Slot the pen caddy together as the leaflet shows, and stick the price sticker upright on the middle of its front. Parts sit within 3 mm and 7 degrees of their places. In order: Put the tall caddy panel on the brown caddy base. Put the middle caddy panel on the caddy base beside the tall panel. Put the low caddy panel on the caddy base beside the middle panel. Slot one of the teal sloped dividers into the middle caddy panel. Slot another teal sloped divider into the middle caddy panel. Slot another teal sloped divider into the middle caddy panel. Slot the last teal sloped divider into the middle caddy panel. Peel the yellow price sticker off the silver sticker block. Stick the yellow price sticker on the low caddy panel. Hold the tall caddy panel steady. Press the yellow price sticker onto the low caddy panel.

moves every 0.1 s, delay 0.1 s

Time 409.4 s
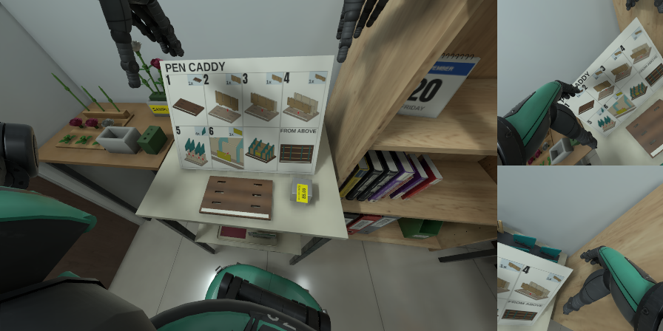C553 R540537347500600499532501595096t515488623i521606624m504606625r487607622l472604602e579537272 L455531326500600501467501405096t515512623i521394624m504394625r487393622l472396602e391545292

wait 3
R500501500e500499498 Le498498496
Re500497497 L500501500
Re501495496 Le495495492
Re501496495 Le495495491
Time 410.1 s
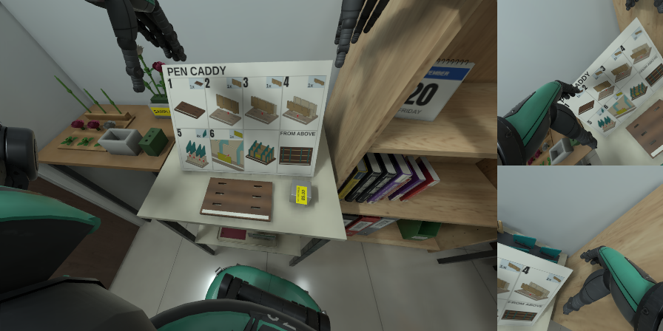C553 R541540348500600499532501595096t515488623i521606624m504606625r487607622l472604602e580539272 L455534327500600501467500406096t515512623i521394624m504394625r487393622l472396602e390547291

Re500495494 Le495493490
Re500493494 Le494492489
Re501493493 Le493492488
R500501500e501492493 L500501500e493491487
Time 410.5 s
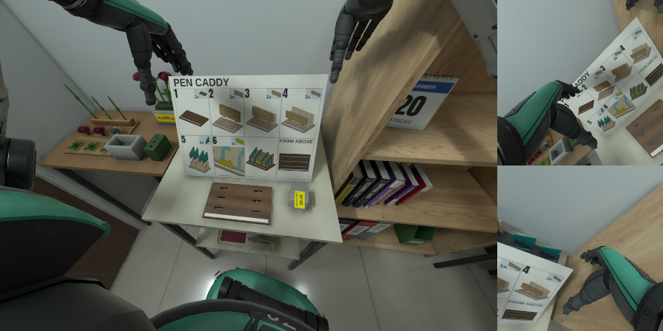C551 R542546350500600499532501595096t515488623i521606624m504606625r487607622l472604602e581542272 L456540330500600501467501406096t515512623i521394624m504394625r487393622l472396602e389550290

Re500491492 Le494490486
Re500490491 Le494490485
Re500489491 L500500499e494489485
Re500489491 Le494489485
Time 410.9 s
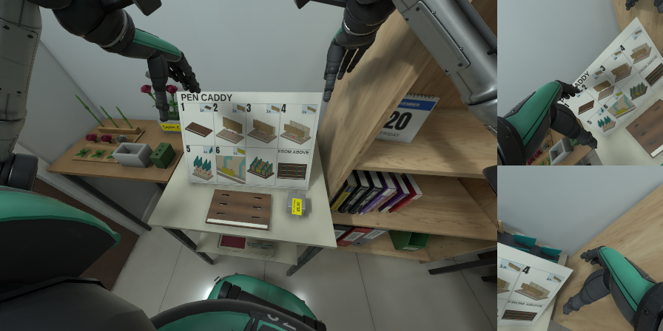C549 R543554354500600499533501595096t515488623i521606624m504606625r487607622l472604602e582547272 L458548334500600501467501406096t515512623i521394624m504394625r487393622l472396602e388554289

Re500488491 Le495488485
Re500487490 L500500500e496488485
Re499487491 Le496488485
Re499487491 Le497488486
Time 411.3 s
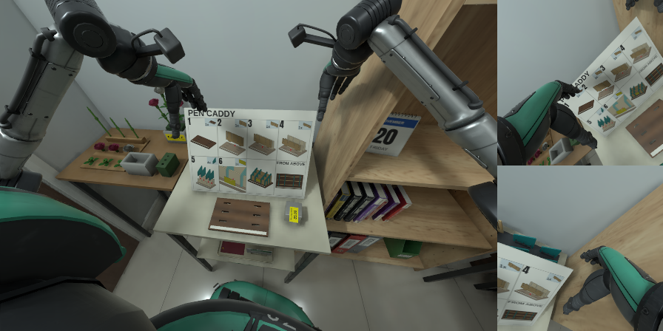C547 R545566358500600499533501594096t515488623i521606624m504606625r487607622l472604602e583552272 L459560338500600501467500406096t515512623i521394624m504394625r487393622l472396602e387560286

Re499487491 Le497488486
Re499486491 L500501499e497488486
Re499486492 Le497488486
Re499487492 Le498488487
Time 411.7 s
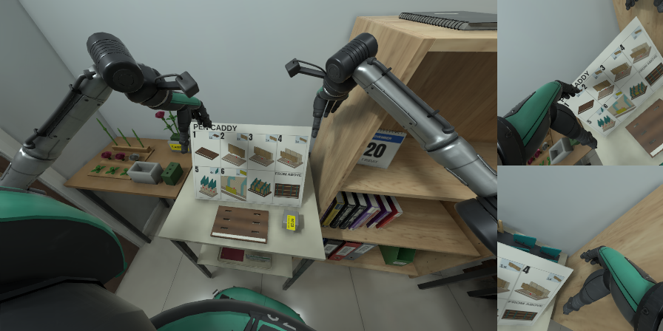C546 R546575361500600499533501594096t515488623i521606624m504606625r487607622l472604602e584557272 L460569341500600501466500406096t515512623i521394624m504394625r487393622l472396602e387565284

Re499487493 Le498487488
Re499487493 Le498487488
Re498487493 Le499487488
Re498486493 Le499486488
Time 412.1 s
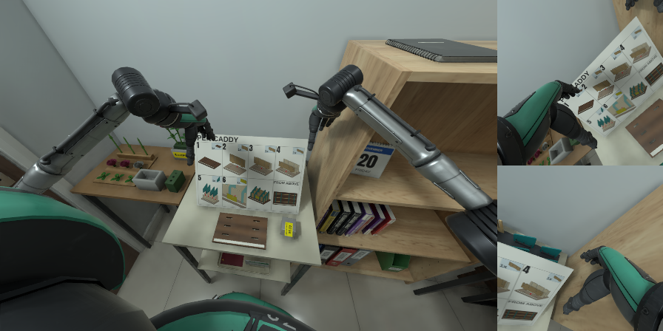C544 R547585364500600499533501594096t515488623i521606624m504606625r487607622l472604602e584561272 L461579344500600501466500406096t515512623i521394624m504394625r487393622l472396602e387569282

R500499499e498485494 Le498485488
Re498485494 Le498485489
Re498486494 L499500499e499485489
Re498486495 Le499485490
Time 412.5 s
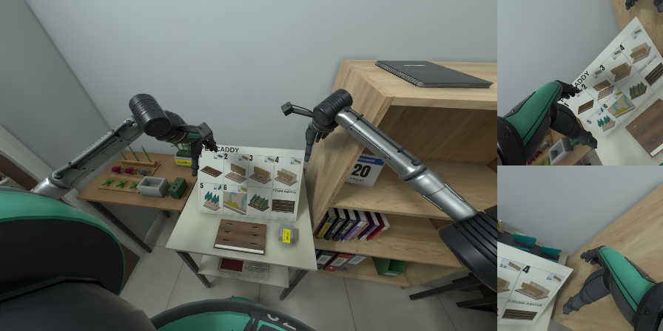C543 R548596366500600499533501594096t515488623i521606624m504606625r487607622l472604602e584564271 L462590346500600501466501406096t515512623i521394624m504394625r487393622l472396602e388573278

Re498486495 Le499485491
Re497486496 Le500485492
Re497486496 Le500485492
Re497488497 Le500487493
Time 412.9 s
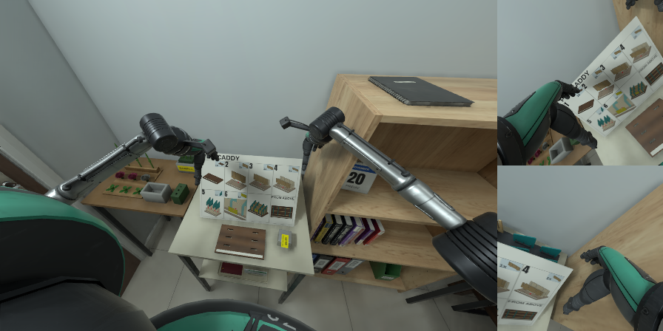C542 R548604367499600499533501594096t515488623i521606624m504606625r487607622l472604602e584568270 L462598347500600501466500406096t515512623i521394624m504394625r487393622l472396602e388576277

Re498490497 Le500489494
R500500500e498493498 Le500492496
Re499494499 Le500493497
Re499495499 L501499499e500495498
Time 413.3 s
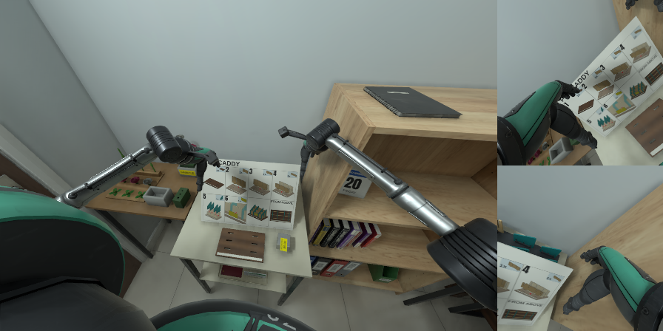C542 R548610367499600499533501594096t515488623i521606624m504606625r487607622l472604602e583569270 L463604348500600501466501406096t515512623i521394624m504394625r487393622l472396602e388577274

Le501495498
L500498500
hold
hold
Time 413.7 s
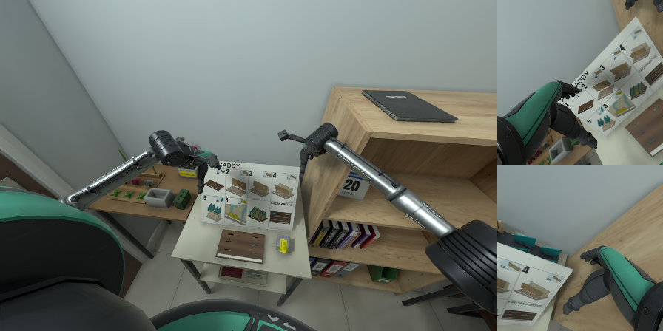C542 R548612368499600499533501594096t515488623i521606624m504606625r487607622l472604602e583570270 L463606348500600501466501406096t515512623i521394624m504394625r487393622l472396602e388577274

hold
hold
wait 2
Lr500502501
Li501500500m501500500r500525500l501510505
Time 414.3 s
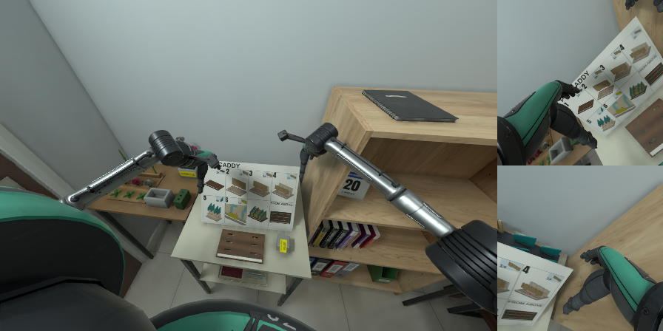C542 R548612368499600499533501594096t515488623i521606624m504606625r487607622l472604602e583570270 L463606348500600501466501406096t515512623i521394624m504394625r487393622l472396602e388577274

Li502500500m502500500r501555484l504540505
Li502500500r502560458l507562484
Lr502538446l506552457
Lr502513465l503525456
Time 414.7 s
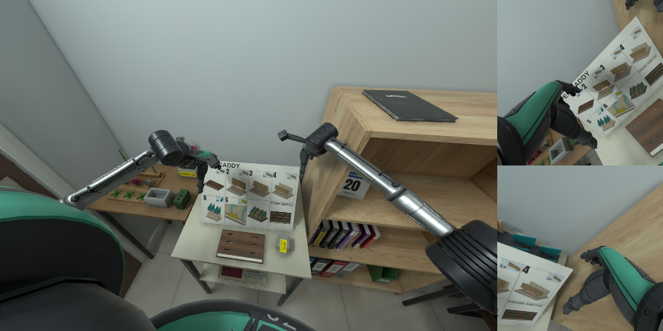C542 R548612368499600499533501594096t515488623i521606624m504606625r487607622l472604602e583570269 L463606348500600501466501406096t515512623i523394624m506394625r489459583l478458588e388577274

Ll500503473
Lr500500498l500500493
Lr500500496l500499496
Rr500498500
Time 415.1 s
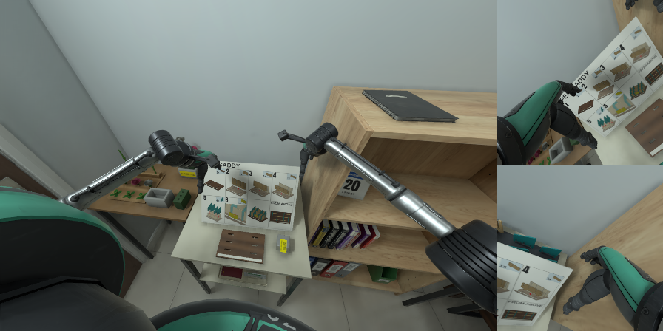C542 R548612368499600499533501594096t515488623i521606624m504606625r487607622l472604602e583570269 L463606348500600501466501406096t515512623i523394624m506394625r490460569l478462562e388577274

Ri501500500m501500500r500475500l501490505 Lr500500498l501500498
Ri502500500m502500500r501445484l504460505 Lr500500499l501500499
Rr502441459l507438483
Ri502500500r502462446l506448457
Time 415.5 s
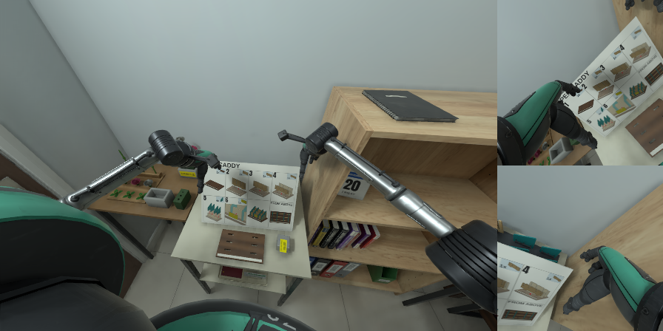C542 R548612368499600499533501594096t515488623i522605624m505606625r488564615l474577610e583570269 L463606348500600501466501406096t515512623i523394624m506394625r490460567l479461560e388577274

Rr501487462l503475456
Rr501498484l500498475
Rr501500496l500501491
R500498498t500503501i500494501m500497500l501501496 L500500501t500497501i501506501m500503500
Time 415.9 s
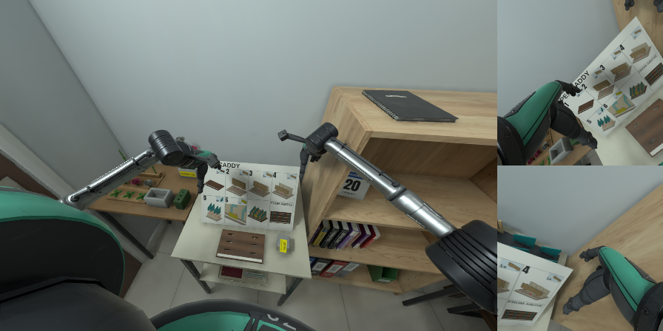C542 R548612368499600499533501594096t515488623i524605624m506606625r490540567l478539562e583570270 L463606348500600501466501406096t515512623i523394624m506394625r490460566l479461559e388577274

R499496493500499500500t500509501i500488501m500491500 L501500507499499500500t500491501i501512501m500509500
R498493486501498501500t500511501i500486501m500488500 L501499516498498500500t500488501i500514501m500512500
R496493475502496502500t500512500i500488500m500488500l500500499 L502499528497497501500t500488500i500512500m500512500
R494496464501494503500t500511500i500489500m500488500 L503499538497495501500t500489500i500511500m500512500
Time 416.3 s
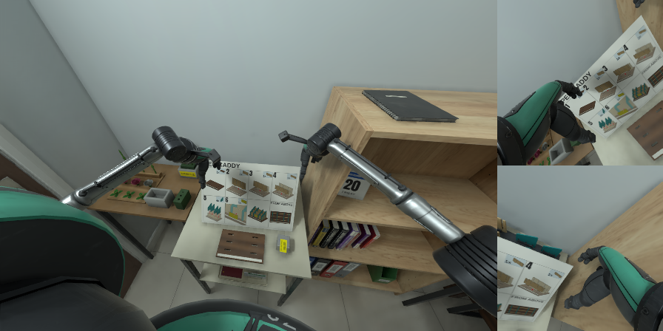C542 R548610363499600501531500595081t515498624i524592626m506596625r491540566l479539560e585571268 L463606352500600499468499405081t515502624i524408626m506404625r490460566l479461559e390578277

R492507456500494504500t500512500i500489500m500488500 L504498547496494501500t500487500i500511500m500512500
R491517453500494505500t500514500i500489500m501488500 L504497552495494502500t500486500i500512500m500512500
R491526454499493505500t500512500i500488500m501488500e521512465 L504497555495494502500t500488500i500512500m500512500
R491530456498493505500t500511500i500488500m500488500 L503497554496494502500t500490500i500512500m501512500
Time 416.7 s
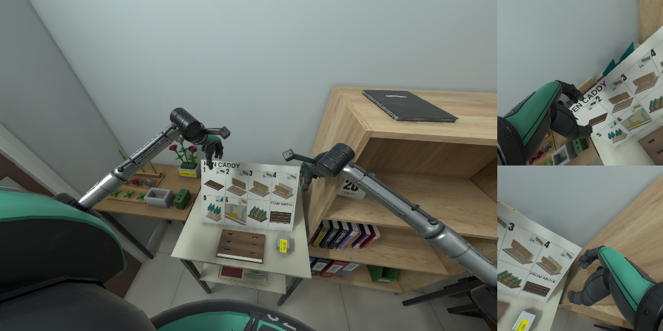C542 R544614345493600502523500597052t515513624i524578626m506581625r491540566l479539559e595577256 L464605372498600491476491403051t515487624i524422626m506419625r490460566l479461559e402581291

R492532456498493505500t500510500i500487500m500488500 L502498549496494501500t500491500i500513500m501512500
R492533456498494505500t500509500i500494500m500488500 L502499542497495501500t500491500i500506500m500512500
R492532456498494505500t500510500i500494500m500495500 L502498531499496501500t500490500i500505500m500505500
R492531456498494505500t500503500m500495500 L501498519500498501500t500497500m500505500
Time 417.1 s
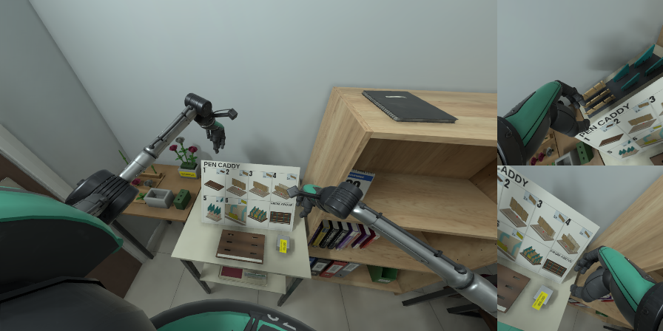C542 R540628327486599499514503599026t515525624i524565626m507566626r491540566l479539559e601581241 L465605391498599484484484403026t515476624i524435626m506434626r490460566l479461559e418577305

R492531457498493505500t500504500 L500500509t500496500
R492531457498493505500t500502499i500498499m500498499e510499470 L499500502t500498499i500503499m500503499
R492532457498494505500t500508498i499496498m500496498r500500498l500500499e509498471 Lt500491498i499505498m500504498r500500498l500500499
R493531458498494505500t500501500i500500499m500499500r499500500l500499500e507498472 L499500500500499500500t500499500i500501500m500501500r500499500l500500501
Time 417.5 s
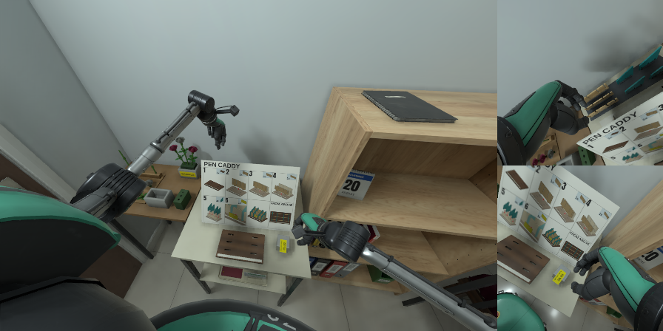C542 R537643306479598494503506600016t515531624i524561625m506563625r491540566l479539559e607583224 L465605395498599484485484402016t515469624i524439625m507438625r490460566l479461559e422575308

R494528461498494504500t500505499i499498500m500497500r500500499l500500499e505498475 L500500500t500495499i500502500m500503500r500500499l500500499
R495524467499495504500t501509497i499496499m499495498r500500497l500500497e504498480 Lt501491497i499504499m499505498r500500497l500500498
R496518476499497503500t501513496i499494498m499494497l501500497 Lt500502500i500498500m500498500r500500501l500500501
R497512484499498502500t500495502i501504501m500503501r500500501l500500501 Lt500505502r500500501l500500501
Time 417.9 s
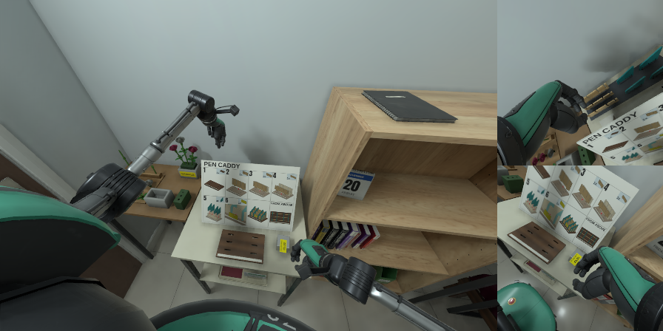C542 R534652293474596491496508600005t516538622i523558624m506558623r490540564l479539557e608582216 L465605395498599484486483402005t516462622i523442624m506442623r490460564l479461558e422575308

R498505493t499491503r500500502l500500502
Ri501506502 Lm500499501
Rr500500501l500500501
hold
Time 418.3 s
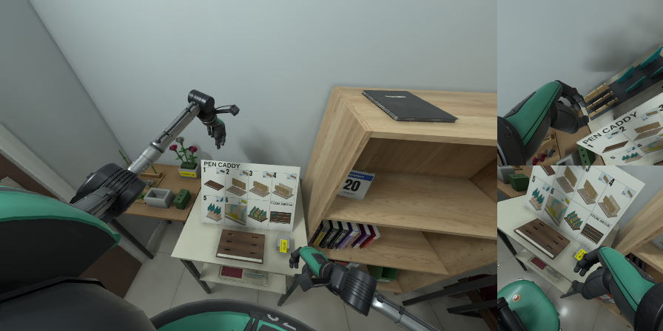C542 R534654290473596490494508599016t515531624i524563625m506562625r490540565l478539559e608582214 L465605395498599484486483402017t515470625i524437625m506437625r490460566l479461559e422575308

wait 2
L499500500
B500500499
R500499501 L498500500 B500500498
R500499501500499500500 L497499499 B500501497
R500500501 L496499499500499500500 B499501497
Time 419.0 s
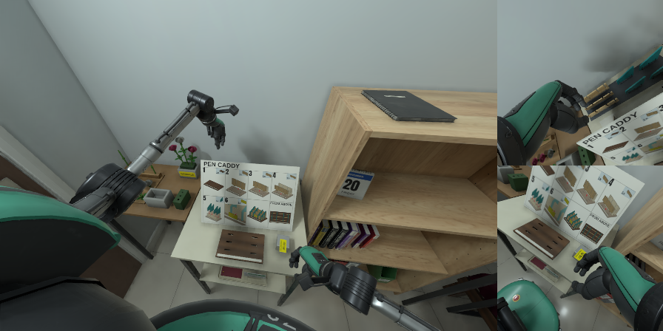C542 R534654290473596490494508599016t515531624i524563625m506563625r490540566l478539559e608582214 L464605395498599484486483402017t515470625i524437625m506437625r490460566l479461559e422575308

R499500501500499500500 L496500499 B499501496
R498500502 L495500499500499500500 B499501495
R499500502500499500500 L495499498500499500500 B500502493
R499500502500498500500 L494500498500498500500 B499502492
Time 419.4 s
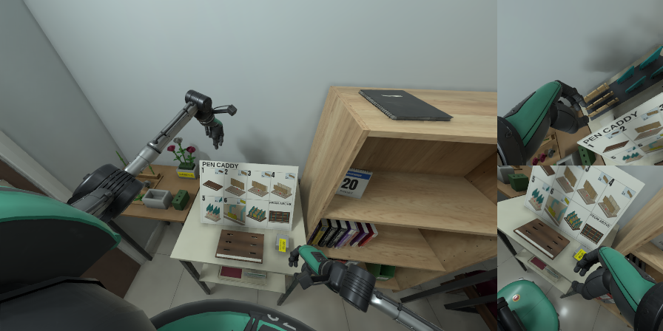C542 R533654291474596490493509599016t515531624i524563625m506563625r490540566l478539559e608582215 L463604395498599484488484402017t515470625i524437625m506437625r490460566l479461559e421575308

R498499503500498500500 L493500499500498500500 B499502492
R498499503500498500500 L491500499500498500500 B499502492
R498500502500498500500 L490499497500498500500 B499502490
R498500503500498500500 L490500497500498500500 B498502489
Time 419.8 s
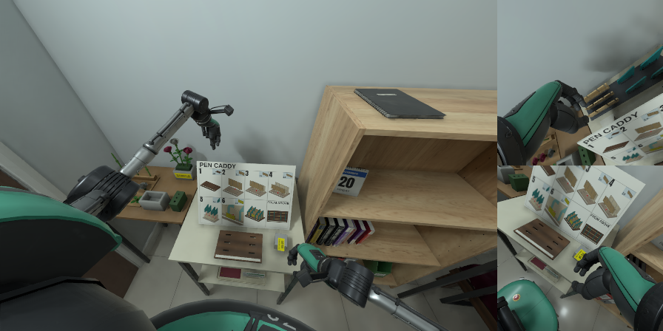C542 R533654292474596489490508599016t515531624i524563625m506563625r490540566l478539559e608582217 L459605394498599484490484402017t515470625i524437625m506437625r490460566l479461559e419576306

R498500503500498500500 L490500497500498500500 B498503489
R498499503500498500500 L489500497500498500500 B499503488
R497499504500497500500 L488500497500497500500 B499503487
R497500505500497500500 L488500497500497500500 B498503486
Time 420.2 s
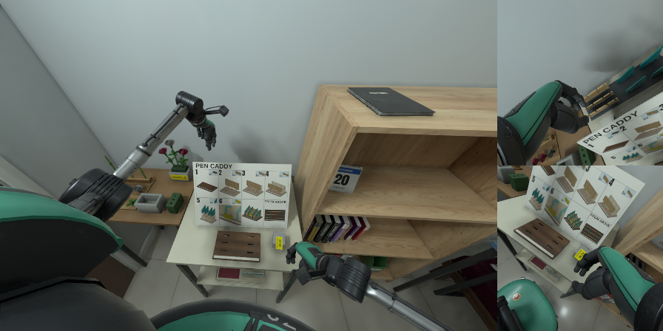C542 R532654294474596488487509599016t515531624i524563625m506563625r490540566l478539559e608582219 L455605393499599484493484402017t515470625i524437625m506437625r490460566l479461559e416576305

R498500505500497500500 L487500497500497500500 B498504485
R497500504500497500500 L486500495500497500500 B498504484
R496499504500497500500 L485499495500497500500 B498504484
R496500504500497500500 L485500495499496500500 B498504484
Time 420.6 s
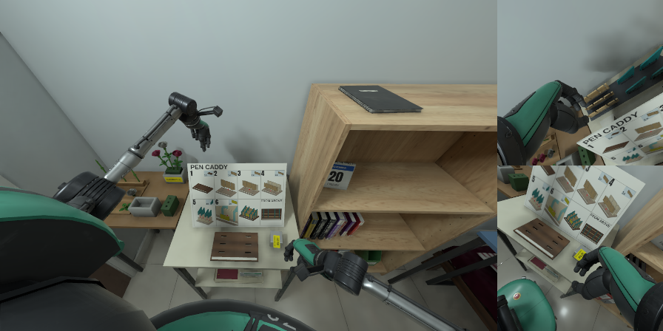C542 R530654296475596487482509598016t515531624i524563625m506563625r490540566l478539559e607583221 L449605391500599484498484401017t515470625i524437625m506437625r490460566l479461559e411576302

R496500505500497500500 L484500494499496500500 B498504483
R497500506500496500500 L485500494500497500500 B498504482
R497499505500496500500 L484500494500496500500 B498504481
R495499505501496500500 L483500493500496500500 B498504480
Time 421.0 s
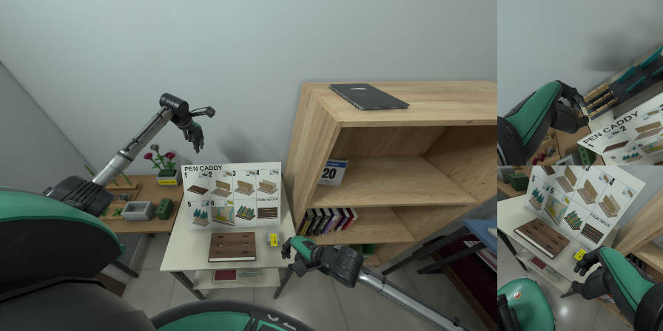C542 R529654297476596486477509597016t515531624i524563625m506563625r490540566l478539559e607583224 L443605389501599484503484401017t515470625i524437625m506437625r490460566l479461559e407576299

R495499505501496500500 L482500493500496500500 B497505480
R495500505500496500500 L482500492500496500500 B497505480
R495500505499496500500 L481500492500496500500 B497505479
R494499506500496500500 L482500491499496500500 B498505478
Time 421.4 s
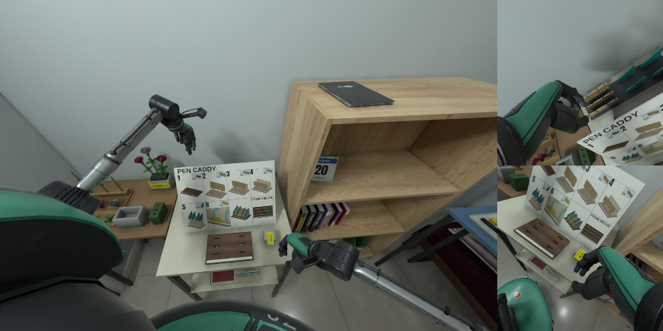C542 R527654300477596484471509595016t515531624i524563625m506563625r490540566l478539559e605583227 L435605385502599484510484402017t515470625i524437625m506437625r490460566l479461559e401576295

R495500506500496500500 L482500491499495500500 B498505478
R495500506500495500500 L481500491500495500500e485494489 B497505477
R495500506500495500500 L481500490500495500500e485493488 B497506477
R494500505500496500500 L481499489500495500500 B497506476
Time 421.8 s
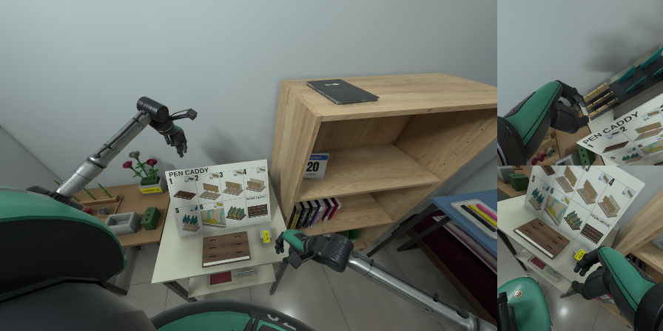C542 R524654302478596483465509593016t515531624i524563625m506563625r490540566l478539559e604583231 L428605382503599484516484403017t515470625i524437625m506437625r490460566l479461559e396574290

R493499505500496500500 L480499489500495500500 B497506476
R493500506500495500500 L480501488499496500500 B497505476
R494499506500495500500 L481500488499495500500 B497506476
R494499506500495500500 L481500488500495500500 B497506475
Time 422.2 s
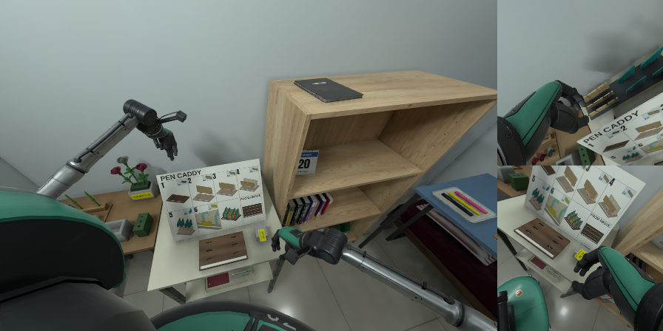C542 R522655304479596481459509591016t515531624i524563625m506563625r490540566l478539559e603584235 L420605377504599484522484404017t515470625i524437625m506437625r490460566l479461559e391572284

R493500505500495500500 L480500487500495500500 B497506475
R492500505500495500500 L480500486499495500500e488494484 B497506475
R493500505500495500500 L481499486499495500500e490495485 B497506474
R493499505500495500500 L481500485500495500500e491497484 B497506474
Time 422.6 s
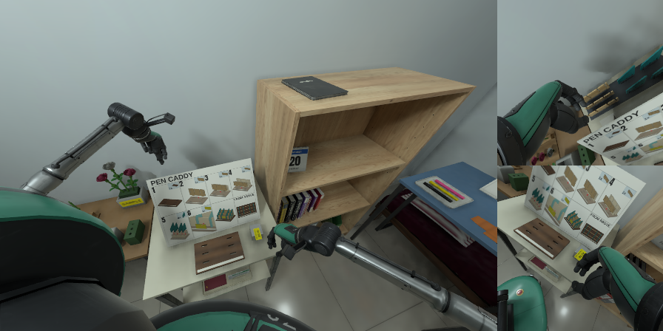C542 R519654307480596480452509587016t515531624i524563625m506563625r490540566l478539559e601584240 L412605372505599485529484406017t515470625i524437625m506437625r490460566l479461559e386570278

R493499505500495500500e496497511 L482500485500495500500e493500483 B497506474
R493500505500495500500e496497512 L483500485500495500500 B497506474
R492500505500495500500 L482500484499495500500 B497506474
R491500505500495500500 L481500484499494501500 B497506474
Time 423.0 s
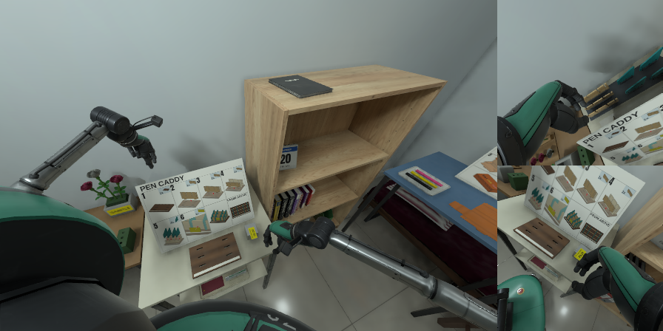C542 R515654309482596478445509583016t515531624i524563625m506563625r490540566l478539559e598583244 L403605364507599485537484409017t515470625i524437625m506437625r490460566l479461559e383571269

R492500504500495500500 L482499484500494501500 B497506474
R492499504500495500500 L483500483500495500500 B497506474
R493499505501495500500 L483500482499495500500 B497506474
R492499504501495500500 L484500483499495500500e500505484 B497506474
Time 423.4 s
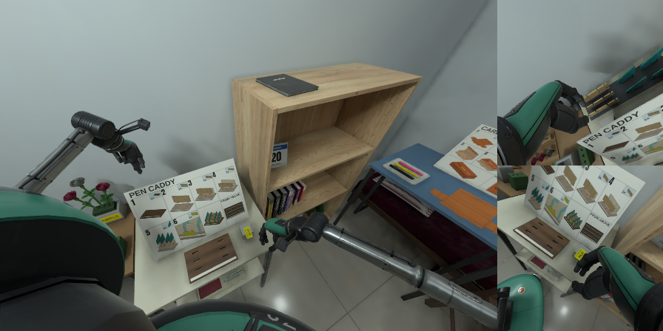C542 R513654310484596477439509579016t515531624i524563625m506563625r490540566l478539559e596583248 L397605358508599486543484411017t515470625i524437625m506437625r490460566l479461559e383575263

R492500504500495500500 L484500483499495500500e500504484 B497506474
R491500504500495500500 L484500482500495500500 B497506474
R491500503500495500500 L485500482500495500500 B497506474
R492500503500495500500 L485500482499495500500 B497506475
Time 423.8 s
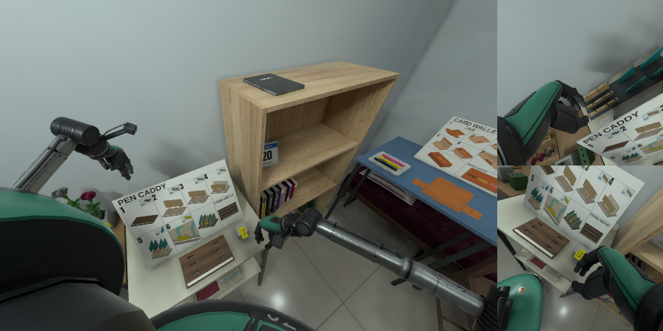C542 R508655312486596476433508574016t515531624i524563625m506563625r490540566l478539559e592583251 L389605350509599487551484415017t515470625i524437625m506437625r490460566l479461559e384578255

R492500503500495500500 L486500482499495500500 B497506475
R492500503500495500500 L487500482499495501500 B497506475
R492500503500495500500 L487500482500495501500 B497506475
R492499503500495500500 L487500481500495500500 B497506476
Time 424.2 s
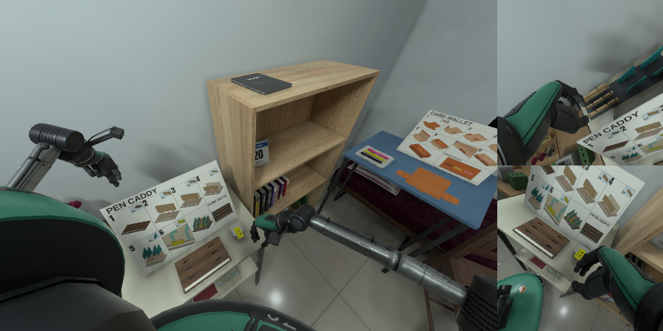C542 R506655313487596475428509569016t515531624i524563625m506563625r490540566l478539559e590583255 L384605343509599487556484419017t515470625i524437625m506437625r490460566l479461559e385580249

R492499502500495500500 L488500482500495500500 B497506476
R492500502500495500500 L488500482499495500500 B497506477
R492500502500495500500 L489499482499496500500 B497505477
R493499502500496500500 L490500482500496500500 B497505477
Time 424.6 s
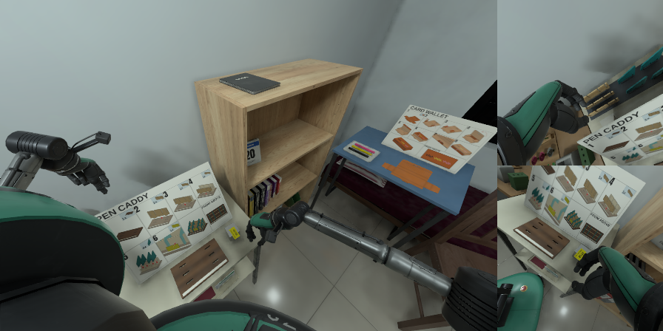C542 R502655314490596474423509563016t515531624i524563625m506563625r490540566l478539559e586583257 L378605335511599487562483424017t515470625i524437625m506437625r490460566l479461559e388583242

R493499502500496500500 L490500483500496500500 B497505478
R493500502500496500500 L490499483500496500500e503500486 B497505479
R492500501500496500500 L491500483499496500500 B498505479
R493500501500496500500 L492500483500496500500 B498505479
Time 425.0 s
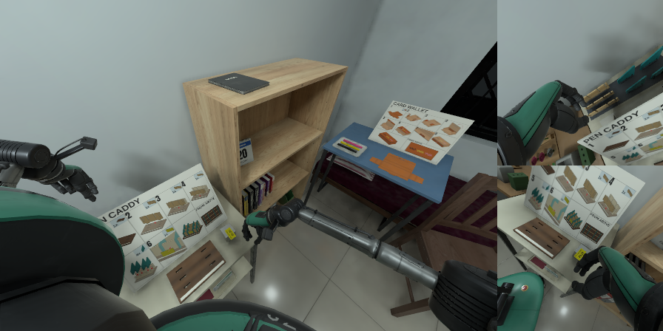C542 R499654315491596473419509558016t515531624i524563625m506563625r490540566l478539559e583583260 L374605327511599488567484428017t515470625i524437625m506437625r490460566l479461559e390584236

R493500501500496501500 L492500484500496500500 B497505480
R494500501500496500500 L492500484500496500500 B497505481
R494500500500496500500 L493499484499496500500 B498504481
R493499501500496500500 L493500484499496500500 B498504482
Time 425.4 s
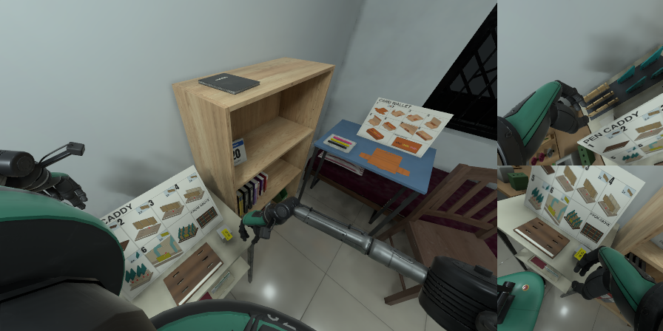C542 R496655315492596473416509554016t515531624i524563625m506563625r490540566l478539559e581584262 L371605321512599489571484431017t515470625i524437625m506437625r490460566l479461559e392585231

R495500501500497500500 L494500486500496500500 B498504482
R494500501500497500500 L494500486500497500500 B498504483
R494500500500497500500 L495500486500497500500 B498504484
R495499500500497500500 L495499487500497500500 B498504485
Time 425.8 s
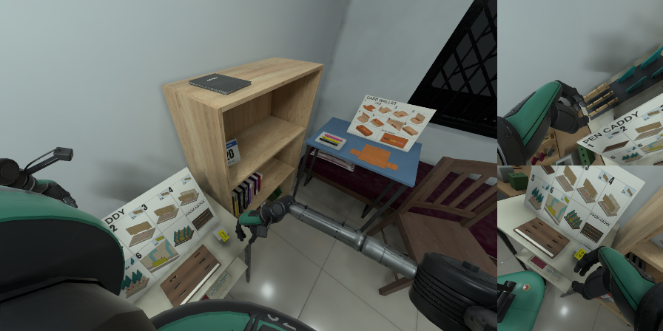C542 R493655315494596472413509549016t515531624i524563625m506563625r490540566l478539559e577584263 L368605314512599489575484435017t515470625i524437625m506437625r490460566l479461559e395586226

R495499500501497500500 L495499487500497500500 B498503485
R495500500500497500500 L496500488499497500500 B498503486
R496500500500498500500 L497500489 B499503487
R496500500500498500500 L497500490500498500500 B499503488
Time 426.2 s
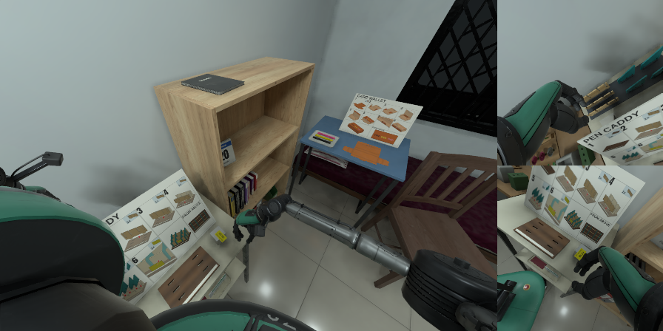C542 R492655316495596472411508546016t515531624i524563625m506563625r490540566l478539559e575584264 L366605310513599490577484438017t515470625i524437625m506437625r490460566l479461559e397587223

R496500501500498500500 L497500491500498500500 B498503489
R496499500500498500500 L497499491500497500500 B498503489
R496499500500498500500 L497500490 B499502490
R497500500500498500500 L497500492500498500500 B499502491
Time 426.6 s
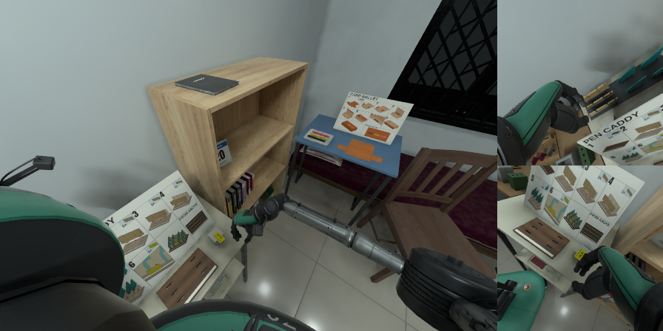C542 R490654316496596472410508543016t515531624i524563625m506563625r490540566l478539559e573584265 L365605305513599490579484441017t515470625i524437625m506437625r490460566l479461559e399587220

R498500500500498500500 L499500494 B499502492
R498500500 L499499494500499500500 B499502493
R498500500500499500500 L498499494500499500500 B500501494
R498500500500499500500 L498500495500499500500 B500501495
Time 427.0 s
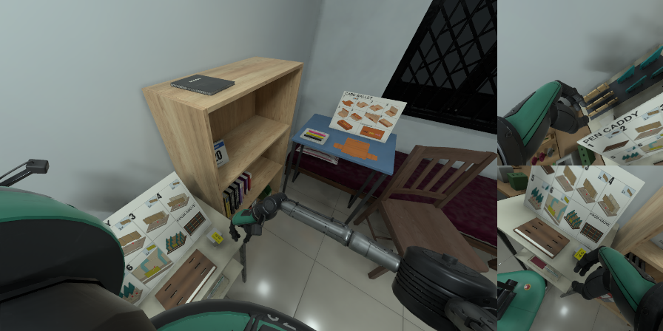C542 R489655316496596472409508541016t515531624i524563625m506563625r490540566l478539559e572584265 L364605303513599491580484442017t515470625i524437625m506437625r490460566l479461559e401587218

R499499500500499500500 L499500496500499500500 B499501495
R499499500 L500500497500499500500 B499501496
B500501497
L500499498
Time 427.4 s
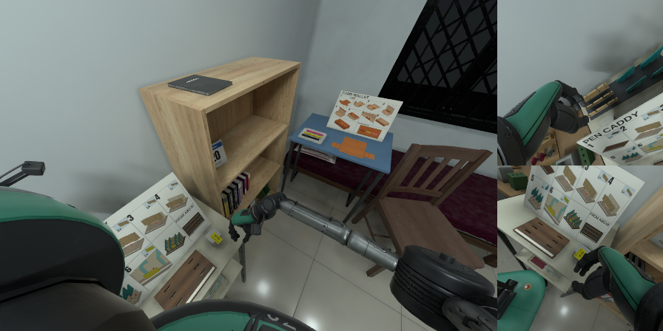C542 R488654316497596472409508540016t515531624i524563625m506563625r490540566l478539559e571584266 L364605301513599491581484443017t515470625i524437625m506437625r490460566l479461559e401587217

hold
hold
L500500500
hold
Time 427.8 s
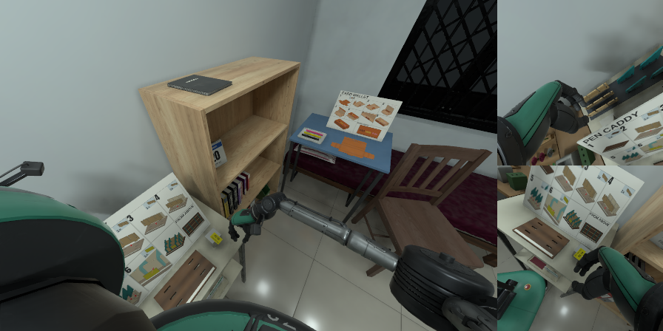C542 R488654316497596472409508540016t515531624i524563625m506563625r490540566l478539559e571584265 L364605301513599491581484443017t515470625i524437625m506437625r490460566l479461559e401587217

hold
L497505502
L493512504
L487523508
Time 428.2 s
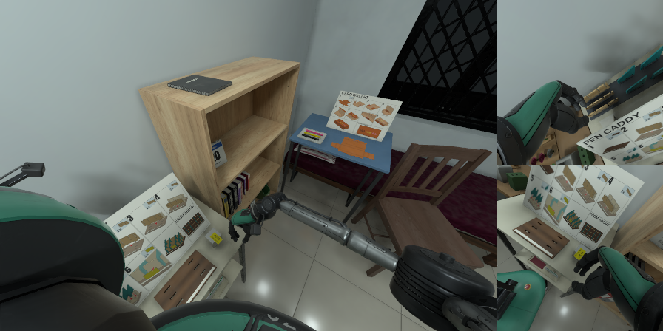C542 R488654316497596472409508540016t515531624i524563625m506563625r490540566l478539559e571584266 L363606302513599491581484443017t515470625i524437625m506437625r490460566l479461559e401588217

L481532511
L477539513
L475543515
L474545516501500501500
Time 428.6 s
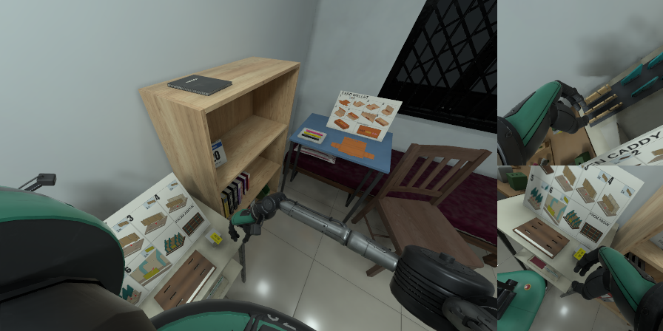C542 R488654316497596472409508540016t515531624i524563625m506563625r490540566l478539559e571584266 L353623308514599490581483443017t515470625i524437625m506437625r490460566l479461559e401590222

L473545515501500502500
L474545515e494503518
L475544515
L479540512
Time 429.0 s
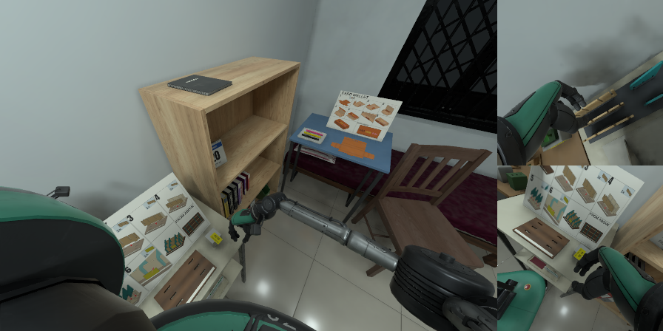C542 R488654316497596472409508540016t515531624i524563625m506563625r490540566l478539559e571584266 L343639313513599491581484443017t515469625i524437625m506437625r490460566l479461559e399591228

L484534509
L492525505500501501500
L498517502
L500508499
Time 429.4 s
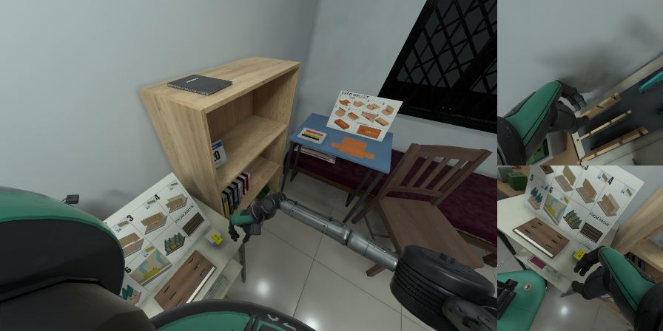C542 R488654316497596472409509540016t515531624i524563625m506563625r490540566l478539559e571584265 L337652317513599490580484443017t515470625i524437625m506437625r490460566l479461559e398592236

hold
L500500500
hold
hold
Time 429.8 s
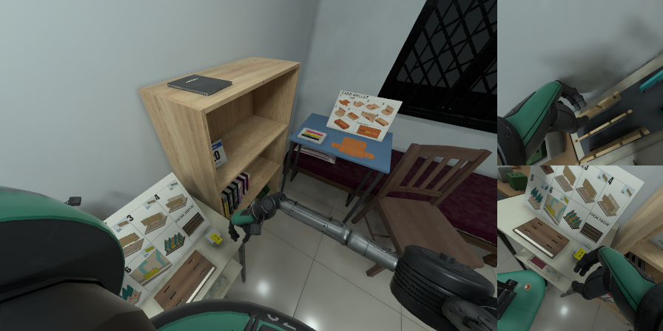C542 R488654316497596472409508540016t515531624i524563625m506563625r490540566l478539559e571584266 L337654317513599491581484443017t515470625i524437625m506437625r490460566l479461559e398593237

hold
L499504500501499500500
L498509501
L498514501
L499515501
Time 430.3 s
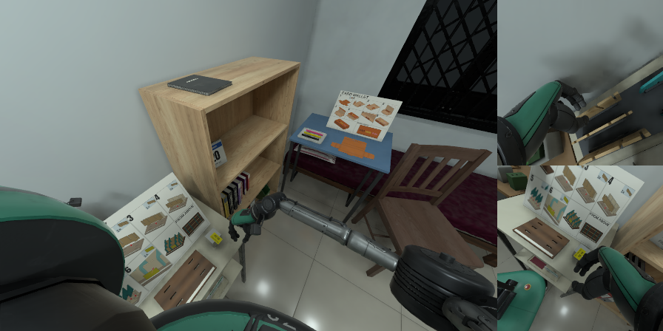C542 R488654316497596472409508540016t515531624i524563625m506563625r490540566l478539559e571584266 L337656317513599492581485443017t515470625i524437625m506437625r490460566l479461559e398593238

L499514501
L499511501
L499506500
hold
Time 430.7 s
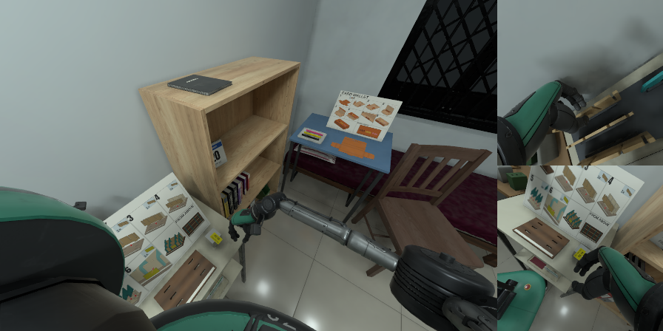C542 R488654316497596472409508540016t515531624i524563625m506563625r490540566l478539559e571584266 L336661318513599492581485443017t515470625i524437625m506437625r490460566l479461559e399594240

hold
Li498503500m498504501
Li498507498m498507497
Li498507498m499507497
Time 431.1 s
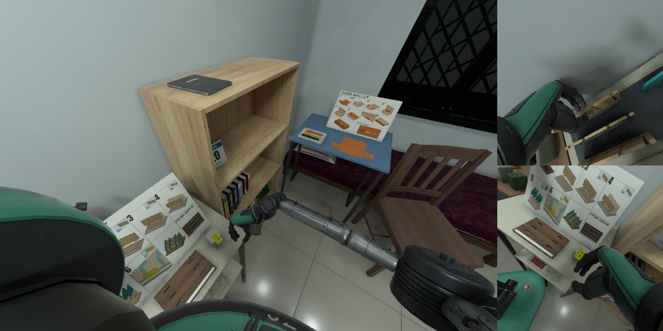C542 R488654316497596472409508540016t515531624i524563625m506563625r490540566l478539559e571584266 L336662318513599492581485443014t515470625i522440625m505441625r490460566l479461559e399594240

Li499507498m500507497
Li499506498m500507496
Li499506498m500507496
Li500506498m500506496
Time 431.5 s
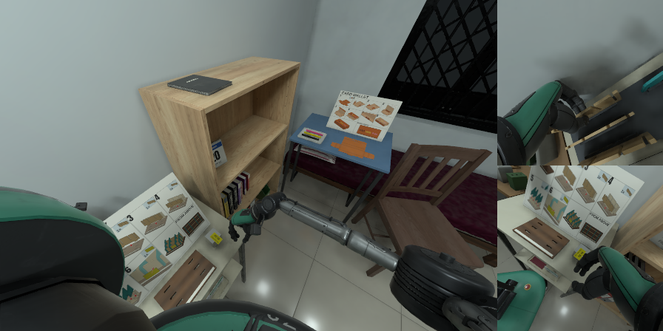C542 R488654316497596472409508540016t515531624i524563625m506563625r490540566l478539559e571584266 L336662318513599492581485443006t515470625i521448622m505449621r490460566l479461559e399594240

Li500505498
Li500504499m500503499
Li500503499m500503499
Li499505498m500504499
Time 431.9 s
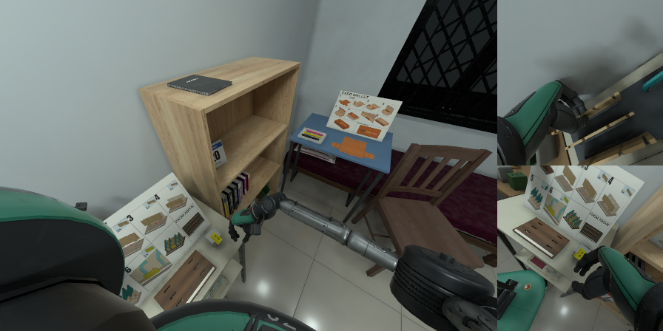C542 R488654316497596472409508540016t515531624i524563625m506563625r490540566l478539559e571584266 L336662318513599492581485443002t515471625i521453621m505453618r490460566l479461559e399594240

Li499505497m500503498
Lm500503497
Lm500501498
L500499500
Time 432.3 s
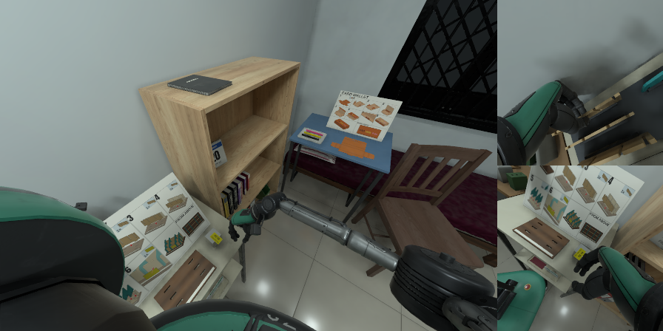C542 R488654316497596472409508540016t515531624i524563625m506563625r490540566l478539559e571584266 L336662318513599492581485443001t515472625i520456619m504456617r490460566l479461559e399594240

Li500501498m500500498
Li500500499
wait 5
L500496500
L500492500
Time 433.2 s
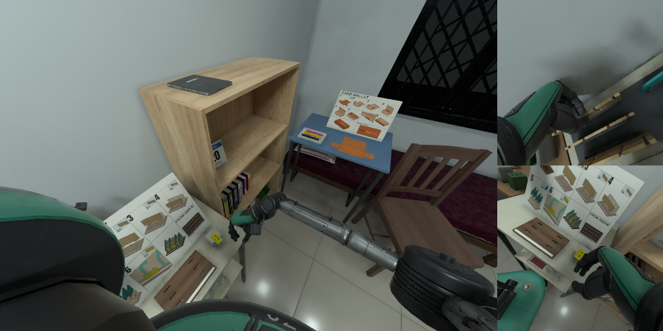C542 R488654316497596472409508540016t515531624i524563625m506563625r490540566l478539559e571584266 L336662318513599492581485443002t515472625i520455618m504455615r490460566l479461559e399594240

L501491499
L501491499
hold
hold
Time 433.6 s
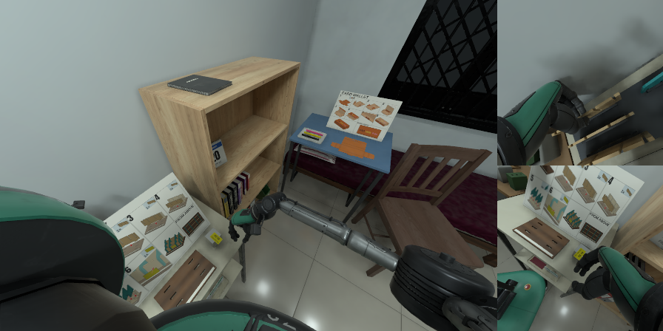C542 R488654316497596472409508540016t515531624i524563625m506563625r490540566l478539559e571584266 L336659317513599492581485443002t515472625i520455618m504455615r490460566l479461559e399594238

hold
L500499501
hold
hold
hold
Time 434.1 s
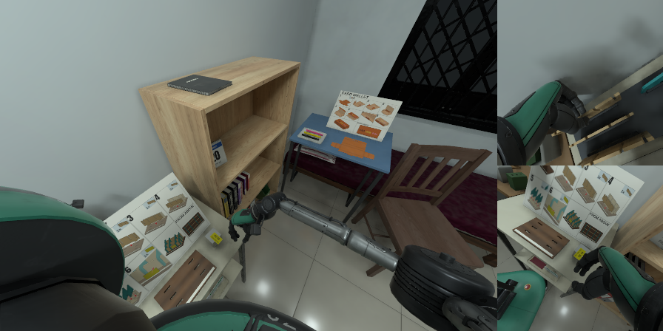C542 R488654316497596472409508540016t515531624i524563625m506563625r490540566l478539559e571584266 L336658317513599492581485443002t515472625i520455618m504455615r490460566l479461559e398594238

L501493499
L502485499
L505474499500500499500
L509465500i500503499m500501501
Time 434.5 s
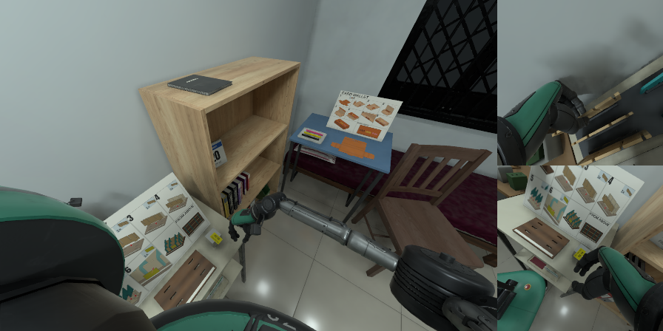C542 R488654316497596472409509540016t515531624i524563625m506563625r490540566l478539559e571584266 L337652317513599492581485443002t515472625i520455618m504455615r490460566l479461559e398593236

L515457502500500498500i500504498
L521453504499500498500i500505498
L525452506499501497500i500505497e494492495
L528454507499501497500e492492498
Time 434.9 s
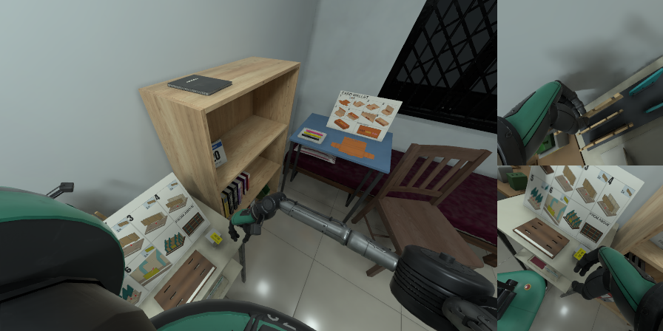C542 R488654316497596472409509540016t515531624i524563625m506563625r490540566l478539559e571584266 L344636318515599491581483443001t515473625i520457618m504456616r490460566l479461559e398592233

L529454508499500497500
L530455508498500496500
L530455508
L530455507498501497500
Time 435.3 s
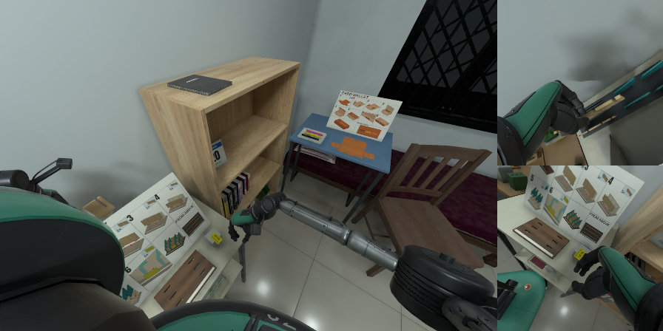C542 R488654316497596472409508540016t515531624i524563625m506563625r490540566l478539559e571584266 L358615321519598490580479443001t515473625i520458617m504456616r490460566l479461559e394589234

L532456507498501496500
L533456507499501496500e488490516
L535459506499500496500e482481511
L538463505498500496500e476471508
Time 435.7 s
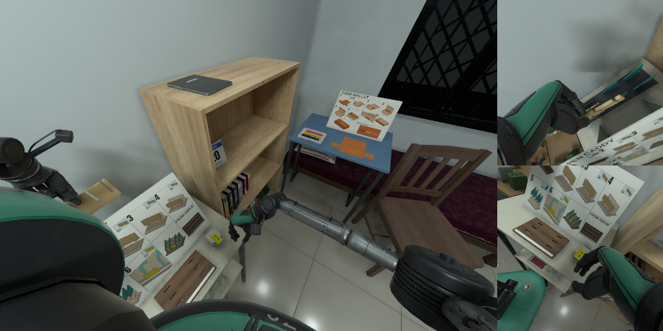C542 R488654316497596472409509540016t515531624i524563625m506563625r490540566l478539559e571584266 L373597324523597488578475443001t515473625i520458617m504456616r490460566l479461559e389584240

L541472504497501496500e476468505
L543484503497501496500e480469504
L545502502497501496500e488481504
L545518500496500496500e496494504
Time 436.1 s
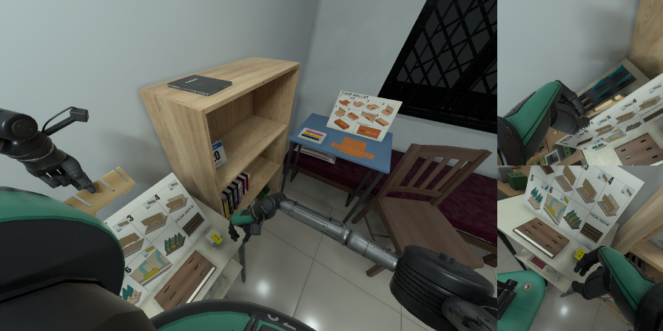C542 R488654316497596472409508540016t515531624i524563625m506563625r490540566l478539559e571584266 L391591325527595484576469443001t515473625i520458617m504456616r490460566l479461559e381573241

L541530498496500497500e500501501
L536537497497500499500
L532543494497500500500
L528545493498500500500
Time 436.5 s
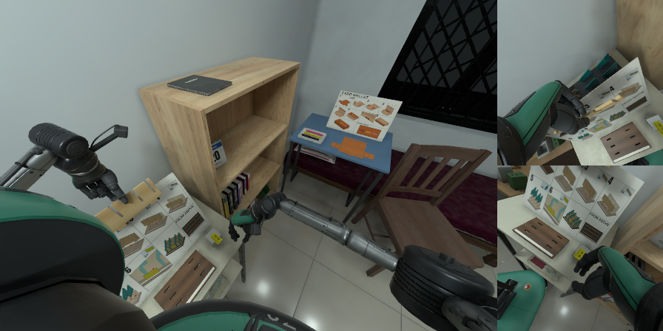C542 R488654316497596472409509540016t515531624i524563625m506563625r490540566l478539559e571584266 L405604323529594480575465444001t515473625i520458617m504456616r490460566l479461559e381573242

L526546491498499501500e501501497
L524547489498499502500e503505498
L523546487
L522546484500500502500
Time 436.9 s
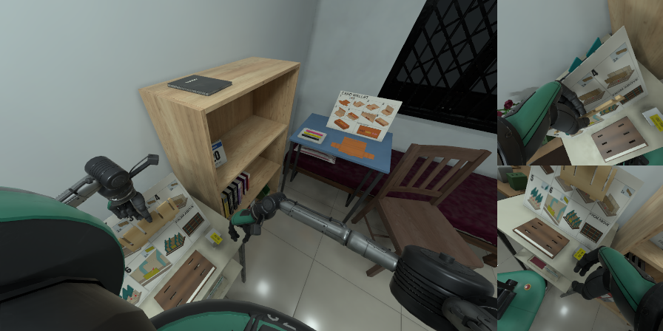C542 R488654316497596472409508540016t515531624i524563625m506563625r490540566l478539559e571584266 L417626319527593477577464446001t515473625i520458617m504456616r490460566l479461559e383576240

L520544479501499503500
L518543475502499503500
L517540470504500502500e505501481
L516537466505500502500e505499478
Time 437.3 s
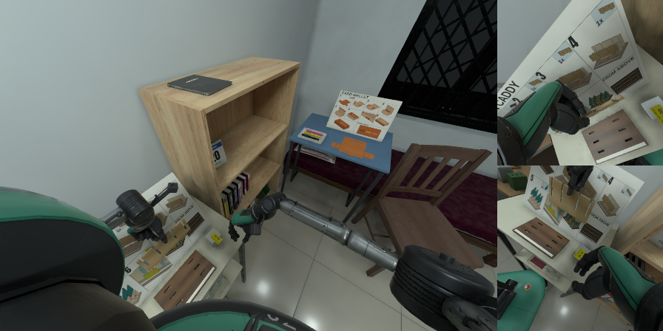C542 R488654316497596472409508540016t515531624i524563625m506563625r490540566l478539559e571584266 L425645309524595479578469446001t515473625i520458617m504456616r490460566l479461559e385577235

L513530468506500502500e506498476
L510524472507500502500e506497477
L506517482505501502500
L503512493503501501500
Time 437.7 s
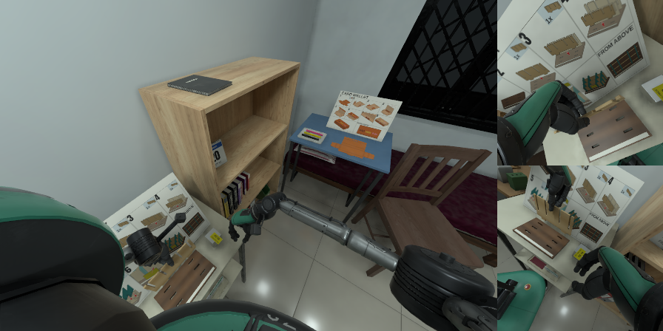C542 R488654316497596472409508540016t515531624i524563625m506563625r490540566l478539559e571584266 L429656298520597487579476444001t515473625i520458617m504456616r490460566l479461559e387577227

L501506499501500500500
hold
hold
hold
hold
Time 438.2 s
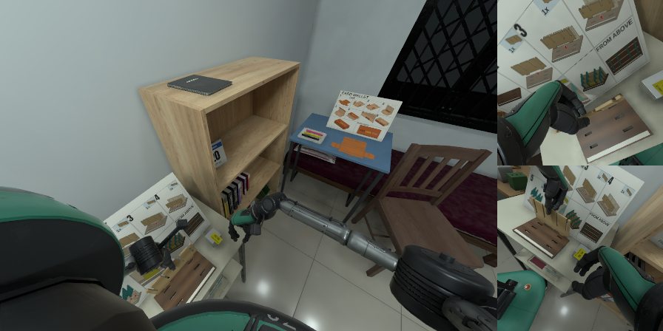C542 R488654316497596472409508540016t515531624i524563625m506563625r490540566l478539559e571584265 L429658298521597488579476443001t515473625i520458617m504456616r490460566l479461559e388577226

L500501500499499500500
L500502501498499501500
L500502501498499501500
L500502501498499501500
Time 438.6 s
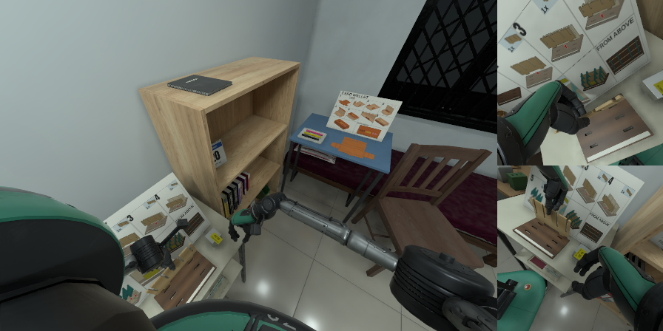C542 R488654316497596472409508540016t515531624i524563625m506563625r490540566l478539559e571584266 L429658298520597487580476444001t515473625i520458617m504456616r490460566l479461559e388578227

L501502500497499501500
L501502500497499501500
L500502500497498501500
L500503500497498501500
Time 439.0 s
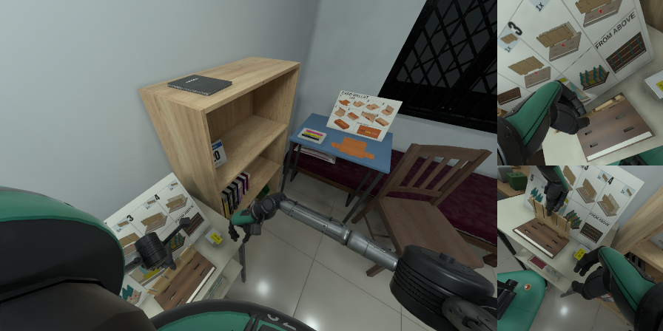C542 R488654316497596472409508540016t515531624i524563625m506563625r490540566l478539559e571584266 L429659298519597484581475447001t515473625i520458617m504456616r490460566l479461559e389581229

L501503501497499501500
L500502501497499501500
L500502500498499500500
L500502500498499500500
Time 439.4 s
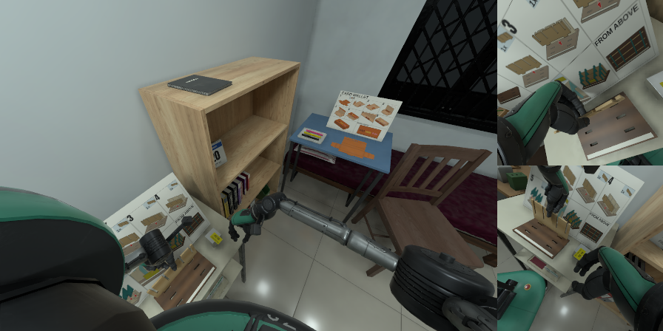C542 R488654316497596472409508540016t515531624i524563625m506563625r490540566l478539559e571584266 L429661298518596480582474449001t515473625i520458617m504456616r490460566l479461559e390582230

L501503500
L501503500
L500502500
hold
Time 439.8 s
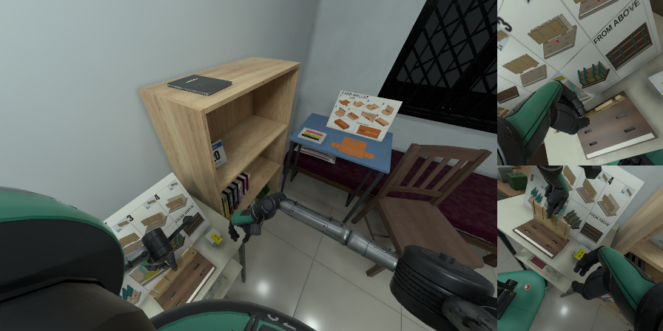C542 R488654316497596472409508540016t515531624i524563625m506563625r490540566l478539559e571584266 L429662298518596479583473451001t515473625i520458617m504456616r490460566l479461559e391584231

hold
hold
hold
L500501500
L500502500
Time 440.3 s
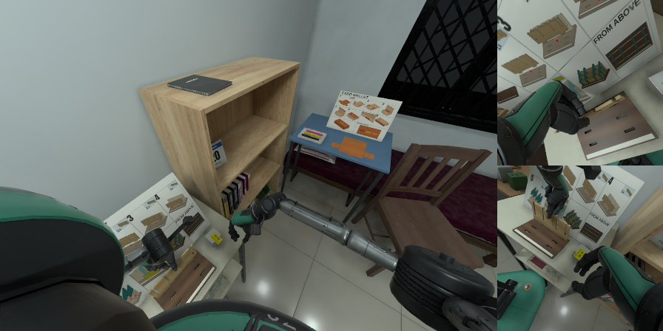C542 R488654316497596472409508540016t515531624i524563625m506563625r490540566l478539559e571584266 L429662298518596479583473451001t515473625i520458617m504456616r490460566l479461559e391584231

L501504500
L501505500
L500505500
L500504500
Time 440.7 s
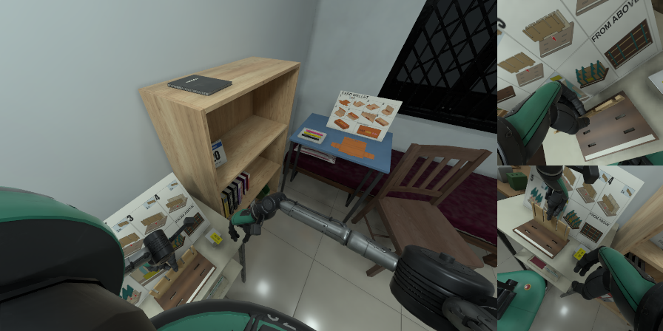C542 R488654316497596472409508540016t515531624i524563625m506563625r490540566l478539559e571584266 L429664298518596479583473451001t515473625i520458617m504456616r490460566l479461559e391584231

hold
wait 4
Lt499509499i499493503m499494504
hold
Lt500510500i499493504m499494504
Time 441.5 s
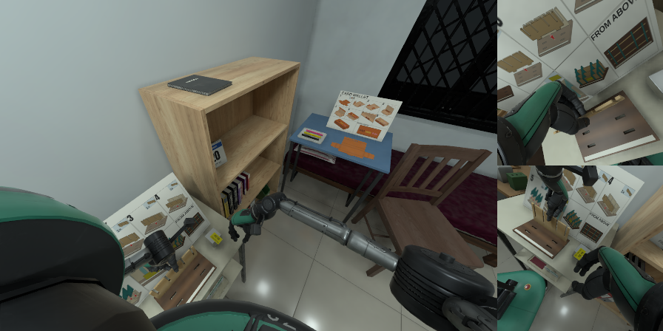C542 R488654316497596472409508540016t515531624i524563625m506563625r490540566l478539559e571584266 L429665298518596479583473451007t515477625i519456618m503453618r490460566l479461559e391585231

L500500500t500505500i500493503m500493504
Lt500499500i501493503m500493504
Lt500496500i501493503m500493504
Lt500495500i501496502m501495502
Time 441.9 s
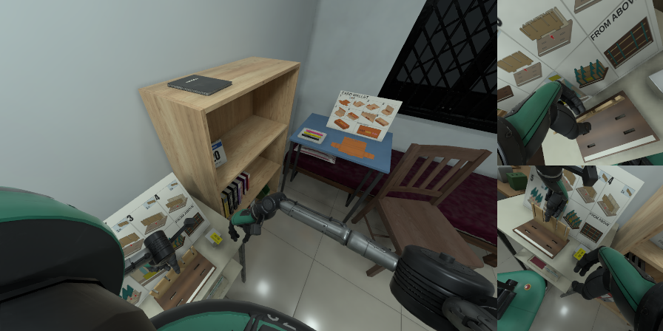C542 R488654316497596472409508540016t515531624i524563625m506563625r490540566l478539559e571584266 L429665298518596479583473451022t514482625i519446622m503444624r490460566l479461559e392585231

Li501497502
Li501498501
Li501498501
Li501498501
hold
L500499500
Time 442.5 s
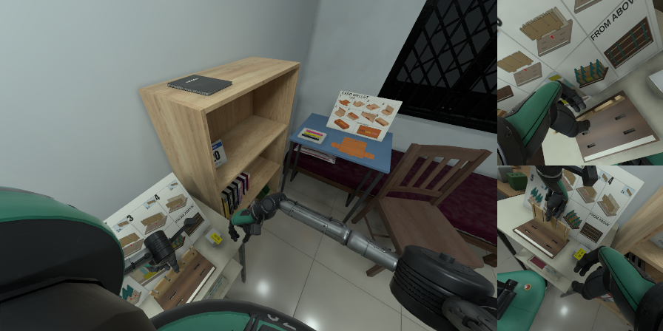C542 R488654316497596472409508540016t515531624i524563625m506563625r490540566l478539559e571584266 L429665298518596479583473451022t514478625i521441625m504440625r490460566l479461559e392585231

L500493500
L500486500e495494502
L499481500499502500500
L498479501498504499500
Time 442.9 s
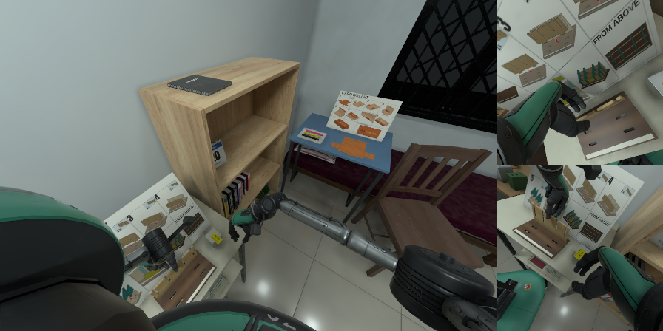C542 R488654316497596472409508540016t515531624i524563625m506563625r490540566l478539559e571584266 L429660298518596478582473450023t514478625i521440626m504440625r490460566l479461559e390583232

L496478506496509498500
L493478509494514496500
L490477512494517495500
L489478513495518495500
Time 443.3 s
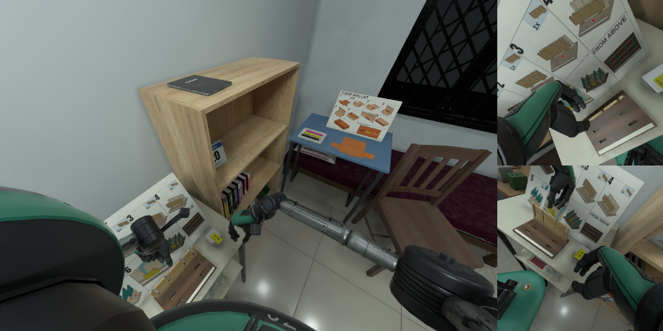C542 R488654316497596472409508540016t515531624i524563625m506563625r490540566l478539559e571584266 L427652300518594470573467440023t514478625i521440626m504440625r490460566l479461559e386578234

L488478514495519495500
L488477513496519496500e493488503
L488476512497519496500e500499494
L487476510497519495500e506507489
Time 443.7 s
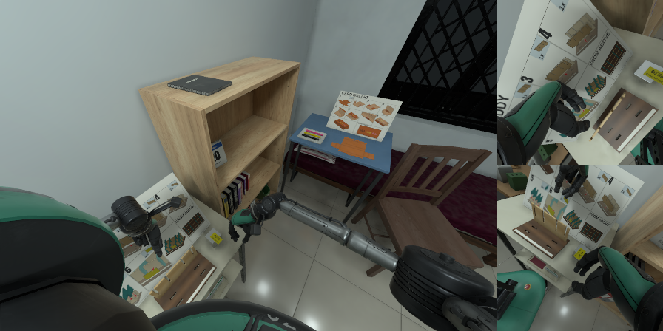C542 R488654316497596472409508540016t515531624i524563625m506563625r490540566l478539559e571584265 L422641306513590459549458423023t514478625i521440626m504440625r490460566l479461559e381571235

L486476508497520495500e509511488
L486474506498520496500e511513489
L486474505499520497500e508510492
L485474503499520497500e503503495
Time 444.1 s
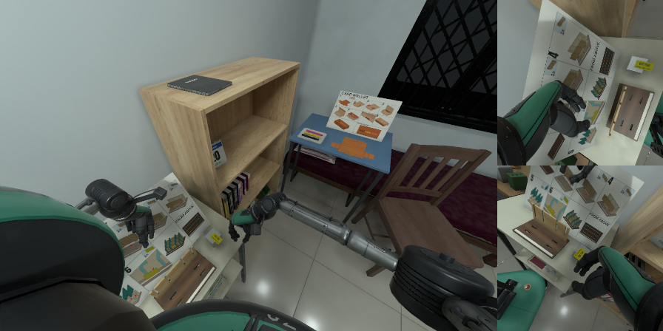C542 R488654316497596472409508540016t515531624i524563625m506563625r490540566l478539559e571584266 L415630308505588453522453414023t514478625i521440626m504440625r490460566l479461559e385576231

L484474503500520497500e504504497
L483474502500519496500e503504497
L482475501500519496500e500500499
L481477501501520497500
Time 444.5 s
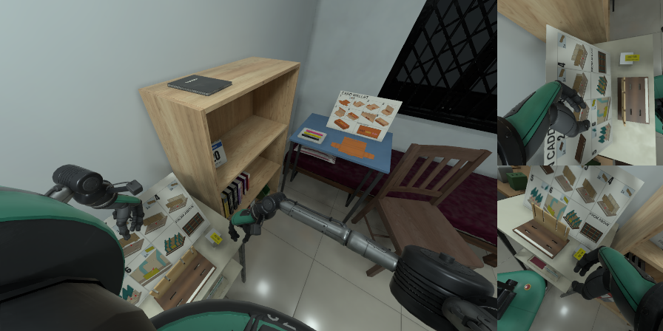C542 R488654316497596472409508540016t515531624i524563625m506563625r490540566l478539559e571584266 L408619309496588453495453412023t514478625i521440626m504440625r490460566l479461559e386577230

L481478501501520497500
L480480501501520497500
L479482501501520497500
L478483502501519497500
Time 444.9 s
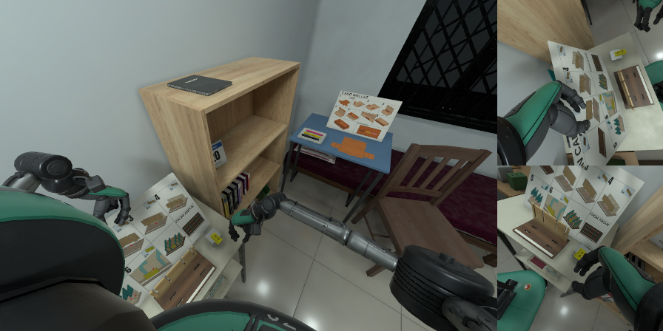C542 R488654316497596472409508540016t515531624i524563625m506563625r490540566l478539559e571584266 L399610310487590458467456417023t514478625i521440626m504440625r490460566l479461559e385575230

L477486502501519496500
L476488502501520496500
L476492502502520497500
L476495502502519497500
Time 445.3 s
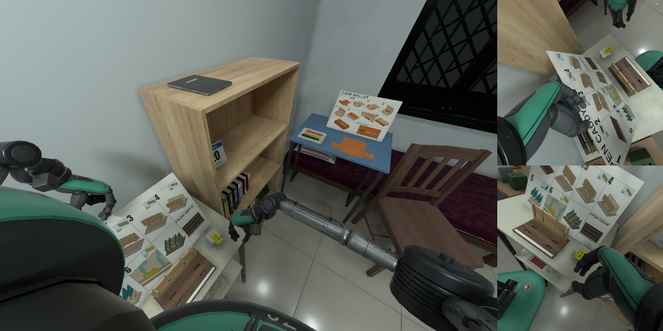C542 R488654316497596472409508540016t515531624i524563625m506563625r490540566l478539559e571584266 L389605311480591465443460429023t514478625i521440626m504440625r490460566l479461559e383573232

L476498501501519497500
L475501501501520496500
L475505502502520496500
L476509501502520497500
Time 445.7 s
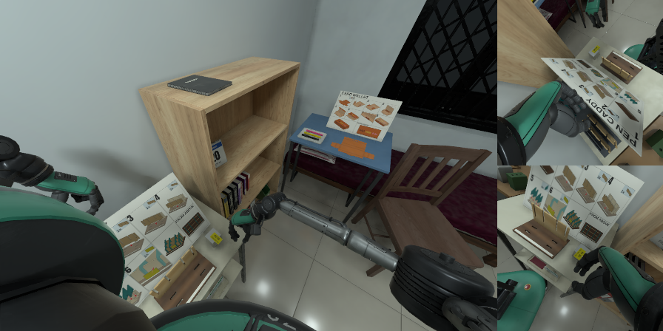C542 R488654316497596472409508540016t515531624i524563625m506563625r490540566l478539559e571584266 L379605312476593472425464445023t514478625i521440626m504440625r490460566l479461559e381571235

L476512501501520497500
L477515500501520497500
L477518500502519497500
L478521499502519497500
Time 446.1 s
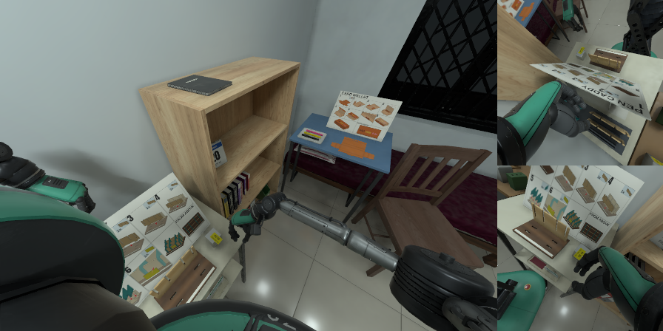C542 R488654316497596472409508540016t515531624i524563625m506563625r490540566l478539559e571584266 L369611313474595481410469468023t514478625i521440626m504440625r490460566l479461559e380570238

L480524498502520497500
L481525497502520498500
L483526496502520498500e496494508
L485527495502520498500
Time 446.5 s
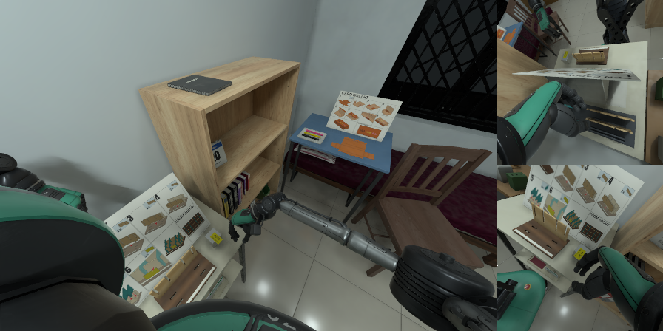C542 R488654316497596472409508540016t515531624i524563625m506563625r490540566l478539559e571584266 L361622313474596491404473494023t514478625i521440626m504440625r490460566l479461559e379569242

L487528492502520498500
L490528491502520498500
L493526491502518499500
L496523491502516499500
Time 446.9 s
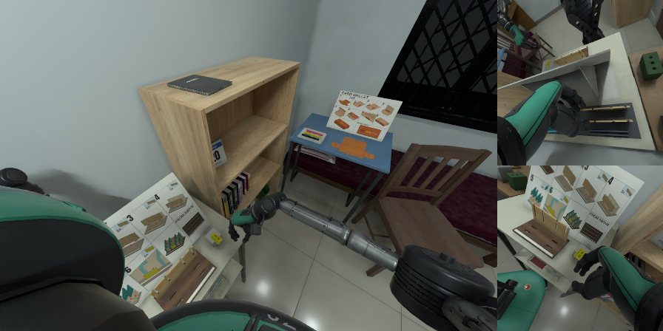C542 R488654316497596472409508540016t515531624i524563625m506563625r490540566l478539559e571584266 L355635310476597502406476524023t514478625i521440626m504440625r490460566l479461559e378568245

L498517493502512500500
L499511495501508500500
L500505497501504500500
L500502499
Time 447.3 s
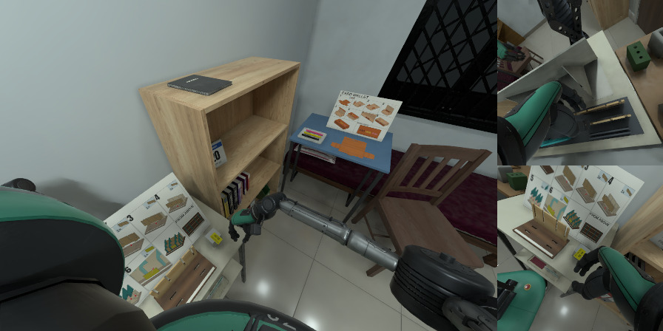C542 R488654316497596472409508540016t515531624i524563625m506563625r490540566l478539559e571584266 L355640308477597506410476536023t514478625i521440626m504440625r490460566l479461559e379568245

hold
hold
hold
L501503499500502499500t501491500i502497500m502497500
L502509498500505499500t501492499i502499500m502499500
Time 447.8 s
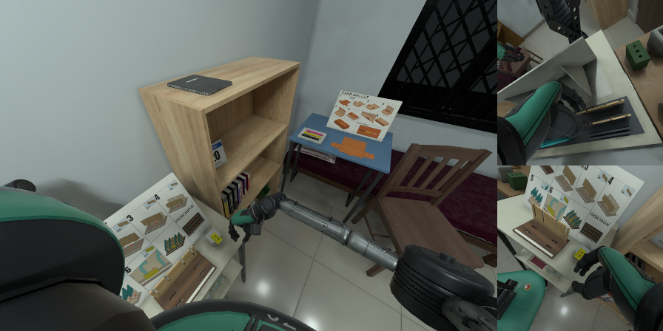C542 R488654316497596472409508540016t515531624i524563625m506563625r490540566l478539559e571584266 L355641308477597507410476536022t514478625i521440626m504440625r490460566l479461559e379569244

L502516496500508499500t500495499i502497500m502497500
L503522494501511499500t500497500
L503526493502512499500
L502528493502512500500
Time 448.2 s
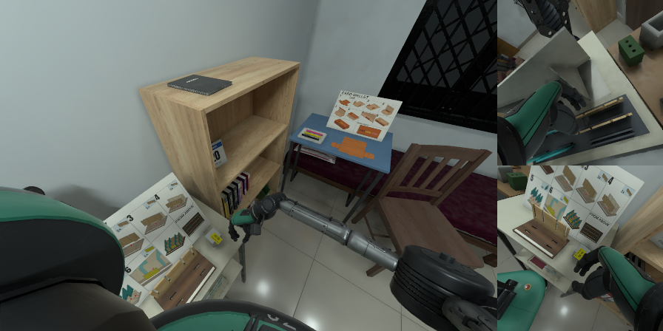C542 R488654316497596472409508540016t515531624i524563625m506563625r490540566l478539559e571584266 L356650306480597512416477549018t515470625i524437626m506437625r490460566l479461559e380571245

L501525495502509500500t500499500
L502521498501505500500
L501518499
L501516500e502503507
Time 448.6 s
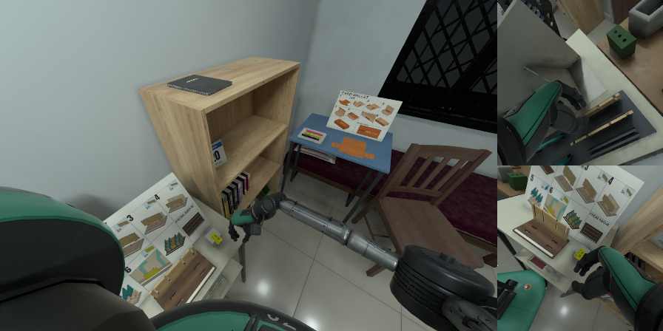C542 R488654316497596472409508540016t515531624i524563625m506563625r490540566l478539559e571584266 L356660304481597515421476556017t515469625i524437626m506437625r490460566l479461559e381574247

L501515500
L501513500
L503510498
L504506497
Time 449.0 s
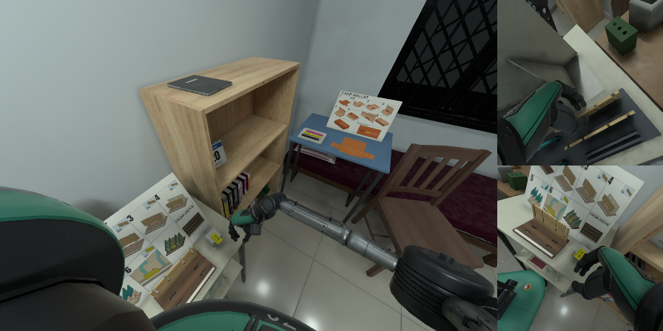C542 R488655316497596472409509540016t515531624i524563625m506563625r490540566l478539559e571584266 L357666304481597515421476556017t515469625i524437626m506437625r490460566l479461559e382575249

L503503497
hold
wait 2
Li498507498m498507497
hold
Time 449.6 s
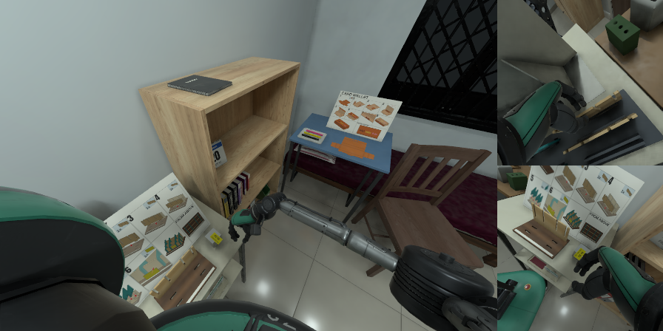C542 R488655316497596472409508540016t515531624i524563625m506563625r490540566l478539559e571584266 L358666304481597515421476556017t515469625i524437626m506437625r490460566l479461559e382576249

Li498507498m499507497
Li499507498m500507497
Li499506498m500507497
Li499506498m500507496
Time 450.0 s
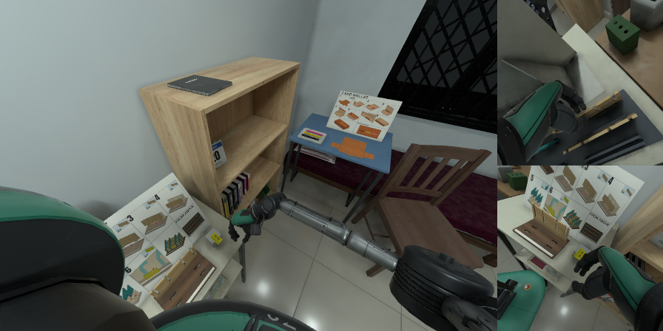C542 R488655316497596472409508540016t515531624i524563625m506563625r490540566l478539559e571584266 L358666304481597515421476556009t515469625i521446623m505446621r490460566l479461559e382576249

Li499506497m500506496
Li500505498m500505497
Lm500505498
Li500505498m500505497
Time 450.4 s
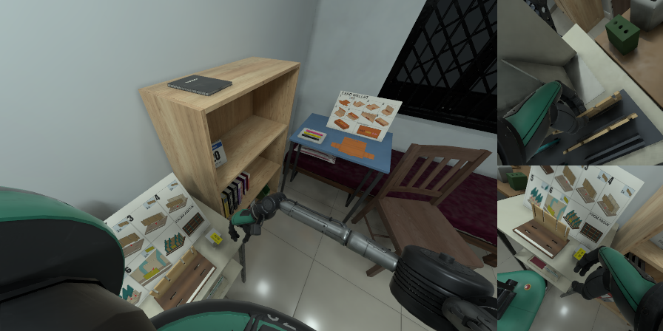C542 R488655316497596472409508540016t515531624i524563625m506563625r490540566l478539559e571584266 L358666304481597515421476556002t515470625i521453620m505453617r490460566l479461559e382576249

Li499505498m501505497
Li499505497m501505496
L500499500i499503498
L500493500i500501499
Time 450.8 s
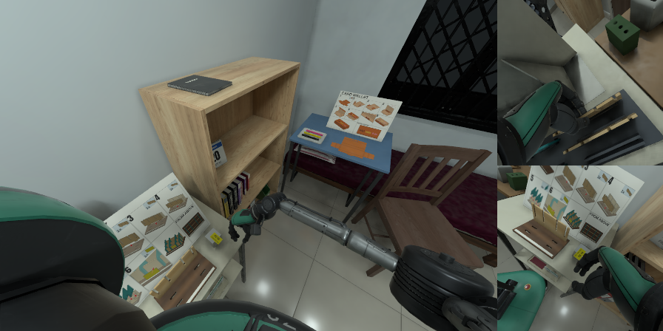C542 R488655316497596472409508540016t515531624i524563625m506563625r490540566l478539559e571584266 L358666304481597515421476556001t515473625i520457619m505457615r490460566l479461559e382576249

L500487500i500499500m500501499
L500480501
L499474503501498499500i501498501m500497502
L498466508502497498500i501497502m500496503
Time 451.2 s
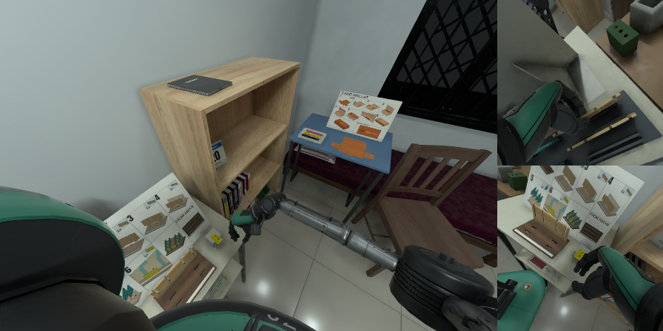C542 R488655316497596472409508540016t515531624i524563625m506563625r490540566l478539559e571584266 L358660304481597515421476556001t515473625i520456619m505457615r490460566l479461559e381573246

L498460514502495498500m500495504
L499455521503494499500
L502453524503494499500i500501500m499500500
L507452524504494499500i499504499m500503498
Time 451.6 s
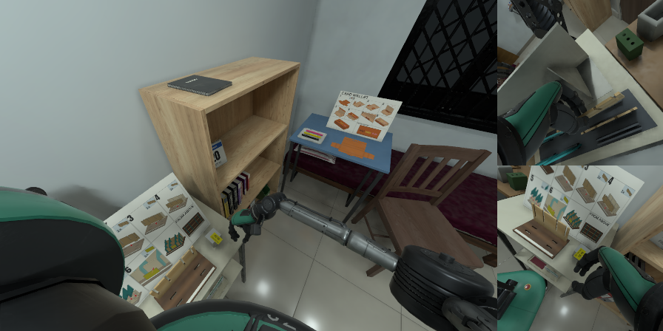C542 R488655316497596472409508540016t515531624i524563625m506563625r490540566l478539559e571584266 L357643311482597518416475549003t515471625i521453621m505452619r490460566l479461559e379569245

L511452521505494499500i499506498
L516452517505494500500i499506497m500503498
L520452514504494500500i499503498m500503497e498495495
L524453511504495500500i500500499m500504497
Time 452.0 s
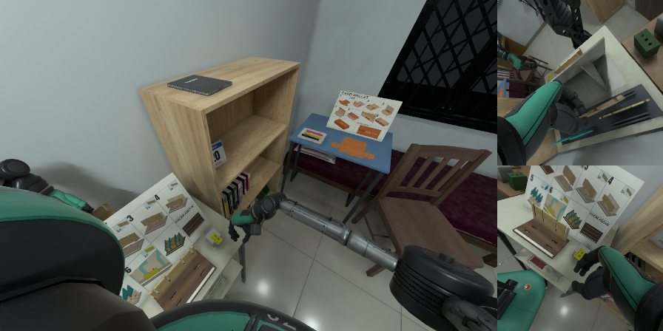C542 R488655316497596472409509540016t515531624i524563625m506563625r490540566l478539559e571584265 L361625318481596522413473541001t515472625i520456620m505454617r490460566l479461559e378567244

L527454508504496501500i500497501m500504497
L531456505504496501500i501497500
L534458503504496500500i501497500m500501499
L538463499
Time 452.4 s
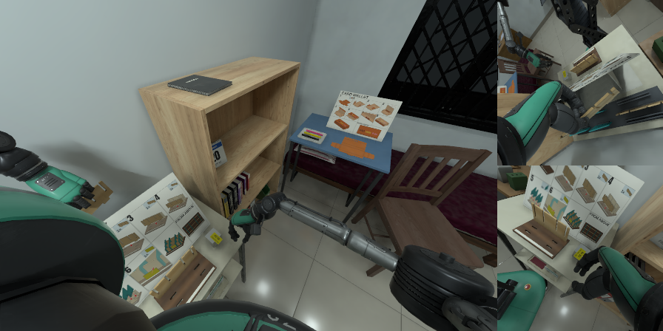C542 R488654316497596472409509540016t515531624i524563625m506563625r490540566l478539559e571584266 L373605322478594527411470533001t516472625i520454620m505457615r490460566l479461559e378567241

L542469496501499500500e500499499
L546482493499500499500i500503500m500498502e500499498
L548496489496502498500m500497503
L547512486494503498500m500496503
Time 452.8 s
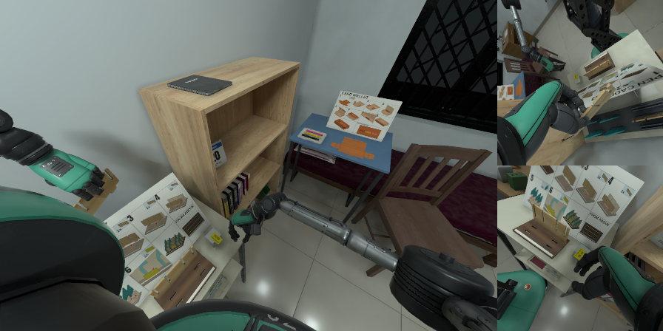C542 R488654316497596472409509540016t515531624i524563625m506563625r490540566l478539559e571584266 L390593320477593528410469531002t516471625i521452620m505457615r490460566l479461559e379567240

L544523485494504497500i499504498m500497502
L541529483494505497500i499505498m500500499
L539532482493506497500i499505497m500502498e500500494
L538535481493506497500
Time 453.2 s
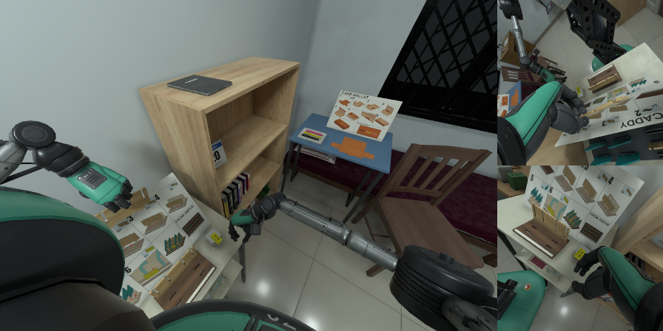C542 R488654316497596472409508540016t515531624i524563625m506563625r490540566l478539559e571584266 L409600313481596521411474538002t515471625i520455620m505453618r490460566l479461559e380569239

L536536480494506497500
L534537480495506497500e504508496
L533538480496506497500e508514497
L531539480497505498500
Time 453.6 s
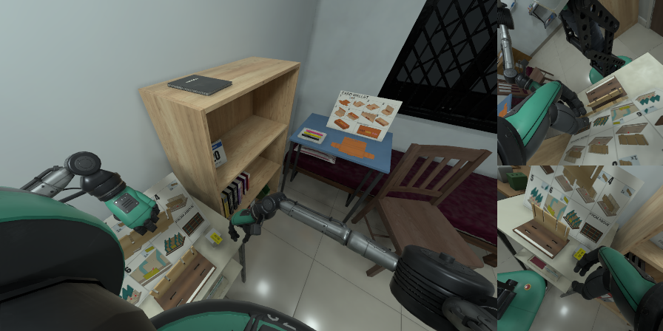C542 R488654316497596472409508540016t515531624i524563625m506563625r490540566l478539559e571584266 L426618304486598513415481549001t515472625i520457619m505454616r490460566l479461559e381571238

L528540479498505500500
L524543478499504501500
L520545479500504501500
L515548482501503501500
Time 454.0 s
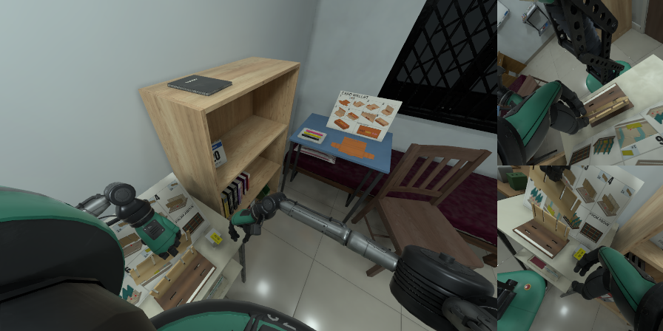C542 R488654316497596472409508540016t515531624i524563625m506563625r490540566l478539559e571584266 L436633296486598511418482554001t515472625i520457619m505454616r490460566l479461559e382573238

L510548486502502502500
L505544491
L502537496502500501500
L501527499
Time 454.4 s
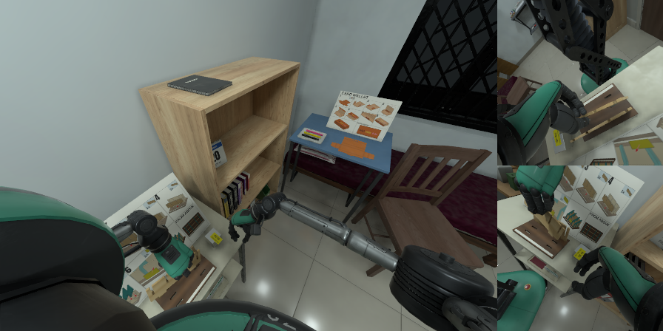C542 R488654316497596472409508540016t515531624i524563625m506563625r490540566l478539559e571584266 L440656290483598512420479557001t515472625i520457619m505454616r490460566l479461559e384578239

L500517499
L500507500500500500500
L500502500
hold
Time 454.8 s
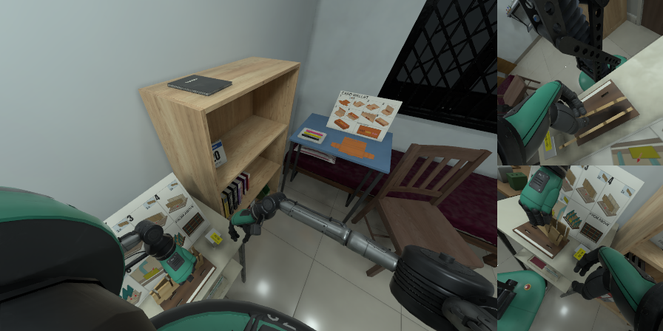C542 R488654316497596472409508540016t515531624i524563625m506563625r490540566l478539559e571584266 L441662290483598513420478556001t515472625i520457619m505455616r490460566l479461559e385579239

hold
hold
L500500499502499500500
L500500499504497500500
L501501498506496500500
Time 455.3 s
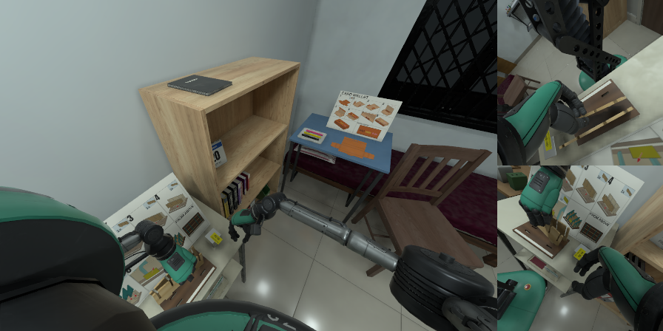C542 R488655316497596472409508540016t515531624i524563625m506563625r490540566l478539559e571584265 L440662290483597515419477555001t515472625i520457618m505455616r490460566l479461559e385579237

L501501498507496500500
L501502497508496500500
L501501498508495500500
L501501498507496500500
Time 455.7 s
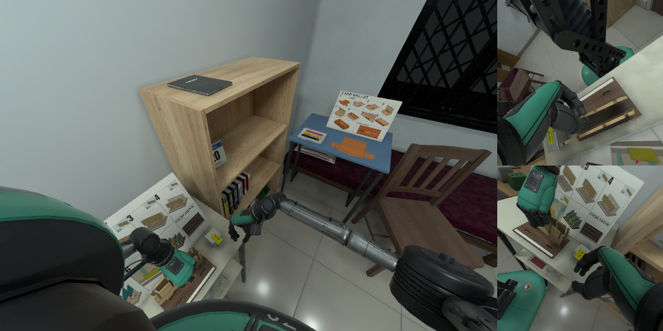C542 R488654316497596472409508540016t515531624i524563625m506563625r490540566l478539559e571584266 L441663290482596523417473548001t515472625i520457618m505455616r490460566l479461559e386578232

L500501499505497500500
L500503499503498500500
L500503500
L500503500
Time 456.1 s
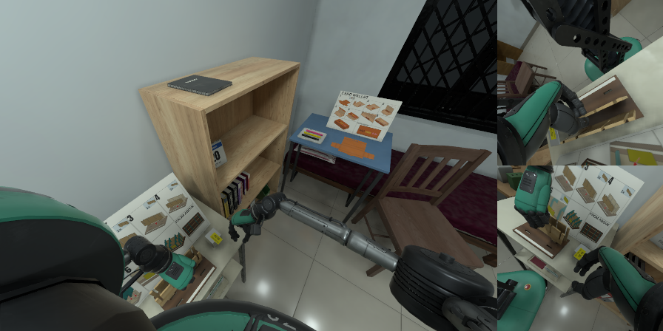C542 R488654316497596472409508540016t515531624i524563625m506563625r490540566l478539559e571584266 L441664290481594529414469541001t515472625i520457618m505455616r490460566l479461559e387577227

hold
hold
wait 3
L500500499501500499500
L500500499502500499500
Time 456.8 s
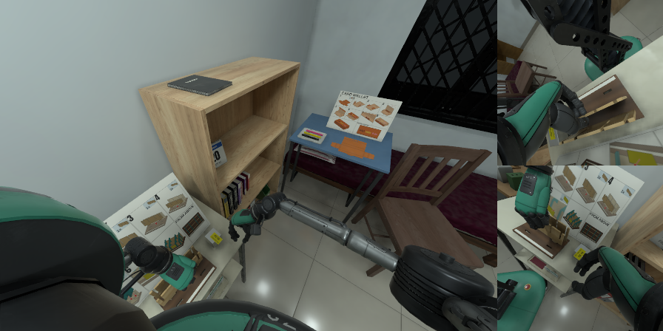C542 R488654316497596472409508540016t515531624i524563625m506563625r490540566l478539559e571584266 L441664290481594529414469541001t515472625i520457618m505455616r490460566l479461559e387577227

hold
L500500500501501500500
L500500500501501500500
L500502499501500500500
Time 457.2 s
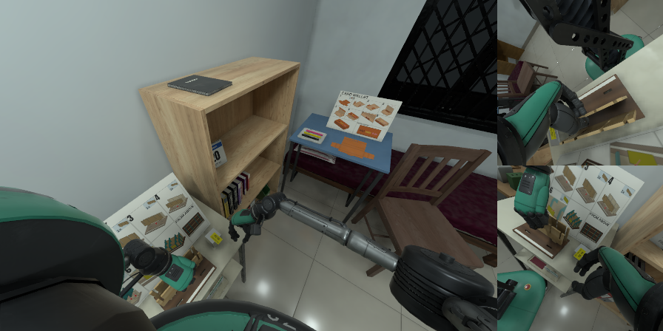C542 R488654316497596472409508540016t515531624i524563625m506563625r490540566l478539559e571584266 L441664290482593531414469541001t515472625i520457618m505455616r490460566l479461559e387577226

L501505500
L501507500
L500506500e504505498
L500503499e503503497
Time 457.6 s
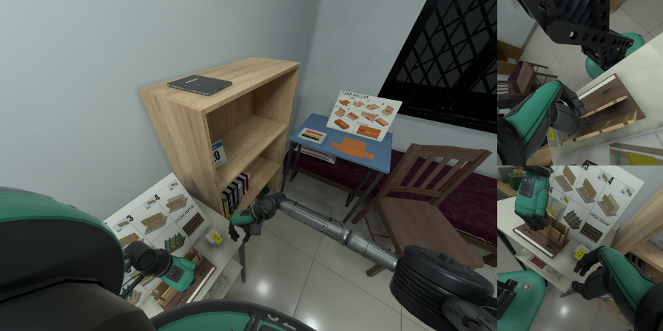C542 R488654316497596472409508540016t515531624i524563625m506563625r490540566l478539559e571584266 L441666290482593532414469541001t515472625i520457618m505455616r490460566l479461559e388577226

hold
hold
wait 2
Lt499509499i500493503m500494504
Li499493503
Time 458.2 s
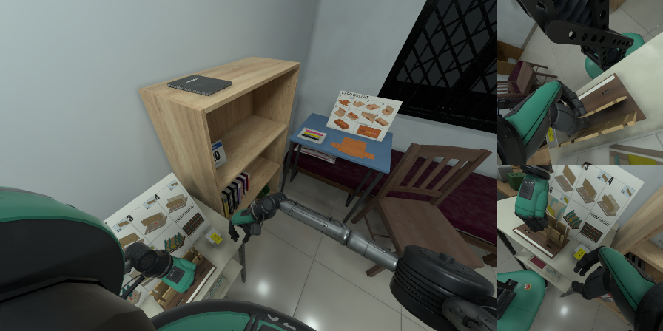C542 R488654316497596472409508540016t515531624i524563625m506563625r490540566l478539559e571584266 L441667289482593532414469541001t515472625i520457618m505455616r490460566l479461559e388578226

Lt499510500i499493503m500494504
Lt500501500i500493503m499493504
L500500501t501496500i501493503m499493503
Lt501494500i501493503m499494503
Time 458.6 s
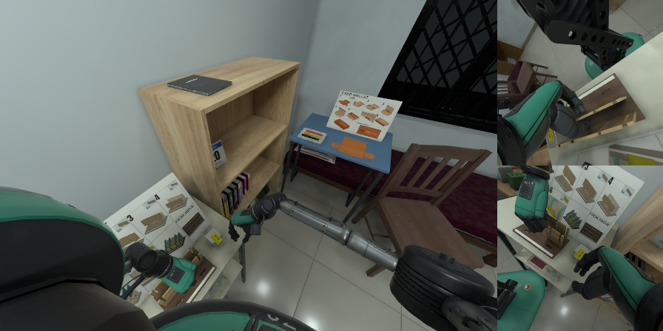C542 R488654316497596472409508540016t515531624i524563625m506563625r490540566l478539559e571584266 L441667289482593532414469541018t513482625i519449622m505447621r490460566l479461559e388578226

Li501495502m500497502
Lt501497500i501496502
Li501498501m500499502
Lt500499500m500499501
hold
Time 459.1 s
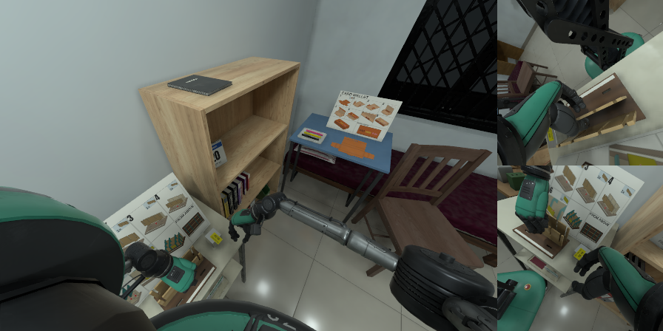C542 R488654316497596472409508540016t515531624i524563625m506563625r490540566l478539559e571584266 L441667290482593532414469541019t515475625i521441626m504441625r490460566l479461559e388578226

hold
L500493500
L500486500
L500480500
L498476501
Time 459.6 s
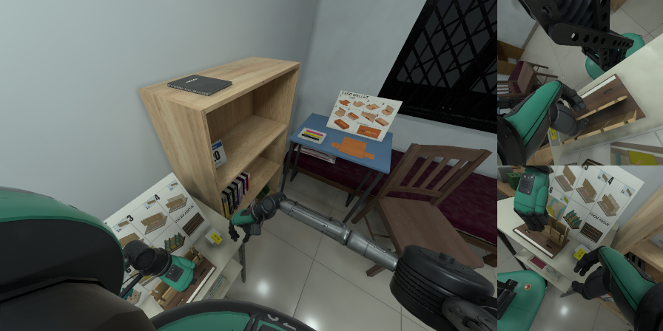C542 R488654316497596472409508540016t515531624i524563625m506563625r490540566l478539559e571584266 L441664289482593532414469541019t515475625i521441626m504440625r490460566l479461559e388577225

L491471505499500499500
L483468510498500498500e497490493
L474466515497500498500e508503485
L467466518e516513483
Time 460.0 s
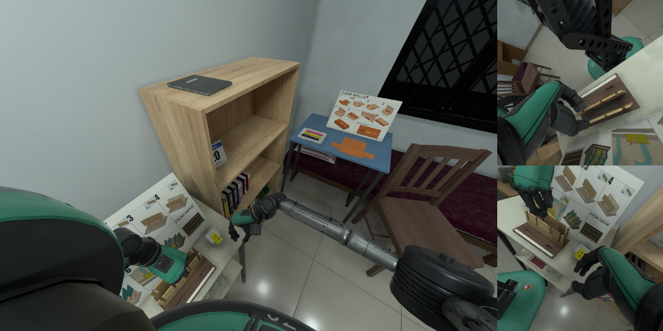C542 R488654316497596472409508540016t515531624i524563625m506563625r490540566l478539559e571584266 L435649293484594530414472542019t515475625i521441626m504440625r490460566l479461559e386572222

L464465519499500499500e520520487
L464464517e521524494
L464463515e514520501
L464462513500499501500e502508507
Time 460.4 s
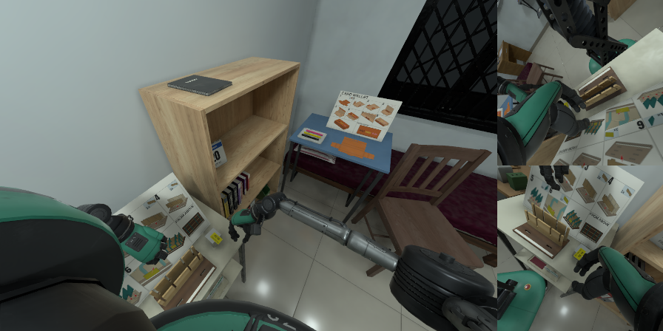C542 R488654316497596472409508540016t515531624i524563625m506563625r490540566l478539559e571584266 L421636299485594529413473542019t515475625i521441626m504440625r490460566l479461559e393579218

L464462513500499502500
L463462512501499502500
L462464512501499502500
L460466513502499502500e485487514
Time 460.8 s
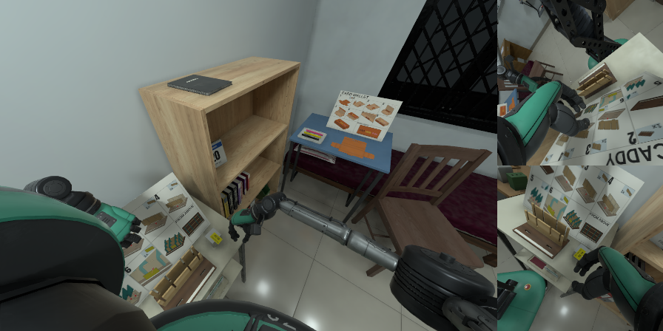C542 R488654316497596472409508540016t515531624i524563625m506563625r490540566l478539559e571584266 L404618305483594530413471541019t515475625i521441626m504440625r490460566l479461559e390579223

L458470514502499502500e484485515
L455475515501499502500
L452483514501500502500
L450492513500500502500
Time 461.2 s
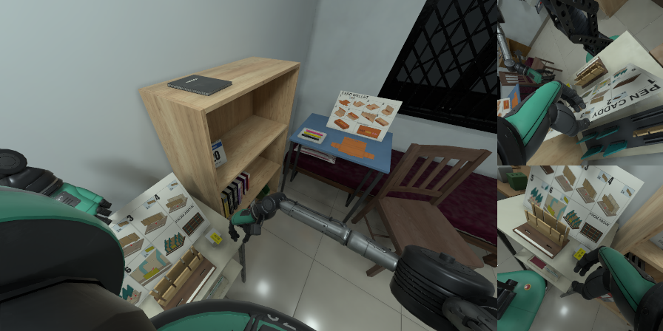C542 R488654316497596472409508540016t515531624i524563625m506563625r490540566l478539559e571584266 L386607311481593532414468540019t515475625i521441626m504440625r490460566l479461559e384573229

L451506511499501503500
L453518508498501503500
L457529504498502503500
L462537501497502503500
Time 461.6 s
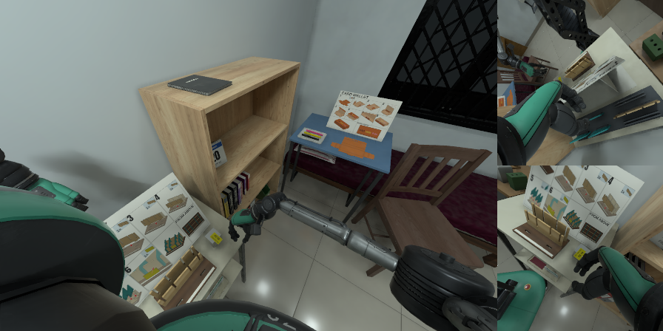C542 R488654316497596472409508540016t515531624i524563625m506563625r490540566l478539559e571584266 L366613315479593531415467542019t515475625i521441626m504440625r490460566l479461559e381570236

L468543497496503503500
L473546495495503502500
L477548493494504502500e497497514
L482549492494504502500
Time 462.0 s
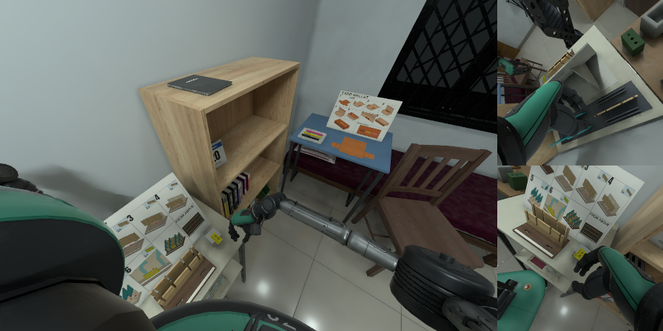C542 R488654316497596472409508540016t515531624i524563625m506563625r490540566l478539559e571584266 L355629314478594526417468547019t515475625i521441626m504440625r490460566l479461559e380570240

L486551491494503502500
L489550493495503501500
L493544495496503501500
L496536498496502500500
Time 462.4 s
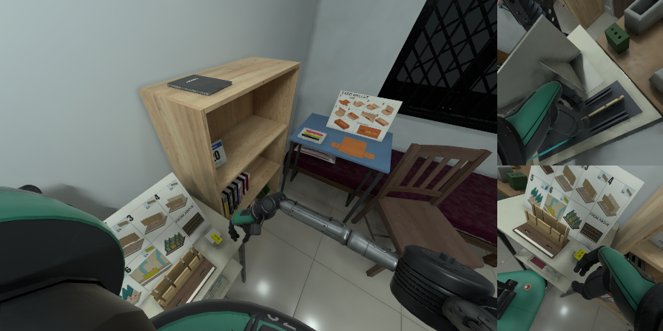C542 R488654316497596472409508540016t515531624i524563625m506563625r490540566l478539559e571584266 L348652310478596518421471554019t515475625i521441626m504440625r490460566l479461559e380572251

L498526499
L499516500
L501508499
hold
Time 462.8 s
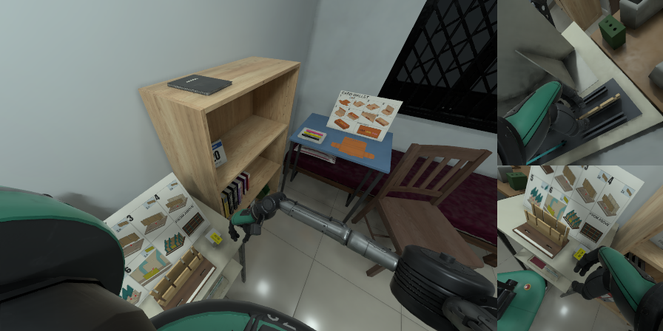C542 R488654316497596472409509540016t515531624i524563625m506563625r490540566l478539559e571584265 L348661310478596516421473555019t515475625i521441626m504440625r490460566l479461559e382575256

hold
hold
hold
L500504500
L500508500500501500500
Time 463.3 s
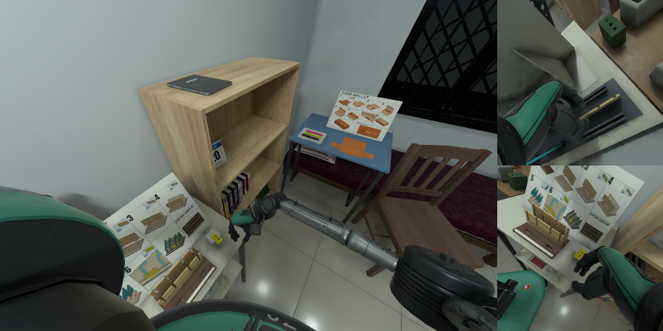C542 R488654316497596472409508540016t515531624i524563625m506563625r490540566l478539559e571584266 L348661310478596517421473555019t515475625i521441626m504440625r490460566l479461559e382575256

L501510500
L501511500
L501512500
L501512500
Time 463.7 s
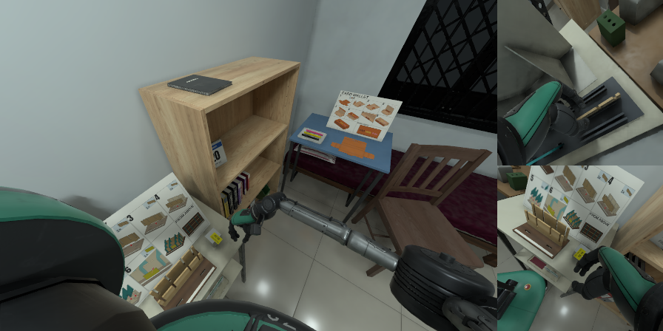C542 R488654316497596472409508540016t515531624i524563625m506563625r490540566l478539559e571584266 L348666310479596517421473555019t515475625i521441626m504440625r490460566l479461559e384577259

L501510499
L502508498
hold
L501501499
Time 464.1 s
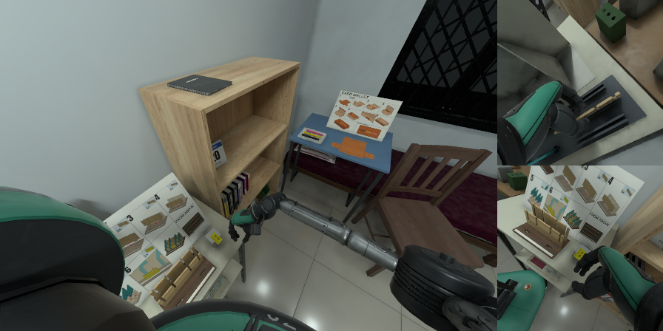C542 R488654316497596472409508540016t515531624i524563625m506563625r490540566l478539559e571584266 L348669310479596517421473555019t515475625i521441626m504440625r490460566l479461559e385579260

hold
hold
Lt501492500i500504500m500505499
Lt500493501i500507498m500507497
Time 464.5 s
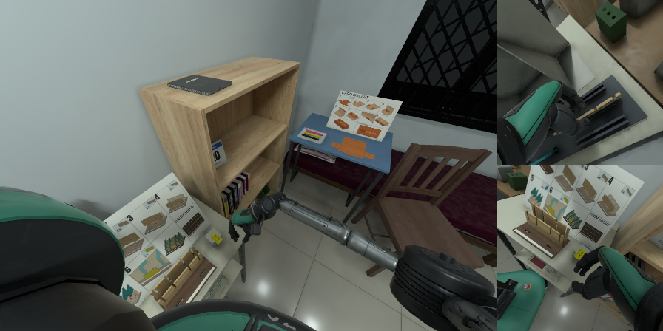C542 R488654316497596472409508540016t515531624i524563625m506563625r490540566l478539559e571584266 L349670310478596517421473555019t515475625i521441626m504441625r490460566l479461559e385579260

Lt500493500i500507497m500507496
Lt501493500i500506498m501507497
Lt501491498i500506497m501506496
Lt501487497m500505496
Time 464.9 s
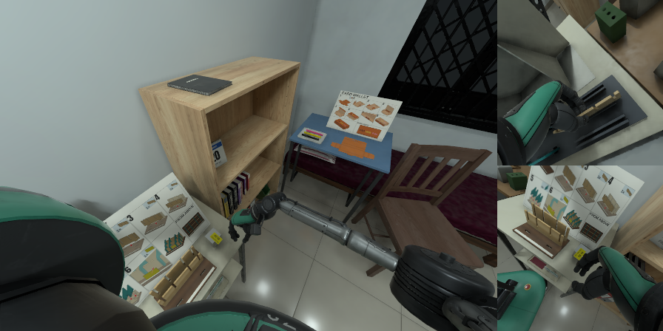C542 R488654316497596472409508540016t515531624i524563625m506563625r490540566l478539559e571584266 L349670310478596517421473555002t515467625i521450623m505450621r490460566l479461559e385579260

Lt501485496m500504497
Lt501485496i499506497m500506496
Lt501485496
Lt501484495
Li499507497
hold
L501499500
L501493500
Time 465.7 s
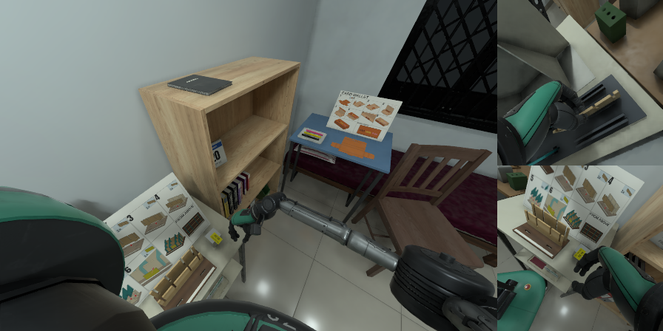C542 R488654316497596472409508540016t515531624i524563625m506563625r490540566l478539559e571584266 L349670310478596517421473555000t515465625i520450622m504451620r490460566l479461559e385579260

L501486500
L501479499500499500500
L502473499501498500500
L504464501502497500500
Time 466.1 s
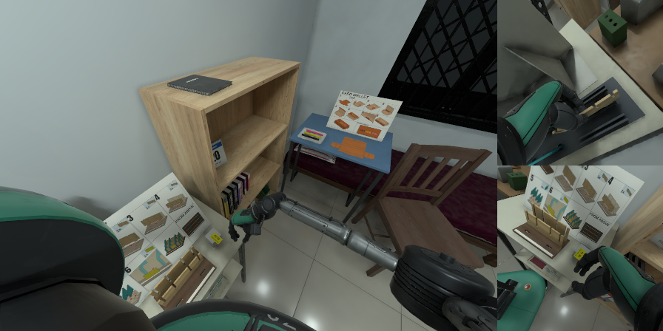C542 R488654316497596472409508540016t515531624i524563625m506563625r490540566l478539559e571584266 L349663309478596517421473555000t515465625i520450622m504451620r490460566l479461559e383577256

L507456504503497500500
L509450508503496499500
L512448511503494499500e494487485
L515449514504494498500e496490488
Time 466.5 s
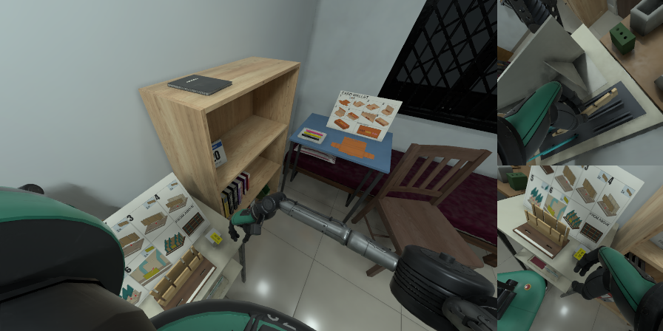C542 R488654316497596472409508540016t515531624i524563625m506563625r490540566l478539559e571584266 L353641312477595520418470548000t515465625i520450622m504451619r490460566l479461559e379570246

L518450515504494498500
L520451514504494498500
L523452513504494498500
L527453511504495499500
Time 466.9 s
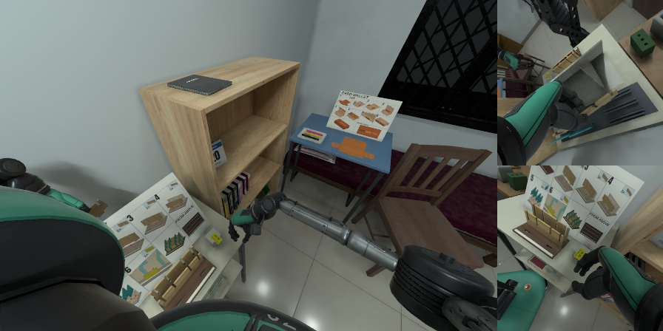C542 R488654316497596472409509540016t515531624i524563625m506563625r490540566l478539559e571584266 L360623317478595524414470541000t515465625i520450622m504451619r490460566l479461559e379568242

L530454509504495499500
L533456506503495499500
L536459503503496499500e501501498
L541466500t499497499m501503498e501501498
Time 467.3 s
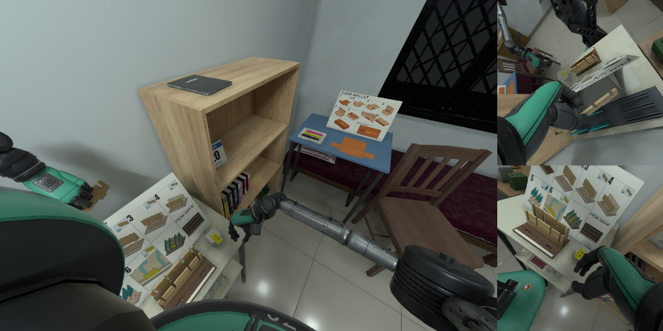C542 R488654316497596472409509540016t515531624i524563625m506563625r490540566l478539559e571584266 L375602320477593528411468532000t515465625i520450622m504451619r490460566l479461559e379569240

L546475496500499498500t499496498m501505497e501502498
L549490491497500497500t499495498m501506496e502504497
L550504487495502497500t500491497i500505498m500506496e503505495
L548517484494504497500t501487496i500503498e503504492
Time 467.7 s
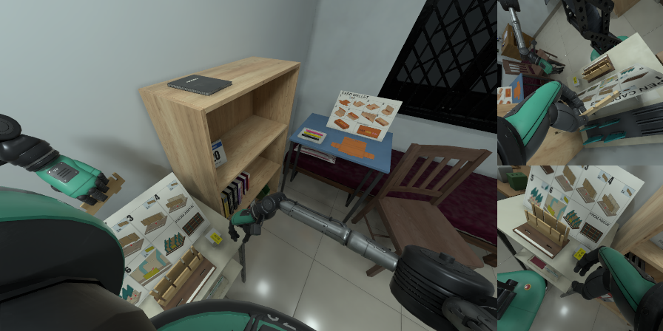C542 R488654316497596472409508540016t515531624i524563625m506563625r490540566l478539559e571584266 L393596317478594526410470533000t515468625i520453621m505453618r490460566l479461559e380570239

L544525482493504497500t502483495m501505497
L541531482493505497500
L540533482494505496500
L539535481494506497500t498493499m499501499
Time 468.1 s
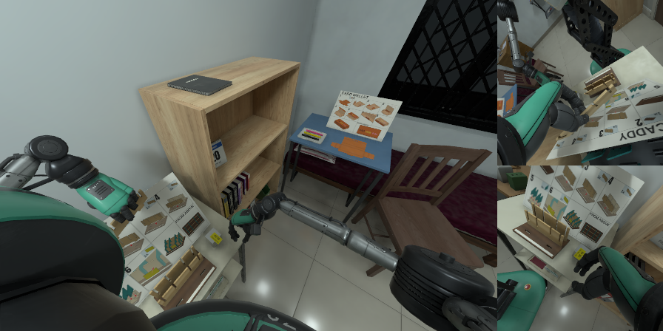C542 R488654316497596472409508540016t515531624i524563625m506563625r490540566l478539559e571584266 L413609309483597517412478542000t517467625i520451621m507453619r490460566l479461559e381572236

L538535480495506497500t498490498i500503498
L536535480495506498500t497490498
L535536479496505498500t498488497i500503499e500500500
L534537478497505498500t499487496i500503499
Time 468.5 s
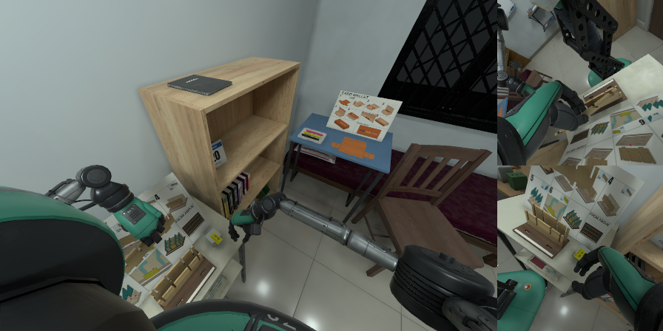C542 R488654316497596472409508540016t515531624i524563625m506563625r490540566l478539559e571584266 L427623301486598511415482550000t515467626i520451621m505452619r490460566l479461559e382573236

L533538477498504499500t499485496
L530539477500504500500
L527541477501504500500
L522545480501503500500
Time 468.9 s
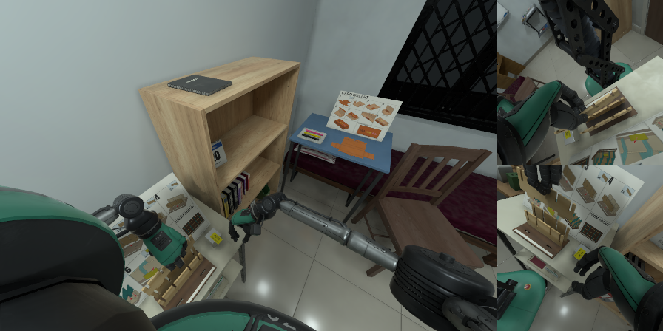C542 R488654316497596472409509540016t515531624i524563625m506563625r490540566l478539559e571584266 L440639292487599510418484555000t515465625i521450622m506451619r490460566l479461559e382574237

L517547484501502501500
L510544490502501501500
L504538494
L501528497501500500500
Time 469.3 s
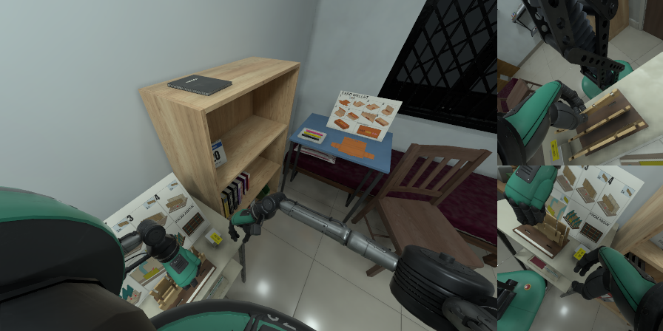C542 R488654316497596472409508540016t515531624i524563625m506563625r490540566l478539559e571584266 L446659286485598511420481557000t515465626i521450622m506450619r490460566l479461559e385579238

L501518499
L500508500
hold
hold
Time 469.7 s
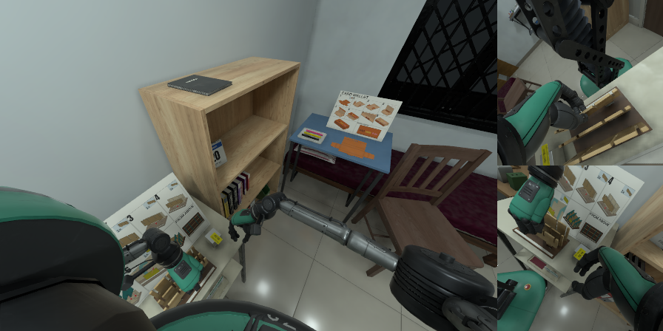C542 R488654316497596472409508540016t515531624i524563625m506563625r490540566l478539559e571584266 L446665286485598512420481557000t515465626i521450622m506450619r490460566l479461559e387582238

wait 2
L500502500501501500500
L500503500501502500500
L500504500502502499500
L500504500502502499500
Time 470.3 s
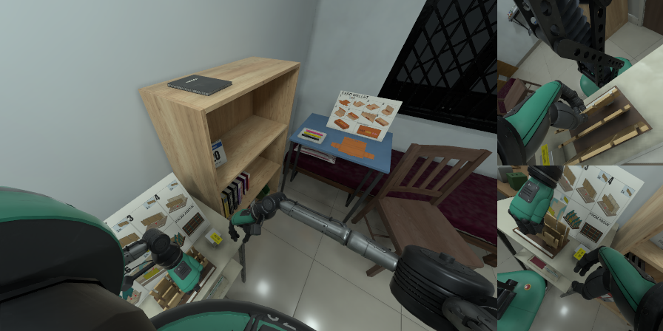C542 R488654316497596472409508540016t515531624i524563625m506563625r490540566l478539559e571584266 L446666286486598513421481558000t515465626i521450622m506450619r490460566l479461559e387582238

L500505499
L501504500
L501502500
hold
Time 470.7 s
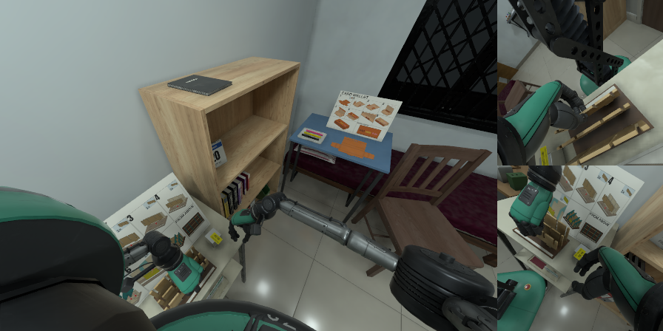C542 R488654316497596472409508540016t515531624i524563625m506563625r490540566l478539559e571584266 L446668286487598515422480559000t515465626i521450622m506450619r490460566l479461559e388582238

L500500500
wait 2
L500501500
L500502499
L500504499
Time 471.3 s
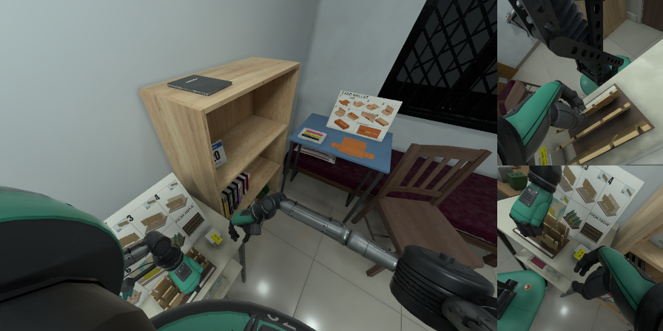C542 R488654316497596472409508540016t515531624i524563625m506563625r490540566l478539559e571584266 L446669286487598515421480559000t515465626i521450622m506450619r490460566l479461559e388582238

L499505499
L499506500
L500505500
hold
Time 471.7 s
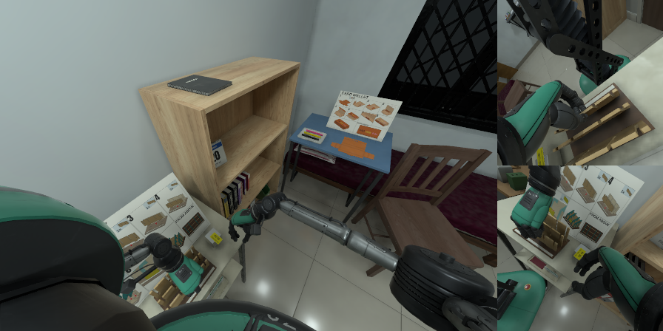C542 R488654316497596472409508540016t515531624i524563625m506563625r490540566l478539559e571584266 L446671286487598515421480559000t515465626i521450622m506450619r490460566l479461559e388583238

L500501500
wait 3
Lt498504499i500496501m501495502
Lt499502498i499496500
Lt500502498m501494503
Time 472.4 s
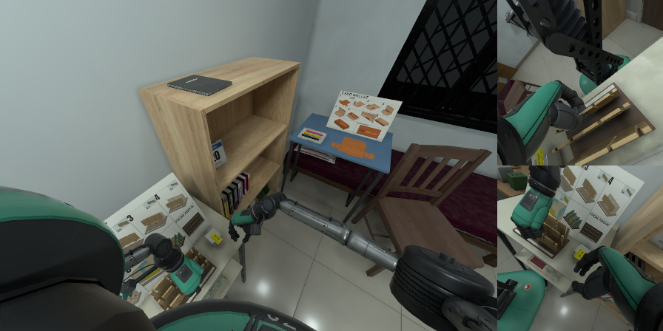C542 R488654316497596472409508540016t515531624i524563625m506563625r490540566l478539559e571584266 L446671286487598515421480559003t514466625i521448623m506448620r490460566l479461559e389583238

Lt500506499i499496500m500494502
Lt499504501i501493503m499493503
Lt498502501i501495502
Lt498498500m499498502
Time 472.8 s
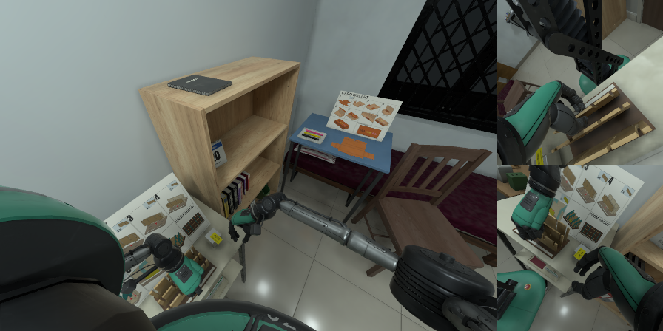C542 R488654316497596472409508540016t515531624i524563625m506563625r490540566l478539559e571584266 L446672286487598515421480559016t513471624i521441624m506440624r490460566l479461559e389583238

Li500499501m499500501
Li500499501m499500501
Lt500499500
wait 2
Le504504495
Le509508489
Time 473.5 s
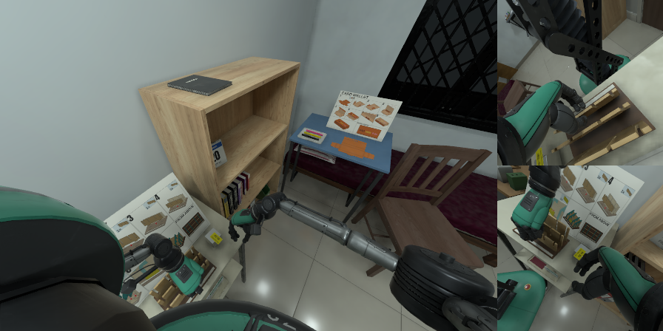C542 R488654316497596472409508540016t515531624i524563625m506563625r490540566l478539559e571584266 L446672286487598515421480559014t512468624i521439625m504439625r490460566l479461559e389584237

Le513510486
L501498499e512509487
L501493499e506504491
L502487499e500499496
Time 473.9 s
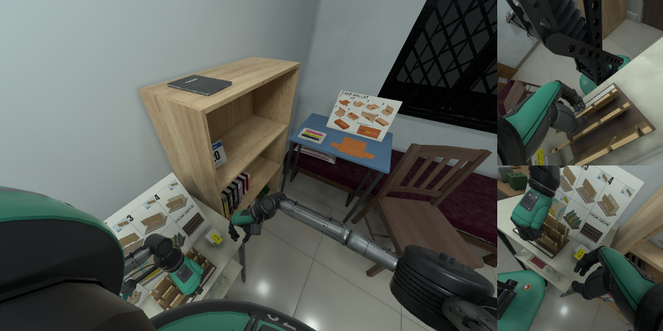C542 R488654316497596472409508540016t515531624i524563625m506563625r490540566l478539559e571584266 L446671286487598515421480559014t512468624i521439625m504439625r490460566l479461559e393587233

L501480500e496494498
L499475502
L496470505500500499500
L493465511501500499500
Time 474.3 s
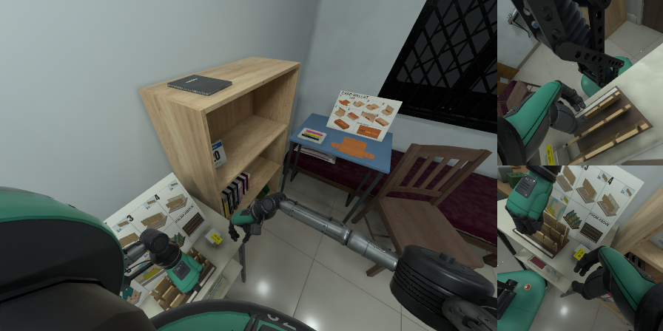C542 R488654316497596472409508540016t515531624i524563625m506563625r490540566l478539559e571584266 L446660286487598515421480559014t512468624i521439625m504439625r490460566l479461559e390584231

L486462519502499499500
L481461528502499499500e492492507
L477462533502500498500e494496510
L475464535502500498500
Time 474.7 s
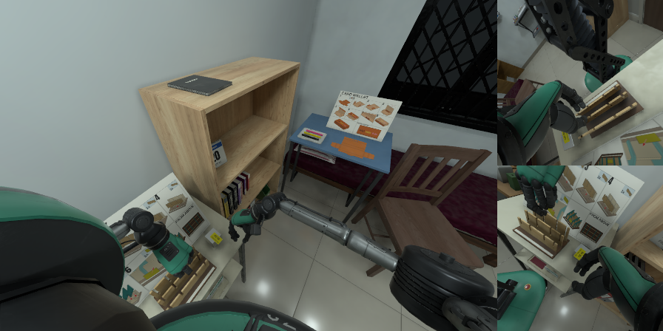C542 R488654316497596472409508540016t515531624i524563625m506563625r490540566l478539559e571584266 L440646295489598518421480558014t512468624i521439625m504439625r490460566l479461559e387580233

L474466536502500499500
L474467537503499499500
L474467537503499499500e491491522
L474467536503500499500e490488524
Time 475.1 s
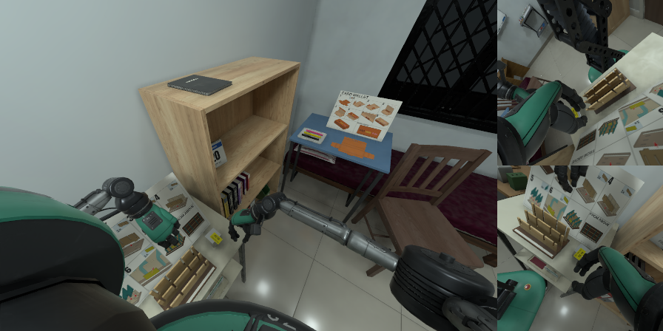C542 R488654316497596472409508540016t515531624i524563625m506563625r490540566l478539559e571584266 L428630311492597522420480556014t512468624i521439625m504439625r490460566l479461559e384577242

L474468537503500499500
L474469537503500498500
L474469537503499498500
L473470538503499499500
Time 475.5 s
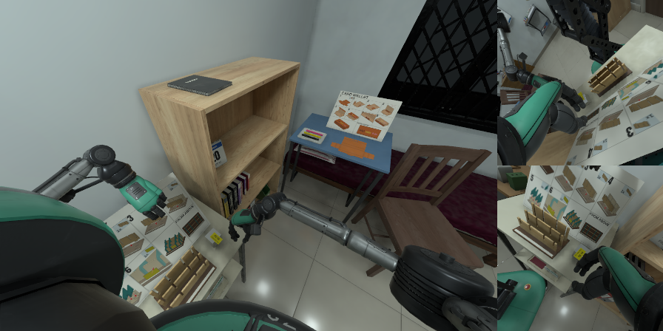C542 R488655316497596472409508540016t515531624i524563625m506563625r490540566l478539559e571584266 L418616327494596526419480555014t512468624i521439625m504439625r490460566l479461559e381574252

L472474539503500499500
L471479541504500499500
L470488542504500499500e495476530
L471497543504500499500e497474530
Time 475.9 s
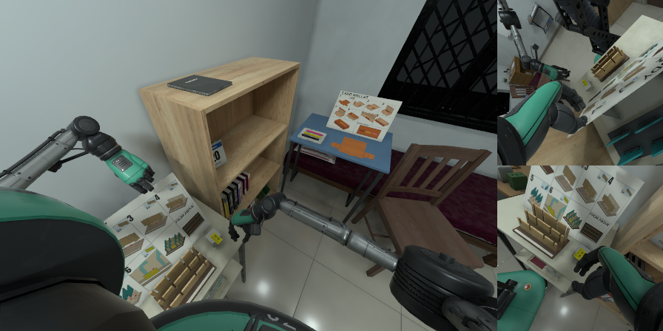C542 R488654316497596472409508540016t515531624i524563625m506563625r490540566l478539559e571584266 L407608342496595530419480555014t512468624i521439625m504439625r490460566l479461559e380568262

L473511542505499499500
L476523540505499499500
L480534535505500499500e511498528
L485541531505500500500
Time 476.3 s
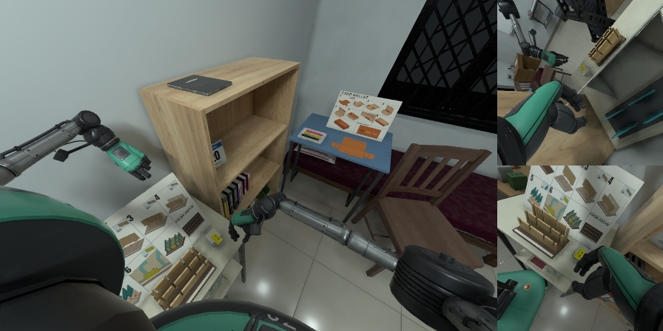C542 R488654316497596472409508540016t515531624i524563625m506563625r490540566l478539559e571584266 L396613360498594535418479553014t512468624i521439625m504439625r490460566l479461559e380558275

L497548525505500500500
L506552520505501500500
L512554514505501500500
L515552509504500500500
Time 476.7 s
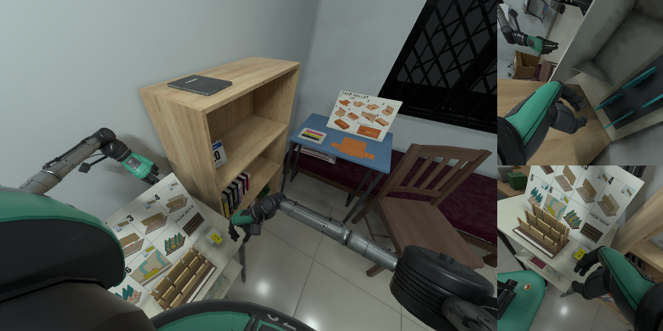C542 R488655316497596472409509540016t515531624i524563625m506563625r490540566l478539559e571584265 L394633370500591541417477551014t512468624i521439625m504439625r490460566l479461559e389568285

L514547503503500501500
L511539500503500501500
L507528499
L504518499
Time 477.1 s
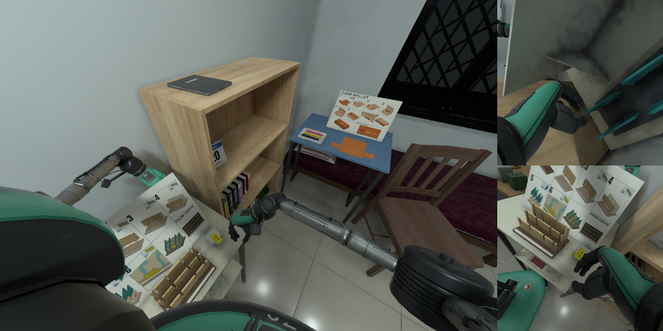C542 R488655316497596472409508540016t515531624i524563625m506563625r490540566l478539559e571584265 L398651372499590544417474550014t512468624i521439625m504439625r490460566l479461559e396576288

L502508500
hold
hold
hold
hold
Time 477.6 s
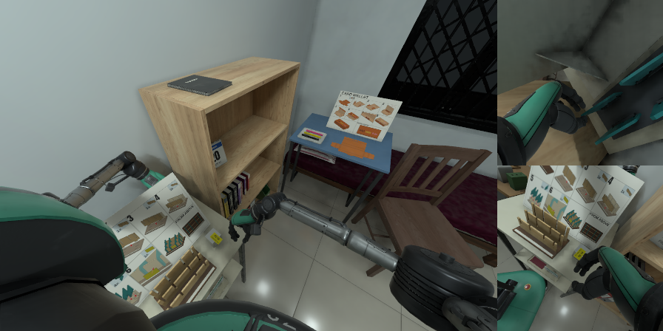C542 R488655316497596472409508540016t515531624i524563625m506563625r490540566l478539559e571584266 L399654372499589545417474550014t512468624i521439625m504439625r490460566l479461559e398578289

L500504498
L500509497500499501500
L500513498
L501513499
L502513499
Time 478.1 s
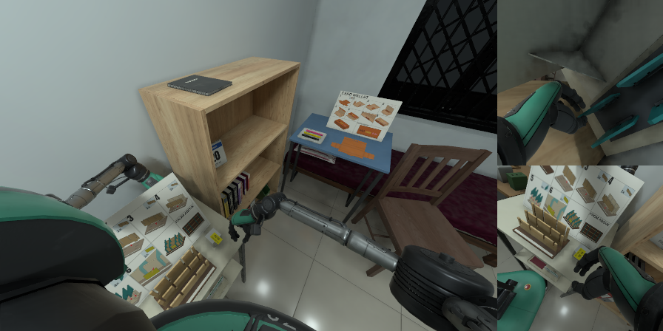C542 R488655316497596472409508540016t515531624i524563625m506563625r490540566l478539559e571584266 L399658371498589545417473549014t512468624i521439625m504439625r490460566l479461559e399579289

L502512498
L504508497
L505505497
L503502498
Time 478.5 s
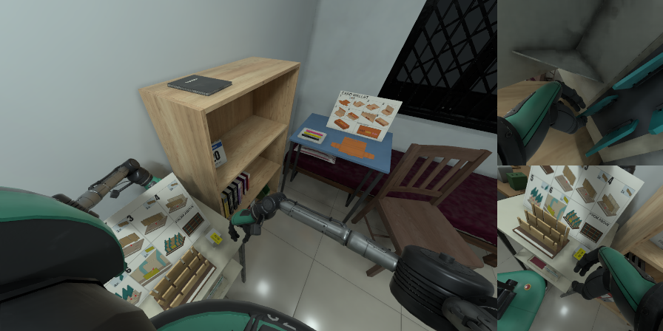C542 R488655316497596472409508540016t515531624i524563625m506563625r490540566l478539559e571584265 L400663370498589545417473549014t512468624i521439625m504439625r490460566l479461559e402581290

hold
hold
Lt501494500i501503500m499504500
Li500507498m500507497
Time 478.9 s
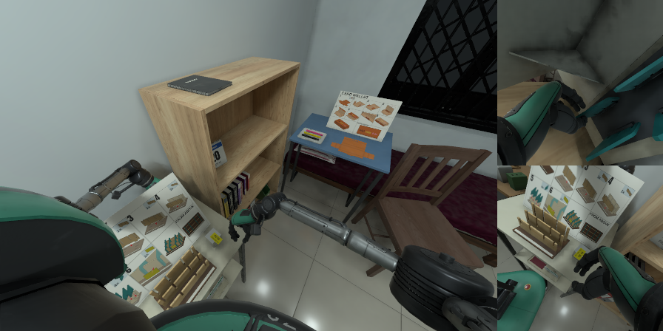C542 R488655316497596472409508540016t515531624i524563625m506563625r490540566l478539559e571584266 L401663370498589545417473549014t512468624i521440625m504439625r490460566l479461559e401581289

Lt501493500i500507498m500507497
Lt502491499i499507497m501507496
L501500499t503490498i500506498m500507496
Lt503490497i500506498m500507496
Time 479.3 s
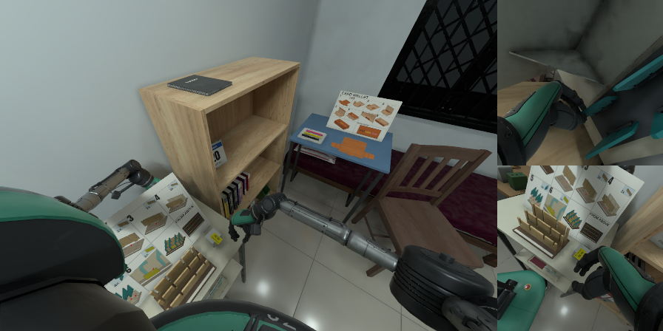C542 R488655316497596472409508540016t515531624i524563625m506563625r490540566l478539559e571584266 L401663370498589545417473549002t513464625i521447623m505447622r490460566l479461559e401581289

Lt503492498i500506498
Lt502494498i499507497m501506496
Lt503494498m501506496
Lt503495498i499507497m501506496
Lt503493497i499507497m500506496
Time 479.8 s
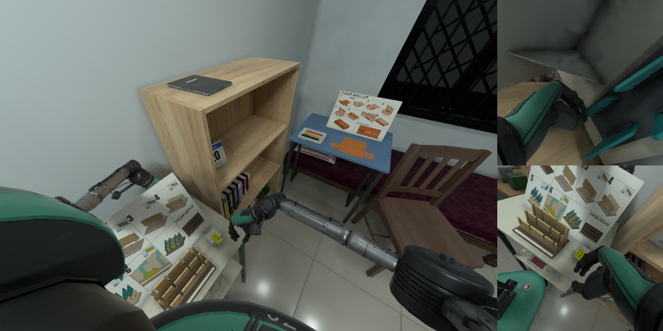C542 R488655316497596472409508540016t515531624i524563625m506563625r490540566l478539559e571584266 L401663370498589545417473549001t514466625i521450622m505450620r490460566l479461559e401581289

hold
L500499500
L500496500
L500492500
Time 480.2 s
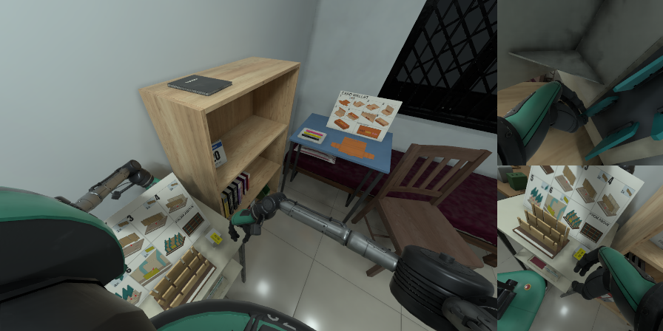C542 R488655316497596472409508540016t515531624i524563625m506563625r490540566l478539559e571584266 L401663370498589545417473549000t515468625i520452622m504453618r490460566l479461559e401581289

L501490499
L501491499
hold
hold
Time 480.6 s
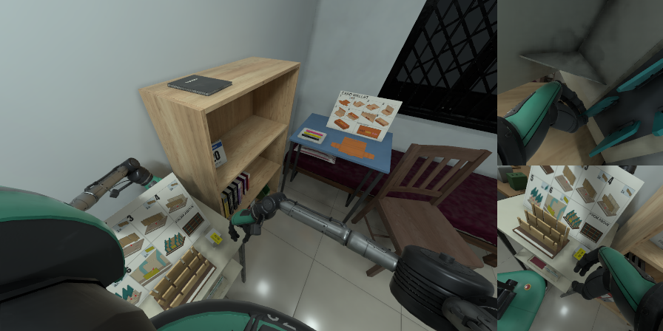C542 R488654316497596472409508540016t515531624i524563625m506563625r490540566l478539559e571584266 L401660370498589545417473549000t515468625i520452622m504453618r490460566l479461559e399580287

hold
L501499500
hold
hold
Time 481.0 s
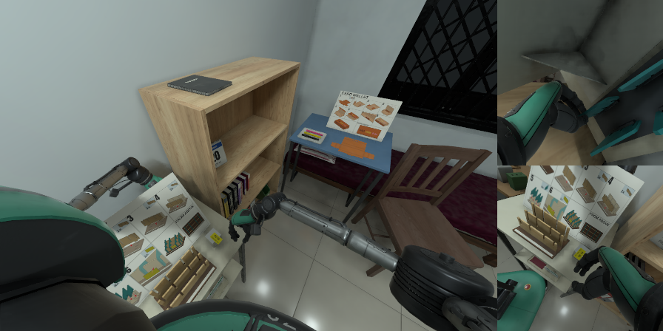C542 R488655316497596472409508540016t515531624i524563625m506563625r490540566l478539559e571584265 L401659369498589545417473549000t515468625i520452622m504453618r490460566l479461559e399580287

hold
Lt501493500i501498502m500497503
Lt501494500
Li501497502m499496503
Lt502491499i501499500m499497502
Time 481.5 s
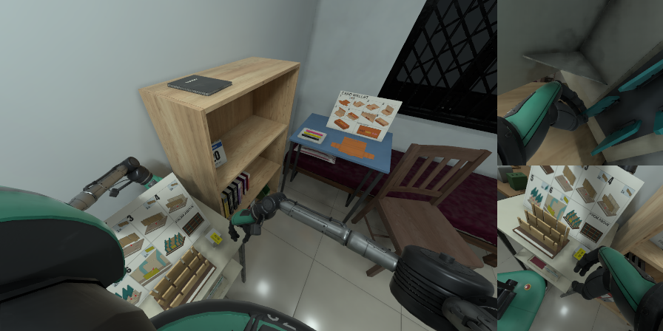C542 R488655316497596472409508540016t515531624i524563625m506563625r490540566l478539559e571584266 L401659370498589545417473549002t515466626i521448624m504449621r490460566l479461559e399580287

Lt502490498m499500500
Lt502491497m500503498
hold
Lt500501499i499506498m501505497
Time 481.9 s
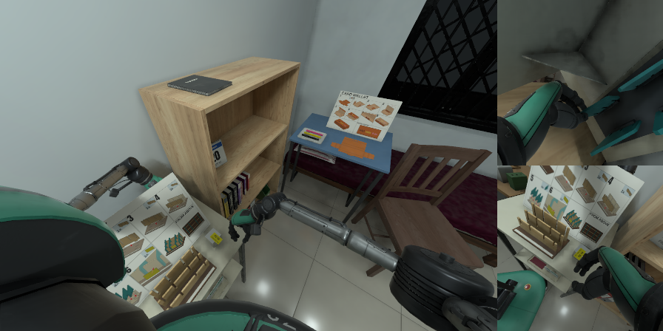C542 R488655316497596472409508540016t515531624i524563625m506563625r490540566l478539559e571584266 L401659369498589545417473549001t516463625i522447624m503448621r490460566l479461559e399580287

Lt500501498i498507497m502506496
Li499507497m501506496
Lt500496498i499506497m501506497
Lt500492498i500505497
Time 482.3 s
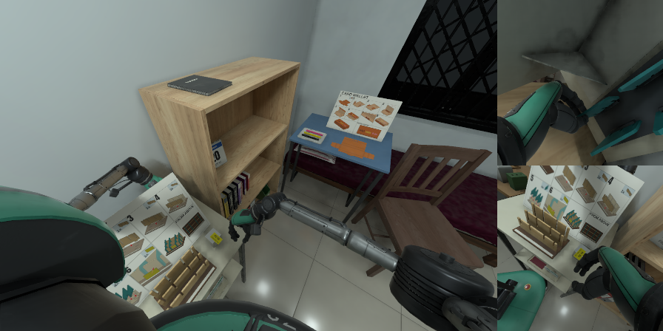C542 R488655316497596472409508540016t515531624i524563625m506563625r490540566l478539559e571584266 L401659370498589545417473549001t515468624i520451622m504452618r490460566l479461559e399580287

L500499500t500491499i500504498m501502500
L499493500500499500500
L498484500499498499500
L495472502498496498500
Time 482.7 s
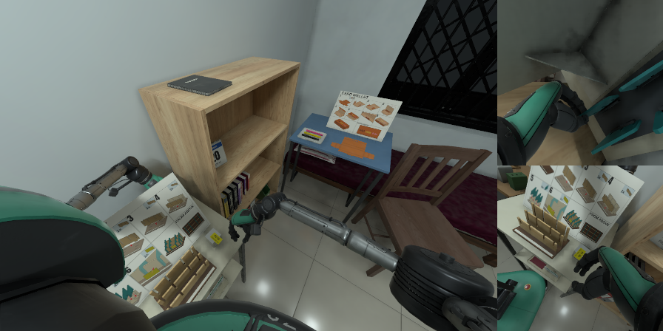C542 R488655316497596472409508540016t515531624i524563625m506563625r490540566l478539559e571584265 L401656369498590544416474548001t515468625i521452622m505452620r490460566l479461559e397579286

L490461504497493497500e486484498
L486453504497491496500e482479497
L485448504497489497500
L487446502497488498500
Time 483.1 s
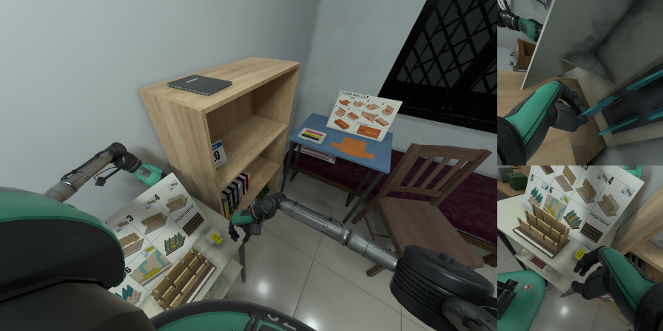C542 R488654316497596472409508540016t515531624i524563625m506563625r490540566l478539559e571584265 L396640371497591541411479540001t515468625i521452622m505452620r490460566l479461559e392573285

L490444499498488498500
L496444494498488498500
L502445491498488499500
L508448487499488500500e483479479
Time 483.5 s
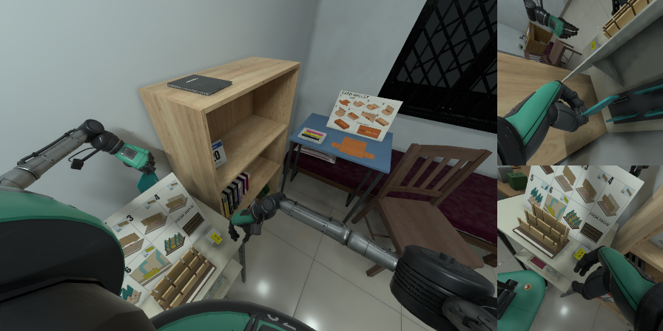C542 R488654316497596472409508540016t515531624i524563625m506563625r490540566l478539559e571584266 L394617369492593537405482524001t515468625i521452622m505452620r490460566l479461559e384563280

L514450485499488500500e490496478
L519453480499487500500
L524457477499485500500
L528467472499482500500
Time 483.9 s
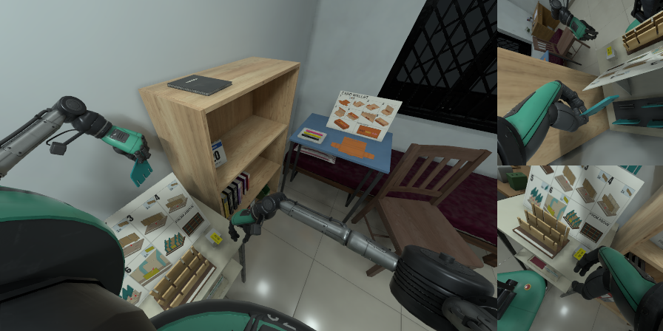C542 R488654316497596472409508540016t515531624i524563625m506563625r490540566l478539559e571584266 L402594361484593533402482504001t515468625i521452622m505452620r490460566l479461559e379562269

L532478469499481500500
L534493468499480499500
L534507469500480499500
L532520471500480499500
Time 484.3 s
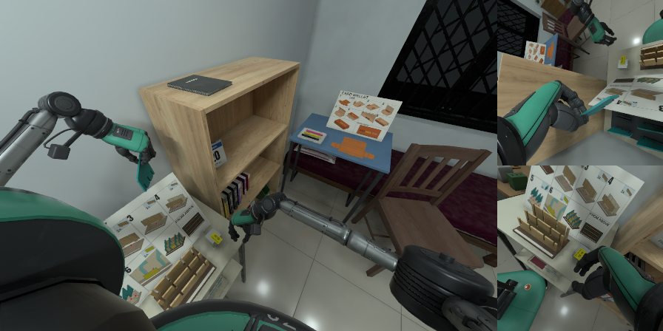C542 R488654316497596472409508540016t515531624i524563625m506563625r490540566l478539559e571584266 L415590347476593528405482476001t515468625i521452622m505452620r490460566l479461559e381572258

L529529472499481499500
L526537475499481499500
L522542477499481500500
L519545478500481501500
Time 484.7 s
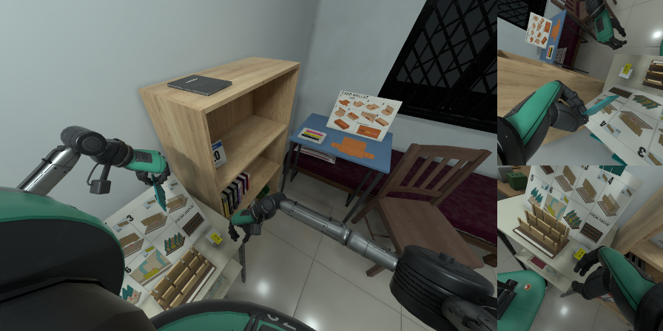C542 R488654316497596472409508540016t515531624i524563625m506563625r490540566l478539559e571584266 L425603337470593520413483453001t515468625i521452622m505452620r490460566l479461559e384578248

L518546478500481501500
L517545475500480501500
L517542473501481501500
L517536471502481501500
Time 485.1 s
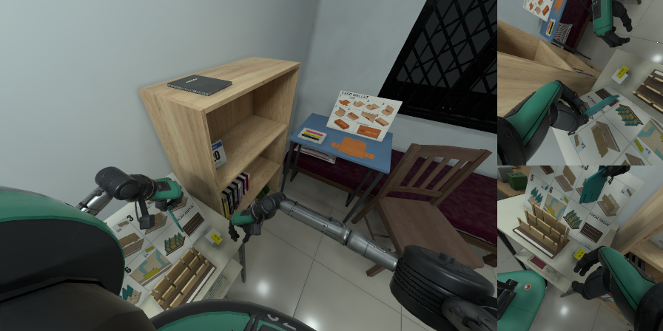C542 R488654316497596472409509540016t515531624i524563625m506563625r490540566l478539559e571584266 L432622327465593510431481430001t515468625i521452622m505452620r490460566l479461559e389583236

L516530470503482502500
L513521475503485502500
L509514482503488501500
L505511490502492501500
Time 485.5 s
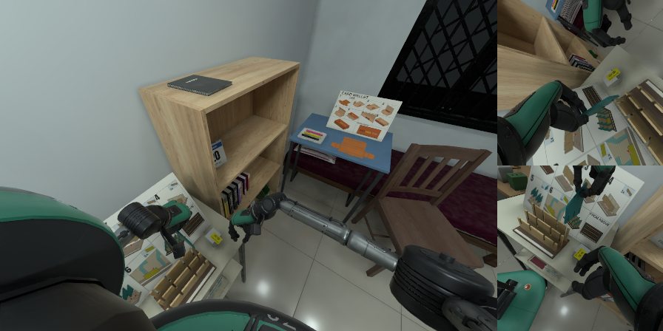C542 R488654316497596472409508540016t515531624i524563625m506563625r490540566l478539559e571584266 L437634315461592504452484414001t515468625i521452622m505452620r490460566l479461559e400589221

L502510496501496501500
L500507500
hold
L500500500
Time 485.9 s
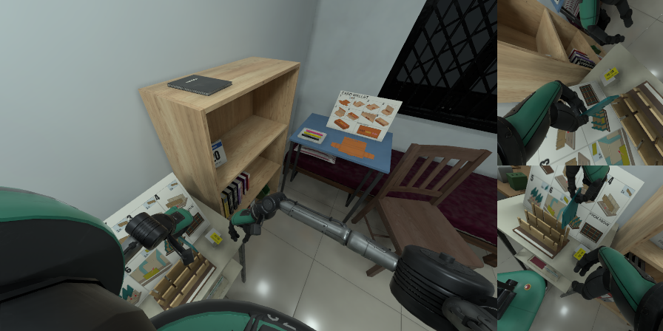C542 R488654316497596472409508540016t515531624i524563625m506563625r490540566l478539559e571584266 L438637314461592504455484412001t515468625i521452622m505452620r490460566l479461559e402589219

hold
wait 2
B492499494
B477497485
B463496476
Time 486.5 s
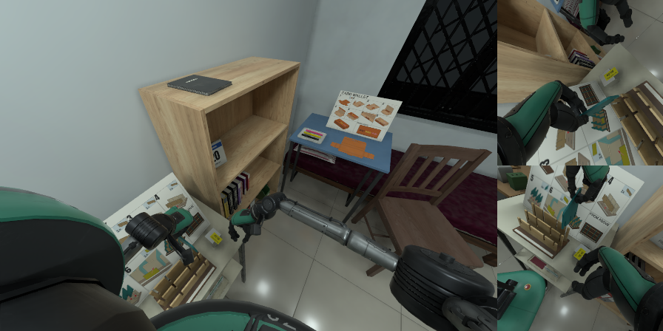C542 R488655315496596471409509540016t515531624i524563625m506563625r490540566l478539559e571584261 L438638313460592503455484412001t515468625i521452622m505452620r490460566l479461559e401589216

B458495473
B462496475
B475497484
hold
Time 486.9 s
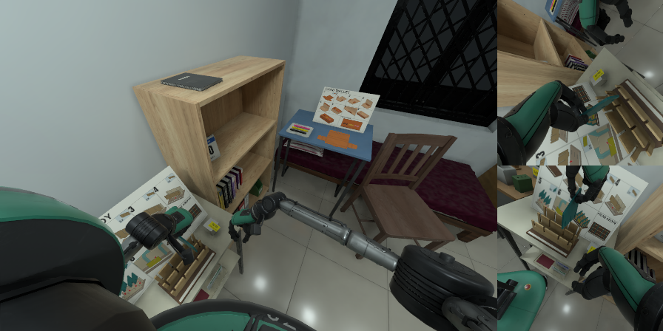C542 R488654317497596472409508540016t515531624i524563625m506563625r490540566l478539559e571584268 L438637315461592504455485412001t515468625i521452622m505452620r490460566l479461559e402590222

hold
hold
hold
hold
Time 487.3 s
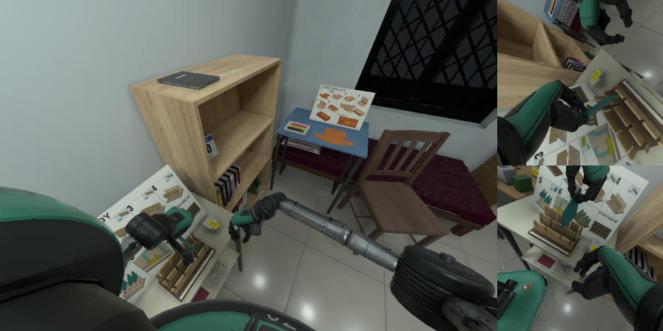C543 R488655315496596471409509540016t515531624i524563625m506563625r490540566l478539559e571584263 L438638313460592503455484412001t515468625i521452622m505452620r490460566l479461559e402589217

hold
hold
hold
hold
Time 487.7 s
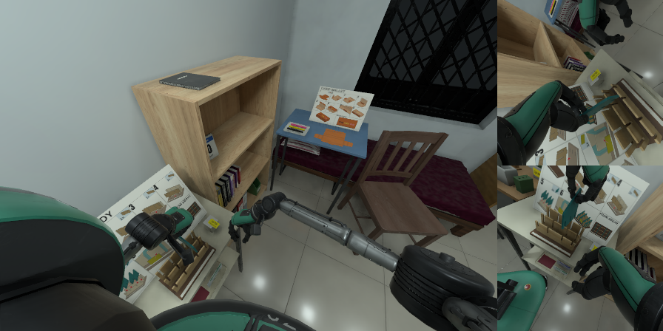C542 R488654316497596472409508540016t515531624i524563625m506563625r490540566l478539559e571584267 L438637315461592504455485412001t515468625i521452622m505452620r490460566l479461559e402590221

hold
L500503501498500501500
L500506502496499502500
L500509504495499503500
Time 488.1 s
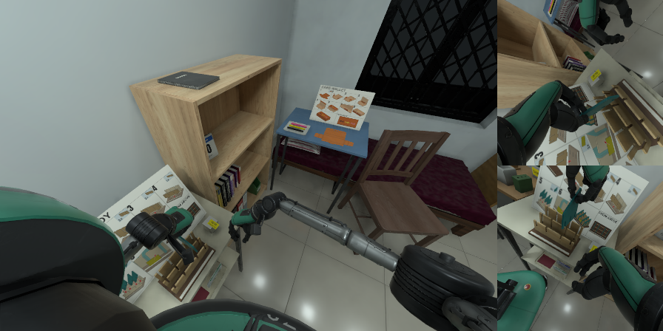C542 R488654316497596472409508540016t515531624i524563625m506563625r490540566l478539559e571584266 L438638315460591502455482412001t515468625i521452622m505452620r490460566l479461559e402591222

L500509506495499502500
L501507505497499501500
L501505502
hold
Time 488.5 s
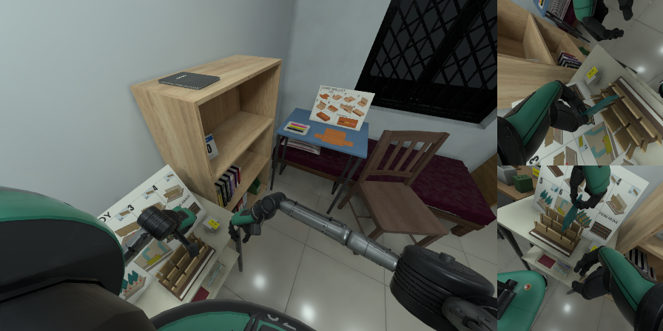C542 R488654315497596472409509540016t515531624i524563625m506563625r490540566l478539559e571584265 L438642316457590496457476413001t515468625i521452622m505452620r490460566l479461559e404594225

hold
hold
L500500500
hold
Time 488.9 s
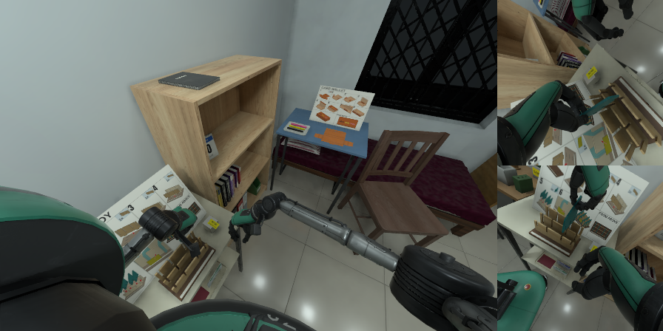C542 R488654316497596472409508540016t515531624i524563625m506563625r490540566l478539559e571584266 L438642316457590496457476413001t515468625i521452622m505452620r490460566l479461559e404594226

hold
hold
hold
hold
L499500498500500501500
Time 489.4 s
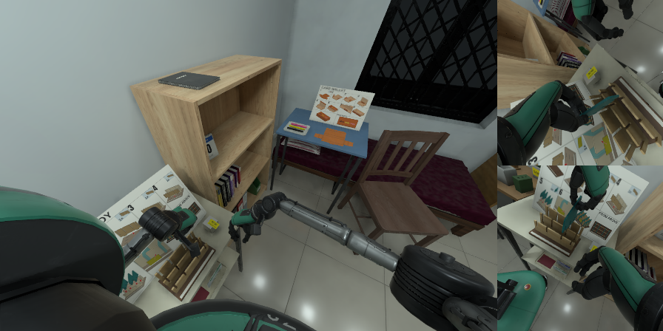C542 R488654316497596472409508540016t515531624i524563625m506563625r490540566l478539559e571584266 L438642316457590496457476413001t515468625i521452622m505452620r490460566l479461559e404594226

L499500496
hold
L500499499
hold
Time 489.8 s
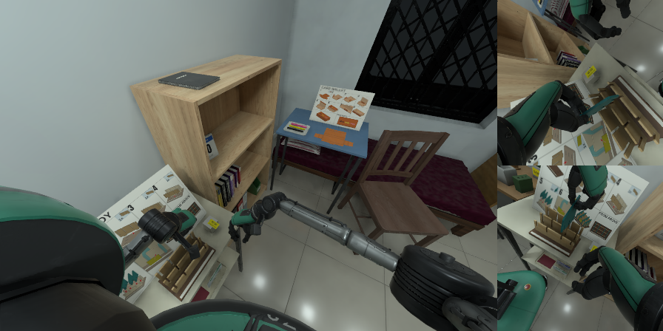C542 R488654316497596472409508540016t515531624i524563625m506563625r490540566l478539559e571584266 L438642315457590496458476413001t515467625i521452622m505452620r490460566l479461559e403593225

hold
hold
hold
L500500500
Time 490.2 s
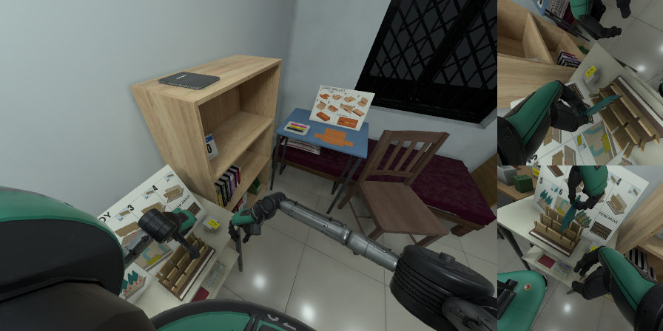C542 R488654316497596472409508540016t515531624i524563625m506563625r490540566l478539559e571584266 L438642315457590496458476413001t515468625i521452622m505452620r490460566l479461559e403593225

L499502500
L499504500
L500507500
L501511500
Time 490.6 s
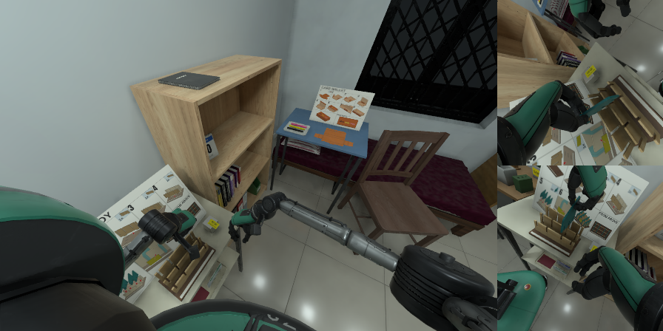C542 R488654316497596472409508540016t515531624i524563625m506563625r490540566l478539559e571584266 L437644315457590496458476413001t515468625i521452622m505452620r490460566l479461559e404593225

L500515500
L500517500500501499500
L500518499
L501518499500500500500
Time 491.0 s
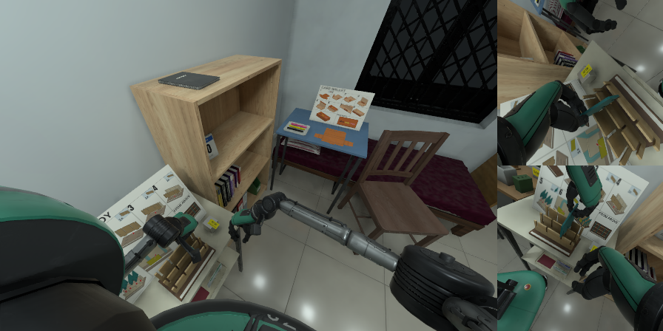C542 R488654316497596472409508540016t515531624i524563625m506563625r490540566l478539559e571584266 L437650315457590497457476413001t515468625i521452622m505452620r490460566l479461559e404594224

L501518500
L500519500
L500518499
L500516499
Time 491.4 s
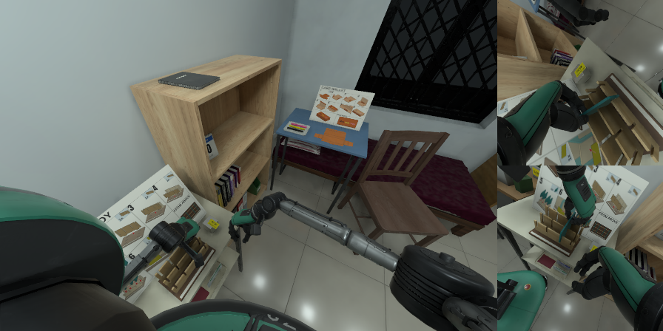C542 R488654316497596472409508540016t515531624i524563625m506563625r490540566l478539559e571584266 L437658315457590496457476413001t515468625i521452622m505452620r490460566l479461559e406595224

L500512500
L500508500
L500504500
hold
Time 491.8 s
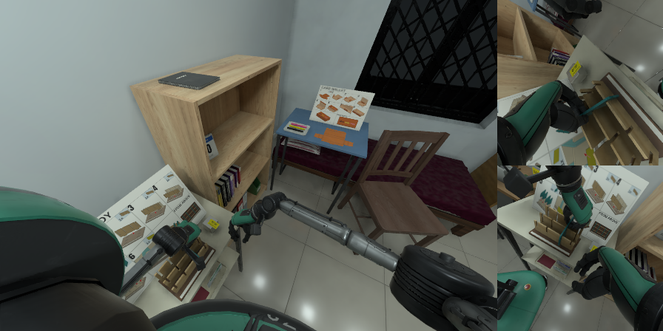C542 R488654316497596472409508540016t515531624i524563625m506563625r490540566l478539559e571584266 L437663315457590496457476413000t515468625i521452622m505453619r490460566l479461559e407596225

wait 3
Lt499507499i500498501m500496503
Lt500506499m500494503
Lt501506500i500497502m500493504
Lt499510500m500497502
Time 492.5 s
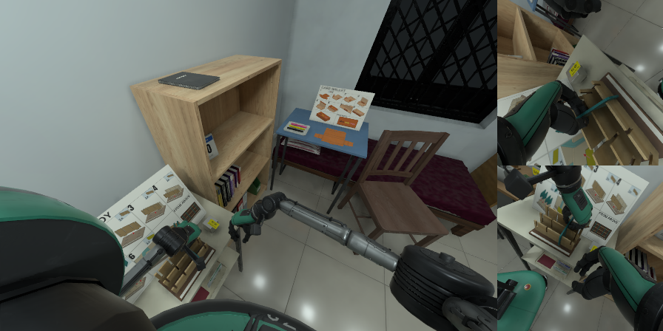C542 R488654316497596472409508540016t515531624i524563625m506563625r490540566l478539559e571584266 L437663315457590496457476413008t515473624i521450623m505448622r490460566l479461559e407596224

Lt498510500m500500501
Lt498507500i500501500m500502500
Lt499502500
hold
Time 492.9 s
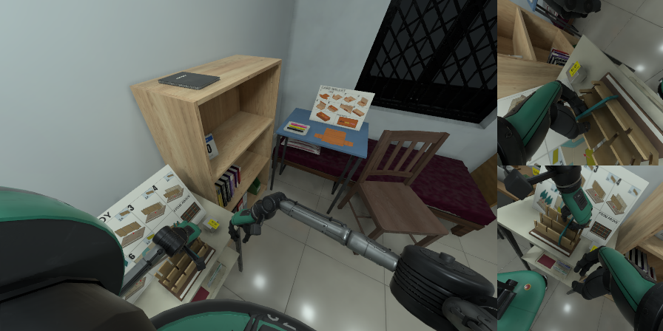C542 R488654316497596472409508540016t515531624i524563625m506563625r490540566l478539559e571584266 L437663315457590496457476413018t513482625i521450624m505448623r490460566l479461559e407596224

Lt500498500
Li500499500
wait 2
L502495500
L504489501
L505482501t500498500m499500500
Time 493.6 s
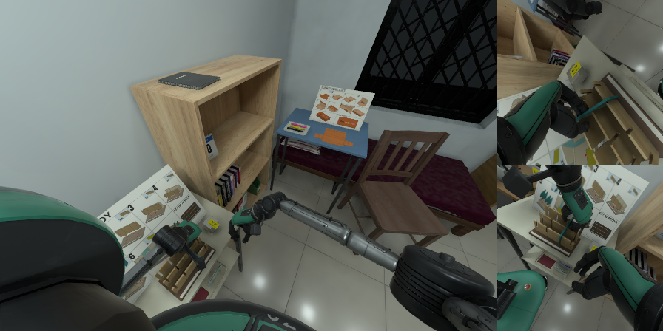C542 R488654316497596472409508540016t515531624i524563625m506563625r490540566l478539559e571584266 L438661315457590496457476413017t513480625i521449624m505448623r490460566l479461559e407596224

L504477500
L502476500499502500500
L498476503499505500500t500498499i500499500
L488475511499510499500
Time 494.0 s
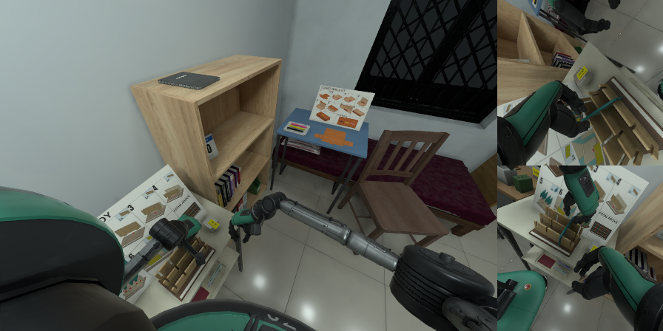C542 R488654316497596472409508540016t515531624i524563625m506563625r490540566l478539559e571584266 L439652316457590497455476414015t513479625i521449624m504448623r490460566l479461559e406595225

L477473518498513498500
L470469522498516498500
L467466523498517498500
L466464521499517498500
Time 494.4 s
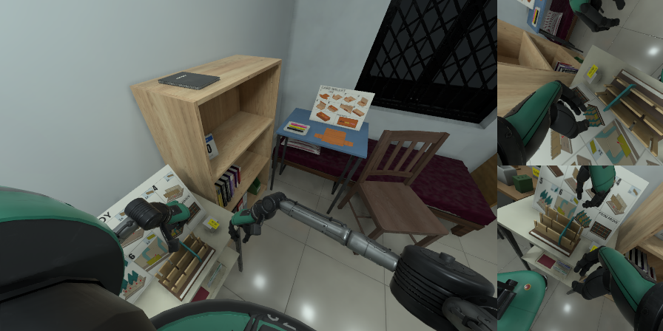C542 R488654316497596472409508540016t515531624i524563625m506563625r490540566l478539559e571584266 L430640323459591504438475426014t514477624i521448624m504448623r490460566l479461559e395588231

L466462520499517498500
L466461518500517499500e484480509
L466461517500517499500e489485509
L466462516500518498500e491488511
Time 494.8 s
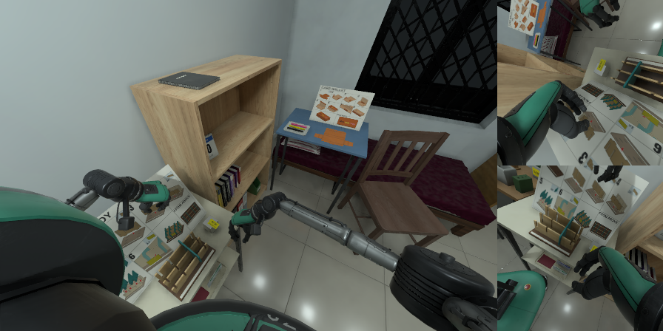C542 R488654316497596472409508540016t515531624i524563625m506563625r490540566l478539559e571584266 L416624332463592514421476444014t514477624i521448624m504448623r490460566l479461559e385577236

L464464517500518498500
L463470519500519498500
L462477519500519498500
L461487519500519498500
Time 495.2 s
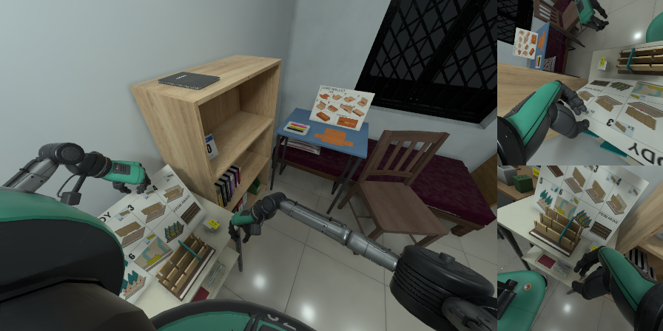C542 R488654316496596472409508540016t515531624i524563625m506563625r490540566l478539559e571584266 L401610340470593523408479467014t514477624i521448624m504448623r490460566l479461559e381572241

L461497519501519499500
L461511519501519499500
L462523519501518499500
L465533517501518499500e497487531
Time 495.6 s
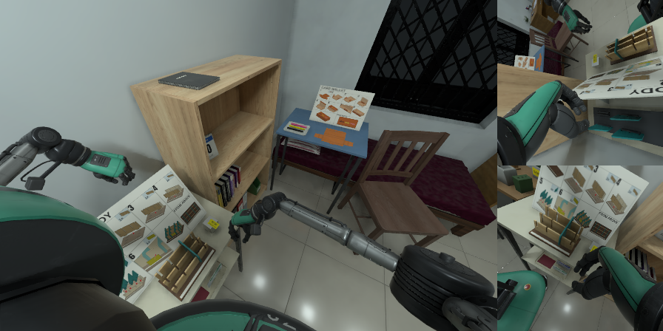C542 R488654316497596472409508540016t515531624i524563625m506563625r490540566l478539559e571584266 L383612349482593532402482497014t514477624i521448624m504448623r490460566l479461559e378568255

L470541514501518500500e499487532
L477547509502517501500
L484549505503516502500
L494551500504516503500
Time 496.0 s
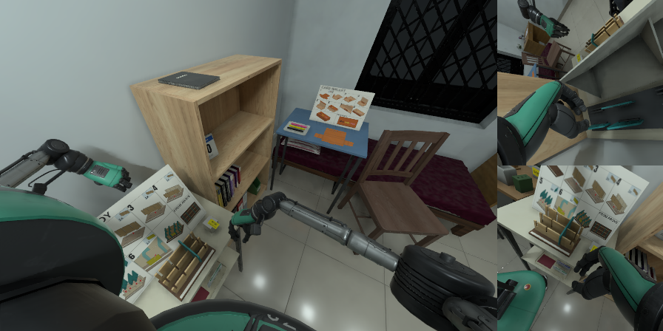C542 R488654316497596472409508540016t515531624i524563625m506563625r490540566l478539559e571584265 L373631354490592537404482521014t514477624i521448624m504448623r490460566l479461559e380565268

L504550495504516504500
L510545492504515505500
L511536493504512504500e507512498
L508526495502507503500
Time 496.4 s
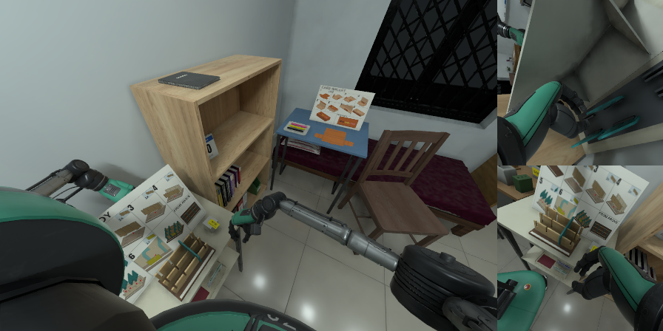C542 R488654316497596472409509540016t515531624i524563625m506563625r490540566l478539559e571584266 L376650352494590544412474539014t514477624i521448624m504448623r490460566l479461559e384572270

L504516498501503502500
L502508499
hold
hold
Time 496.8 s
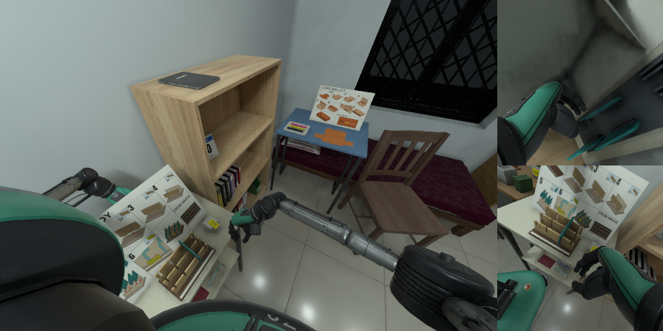C542 R488654316497596472409508540016t515531624i524563625m506563625r490540566l478539559e571584266 L377655352493589545413473541014t514477624i521448624m504448623r490460566l479461559e385574271

L500499500
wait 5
L499499499
hold
hold
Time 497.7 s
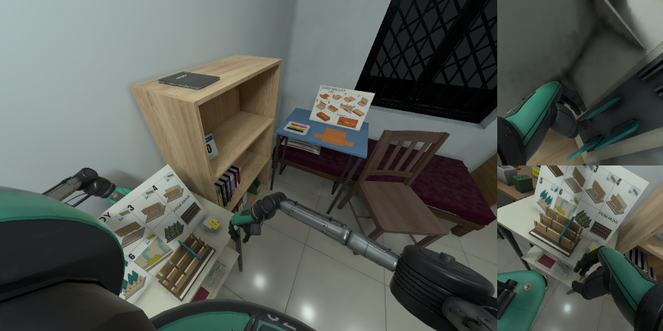C542 R488654316497596472409508540016t515531624i524563625m506563625r490540566l478539559e571584266 L377654352493589545413473541014t514477624i521448624m504448623r490460566l479461559e385573271

hold
L500505501
L499510502
L500513502
L500514501501500500500
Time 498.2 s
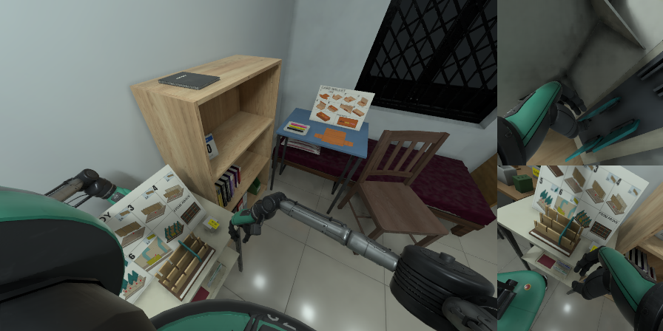C542 R488654316497596472409508540016t515531624i524563625m506563625r490540566l478539559e571584266 L376657352493589545413473541014t514477624i521448624m504448623r490460566l479461559e386575272

L501514500
L501512499
L502507499
L501502500
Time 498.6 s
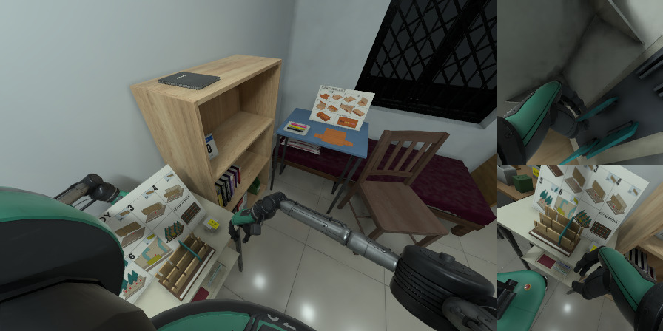C542 R488654316497596472409508540016t515531624i524563625m506563625r490540566l478539559e571584266 L376662352493589546413472541014t514477624i521448624m504448623r490460566l479461559e389578274

hold
hold
Lt500494501i500503499m500503498
Lt499497502
Lt500496501i500502499m500503497
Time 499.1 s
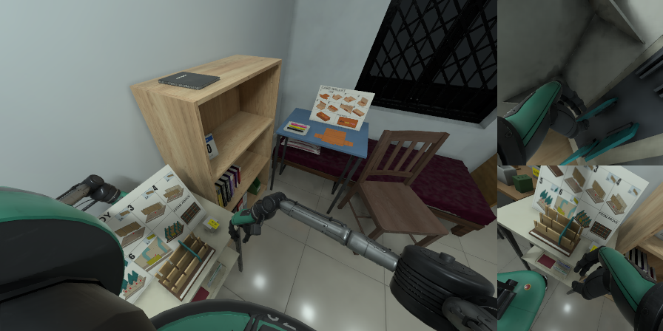C542 R488654316497596472409508540016t515531624i524563625m506563625r490540566l478539559e571584266 L377663352493589546413472541013t514476624i521448624m504449623r490460566l479461559e389578274

Lt501492500
Lt502490499
hold
Lt501491499
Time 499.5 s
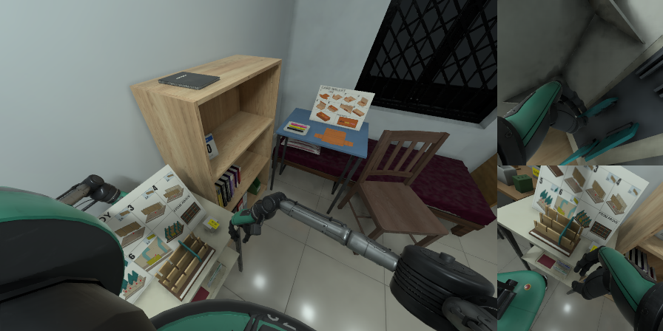C542 R488654316497596472409508540016t515531624i524563625m506563625r490540566l478539559e571584266 L377663352493589546413472541002t514468625i521450623m504451620r490460566l479461559e389578274

Lt502489498m501502500
Lt502488497i500501500m501503499
Lt503486496i500503500m501505499
Lt503485495i500504499m500506497
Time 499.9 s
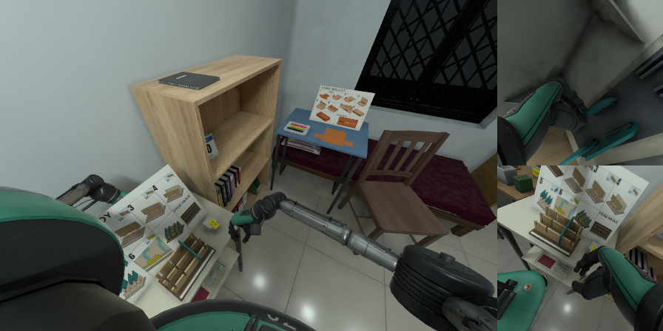C542 R488654316497596472409508540016t515531624i524563625m506563625r490540566l478539559e571584266 L377663352493589546413472541001t515466625i521449623m505450621r490460566l479461559e389578274

Lt503484495i500505498
L500500500
L500494499
L500487499
L500479500499498499500
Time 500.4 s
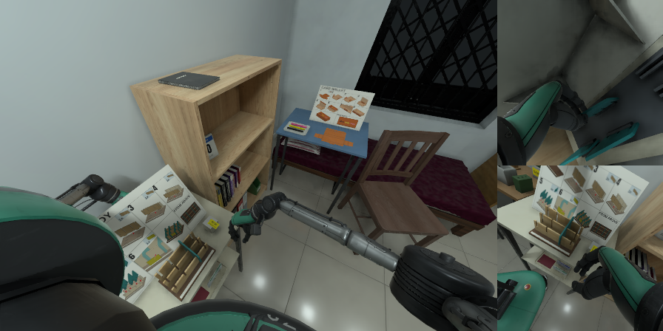C542 R488654316497596472409508540016t515531624i524563625m506563625r490540566l478539559e571584265 L377662352493589546413472541000t515465625i521450623m505451621r490460566l479461559e388578274

L499473501498497498500
L494463505498495497500
L490455509497492496500t499497499i499501499m500504498
L489449511497490496500t499497498e489477503
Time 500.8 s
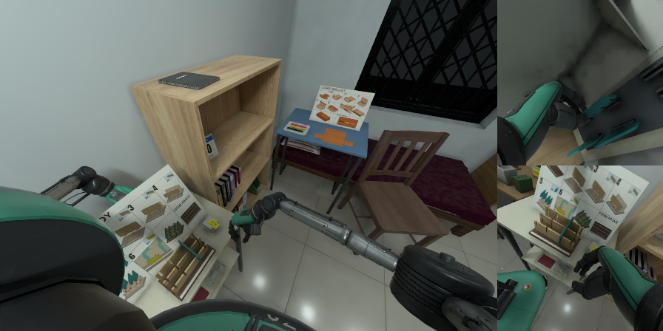C542 R488654316497596472409508540016t515531624i524563625m506563625r490540566l478539559e571584266 L376651353493590544411475538000t516465625i521449624m505451621r490460566l479461559e384573271

L490447511497490497500t499496498i499502499m500503498e489475502
L495446509497489498500t499493497i499504498
L500445506497489498500t500491497i499505497
L507445502498489499500t500488497i500506497
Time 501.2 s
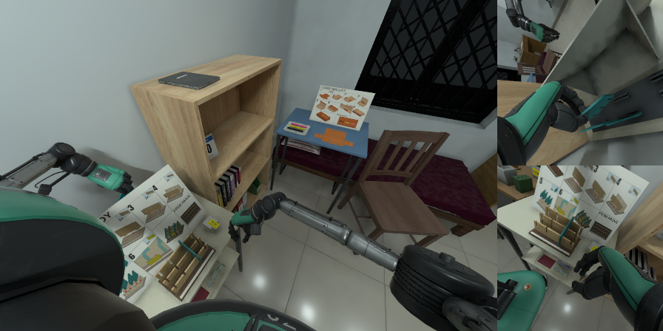C542 R488654316497596472409508540016t515531624i524563625m506563625r490540566l478539559e571584265 L372629357492592539405481525001t515467625i520449623m505452620r490460566l479461559e380563271

L512446500498489500500
L518449497498488500500
L524451495499487500500t499497499i500501500
L531455491499486501500t499495499i500503499
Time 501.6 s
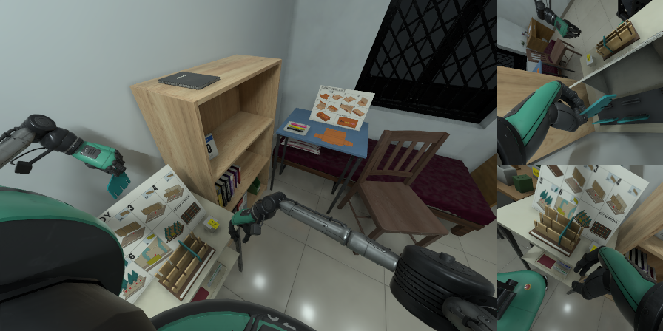C542 R488654316497596472409508540016t515531624i524563625m506563625r490540566l478539559e571584266 L377606357486593534402482510000t515466625i521449623m505451620r490460566l479461559e377560266

L536461488499485501500t500493499i500503500m500502499
L542474486499483501500t500491499
L546487485499481500500t500490498i500504499
L547502484500481499500t500488497i500505498e503511481
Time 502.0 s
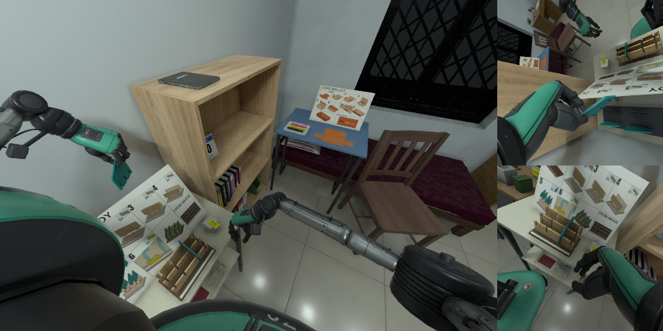C542 R488654316497596472409509540016t515531624i524563625m506563625r490540566l478539559e571584266 L391590351478593529403480488001t515466625i521449624m505451621r490460566l479461559e377564259

L546515484500481499500
L544526485500481500500
L541534487500481500500
L538539488500482500500
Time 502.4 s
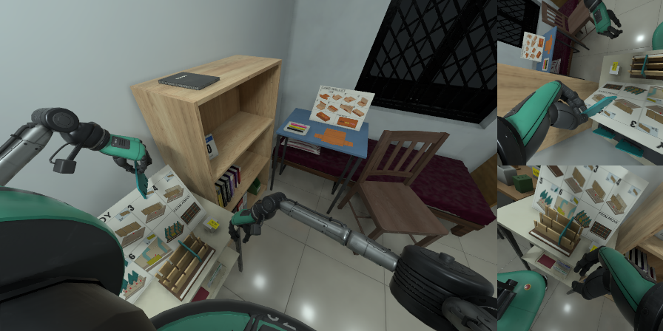C542 R488655316497596472409508540016t515531624i524563625m506563625r490540566l478539559e571584266 L410596345470593522410480461000t515465626i522449624m505450621r490460566l479461559e379569252

L535541489500482500500
L533544489500482500500
L532544487500482501500e502504503
L531542483501482501500e504507504
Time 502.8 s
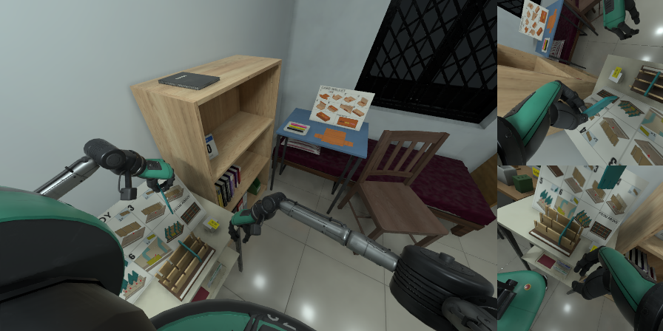C542 R488655316497596472409508540016t515531624i524563625m506563625r490540566l478539559e571584266 L427616339465593511426479436000t515465626i522449624m505450621r490460566l479461559e380572250

L531540479502481501500
L530534476503482501500
L527527475503483501500
L520519479503486501500
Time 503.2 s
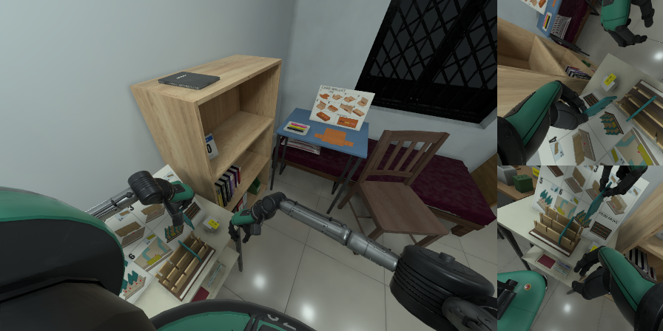C542 R488654316497596472409509540016t515531624i524563625m506563625r490540566l478539559e571584266 L438630331461592504443480420000t515465626i522449624m505450621r490460566l479461559e383577250

L513513485504489501500
L506510492503494500500
L502510497501497500500
hold
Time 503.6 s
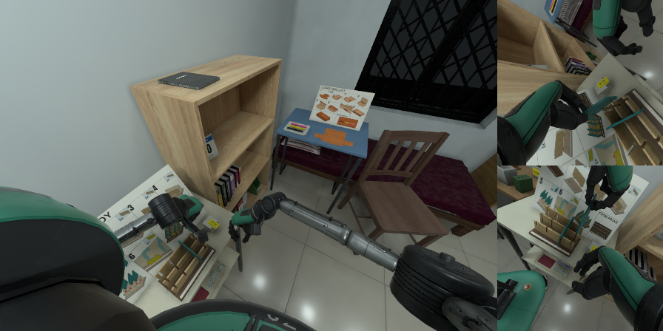C542 R488654316497596472409508540016t515531624i524563625m506563625r490540566l478539559e571584266 L444636324460592502457484411000t515465626i522449624m505450621r490460566l479461559e388584246

L500502500
hold
hold
hold
L500502499499502500500
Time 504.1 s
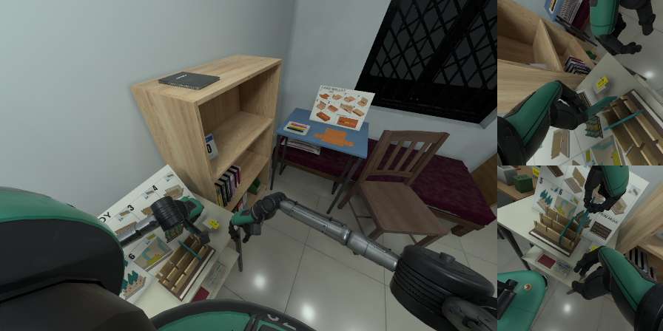C542 R488654316497596472409508540016t515531624i524563625m506563625r490540566l478539559e571584266 L444638324460592502458483411000t515465626i522449624m505450621r490460566l479461559e389585246

L500505499498503499500
L500506498498504499500
L500505498498503499500
L500505499498502500500
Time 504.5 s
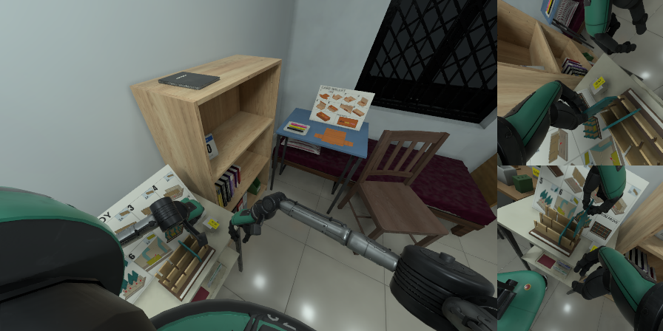C542 R488654316497596472409508540016t515531624i524563625m506563625r490540566l478539559e571584266 L444640323461592501454482413000t515465626i522449624m505450621r490460566l479461559e388584246

L500504500
L500503500
hold
hold
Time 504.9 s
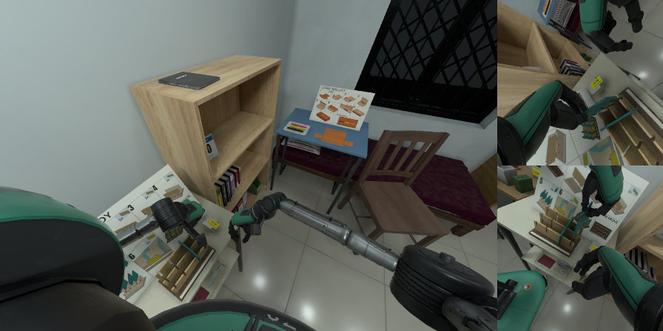C542 R488654316497596472409508540016t515531624i524563625m506563625r490540566l478539559e571584266 L444642323461592501453480414000t515465626i522449624m505450621r490460566l479461559e388584246

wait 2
L501501499
L501504499501500500500
L501508500
L500512499
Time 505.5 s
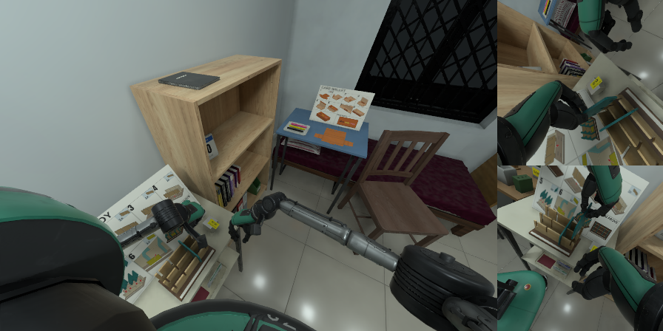C542 R488654316497596472409508540016t515531624i524563625m506563625r490540566l478539559e571584266 L444643323461592501453481414000t515465626i522449624m505450621r490460566l479461559e388584246

L500515500
L500517500
L501518500
L501518499
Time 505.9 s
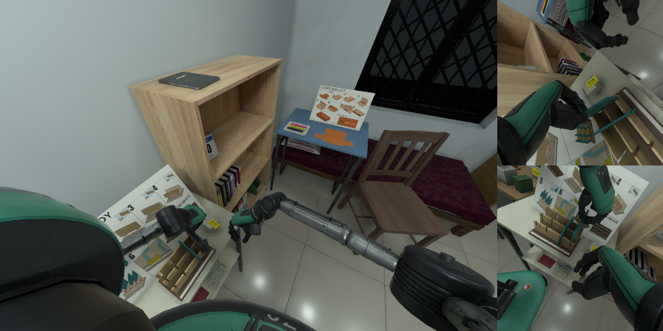C542 R488654316497596472409508540016t515531624i524563625m506563625r490540566l478539559e571584266 L444651323461592501453481414000t515465626i522449624m505450621r490460566l479461559e390587245

L500518499
L500518499
L500517500
L500516500
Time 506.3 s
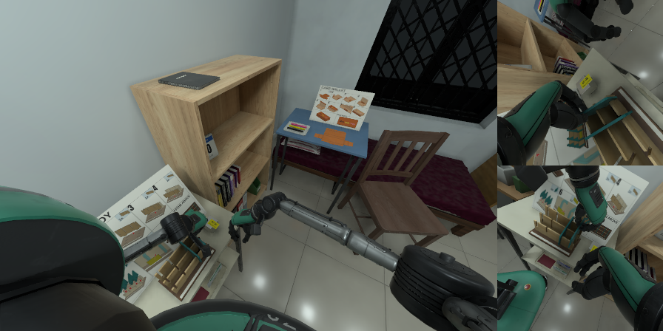C542 R488654316497596472409508540016t515531624i524563625m506563625r490540566l478539559e571584266 L444658323461592501453481414000t515465626i522449624m505450621r490460566l479461559e393589244

L500512500
L501509500
hold
hold
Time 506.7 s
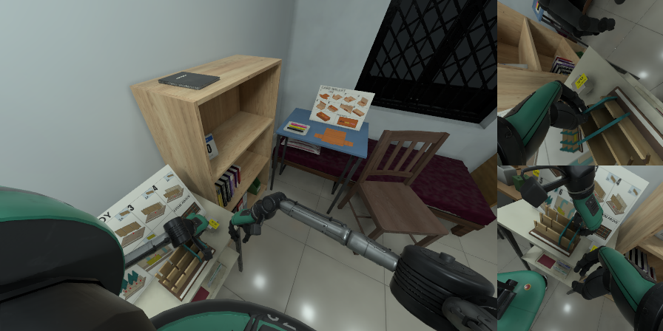C542 R488654316497596472409508540016t515531624i524563625m506563625r490540566l478539559e571584266 L444662323461592501453481414000t515465626i521450624m505450621r490460566l479461559e394590244

L499501499
hold
hold
Lt500506499i499498500m500497502
Lt501505500i499497501
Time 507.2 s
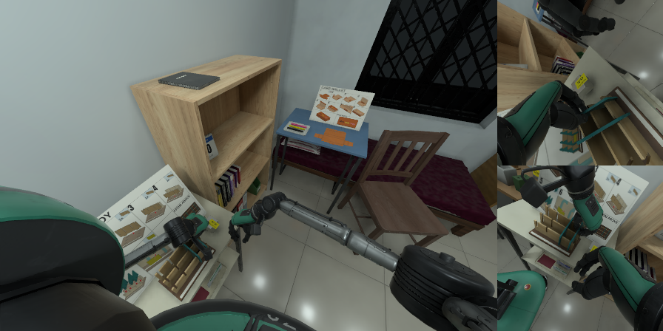C542 R488654316497596472409508540016t515531624i524563625m506563625r490540566l478539559e571584266 L444662323461592501453481414000t515465626i521449624m505450621r490460566l479461559e394590244

Lt502504499i499496501m500496503
Lt500508500
Lt498509500i500501500m500500501
Lt498508500m500501499
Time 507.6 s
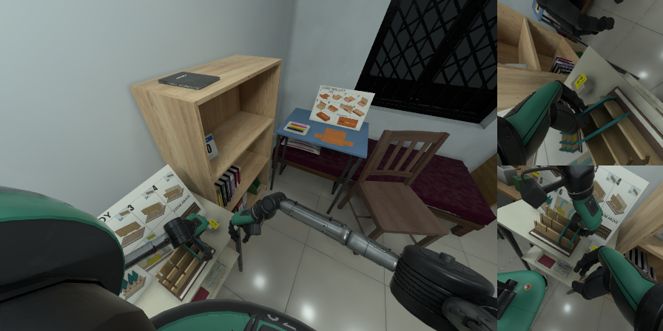C542 R488654316497596472409508540016t515531624i524563625m506563625r490540566l478539559e571584266 L444662323461592501453481414012t515473625i520446625m505447624r490460566l479461559e394590244

Lt499503499
Lt500499500m500501500
Lt500498500
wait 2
L502495500
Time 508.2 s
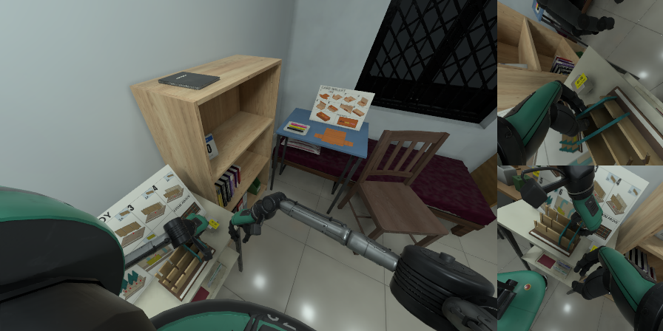C542 R488654316497596472409508540016t515531624i524563625m506563625r490540566l478539559e571584266 L444662323461592501453481414013t514476625i521447625m505448624r490460566l479461559e394590244

L504490501
L505482501
L504476500t500499500
L502473500500498499500
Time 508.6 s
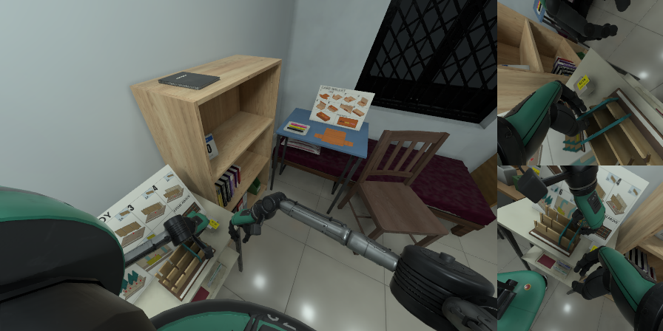C542 R488654316497596472409508540016t515531624i524563625m506563625r490540566l478539559e571584266 L445658324461592501453481414013t514476625i520448625m505448624r490460566l479461559e394590244

L499471502500495498500
L488468508499491495500
L477465515499487494500
L469464519500484493500
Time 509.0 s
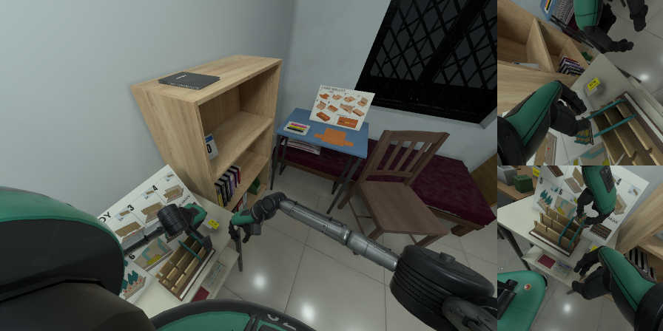C542 R488654316497596472409508540016t515531624i524563625m506563625r490540566l478539559e571584266 L444646325464593499459483411012t514475625i520448625m505448624r490460566l479461559e391587244

L465464520500483492500
L463464519501483492500
L463464518501483492500
L463464518501483493500
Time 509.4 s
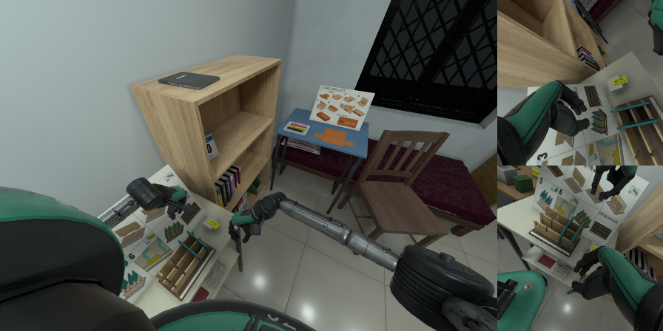C542 R488654316497596472409508540016t515531624i524563625m506563625r490540566l478539559e571584266 L429629333479597492482488402012t514475625i520448625m505448624r490460566l479461559e389585242

L462465518501483493500
L462468517501483492500
L461472517501483492500e500500509
L460476517501483493500e498499511
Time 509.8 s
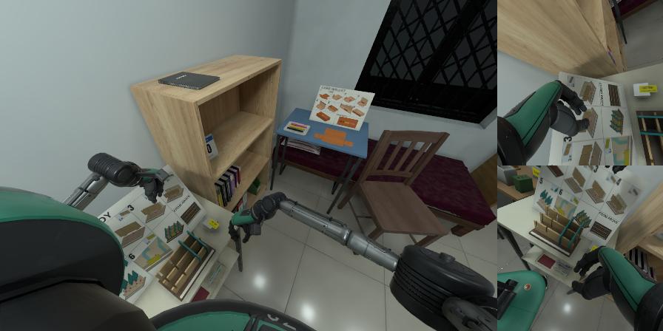C542 R488654316497596472409508540016t515531624i524563625m506563625r490540566l478539559e571584266 L413615340493599490505490401012t514475625i520448625m505448624r490460566l479461559e390586244

L459479517502482493500
L459486517502483492500
L460493517502483492500
L461502516502483493500
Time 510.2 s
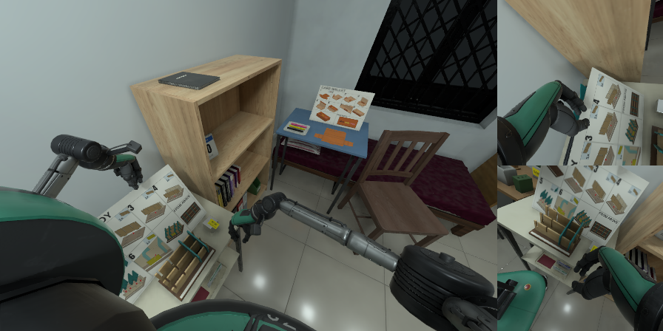C542 R488654316497596472409508540016t515531624i524563625m506563625r490540566l478539559e571584266 L399608347506599492526491404012t514475625i520448625m505448624r490460566l479461559e390586248

L462511515502483493500
L464521514502483493500
L466529513503483493500
L468536512503483493500
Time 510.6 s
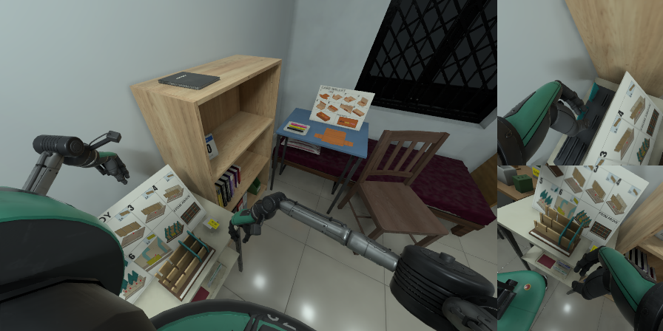C542 R488654316497596472409508540016t515531624i524563625m506563625r490540566l478539559e571584266 L381613354521598498550488414012t514475625i520448625m505448624r490460566l479461559e392589253

L469540512503483493500e507507508
L470543511503483493500e507506510
L472545510503484493500
L474546509503485494500
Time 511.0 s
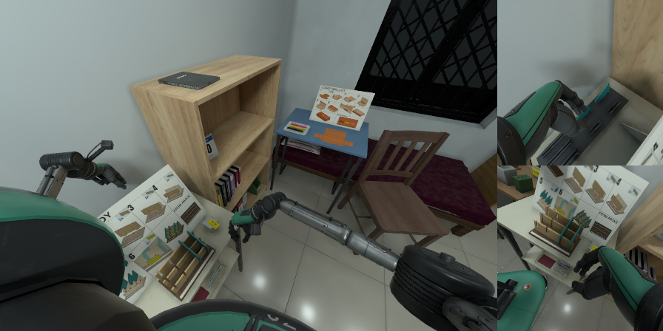C542 R488654316497596472409508540016t515531624i524563625m506563625r490540566l478539559e571584266 L370627359530595507566484426012t514475625i520448625m505448624r490460566l479461559e394590256

L477547508502486494500
L483543506502488495500
L490536504501491497500
L495526502501495499500
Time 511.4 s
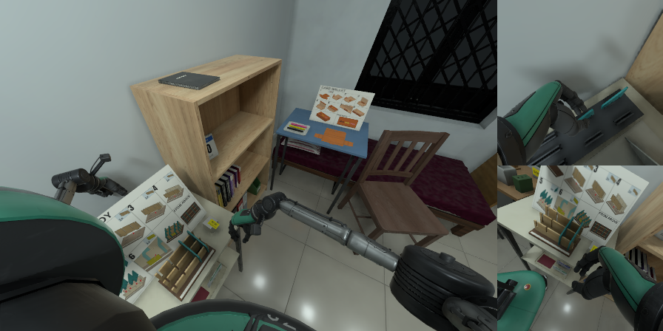C542 R488654316497596472409508540016t515531624i524563625m506563625r490540566l478539559e571584266 L360646363538591517577479440012t514475625i520448625m505448624r490460566l479461559e398593264

L499517500500497500500
L500509499
hold
L500500500
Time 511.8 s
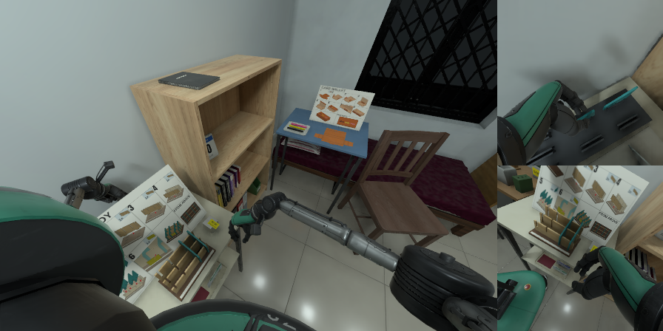C542 R488654316497596472409508540016t515531624i524563625m506563625r490540566l478539559e571584266 L358654364539590519580477444012t514475625i520448625m505448624r490460566l479461559e400593267

hold
hold
L499503500501500501500
L498506499
L498509499
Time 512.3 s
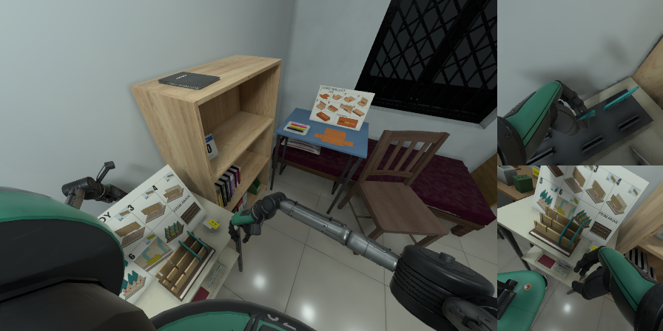C542 R488654316497596472409508540016t515531624i524563625m506563625r490540566l478539559e571584266 L358655364538591520580479444012t514475625i520448625m505448624r490460566l479461559e401594267

L499511500
L500512500
L500512500
L501510499500500501500
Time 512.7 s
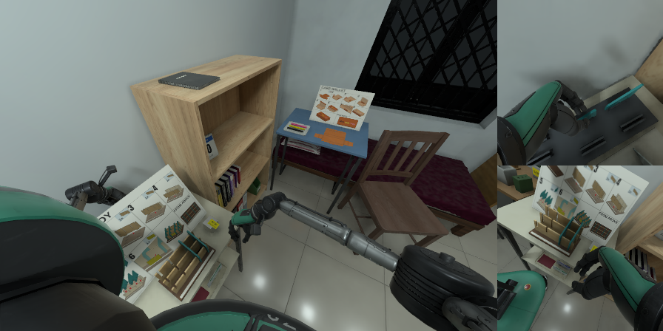C542 R488654316497596472409508540016t515531624i524563625m506563625r490540566l478539559e571584266 L358660364538590520580479444012t514475625i520448625m505448624r490460566l479461559e401594268

L502507499
L502504498
L501501499
hold
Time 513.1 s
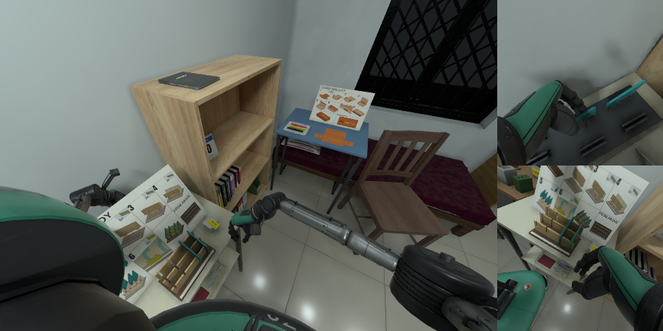C542 R488654316497596472409508540016t515531624i524563625m506563625r490540566l478539559e571584266 L358663363537591520580479444012t514475625i520448625m505448624r490460566l479461559e402594268

hold
Lt500493500i500502499m500503498
hold
Lt500492500m500502498
Lt501493499i500501499m500501498
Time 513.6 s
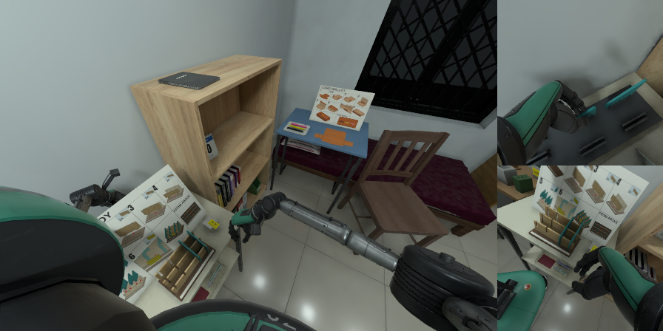C542 R488654316497596472409508540016t515531624i524563625m506563625r490540566l478539559e571584266 L358662363537591520580479444005t514470625i520449624m505451622r490460566l479461559e402594268

Lt501493499m500501498
Lt501490499i500501499m500502498
Li500503498m500504497
Lt501490498i500504498m500505496
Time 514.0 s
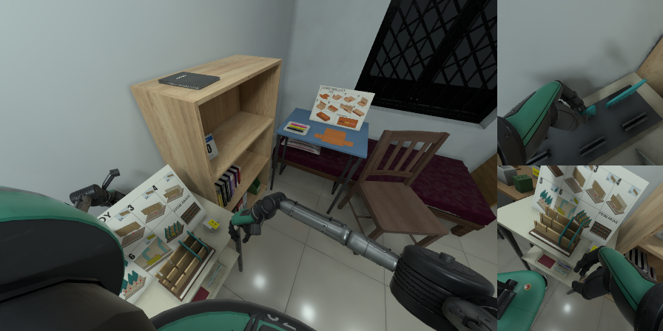C542 R488654316497596472409508540016t515531624i524563625m506563625r490540566l478539559e571584266 L358662363537591520580479444001t515465625i521449623m505450621r490460566l479461559e402594268

Lt502488497i500506498m500506496
Lt502488496
Lt502490496
hold
L500498500
L500493500
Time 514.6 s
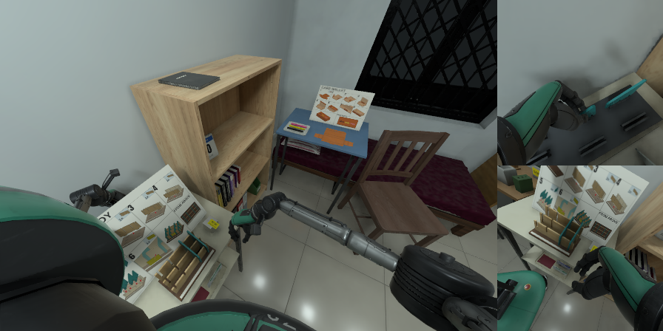C542 R488654316497596472409508540016t515531624i524563625m506563625r490540566l478539559e571584266 L358662363537591520580479444000t515466625i521450623m504451620r490460566l479461559e402594268

L500486500
L501480499501502500500
L502475498501505501500
L505469497501510502500
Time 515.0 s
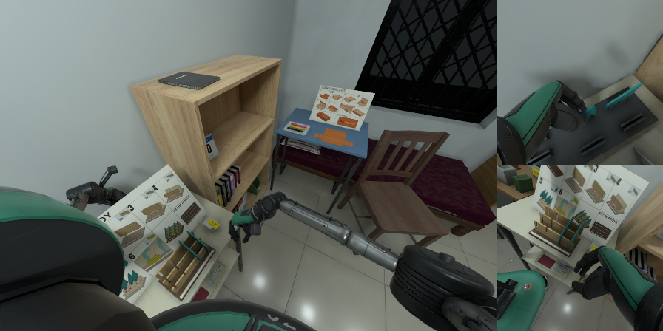C542 R488654316497596472409508540016t515531624i524563625m506563625r490540566l478539559e571584266 L358656363537591520579480442000t515466625i521450623m504452619r490460566l479461559e400594265

L508465496501515502500
L510464494500518502500
L511464493500519502500
L512466493500520502500
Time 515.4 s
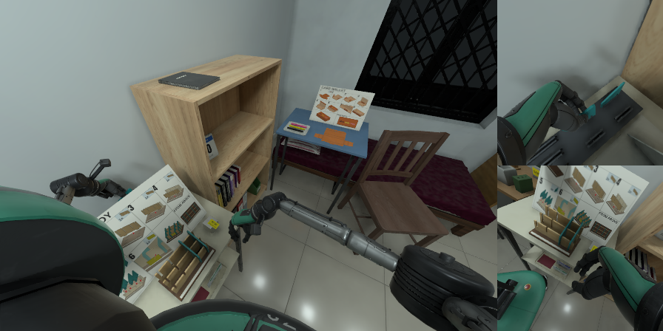C542 R488654316497596472409508540016t515531624i524563625m506563625r490540566l478539559e571584266 L361644361537592514568483429000t515466625i521450623m504452619r490460566l479461559e397592260

L512467493501520501500
L511468493501519501500
L511469493500519501500
L510470494500520501500
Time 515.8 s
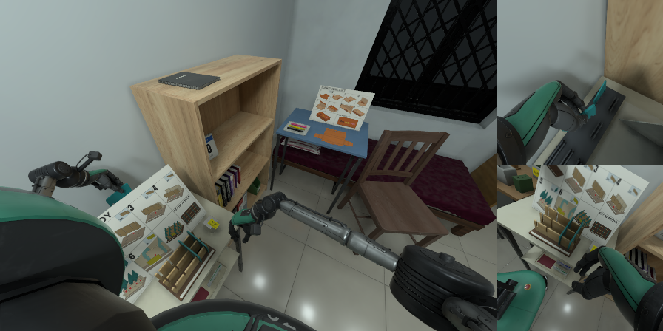C542 R488654316497596472409508540016t515531624i524563625m506563625r490540566l478539559e571584266 L367628357536593503544486411000t515466625i521450623m504452619r490460566l479461559e392588256

L510470495500520501500
L510471495500520501500
L509471495500519501500
L508472495500519501500
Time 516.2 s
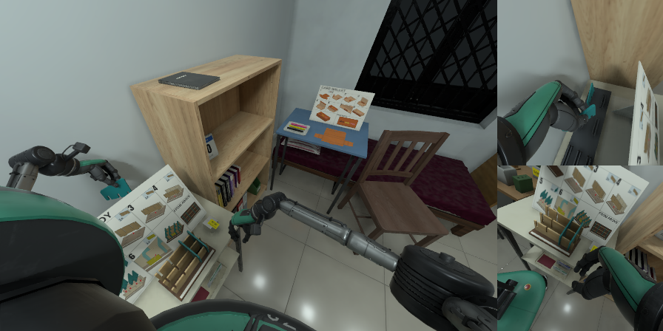C542 R488654316497596472409508540016t515531624i524563625m506563625r490540566l478539559e571584266 L371617355533594494520487403000t515466625i521450623m504452619r490460566l479461559e389585257

L508473495500519502500
L509474495500519502500
L509475495500519501500
L509476495500519501500
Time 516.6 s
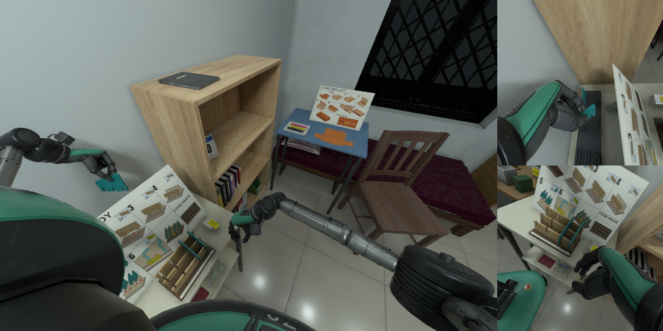C542 R488654316497596472409508540016t515531624i524563625m506563625r490540566l478539559e571584266 L375606352527595486493488401000t515466625i521450623m504452619r490460566l479461559e386580260

L509478495500519501500
L509480495500519501500e493485507
L510481494500519501500
L511483493500519501500
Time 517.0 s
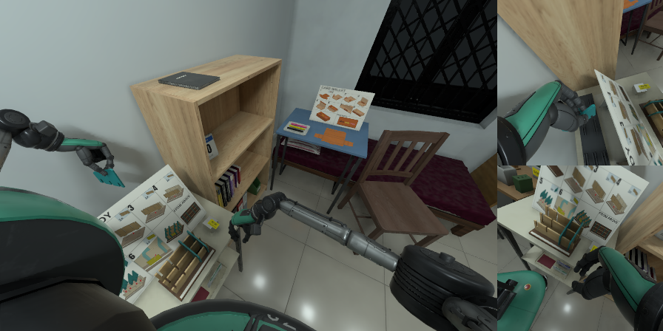C542 R488654316497596472409509540016t515531624i524563625m506563625r490540566l478539559e571584266 L378597350520596480466487407000t515466625i521450623m504452619r490460566l479461559e383574263

L512486493500518501500
L512488494500518502500
L512490494501518501500
L513492493501518501500
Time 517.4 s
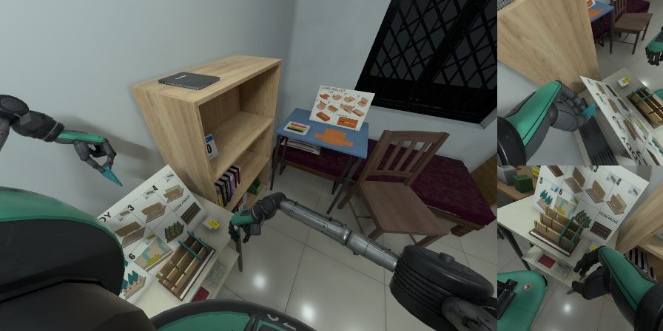C542 R488655316497596472409508540016t515531624i524563625m506563625r490540566l478539559e571584266 L383591347510596475440486422000t515466625i521450623m504452619r490460566l479461559e381570266

L515494491500518501500
L517496491500518501500e496492500
L517498490501518501500e494489497
L518500489501519501500e495491497
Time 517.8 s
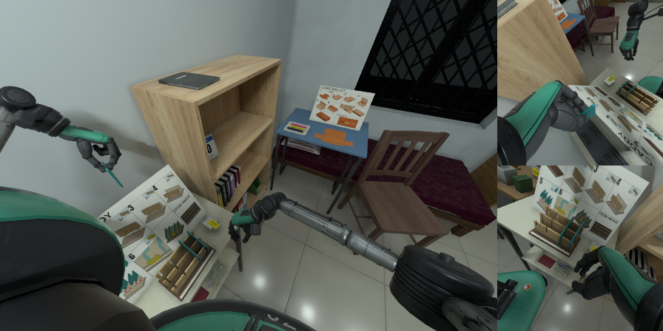C542 R488654316497596472409508540016t515531624i524563625m506563625r490540566l478539559e571584266 L390589343501597475421485440000t515466625i521450623m504452619r490460566l479461559e380567266

L518501489501519501500e498496499
L518504489501519501500e496493497
L519506488501519501500e496492497
L519507488500519501500
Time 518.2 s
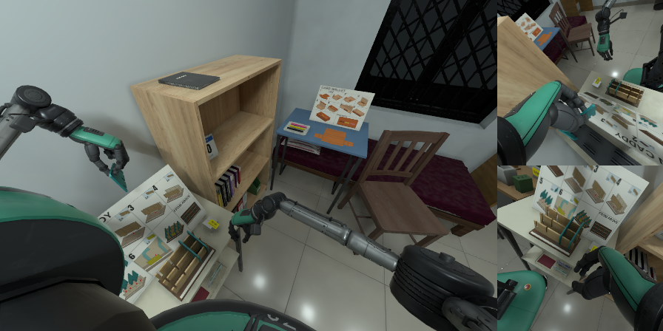C542 R488654316497596472409508540016t515531624i524563625m506563625r490540566l478539559e571584266 L396590339493597477409484461000t515466625i521450623m504452619r490460566l479461559e379565265

L519507488500519501500
L518509488501519502500
L517509489501517502500
L511506493500511501500
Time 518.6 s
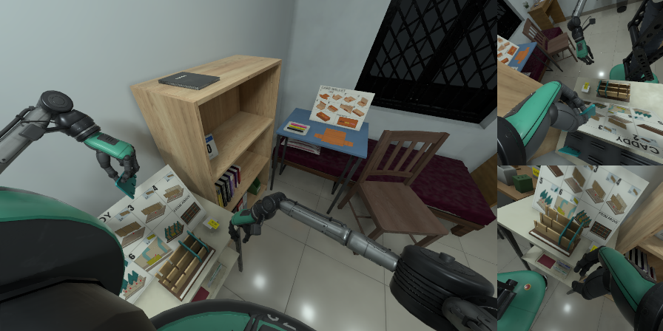C542 R488655316497596472409508540016t515531624i524563625m506563625r490540566l478539559e571584266 L405594334483597482402481491000t516466625i521450623m504452619r490460566l479461559e378564264

L504502497
hold
hold
L506504495500507500500
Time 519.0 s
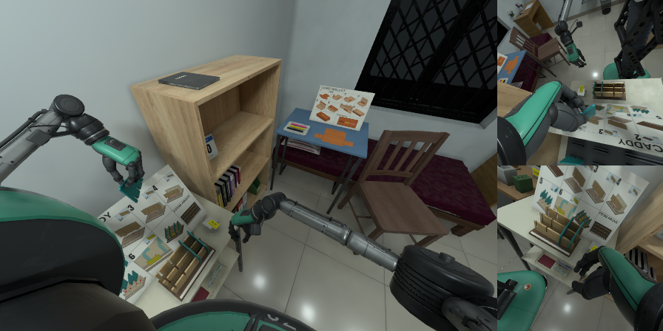C542 R488654316497596472409508540016t515531624i524563625m506563625r490540566l478539559e571584266 L406595332481597483402481498000t516466625i521450623m504452619r490460566l479461559e378564265

L513509490500515501500e497492499
L516512487500519502500e495487499
L515512487500519502500e496488501
L513513488500519502500
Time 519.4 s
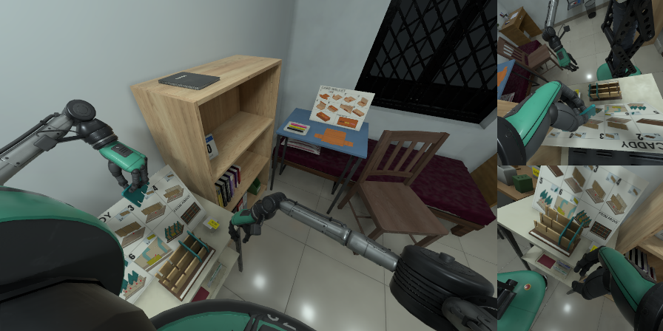C542 R488655316497596472409509540016t515531624i524563625m506563625r490540566l478539559e571584266 L410598329477596487403479515000t516466625i521450623m504452619r490460566l479461559e377561264

L512513489500519502500
L511513489499519502500
L510512488499519502500
L510512488499519501500
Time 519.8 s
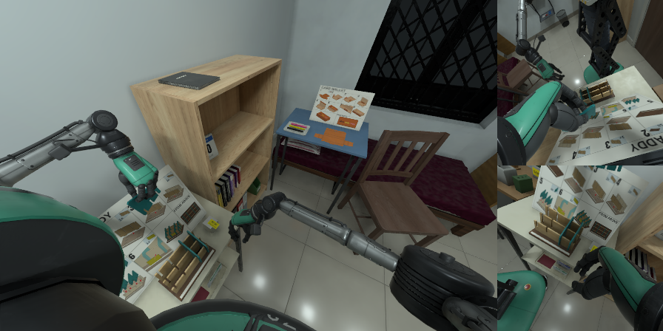C542 R488654316497596472409509540016t515531624i524563625m506563625r490540566l478539559e571584266 L416605324470595494414475544000t516466625i521450623m504452619r490460566l479461559e377558266

L509513488499519501500
L508513488499519502500
L507513488499519502500
L506513488499519502500e500489508
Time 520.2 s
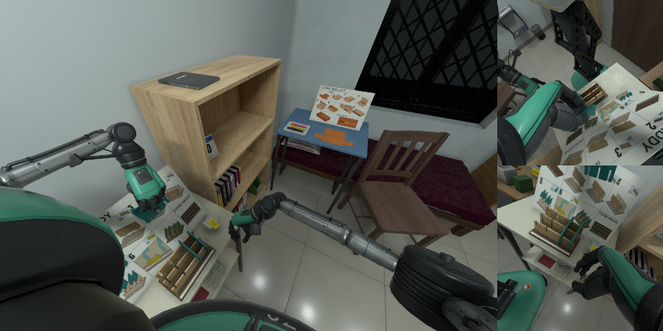C542 R488654316497596472409508540016t515531624i524563625m506563625r490540566l478539559e571584266 L419610320467594501428474564000t516466625i521450623m504452619r490460566l479461559e377556268

L506512488499519502500e500487509
L506512488499519502500
L506512488499519502500
L505512489499519502500
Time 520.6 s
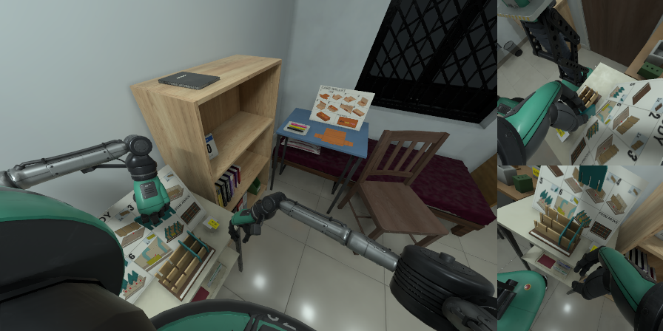C542 R488654316497596472409508540016t515531624i524563625m506563625r490540566l478539559e571584266 L422615315465593509450473582000t516466625i521450623m504452619r490460566l479461559e376551271

L504512489499519502500
L505511488499518502500
L504511488499518502500
L504511488499519502500
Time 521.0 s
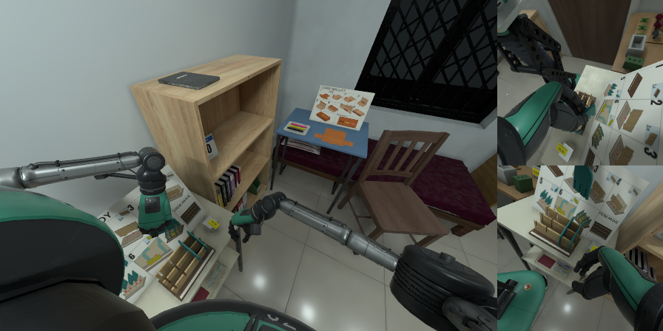C542 R488654316497596472409509540016t515531624i524563625m506563625r490540566l478539559e571584266 L424620310465592517475473593000t516466625i521450623m504452619r490460566l479461559e378545277

L504510488499519502500
L504510488499519502500
L503510488499519502500
L503510489499519502500
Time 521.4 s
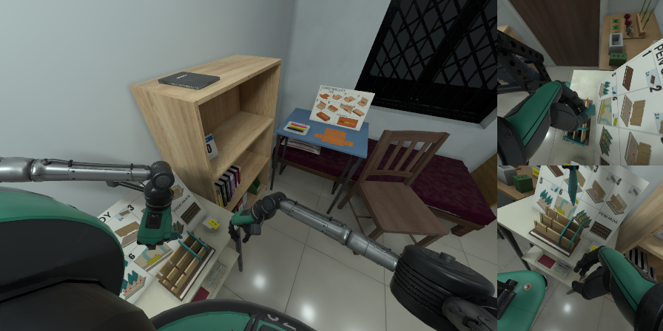C542 R488654316497596472409509540016t515531624i524563625m506563625r490540566l478539559e571584266 L425625306468591525503474597000t516466625i521450623m504452619r490460566l479461559e381536285

L503510489498518502500
L503510490499518503500
L502509491499517502500e522487524
L502508493499515502500
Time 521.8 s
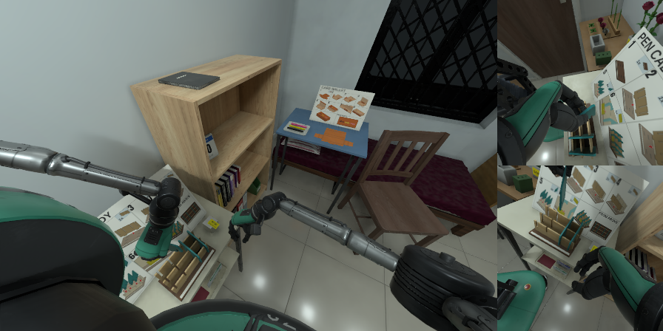C542 R488654316497596472409509540016t515531624i524563625m506563625r490540566l478539559e571584266 L427630301472591532530476592000t516466625i521450623m504452619r490460566l479461559e388530295

L501508495499513501500e521492519
L501508495499512501500e521493518
L500508497500511501500e518496515
L500509498500507501500e516500513
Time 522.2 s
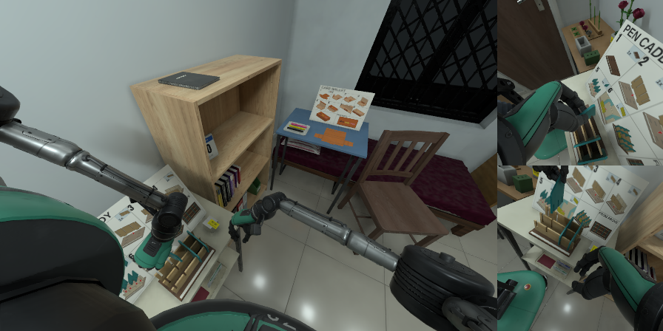C542 R488654316497596472409508540016t515531624i524563625m506563625r490540566l478539559e571584266 L428634298478590537551479583000t516466625i521450623m504452619r490460566l479461559e400526305

L500509499500503500500e514502510
L500506500500501500500e508501506
Le503500502
hold
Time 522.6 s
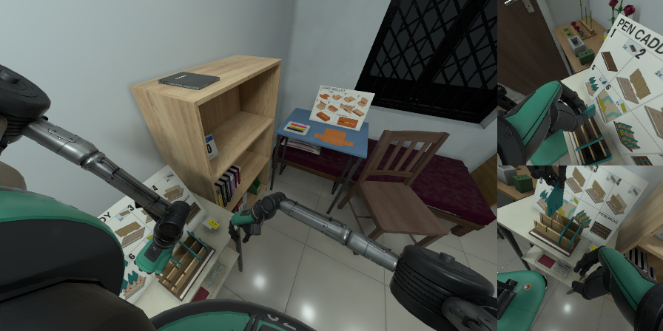C542 R488654316497596472409508540016t515531624i524563625m506563625r490540566l478539559e571584265 L428638298479590538555479581000t516466625i521450623m504452619r490460566l479461559e404526308

hold
hold
hold
L498499501
L494497502
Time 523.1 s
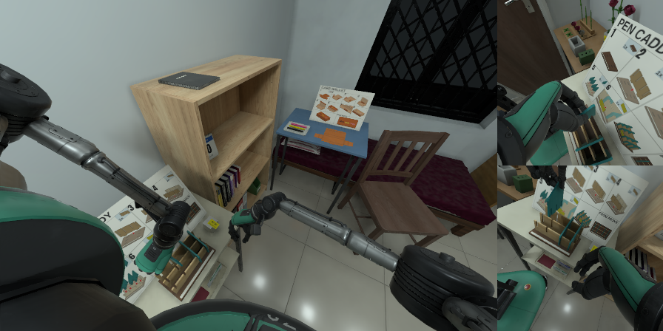C542 R488654316497596472409508540016t515531624i524563625m506563625r490540566l478539559e571584266 L428638298479590538555479581000t516466625i521450623m504452619r490460566l479461559e403526308

L490494504499500500500e484498487
L487493504499499500500e478499482
L484492504e477499479
L483492503500499501500e478501478
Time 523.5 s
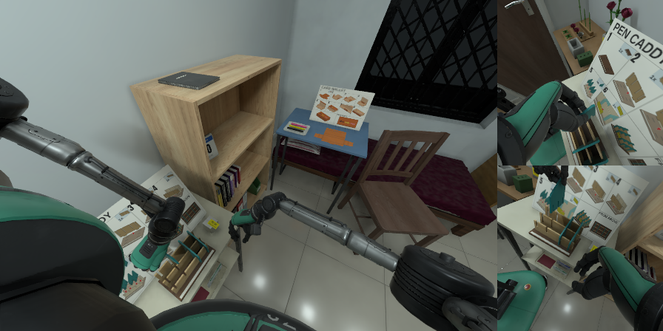C542 R488654316496596472409508540016t515531624i524563625m506563625r490540566l478539559e571584266 L424636300479591537555480581000t516466625i521450623m504452619r490460566l479461559e397525303

L484492502500499501500e477501476
L486492500499499501500e479504476
L487492498499499501500e482504477
L488494497e485505479
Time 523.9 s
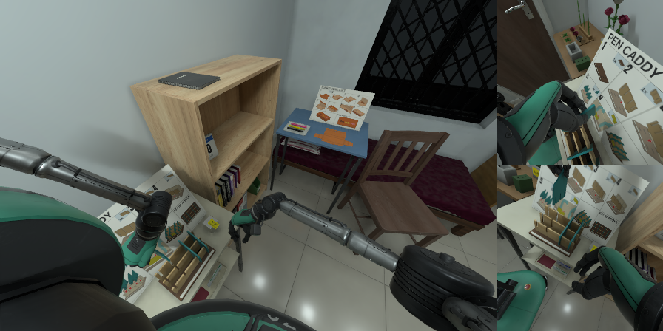C542 R488654316497596472409508540016t515531624i524563625m506563625r490540566l478539559e571584266 L417632301478591536553481582000t516466625i521450623m504452619r490460566l479461559e388526293

L491495494499499501500e488506482
L497496490e496501493
L505498488499502501500e497508497
L510500490499503501500e490527488
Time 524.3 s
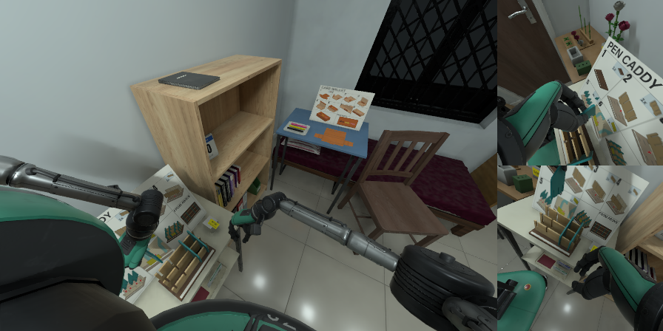C542 R488654316497596472409508540016t515531624i524563625m506563625r490540566l478539559e571584266 L414630298477591534553482583000t516466625i521450623m504452619r490460566l479461559e383527287

L512501493499503501500e485541479
L512502495499502501500e488543476
L513501496499503500500e493542479
L513500497499503500500e496538482
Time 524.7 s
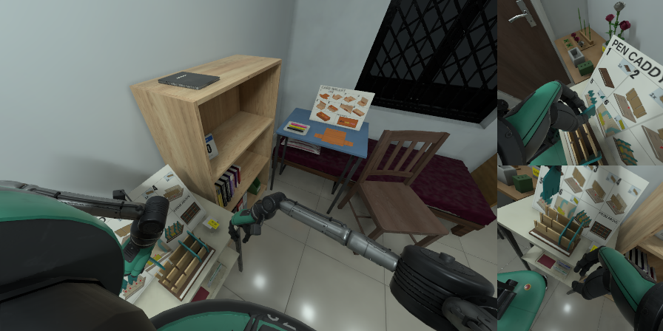C542 R488654316497596472409508540016t515531624i524563625m506563625r490540566l478539559e571584266 L418630295477591534556484581000t516466625i521450623m504452619r490460566l479461559e379540280

L514500499500503501500e500536487
L513500498500503501500e502529491
L511499499500503500500e503522493
L507500499500502500500e503515495
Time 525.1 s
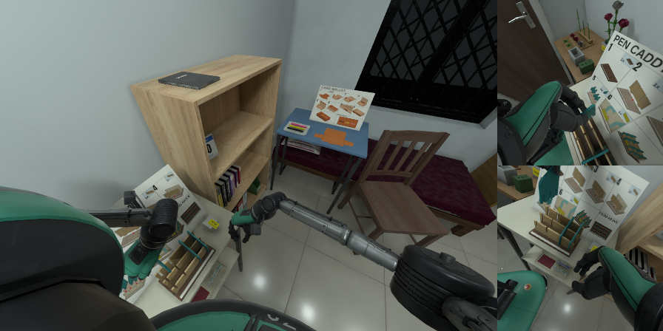C542 R488654316497596472409508540016t515531624i524563625m506563625r490540566l478539559e571584266 L423630294478591534560485579000t516466625i521450623m504452619r490460566l479461559e378555274

L504501499
hold
hold
hold
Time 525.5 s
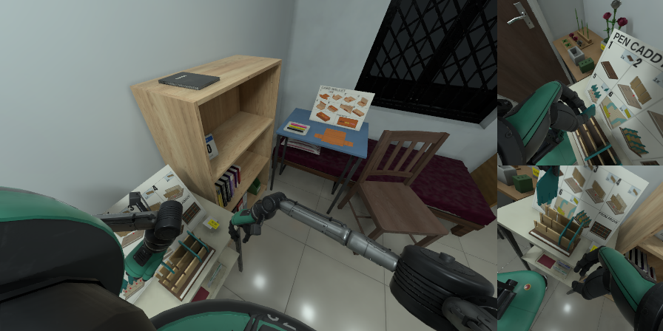C542 R488655316497596472409508540016t515531624i524563625m506563625r490540566l478539559e571584266 L425631294479591534561485578000t516466625i521450623m504452619r490460566l479461559e379559273

L502505502
L504511504
L506517506501501500500e509523497
L508520506501501501500e509522501
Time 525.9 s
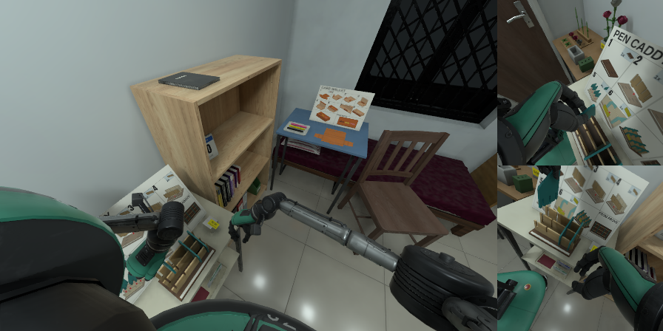C542 R488655316497596472409508540016t515531624i524563625m506563625r490540566l478539559e571584266 L426633295479591534561485578000t516466625i521450623m504452619r490460566l479461559e380563272

L507519506e509519502
L506515505e507512503
L503510503e504504504
L501505501e501499504
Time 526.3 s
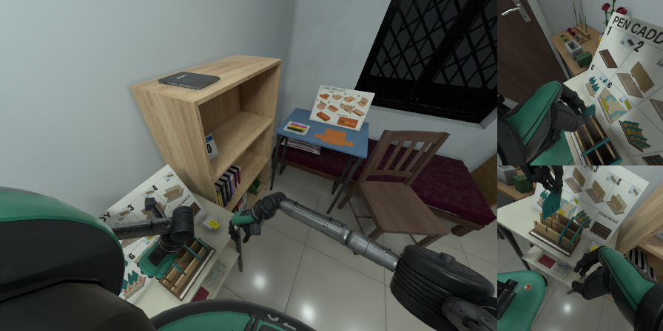C542 R488654316497596472409508540016t515531624i524563625m506563625r490540566l478539559e571584266 L429641298478591535562485577000t516466625i521450623m504452619r490460566l479461559e384571273

L500503500
hold
L500500500500501500500
L500499499
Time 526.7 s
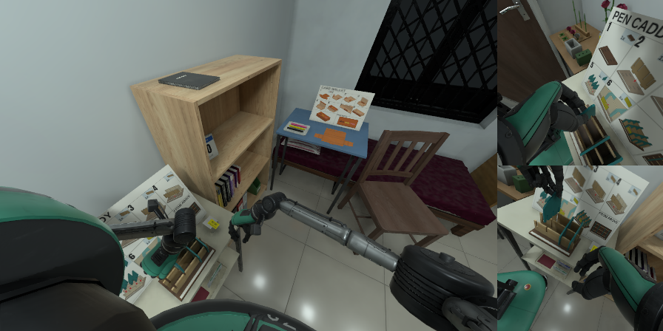C542 R488654316497596472409508540016t515531624i524563625m506563625r490540566l478539559e571584266 L429643298478591535562485577000t516466625i521450623m504452619r490460566l479461559e384571274

hold
hold
hold
L500500501500500499500
L500501501
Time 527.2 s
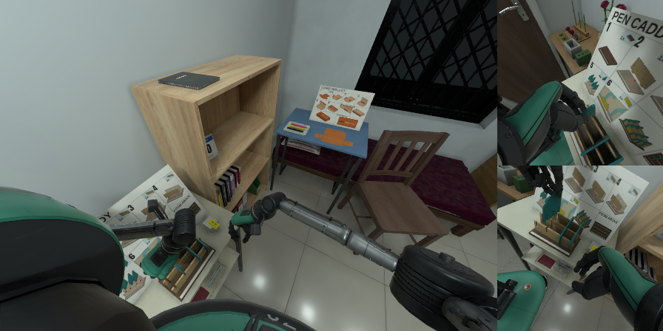C542 R488654316497596472409508540016t515531624i524563625m506563625r490540566l478539559e571584266 L429643298479591536562485577000t516466625i521450623m504452619r490460566l479461559e384571274

L500503500500499499500
L500505500
L500510500500500499500
L500516500
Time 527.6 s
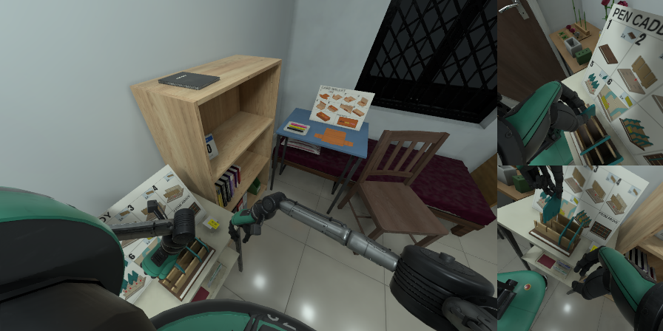C542 R488654316497596472409508540016t515531624i524563625m506563625r490540566l478539559e571584266 L429644298479591535561484577000t516466625i521450623m504452619r490460566l479461559e384571273

L500519499
L500520499
L500520500
L501520500
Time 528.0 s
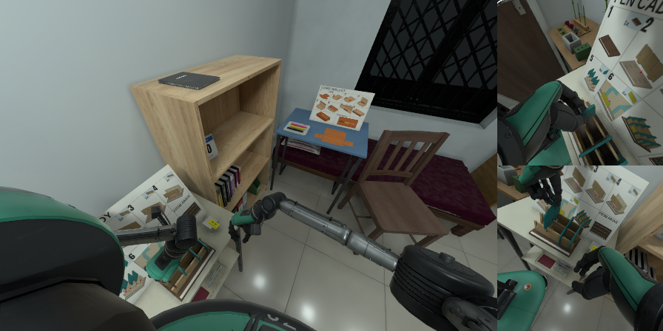C542 R488654316497596472409508540016t515531624i524563625m506563625r490540566l478539559e571584266 L428651298480591535561484577000t516466625i521450623m504452619r490460566l479461559e386574272

L501520500
L500519499
L500514499
L500509500
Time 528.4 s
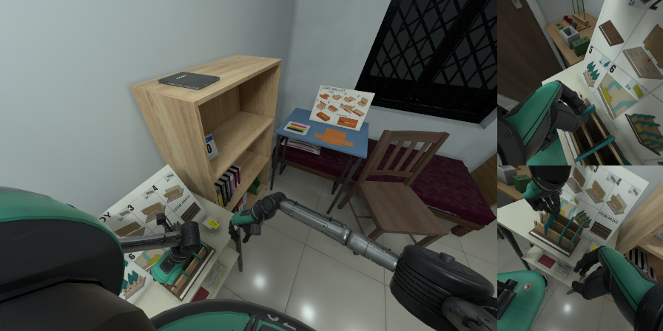C542 R488654316497596472409508540016t515531624i524563625m506563625r490540566l478539559e571584266 L429660298480591535561484577000t516466625i521450623m504452619r490460566l479461559e388579271

L500505500
hold
hold
hold
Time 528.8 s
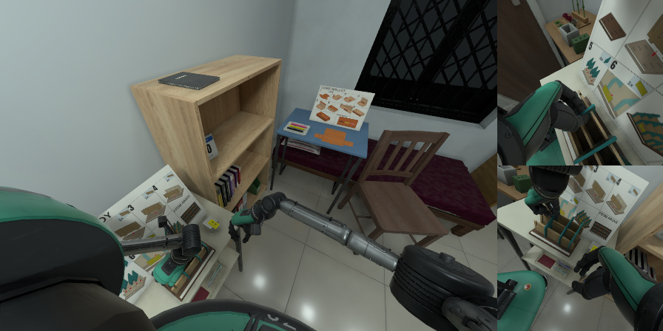C542 R488654316497596472409508540016t515531624i524563625m506563625r490540566l478539559e571584266 L429663298480591535561484577000t516466625i521450623m504452619r490460566l479461559e389580271

hold
Lt499507500i500501500m499496503
Lt500506499i500501500m499494503
Lt500506499i500500499m499493504
Lt499508500i500500499m500497503
Lt499506500m500501501
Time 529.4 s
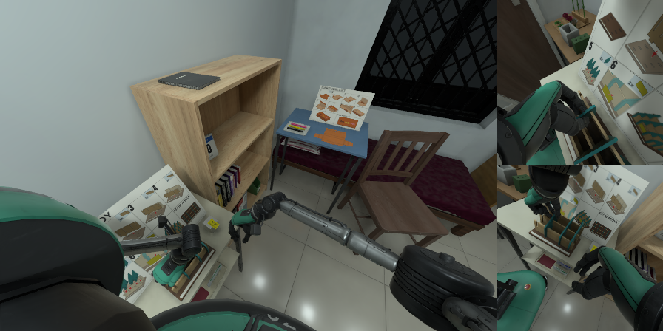C542 R488654316497596472409508540016t515531624i524563625m506563625r490540566l478539559e571584266 L429663298480591535561484577009t515472624i521450623m503446623r490460566l479461559e389580271

Lt499503500
Lt499500500i500500501
Li500501500
Li500501500
hold
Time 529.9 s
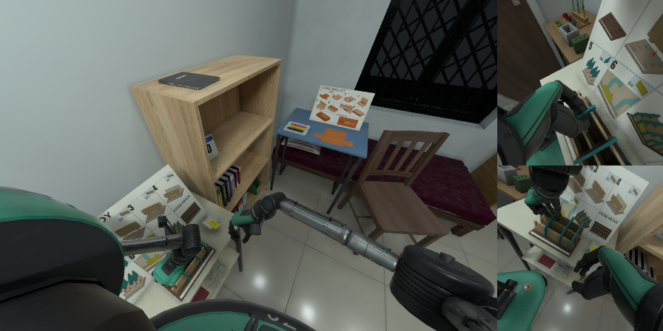C542 R488654316497596472409508540016t515531624i524563625m506563625r490540566l478539559e571584266 L429663298480591535561484577013t514477624i521450623m503448623r490460566l479461559e389580271

hold
L501495498
L501489496
L502481496
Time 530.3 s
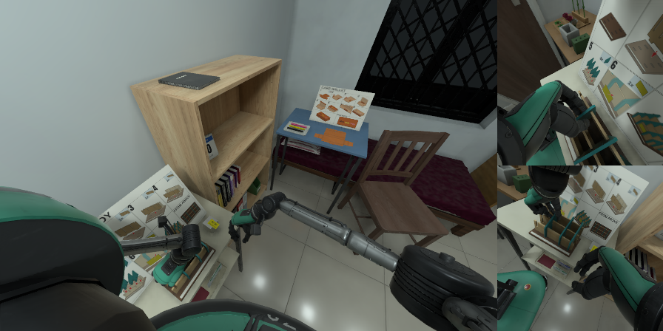C542 R488654316497596472409508540016t515531624i524563625m506563625r490540566l478539559e571584266 L429662297480591535561484577012t514476624i521451623m503448623r490460566l479461559e388579271

L502477497t500499500i500499501m501500500
L502479498500497500500i500498501
L501483499500495500500
L501488501500492500500t500499500
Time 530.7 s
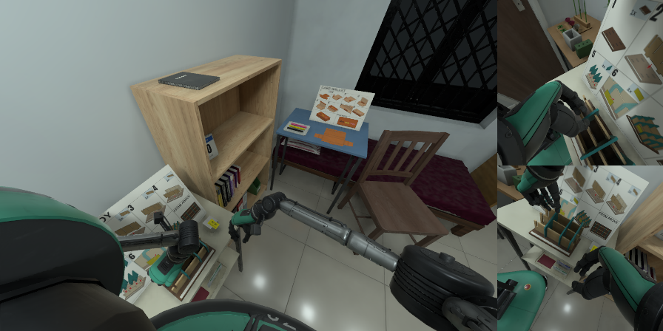C542 R488654316497596472409508540016t515531624i524563625m506563625r490540566l478539559e571584266 L430653296479591535559483579012t514476624i521449624m504448623r490460566l479461559e386575272

L500491504500489500500
L498491506500485499500
L496489508501482499500
L495488510501481499500e497495500
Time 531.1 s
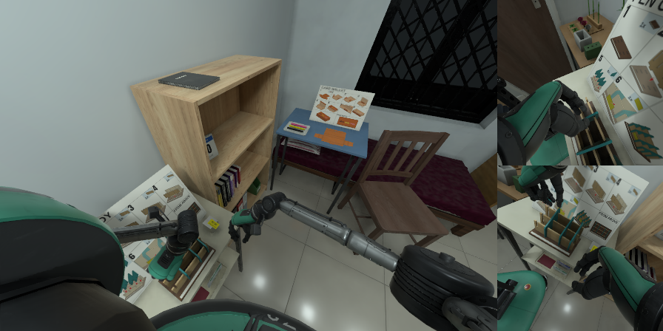C542 R488654316497596472409508540016t515531624i524563625m506563625r490540566l478539559e571584266 L429649297475592532547483586011t514475624i521449624m504448623r490460566l479461559e386574272

L494488511501481499500e496491503
L494488511501480499500i500499500e495485508
L493488512501480499500
L493488513501480499500
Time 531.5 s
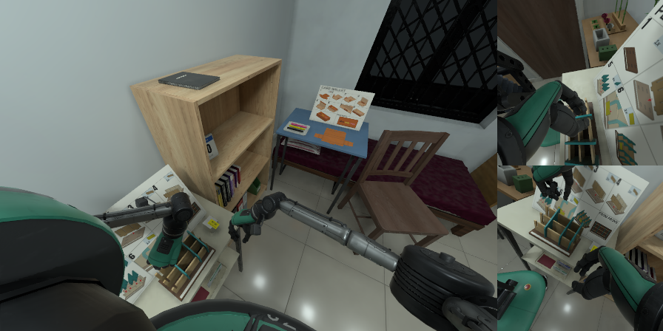C542 R488654316497596472409508540016t515531624i524563625m506563625r490540566l478539559e571584266 L427643302468592524517481597012t514475624i521448624m504448623r490460566l479461559e383568275

L493488512501481499500
L493487513501481499500
L493488513501481498500
L492488512501480499500
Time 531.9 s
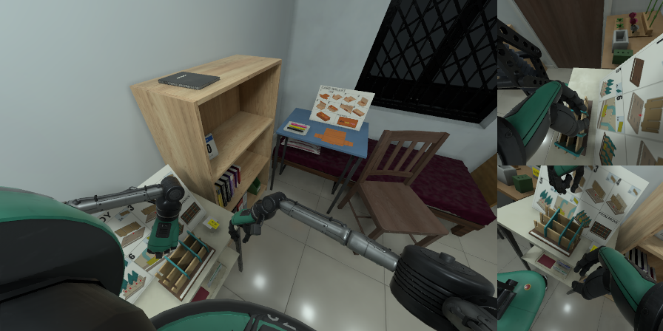C542 R488654316497596472409508540016t515531624i524563625m506563625r490540566l478539559e571584266 L424639306464592517493479598012t514475624i521448624m504448623r490460566l479461559e382564275

L492488512501480499500
L492487513501481499500
L492487513501481499500
L491487513501480499500
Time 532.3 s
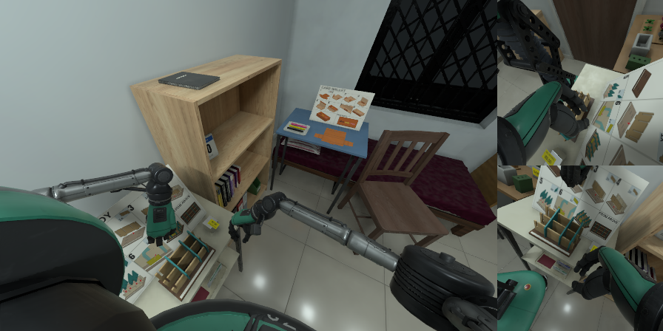C542 R488654316497596472409508540016t515531624i524563625m506563625r490540566l478539559e571584266 L421634311462592507465479591012t514475624i521448624m504448623r490460566l479461559e380558276

L491488512501480499500
L491488512501481499500e497481501
L491487512501481499500e497494495
L491487512500480499500
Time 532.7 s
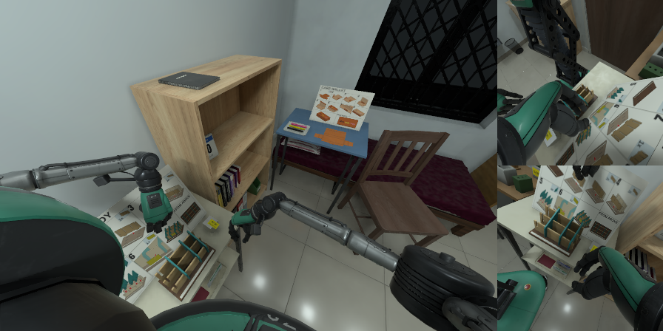C542 R488654316497596472409508540016t515531624i524563625m506563625r490540566l478539559e571584266 L417628316463593498440478577012t514475624i521448624m504448623r490460566l479461559e378549277

L491488512500480499500
L491487513501481499500
L491488512501481499500
L491488512500481500500
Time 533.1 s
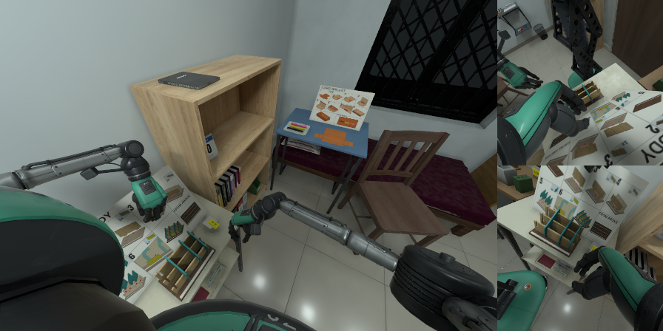C542 R488654316497596472409508540016t515531624i524563625m506563625r490540566l478539559e571584266 L413622322468594487418479554012t514475624i521448624m504448623r490460566l479461559e377554271

L491488512500481500500
L491488513500481499500
L491488512500480499500
L490488512500480500500
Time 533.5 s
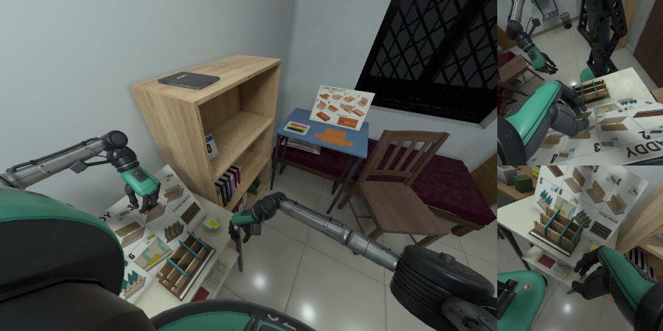C542 R488654316497596472409508540016t515531624i524563625m506563625r490540566l478539559e571584266 L409617327474594479406481528012t514475624i521448624m504448623r490460566l479461559e377558269

L490489512500481500500
L490489513500481499500
L490489513500481499500
L490490513500481499500
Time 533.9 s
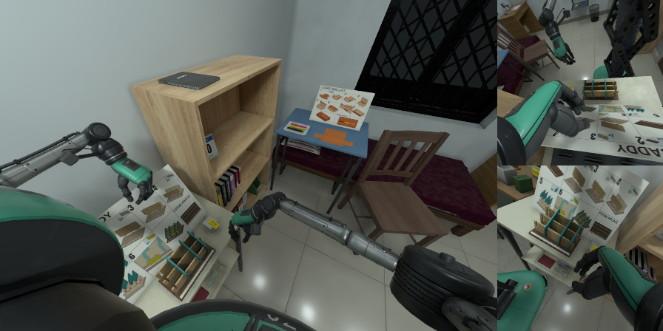C542 R488654316497596472409508540016t515531624i524563625m506563625r490540566l478539559e571584266 L406613331482594473402482504012t514475624i521448624m504448623r490460566l479461559e377559268

L490491512500481500500
L490491512500481500500e500502496
L490492512500481499500e500502496
L491494511500482499500e500502497
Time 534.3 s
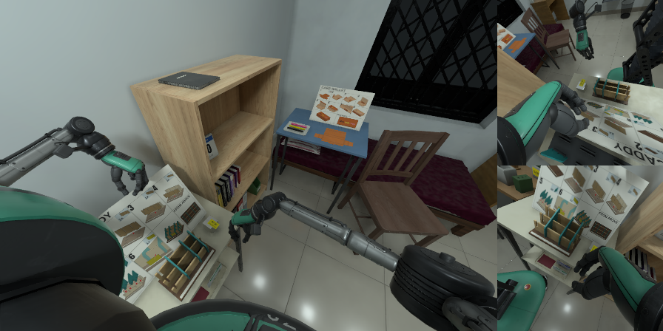C542 R488654316497596472409508540016t515531624i524563625m506563625r490540566l478539559e571584266 L402608337492595469405483473012t514475624i521448624m504448623r490460566l479461559e378561266

L492496510500484500500e500502497
L494497507500488500500e500501498
L496498505501493500500
L498499502501497500500
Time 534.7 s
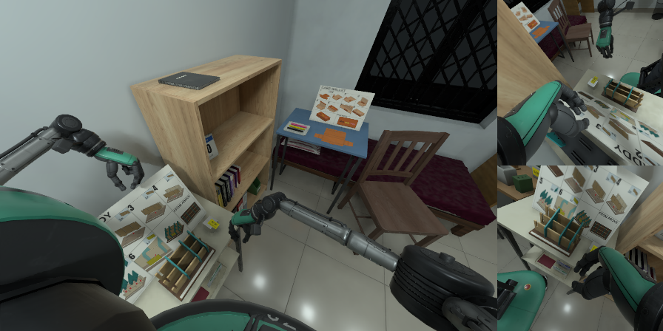C542 R488655316497596472409509540016t515531624i524563625m506563625r490540566l478539559e571584266 L399607341500595468413484453012t514475624i521448624m504448623r490460566l479461559e378562265

L499500501500499500500
L500500500
hold
hold
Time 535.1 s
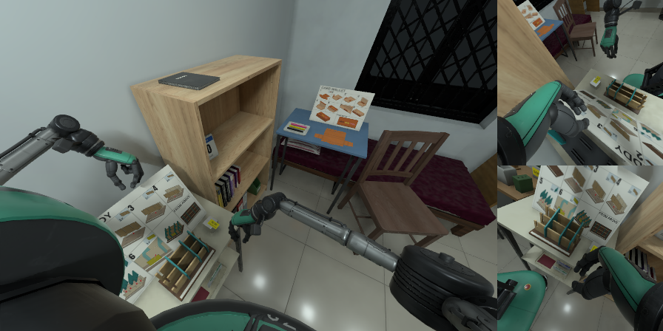C542 R488655316497596472409508540016t515531624i524563625m506563625r490540566l478539559e571584266 L398607341501595468414485452012t514475624i521448624m504448623r490460566l479461559e378562265

B502501499
B510504497
B520508495
B525511494
B524511494
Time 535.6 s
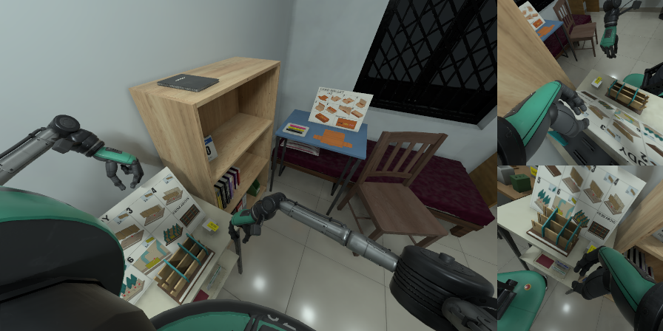C542 R488654317497596473409508540016t515531624i524563625m506563625r490540566l478539559e571584268 L398606342501595469414485452012t514475624i521448624m504448623r490460566l479461559e378562267

B518508495
hold
hold
hold
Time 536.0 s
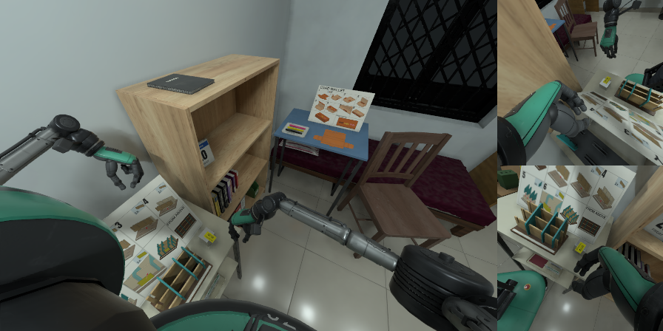C543 R488655315497596471409509540016t515531624i524563625m506563625r490540566l478539559e571584263 L398608341501594467414484452012t514475624i521448624m504448623r490460566l479461559e378562263

hold
hold
hold
hold
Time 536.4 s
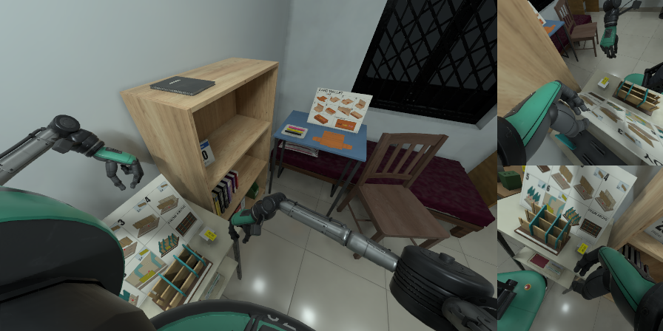C542 R488654316497596472409508540016t515531624i524563625m506563625r490540566l478539559e571584267 L398607342501595468414485452012t514475624i521448624m504448623r490460566l479461559e378562266

hold
hold
hold
L499500502500498500500
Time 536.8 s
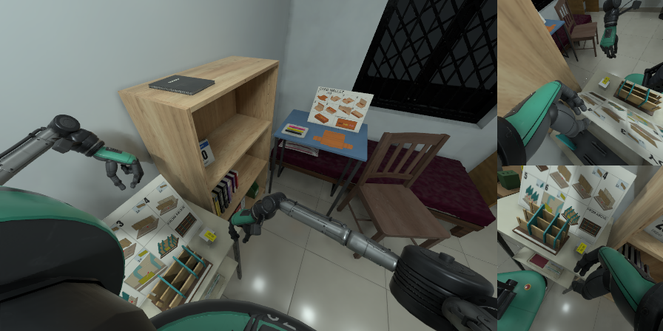C542 R488655316497596472409508540016t515531624i524563625m506563625r490540566l478539559e571584266 L398607341501595468414485452012t514475624i521448624m504448623r490460566l479461559e378562265

L496500505500495500500
L493500507500490499500
L491501508500487499500
L490502509499484499500
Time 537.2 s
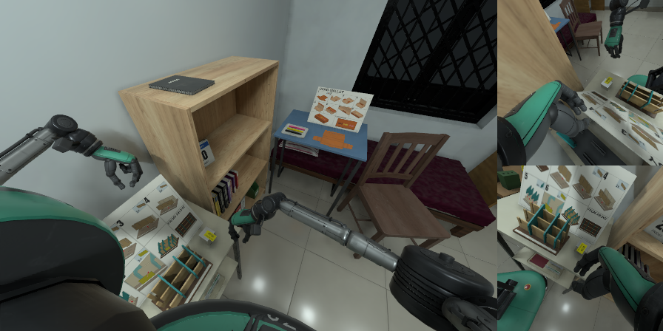C542 R488655315497596472409508540016t515531624i524563625m506563625r490540566l478539559e571584265 L397607343504595468417485446012t514475624i521448624m504448623r490460566l479461559e378563264

L490503510499483500500
L490505511500482500500
L490507511500482499500
L490509511500481499500
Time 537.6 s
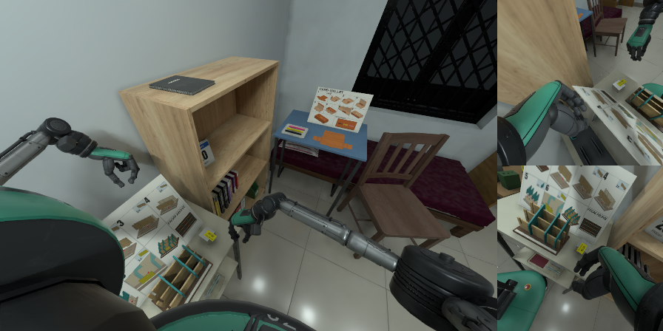C542 R488655316497596472409508540016t515531624i524563625m506563625r490540566l478539559e571584266 L393609348514594470435486425012t514475624i521448624m504448623r490460566l479461559e378565264

L490511510500481500500
L491513510500481500500e500503494
L492514509500481499500
L492515509500481499500
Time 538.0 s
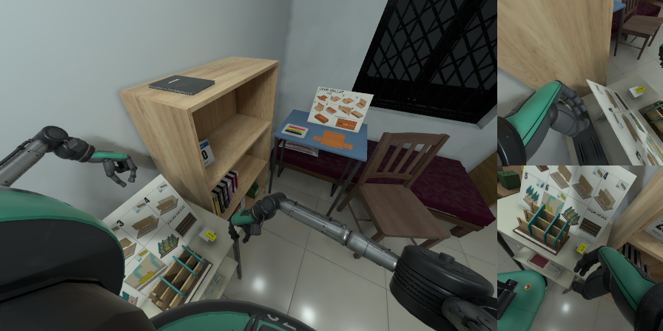C542 R488655316497596472409508540016t515531624i524563625m506563625r490540566l478539559e571584266 L389613352522594474455486412012t514475624i521448624m504448623r490460566l479461559e379566262

L492516509499481499500
L492517510499481500500
L492517510500481500500
L492516509500481500500
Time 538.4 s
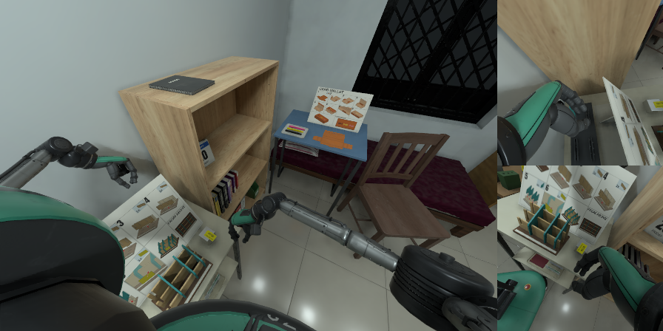C542 R488655316497596472409508540016t515531624i524563625m506563625r490540566l478539559e571584266 L386619356531593480481485403012t514475624i521448624m504448623r490460566l479461559e379569261

L493516509500481500500
L493516509500481500500
L493517509500481499500e501502499
L492516509500481499500
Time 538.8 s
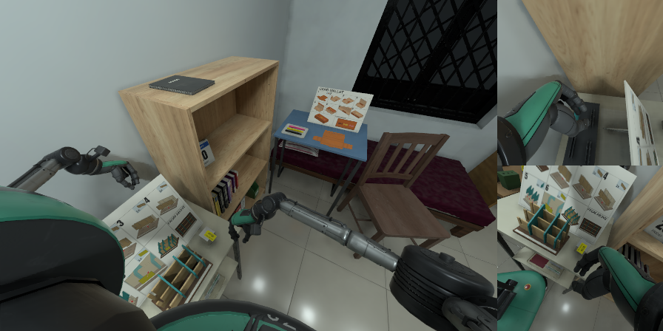C542 R488655316497596472409508540016t515531624i524563625m506563625r490540566l478539559e571584266 L382627361537592490512484402012t514475624i521448624m504448623r490460566l479461559e380571260

L492516509500481500500
L493517509500480500500
L493517509500481500500
L493517509499481500500
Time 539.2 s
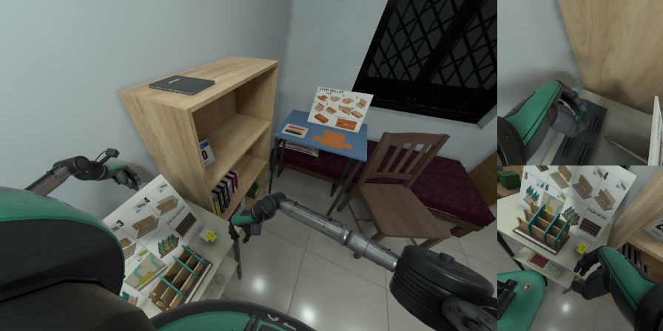C542 R488655316497596472409508540016t515531624i524563625m506563625r490540566l478539559e571584266 L380634365539592499536484408012t514475624i521448624m504448623r490460566l479461559e381572260

L493517510499481499500
L493517510500481499500
L493518510500481500500
L493519509499481500500
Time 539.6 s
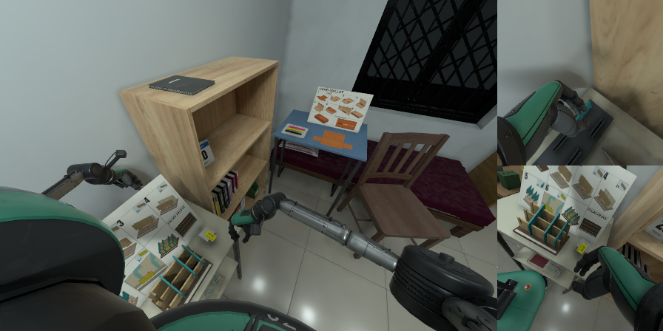C542 R488655316497596472409508540016t515531624i524563625m506563625r490540566l478539559e571584266 L376642370540591510562482423012t514475624i521448624m504448623r490460566l479461559e384576264

L493518509499481499500
L494517508500483499500
L496516506500486500500e509508510
L498514503499492500500
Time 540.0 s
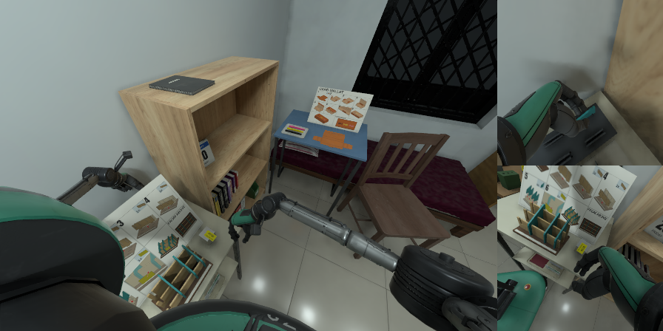C542 R488655316497596472409508540016t515531624i524563625m506563625r490540566l478539559e571584266 L373649374538591519577480440012t514475624i521448624m504448623r490460566l479461559e388579268

L499512501499496500500
hold
hold
L500499500
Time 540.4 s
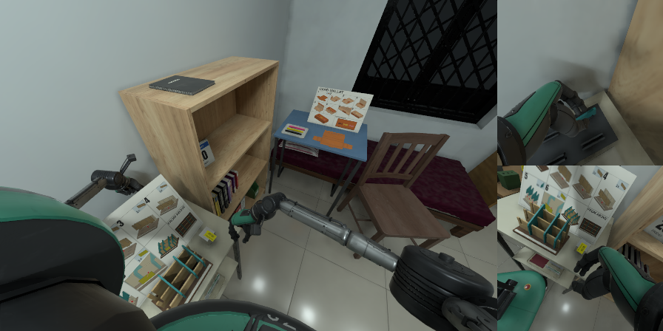C542 R488655316497596472409508540016t515531624i524563625m506563625r490540566l478539559e571584265 L373654375537591521582479447012t514475624i521448624m504448623r490460566l479461559e390581271

hold
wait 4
L500500501
hold
hold
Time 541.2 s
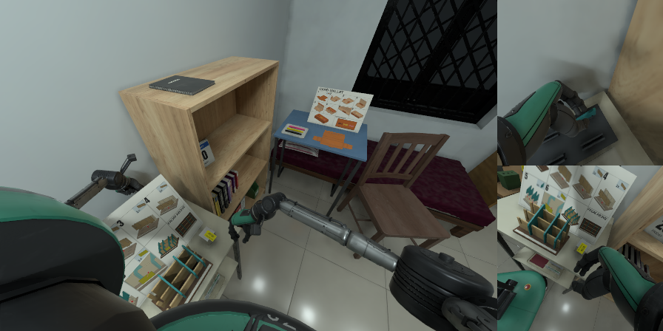C542 R488655316497596472409508540016t515531624i524563625m506563625r490540566l478539559e571584266 L372654375537591521582479447012t514475624i521448624m504448623r490460566l479461559e390581271

hold
L499503501
L497506502501500500500
L498509502
L499511501
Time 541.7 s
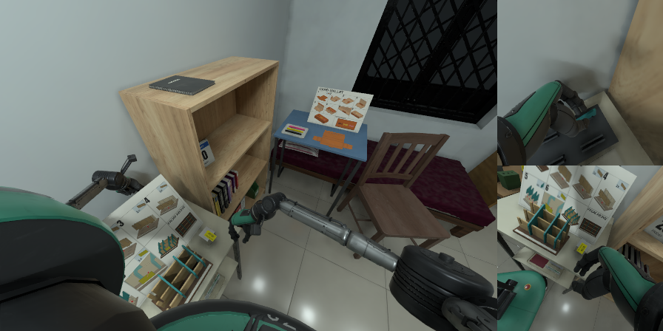C542 R488655316497596472409508540016t515531624i524563625m506563625r490540566l478539559e571584266 L372655376537591521582479447012t514475624i521448624m504448623r490460566l479461559e391582272

L500512500
L500512500
L501511499
L502508499
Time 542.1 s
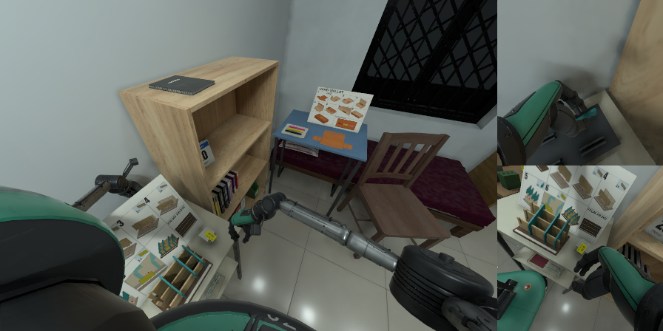C542 R488655316497596472409508540016t515531624i524563625m506563625r490540566l478539559e571584266 L371661376537590522582479447012t514475624i521448624m504448623r490460566l479461559e394584274

L502504499
hold
hold
Lt501492500i499503499m500504497
Lt500495501
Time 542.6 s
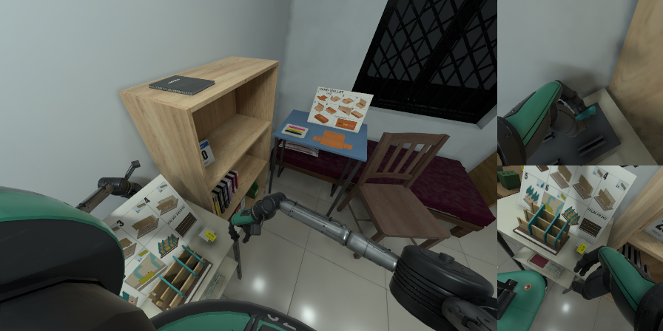C542 R488655316497596472409508540016t515531624i524563625m506563625r490540566l478539559e571584266 L372663376537591522582479447012t514475624i521448624m504448623r490460566l479461559e395585274

Lt500494500
Lt501493500
Lt501492499
L500500500t501492499m501501499
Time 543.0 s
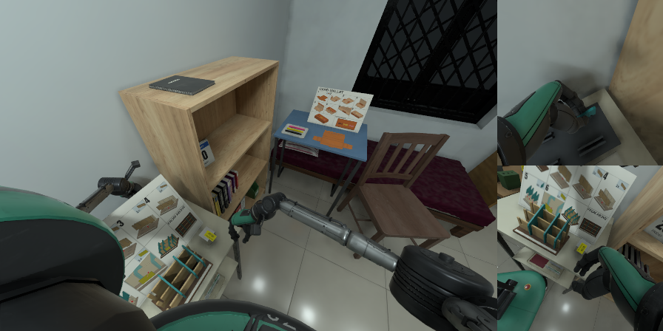C542 R488655316497596472409508540016t515531624i524563625m506563625r490540566l478539559e571584266 L372663376537591522582479447003t515469625i520450623m504451621r490460566l479461559e394585274

Lt501490498i501501499m501502498
Lt501489498i501501499m501504497
Lt501487497m500505497
Lt502487496i500503499
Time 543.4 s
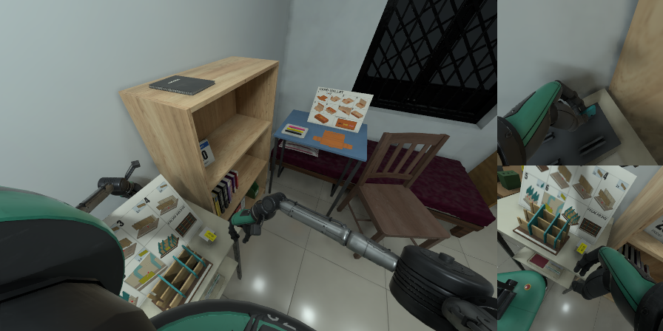C542 R488655316497596472409508540016t515531624i524563625m506563625r490540566l478539559e571584266 L372663376537591522582479447001t515465625i521449623m505450621r490460566l479461559e394585274

Lt501487495i499505498
hold
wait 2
R506497499501502500500 L500493500
R514493498502504500500 L500486500
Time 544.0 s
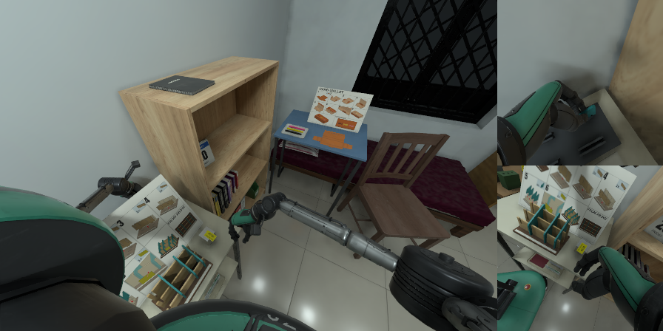C542 R488655316496596472409508540016t515531624i524563625m506563625r490540566l478539559e571584266 L372663376537591521582479447000t515465625i521449623m505450620r490460566l479461559e395585274

R524488497503507500500 L500479500500501501500
R530485496504510500500 L503474499t499497499i500502499m500503499
R533484495505511500500 L507464497500503500500i499504499m500505499
R533483495505510499500 L512457496500504500500t500495499
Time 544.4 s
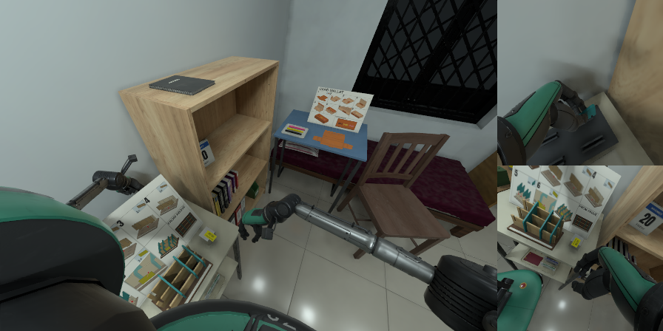C542 R500649314493597479415506553016t515531624i524563625m506563625r490540566l478539559e586582258 L373651375536591521581480445001t515466625i521449623m505451621r490460566l479461559e389581270

R533483495504510499500 L516452496500506500500t500492499m500505498
R533484495504511500500 L519450496500507500500i500504498m500504497
R533485495504511500500 L521449496500507500500t500490499i500505498m500503498e486481489
R533484495505510499500 L521449496500508500500e488483491
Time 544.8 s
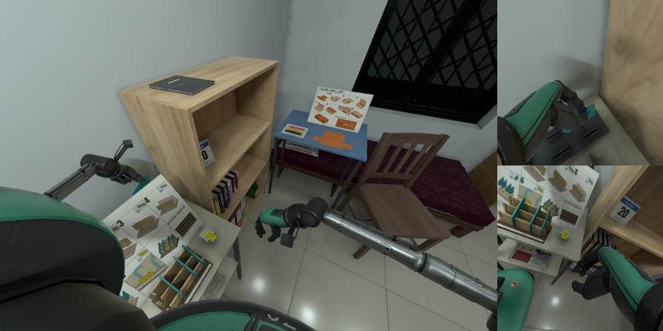C542 R513643313491599486424503564016t515531624i524563625m506563625r490540566l478539559e597579251 L380633374537591519577481439000t515467626i520450623m505452621r490460566l479461559e384575265

R533484495505510499500e525487476 L521449496500509499500
R533484495504511500500 L521449496499509499500
R533483495504511500500 L521448497500508499500
R533484495504510499500 L522449496500509500500
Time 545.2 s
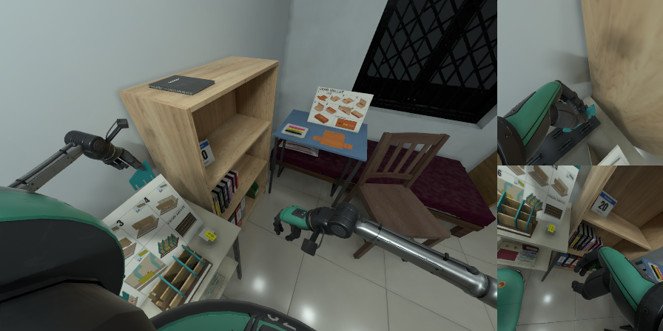C542 R527636311490599494435498576016t515531624i524563625m506563625r490540566l478539559e607574240 L389611372538591514569482430000t515466626i520450624m505452621r490460566l479461559e380569262

R532485495504510499500 L525452494500510500500
R532484495505510499500 L529455491500510499500
R533484495505511499500 L536465486500511499500
R533484495504511500500 L542476482500512500500e499497498
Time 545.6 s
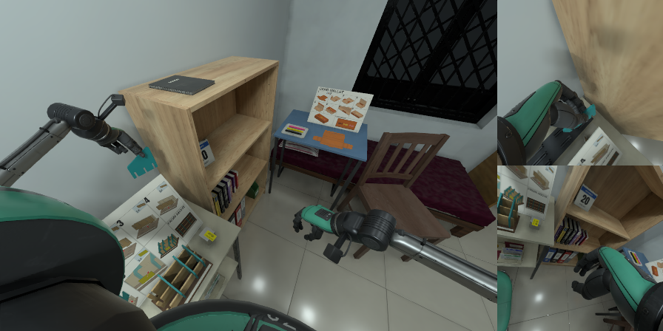C542 R542628309492600504449492586016t515531624i524563625m506563625r490540566l478539559e616567225 L403591367540591509557482420000t515466626i520450624m505452621r490460566l479461559e379567262

R532484495504510500500 L547489479499512500500
R532485495505510499500 L548499477499511500500
R533485496505511499500 L544506478500510500500
R531485496504510499500 L538507481500509499500
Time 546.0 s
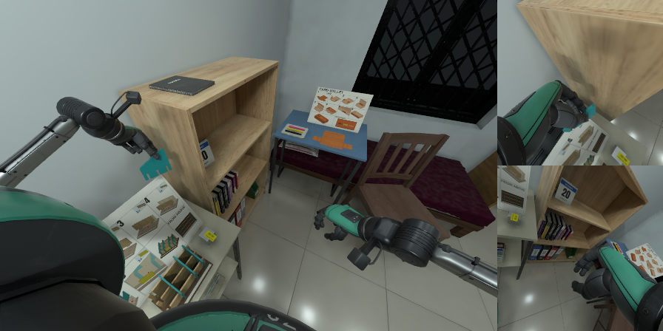C542 R556622308493599512463486592016t515531624i524563625m506563625r490540566l478539559e619560214 L422590357539592502544483412000t515466626i520450624m505452621r490460566l479461559e379568260

R524487497503508500500 L529505486500507499500
R517491498503506500500 L519503491500504500500e499498500
R509496499 L509502496500502500500e498497499
R503499499
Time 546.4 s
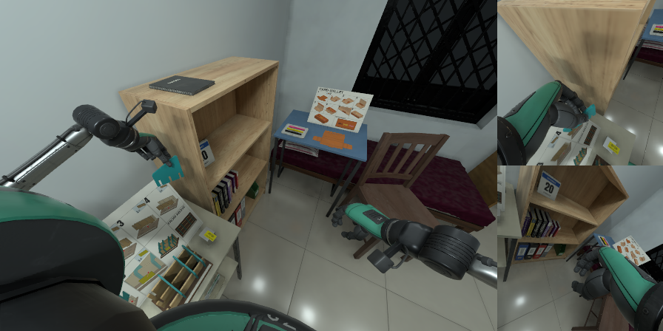C542 R564618307495598517471483594016t515531624i524563625m506563625r490540566l478539559e621555208 L431591353539592500539483409000t515466626i520450624m505452621r490460566l479461559e379568260

hold
R500500500
hold
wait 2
B501499503
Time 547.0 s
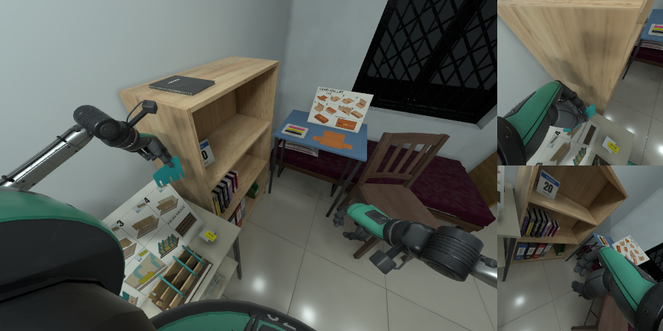C542 R564618307495599516471483594016t515531624i524563625m506563625r490540566l478539559e621555207 L431592353540592499538483409000t515466626i520450624m505452621r490460566l479461559e379568260

B501496509
B501493516
B501490522
B502487528
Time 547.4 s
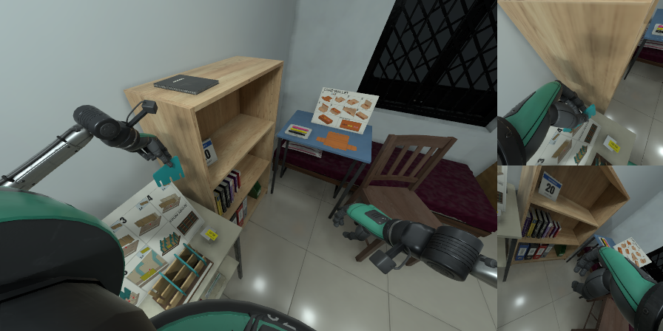C542 R565618307495599516471483594016t515531624i524563625m506563625r490540566l478539559e621555207 L431592353540592499538483409000t515466626i520450624m505452621r490460566l479461559e379568259

B503484534
B504481540
B504478546
B504476552
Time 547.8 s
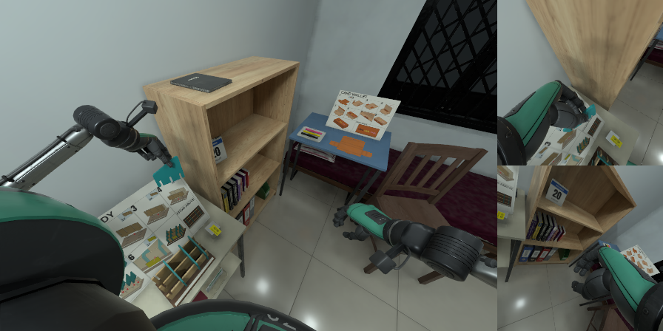C542 R565618307495599516471483594016t515531624i524563625m506563625r490540566l478539559e621555207 L431592353540592499538483409000t515466626i520450624m505452621r490460566l479461559e379568259

B505474558
B506472563
B506469567
B506468570
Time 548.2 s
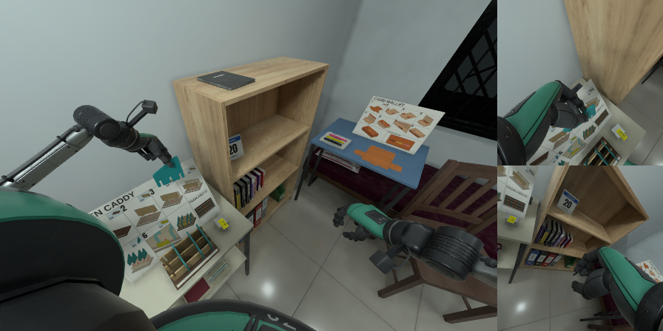C542 R564618307495599517471483594016t515531624i524563625m506563625r490540566l478539559e619555205 L431592353540592499538483409000t515466626i520450624m505452621r490460566l479461559e378568263

B507466574
B508464578
B508463581
B508462583
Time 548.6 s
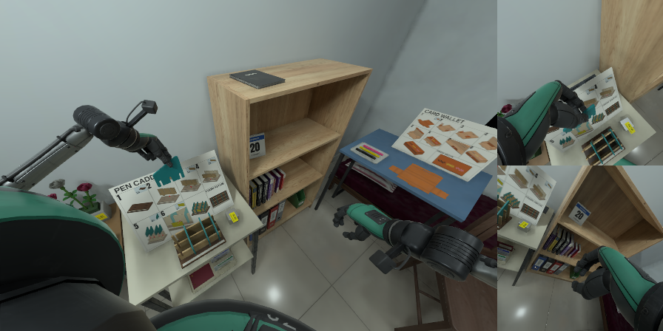C542 R564618307495599516471483594016t515531624i524563625m506563625r490540566l478539559e621555208 L431592353540592499538483409000t515466626i520450624m505452621r490460566l479461559e379568260

B508461585
B509460587
B509460588
B509460588
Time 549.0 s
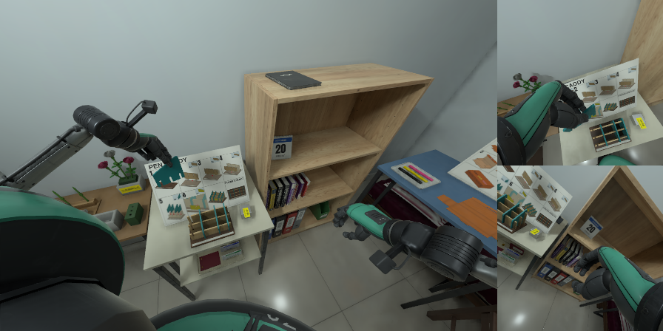C542 R564618307495598517471483594016t515531624i524563625m506563625r490540566l478539559e621555208 L431592353540592499538483409000t515466626i520450624m505452621r490460566l479461559e379568260

B509460587
B509460587
B509461586
B508462585
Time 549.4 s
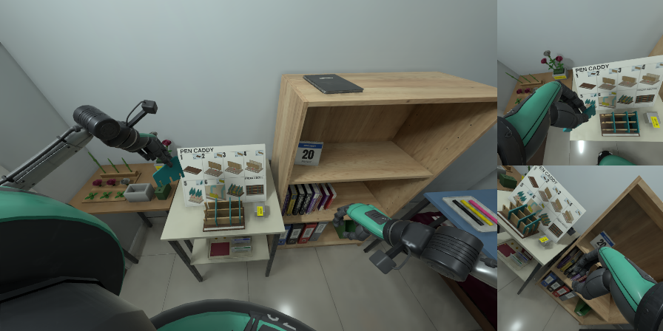C542 R564618307495598516471483594016t515531624i524563625m506563625r490540566l478539559e621555208 L431592353540592499538483409000t515466626i520450624m505452621r490460566l479461559e379568260

B508463582
B508463580
B508465577
B507466574
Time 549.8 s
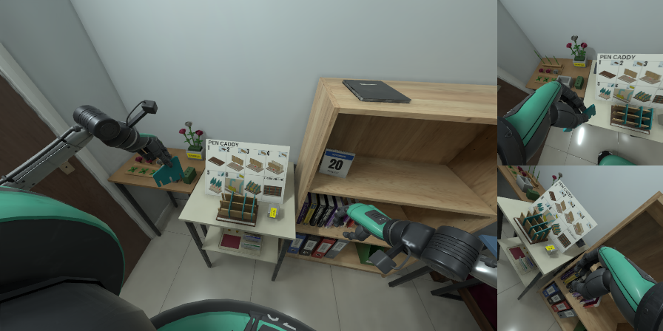C542 R564618307495599516471483594016t515531624i524563625m506563625r490540566l478539559e618555205 L431592353540592499538483409000t515466626i520450624m505452621r490460566l479461559e378568264

B506468569
B506470565
B506473561
B505474556
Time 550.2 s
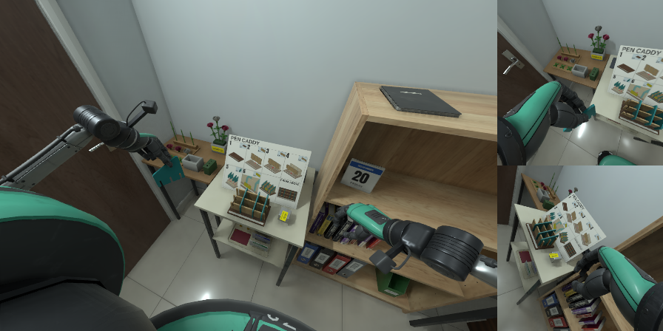C542 R564618307495598517471483594016t515531624i524563625m506563625r490540566l478539559e618555205 L431591353540592499538483409000t515466626i520450624m505452621r490460566l479461559e378568263

B504477550
B504480545
B503482539
B502484533
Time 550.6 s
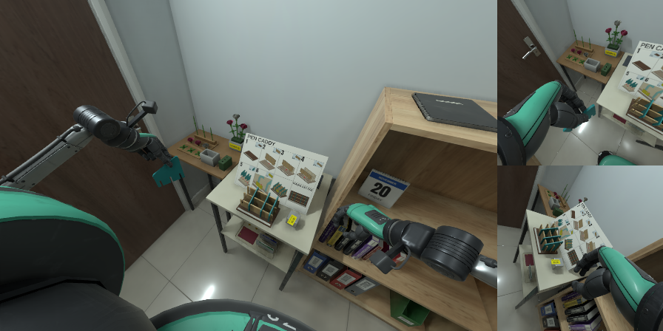C542 R564618307495598516471483594016t515531624i524563625m506563625r490540566l478539559e619555206 L431591353540592499538483409000t515466626i520450624m505452621r490460566l479461559e378568262

B502488527
B502491520
B501494513
B500497507
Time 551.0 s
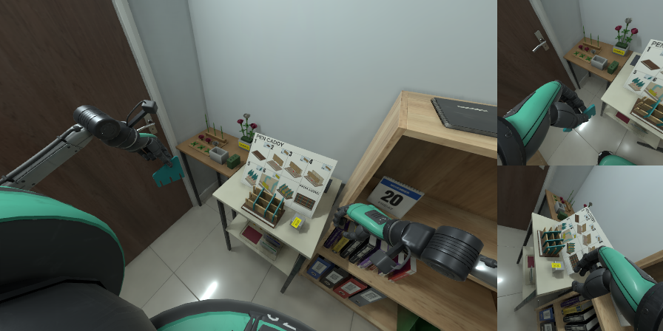C542 R564618307495599516471483594016t515531624i524563625m506563625r490540566l478539559e620555207 L431592353540592499538483409000t515466626i520450624m505452621r490460566l479461559e379568260

hold
hold
hold
hold
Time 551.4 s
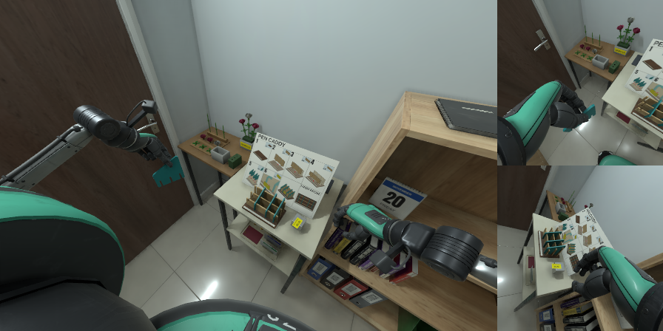C542 R564618307495599516471483594016t515531624i524563625m506563625r490540566l478539559e621555208 L431592353540592499538483409000t515466626i520450624m505452621r490460566l479461559e379568260

hold
R500502500 L501502500e502507500
R500507500e499511499 L500507500e507521501
R500515500e499521498 L500515500e510534502
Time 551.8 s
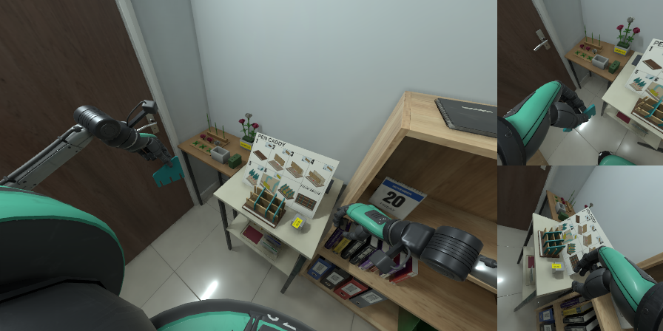C542 R564618307495598517471483594016t515531624i524563625m506563625r490540566l478539559e620555207 L431592353540592499538483409000t515466626i520450624m505452621r490460566l479461559e380571260

R500522500e499528498 L501522500e511541502
R500527500e498531498 L501527500e512544502
R500527500e499530499 L501527500e511541501
R500525500e499527499 L501525500e510536502
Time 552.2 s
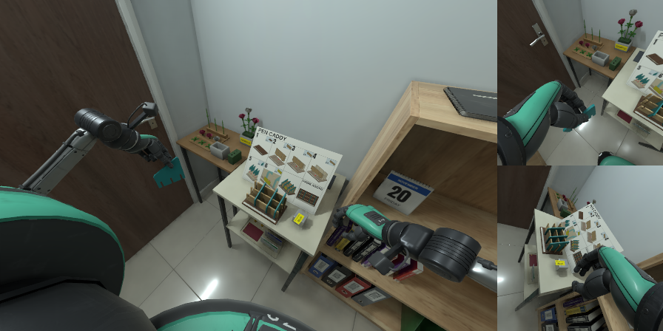C542 R564620306495599516471483594016t515531624i524563625m506563625r490540566l478539559e620556206 L431593352540592499538483409000t515466626i520450624m505452621r490460566l479461559e384575259

R500521500e500525499 L500522500e508532502
R500519500e500523499 L500518500e507530503
R500520500e500523500 L500519500e507530503
R500520500e500523500 L500519500e508530504
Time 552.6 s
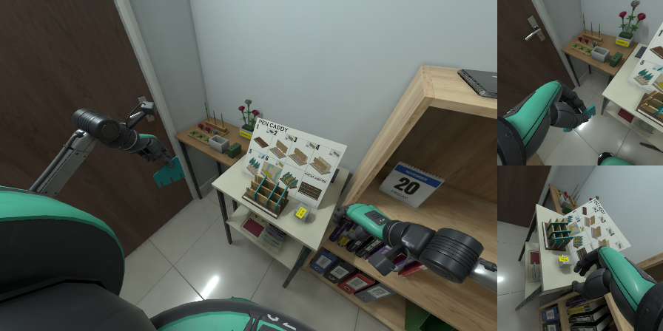C543 R564619305495598516471483594016t515531624i524563625m506563625r490540566l478539559e619559204 L430593351540592500538483409000t515466626i520450624m505452621r490460566l479461559e387582258

R500520500e500524500 L500521500e509532503
R500519500e500524499 L501519500e510532504
R500515500e501521499 L501515500e509530506
R500507500e501514499 Le509522507
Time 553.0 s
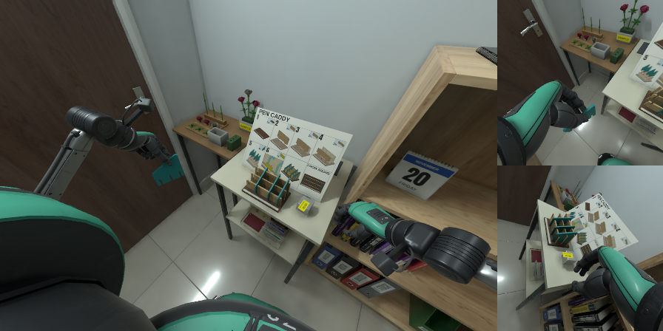C544 R563617302495598516471483594016t515531624i524563625m506563625r490540566l478539559e618559201 L429591348540592500539483409000t515466626i520450624m505452621r490460566l479461559e390586258

Re500506499 L500501500500501500500
hold
hold
hold
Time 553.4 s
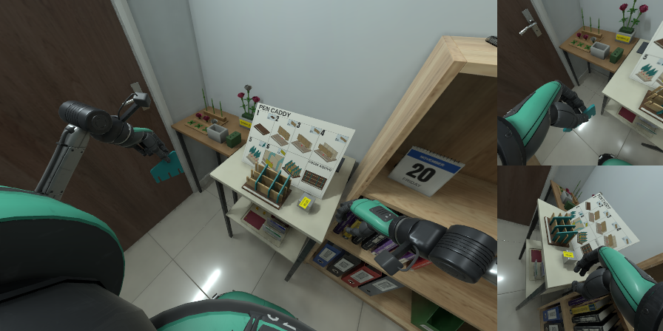C545 R563616302495598517471483594016t515531624i524563625m506563625r490540566l478539559e618558201 L429589348540592499538483409000t515466626i520450624m505452621r490460566l479461559e392587258

L501501500
L506502502500499500500
L514503506500498500500
L525505510500496500500
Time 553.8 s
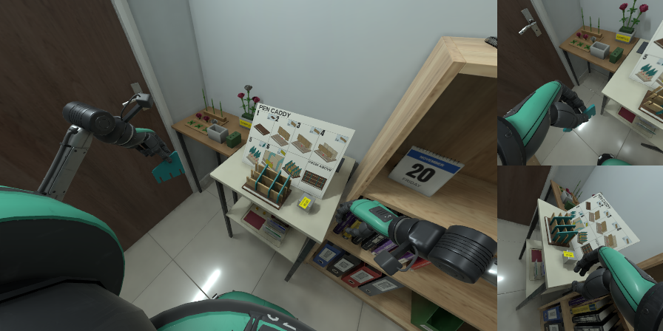C545 R563616302495598517471483594016t515531624i524563625m506563625r490540566l478539559e618558201 L432590349540592500539483410000t515466626i520450624m505452621r490460566l479461559e392587260

L535506514500495500500
L543508518501494500500
R500500500 L548509520501493501500
L550509520501493501500
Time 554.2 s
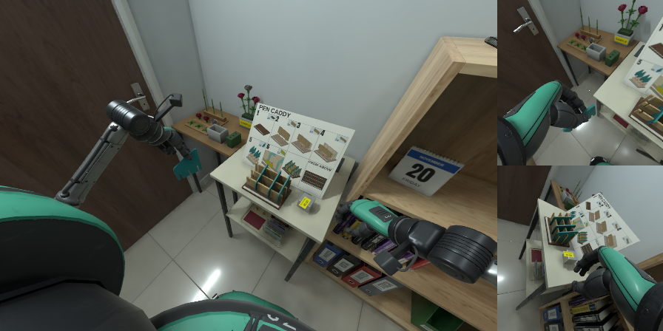C545 R563616302495598516471483594016t515531624i524563625m506563625r490540566l478539559e618559201 L449594356539592503547483413000t515466626i520450624m505452621r490460566l479461559e395585273

L551508520501493500500
L551509520501493499500
L551509520501493500500
L552508520501493500500
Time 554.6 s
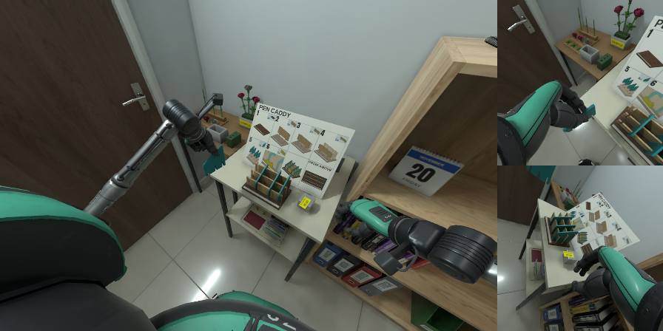C545 R563616302495599516471483594016t515531624i524563625m506563625r490540566l478539559e618559201 L470598365538592508556484419000t515466626i520450624m505452621r490460566l479461559e409587288

L552508520501493500500
L551509520501493500500
L549509519502493500500
L544509517502493500500
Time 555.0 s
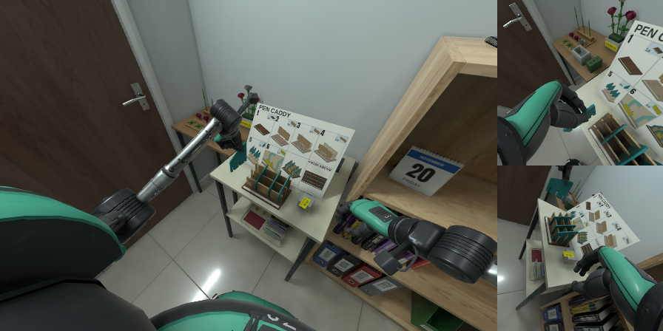C545 R563616302495599516471483594016t515531624i524563625m506563625r490540566l478539559e618559201 L488601373537592512563484424000t515466626i520450624m505452621r490460566l479461559e425589296

L535510513501495500500
L520512508500497500500
L507513503
L501508500
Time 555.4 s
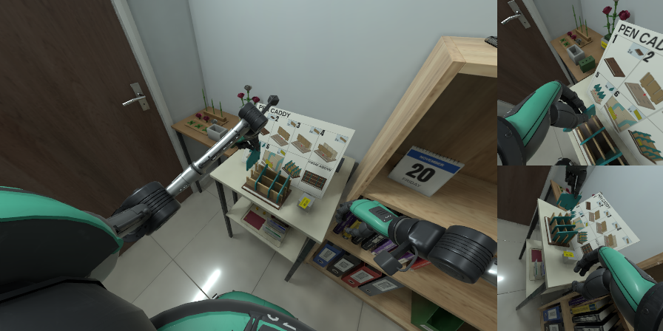C545 R562616302495598516471483594016t515531624i524563625m506563625r490540566l478539559e618559201 L500606378536592515568485428000t515466626i520450624m505452621r490460566l479461559e439588300

hold
hold
L500501500
hold
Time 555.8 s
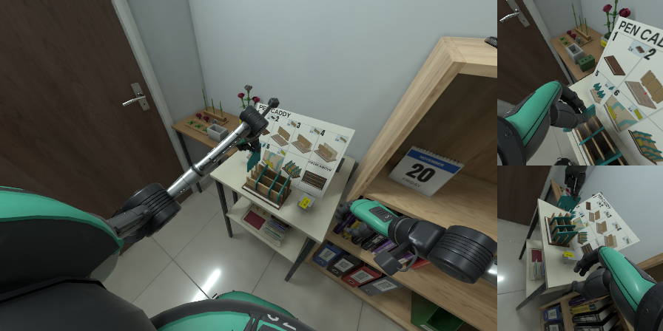C545 R563616302495598516471483594016t515531624i524563625m506563625r490540566l478539559e618558201 L501607378536592515568485428000t515466626i520450624m505452621r490460566l479461559e439589300

hold
hold
L499503500501500499500
L498507500501499499500
L498508500500499499500
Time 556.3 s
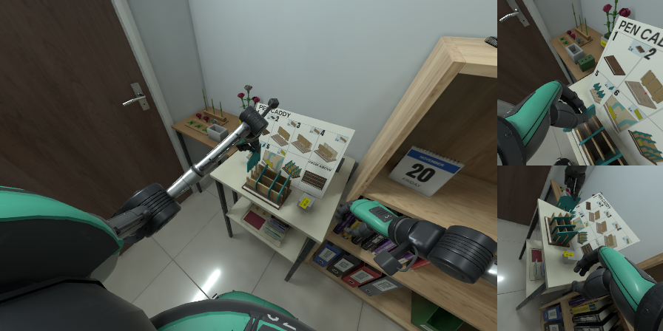C545 R563616302495598516471483594016t515531624i524563625m506563625r490540566l478539559e618558201 L500608378537592516568485428000t515466626i520450624m505452621r490460566l479461559e439589299

L499508500
L500508500
L500509500
L500513500e497501498
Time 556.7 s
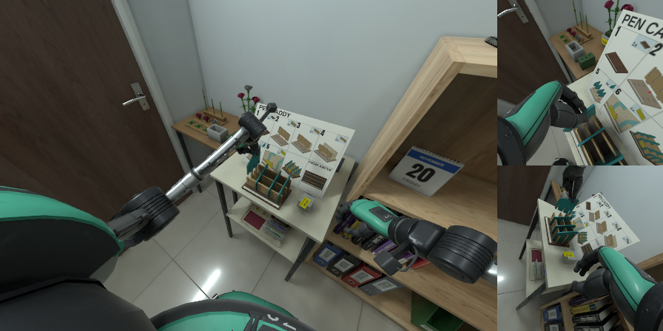C545 R563616302495598516471483594016t515531624i524563625m506563625r490540566l478539559e618558201 L500611378537591516568485429000t515466626i520450624m505452621r490460566l479461559e439590298

L500518500e496502497
L500520500
L500520499
L500519499
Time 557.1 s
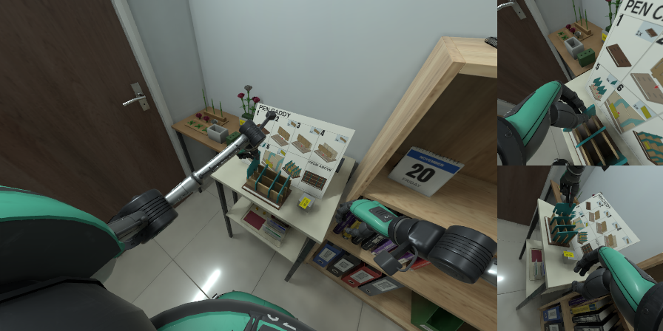C545 R563616302495598516471483594016t515531624i524563625m506563625r490540566l478539559e618559201 L500619378537591516568484429000t515466626i520450624m505452621r490460566l479461559e438592296

L500520499
L500519500
L500517500
L500514500
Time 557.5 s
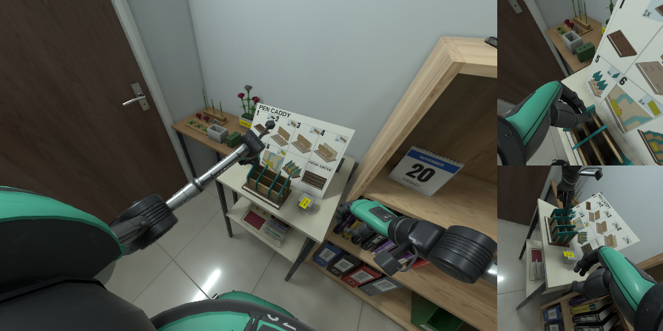C545 R563616302495598516471483594016t515531624i524563625m506563625r490540566l478539559e618559201 L500627378537591516568484429000t515466626i520450624m505452621r490460566l479461559e438593295

L500510499
hold
hold
L500501500
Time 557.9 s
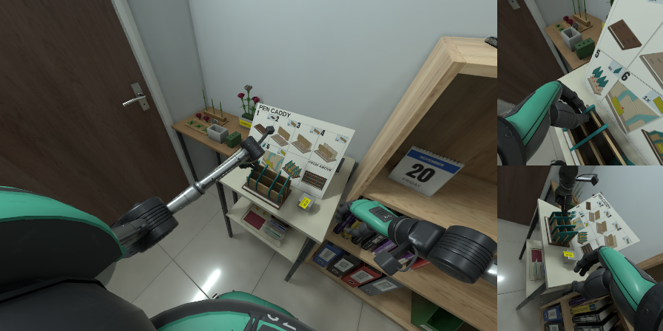C545 R563616302495598516471483594016t515531624i524563625m506563625r490540566l478539559e618559201 L500631378538591516568485429000t515466626i520450623m505452621r490460566l479461559e438594294

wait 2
Lt499506500i500501500m500497502
Lt500504500i500501500
Lt501503499i500501500m500496503
Lt500506499i500501499
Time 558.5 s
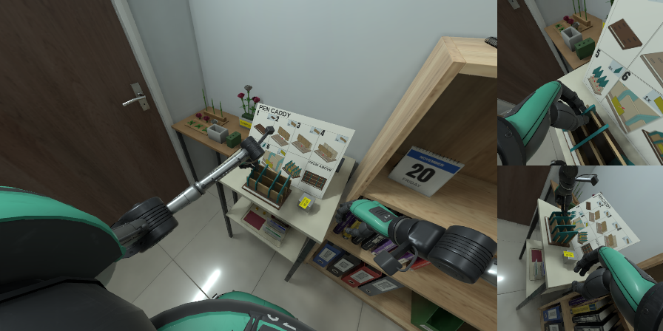C545 R563616302495599516471483594016t515531624i524563625m506563625r490540566l478539559e618559201 L500631378537591516568484429005t515470626i520450624m505449623r490460566l479461559e438594293

Lt498508500i500500499m500501500
Lt497510500
hold
Li500502500
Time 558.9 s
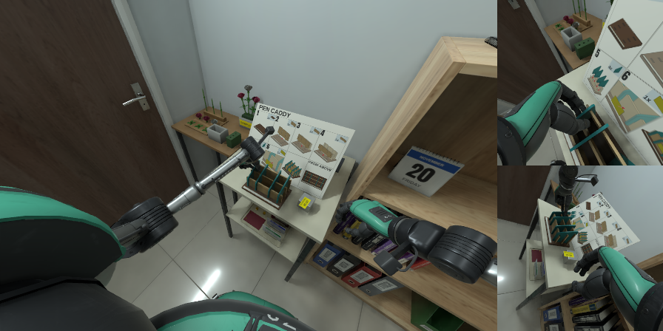C545 R563616302495598516471483594016t515531624i524563625m506563625r490540566l478539559e618559201 L500631378537591516568484429014t513478626i520449623m505450623r490460566l479461559e438594293

Li500503499
hold
Li499504499
hold
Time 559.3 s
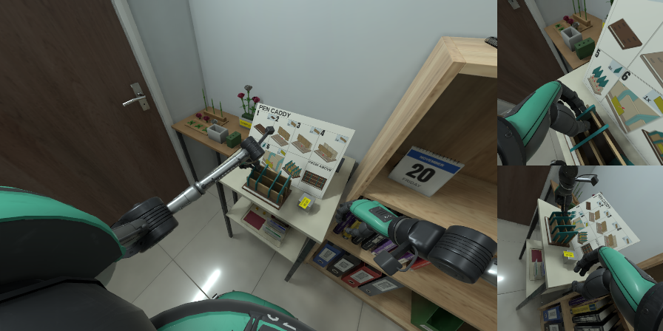C545 R563616302495598516471483594016t515531624i524563625m506563625r490540566l478539559e618559201 L500631378537591516568484429015t513480626i521450623m505450623r490460566l479461559e438594293

L500499499
L498495499i500502499
L496490499i501501499
L496483499i501499500
L497478498i501497500
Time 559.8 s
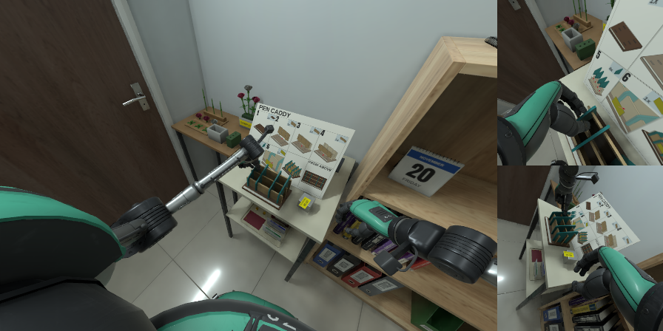C545 R563616302495598516471483594016t515531624i524563625m506563625r490540566l478539559e618559201 L499629378537591516568485429014t512480626i520452623m505450623r490460566l479461559e437594294

L498479497499499498500t500497500i500497501m500499500
L500485494497498496500t500496499i500498501
L507493488494495493500m500498501e503501500
L513499482492493491500t500497499
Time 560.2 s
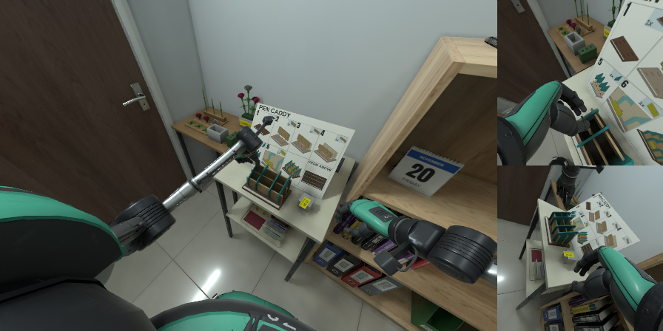C545 R563616302495598516471483594016t515531624i524563625m506563625r490540566l478539559e618559201 L499621376541590514569480431013t513477625i521449624m505449623r490460566l479461559e437593294

L518502477491492489500
L520503474490492487500
L521503473489492487500
L520504473489491487500
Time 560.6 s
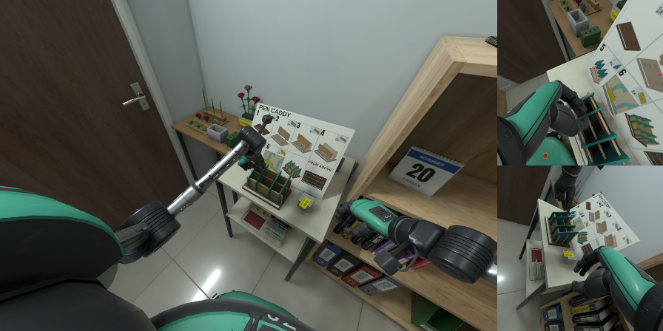C545 R563616302495598516471483594016t515531624i524563625m506563625r490540566l478539559e618558201 L506621367553585509571462441012t513476625i521449624m505448624r490460566l479461559e440596291

L520504473490491487500t500499500
L520504473490491487500e505508488
L521504473490492487500e500505491
L520505473489492487500e498504492
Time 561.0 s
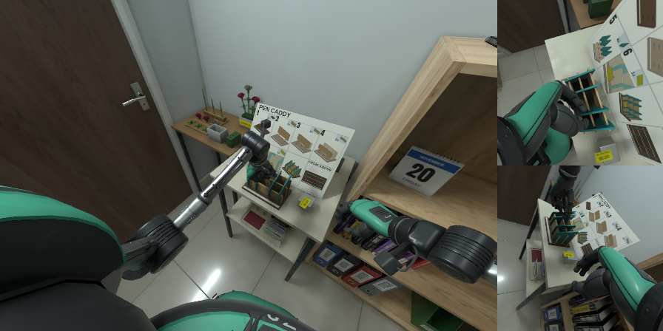C545 R563616302495598516471483594016t515531624i524563625m506563625r490540566l478539559e618558201 L516623354569573505568438460011t513475625i521449624m505448624r490460566l479461559e444601284

L521506473489492487500e498505490
L520507474490491487500e497506490
L521509474490491487500e496506488
L521511475490492487500e495505489
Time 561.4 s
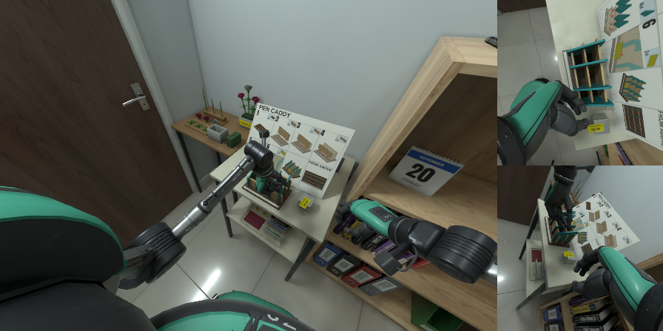C545 R563616302495599516471483594016t515531624i524563625m506563625r490540566l478539559e618558201 L526625343581559505558422479011t513475625i521449624m505448624r490460566l479461559e443603279

L521514478490492487500e496505488
L520517481490493487500e499507485
L516519485492494488500e498506487
L511520490494495491500e494503492
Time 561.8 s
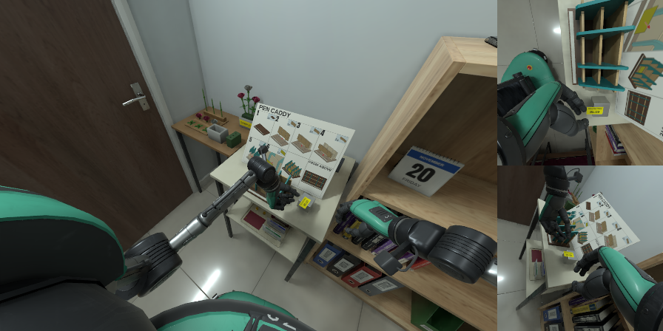C545 R563616302495598516471483594016t515531624i524563625m506563625r490540566l478539559e618559201 L535631334590544507544410497011t513475625i521449624m505448624r490460566l479461559e442606274

L505518495496497495500e494501496
L501515498498499497500e497501497
L500508499
L500502500500500500500
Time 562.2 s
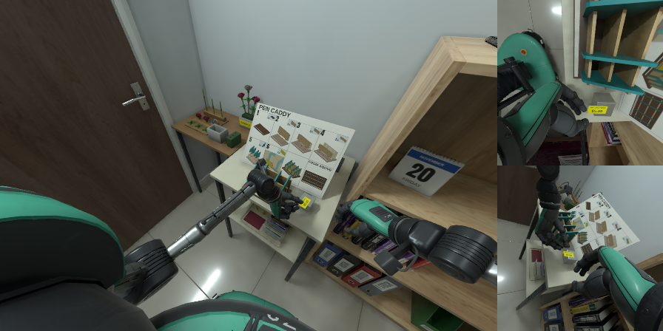C545 R563616302495598516471483594016t515531624i524563625m506563625r490540566l478539559e618558201 L537638332592537508537407503011t513475625i521449624m505448624r490460566l479461559e440606272

hold
L500500500
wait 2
Lt508492500i500497500m500507496
hold
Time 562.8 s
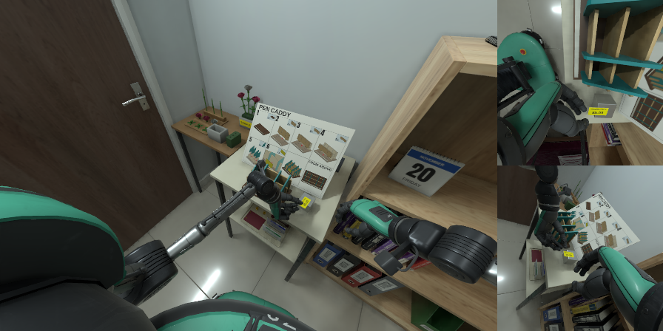C545 R563616302495598516471483594016t515531624i524563625m506563625r490540566l478539559e618558201 L537638332592538508537407503011t513474625i521449624m505448624r490460566l479461559e440606272

Li500497500m500507496
Li500495501m501506496
Lt501499500i500495501m501506495
Lt501500500i500494501m500506495
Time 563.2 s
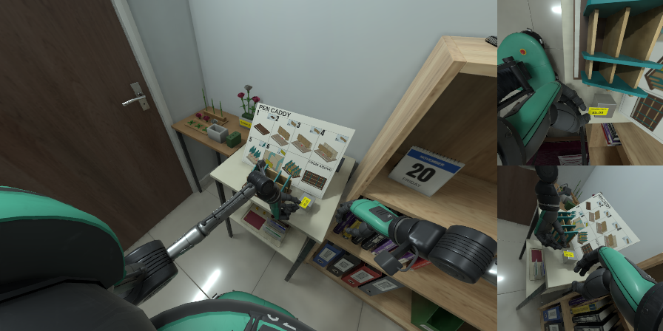C545 R563616302495598516471483594016t515531624i524563625m506563625r490540566l478539559e618558201 L537638332592538508537407503001t521467625i521445624m505456619r490460566l479461559e440606272

Lm499506495
Lm500506495
Lm500506495
Lm500505495
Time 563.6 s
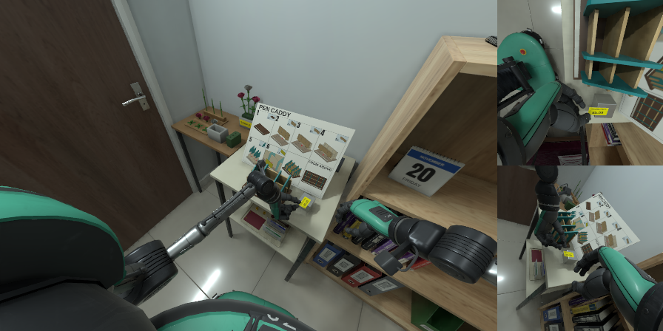C545 R563616302495598516471483594016t515531624i524563625m506563625r490540566l478539559e618558201 L537638332592538508537407503000t521467625i521439625m505464612r490460566l479461559e440606272

Lm500504495
hold
Lm500496501
Lm501501497
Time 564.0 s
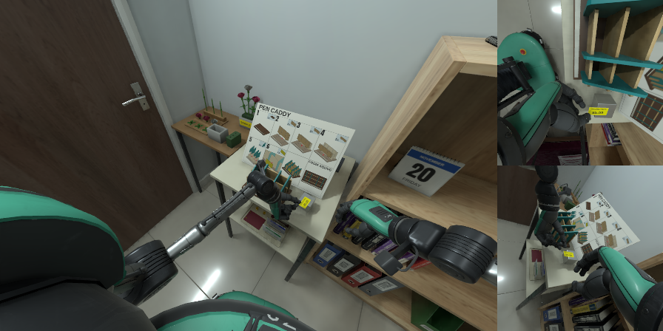C545 R563616302495598516471483594016t515531624i524563625m506563625r490540566l478539559e618558201 L537638332592538508537407503000t521467625i521439625m505470606r490460566l479461559e440606272

hold
Lm500504495
hold
Lm500501497
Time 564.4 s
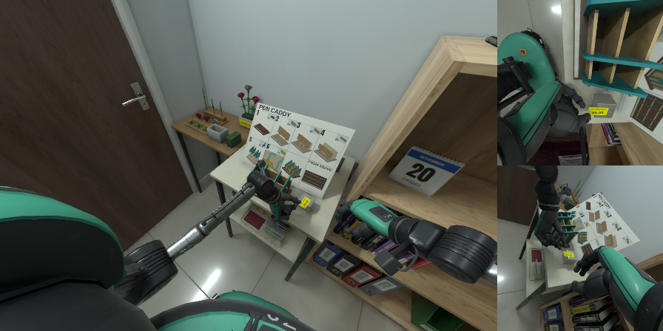C545 R563616302495598516471483594016t515531624i524563625m506563625r490540566l478539559e618558201 L537638332592538508537407503000t521467625i521439625m505471603r490460566l479461559e440606272

hold
Lm500500498
Lm500500498
Lm500500497
hold
Lm500500497
Lm500500497
hold
L501502500m500500497
L503505501m500500497
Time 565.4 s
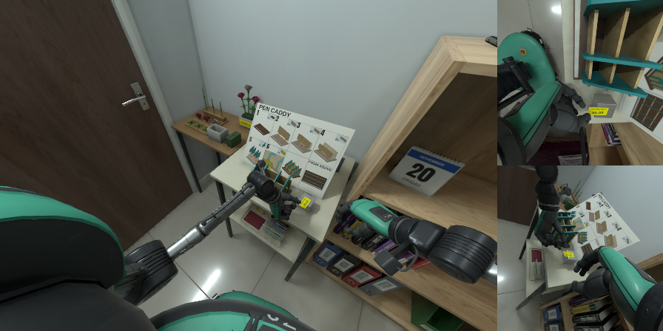C545 R563616302495598516471483594016t515531624i524563625m506563625r490540566l478539559e618558201 L537638332592538508537407503000t521467625i521439625m505471595r490460566l479461559e441606272

L504507501500499500500
L505507502m500500497
L507505501
L508502501m500500497
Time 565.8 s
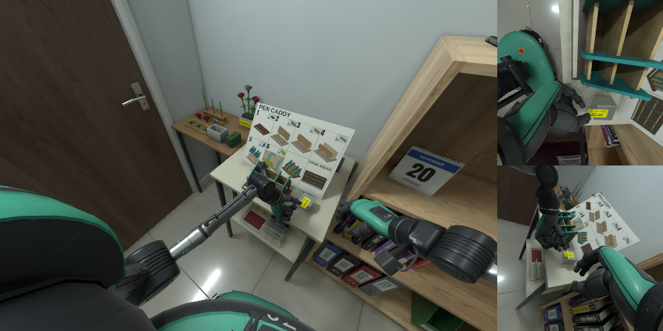C545 R563616302495598516471483594016t515531624i524563625m506563625r490540566l478539559e618558201 L539641333592538509537407503000t521467625i521439625m505471592r490460566l479461559e442606272

L509501501
L509499501m500500497
L506497501
L504496500m500500498
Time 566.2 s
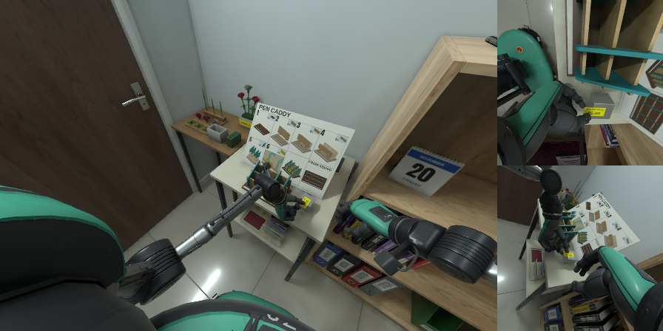C545 R563616302495598516471483594016t515531624i524563625m506563625r490540566l478539559e618558201 L542641333592538509537407503000t521467625i521439625m505471589r490460566l479461559e445606273

L502497500m500499498
hold
Lm500499498
Lm500499498
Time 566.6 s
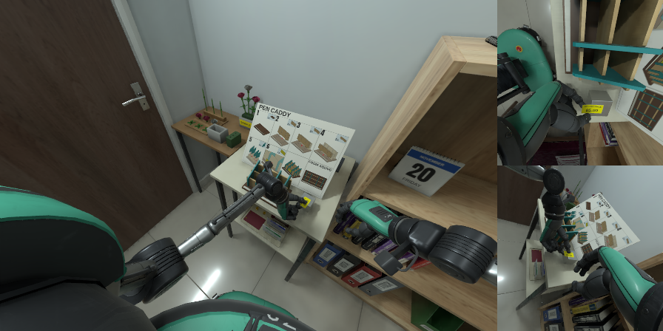C545 R563616302495598516471483594016t515531624i524563625m506563625r490540566l478539559e618558201 L543640333592538509537407503000t521467625i521439625m505470585r490460566l479461559e446606274

Lt501493499m500500497
Lt501489497m500500497
Lt501488497m500499497
Lt501490497
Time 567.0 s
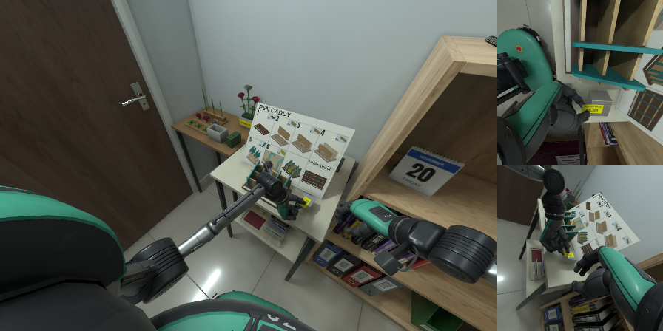C545 R563616302495598516471483594016t515531624i524563625m506563625r490540566l478539559e618558201 L543640333592538509537407503000t522459623i521439625m506470582r490460566l479461559e446606274

Lm500499498
Lm500499498
Lt500499500m500499498
Lm500499498
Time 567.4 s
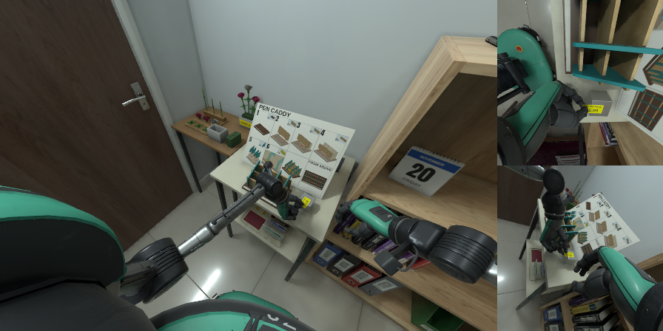C545 R563616302495598516471483594016t515531624i524563625m506563625r490540566l478539559e618558201 L543640333592538509537407503000t523452621i521439625m506468579r490460566l479461559e446606274

Lm500499498
Lm500499498
Lt500499500m500499498
Lm500499498
Lm500499498
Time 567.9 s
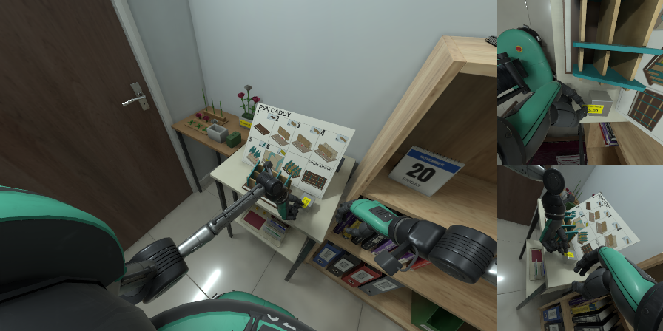C545 R563616302495598516471483594016t515531624i524563625m506563625r490540566l478539559e618558201 L543640333592538509537407503000t523452621i521438625m506467576r490460566l479461559e446606274

L500499500i501502500m500499498
L500495500i501503500m500499498
L500490500t500501500m500499498
L500486500i500503500
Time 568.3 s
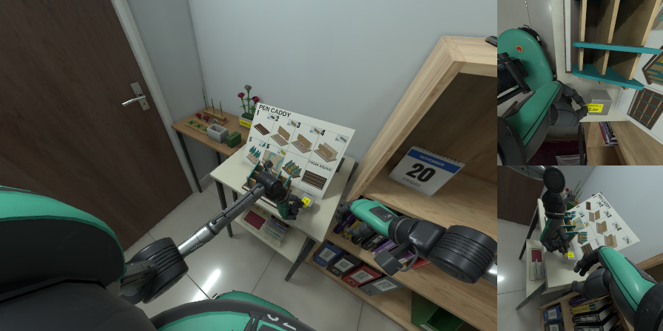C545 R563616302495598516471483594016t515531624i524563625m506563625r490540566l478539559e618558201 L543638333592538509537407503000t523453622i522439626m506465573r490460566l479461559e446606274

L500484500501500500500m500499499
L497480501503501501500i499502499
L494478502505502502500t500498500i499499500
L491481502508504504500t501497500i499496500
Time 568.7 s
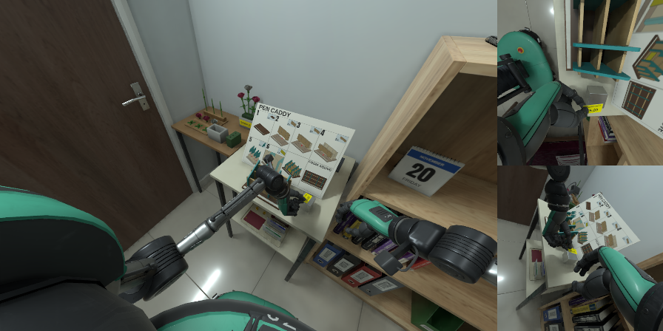C545 R563616302495598516471483594016t515531624i524563625m506563625r490540566l478539559e618558201 L542631334592538510538408500000t523454622i521441625m506464572r490460566l479461559e446605275

L488487502510505505500t501496499i499497500e486496507
L485492503513507506500i499497500
L483494504515508507500t500500499i500499499
L482496504516508507500t499501500i501502499
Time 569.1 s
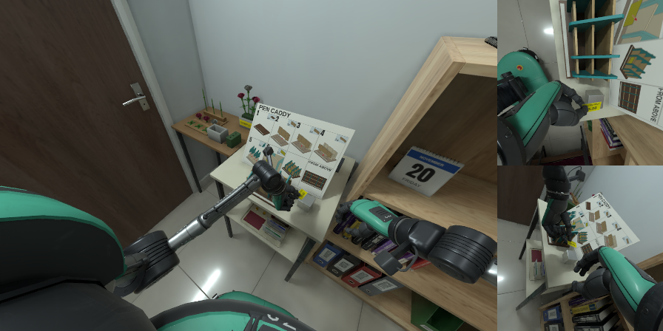C545 R563616302495598516471483594016t515531624i524563625m506563625r490540566l478539559e618559201 L536627335589545509546414479000t524450621i520436625m506464572r490460566l479461559e439604278

L482496504516507507500i501505499
L482497503516507507500i501504500
L482498503516508507500t500501500i501504500
L481500503516508507500t499500500
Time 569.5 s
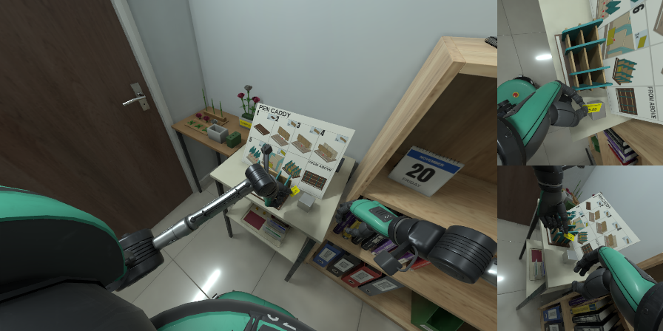C545 R563616302495598516471483594016t515531624i524563625m506563625r490540566l478539559e618559201 L528625336585552511551427454000t523453622i521439625m506464572r490460566l479461559e430602278

L481500504516508507500t500500499
L482500504516507507500
L482500503516507507500i499501500
L482501503516508507500t501497499i498499500e476491499
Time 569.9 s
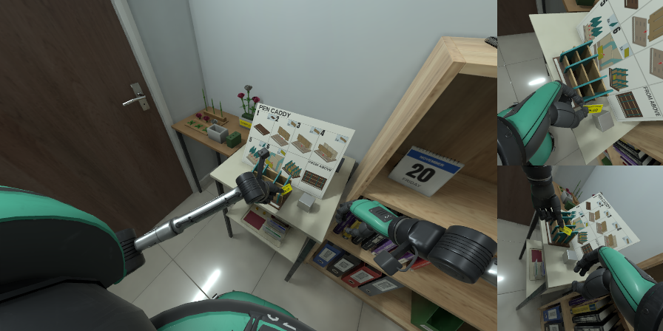C545 R563616302495598516471483594016t515531624i524563625m506563625r490540566l478539559e618559201 L520626338580558514551446433000t524454621i522441625m506464572r490460566l479461559e420600277

R500500500 L481501503516508507500t501495499i498498500e475489500
R498502504500502500500 L481501503517507507500t501494499i499498500
R496503508500504500500 L481502503517507507500t501494499
R493505511500506500500 L482502503516508507500t500497500i501500500
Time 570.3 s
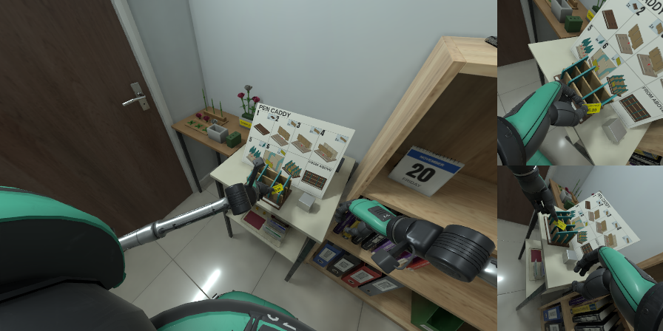C545 R562617304495599516474483595016t515531624i524563625m506563625r490540566l478539559e618561202 L512626340576562520547470417000t524449621i520437626m506464572r490460566l479461559e410595276

R493506512500507500500 L482503503516508508500t500501501i502503499
R493507512500507500500 L482504503516507507500t499506502i501505499
R493507512500507500500 L481505503516507507500t499508502i501507498
R492506512500507500500 L481506503516507507500t500506500
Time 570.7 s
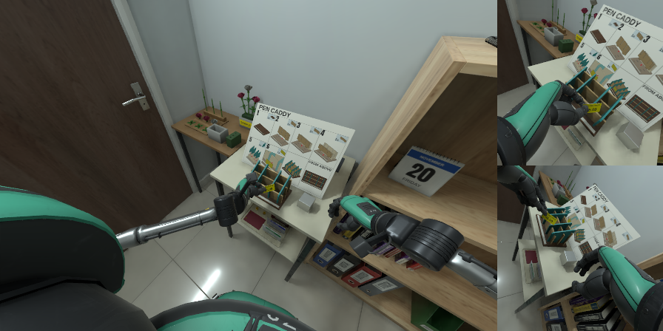C545 R559620308496599517482483597016t515531624i524563625m506563625r490540566l478539559e615568206 L506628341572565526540492409000t524452622i521439625m506464572r490460566l479461559e404592274

R492506513501507499500 L483507503515507507500t500504499i500504499
R493506513501507499500 L485509502514506506500t501501498i499501500
R493507513500507500500 L486512502512506505500t501496498i499497501e491494494
R493507512500507500500 L488522502510505504500t499495499i499494502e496499493
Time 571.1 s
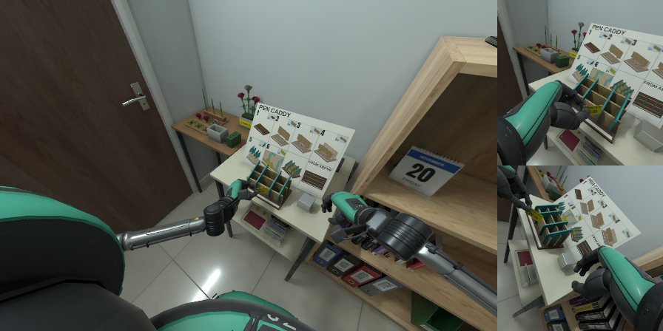C545 R556622313499599517492483598016t515531624i524563625m506563625r490540566l478539559e610577211 L498631342568565533531516406000t525457621i521443624m506464572r490460566l479461559e398588271

R492506512500507500500 L491530502508504503500i499492502e503506492
R493505511500506500500 L498529502i499493501
R495504510500505500500 L502523504
R497502506 L506513507501500500500i500501499
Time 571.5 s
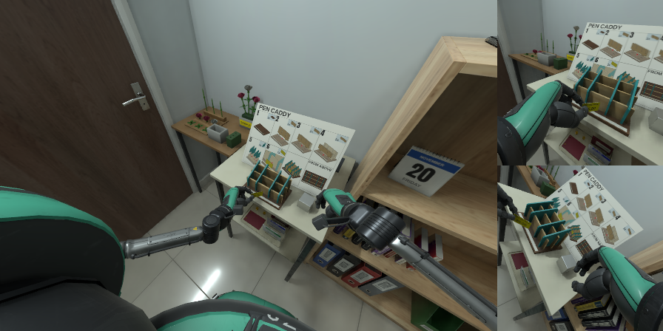C545 R553625318500599517502483599016t515531624i524563625m506563625r490540566l478539559e605584216 L496642343567565536525525407000t524452621i520435626m506464572r490460566l479461559e398590268

L507505509i501504499
L505501506
hold
hold
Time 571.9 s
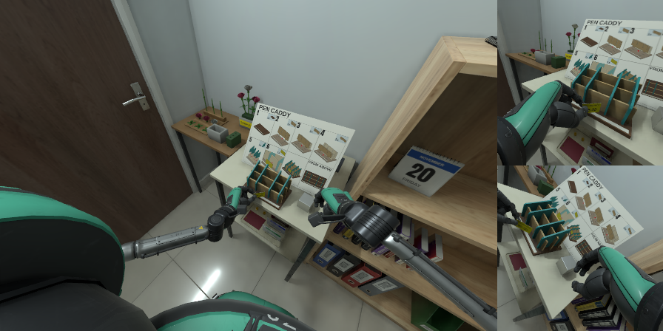C545 R553625319500599517503483599016t515531624i524563625m506563625r490540566l478539559e603586218 L498645346567564536525526407000t524452621i521438625m506464572r490460566l479461559e402593268

L500499500
hold
hold
L501500501502500500500
L501500501504500499500
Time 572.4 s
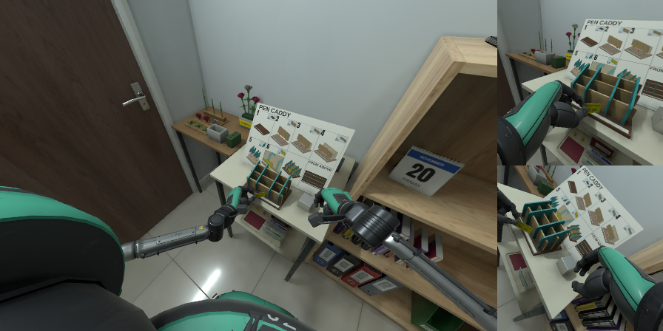C545 R553625319500599517503483599016t515531624i524563625m506563625r490540566l478539559e603586218 L498645346567564536526526407000t523452621i521438625m506464572r490460566l479461559e402593268

L502500501506500499500
L503500501506501498500
L503500501507501498500
L503500501507501498500
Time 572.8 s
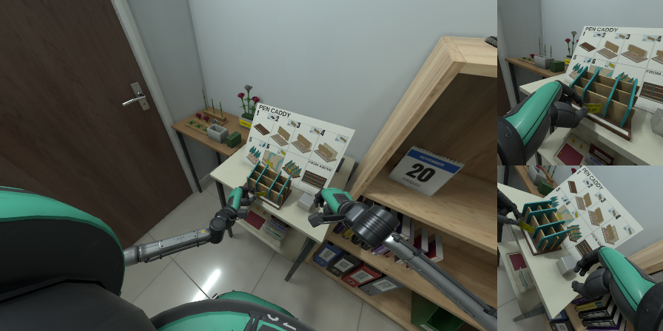C545 R553625319500599517503483599016t515531624i524563625m506563625r490540566l478539559e603586218 L499645347569560541525533409000t523452621i521438625m506464572r490460566l479461559e404595267

L503500501507500499500
L503500501507500499500
L504500501504499499500
L504500502502498499500
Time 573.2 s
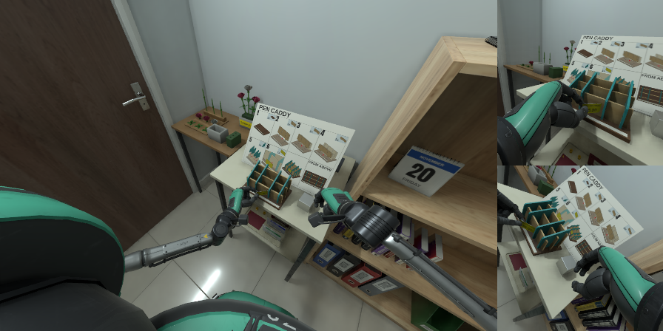C545 R553625319500599517503483599016t515531624i524563625m506563625r490540566l478539559e603586218 L500645348570554547526542413000t523452621i521438625m506464572r490460566l479461559e407598265

L503499503501495500500
L503500503500493500500
L502500503500490500500
L503500504500488500500
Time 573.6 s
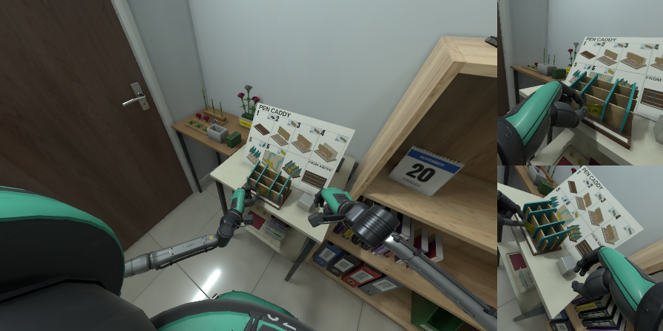C545 R553625319500599517503483599016t515531624i524563625m506563625r490540566l478539559e603586218 L501645349566554552533542415000t523452621i521438625m506464572r490460566l479461559e410600264

L504499504500486500500
L505499504500485500500
L506499503500486500500e525510497
L506499503500487500500
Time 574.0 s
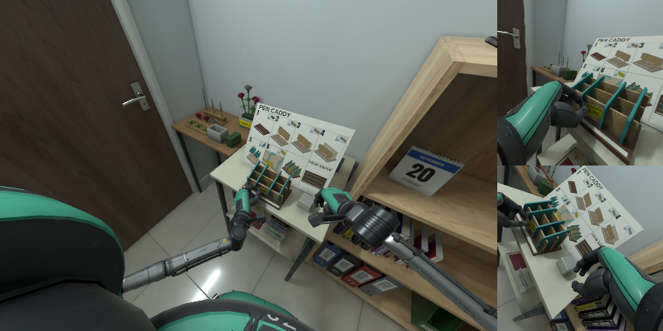C545 R553625319500599517503483599016t515531624i524563625m506563625r490540566l478539559e603586218 L502645352554554565549542424000t523452621i521438625m506464572r490460566l479461559e419604261

R500500500 L505499503500490500500
L504500502500492500500
L504499503501494500500
L503499503501496500500
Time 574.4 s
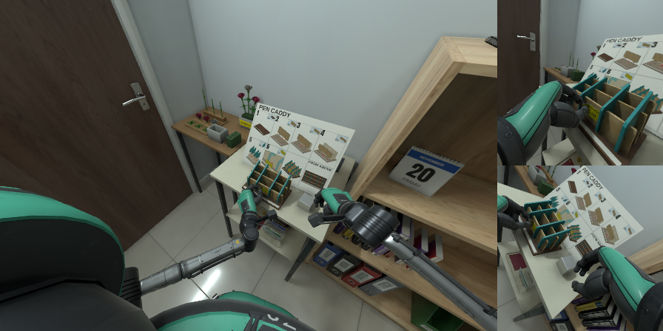C545 R553625319500599517503483599016t515531624i524563625m506563625r490540566l478539559e603586218 L504645353545554572560542431000t523452621i521438625m506464572r490460566l479461559e427607260

hold
hold
hold
hold
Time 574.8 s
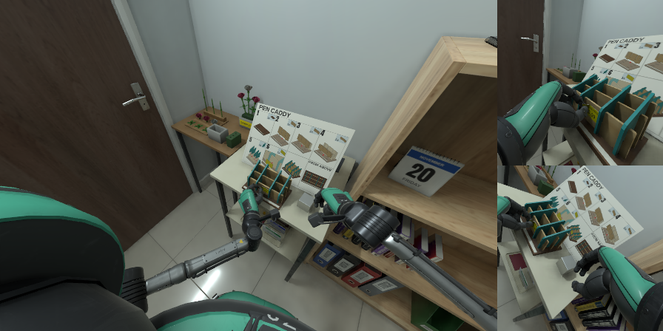C545 R553625319500599517503483599016t515531624i524563625m506563625r490540566l478539559e603586218 L504645354543553573561542433000t523452621i521438625m506464572r490460566l479461559e430608260

hold
L499500499499502500500
L497500497499503500500
L496500497500505500500i500501500
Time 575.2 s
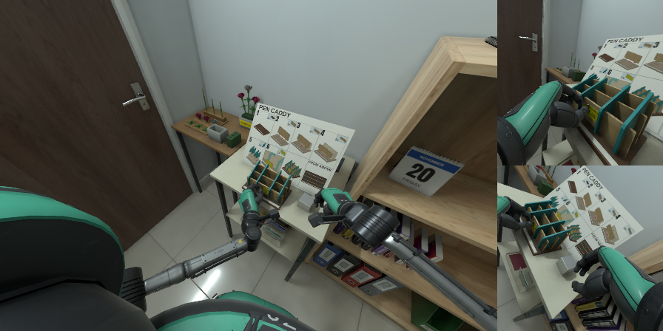C545 R553625319500599517503483599016t515531624i524563625m506563625r490540566l478539559e603586218 L504645353545554572560542432000t523452621i521438625m506464572r490460566l479461559e429608260

L496500497500506500500
L497500498500506500500
L497501498499506499500
L497501499499506498500
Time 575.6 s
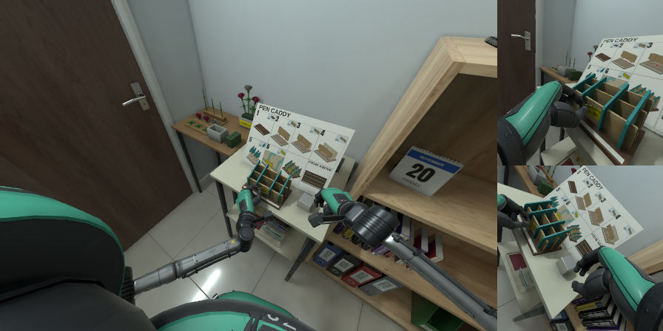C545 R553625319500599517503483599016t515531624i524563625m506563625r490540566l478539559e603586218 L503645352551554567554541426000t523452621i521439625m506464572r490460566l479461559e423606260

L497501499498505498500i500501499
L498501500498502497500
L500501501497499496500t499499501i500502499
L502501502498495497500t499498501
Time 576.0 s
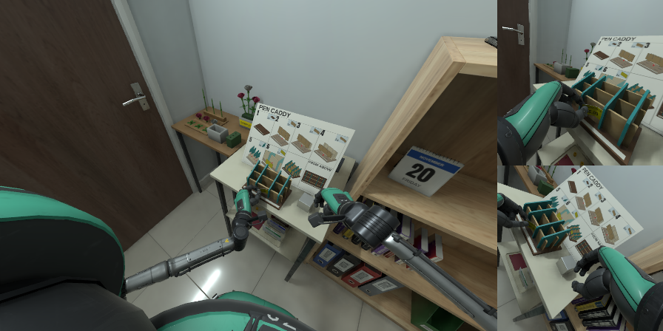C545 R553625319500599517503483599016t515531624i524563625m506563625r490540566l478539559e603586218 L503645352556553564552538423000t523452621i521439625m506464572r490460566l479461559e420605260

L504500502499492499500t501497500
L504500502499491500500t500497500
L504500502499493501500t500499499
L503500502500495501500t500501500
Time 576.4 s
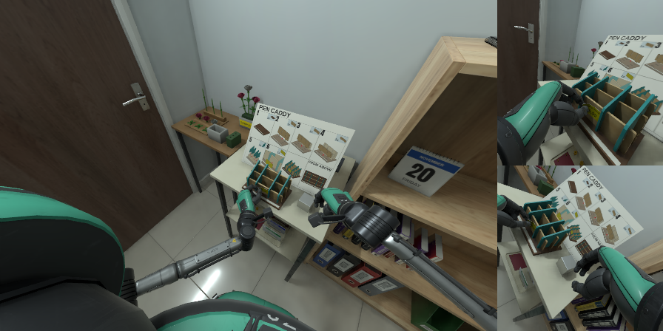C545 R553625319500599517503483599016t515531624i524563625m506563625r490540566l478539559e603586218 L504645353550554568561535428000t524451622i521438625m506464572r490460566l479461559e425607259

L503500503500496500500t500503499
hold
Lt499499499
hold
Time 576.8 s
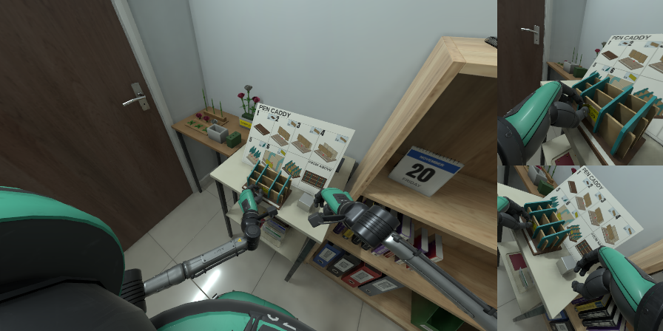C545 R553625319500599517503483599016t515531624i524563625m506563625r490540566l478539559e603586218 L504645353546554570564535431000t523453621i521440624m506464572r490460566l479461559e429608259

hold
Lt500498500
Lt500497500
Lt501496500
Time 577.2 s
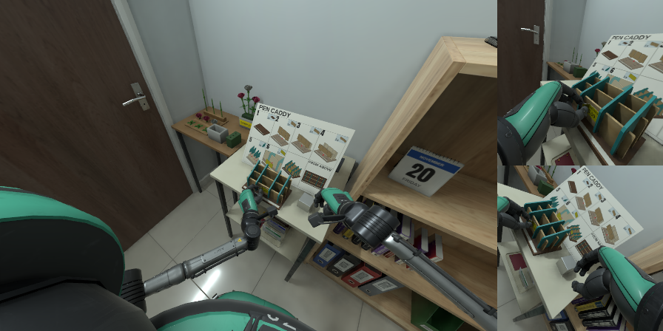C545 R553625319500599517503483599016t515531624i524563625m506563625r490540566l478539559e603586218 L504645353546554570564535431000t523452621i521439625m506464572r490460566l479461559e429608259

hold
Lt500498500
L499500499t500501500
L498501499
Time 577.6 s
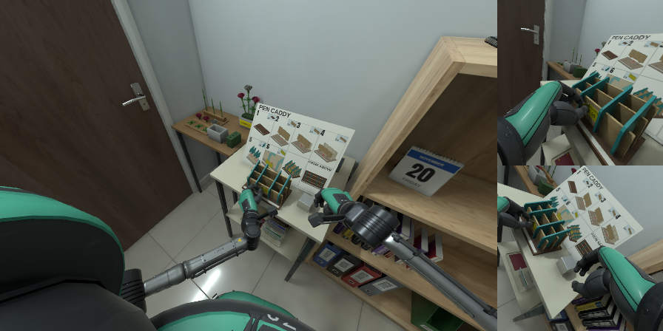C545 R553625319500599517503483599016t515531624i524563625m506563625r490540566l478539559e603586218 L504645353547554570564535431000t524451622i521438625m506464572r490460566l479461559e429608259

L498501501
L499501502t503500500
L500501502t504500500
Lt504500499
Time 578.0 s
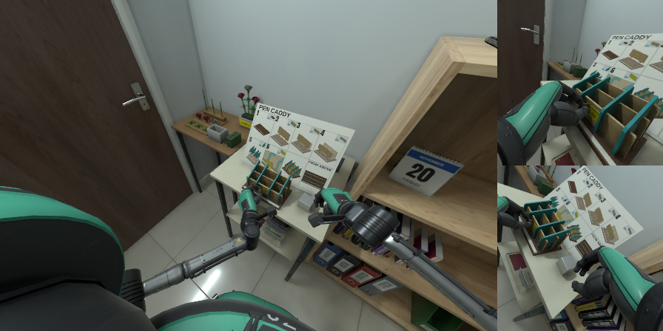C545 R553625319500599517503483599016t515531624i524563625m506563625r490540566l478539559e603586218 L504646354547554570564535431000t525453622i521439625m506464572r490460566l479461559e429608259

Li500501500
Lt501500499
Lt499500499
hold
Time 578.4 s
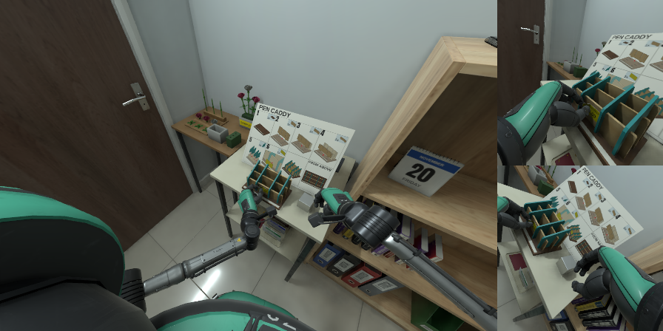C545 R553625319500599517503483599016t515531624i524563625m506563625r490540566l478539559e603586218 L504646354546554570564535431000t527453621i521439625m506464572r490460566l479461559e429608259

hold
hold
L498500498500502500500
L496500497500505500500
L494501497500510500500
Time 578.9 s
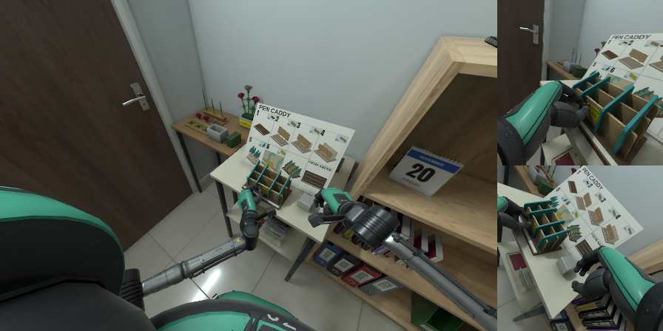C545 R553625319500599517503483599016t515531624i524563625m506563625r490540566l478539559e603586218 L503646353548554569562535430000t527453621i521439625m506464572r490460566l479461559e428608259

L493501497499513499500
L495501498499509498500
L498501500498502498500t499500500
L503501501499494499500e509503501
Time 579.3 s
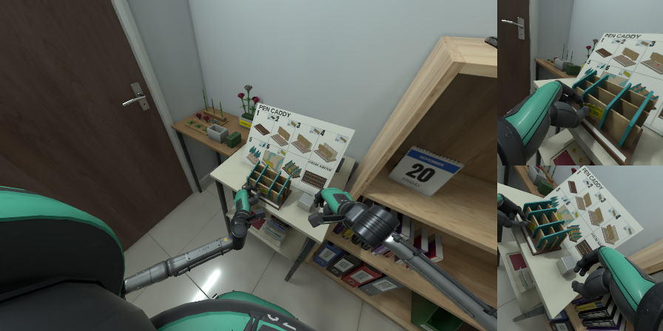C545 R553625319500599517503483599016t515531624i524563625m506563625r490540566l478539559e603586218 L502646352557554562553533422000t526453621i521440625m506464572r490460566l479461559e420605260

L505499502500489500500
L506499503500491500500
L504500503t499500499
L502499502500497500500
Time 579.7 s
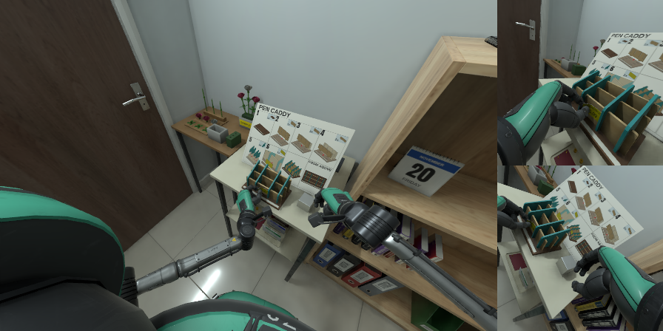C545 R553625319500599517503483599016t515531624i524563625m506563625r490540566l478539559e603586218 L503646353551554567562532428000t526454621i521440625m506464572r490460566l479461559e425607260

L501499501500496500500
hold
hold
hold
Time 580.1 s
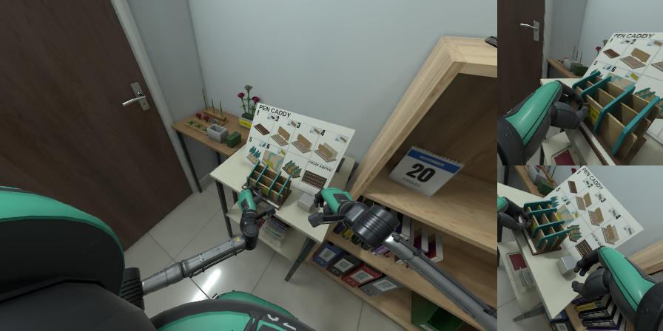C545 R553625319500599517503483599016t515531624i524563625m506563625r490540566l478539559e603586218 L504646354548554569564532430000t525454620i521440625m506464572r490460566l479461559e428608260

hold
L500500500
hold
hold
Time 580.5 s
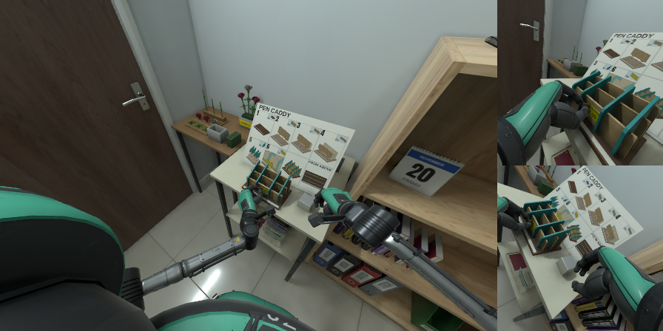C545 R553625319500599517503483599016t515531624i524563625m506563625r490540566l478539559e603586218 L504646354548554569564532430000t525454620i521440625m506464572r490460566l479461559e428608260

hold
L501500499500497500500
L501499498500494500500
L501499498500492500500
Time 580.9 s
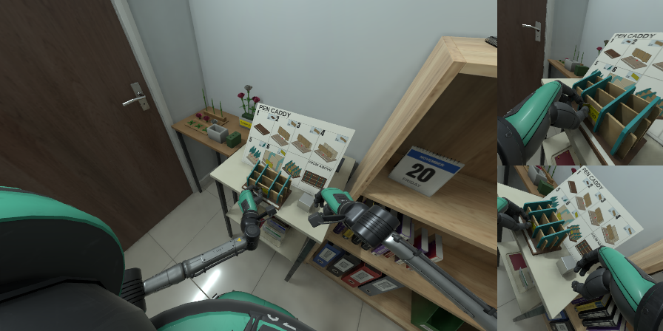C545 R553625319500599517503483599016t515531624i524563625m506563625r490540566l478539559e603586218 L504646353546554571566532432000t525454620i521440625m506464572r490460566l479461559e429608259

L500500498500491500500
L500500499500491500500
L501499499500492500500
L501499500t501500500
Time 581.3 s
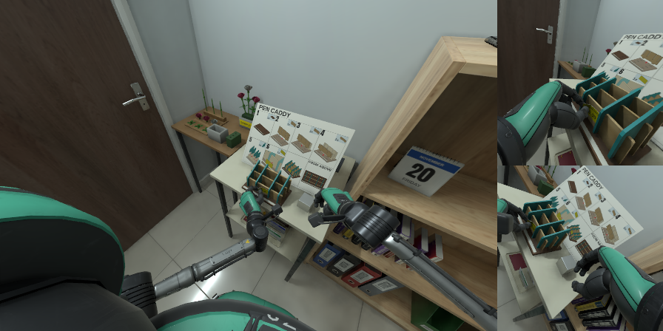C545 R553625319500599517503483599016t515531624i524563625m506563625r490540566l478539559e603586218 L503646353536554576575532442000t525454620i521440625m506464572r490460566l479461559e436609258

L500500501t502500500
L499500502t501500500
Lt501500500
L500500501
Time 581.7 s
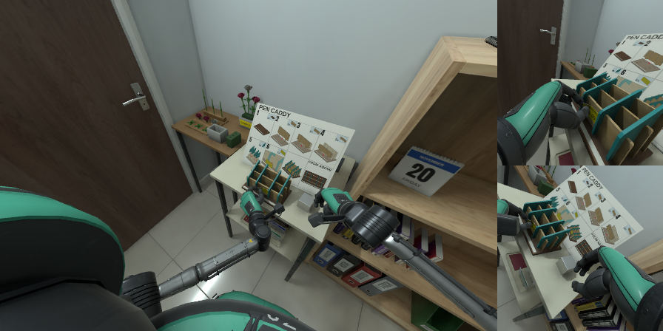C545 R553625319500599517503483599016t515531624i524563625m506563625r490540566l478539559e603586218 L504646353535554576575532443000t526454620i521440625m506464572r490460566l479461559e437609258

hold
hold
Lt501500500
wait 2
L498500499500502500500
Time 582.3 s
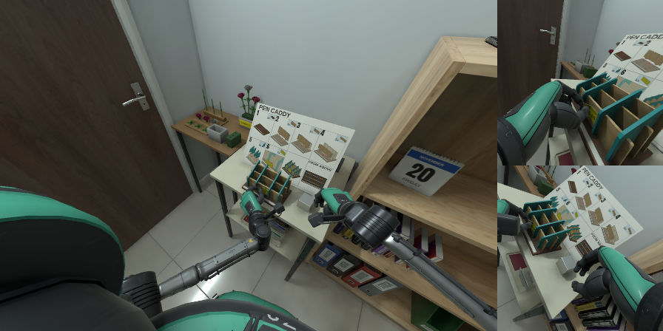C545 R553625319500599517503483599016t515531624i524563625m506563625r490540566l478539559e603586218 L504646354535554576575532443000t526454620i521440625m506464572r490460566l479461559e437609258

L496499498500504500500
L494500497500507500500
L493500496500509500500
L495500497500507500500
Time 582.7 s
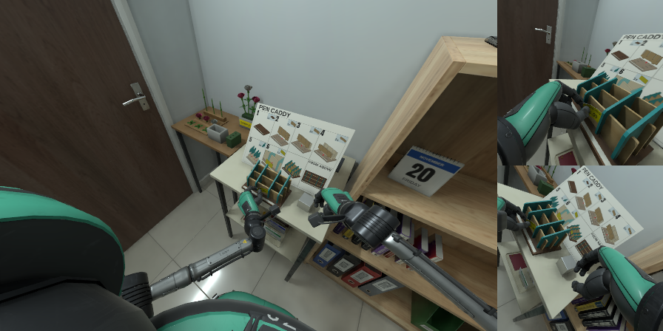C545 R553625319500599517503483599016t515531624i524563625m506563625r490540566l478539559e603586218 L502646352542554573570532436000t527454620i521440625m506464572r490460566l479461559e431608257

hold
L502499502500498500500
L505499503500494500500
L505499503500493500500
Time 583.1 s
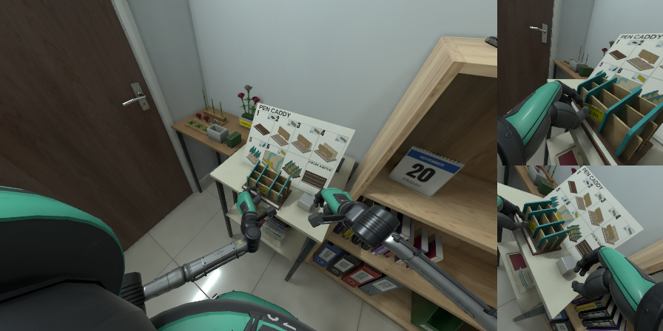C545 R553625319500599517503483599016t515531624i524563625m506563625r490540566l478539559e603586218 L502646353542554573570532436000t527454620i521440625m506464572r490460566l479461559e430608257

L504500502500493500500
L503500502500495500500
L502499501500497500500
hold
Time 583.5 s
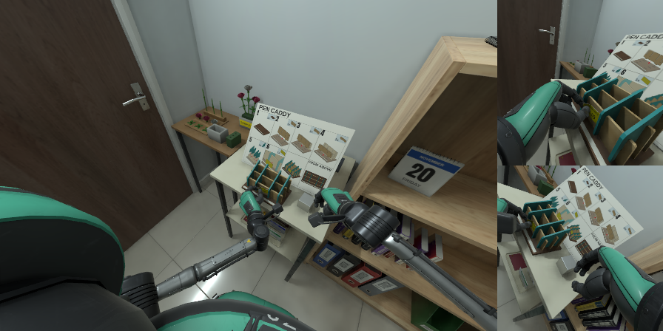C545 R553625319500599517503483599016t515531624i524563625m506563625r490540566l478539559e603586218 L503646354536554576575532442000t527454620i521440625m506464572r490460566l479461559e437609258

L500500500500499500500
L500500500
hold
hold
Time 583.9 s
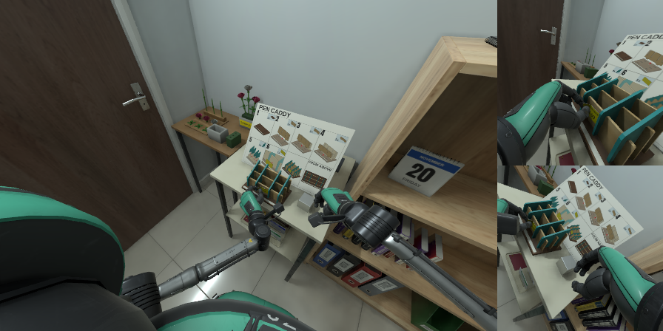C545 R553625319500599517503483599016t515531624i524563625m506563625r490540566l478539559e603586218 L503646354535554577575532443000t527454620i521440625m506464572r490460566l479461559e437609258

hold
R499494501t500505500i500495500m500495500
R497487504
R490485515i500494500m500495500
R483488527500501500500t500504500i500494500m500495500
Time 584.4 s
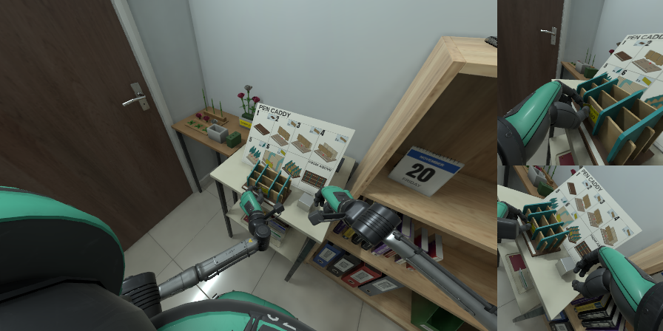C545 R552623320500599517503483599010t515534624i524559626m506559625r490540566l478539559e603586219 L503646354535554577575532443000t527454620i521440625m506464572r490460566l479461559e437609258

R475492538t500504500i500494500m500495500
R471494544i500494500m500495500
R469496547t500504500m500496500
R468498547t500504500m500497500
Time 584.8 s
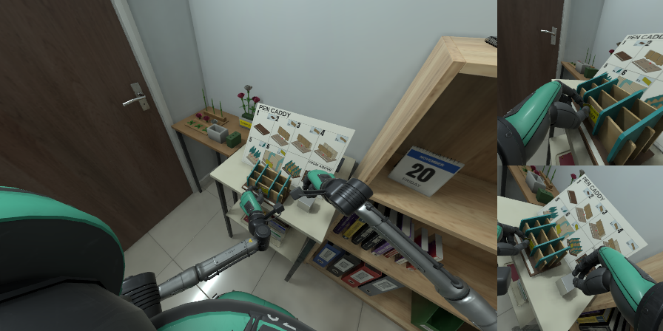C545 R543619335500599516504484599000t515539624i524553626m506553625r490540566l478539559e593590235 L503646353535554577575532443000t527454620i521440625m506464572r490460566l479461559e437609257

R469499547t500501500i499498499m500499500e466495544
R469500547t500505498i499496498m500496498r500500499
R471502544t501511496i498494498m499494497r500500497l501501498 L500499500500499500500
R474505539t501512496i499495498l501501497 L501499500500498500500
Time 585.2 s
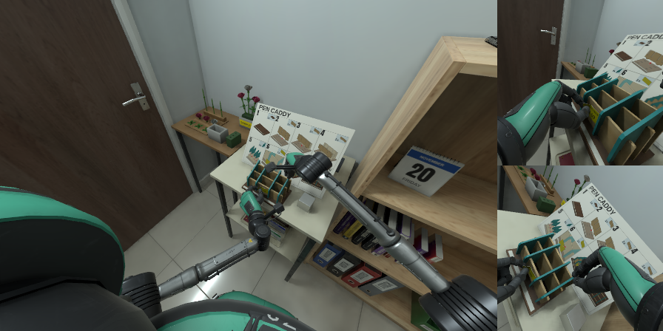C545 R528619357500599516503484599000t515541624i524550625m506550625r490540565l478539559e574588257 L503646353535554577576532443000t527454620i521440625m506464572r490460566l479461559e437609257

R482509529t500503499i499498499m500498499r500500497 L501499501500498500500
R489512518r500500497l500500498 L501499501500498500500
R495514508l500500498
R499514502r500501498
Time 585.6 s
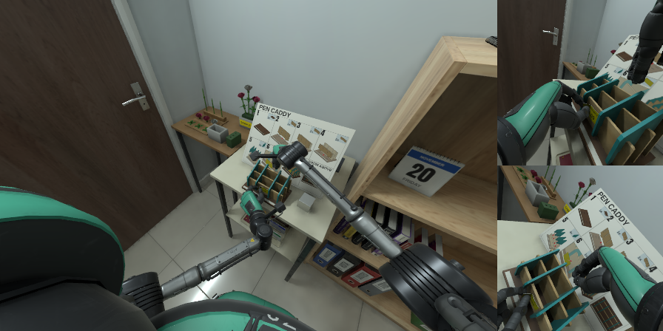C545 R521622367500599516503484599000t515541624i523550625m506550625r490540562l479540556e567585263 L503646354533554577577532445000t527454620i521440625m506464572r490460566l479461559e439610257

R501509500
hold
R500500500
hold
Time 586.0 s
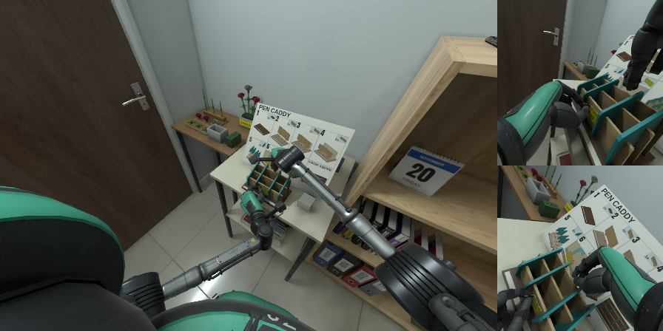C545 R521626368500599517504483599000t515541624i523550625m506550625r491541560l479540555e565586263 L503646354532554578577532445000t527454620i521440625m506464572r490460566l479461559e439610258

Rr499500500
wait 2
Lt495510504
hold
Lt495510504
Lt496510503
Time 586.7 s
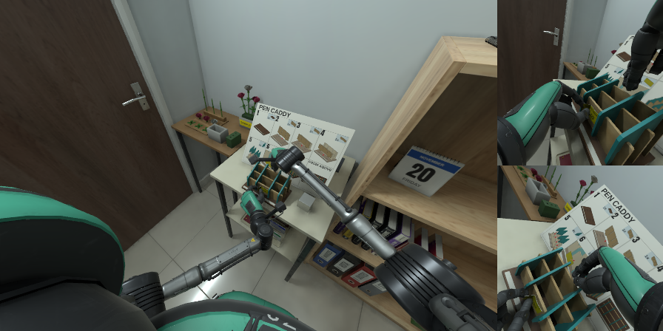C545 R521626368500599517504483598000t515541624i523550625m506550625r490541560l479540555e565586263 L503646354532554578577532445000t523462624i521440625m506464572r490460566l479461559e439610258

Lt499505501
Lt500501500
Lt502498499
Lt501498500
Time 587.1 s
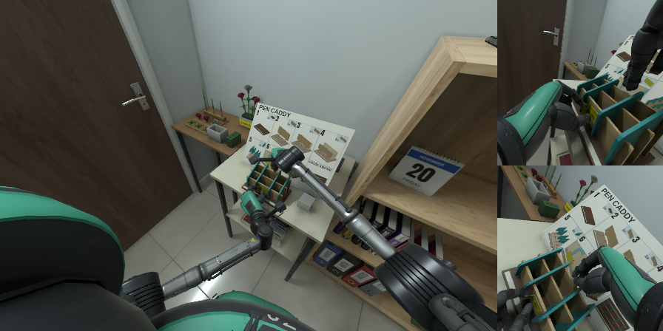C545 R521626368500599517504483598000t515541624i523550625m506550625r490541560l479540555e565586263 L503646354532554578577532445000t521467625i521440625m506464572r490460566l479461559e439610258

Lt501498500
hold
Lt501498500
Lt501498499
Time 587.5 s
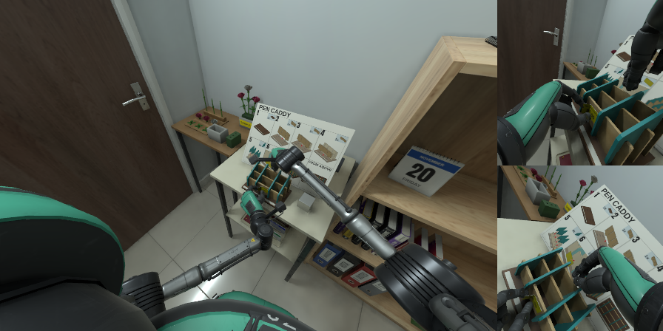C545 R521626368500599517504483598000t515541624i523550625m506550625r490541560l479540555e565586263 L503646354532554578577532445000t522466625i521440625m506464572r490460566l479461559e439610258

hold
R500502500
R499505500 Lt500501500
R499506500
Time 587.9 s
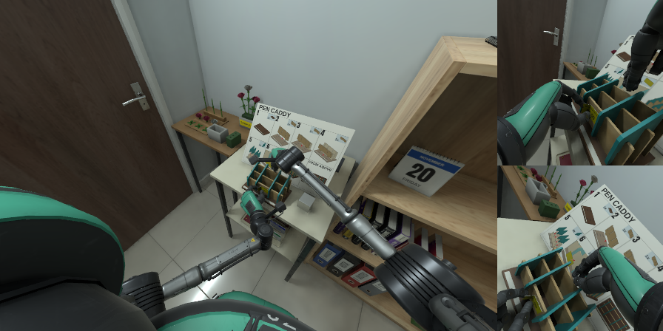C545 R521627368500599517504483598000t515541624i523550625m506550625r490541560l479540555e565586263 L503646354532554578577532445000t522464624i521440625m506464572r490460566l479461559e439610258

R499505500 L500500500500499500500
R500504500 L501500500500496500500
R500505499t501506498i500497499m500497499r500500501 L502500499501492500500
Rt502512496i499494498m499494497r500501500 L503499500501489500500t499501501
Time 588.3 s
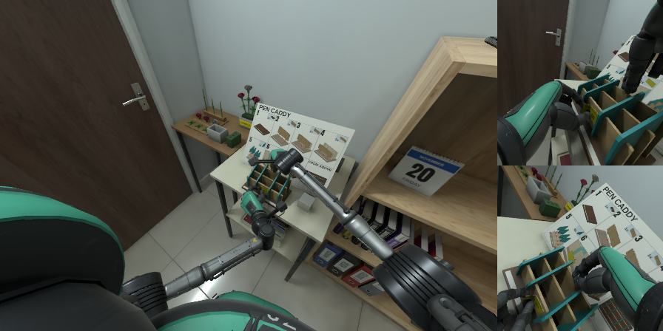C545 R520628368500598517504483598000t514542624i523550625m507550625r490541560l479540555e565587263 L503646354528554580580532450000t522465624i521440625m506464572r490460566l479461559e443610258

Rt502516494i498492497m499492496r500501498l500501498 L503499501500489500500t499502501
Rt502514494m499493496 L502500501500492500500t500503501
Ri497490496m499492496r500501497l500501498 L501500501500496500500t500504501
Rt502514495i497492497l500501498
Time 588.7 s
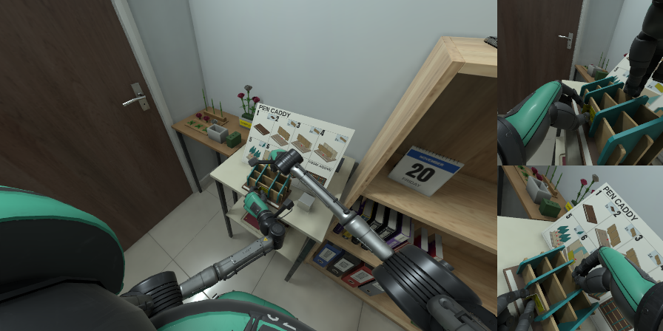C545 R520628368500599517504483598000t515544623i524549625m506550625r490542558l478541553e565587263 L504646354519553582585533460000t520465625i521440625m506464572r490460566l479461559e449610258

Rr500501498 L500500502500501500500t500504501
L499501502500506500500
L499501502499511500500t501502500
Rt502511496i499493497m500494497 L498501501499513500500t501501500
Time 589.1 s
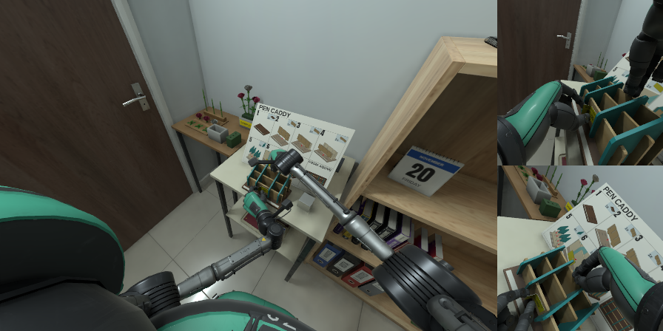C545 R520628368500598517504483598000t514544623i523550626m506550625r490543556l478542551e565587263 L503646354525554581582532453000t520467625i521440625m506464572r490460566l479461559e445610258

L498501500500512500500t501499499
L498502500500508500500t502498499
Rt502511495 L499503500500504500500
L500504500500502500500t501499500
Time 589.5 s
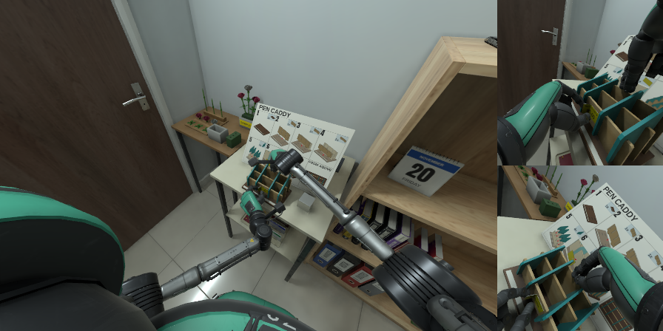C545 R520628368500598517504483598000t515544624i524549625m506550625r490543556l478542551e565587263 L503646354534554577576532444000t521466624i521440625m506464572r490460566l479461559e439610258

Rt502512495 L500505500
Rt502514494i497493497m499492496
hold
hold
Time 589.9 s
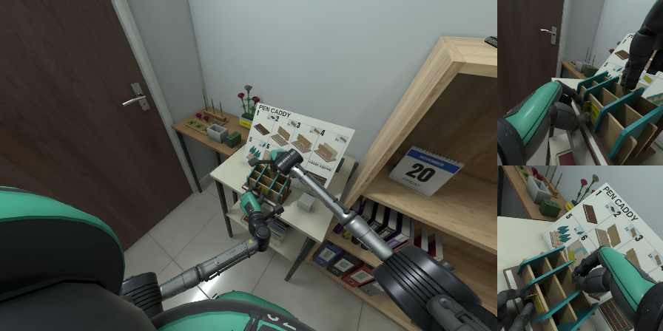C545 R520628368500598517503483598000t515544623i524549625m506550625r490543556l478542551e565587263 L503648354535554577575532443000t522466625i521440625m506464572r490460566l479461559e438610258

hold
hold
L499500499
L497500498
L496500497
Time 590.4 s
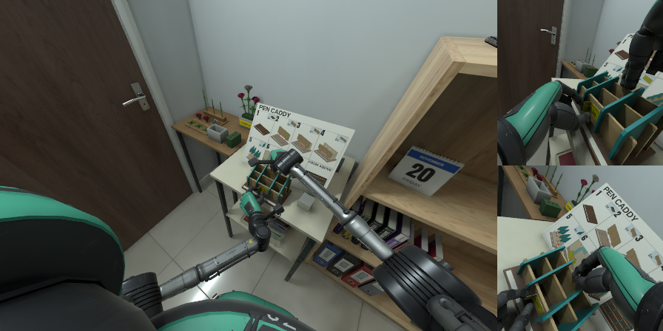C545 R520628368500598517503483598000t514544623i524549625m505549625r490543556l478542551e565587263 L503648353535554577575532443000t522466625i521440625m506464572r490460566l479461559e437610257

L495500496e493499500
L494499495
L494498495
L494498494
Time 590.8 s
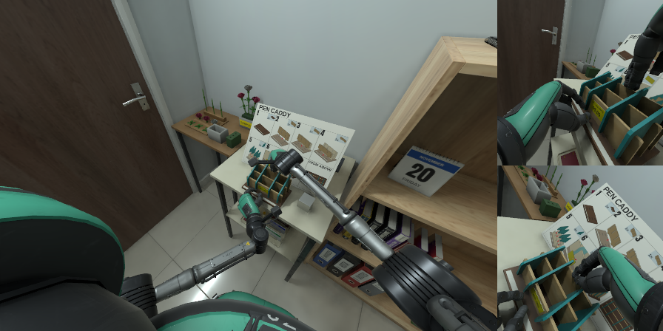C545 R520628368500598517503483598000t514544623i524549625m505549625r490543556l478542551e565587263 L501647351535554577575532443000t522466625i521440625m506464572r490460566l479461559e434609256

L495498495
L498498497
hold
L500500500
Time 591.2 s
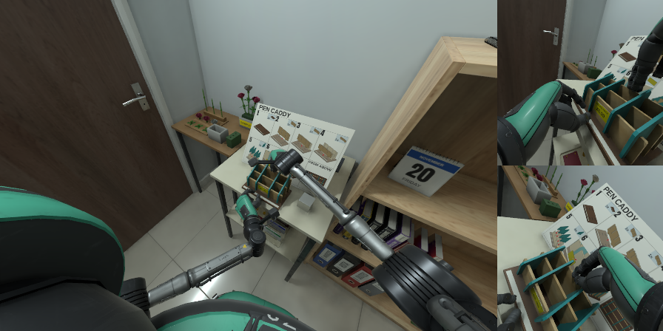C545 R520628368500598517503483598000t514544623i524549625m505549625r490543556l478542551e565587263 L499647350535554577575532443000t522466625i521440625m506464572r490460566l479461559e433609255

hold
hold
L504498503500497500500
L508496506500494500500
L511496508500492500500
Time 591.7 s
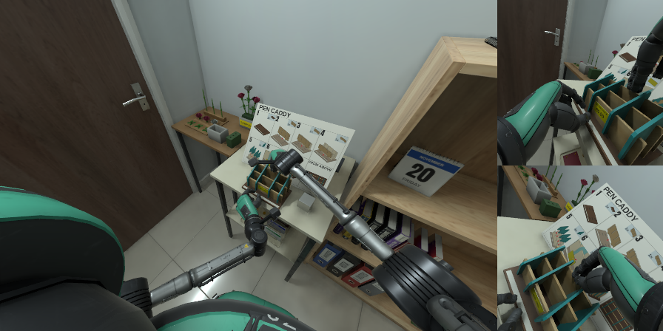C545 R520628368500598517503483598000t514544623i524549625m505549625r490543556l478542551e565587263 L500646350533554578577532445000t522466625i521440625m506464572r490460566l479461559e434609255

L511497508500492500500
L508498507500494500500
L505499506
L503499505
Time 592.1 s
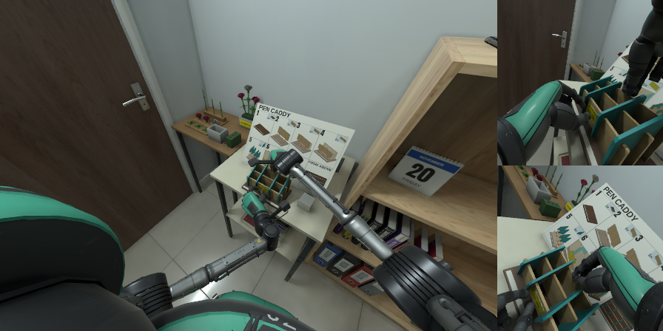C545 R520628368500598517503483598000t514544623i524549625m505549625r490543556l478542551e565587263 L503645353525554580582532453000t522466625i521440625m506464572r490460566l479461559e443610257

L502500503
Lt501501501
L501501502500501500500
L500501500500503500500t501502501
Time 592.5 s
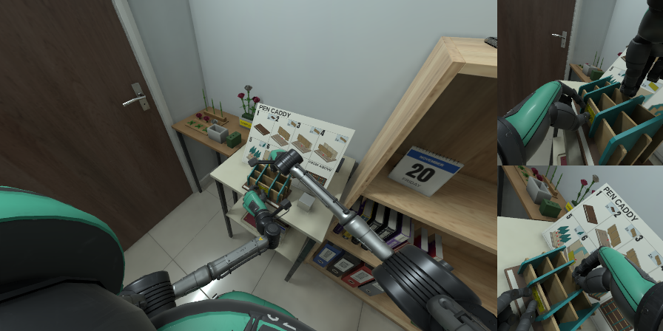C545 R520629368500598517503483598000t515544623i524549625m505549625r490543556l478542551e565587263 L504645354526554580582532452000t521464625i521440625m506464572r490460566l479461559e445610258

L499501497500506500500t500503501
L500501496500507500500t500504500
L503500496500507500500t501501500
L504499499t501499499
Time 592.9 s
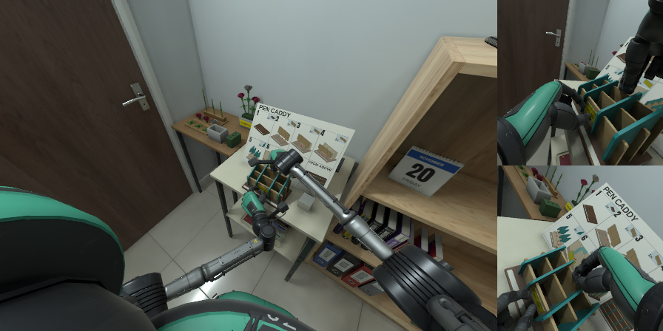C545 R520628368500598517503483598000t515544623i524549625m505549625r490543556l478542551e565587263 L504645353532554578578532446000t521467625i521440625m506464572r490460566l479461559e441610257

L503500502
L503500503
L502500503500499500500
hold
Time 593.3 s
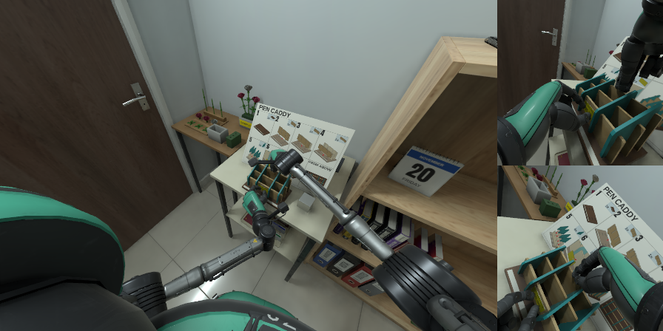C545 R520628368500598517503483598000t515544623i524549625m505549625r490543556l478542551e565587263 L506645353533554577577532445000t521466624i521440625m506464572r490460566l479461559e440610258

L501500502500501500500t501500501
L501500502500504500500
L500501502500506500500
Lt501500501
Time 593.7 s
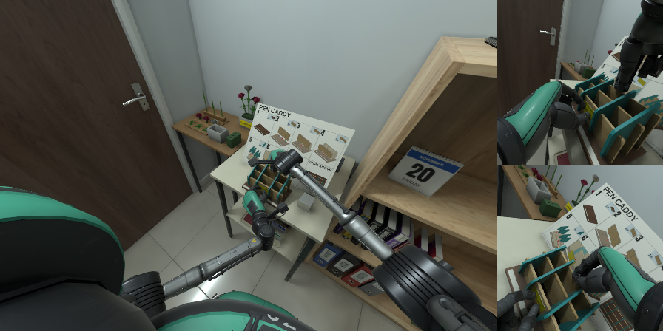C545 R520629368500598517503483598000t515544623i524549625m505549625r490543556l478542551e565587263 L506645354536554576575532442000t521465625i521440625m506464572r490460566l479461559e439610258

Lt501501500
Lt501502500
L501500502t500505500
Rt502513495 L500500501t500506500
Rt502505497i499499498m501500498r500500502l501499501 L497500497
R501502500t501491500i501512501m501511500r500497503l501498505 L493500492
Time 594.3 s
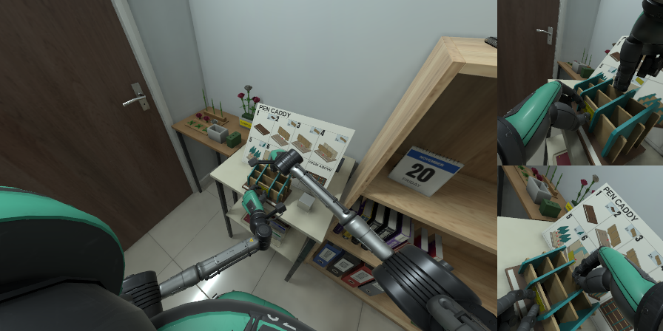C545 R520629368500598517503483598000t515544623i524549625m505549625r490543556l478542551e565587263 L506645354538554576574532440000t521467625i521440625m506464572r490460566l479461559e438609258

R501497500t500481502i501518502m501519501r500497507l500499505 L488497489t501498500
R501490499t500481502i501516501m500517501r500499507l500499504 L483493489t501496500
R502481496i499512499 L479487493
R504478492i499505499r500501503l500500502 L477482497
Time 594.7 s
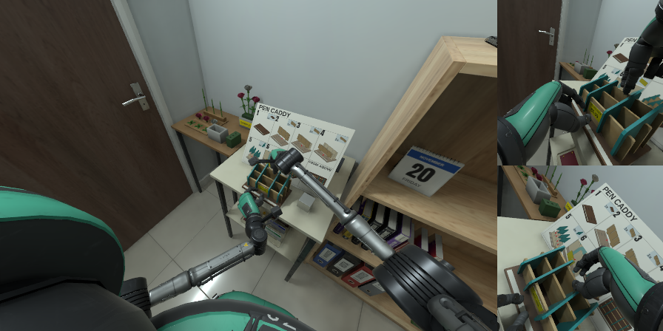C545 R520627368500599517504483598021t515530624i525565627m506566625r490540563l478540556e565587262 L501644350538554575573532440001t522468625i521440625m506464572r490460566l479461559e432609255

R507479485t500498500i499502500r500500502e517499494 L476480499500500500500e474493497
R510481478 L476481499e474493498
R512482475l501500501 L480484499
R512483475 L487489499
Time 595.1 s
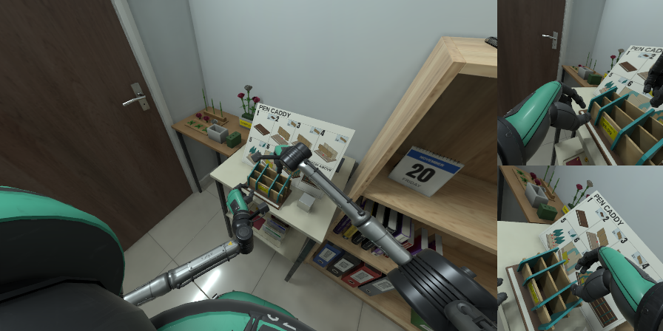C545 R523618362500598517504483598030t515525624i523570626m506569625r490540566l478540558e572587260 L491636349538554575573532440000t522466625i521440625m506464572r490460566l479461559e421607253

R510486480 L493494500
R507490486l500499501
R504495493
hold
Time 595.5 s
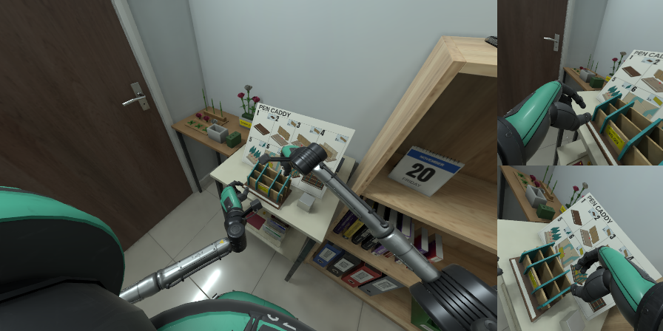C545 R527612353500598517504483598030t515524624i523569626m506569625r490540566l479540559e578588255 L487632348538554575573533440000t522466625i521440625m506464572r490460566l479461559e418605252

hold
hold
hold
R500500499
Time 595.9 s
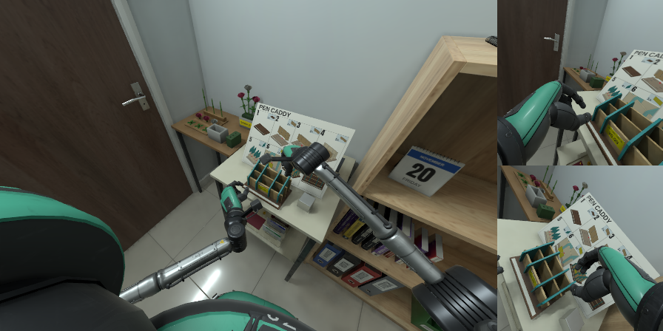C545 R528612353500599517504483598030t515524624i523569626m506569625r490540566l478539560e579588255 L487633348538554575573533440000t522466625i521440625m506464572r490460566l479461559e418605252

hold
hold
hold
hold
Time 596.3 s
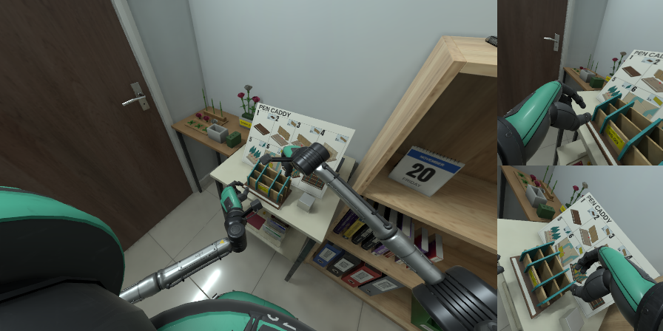C545 R528612353500599517504483598030t515524624i523569626m506569625r490540566l478539560e579588254 L487633348538554575573533440000t522466625i521440625m506464572r490460566l479461559e418605252

done
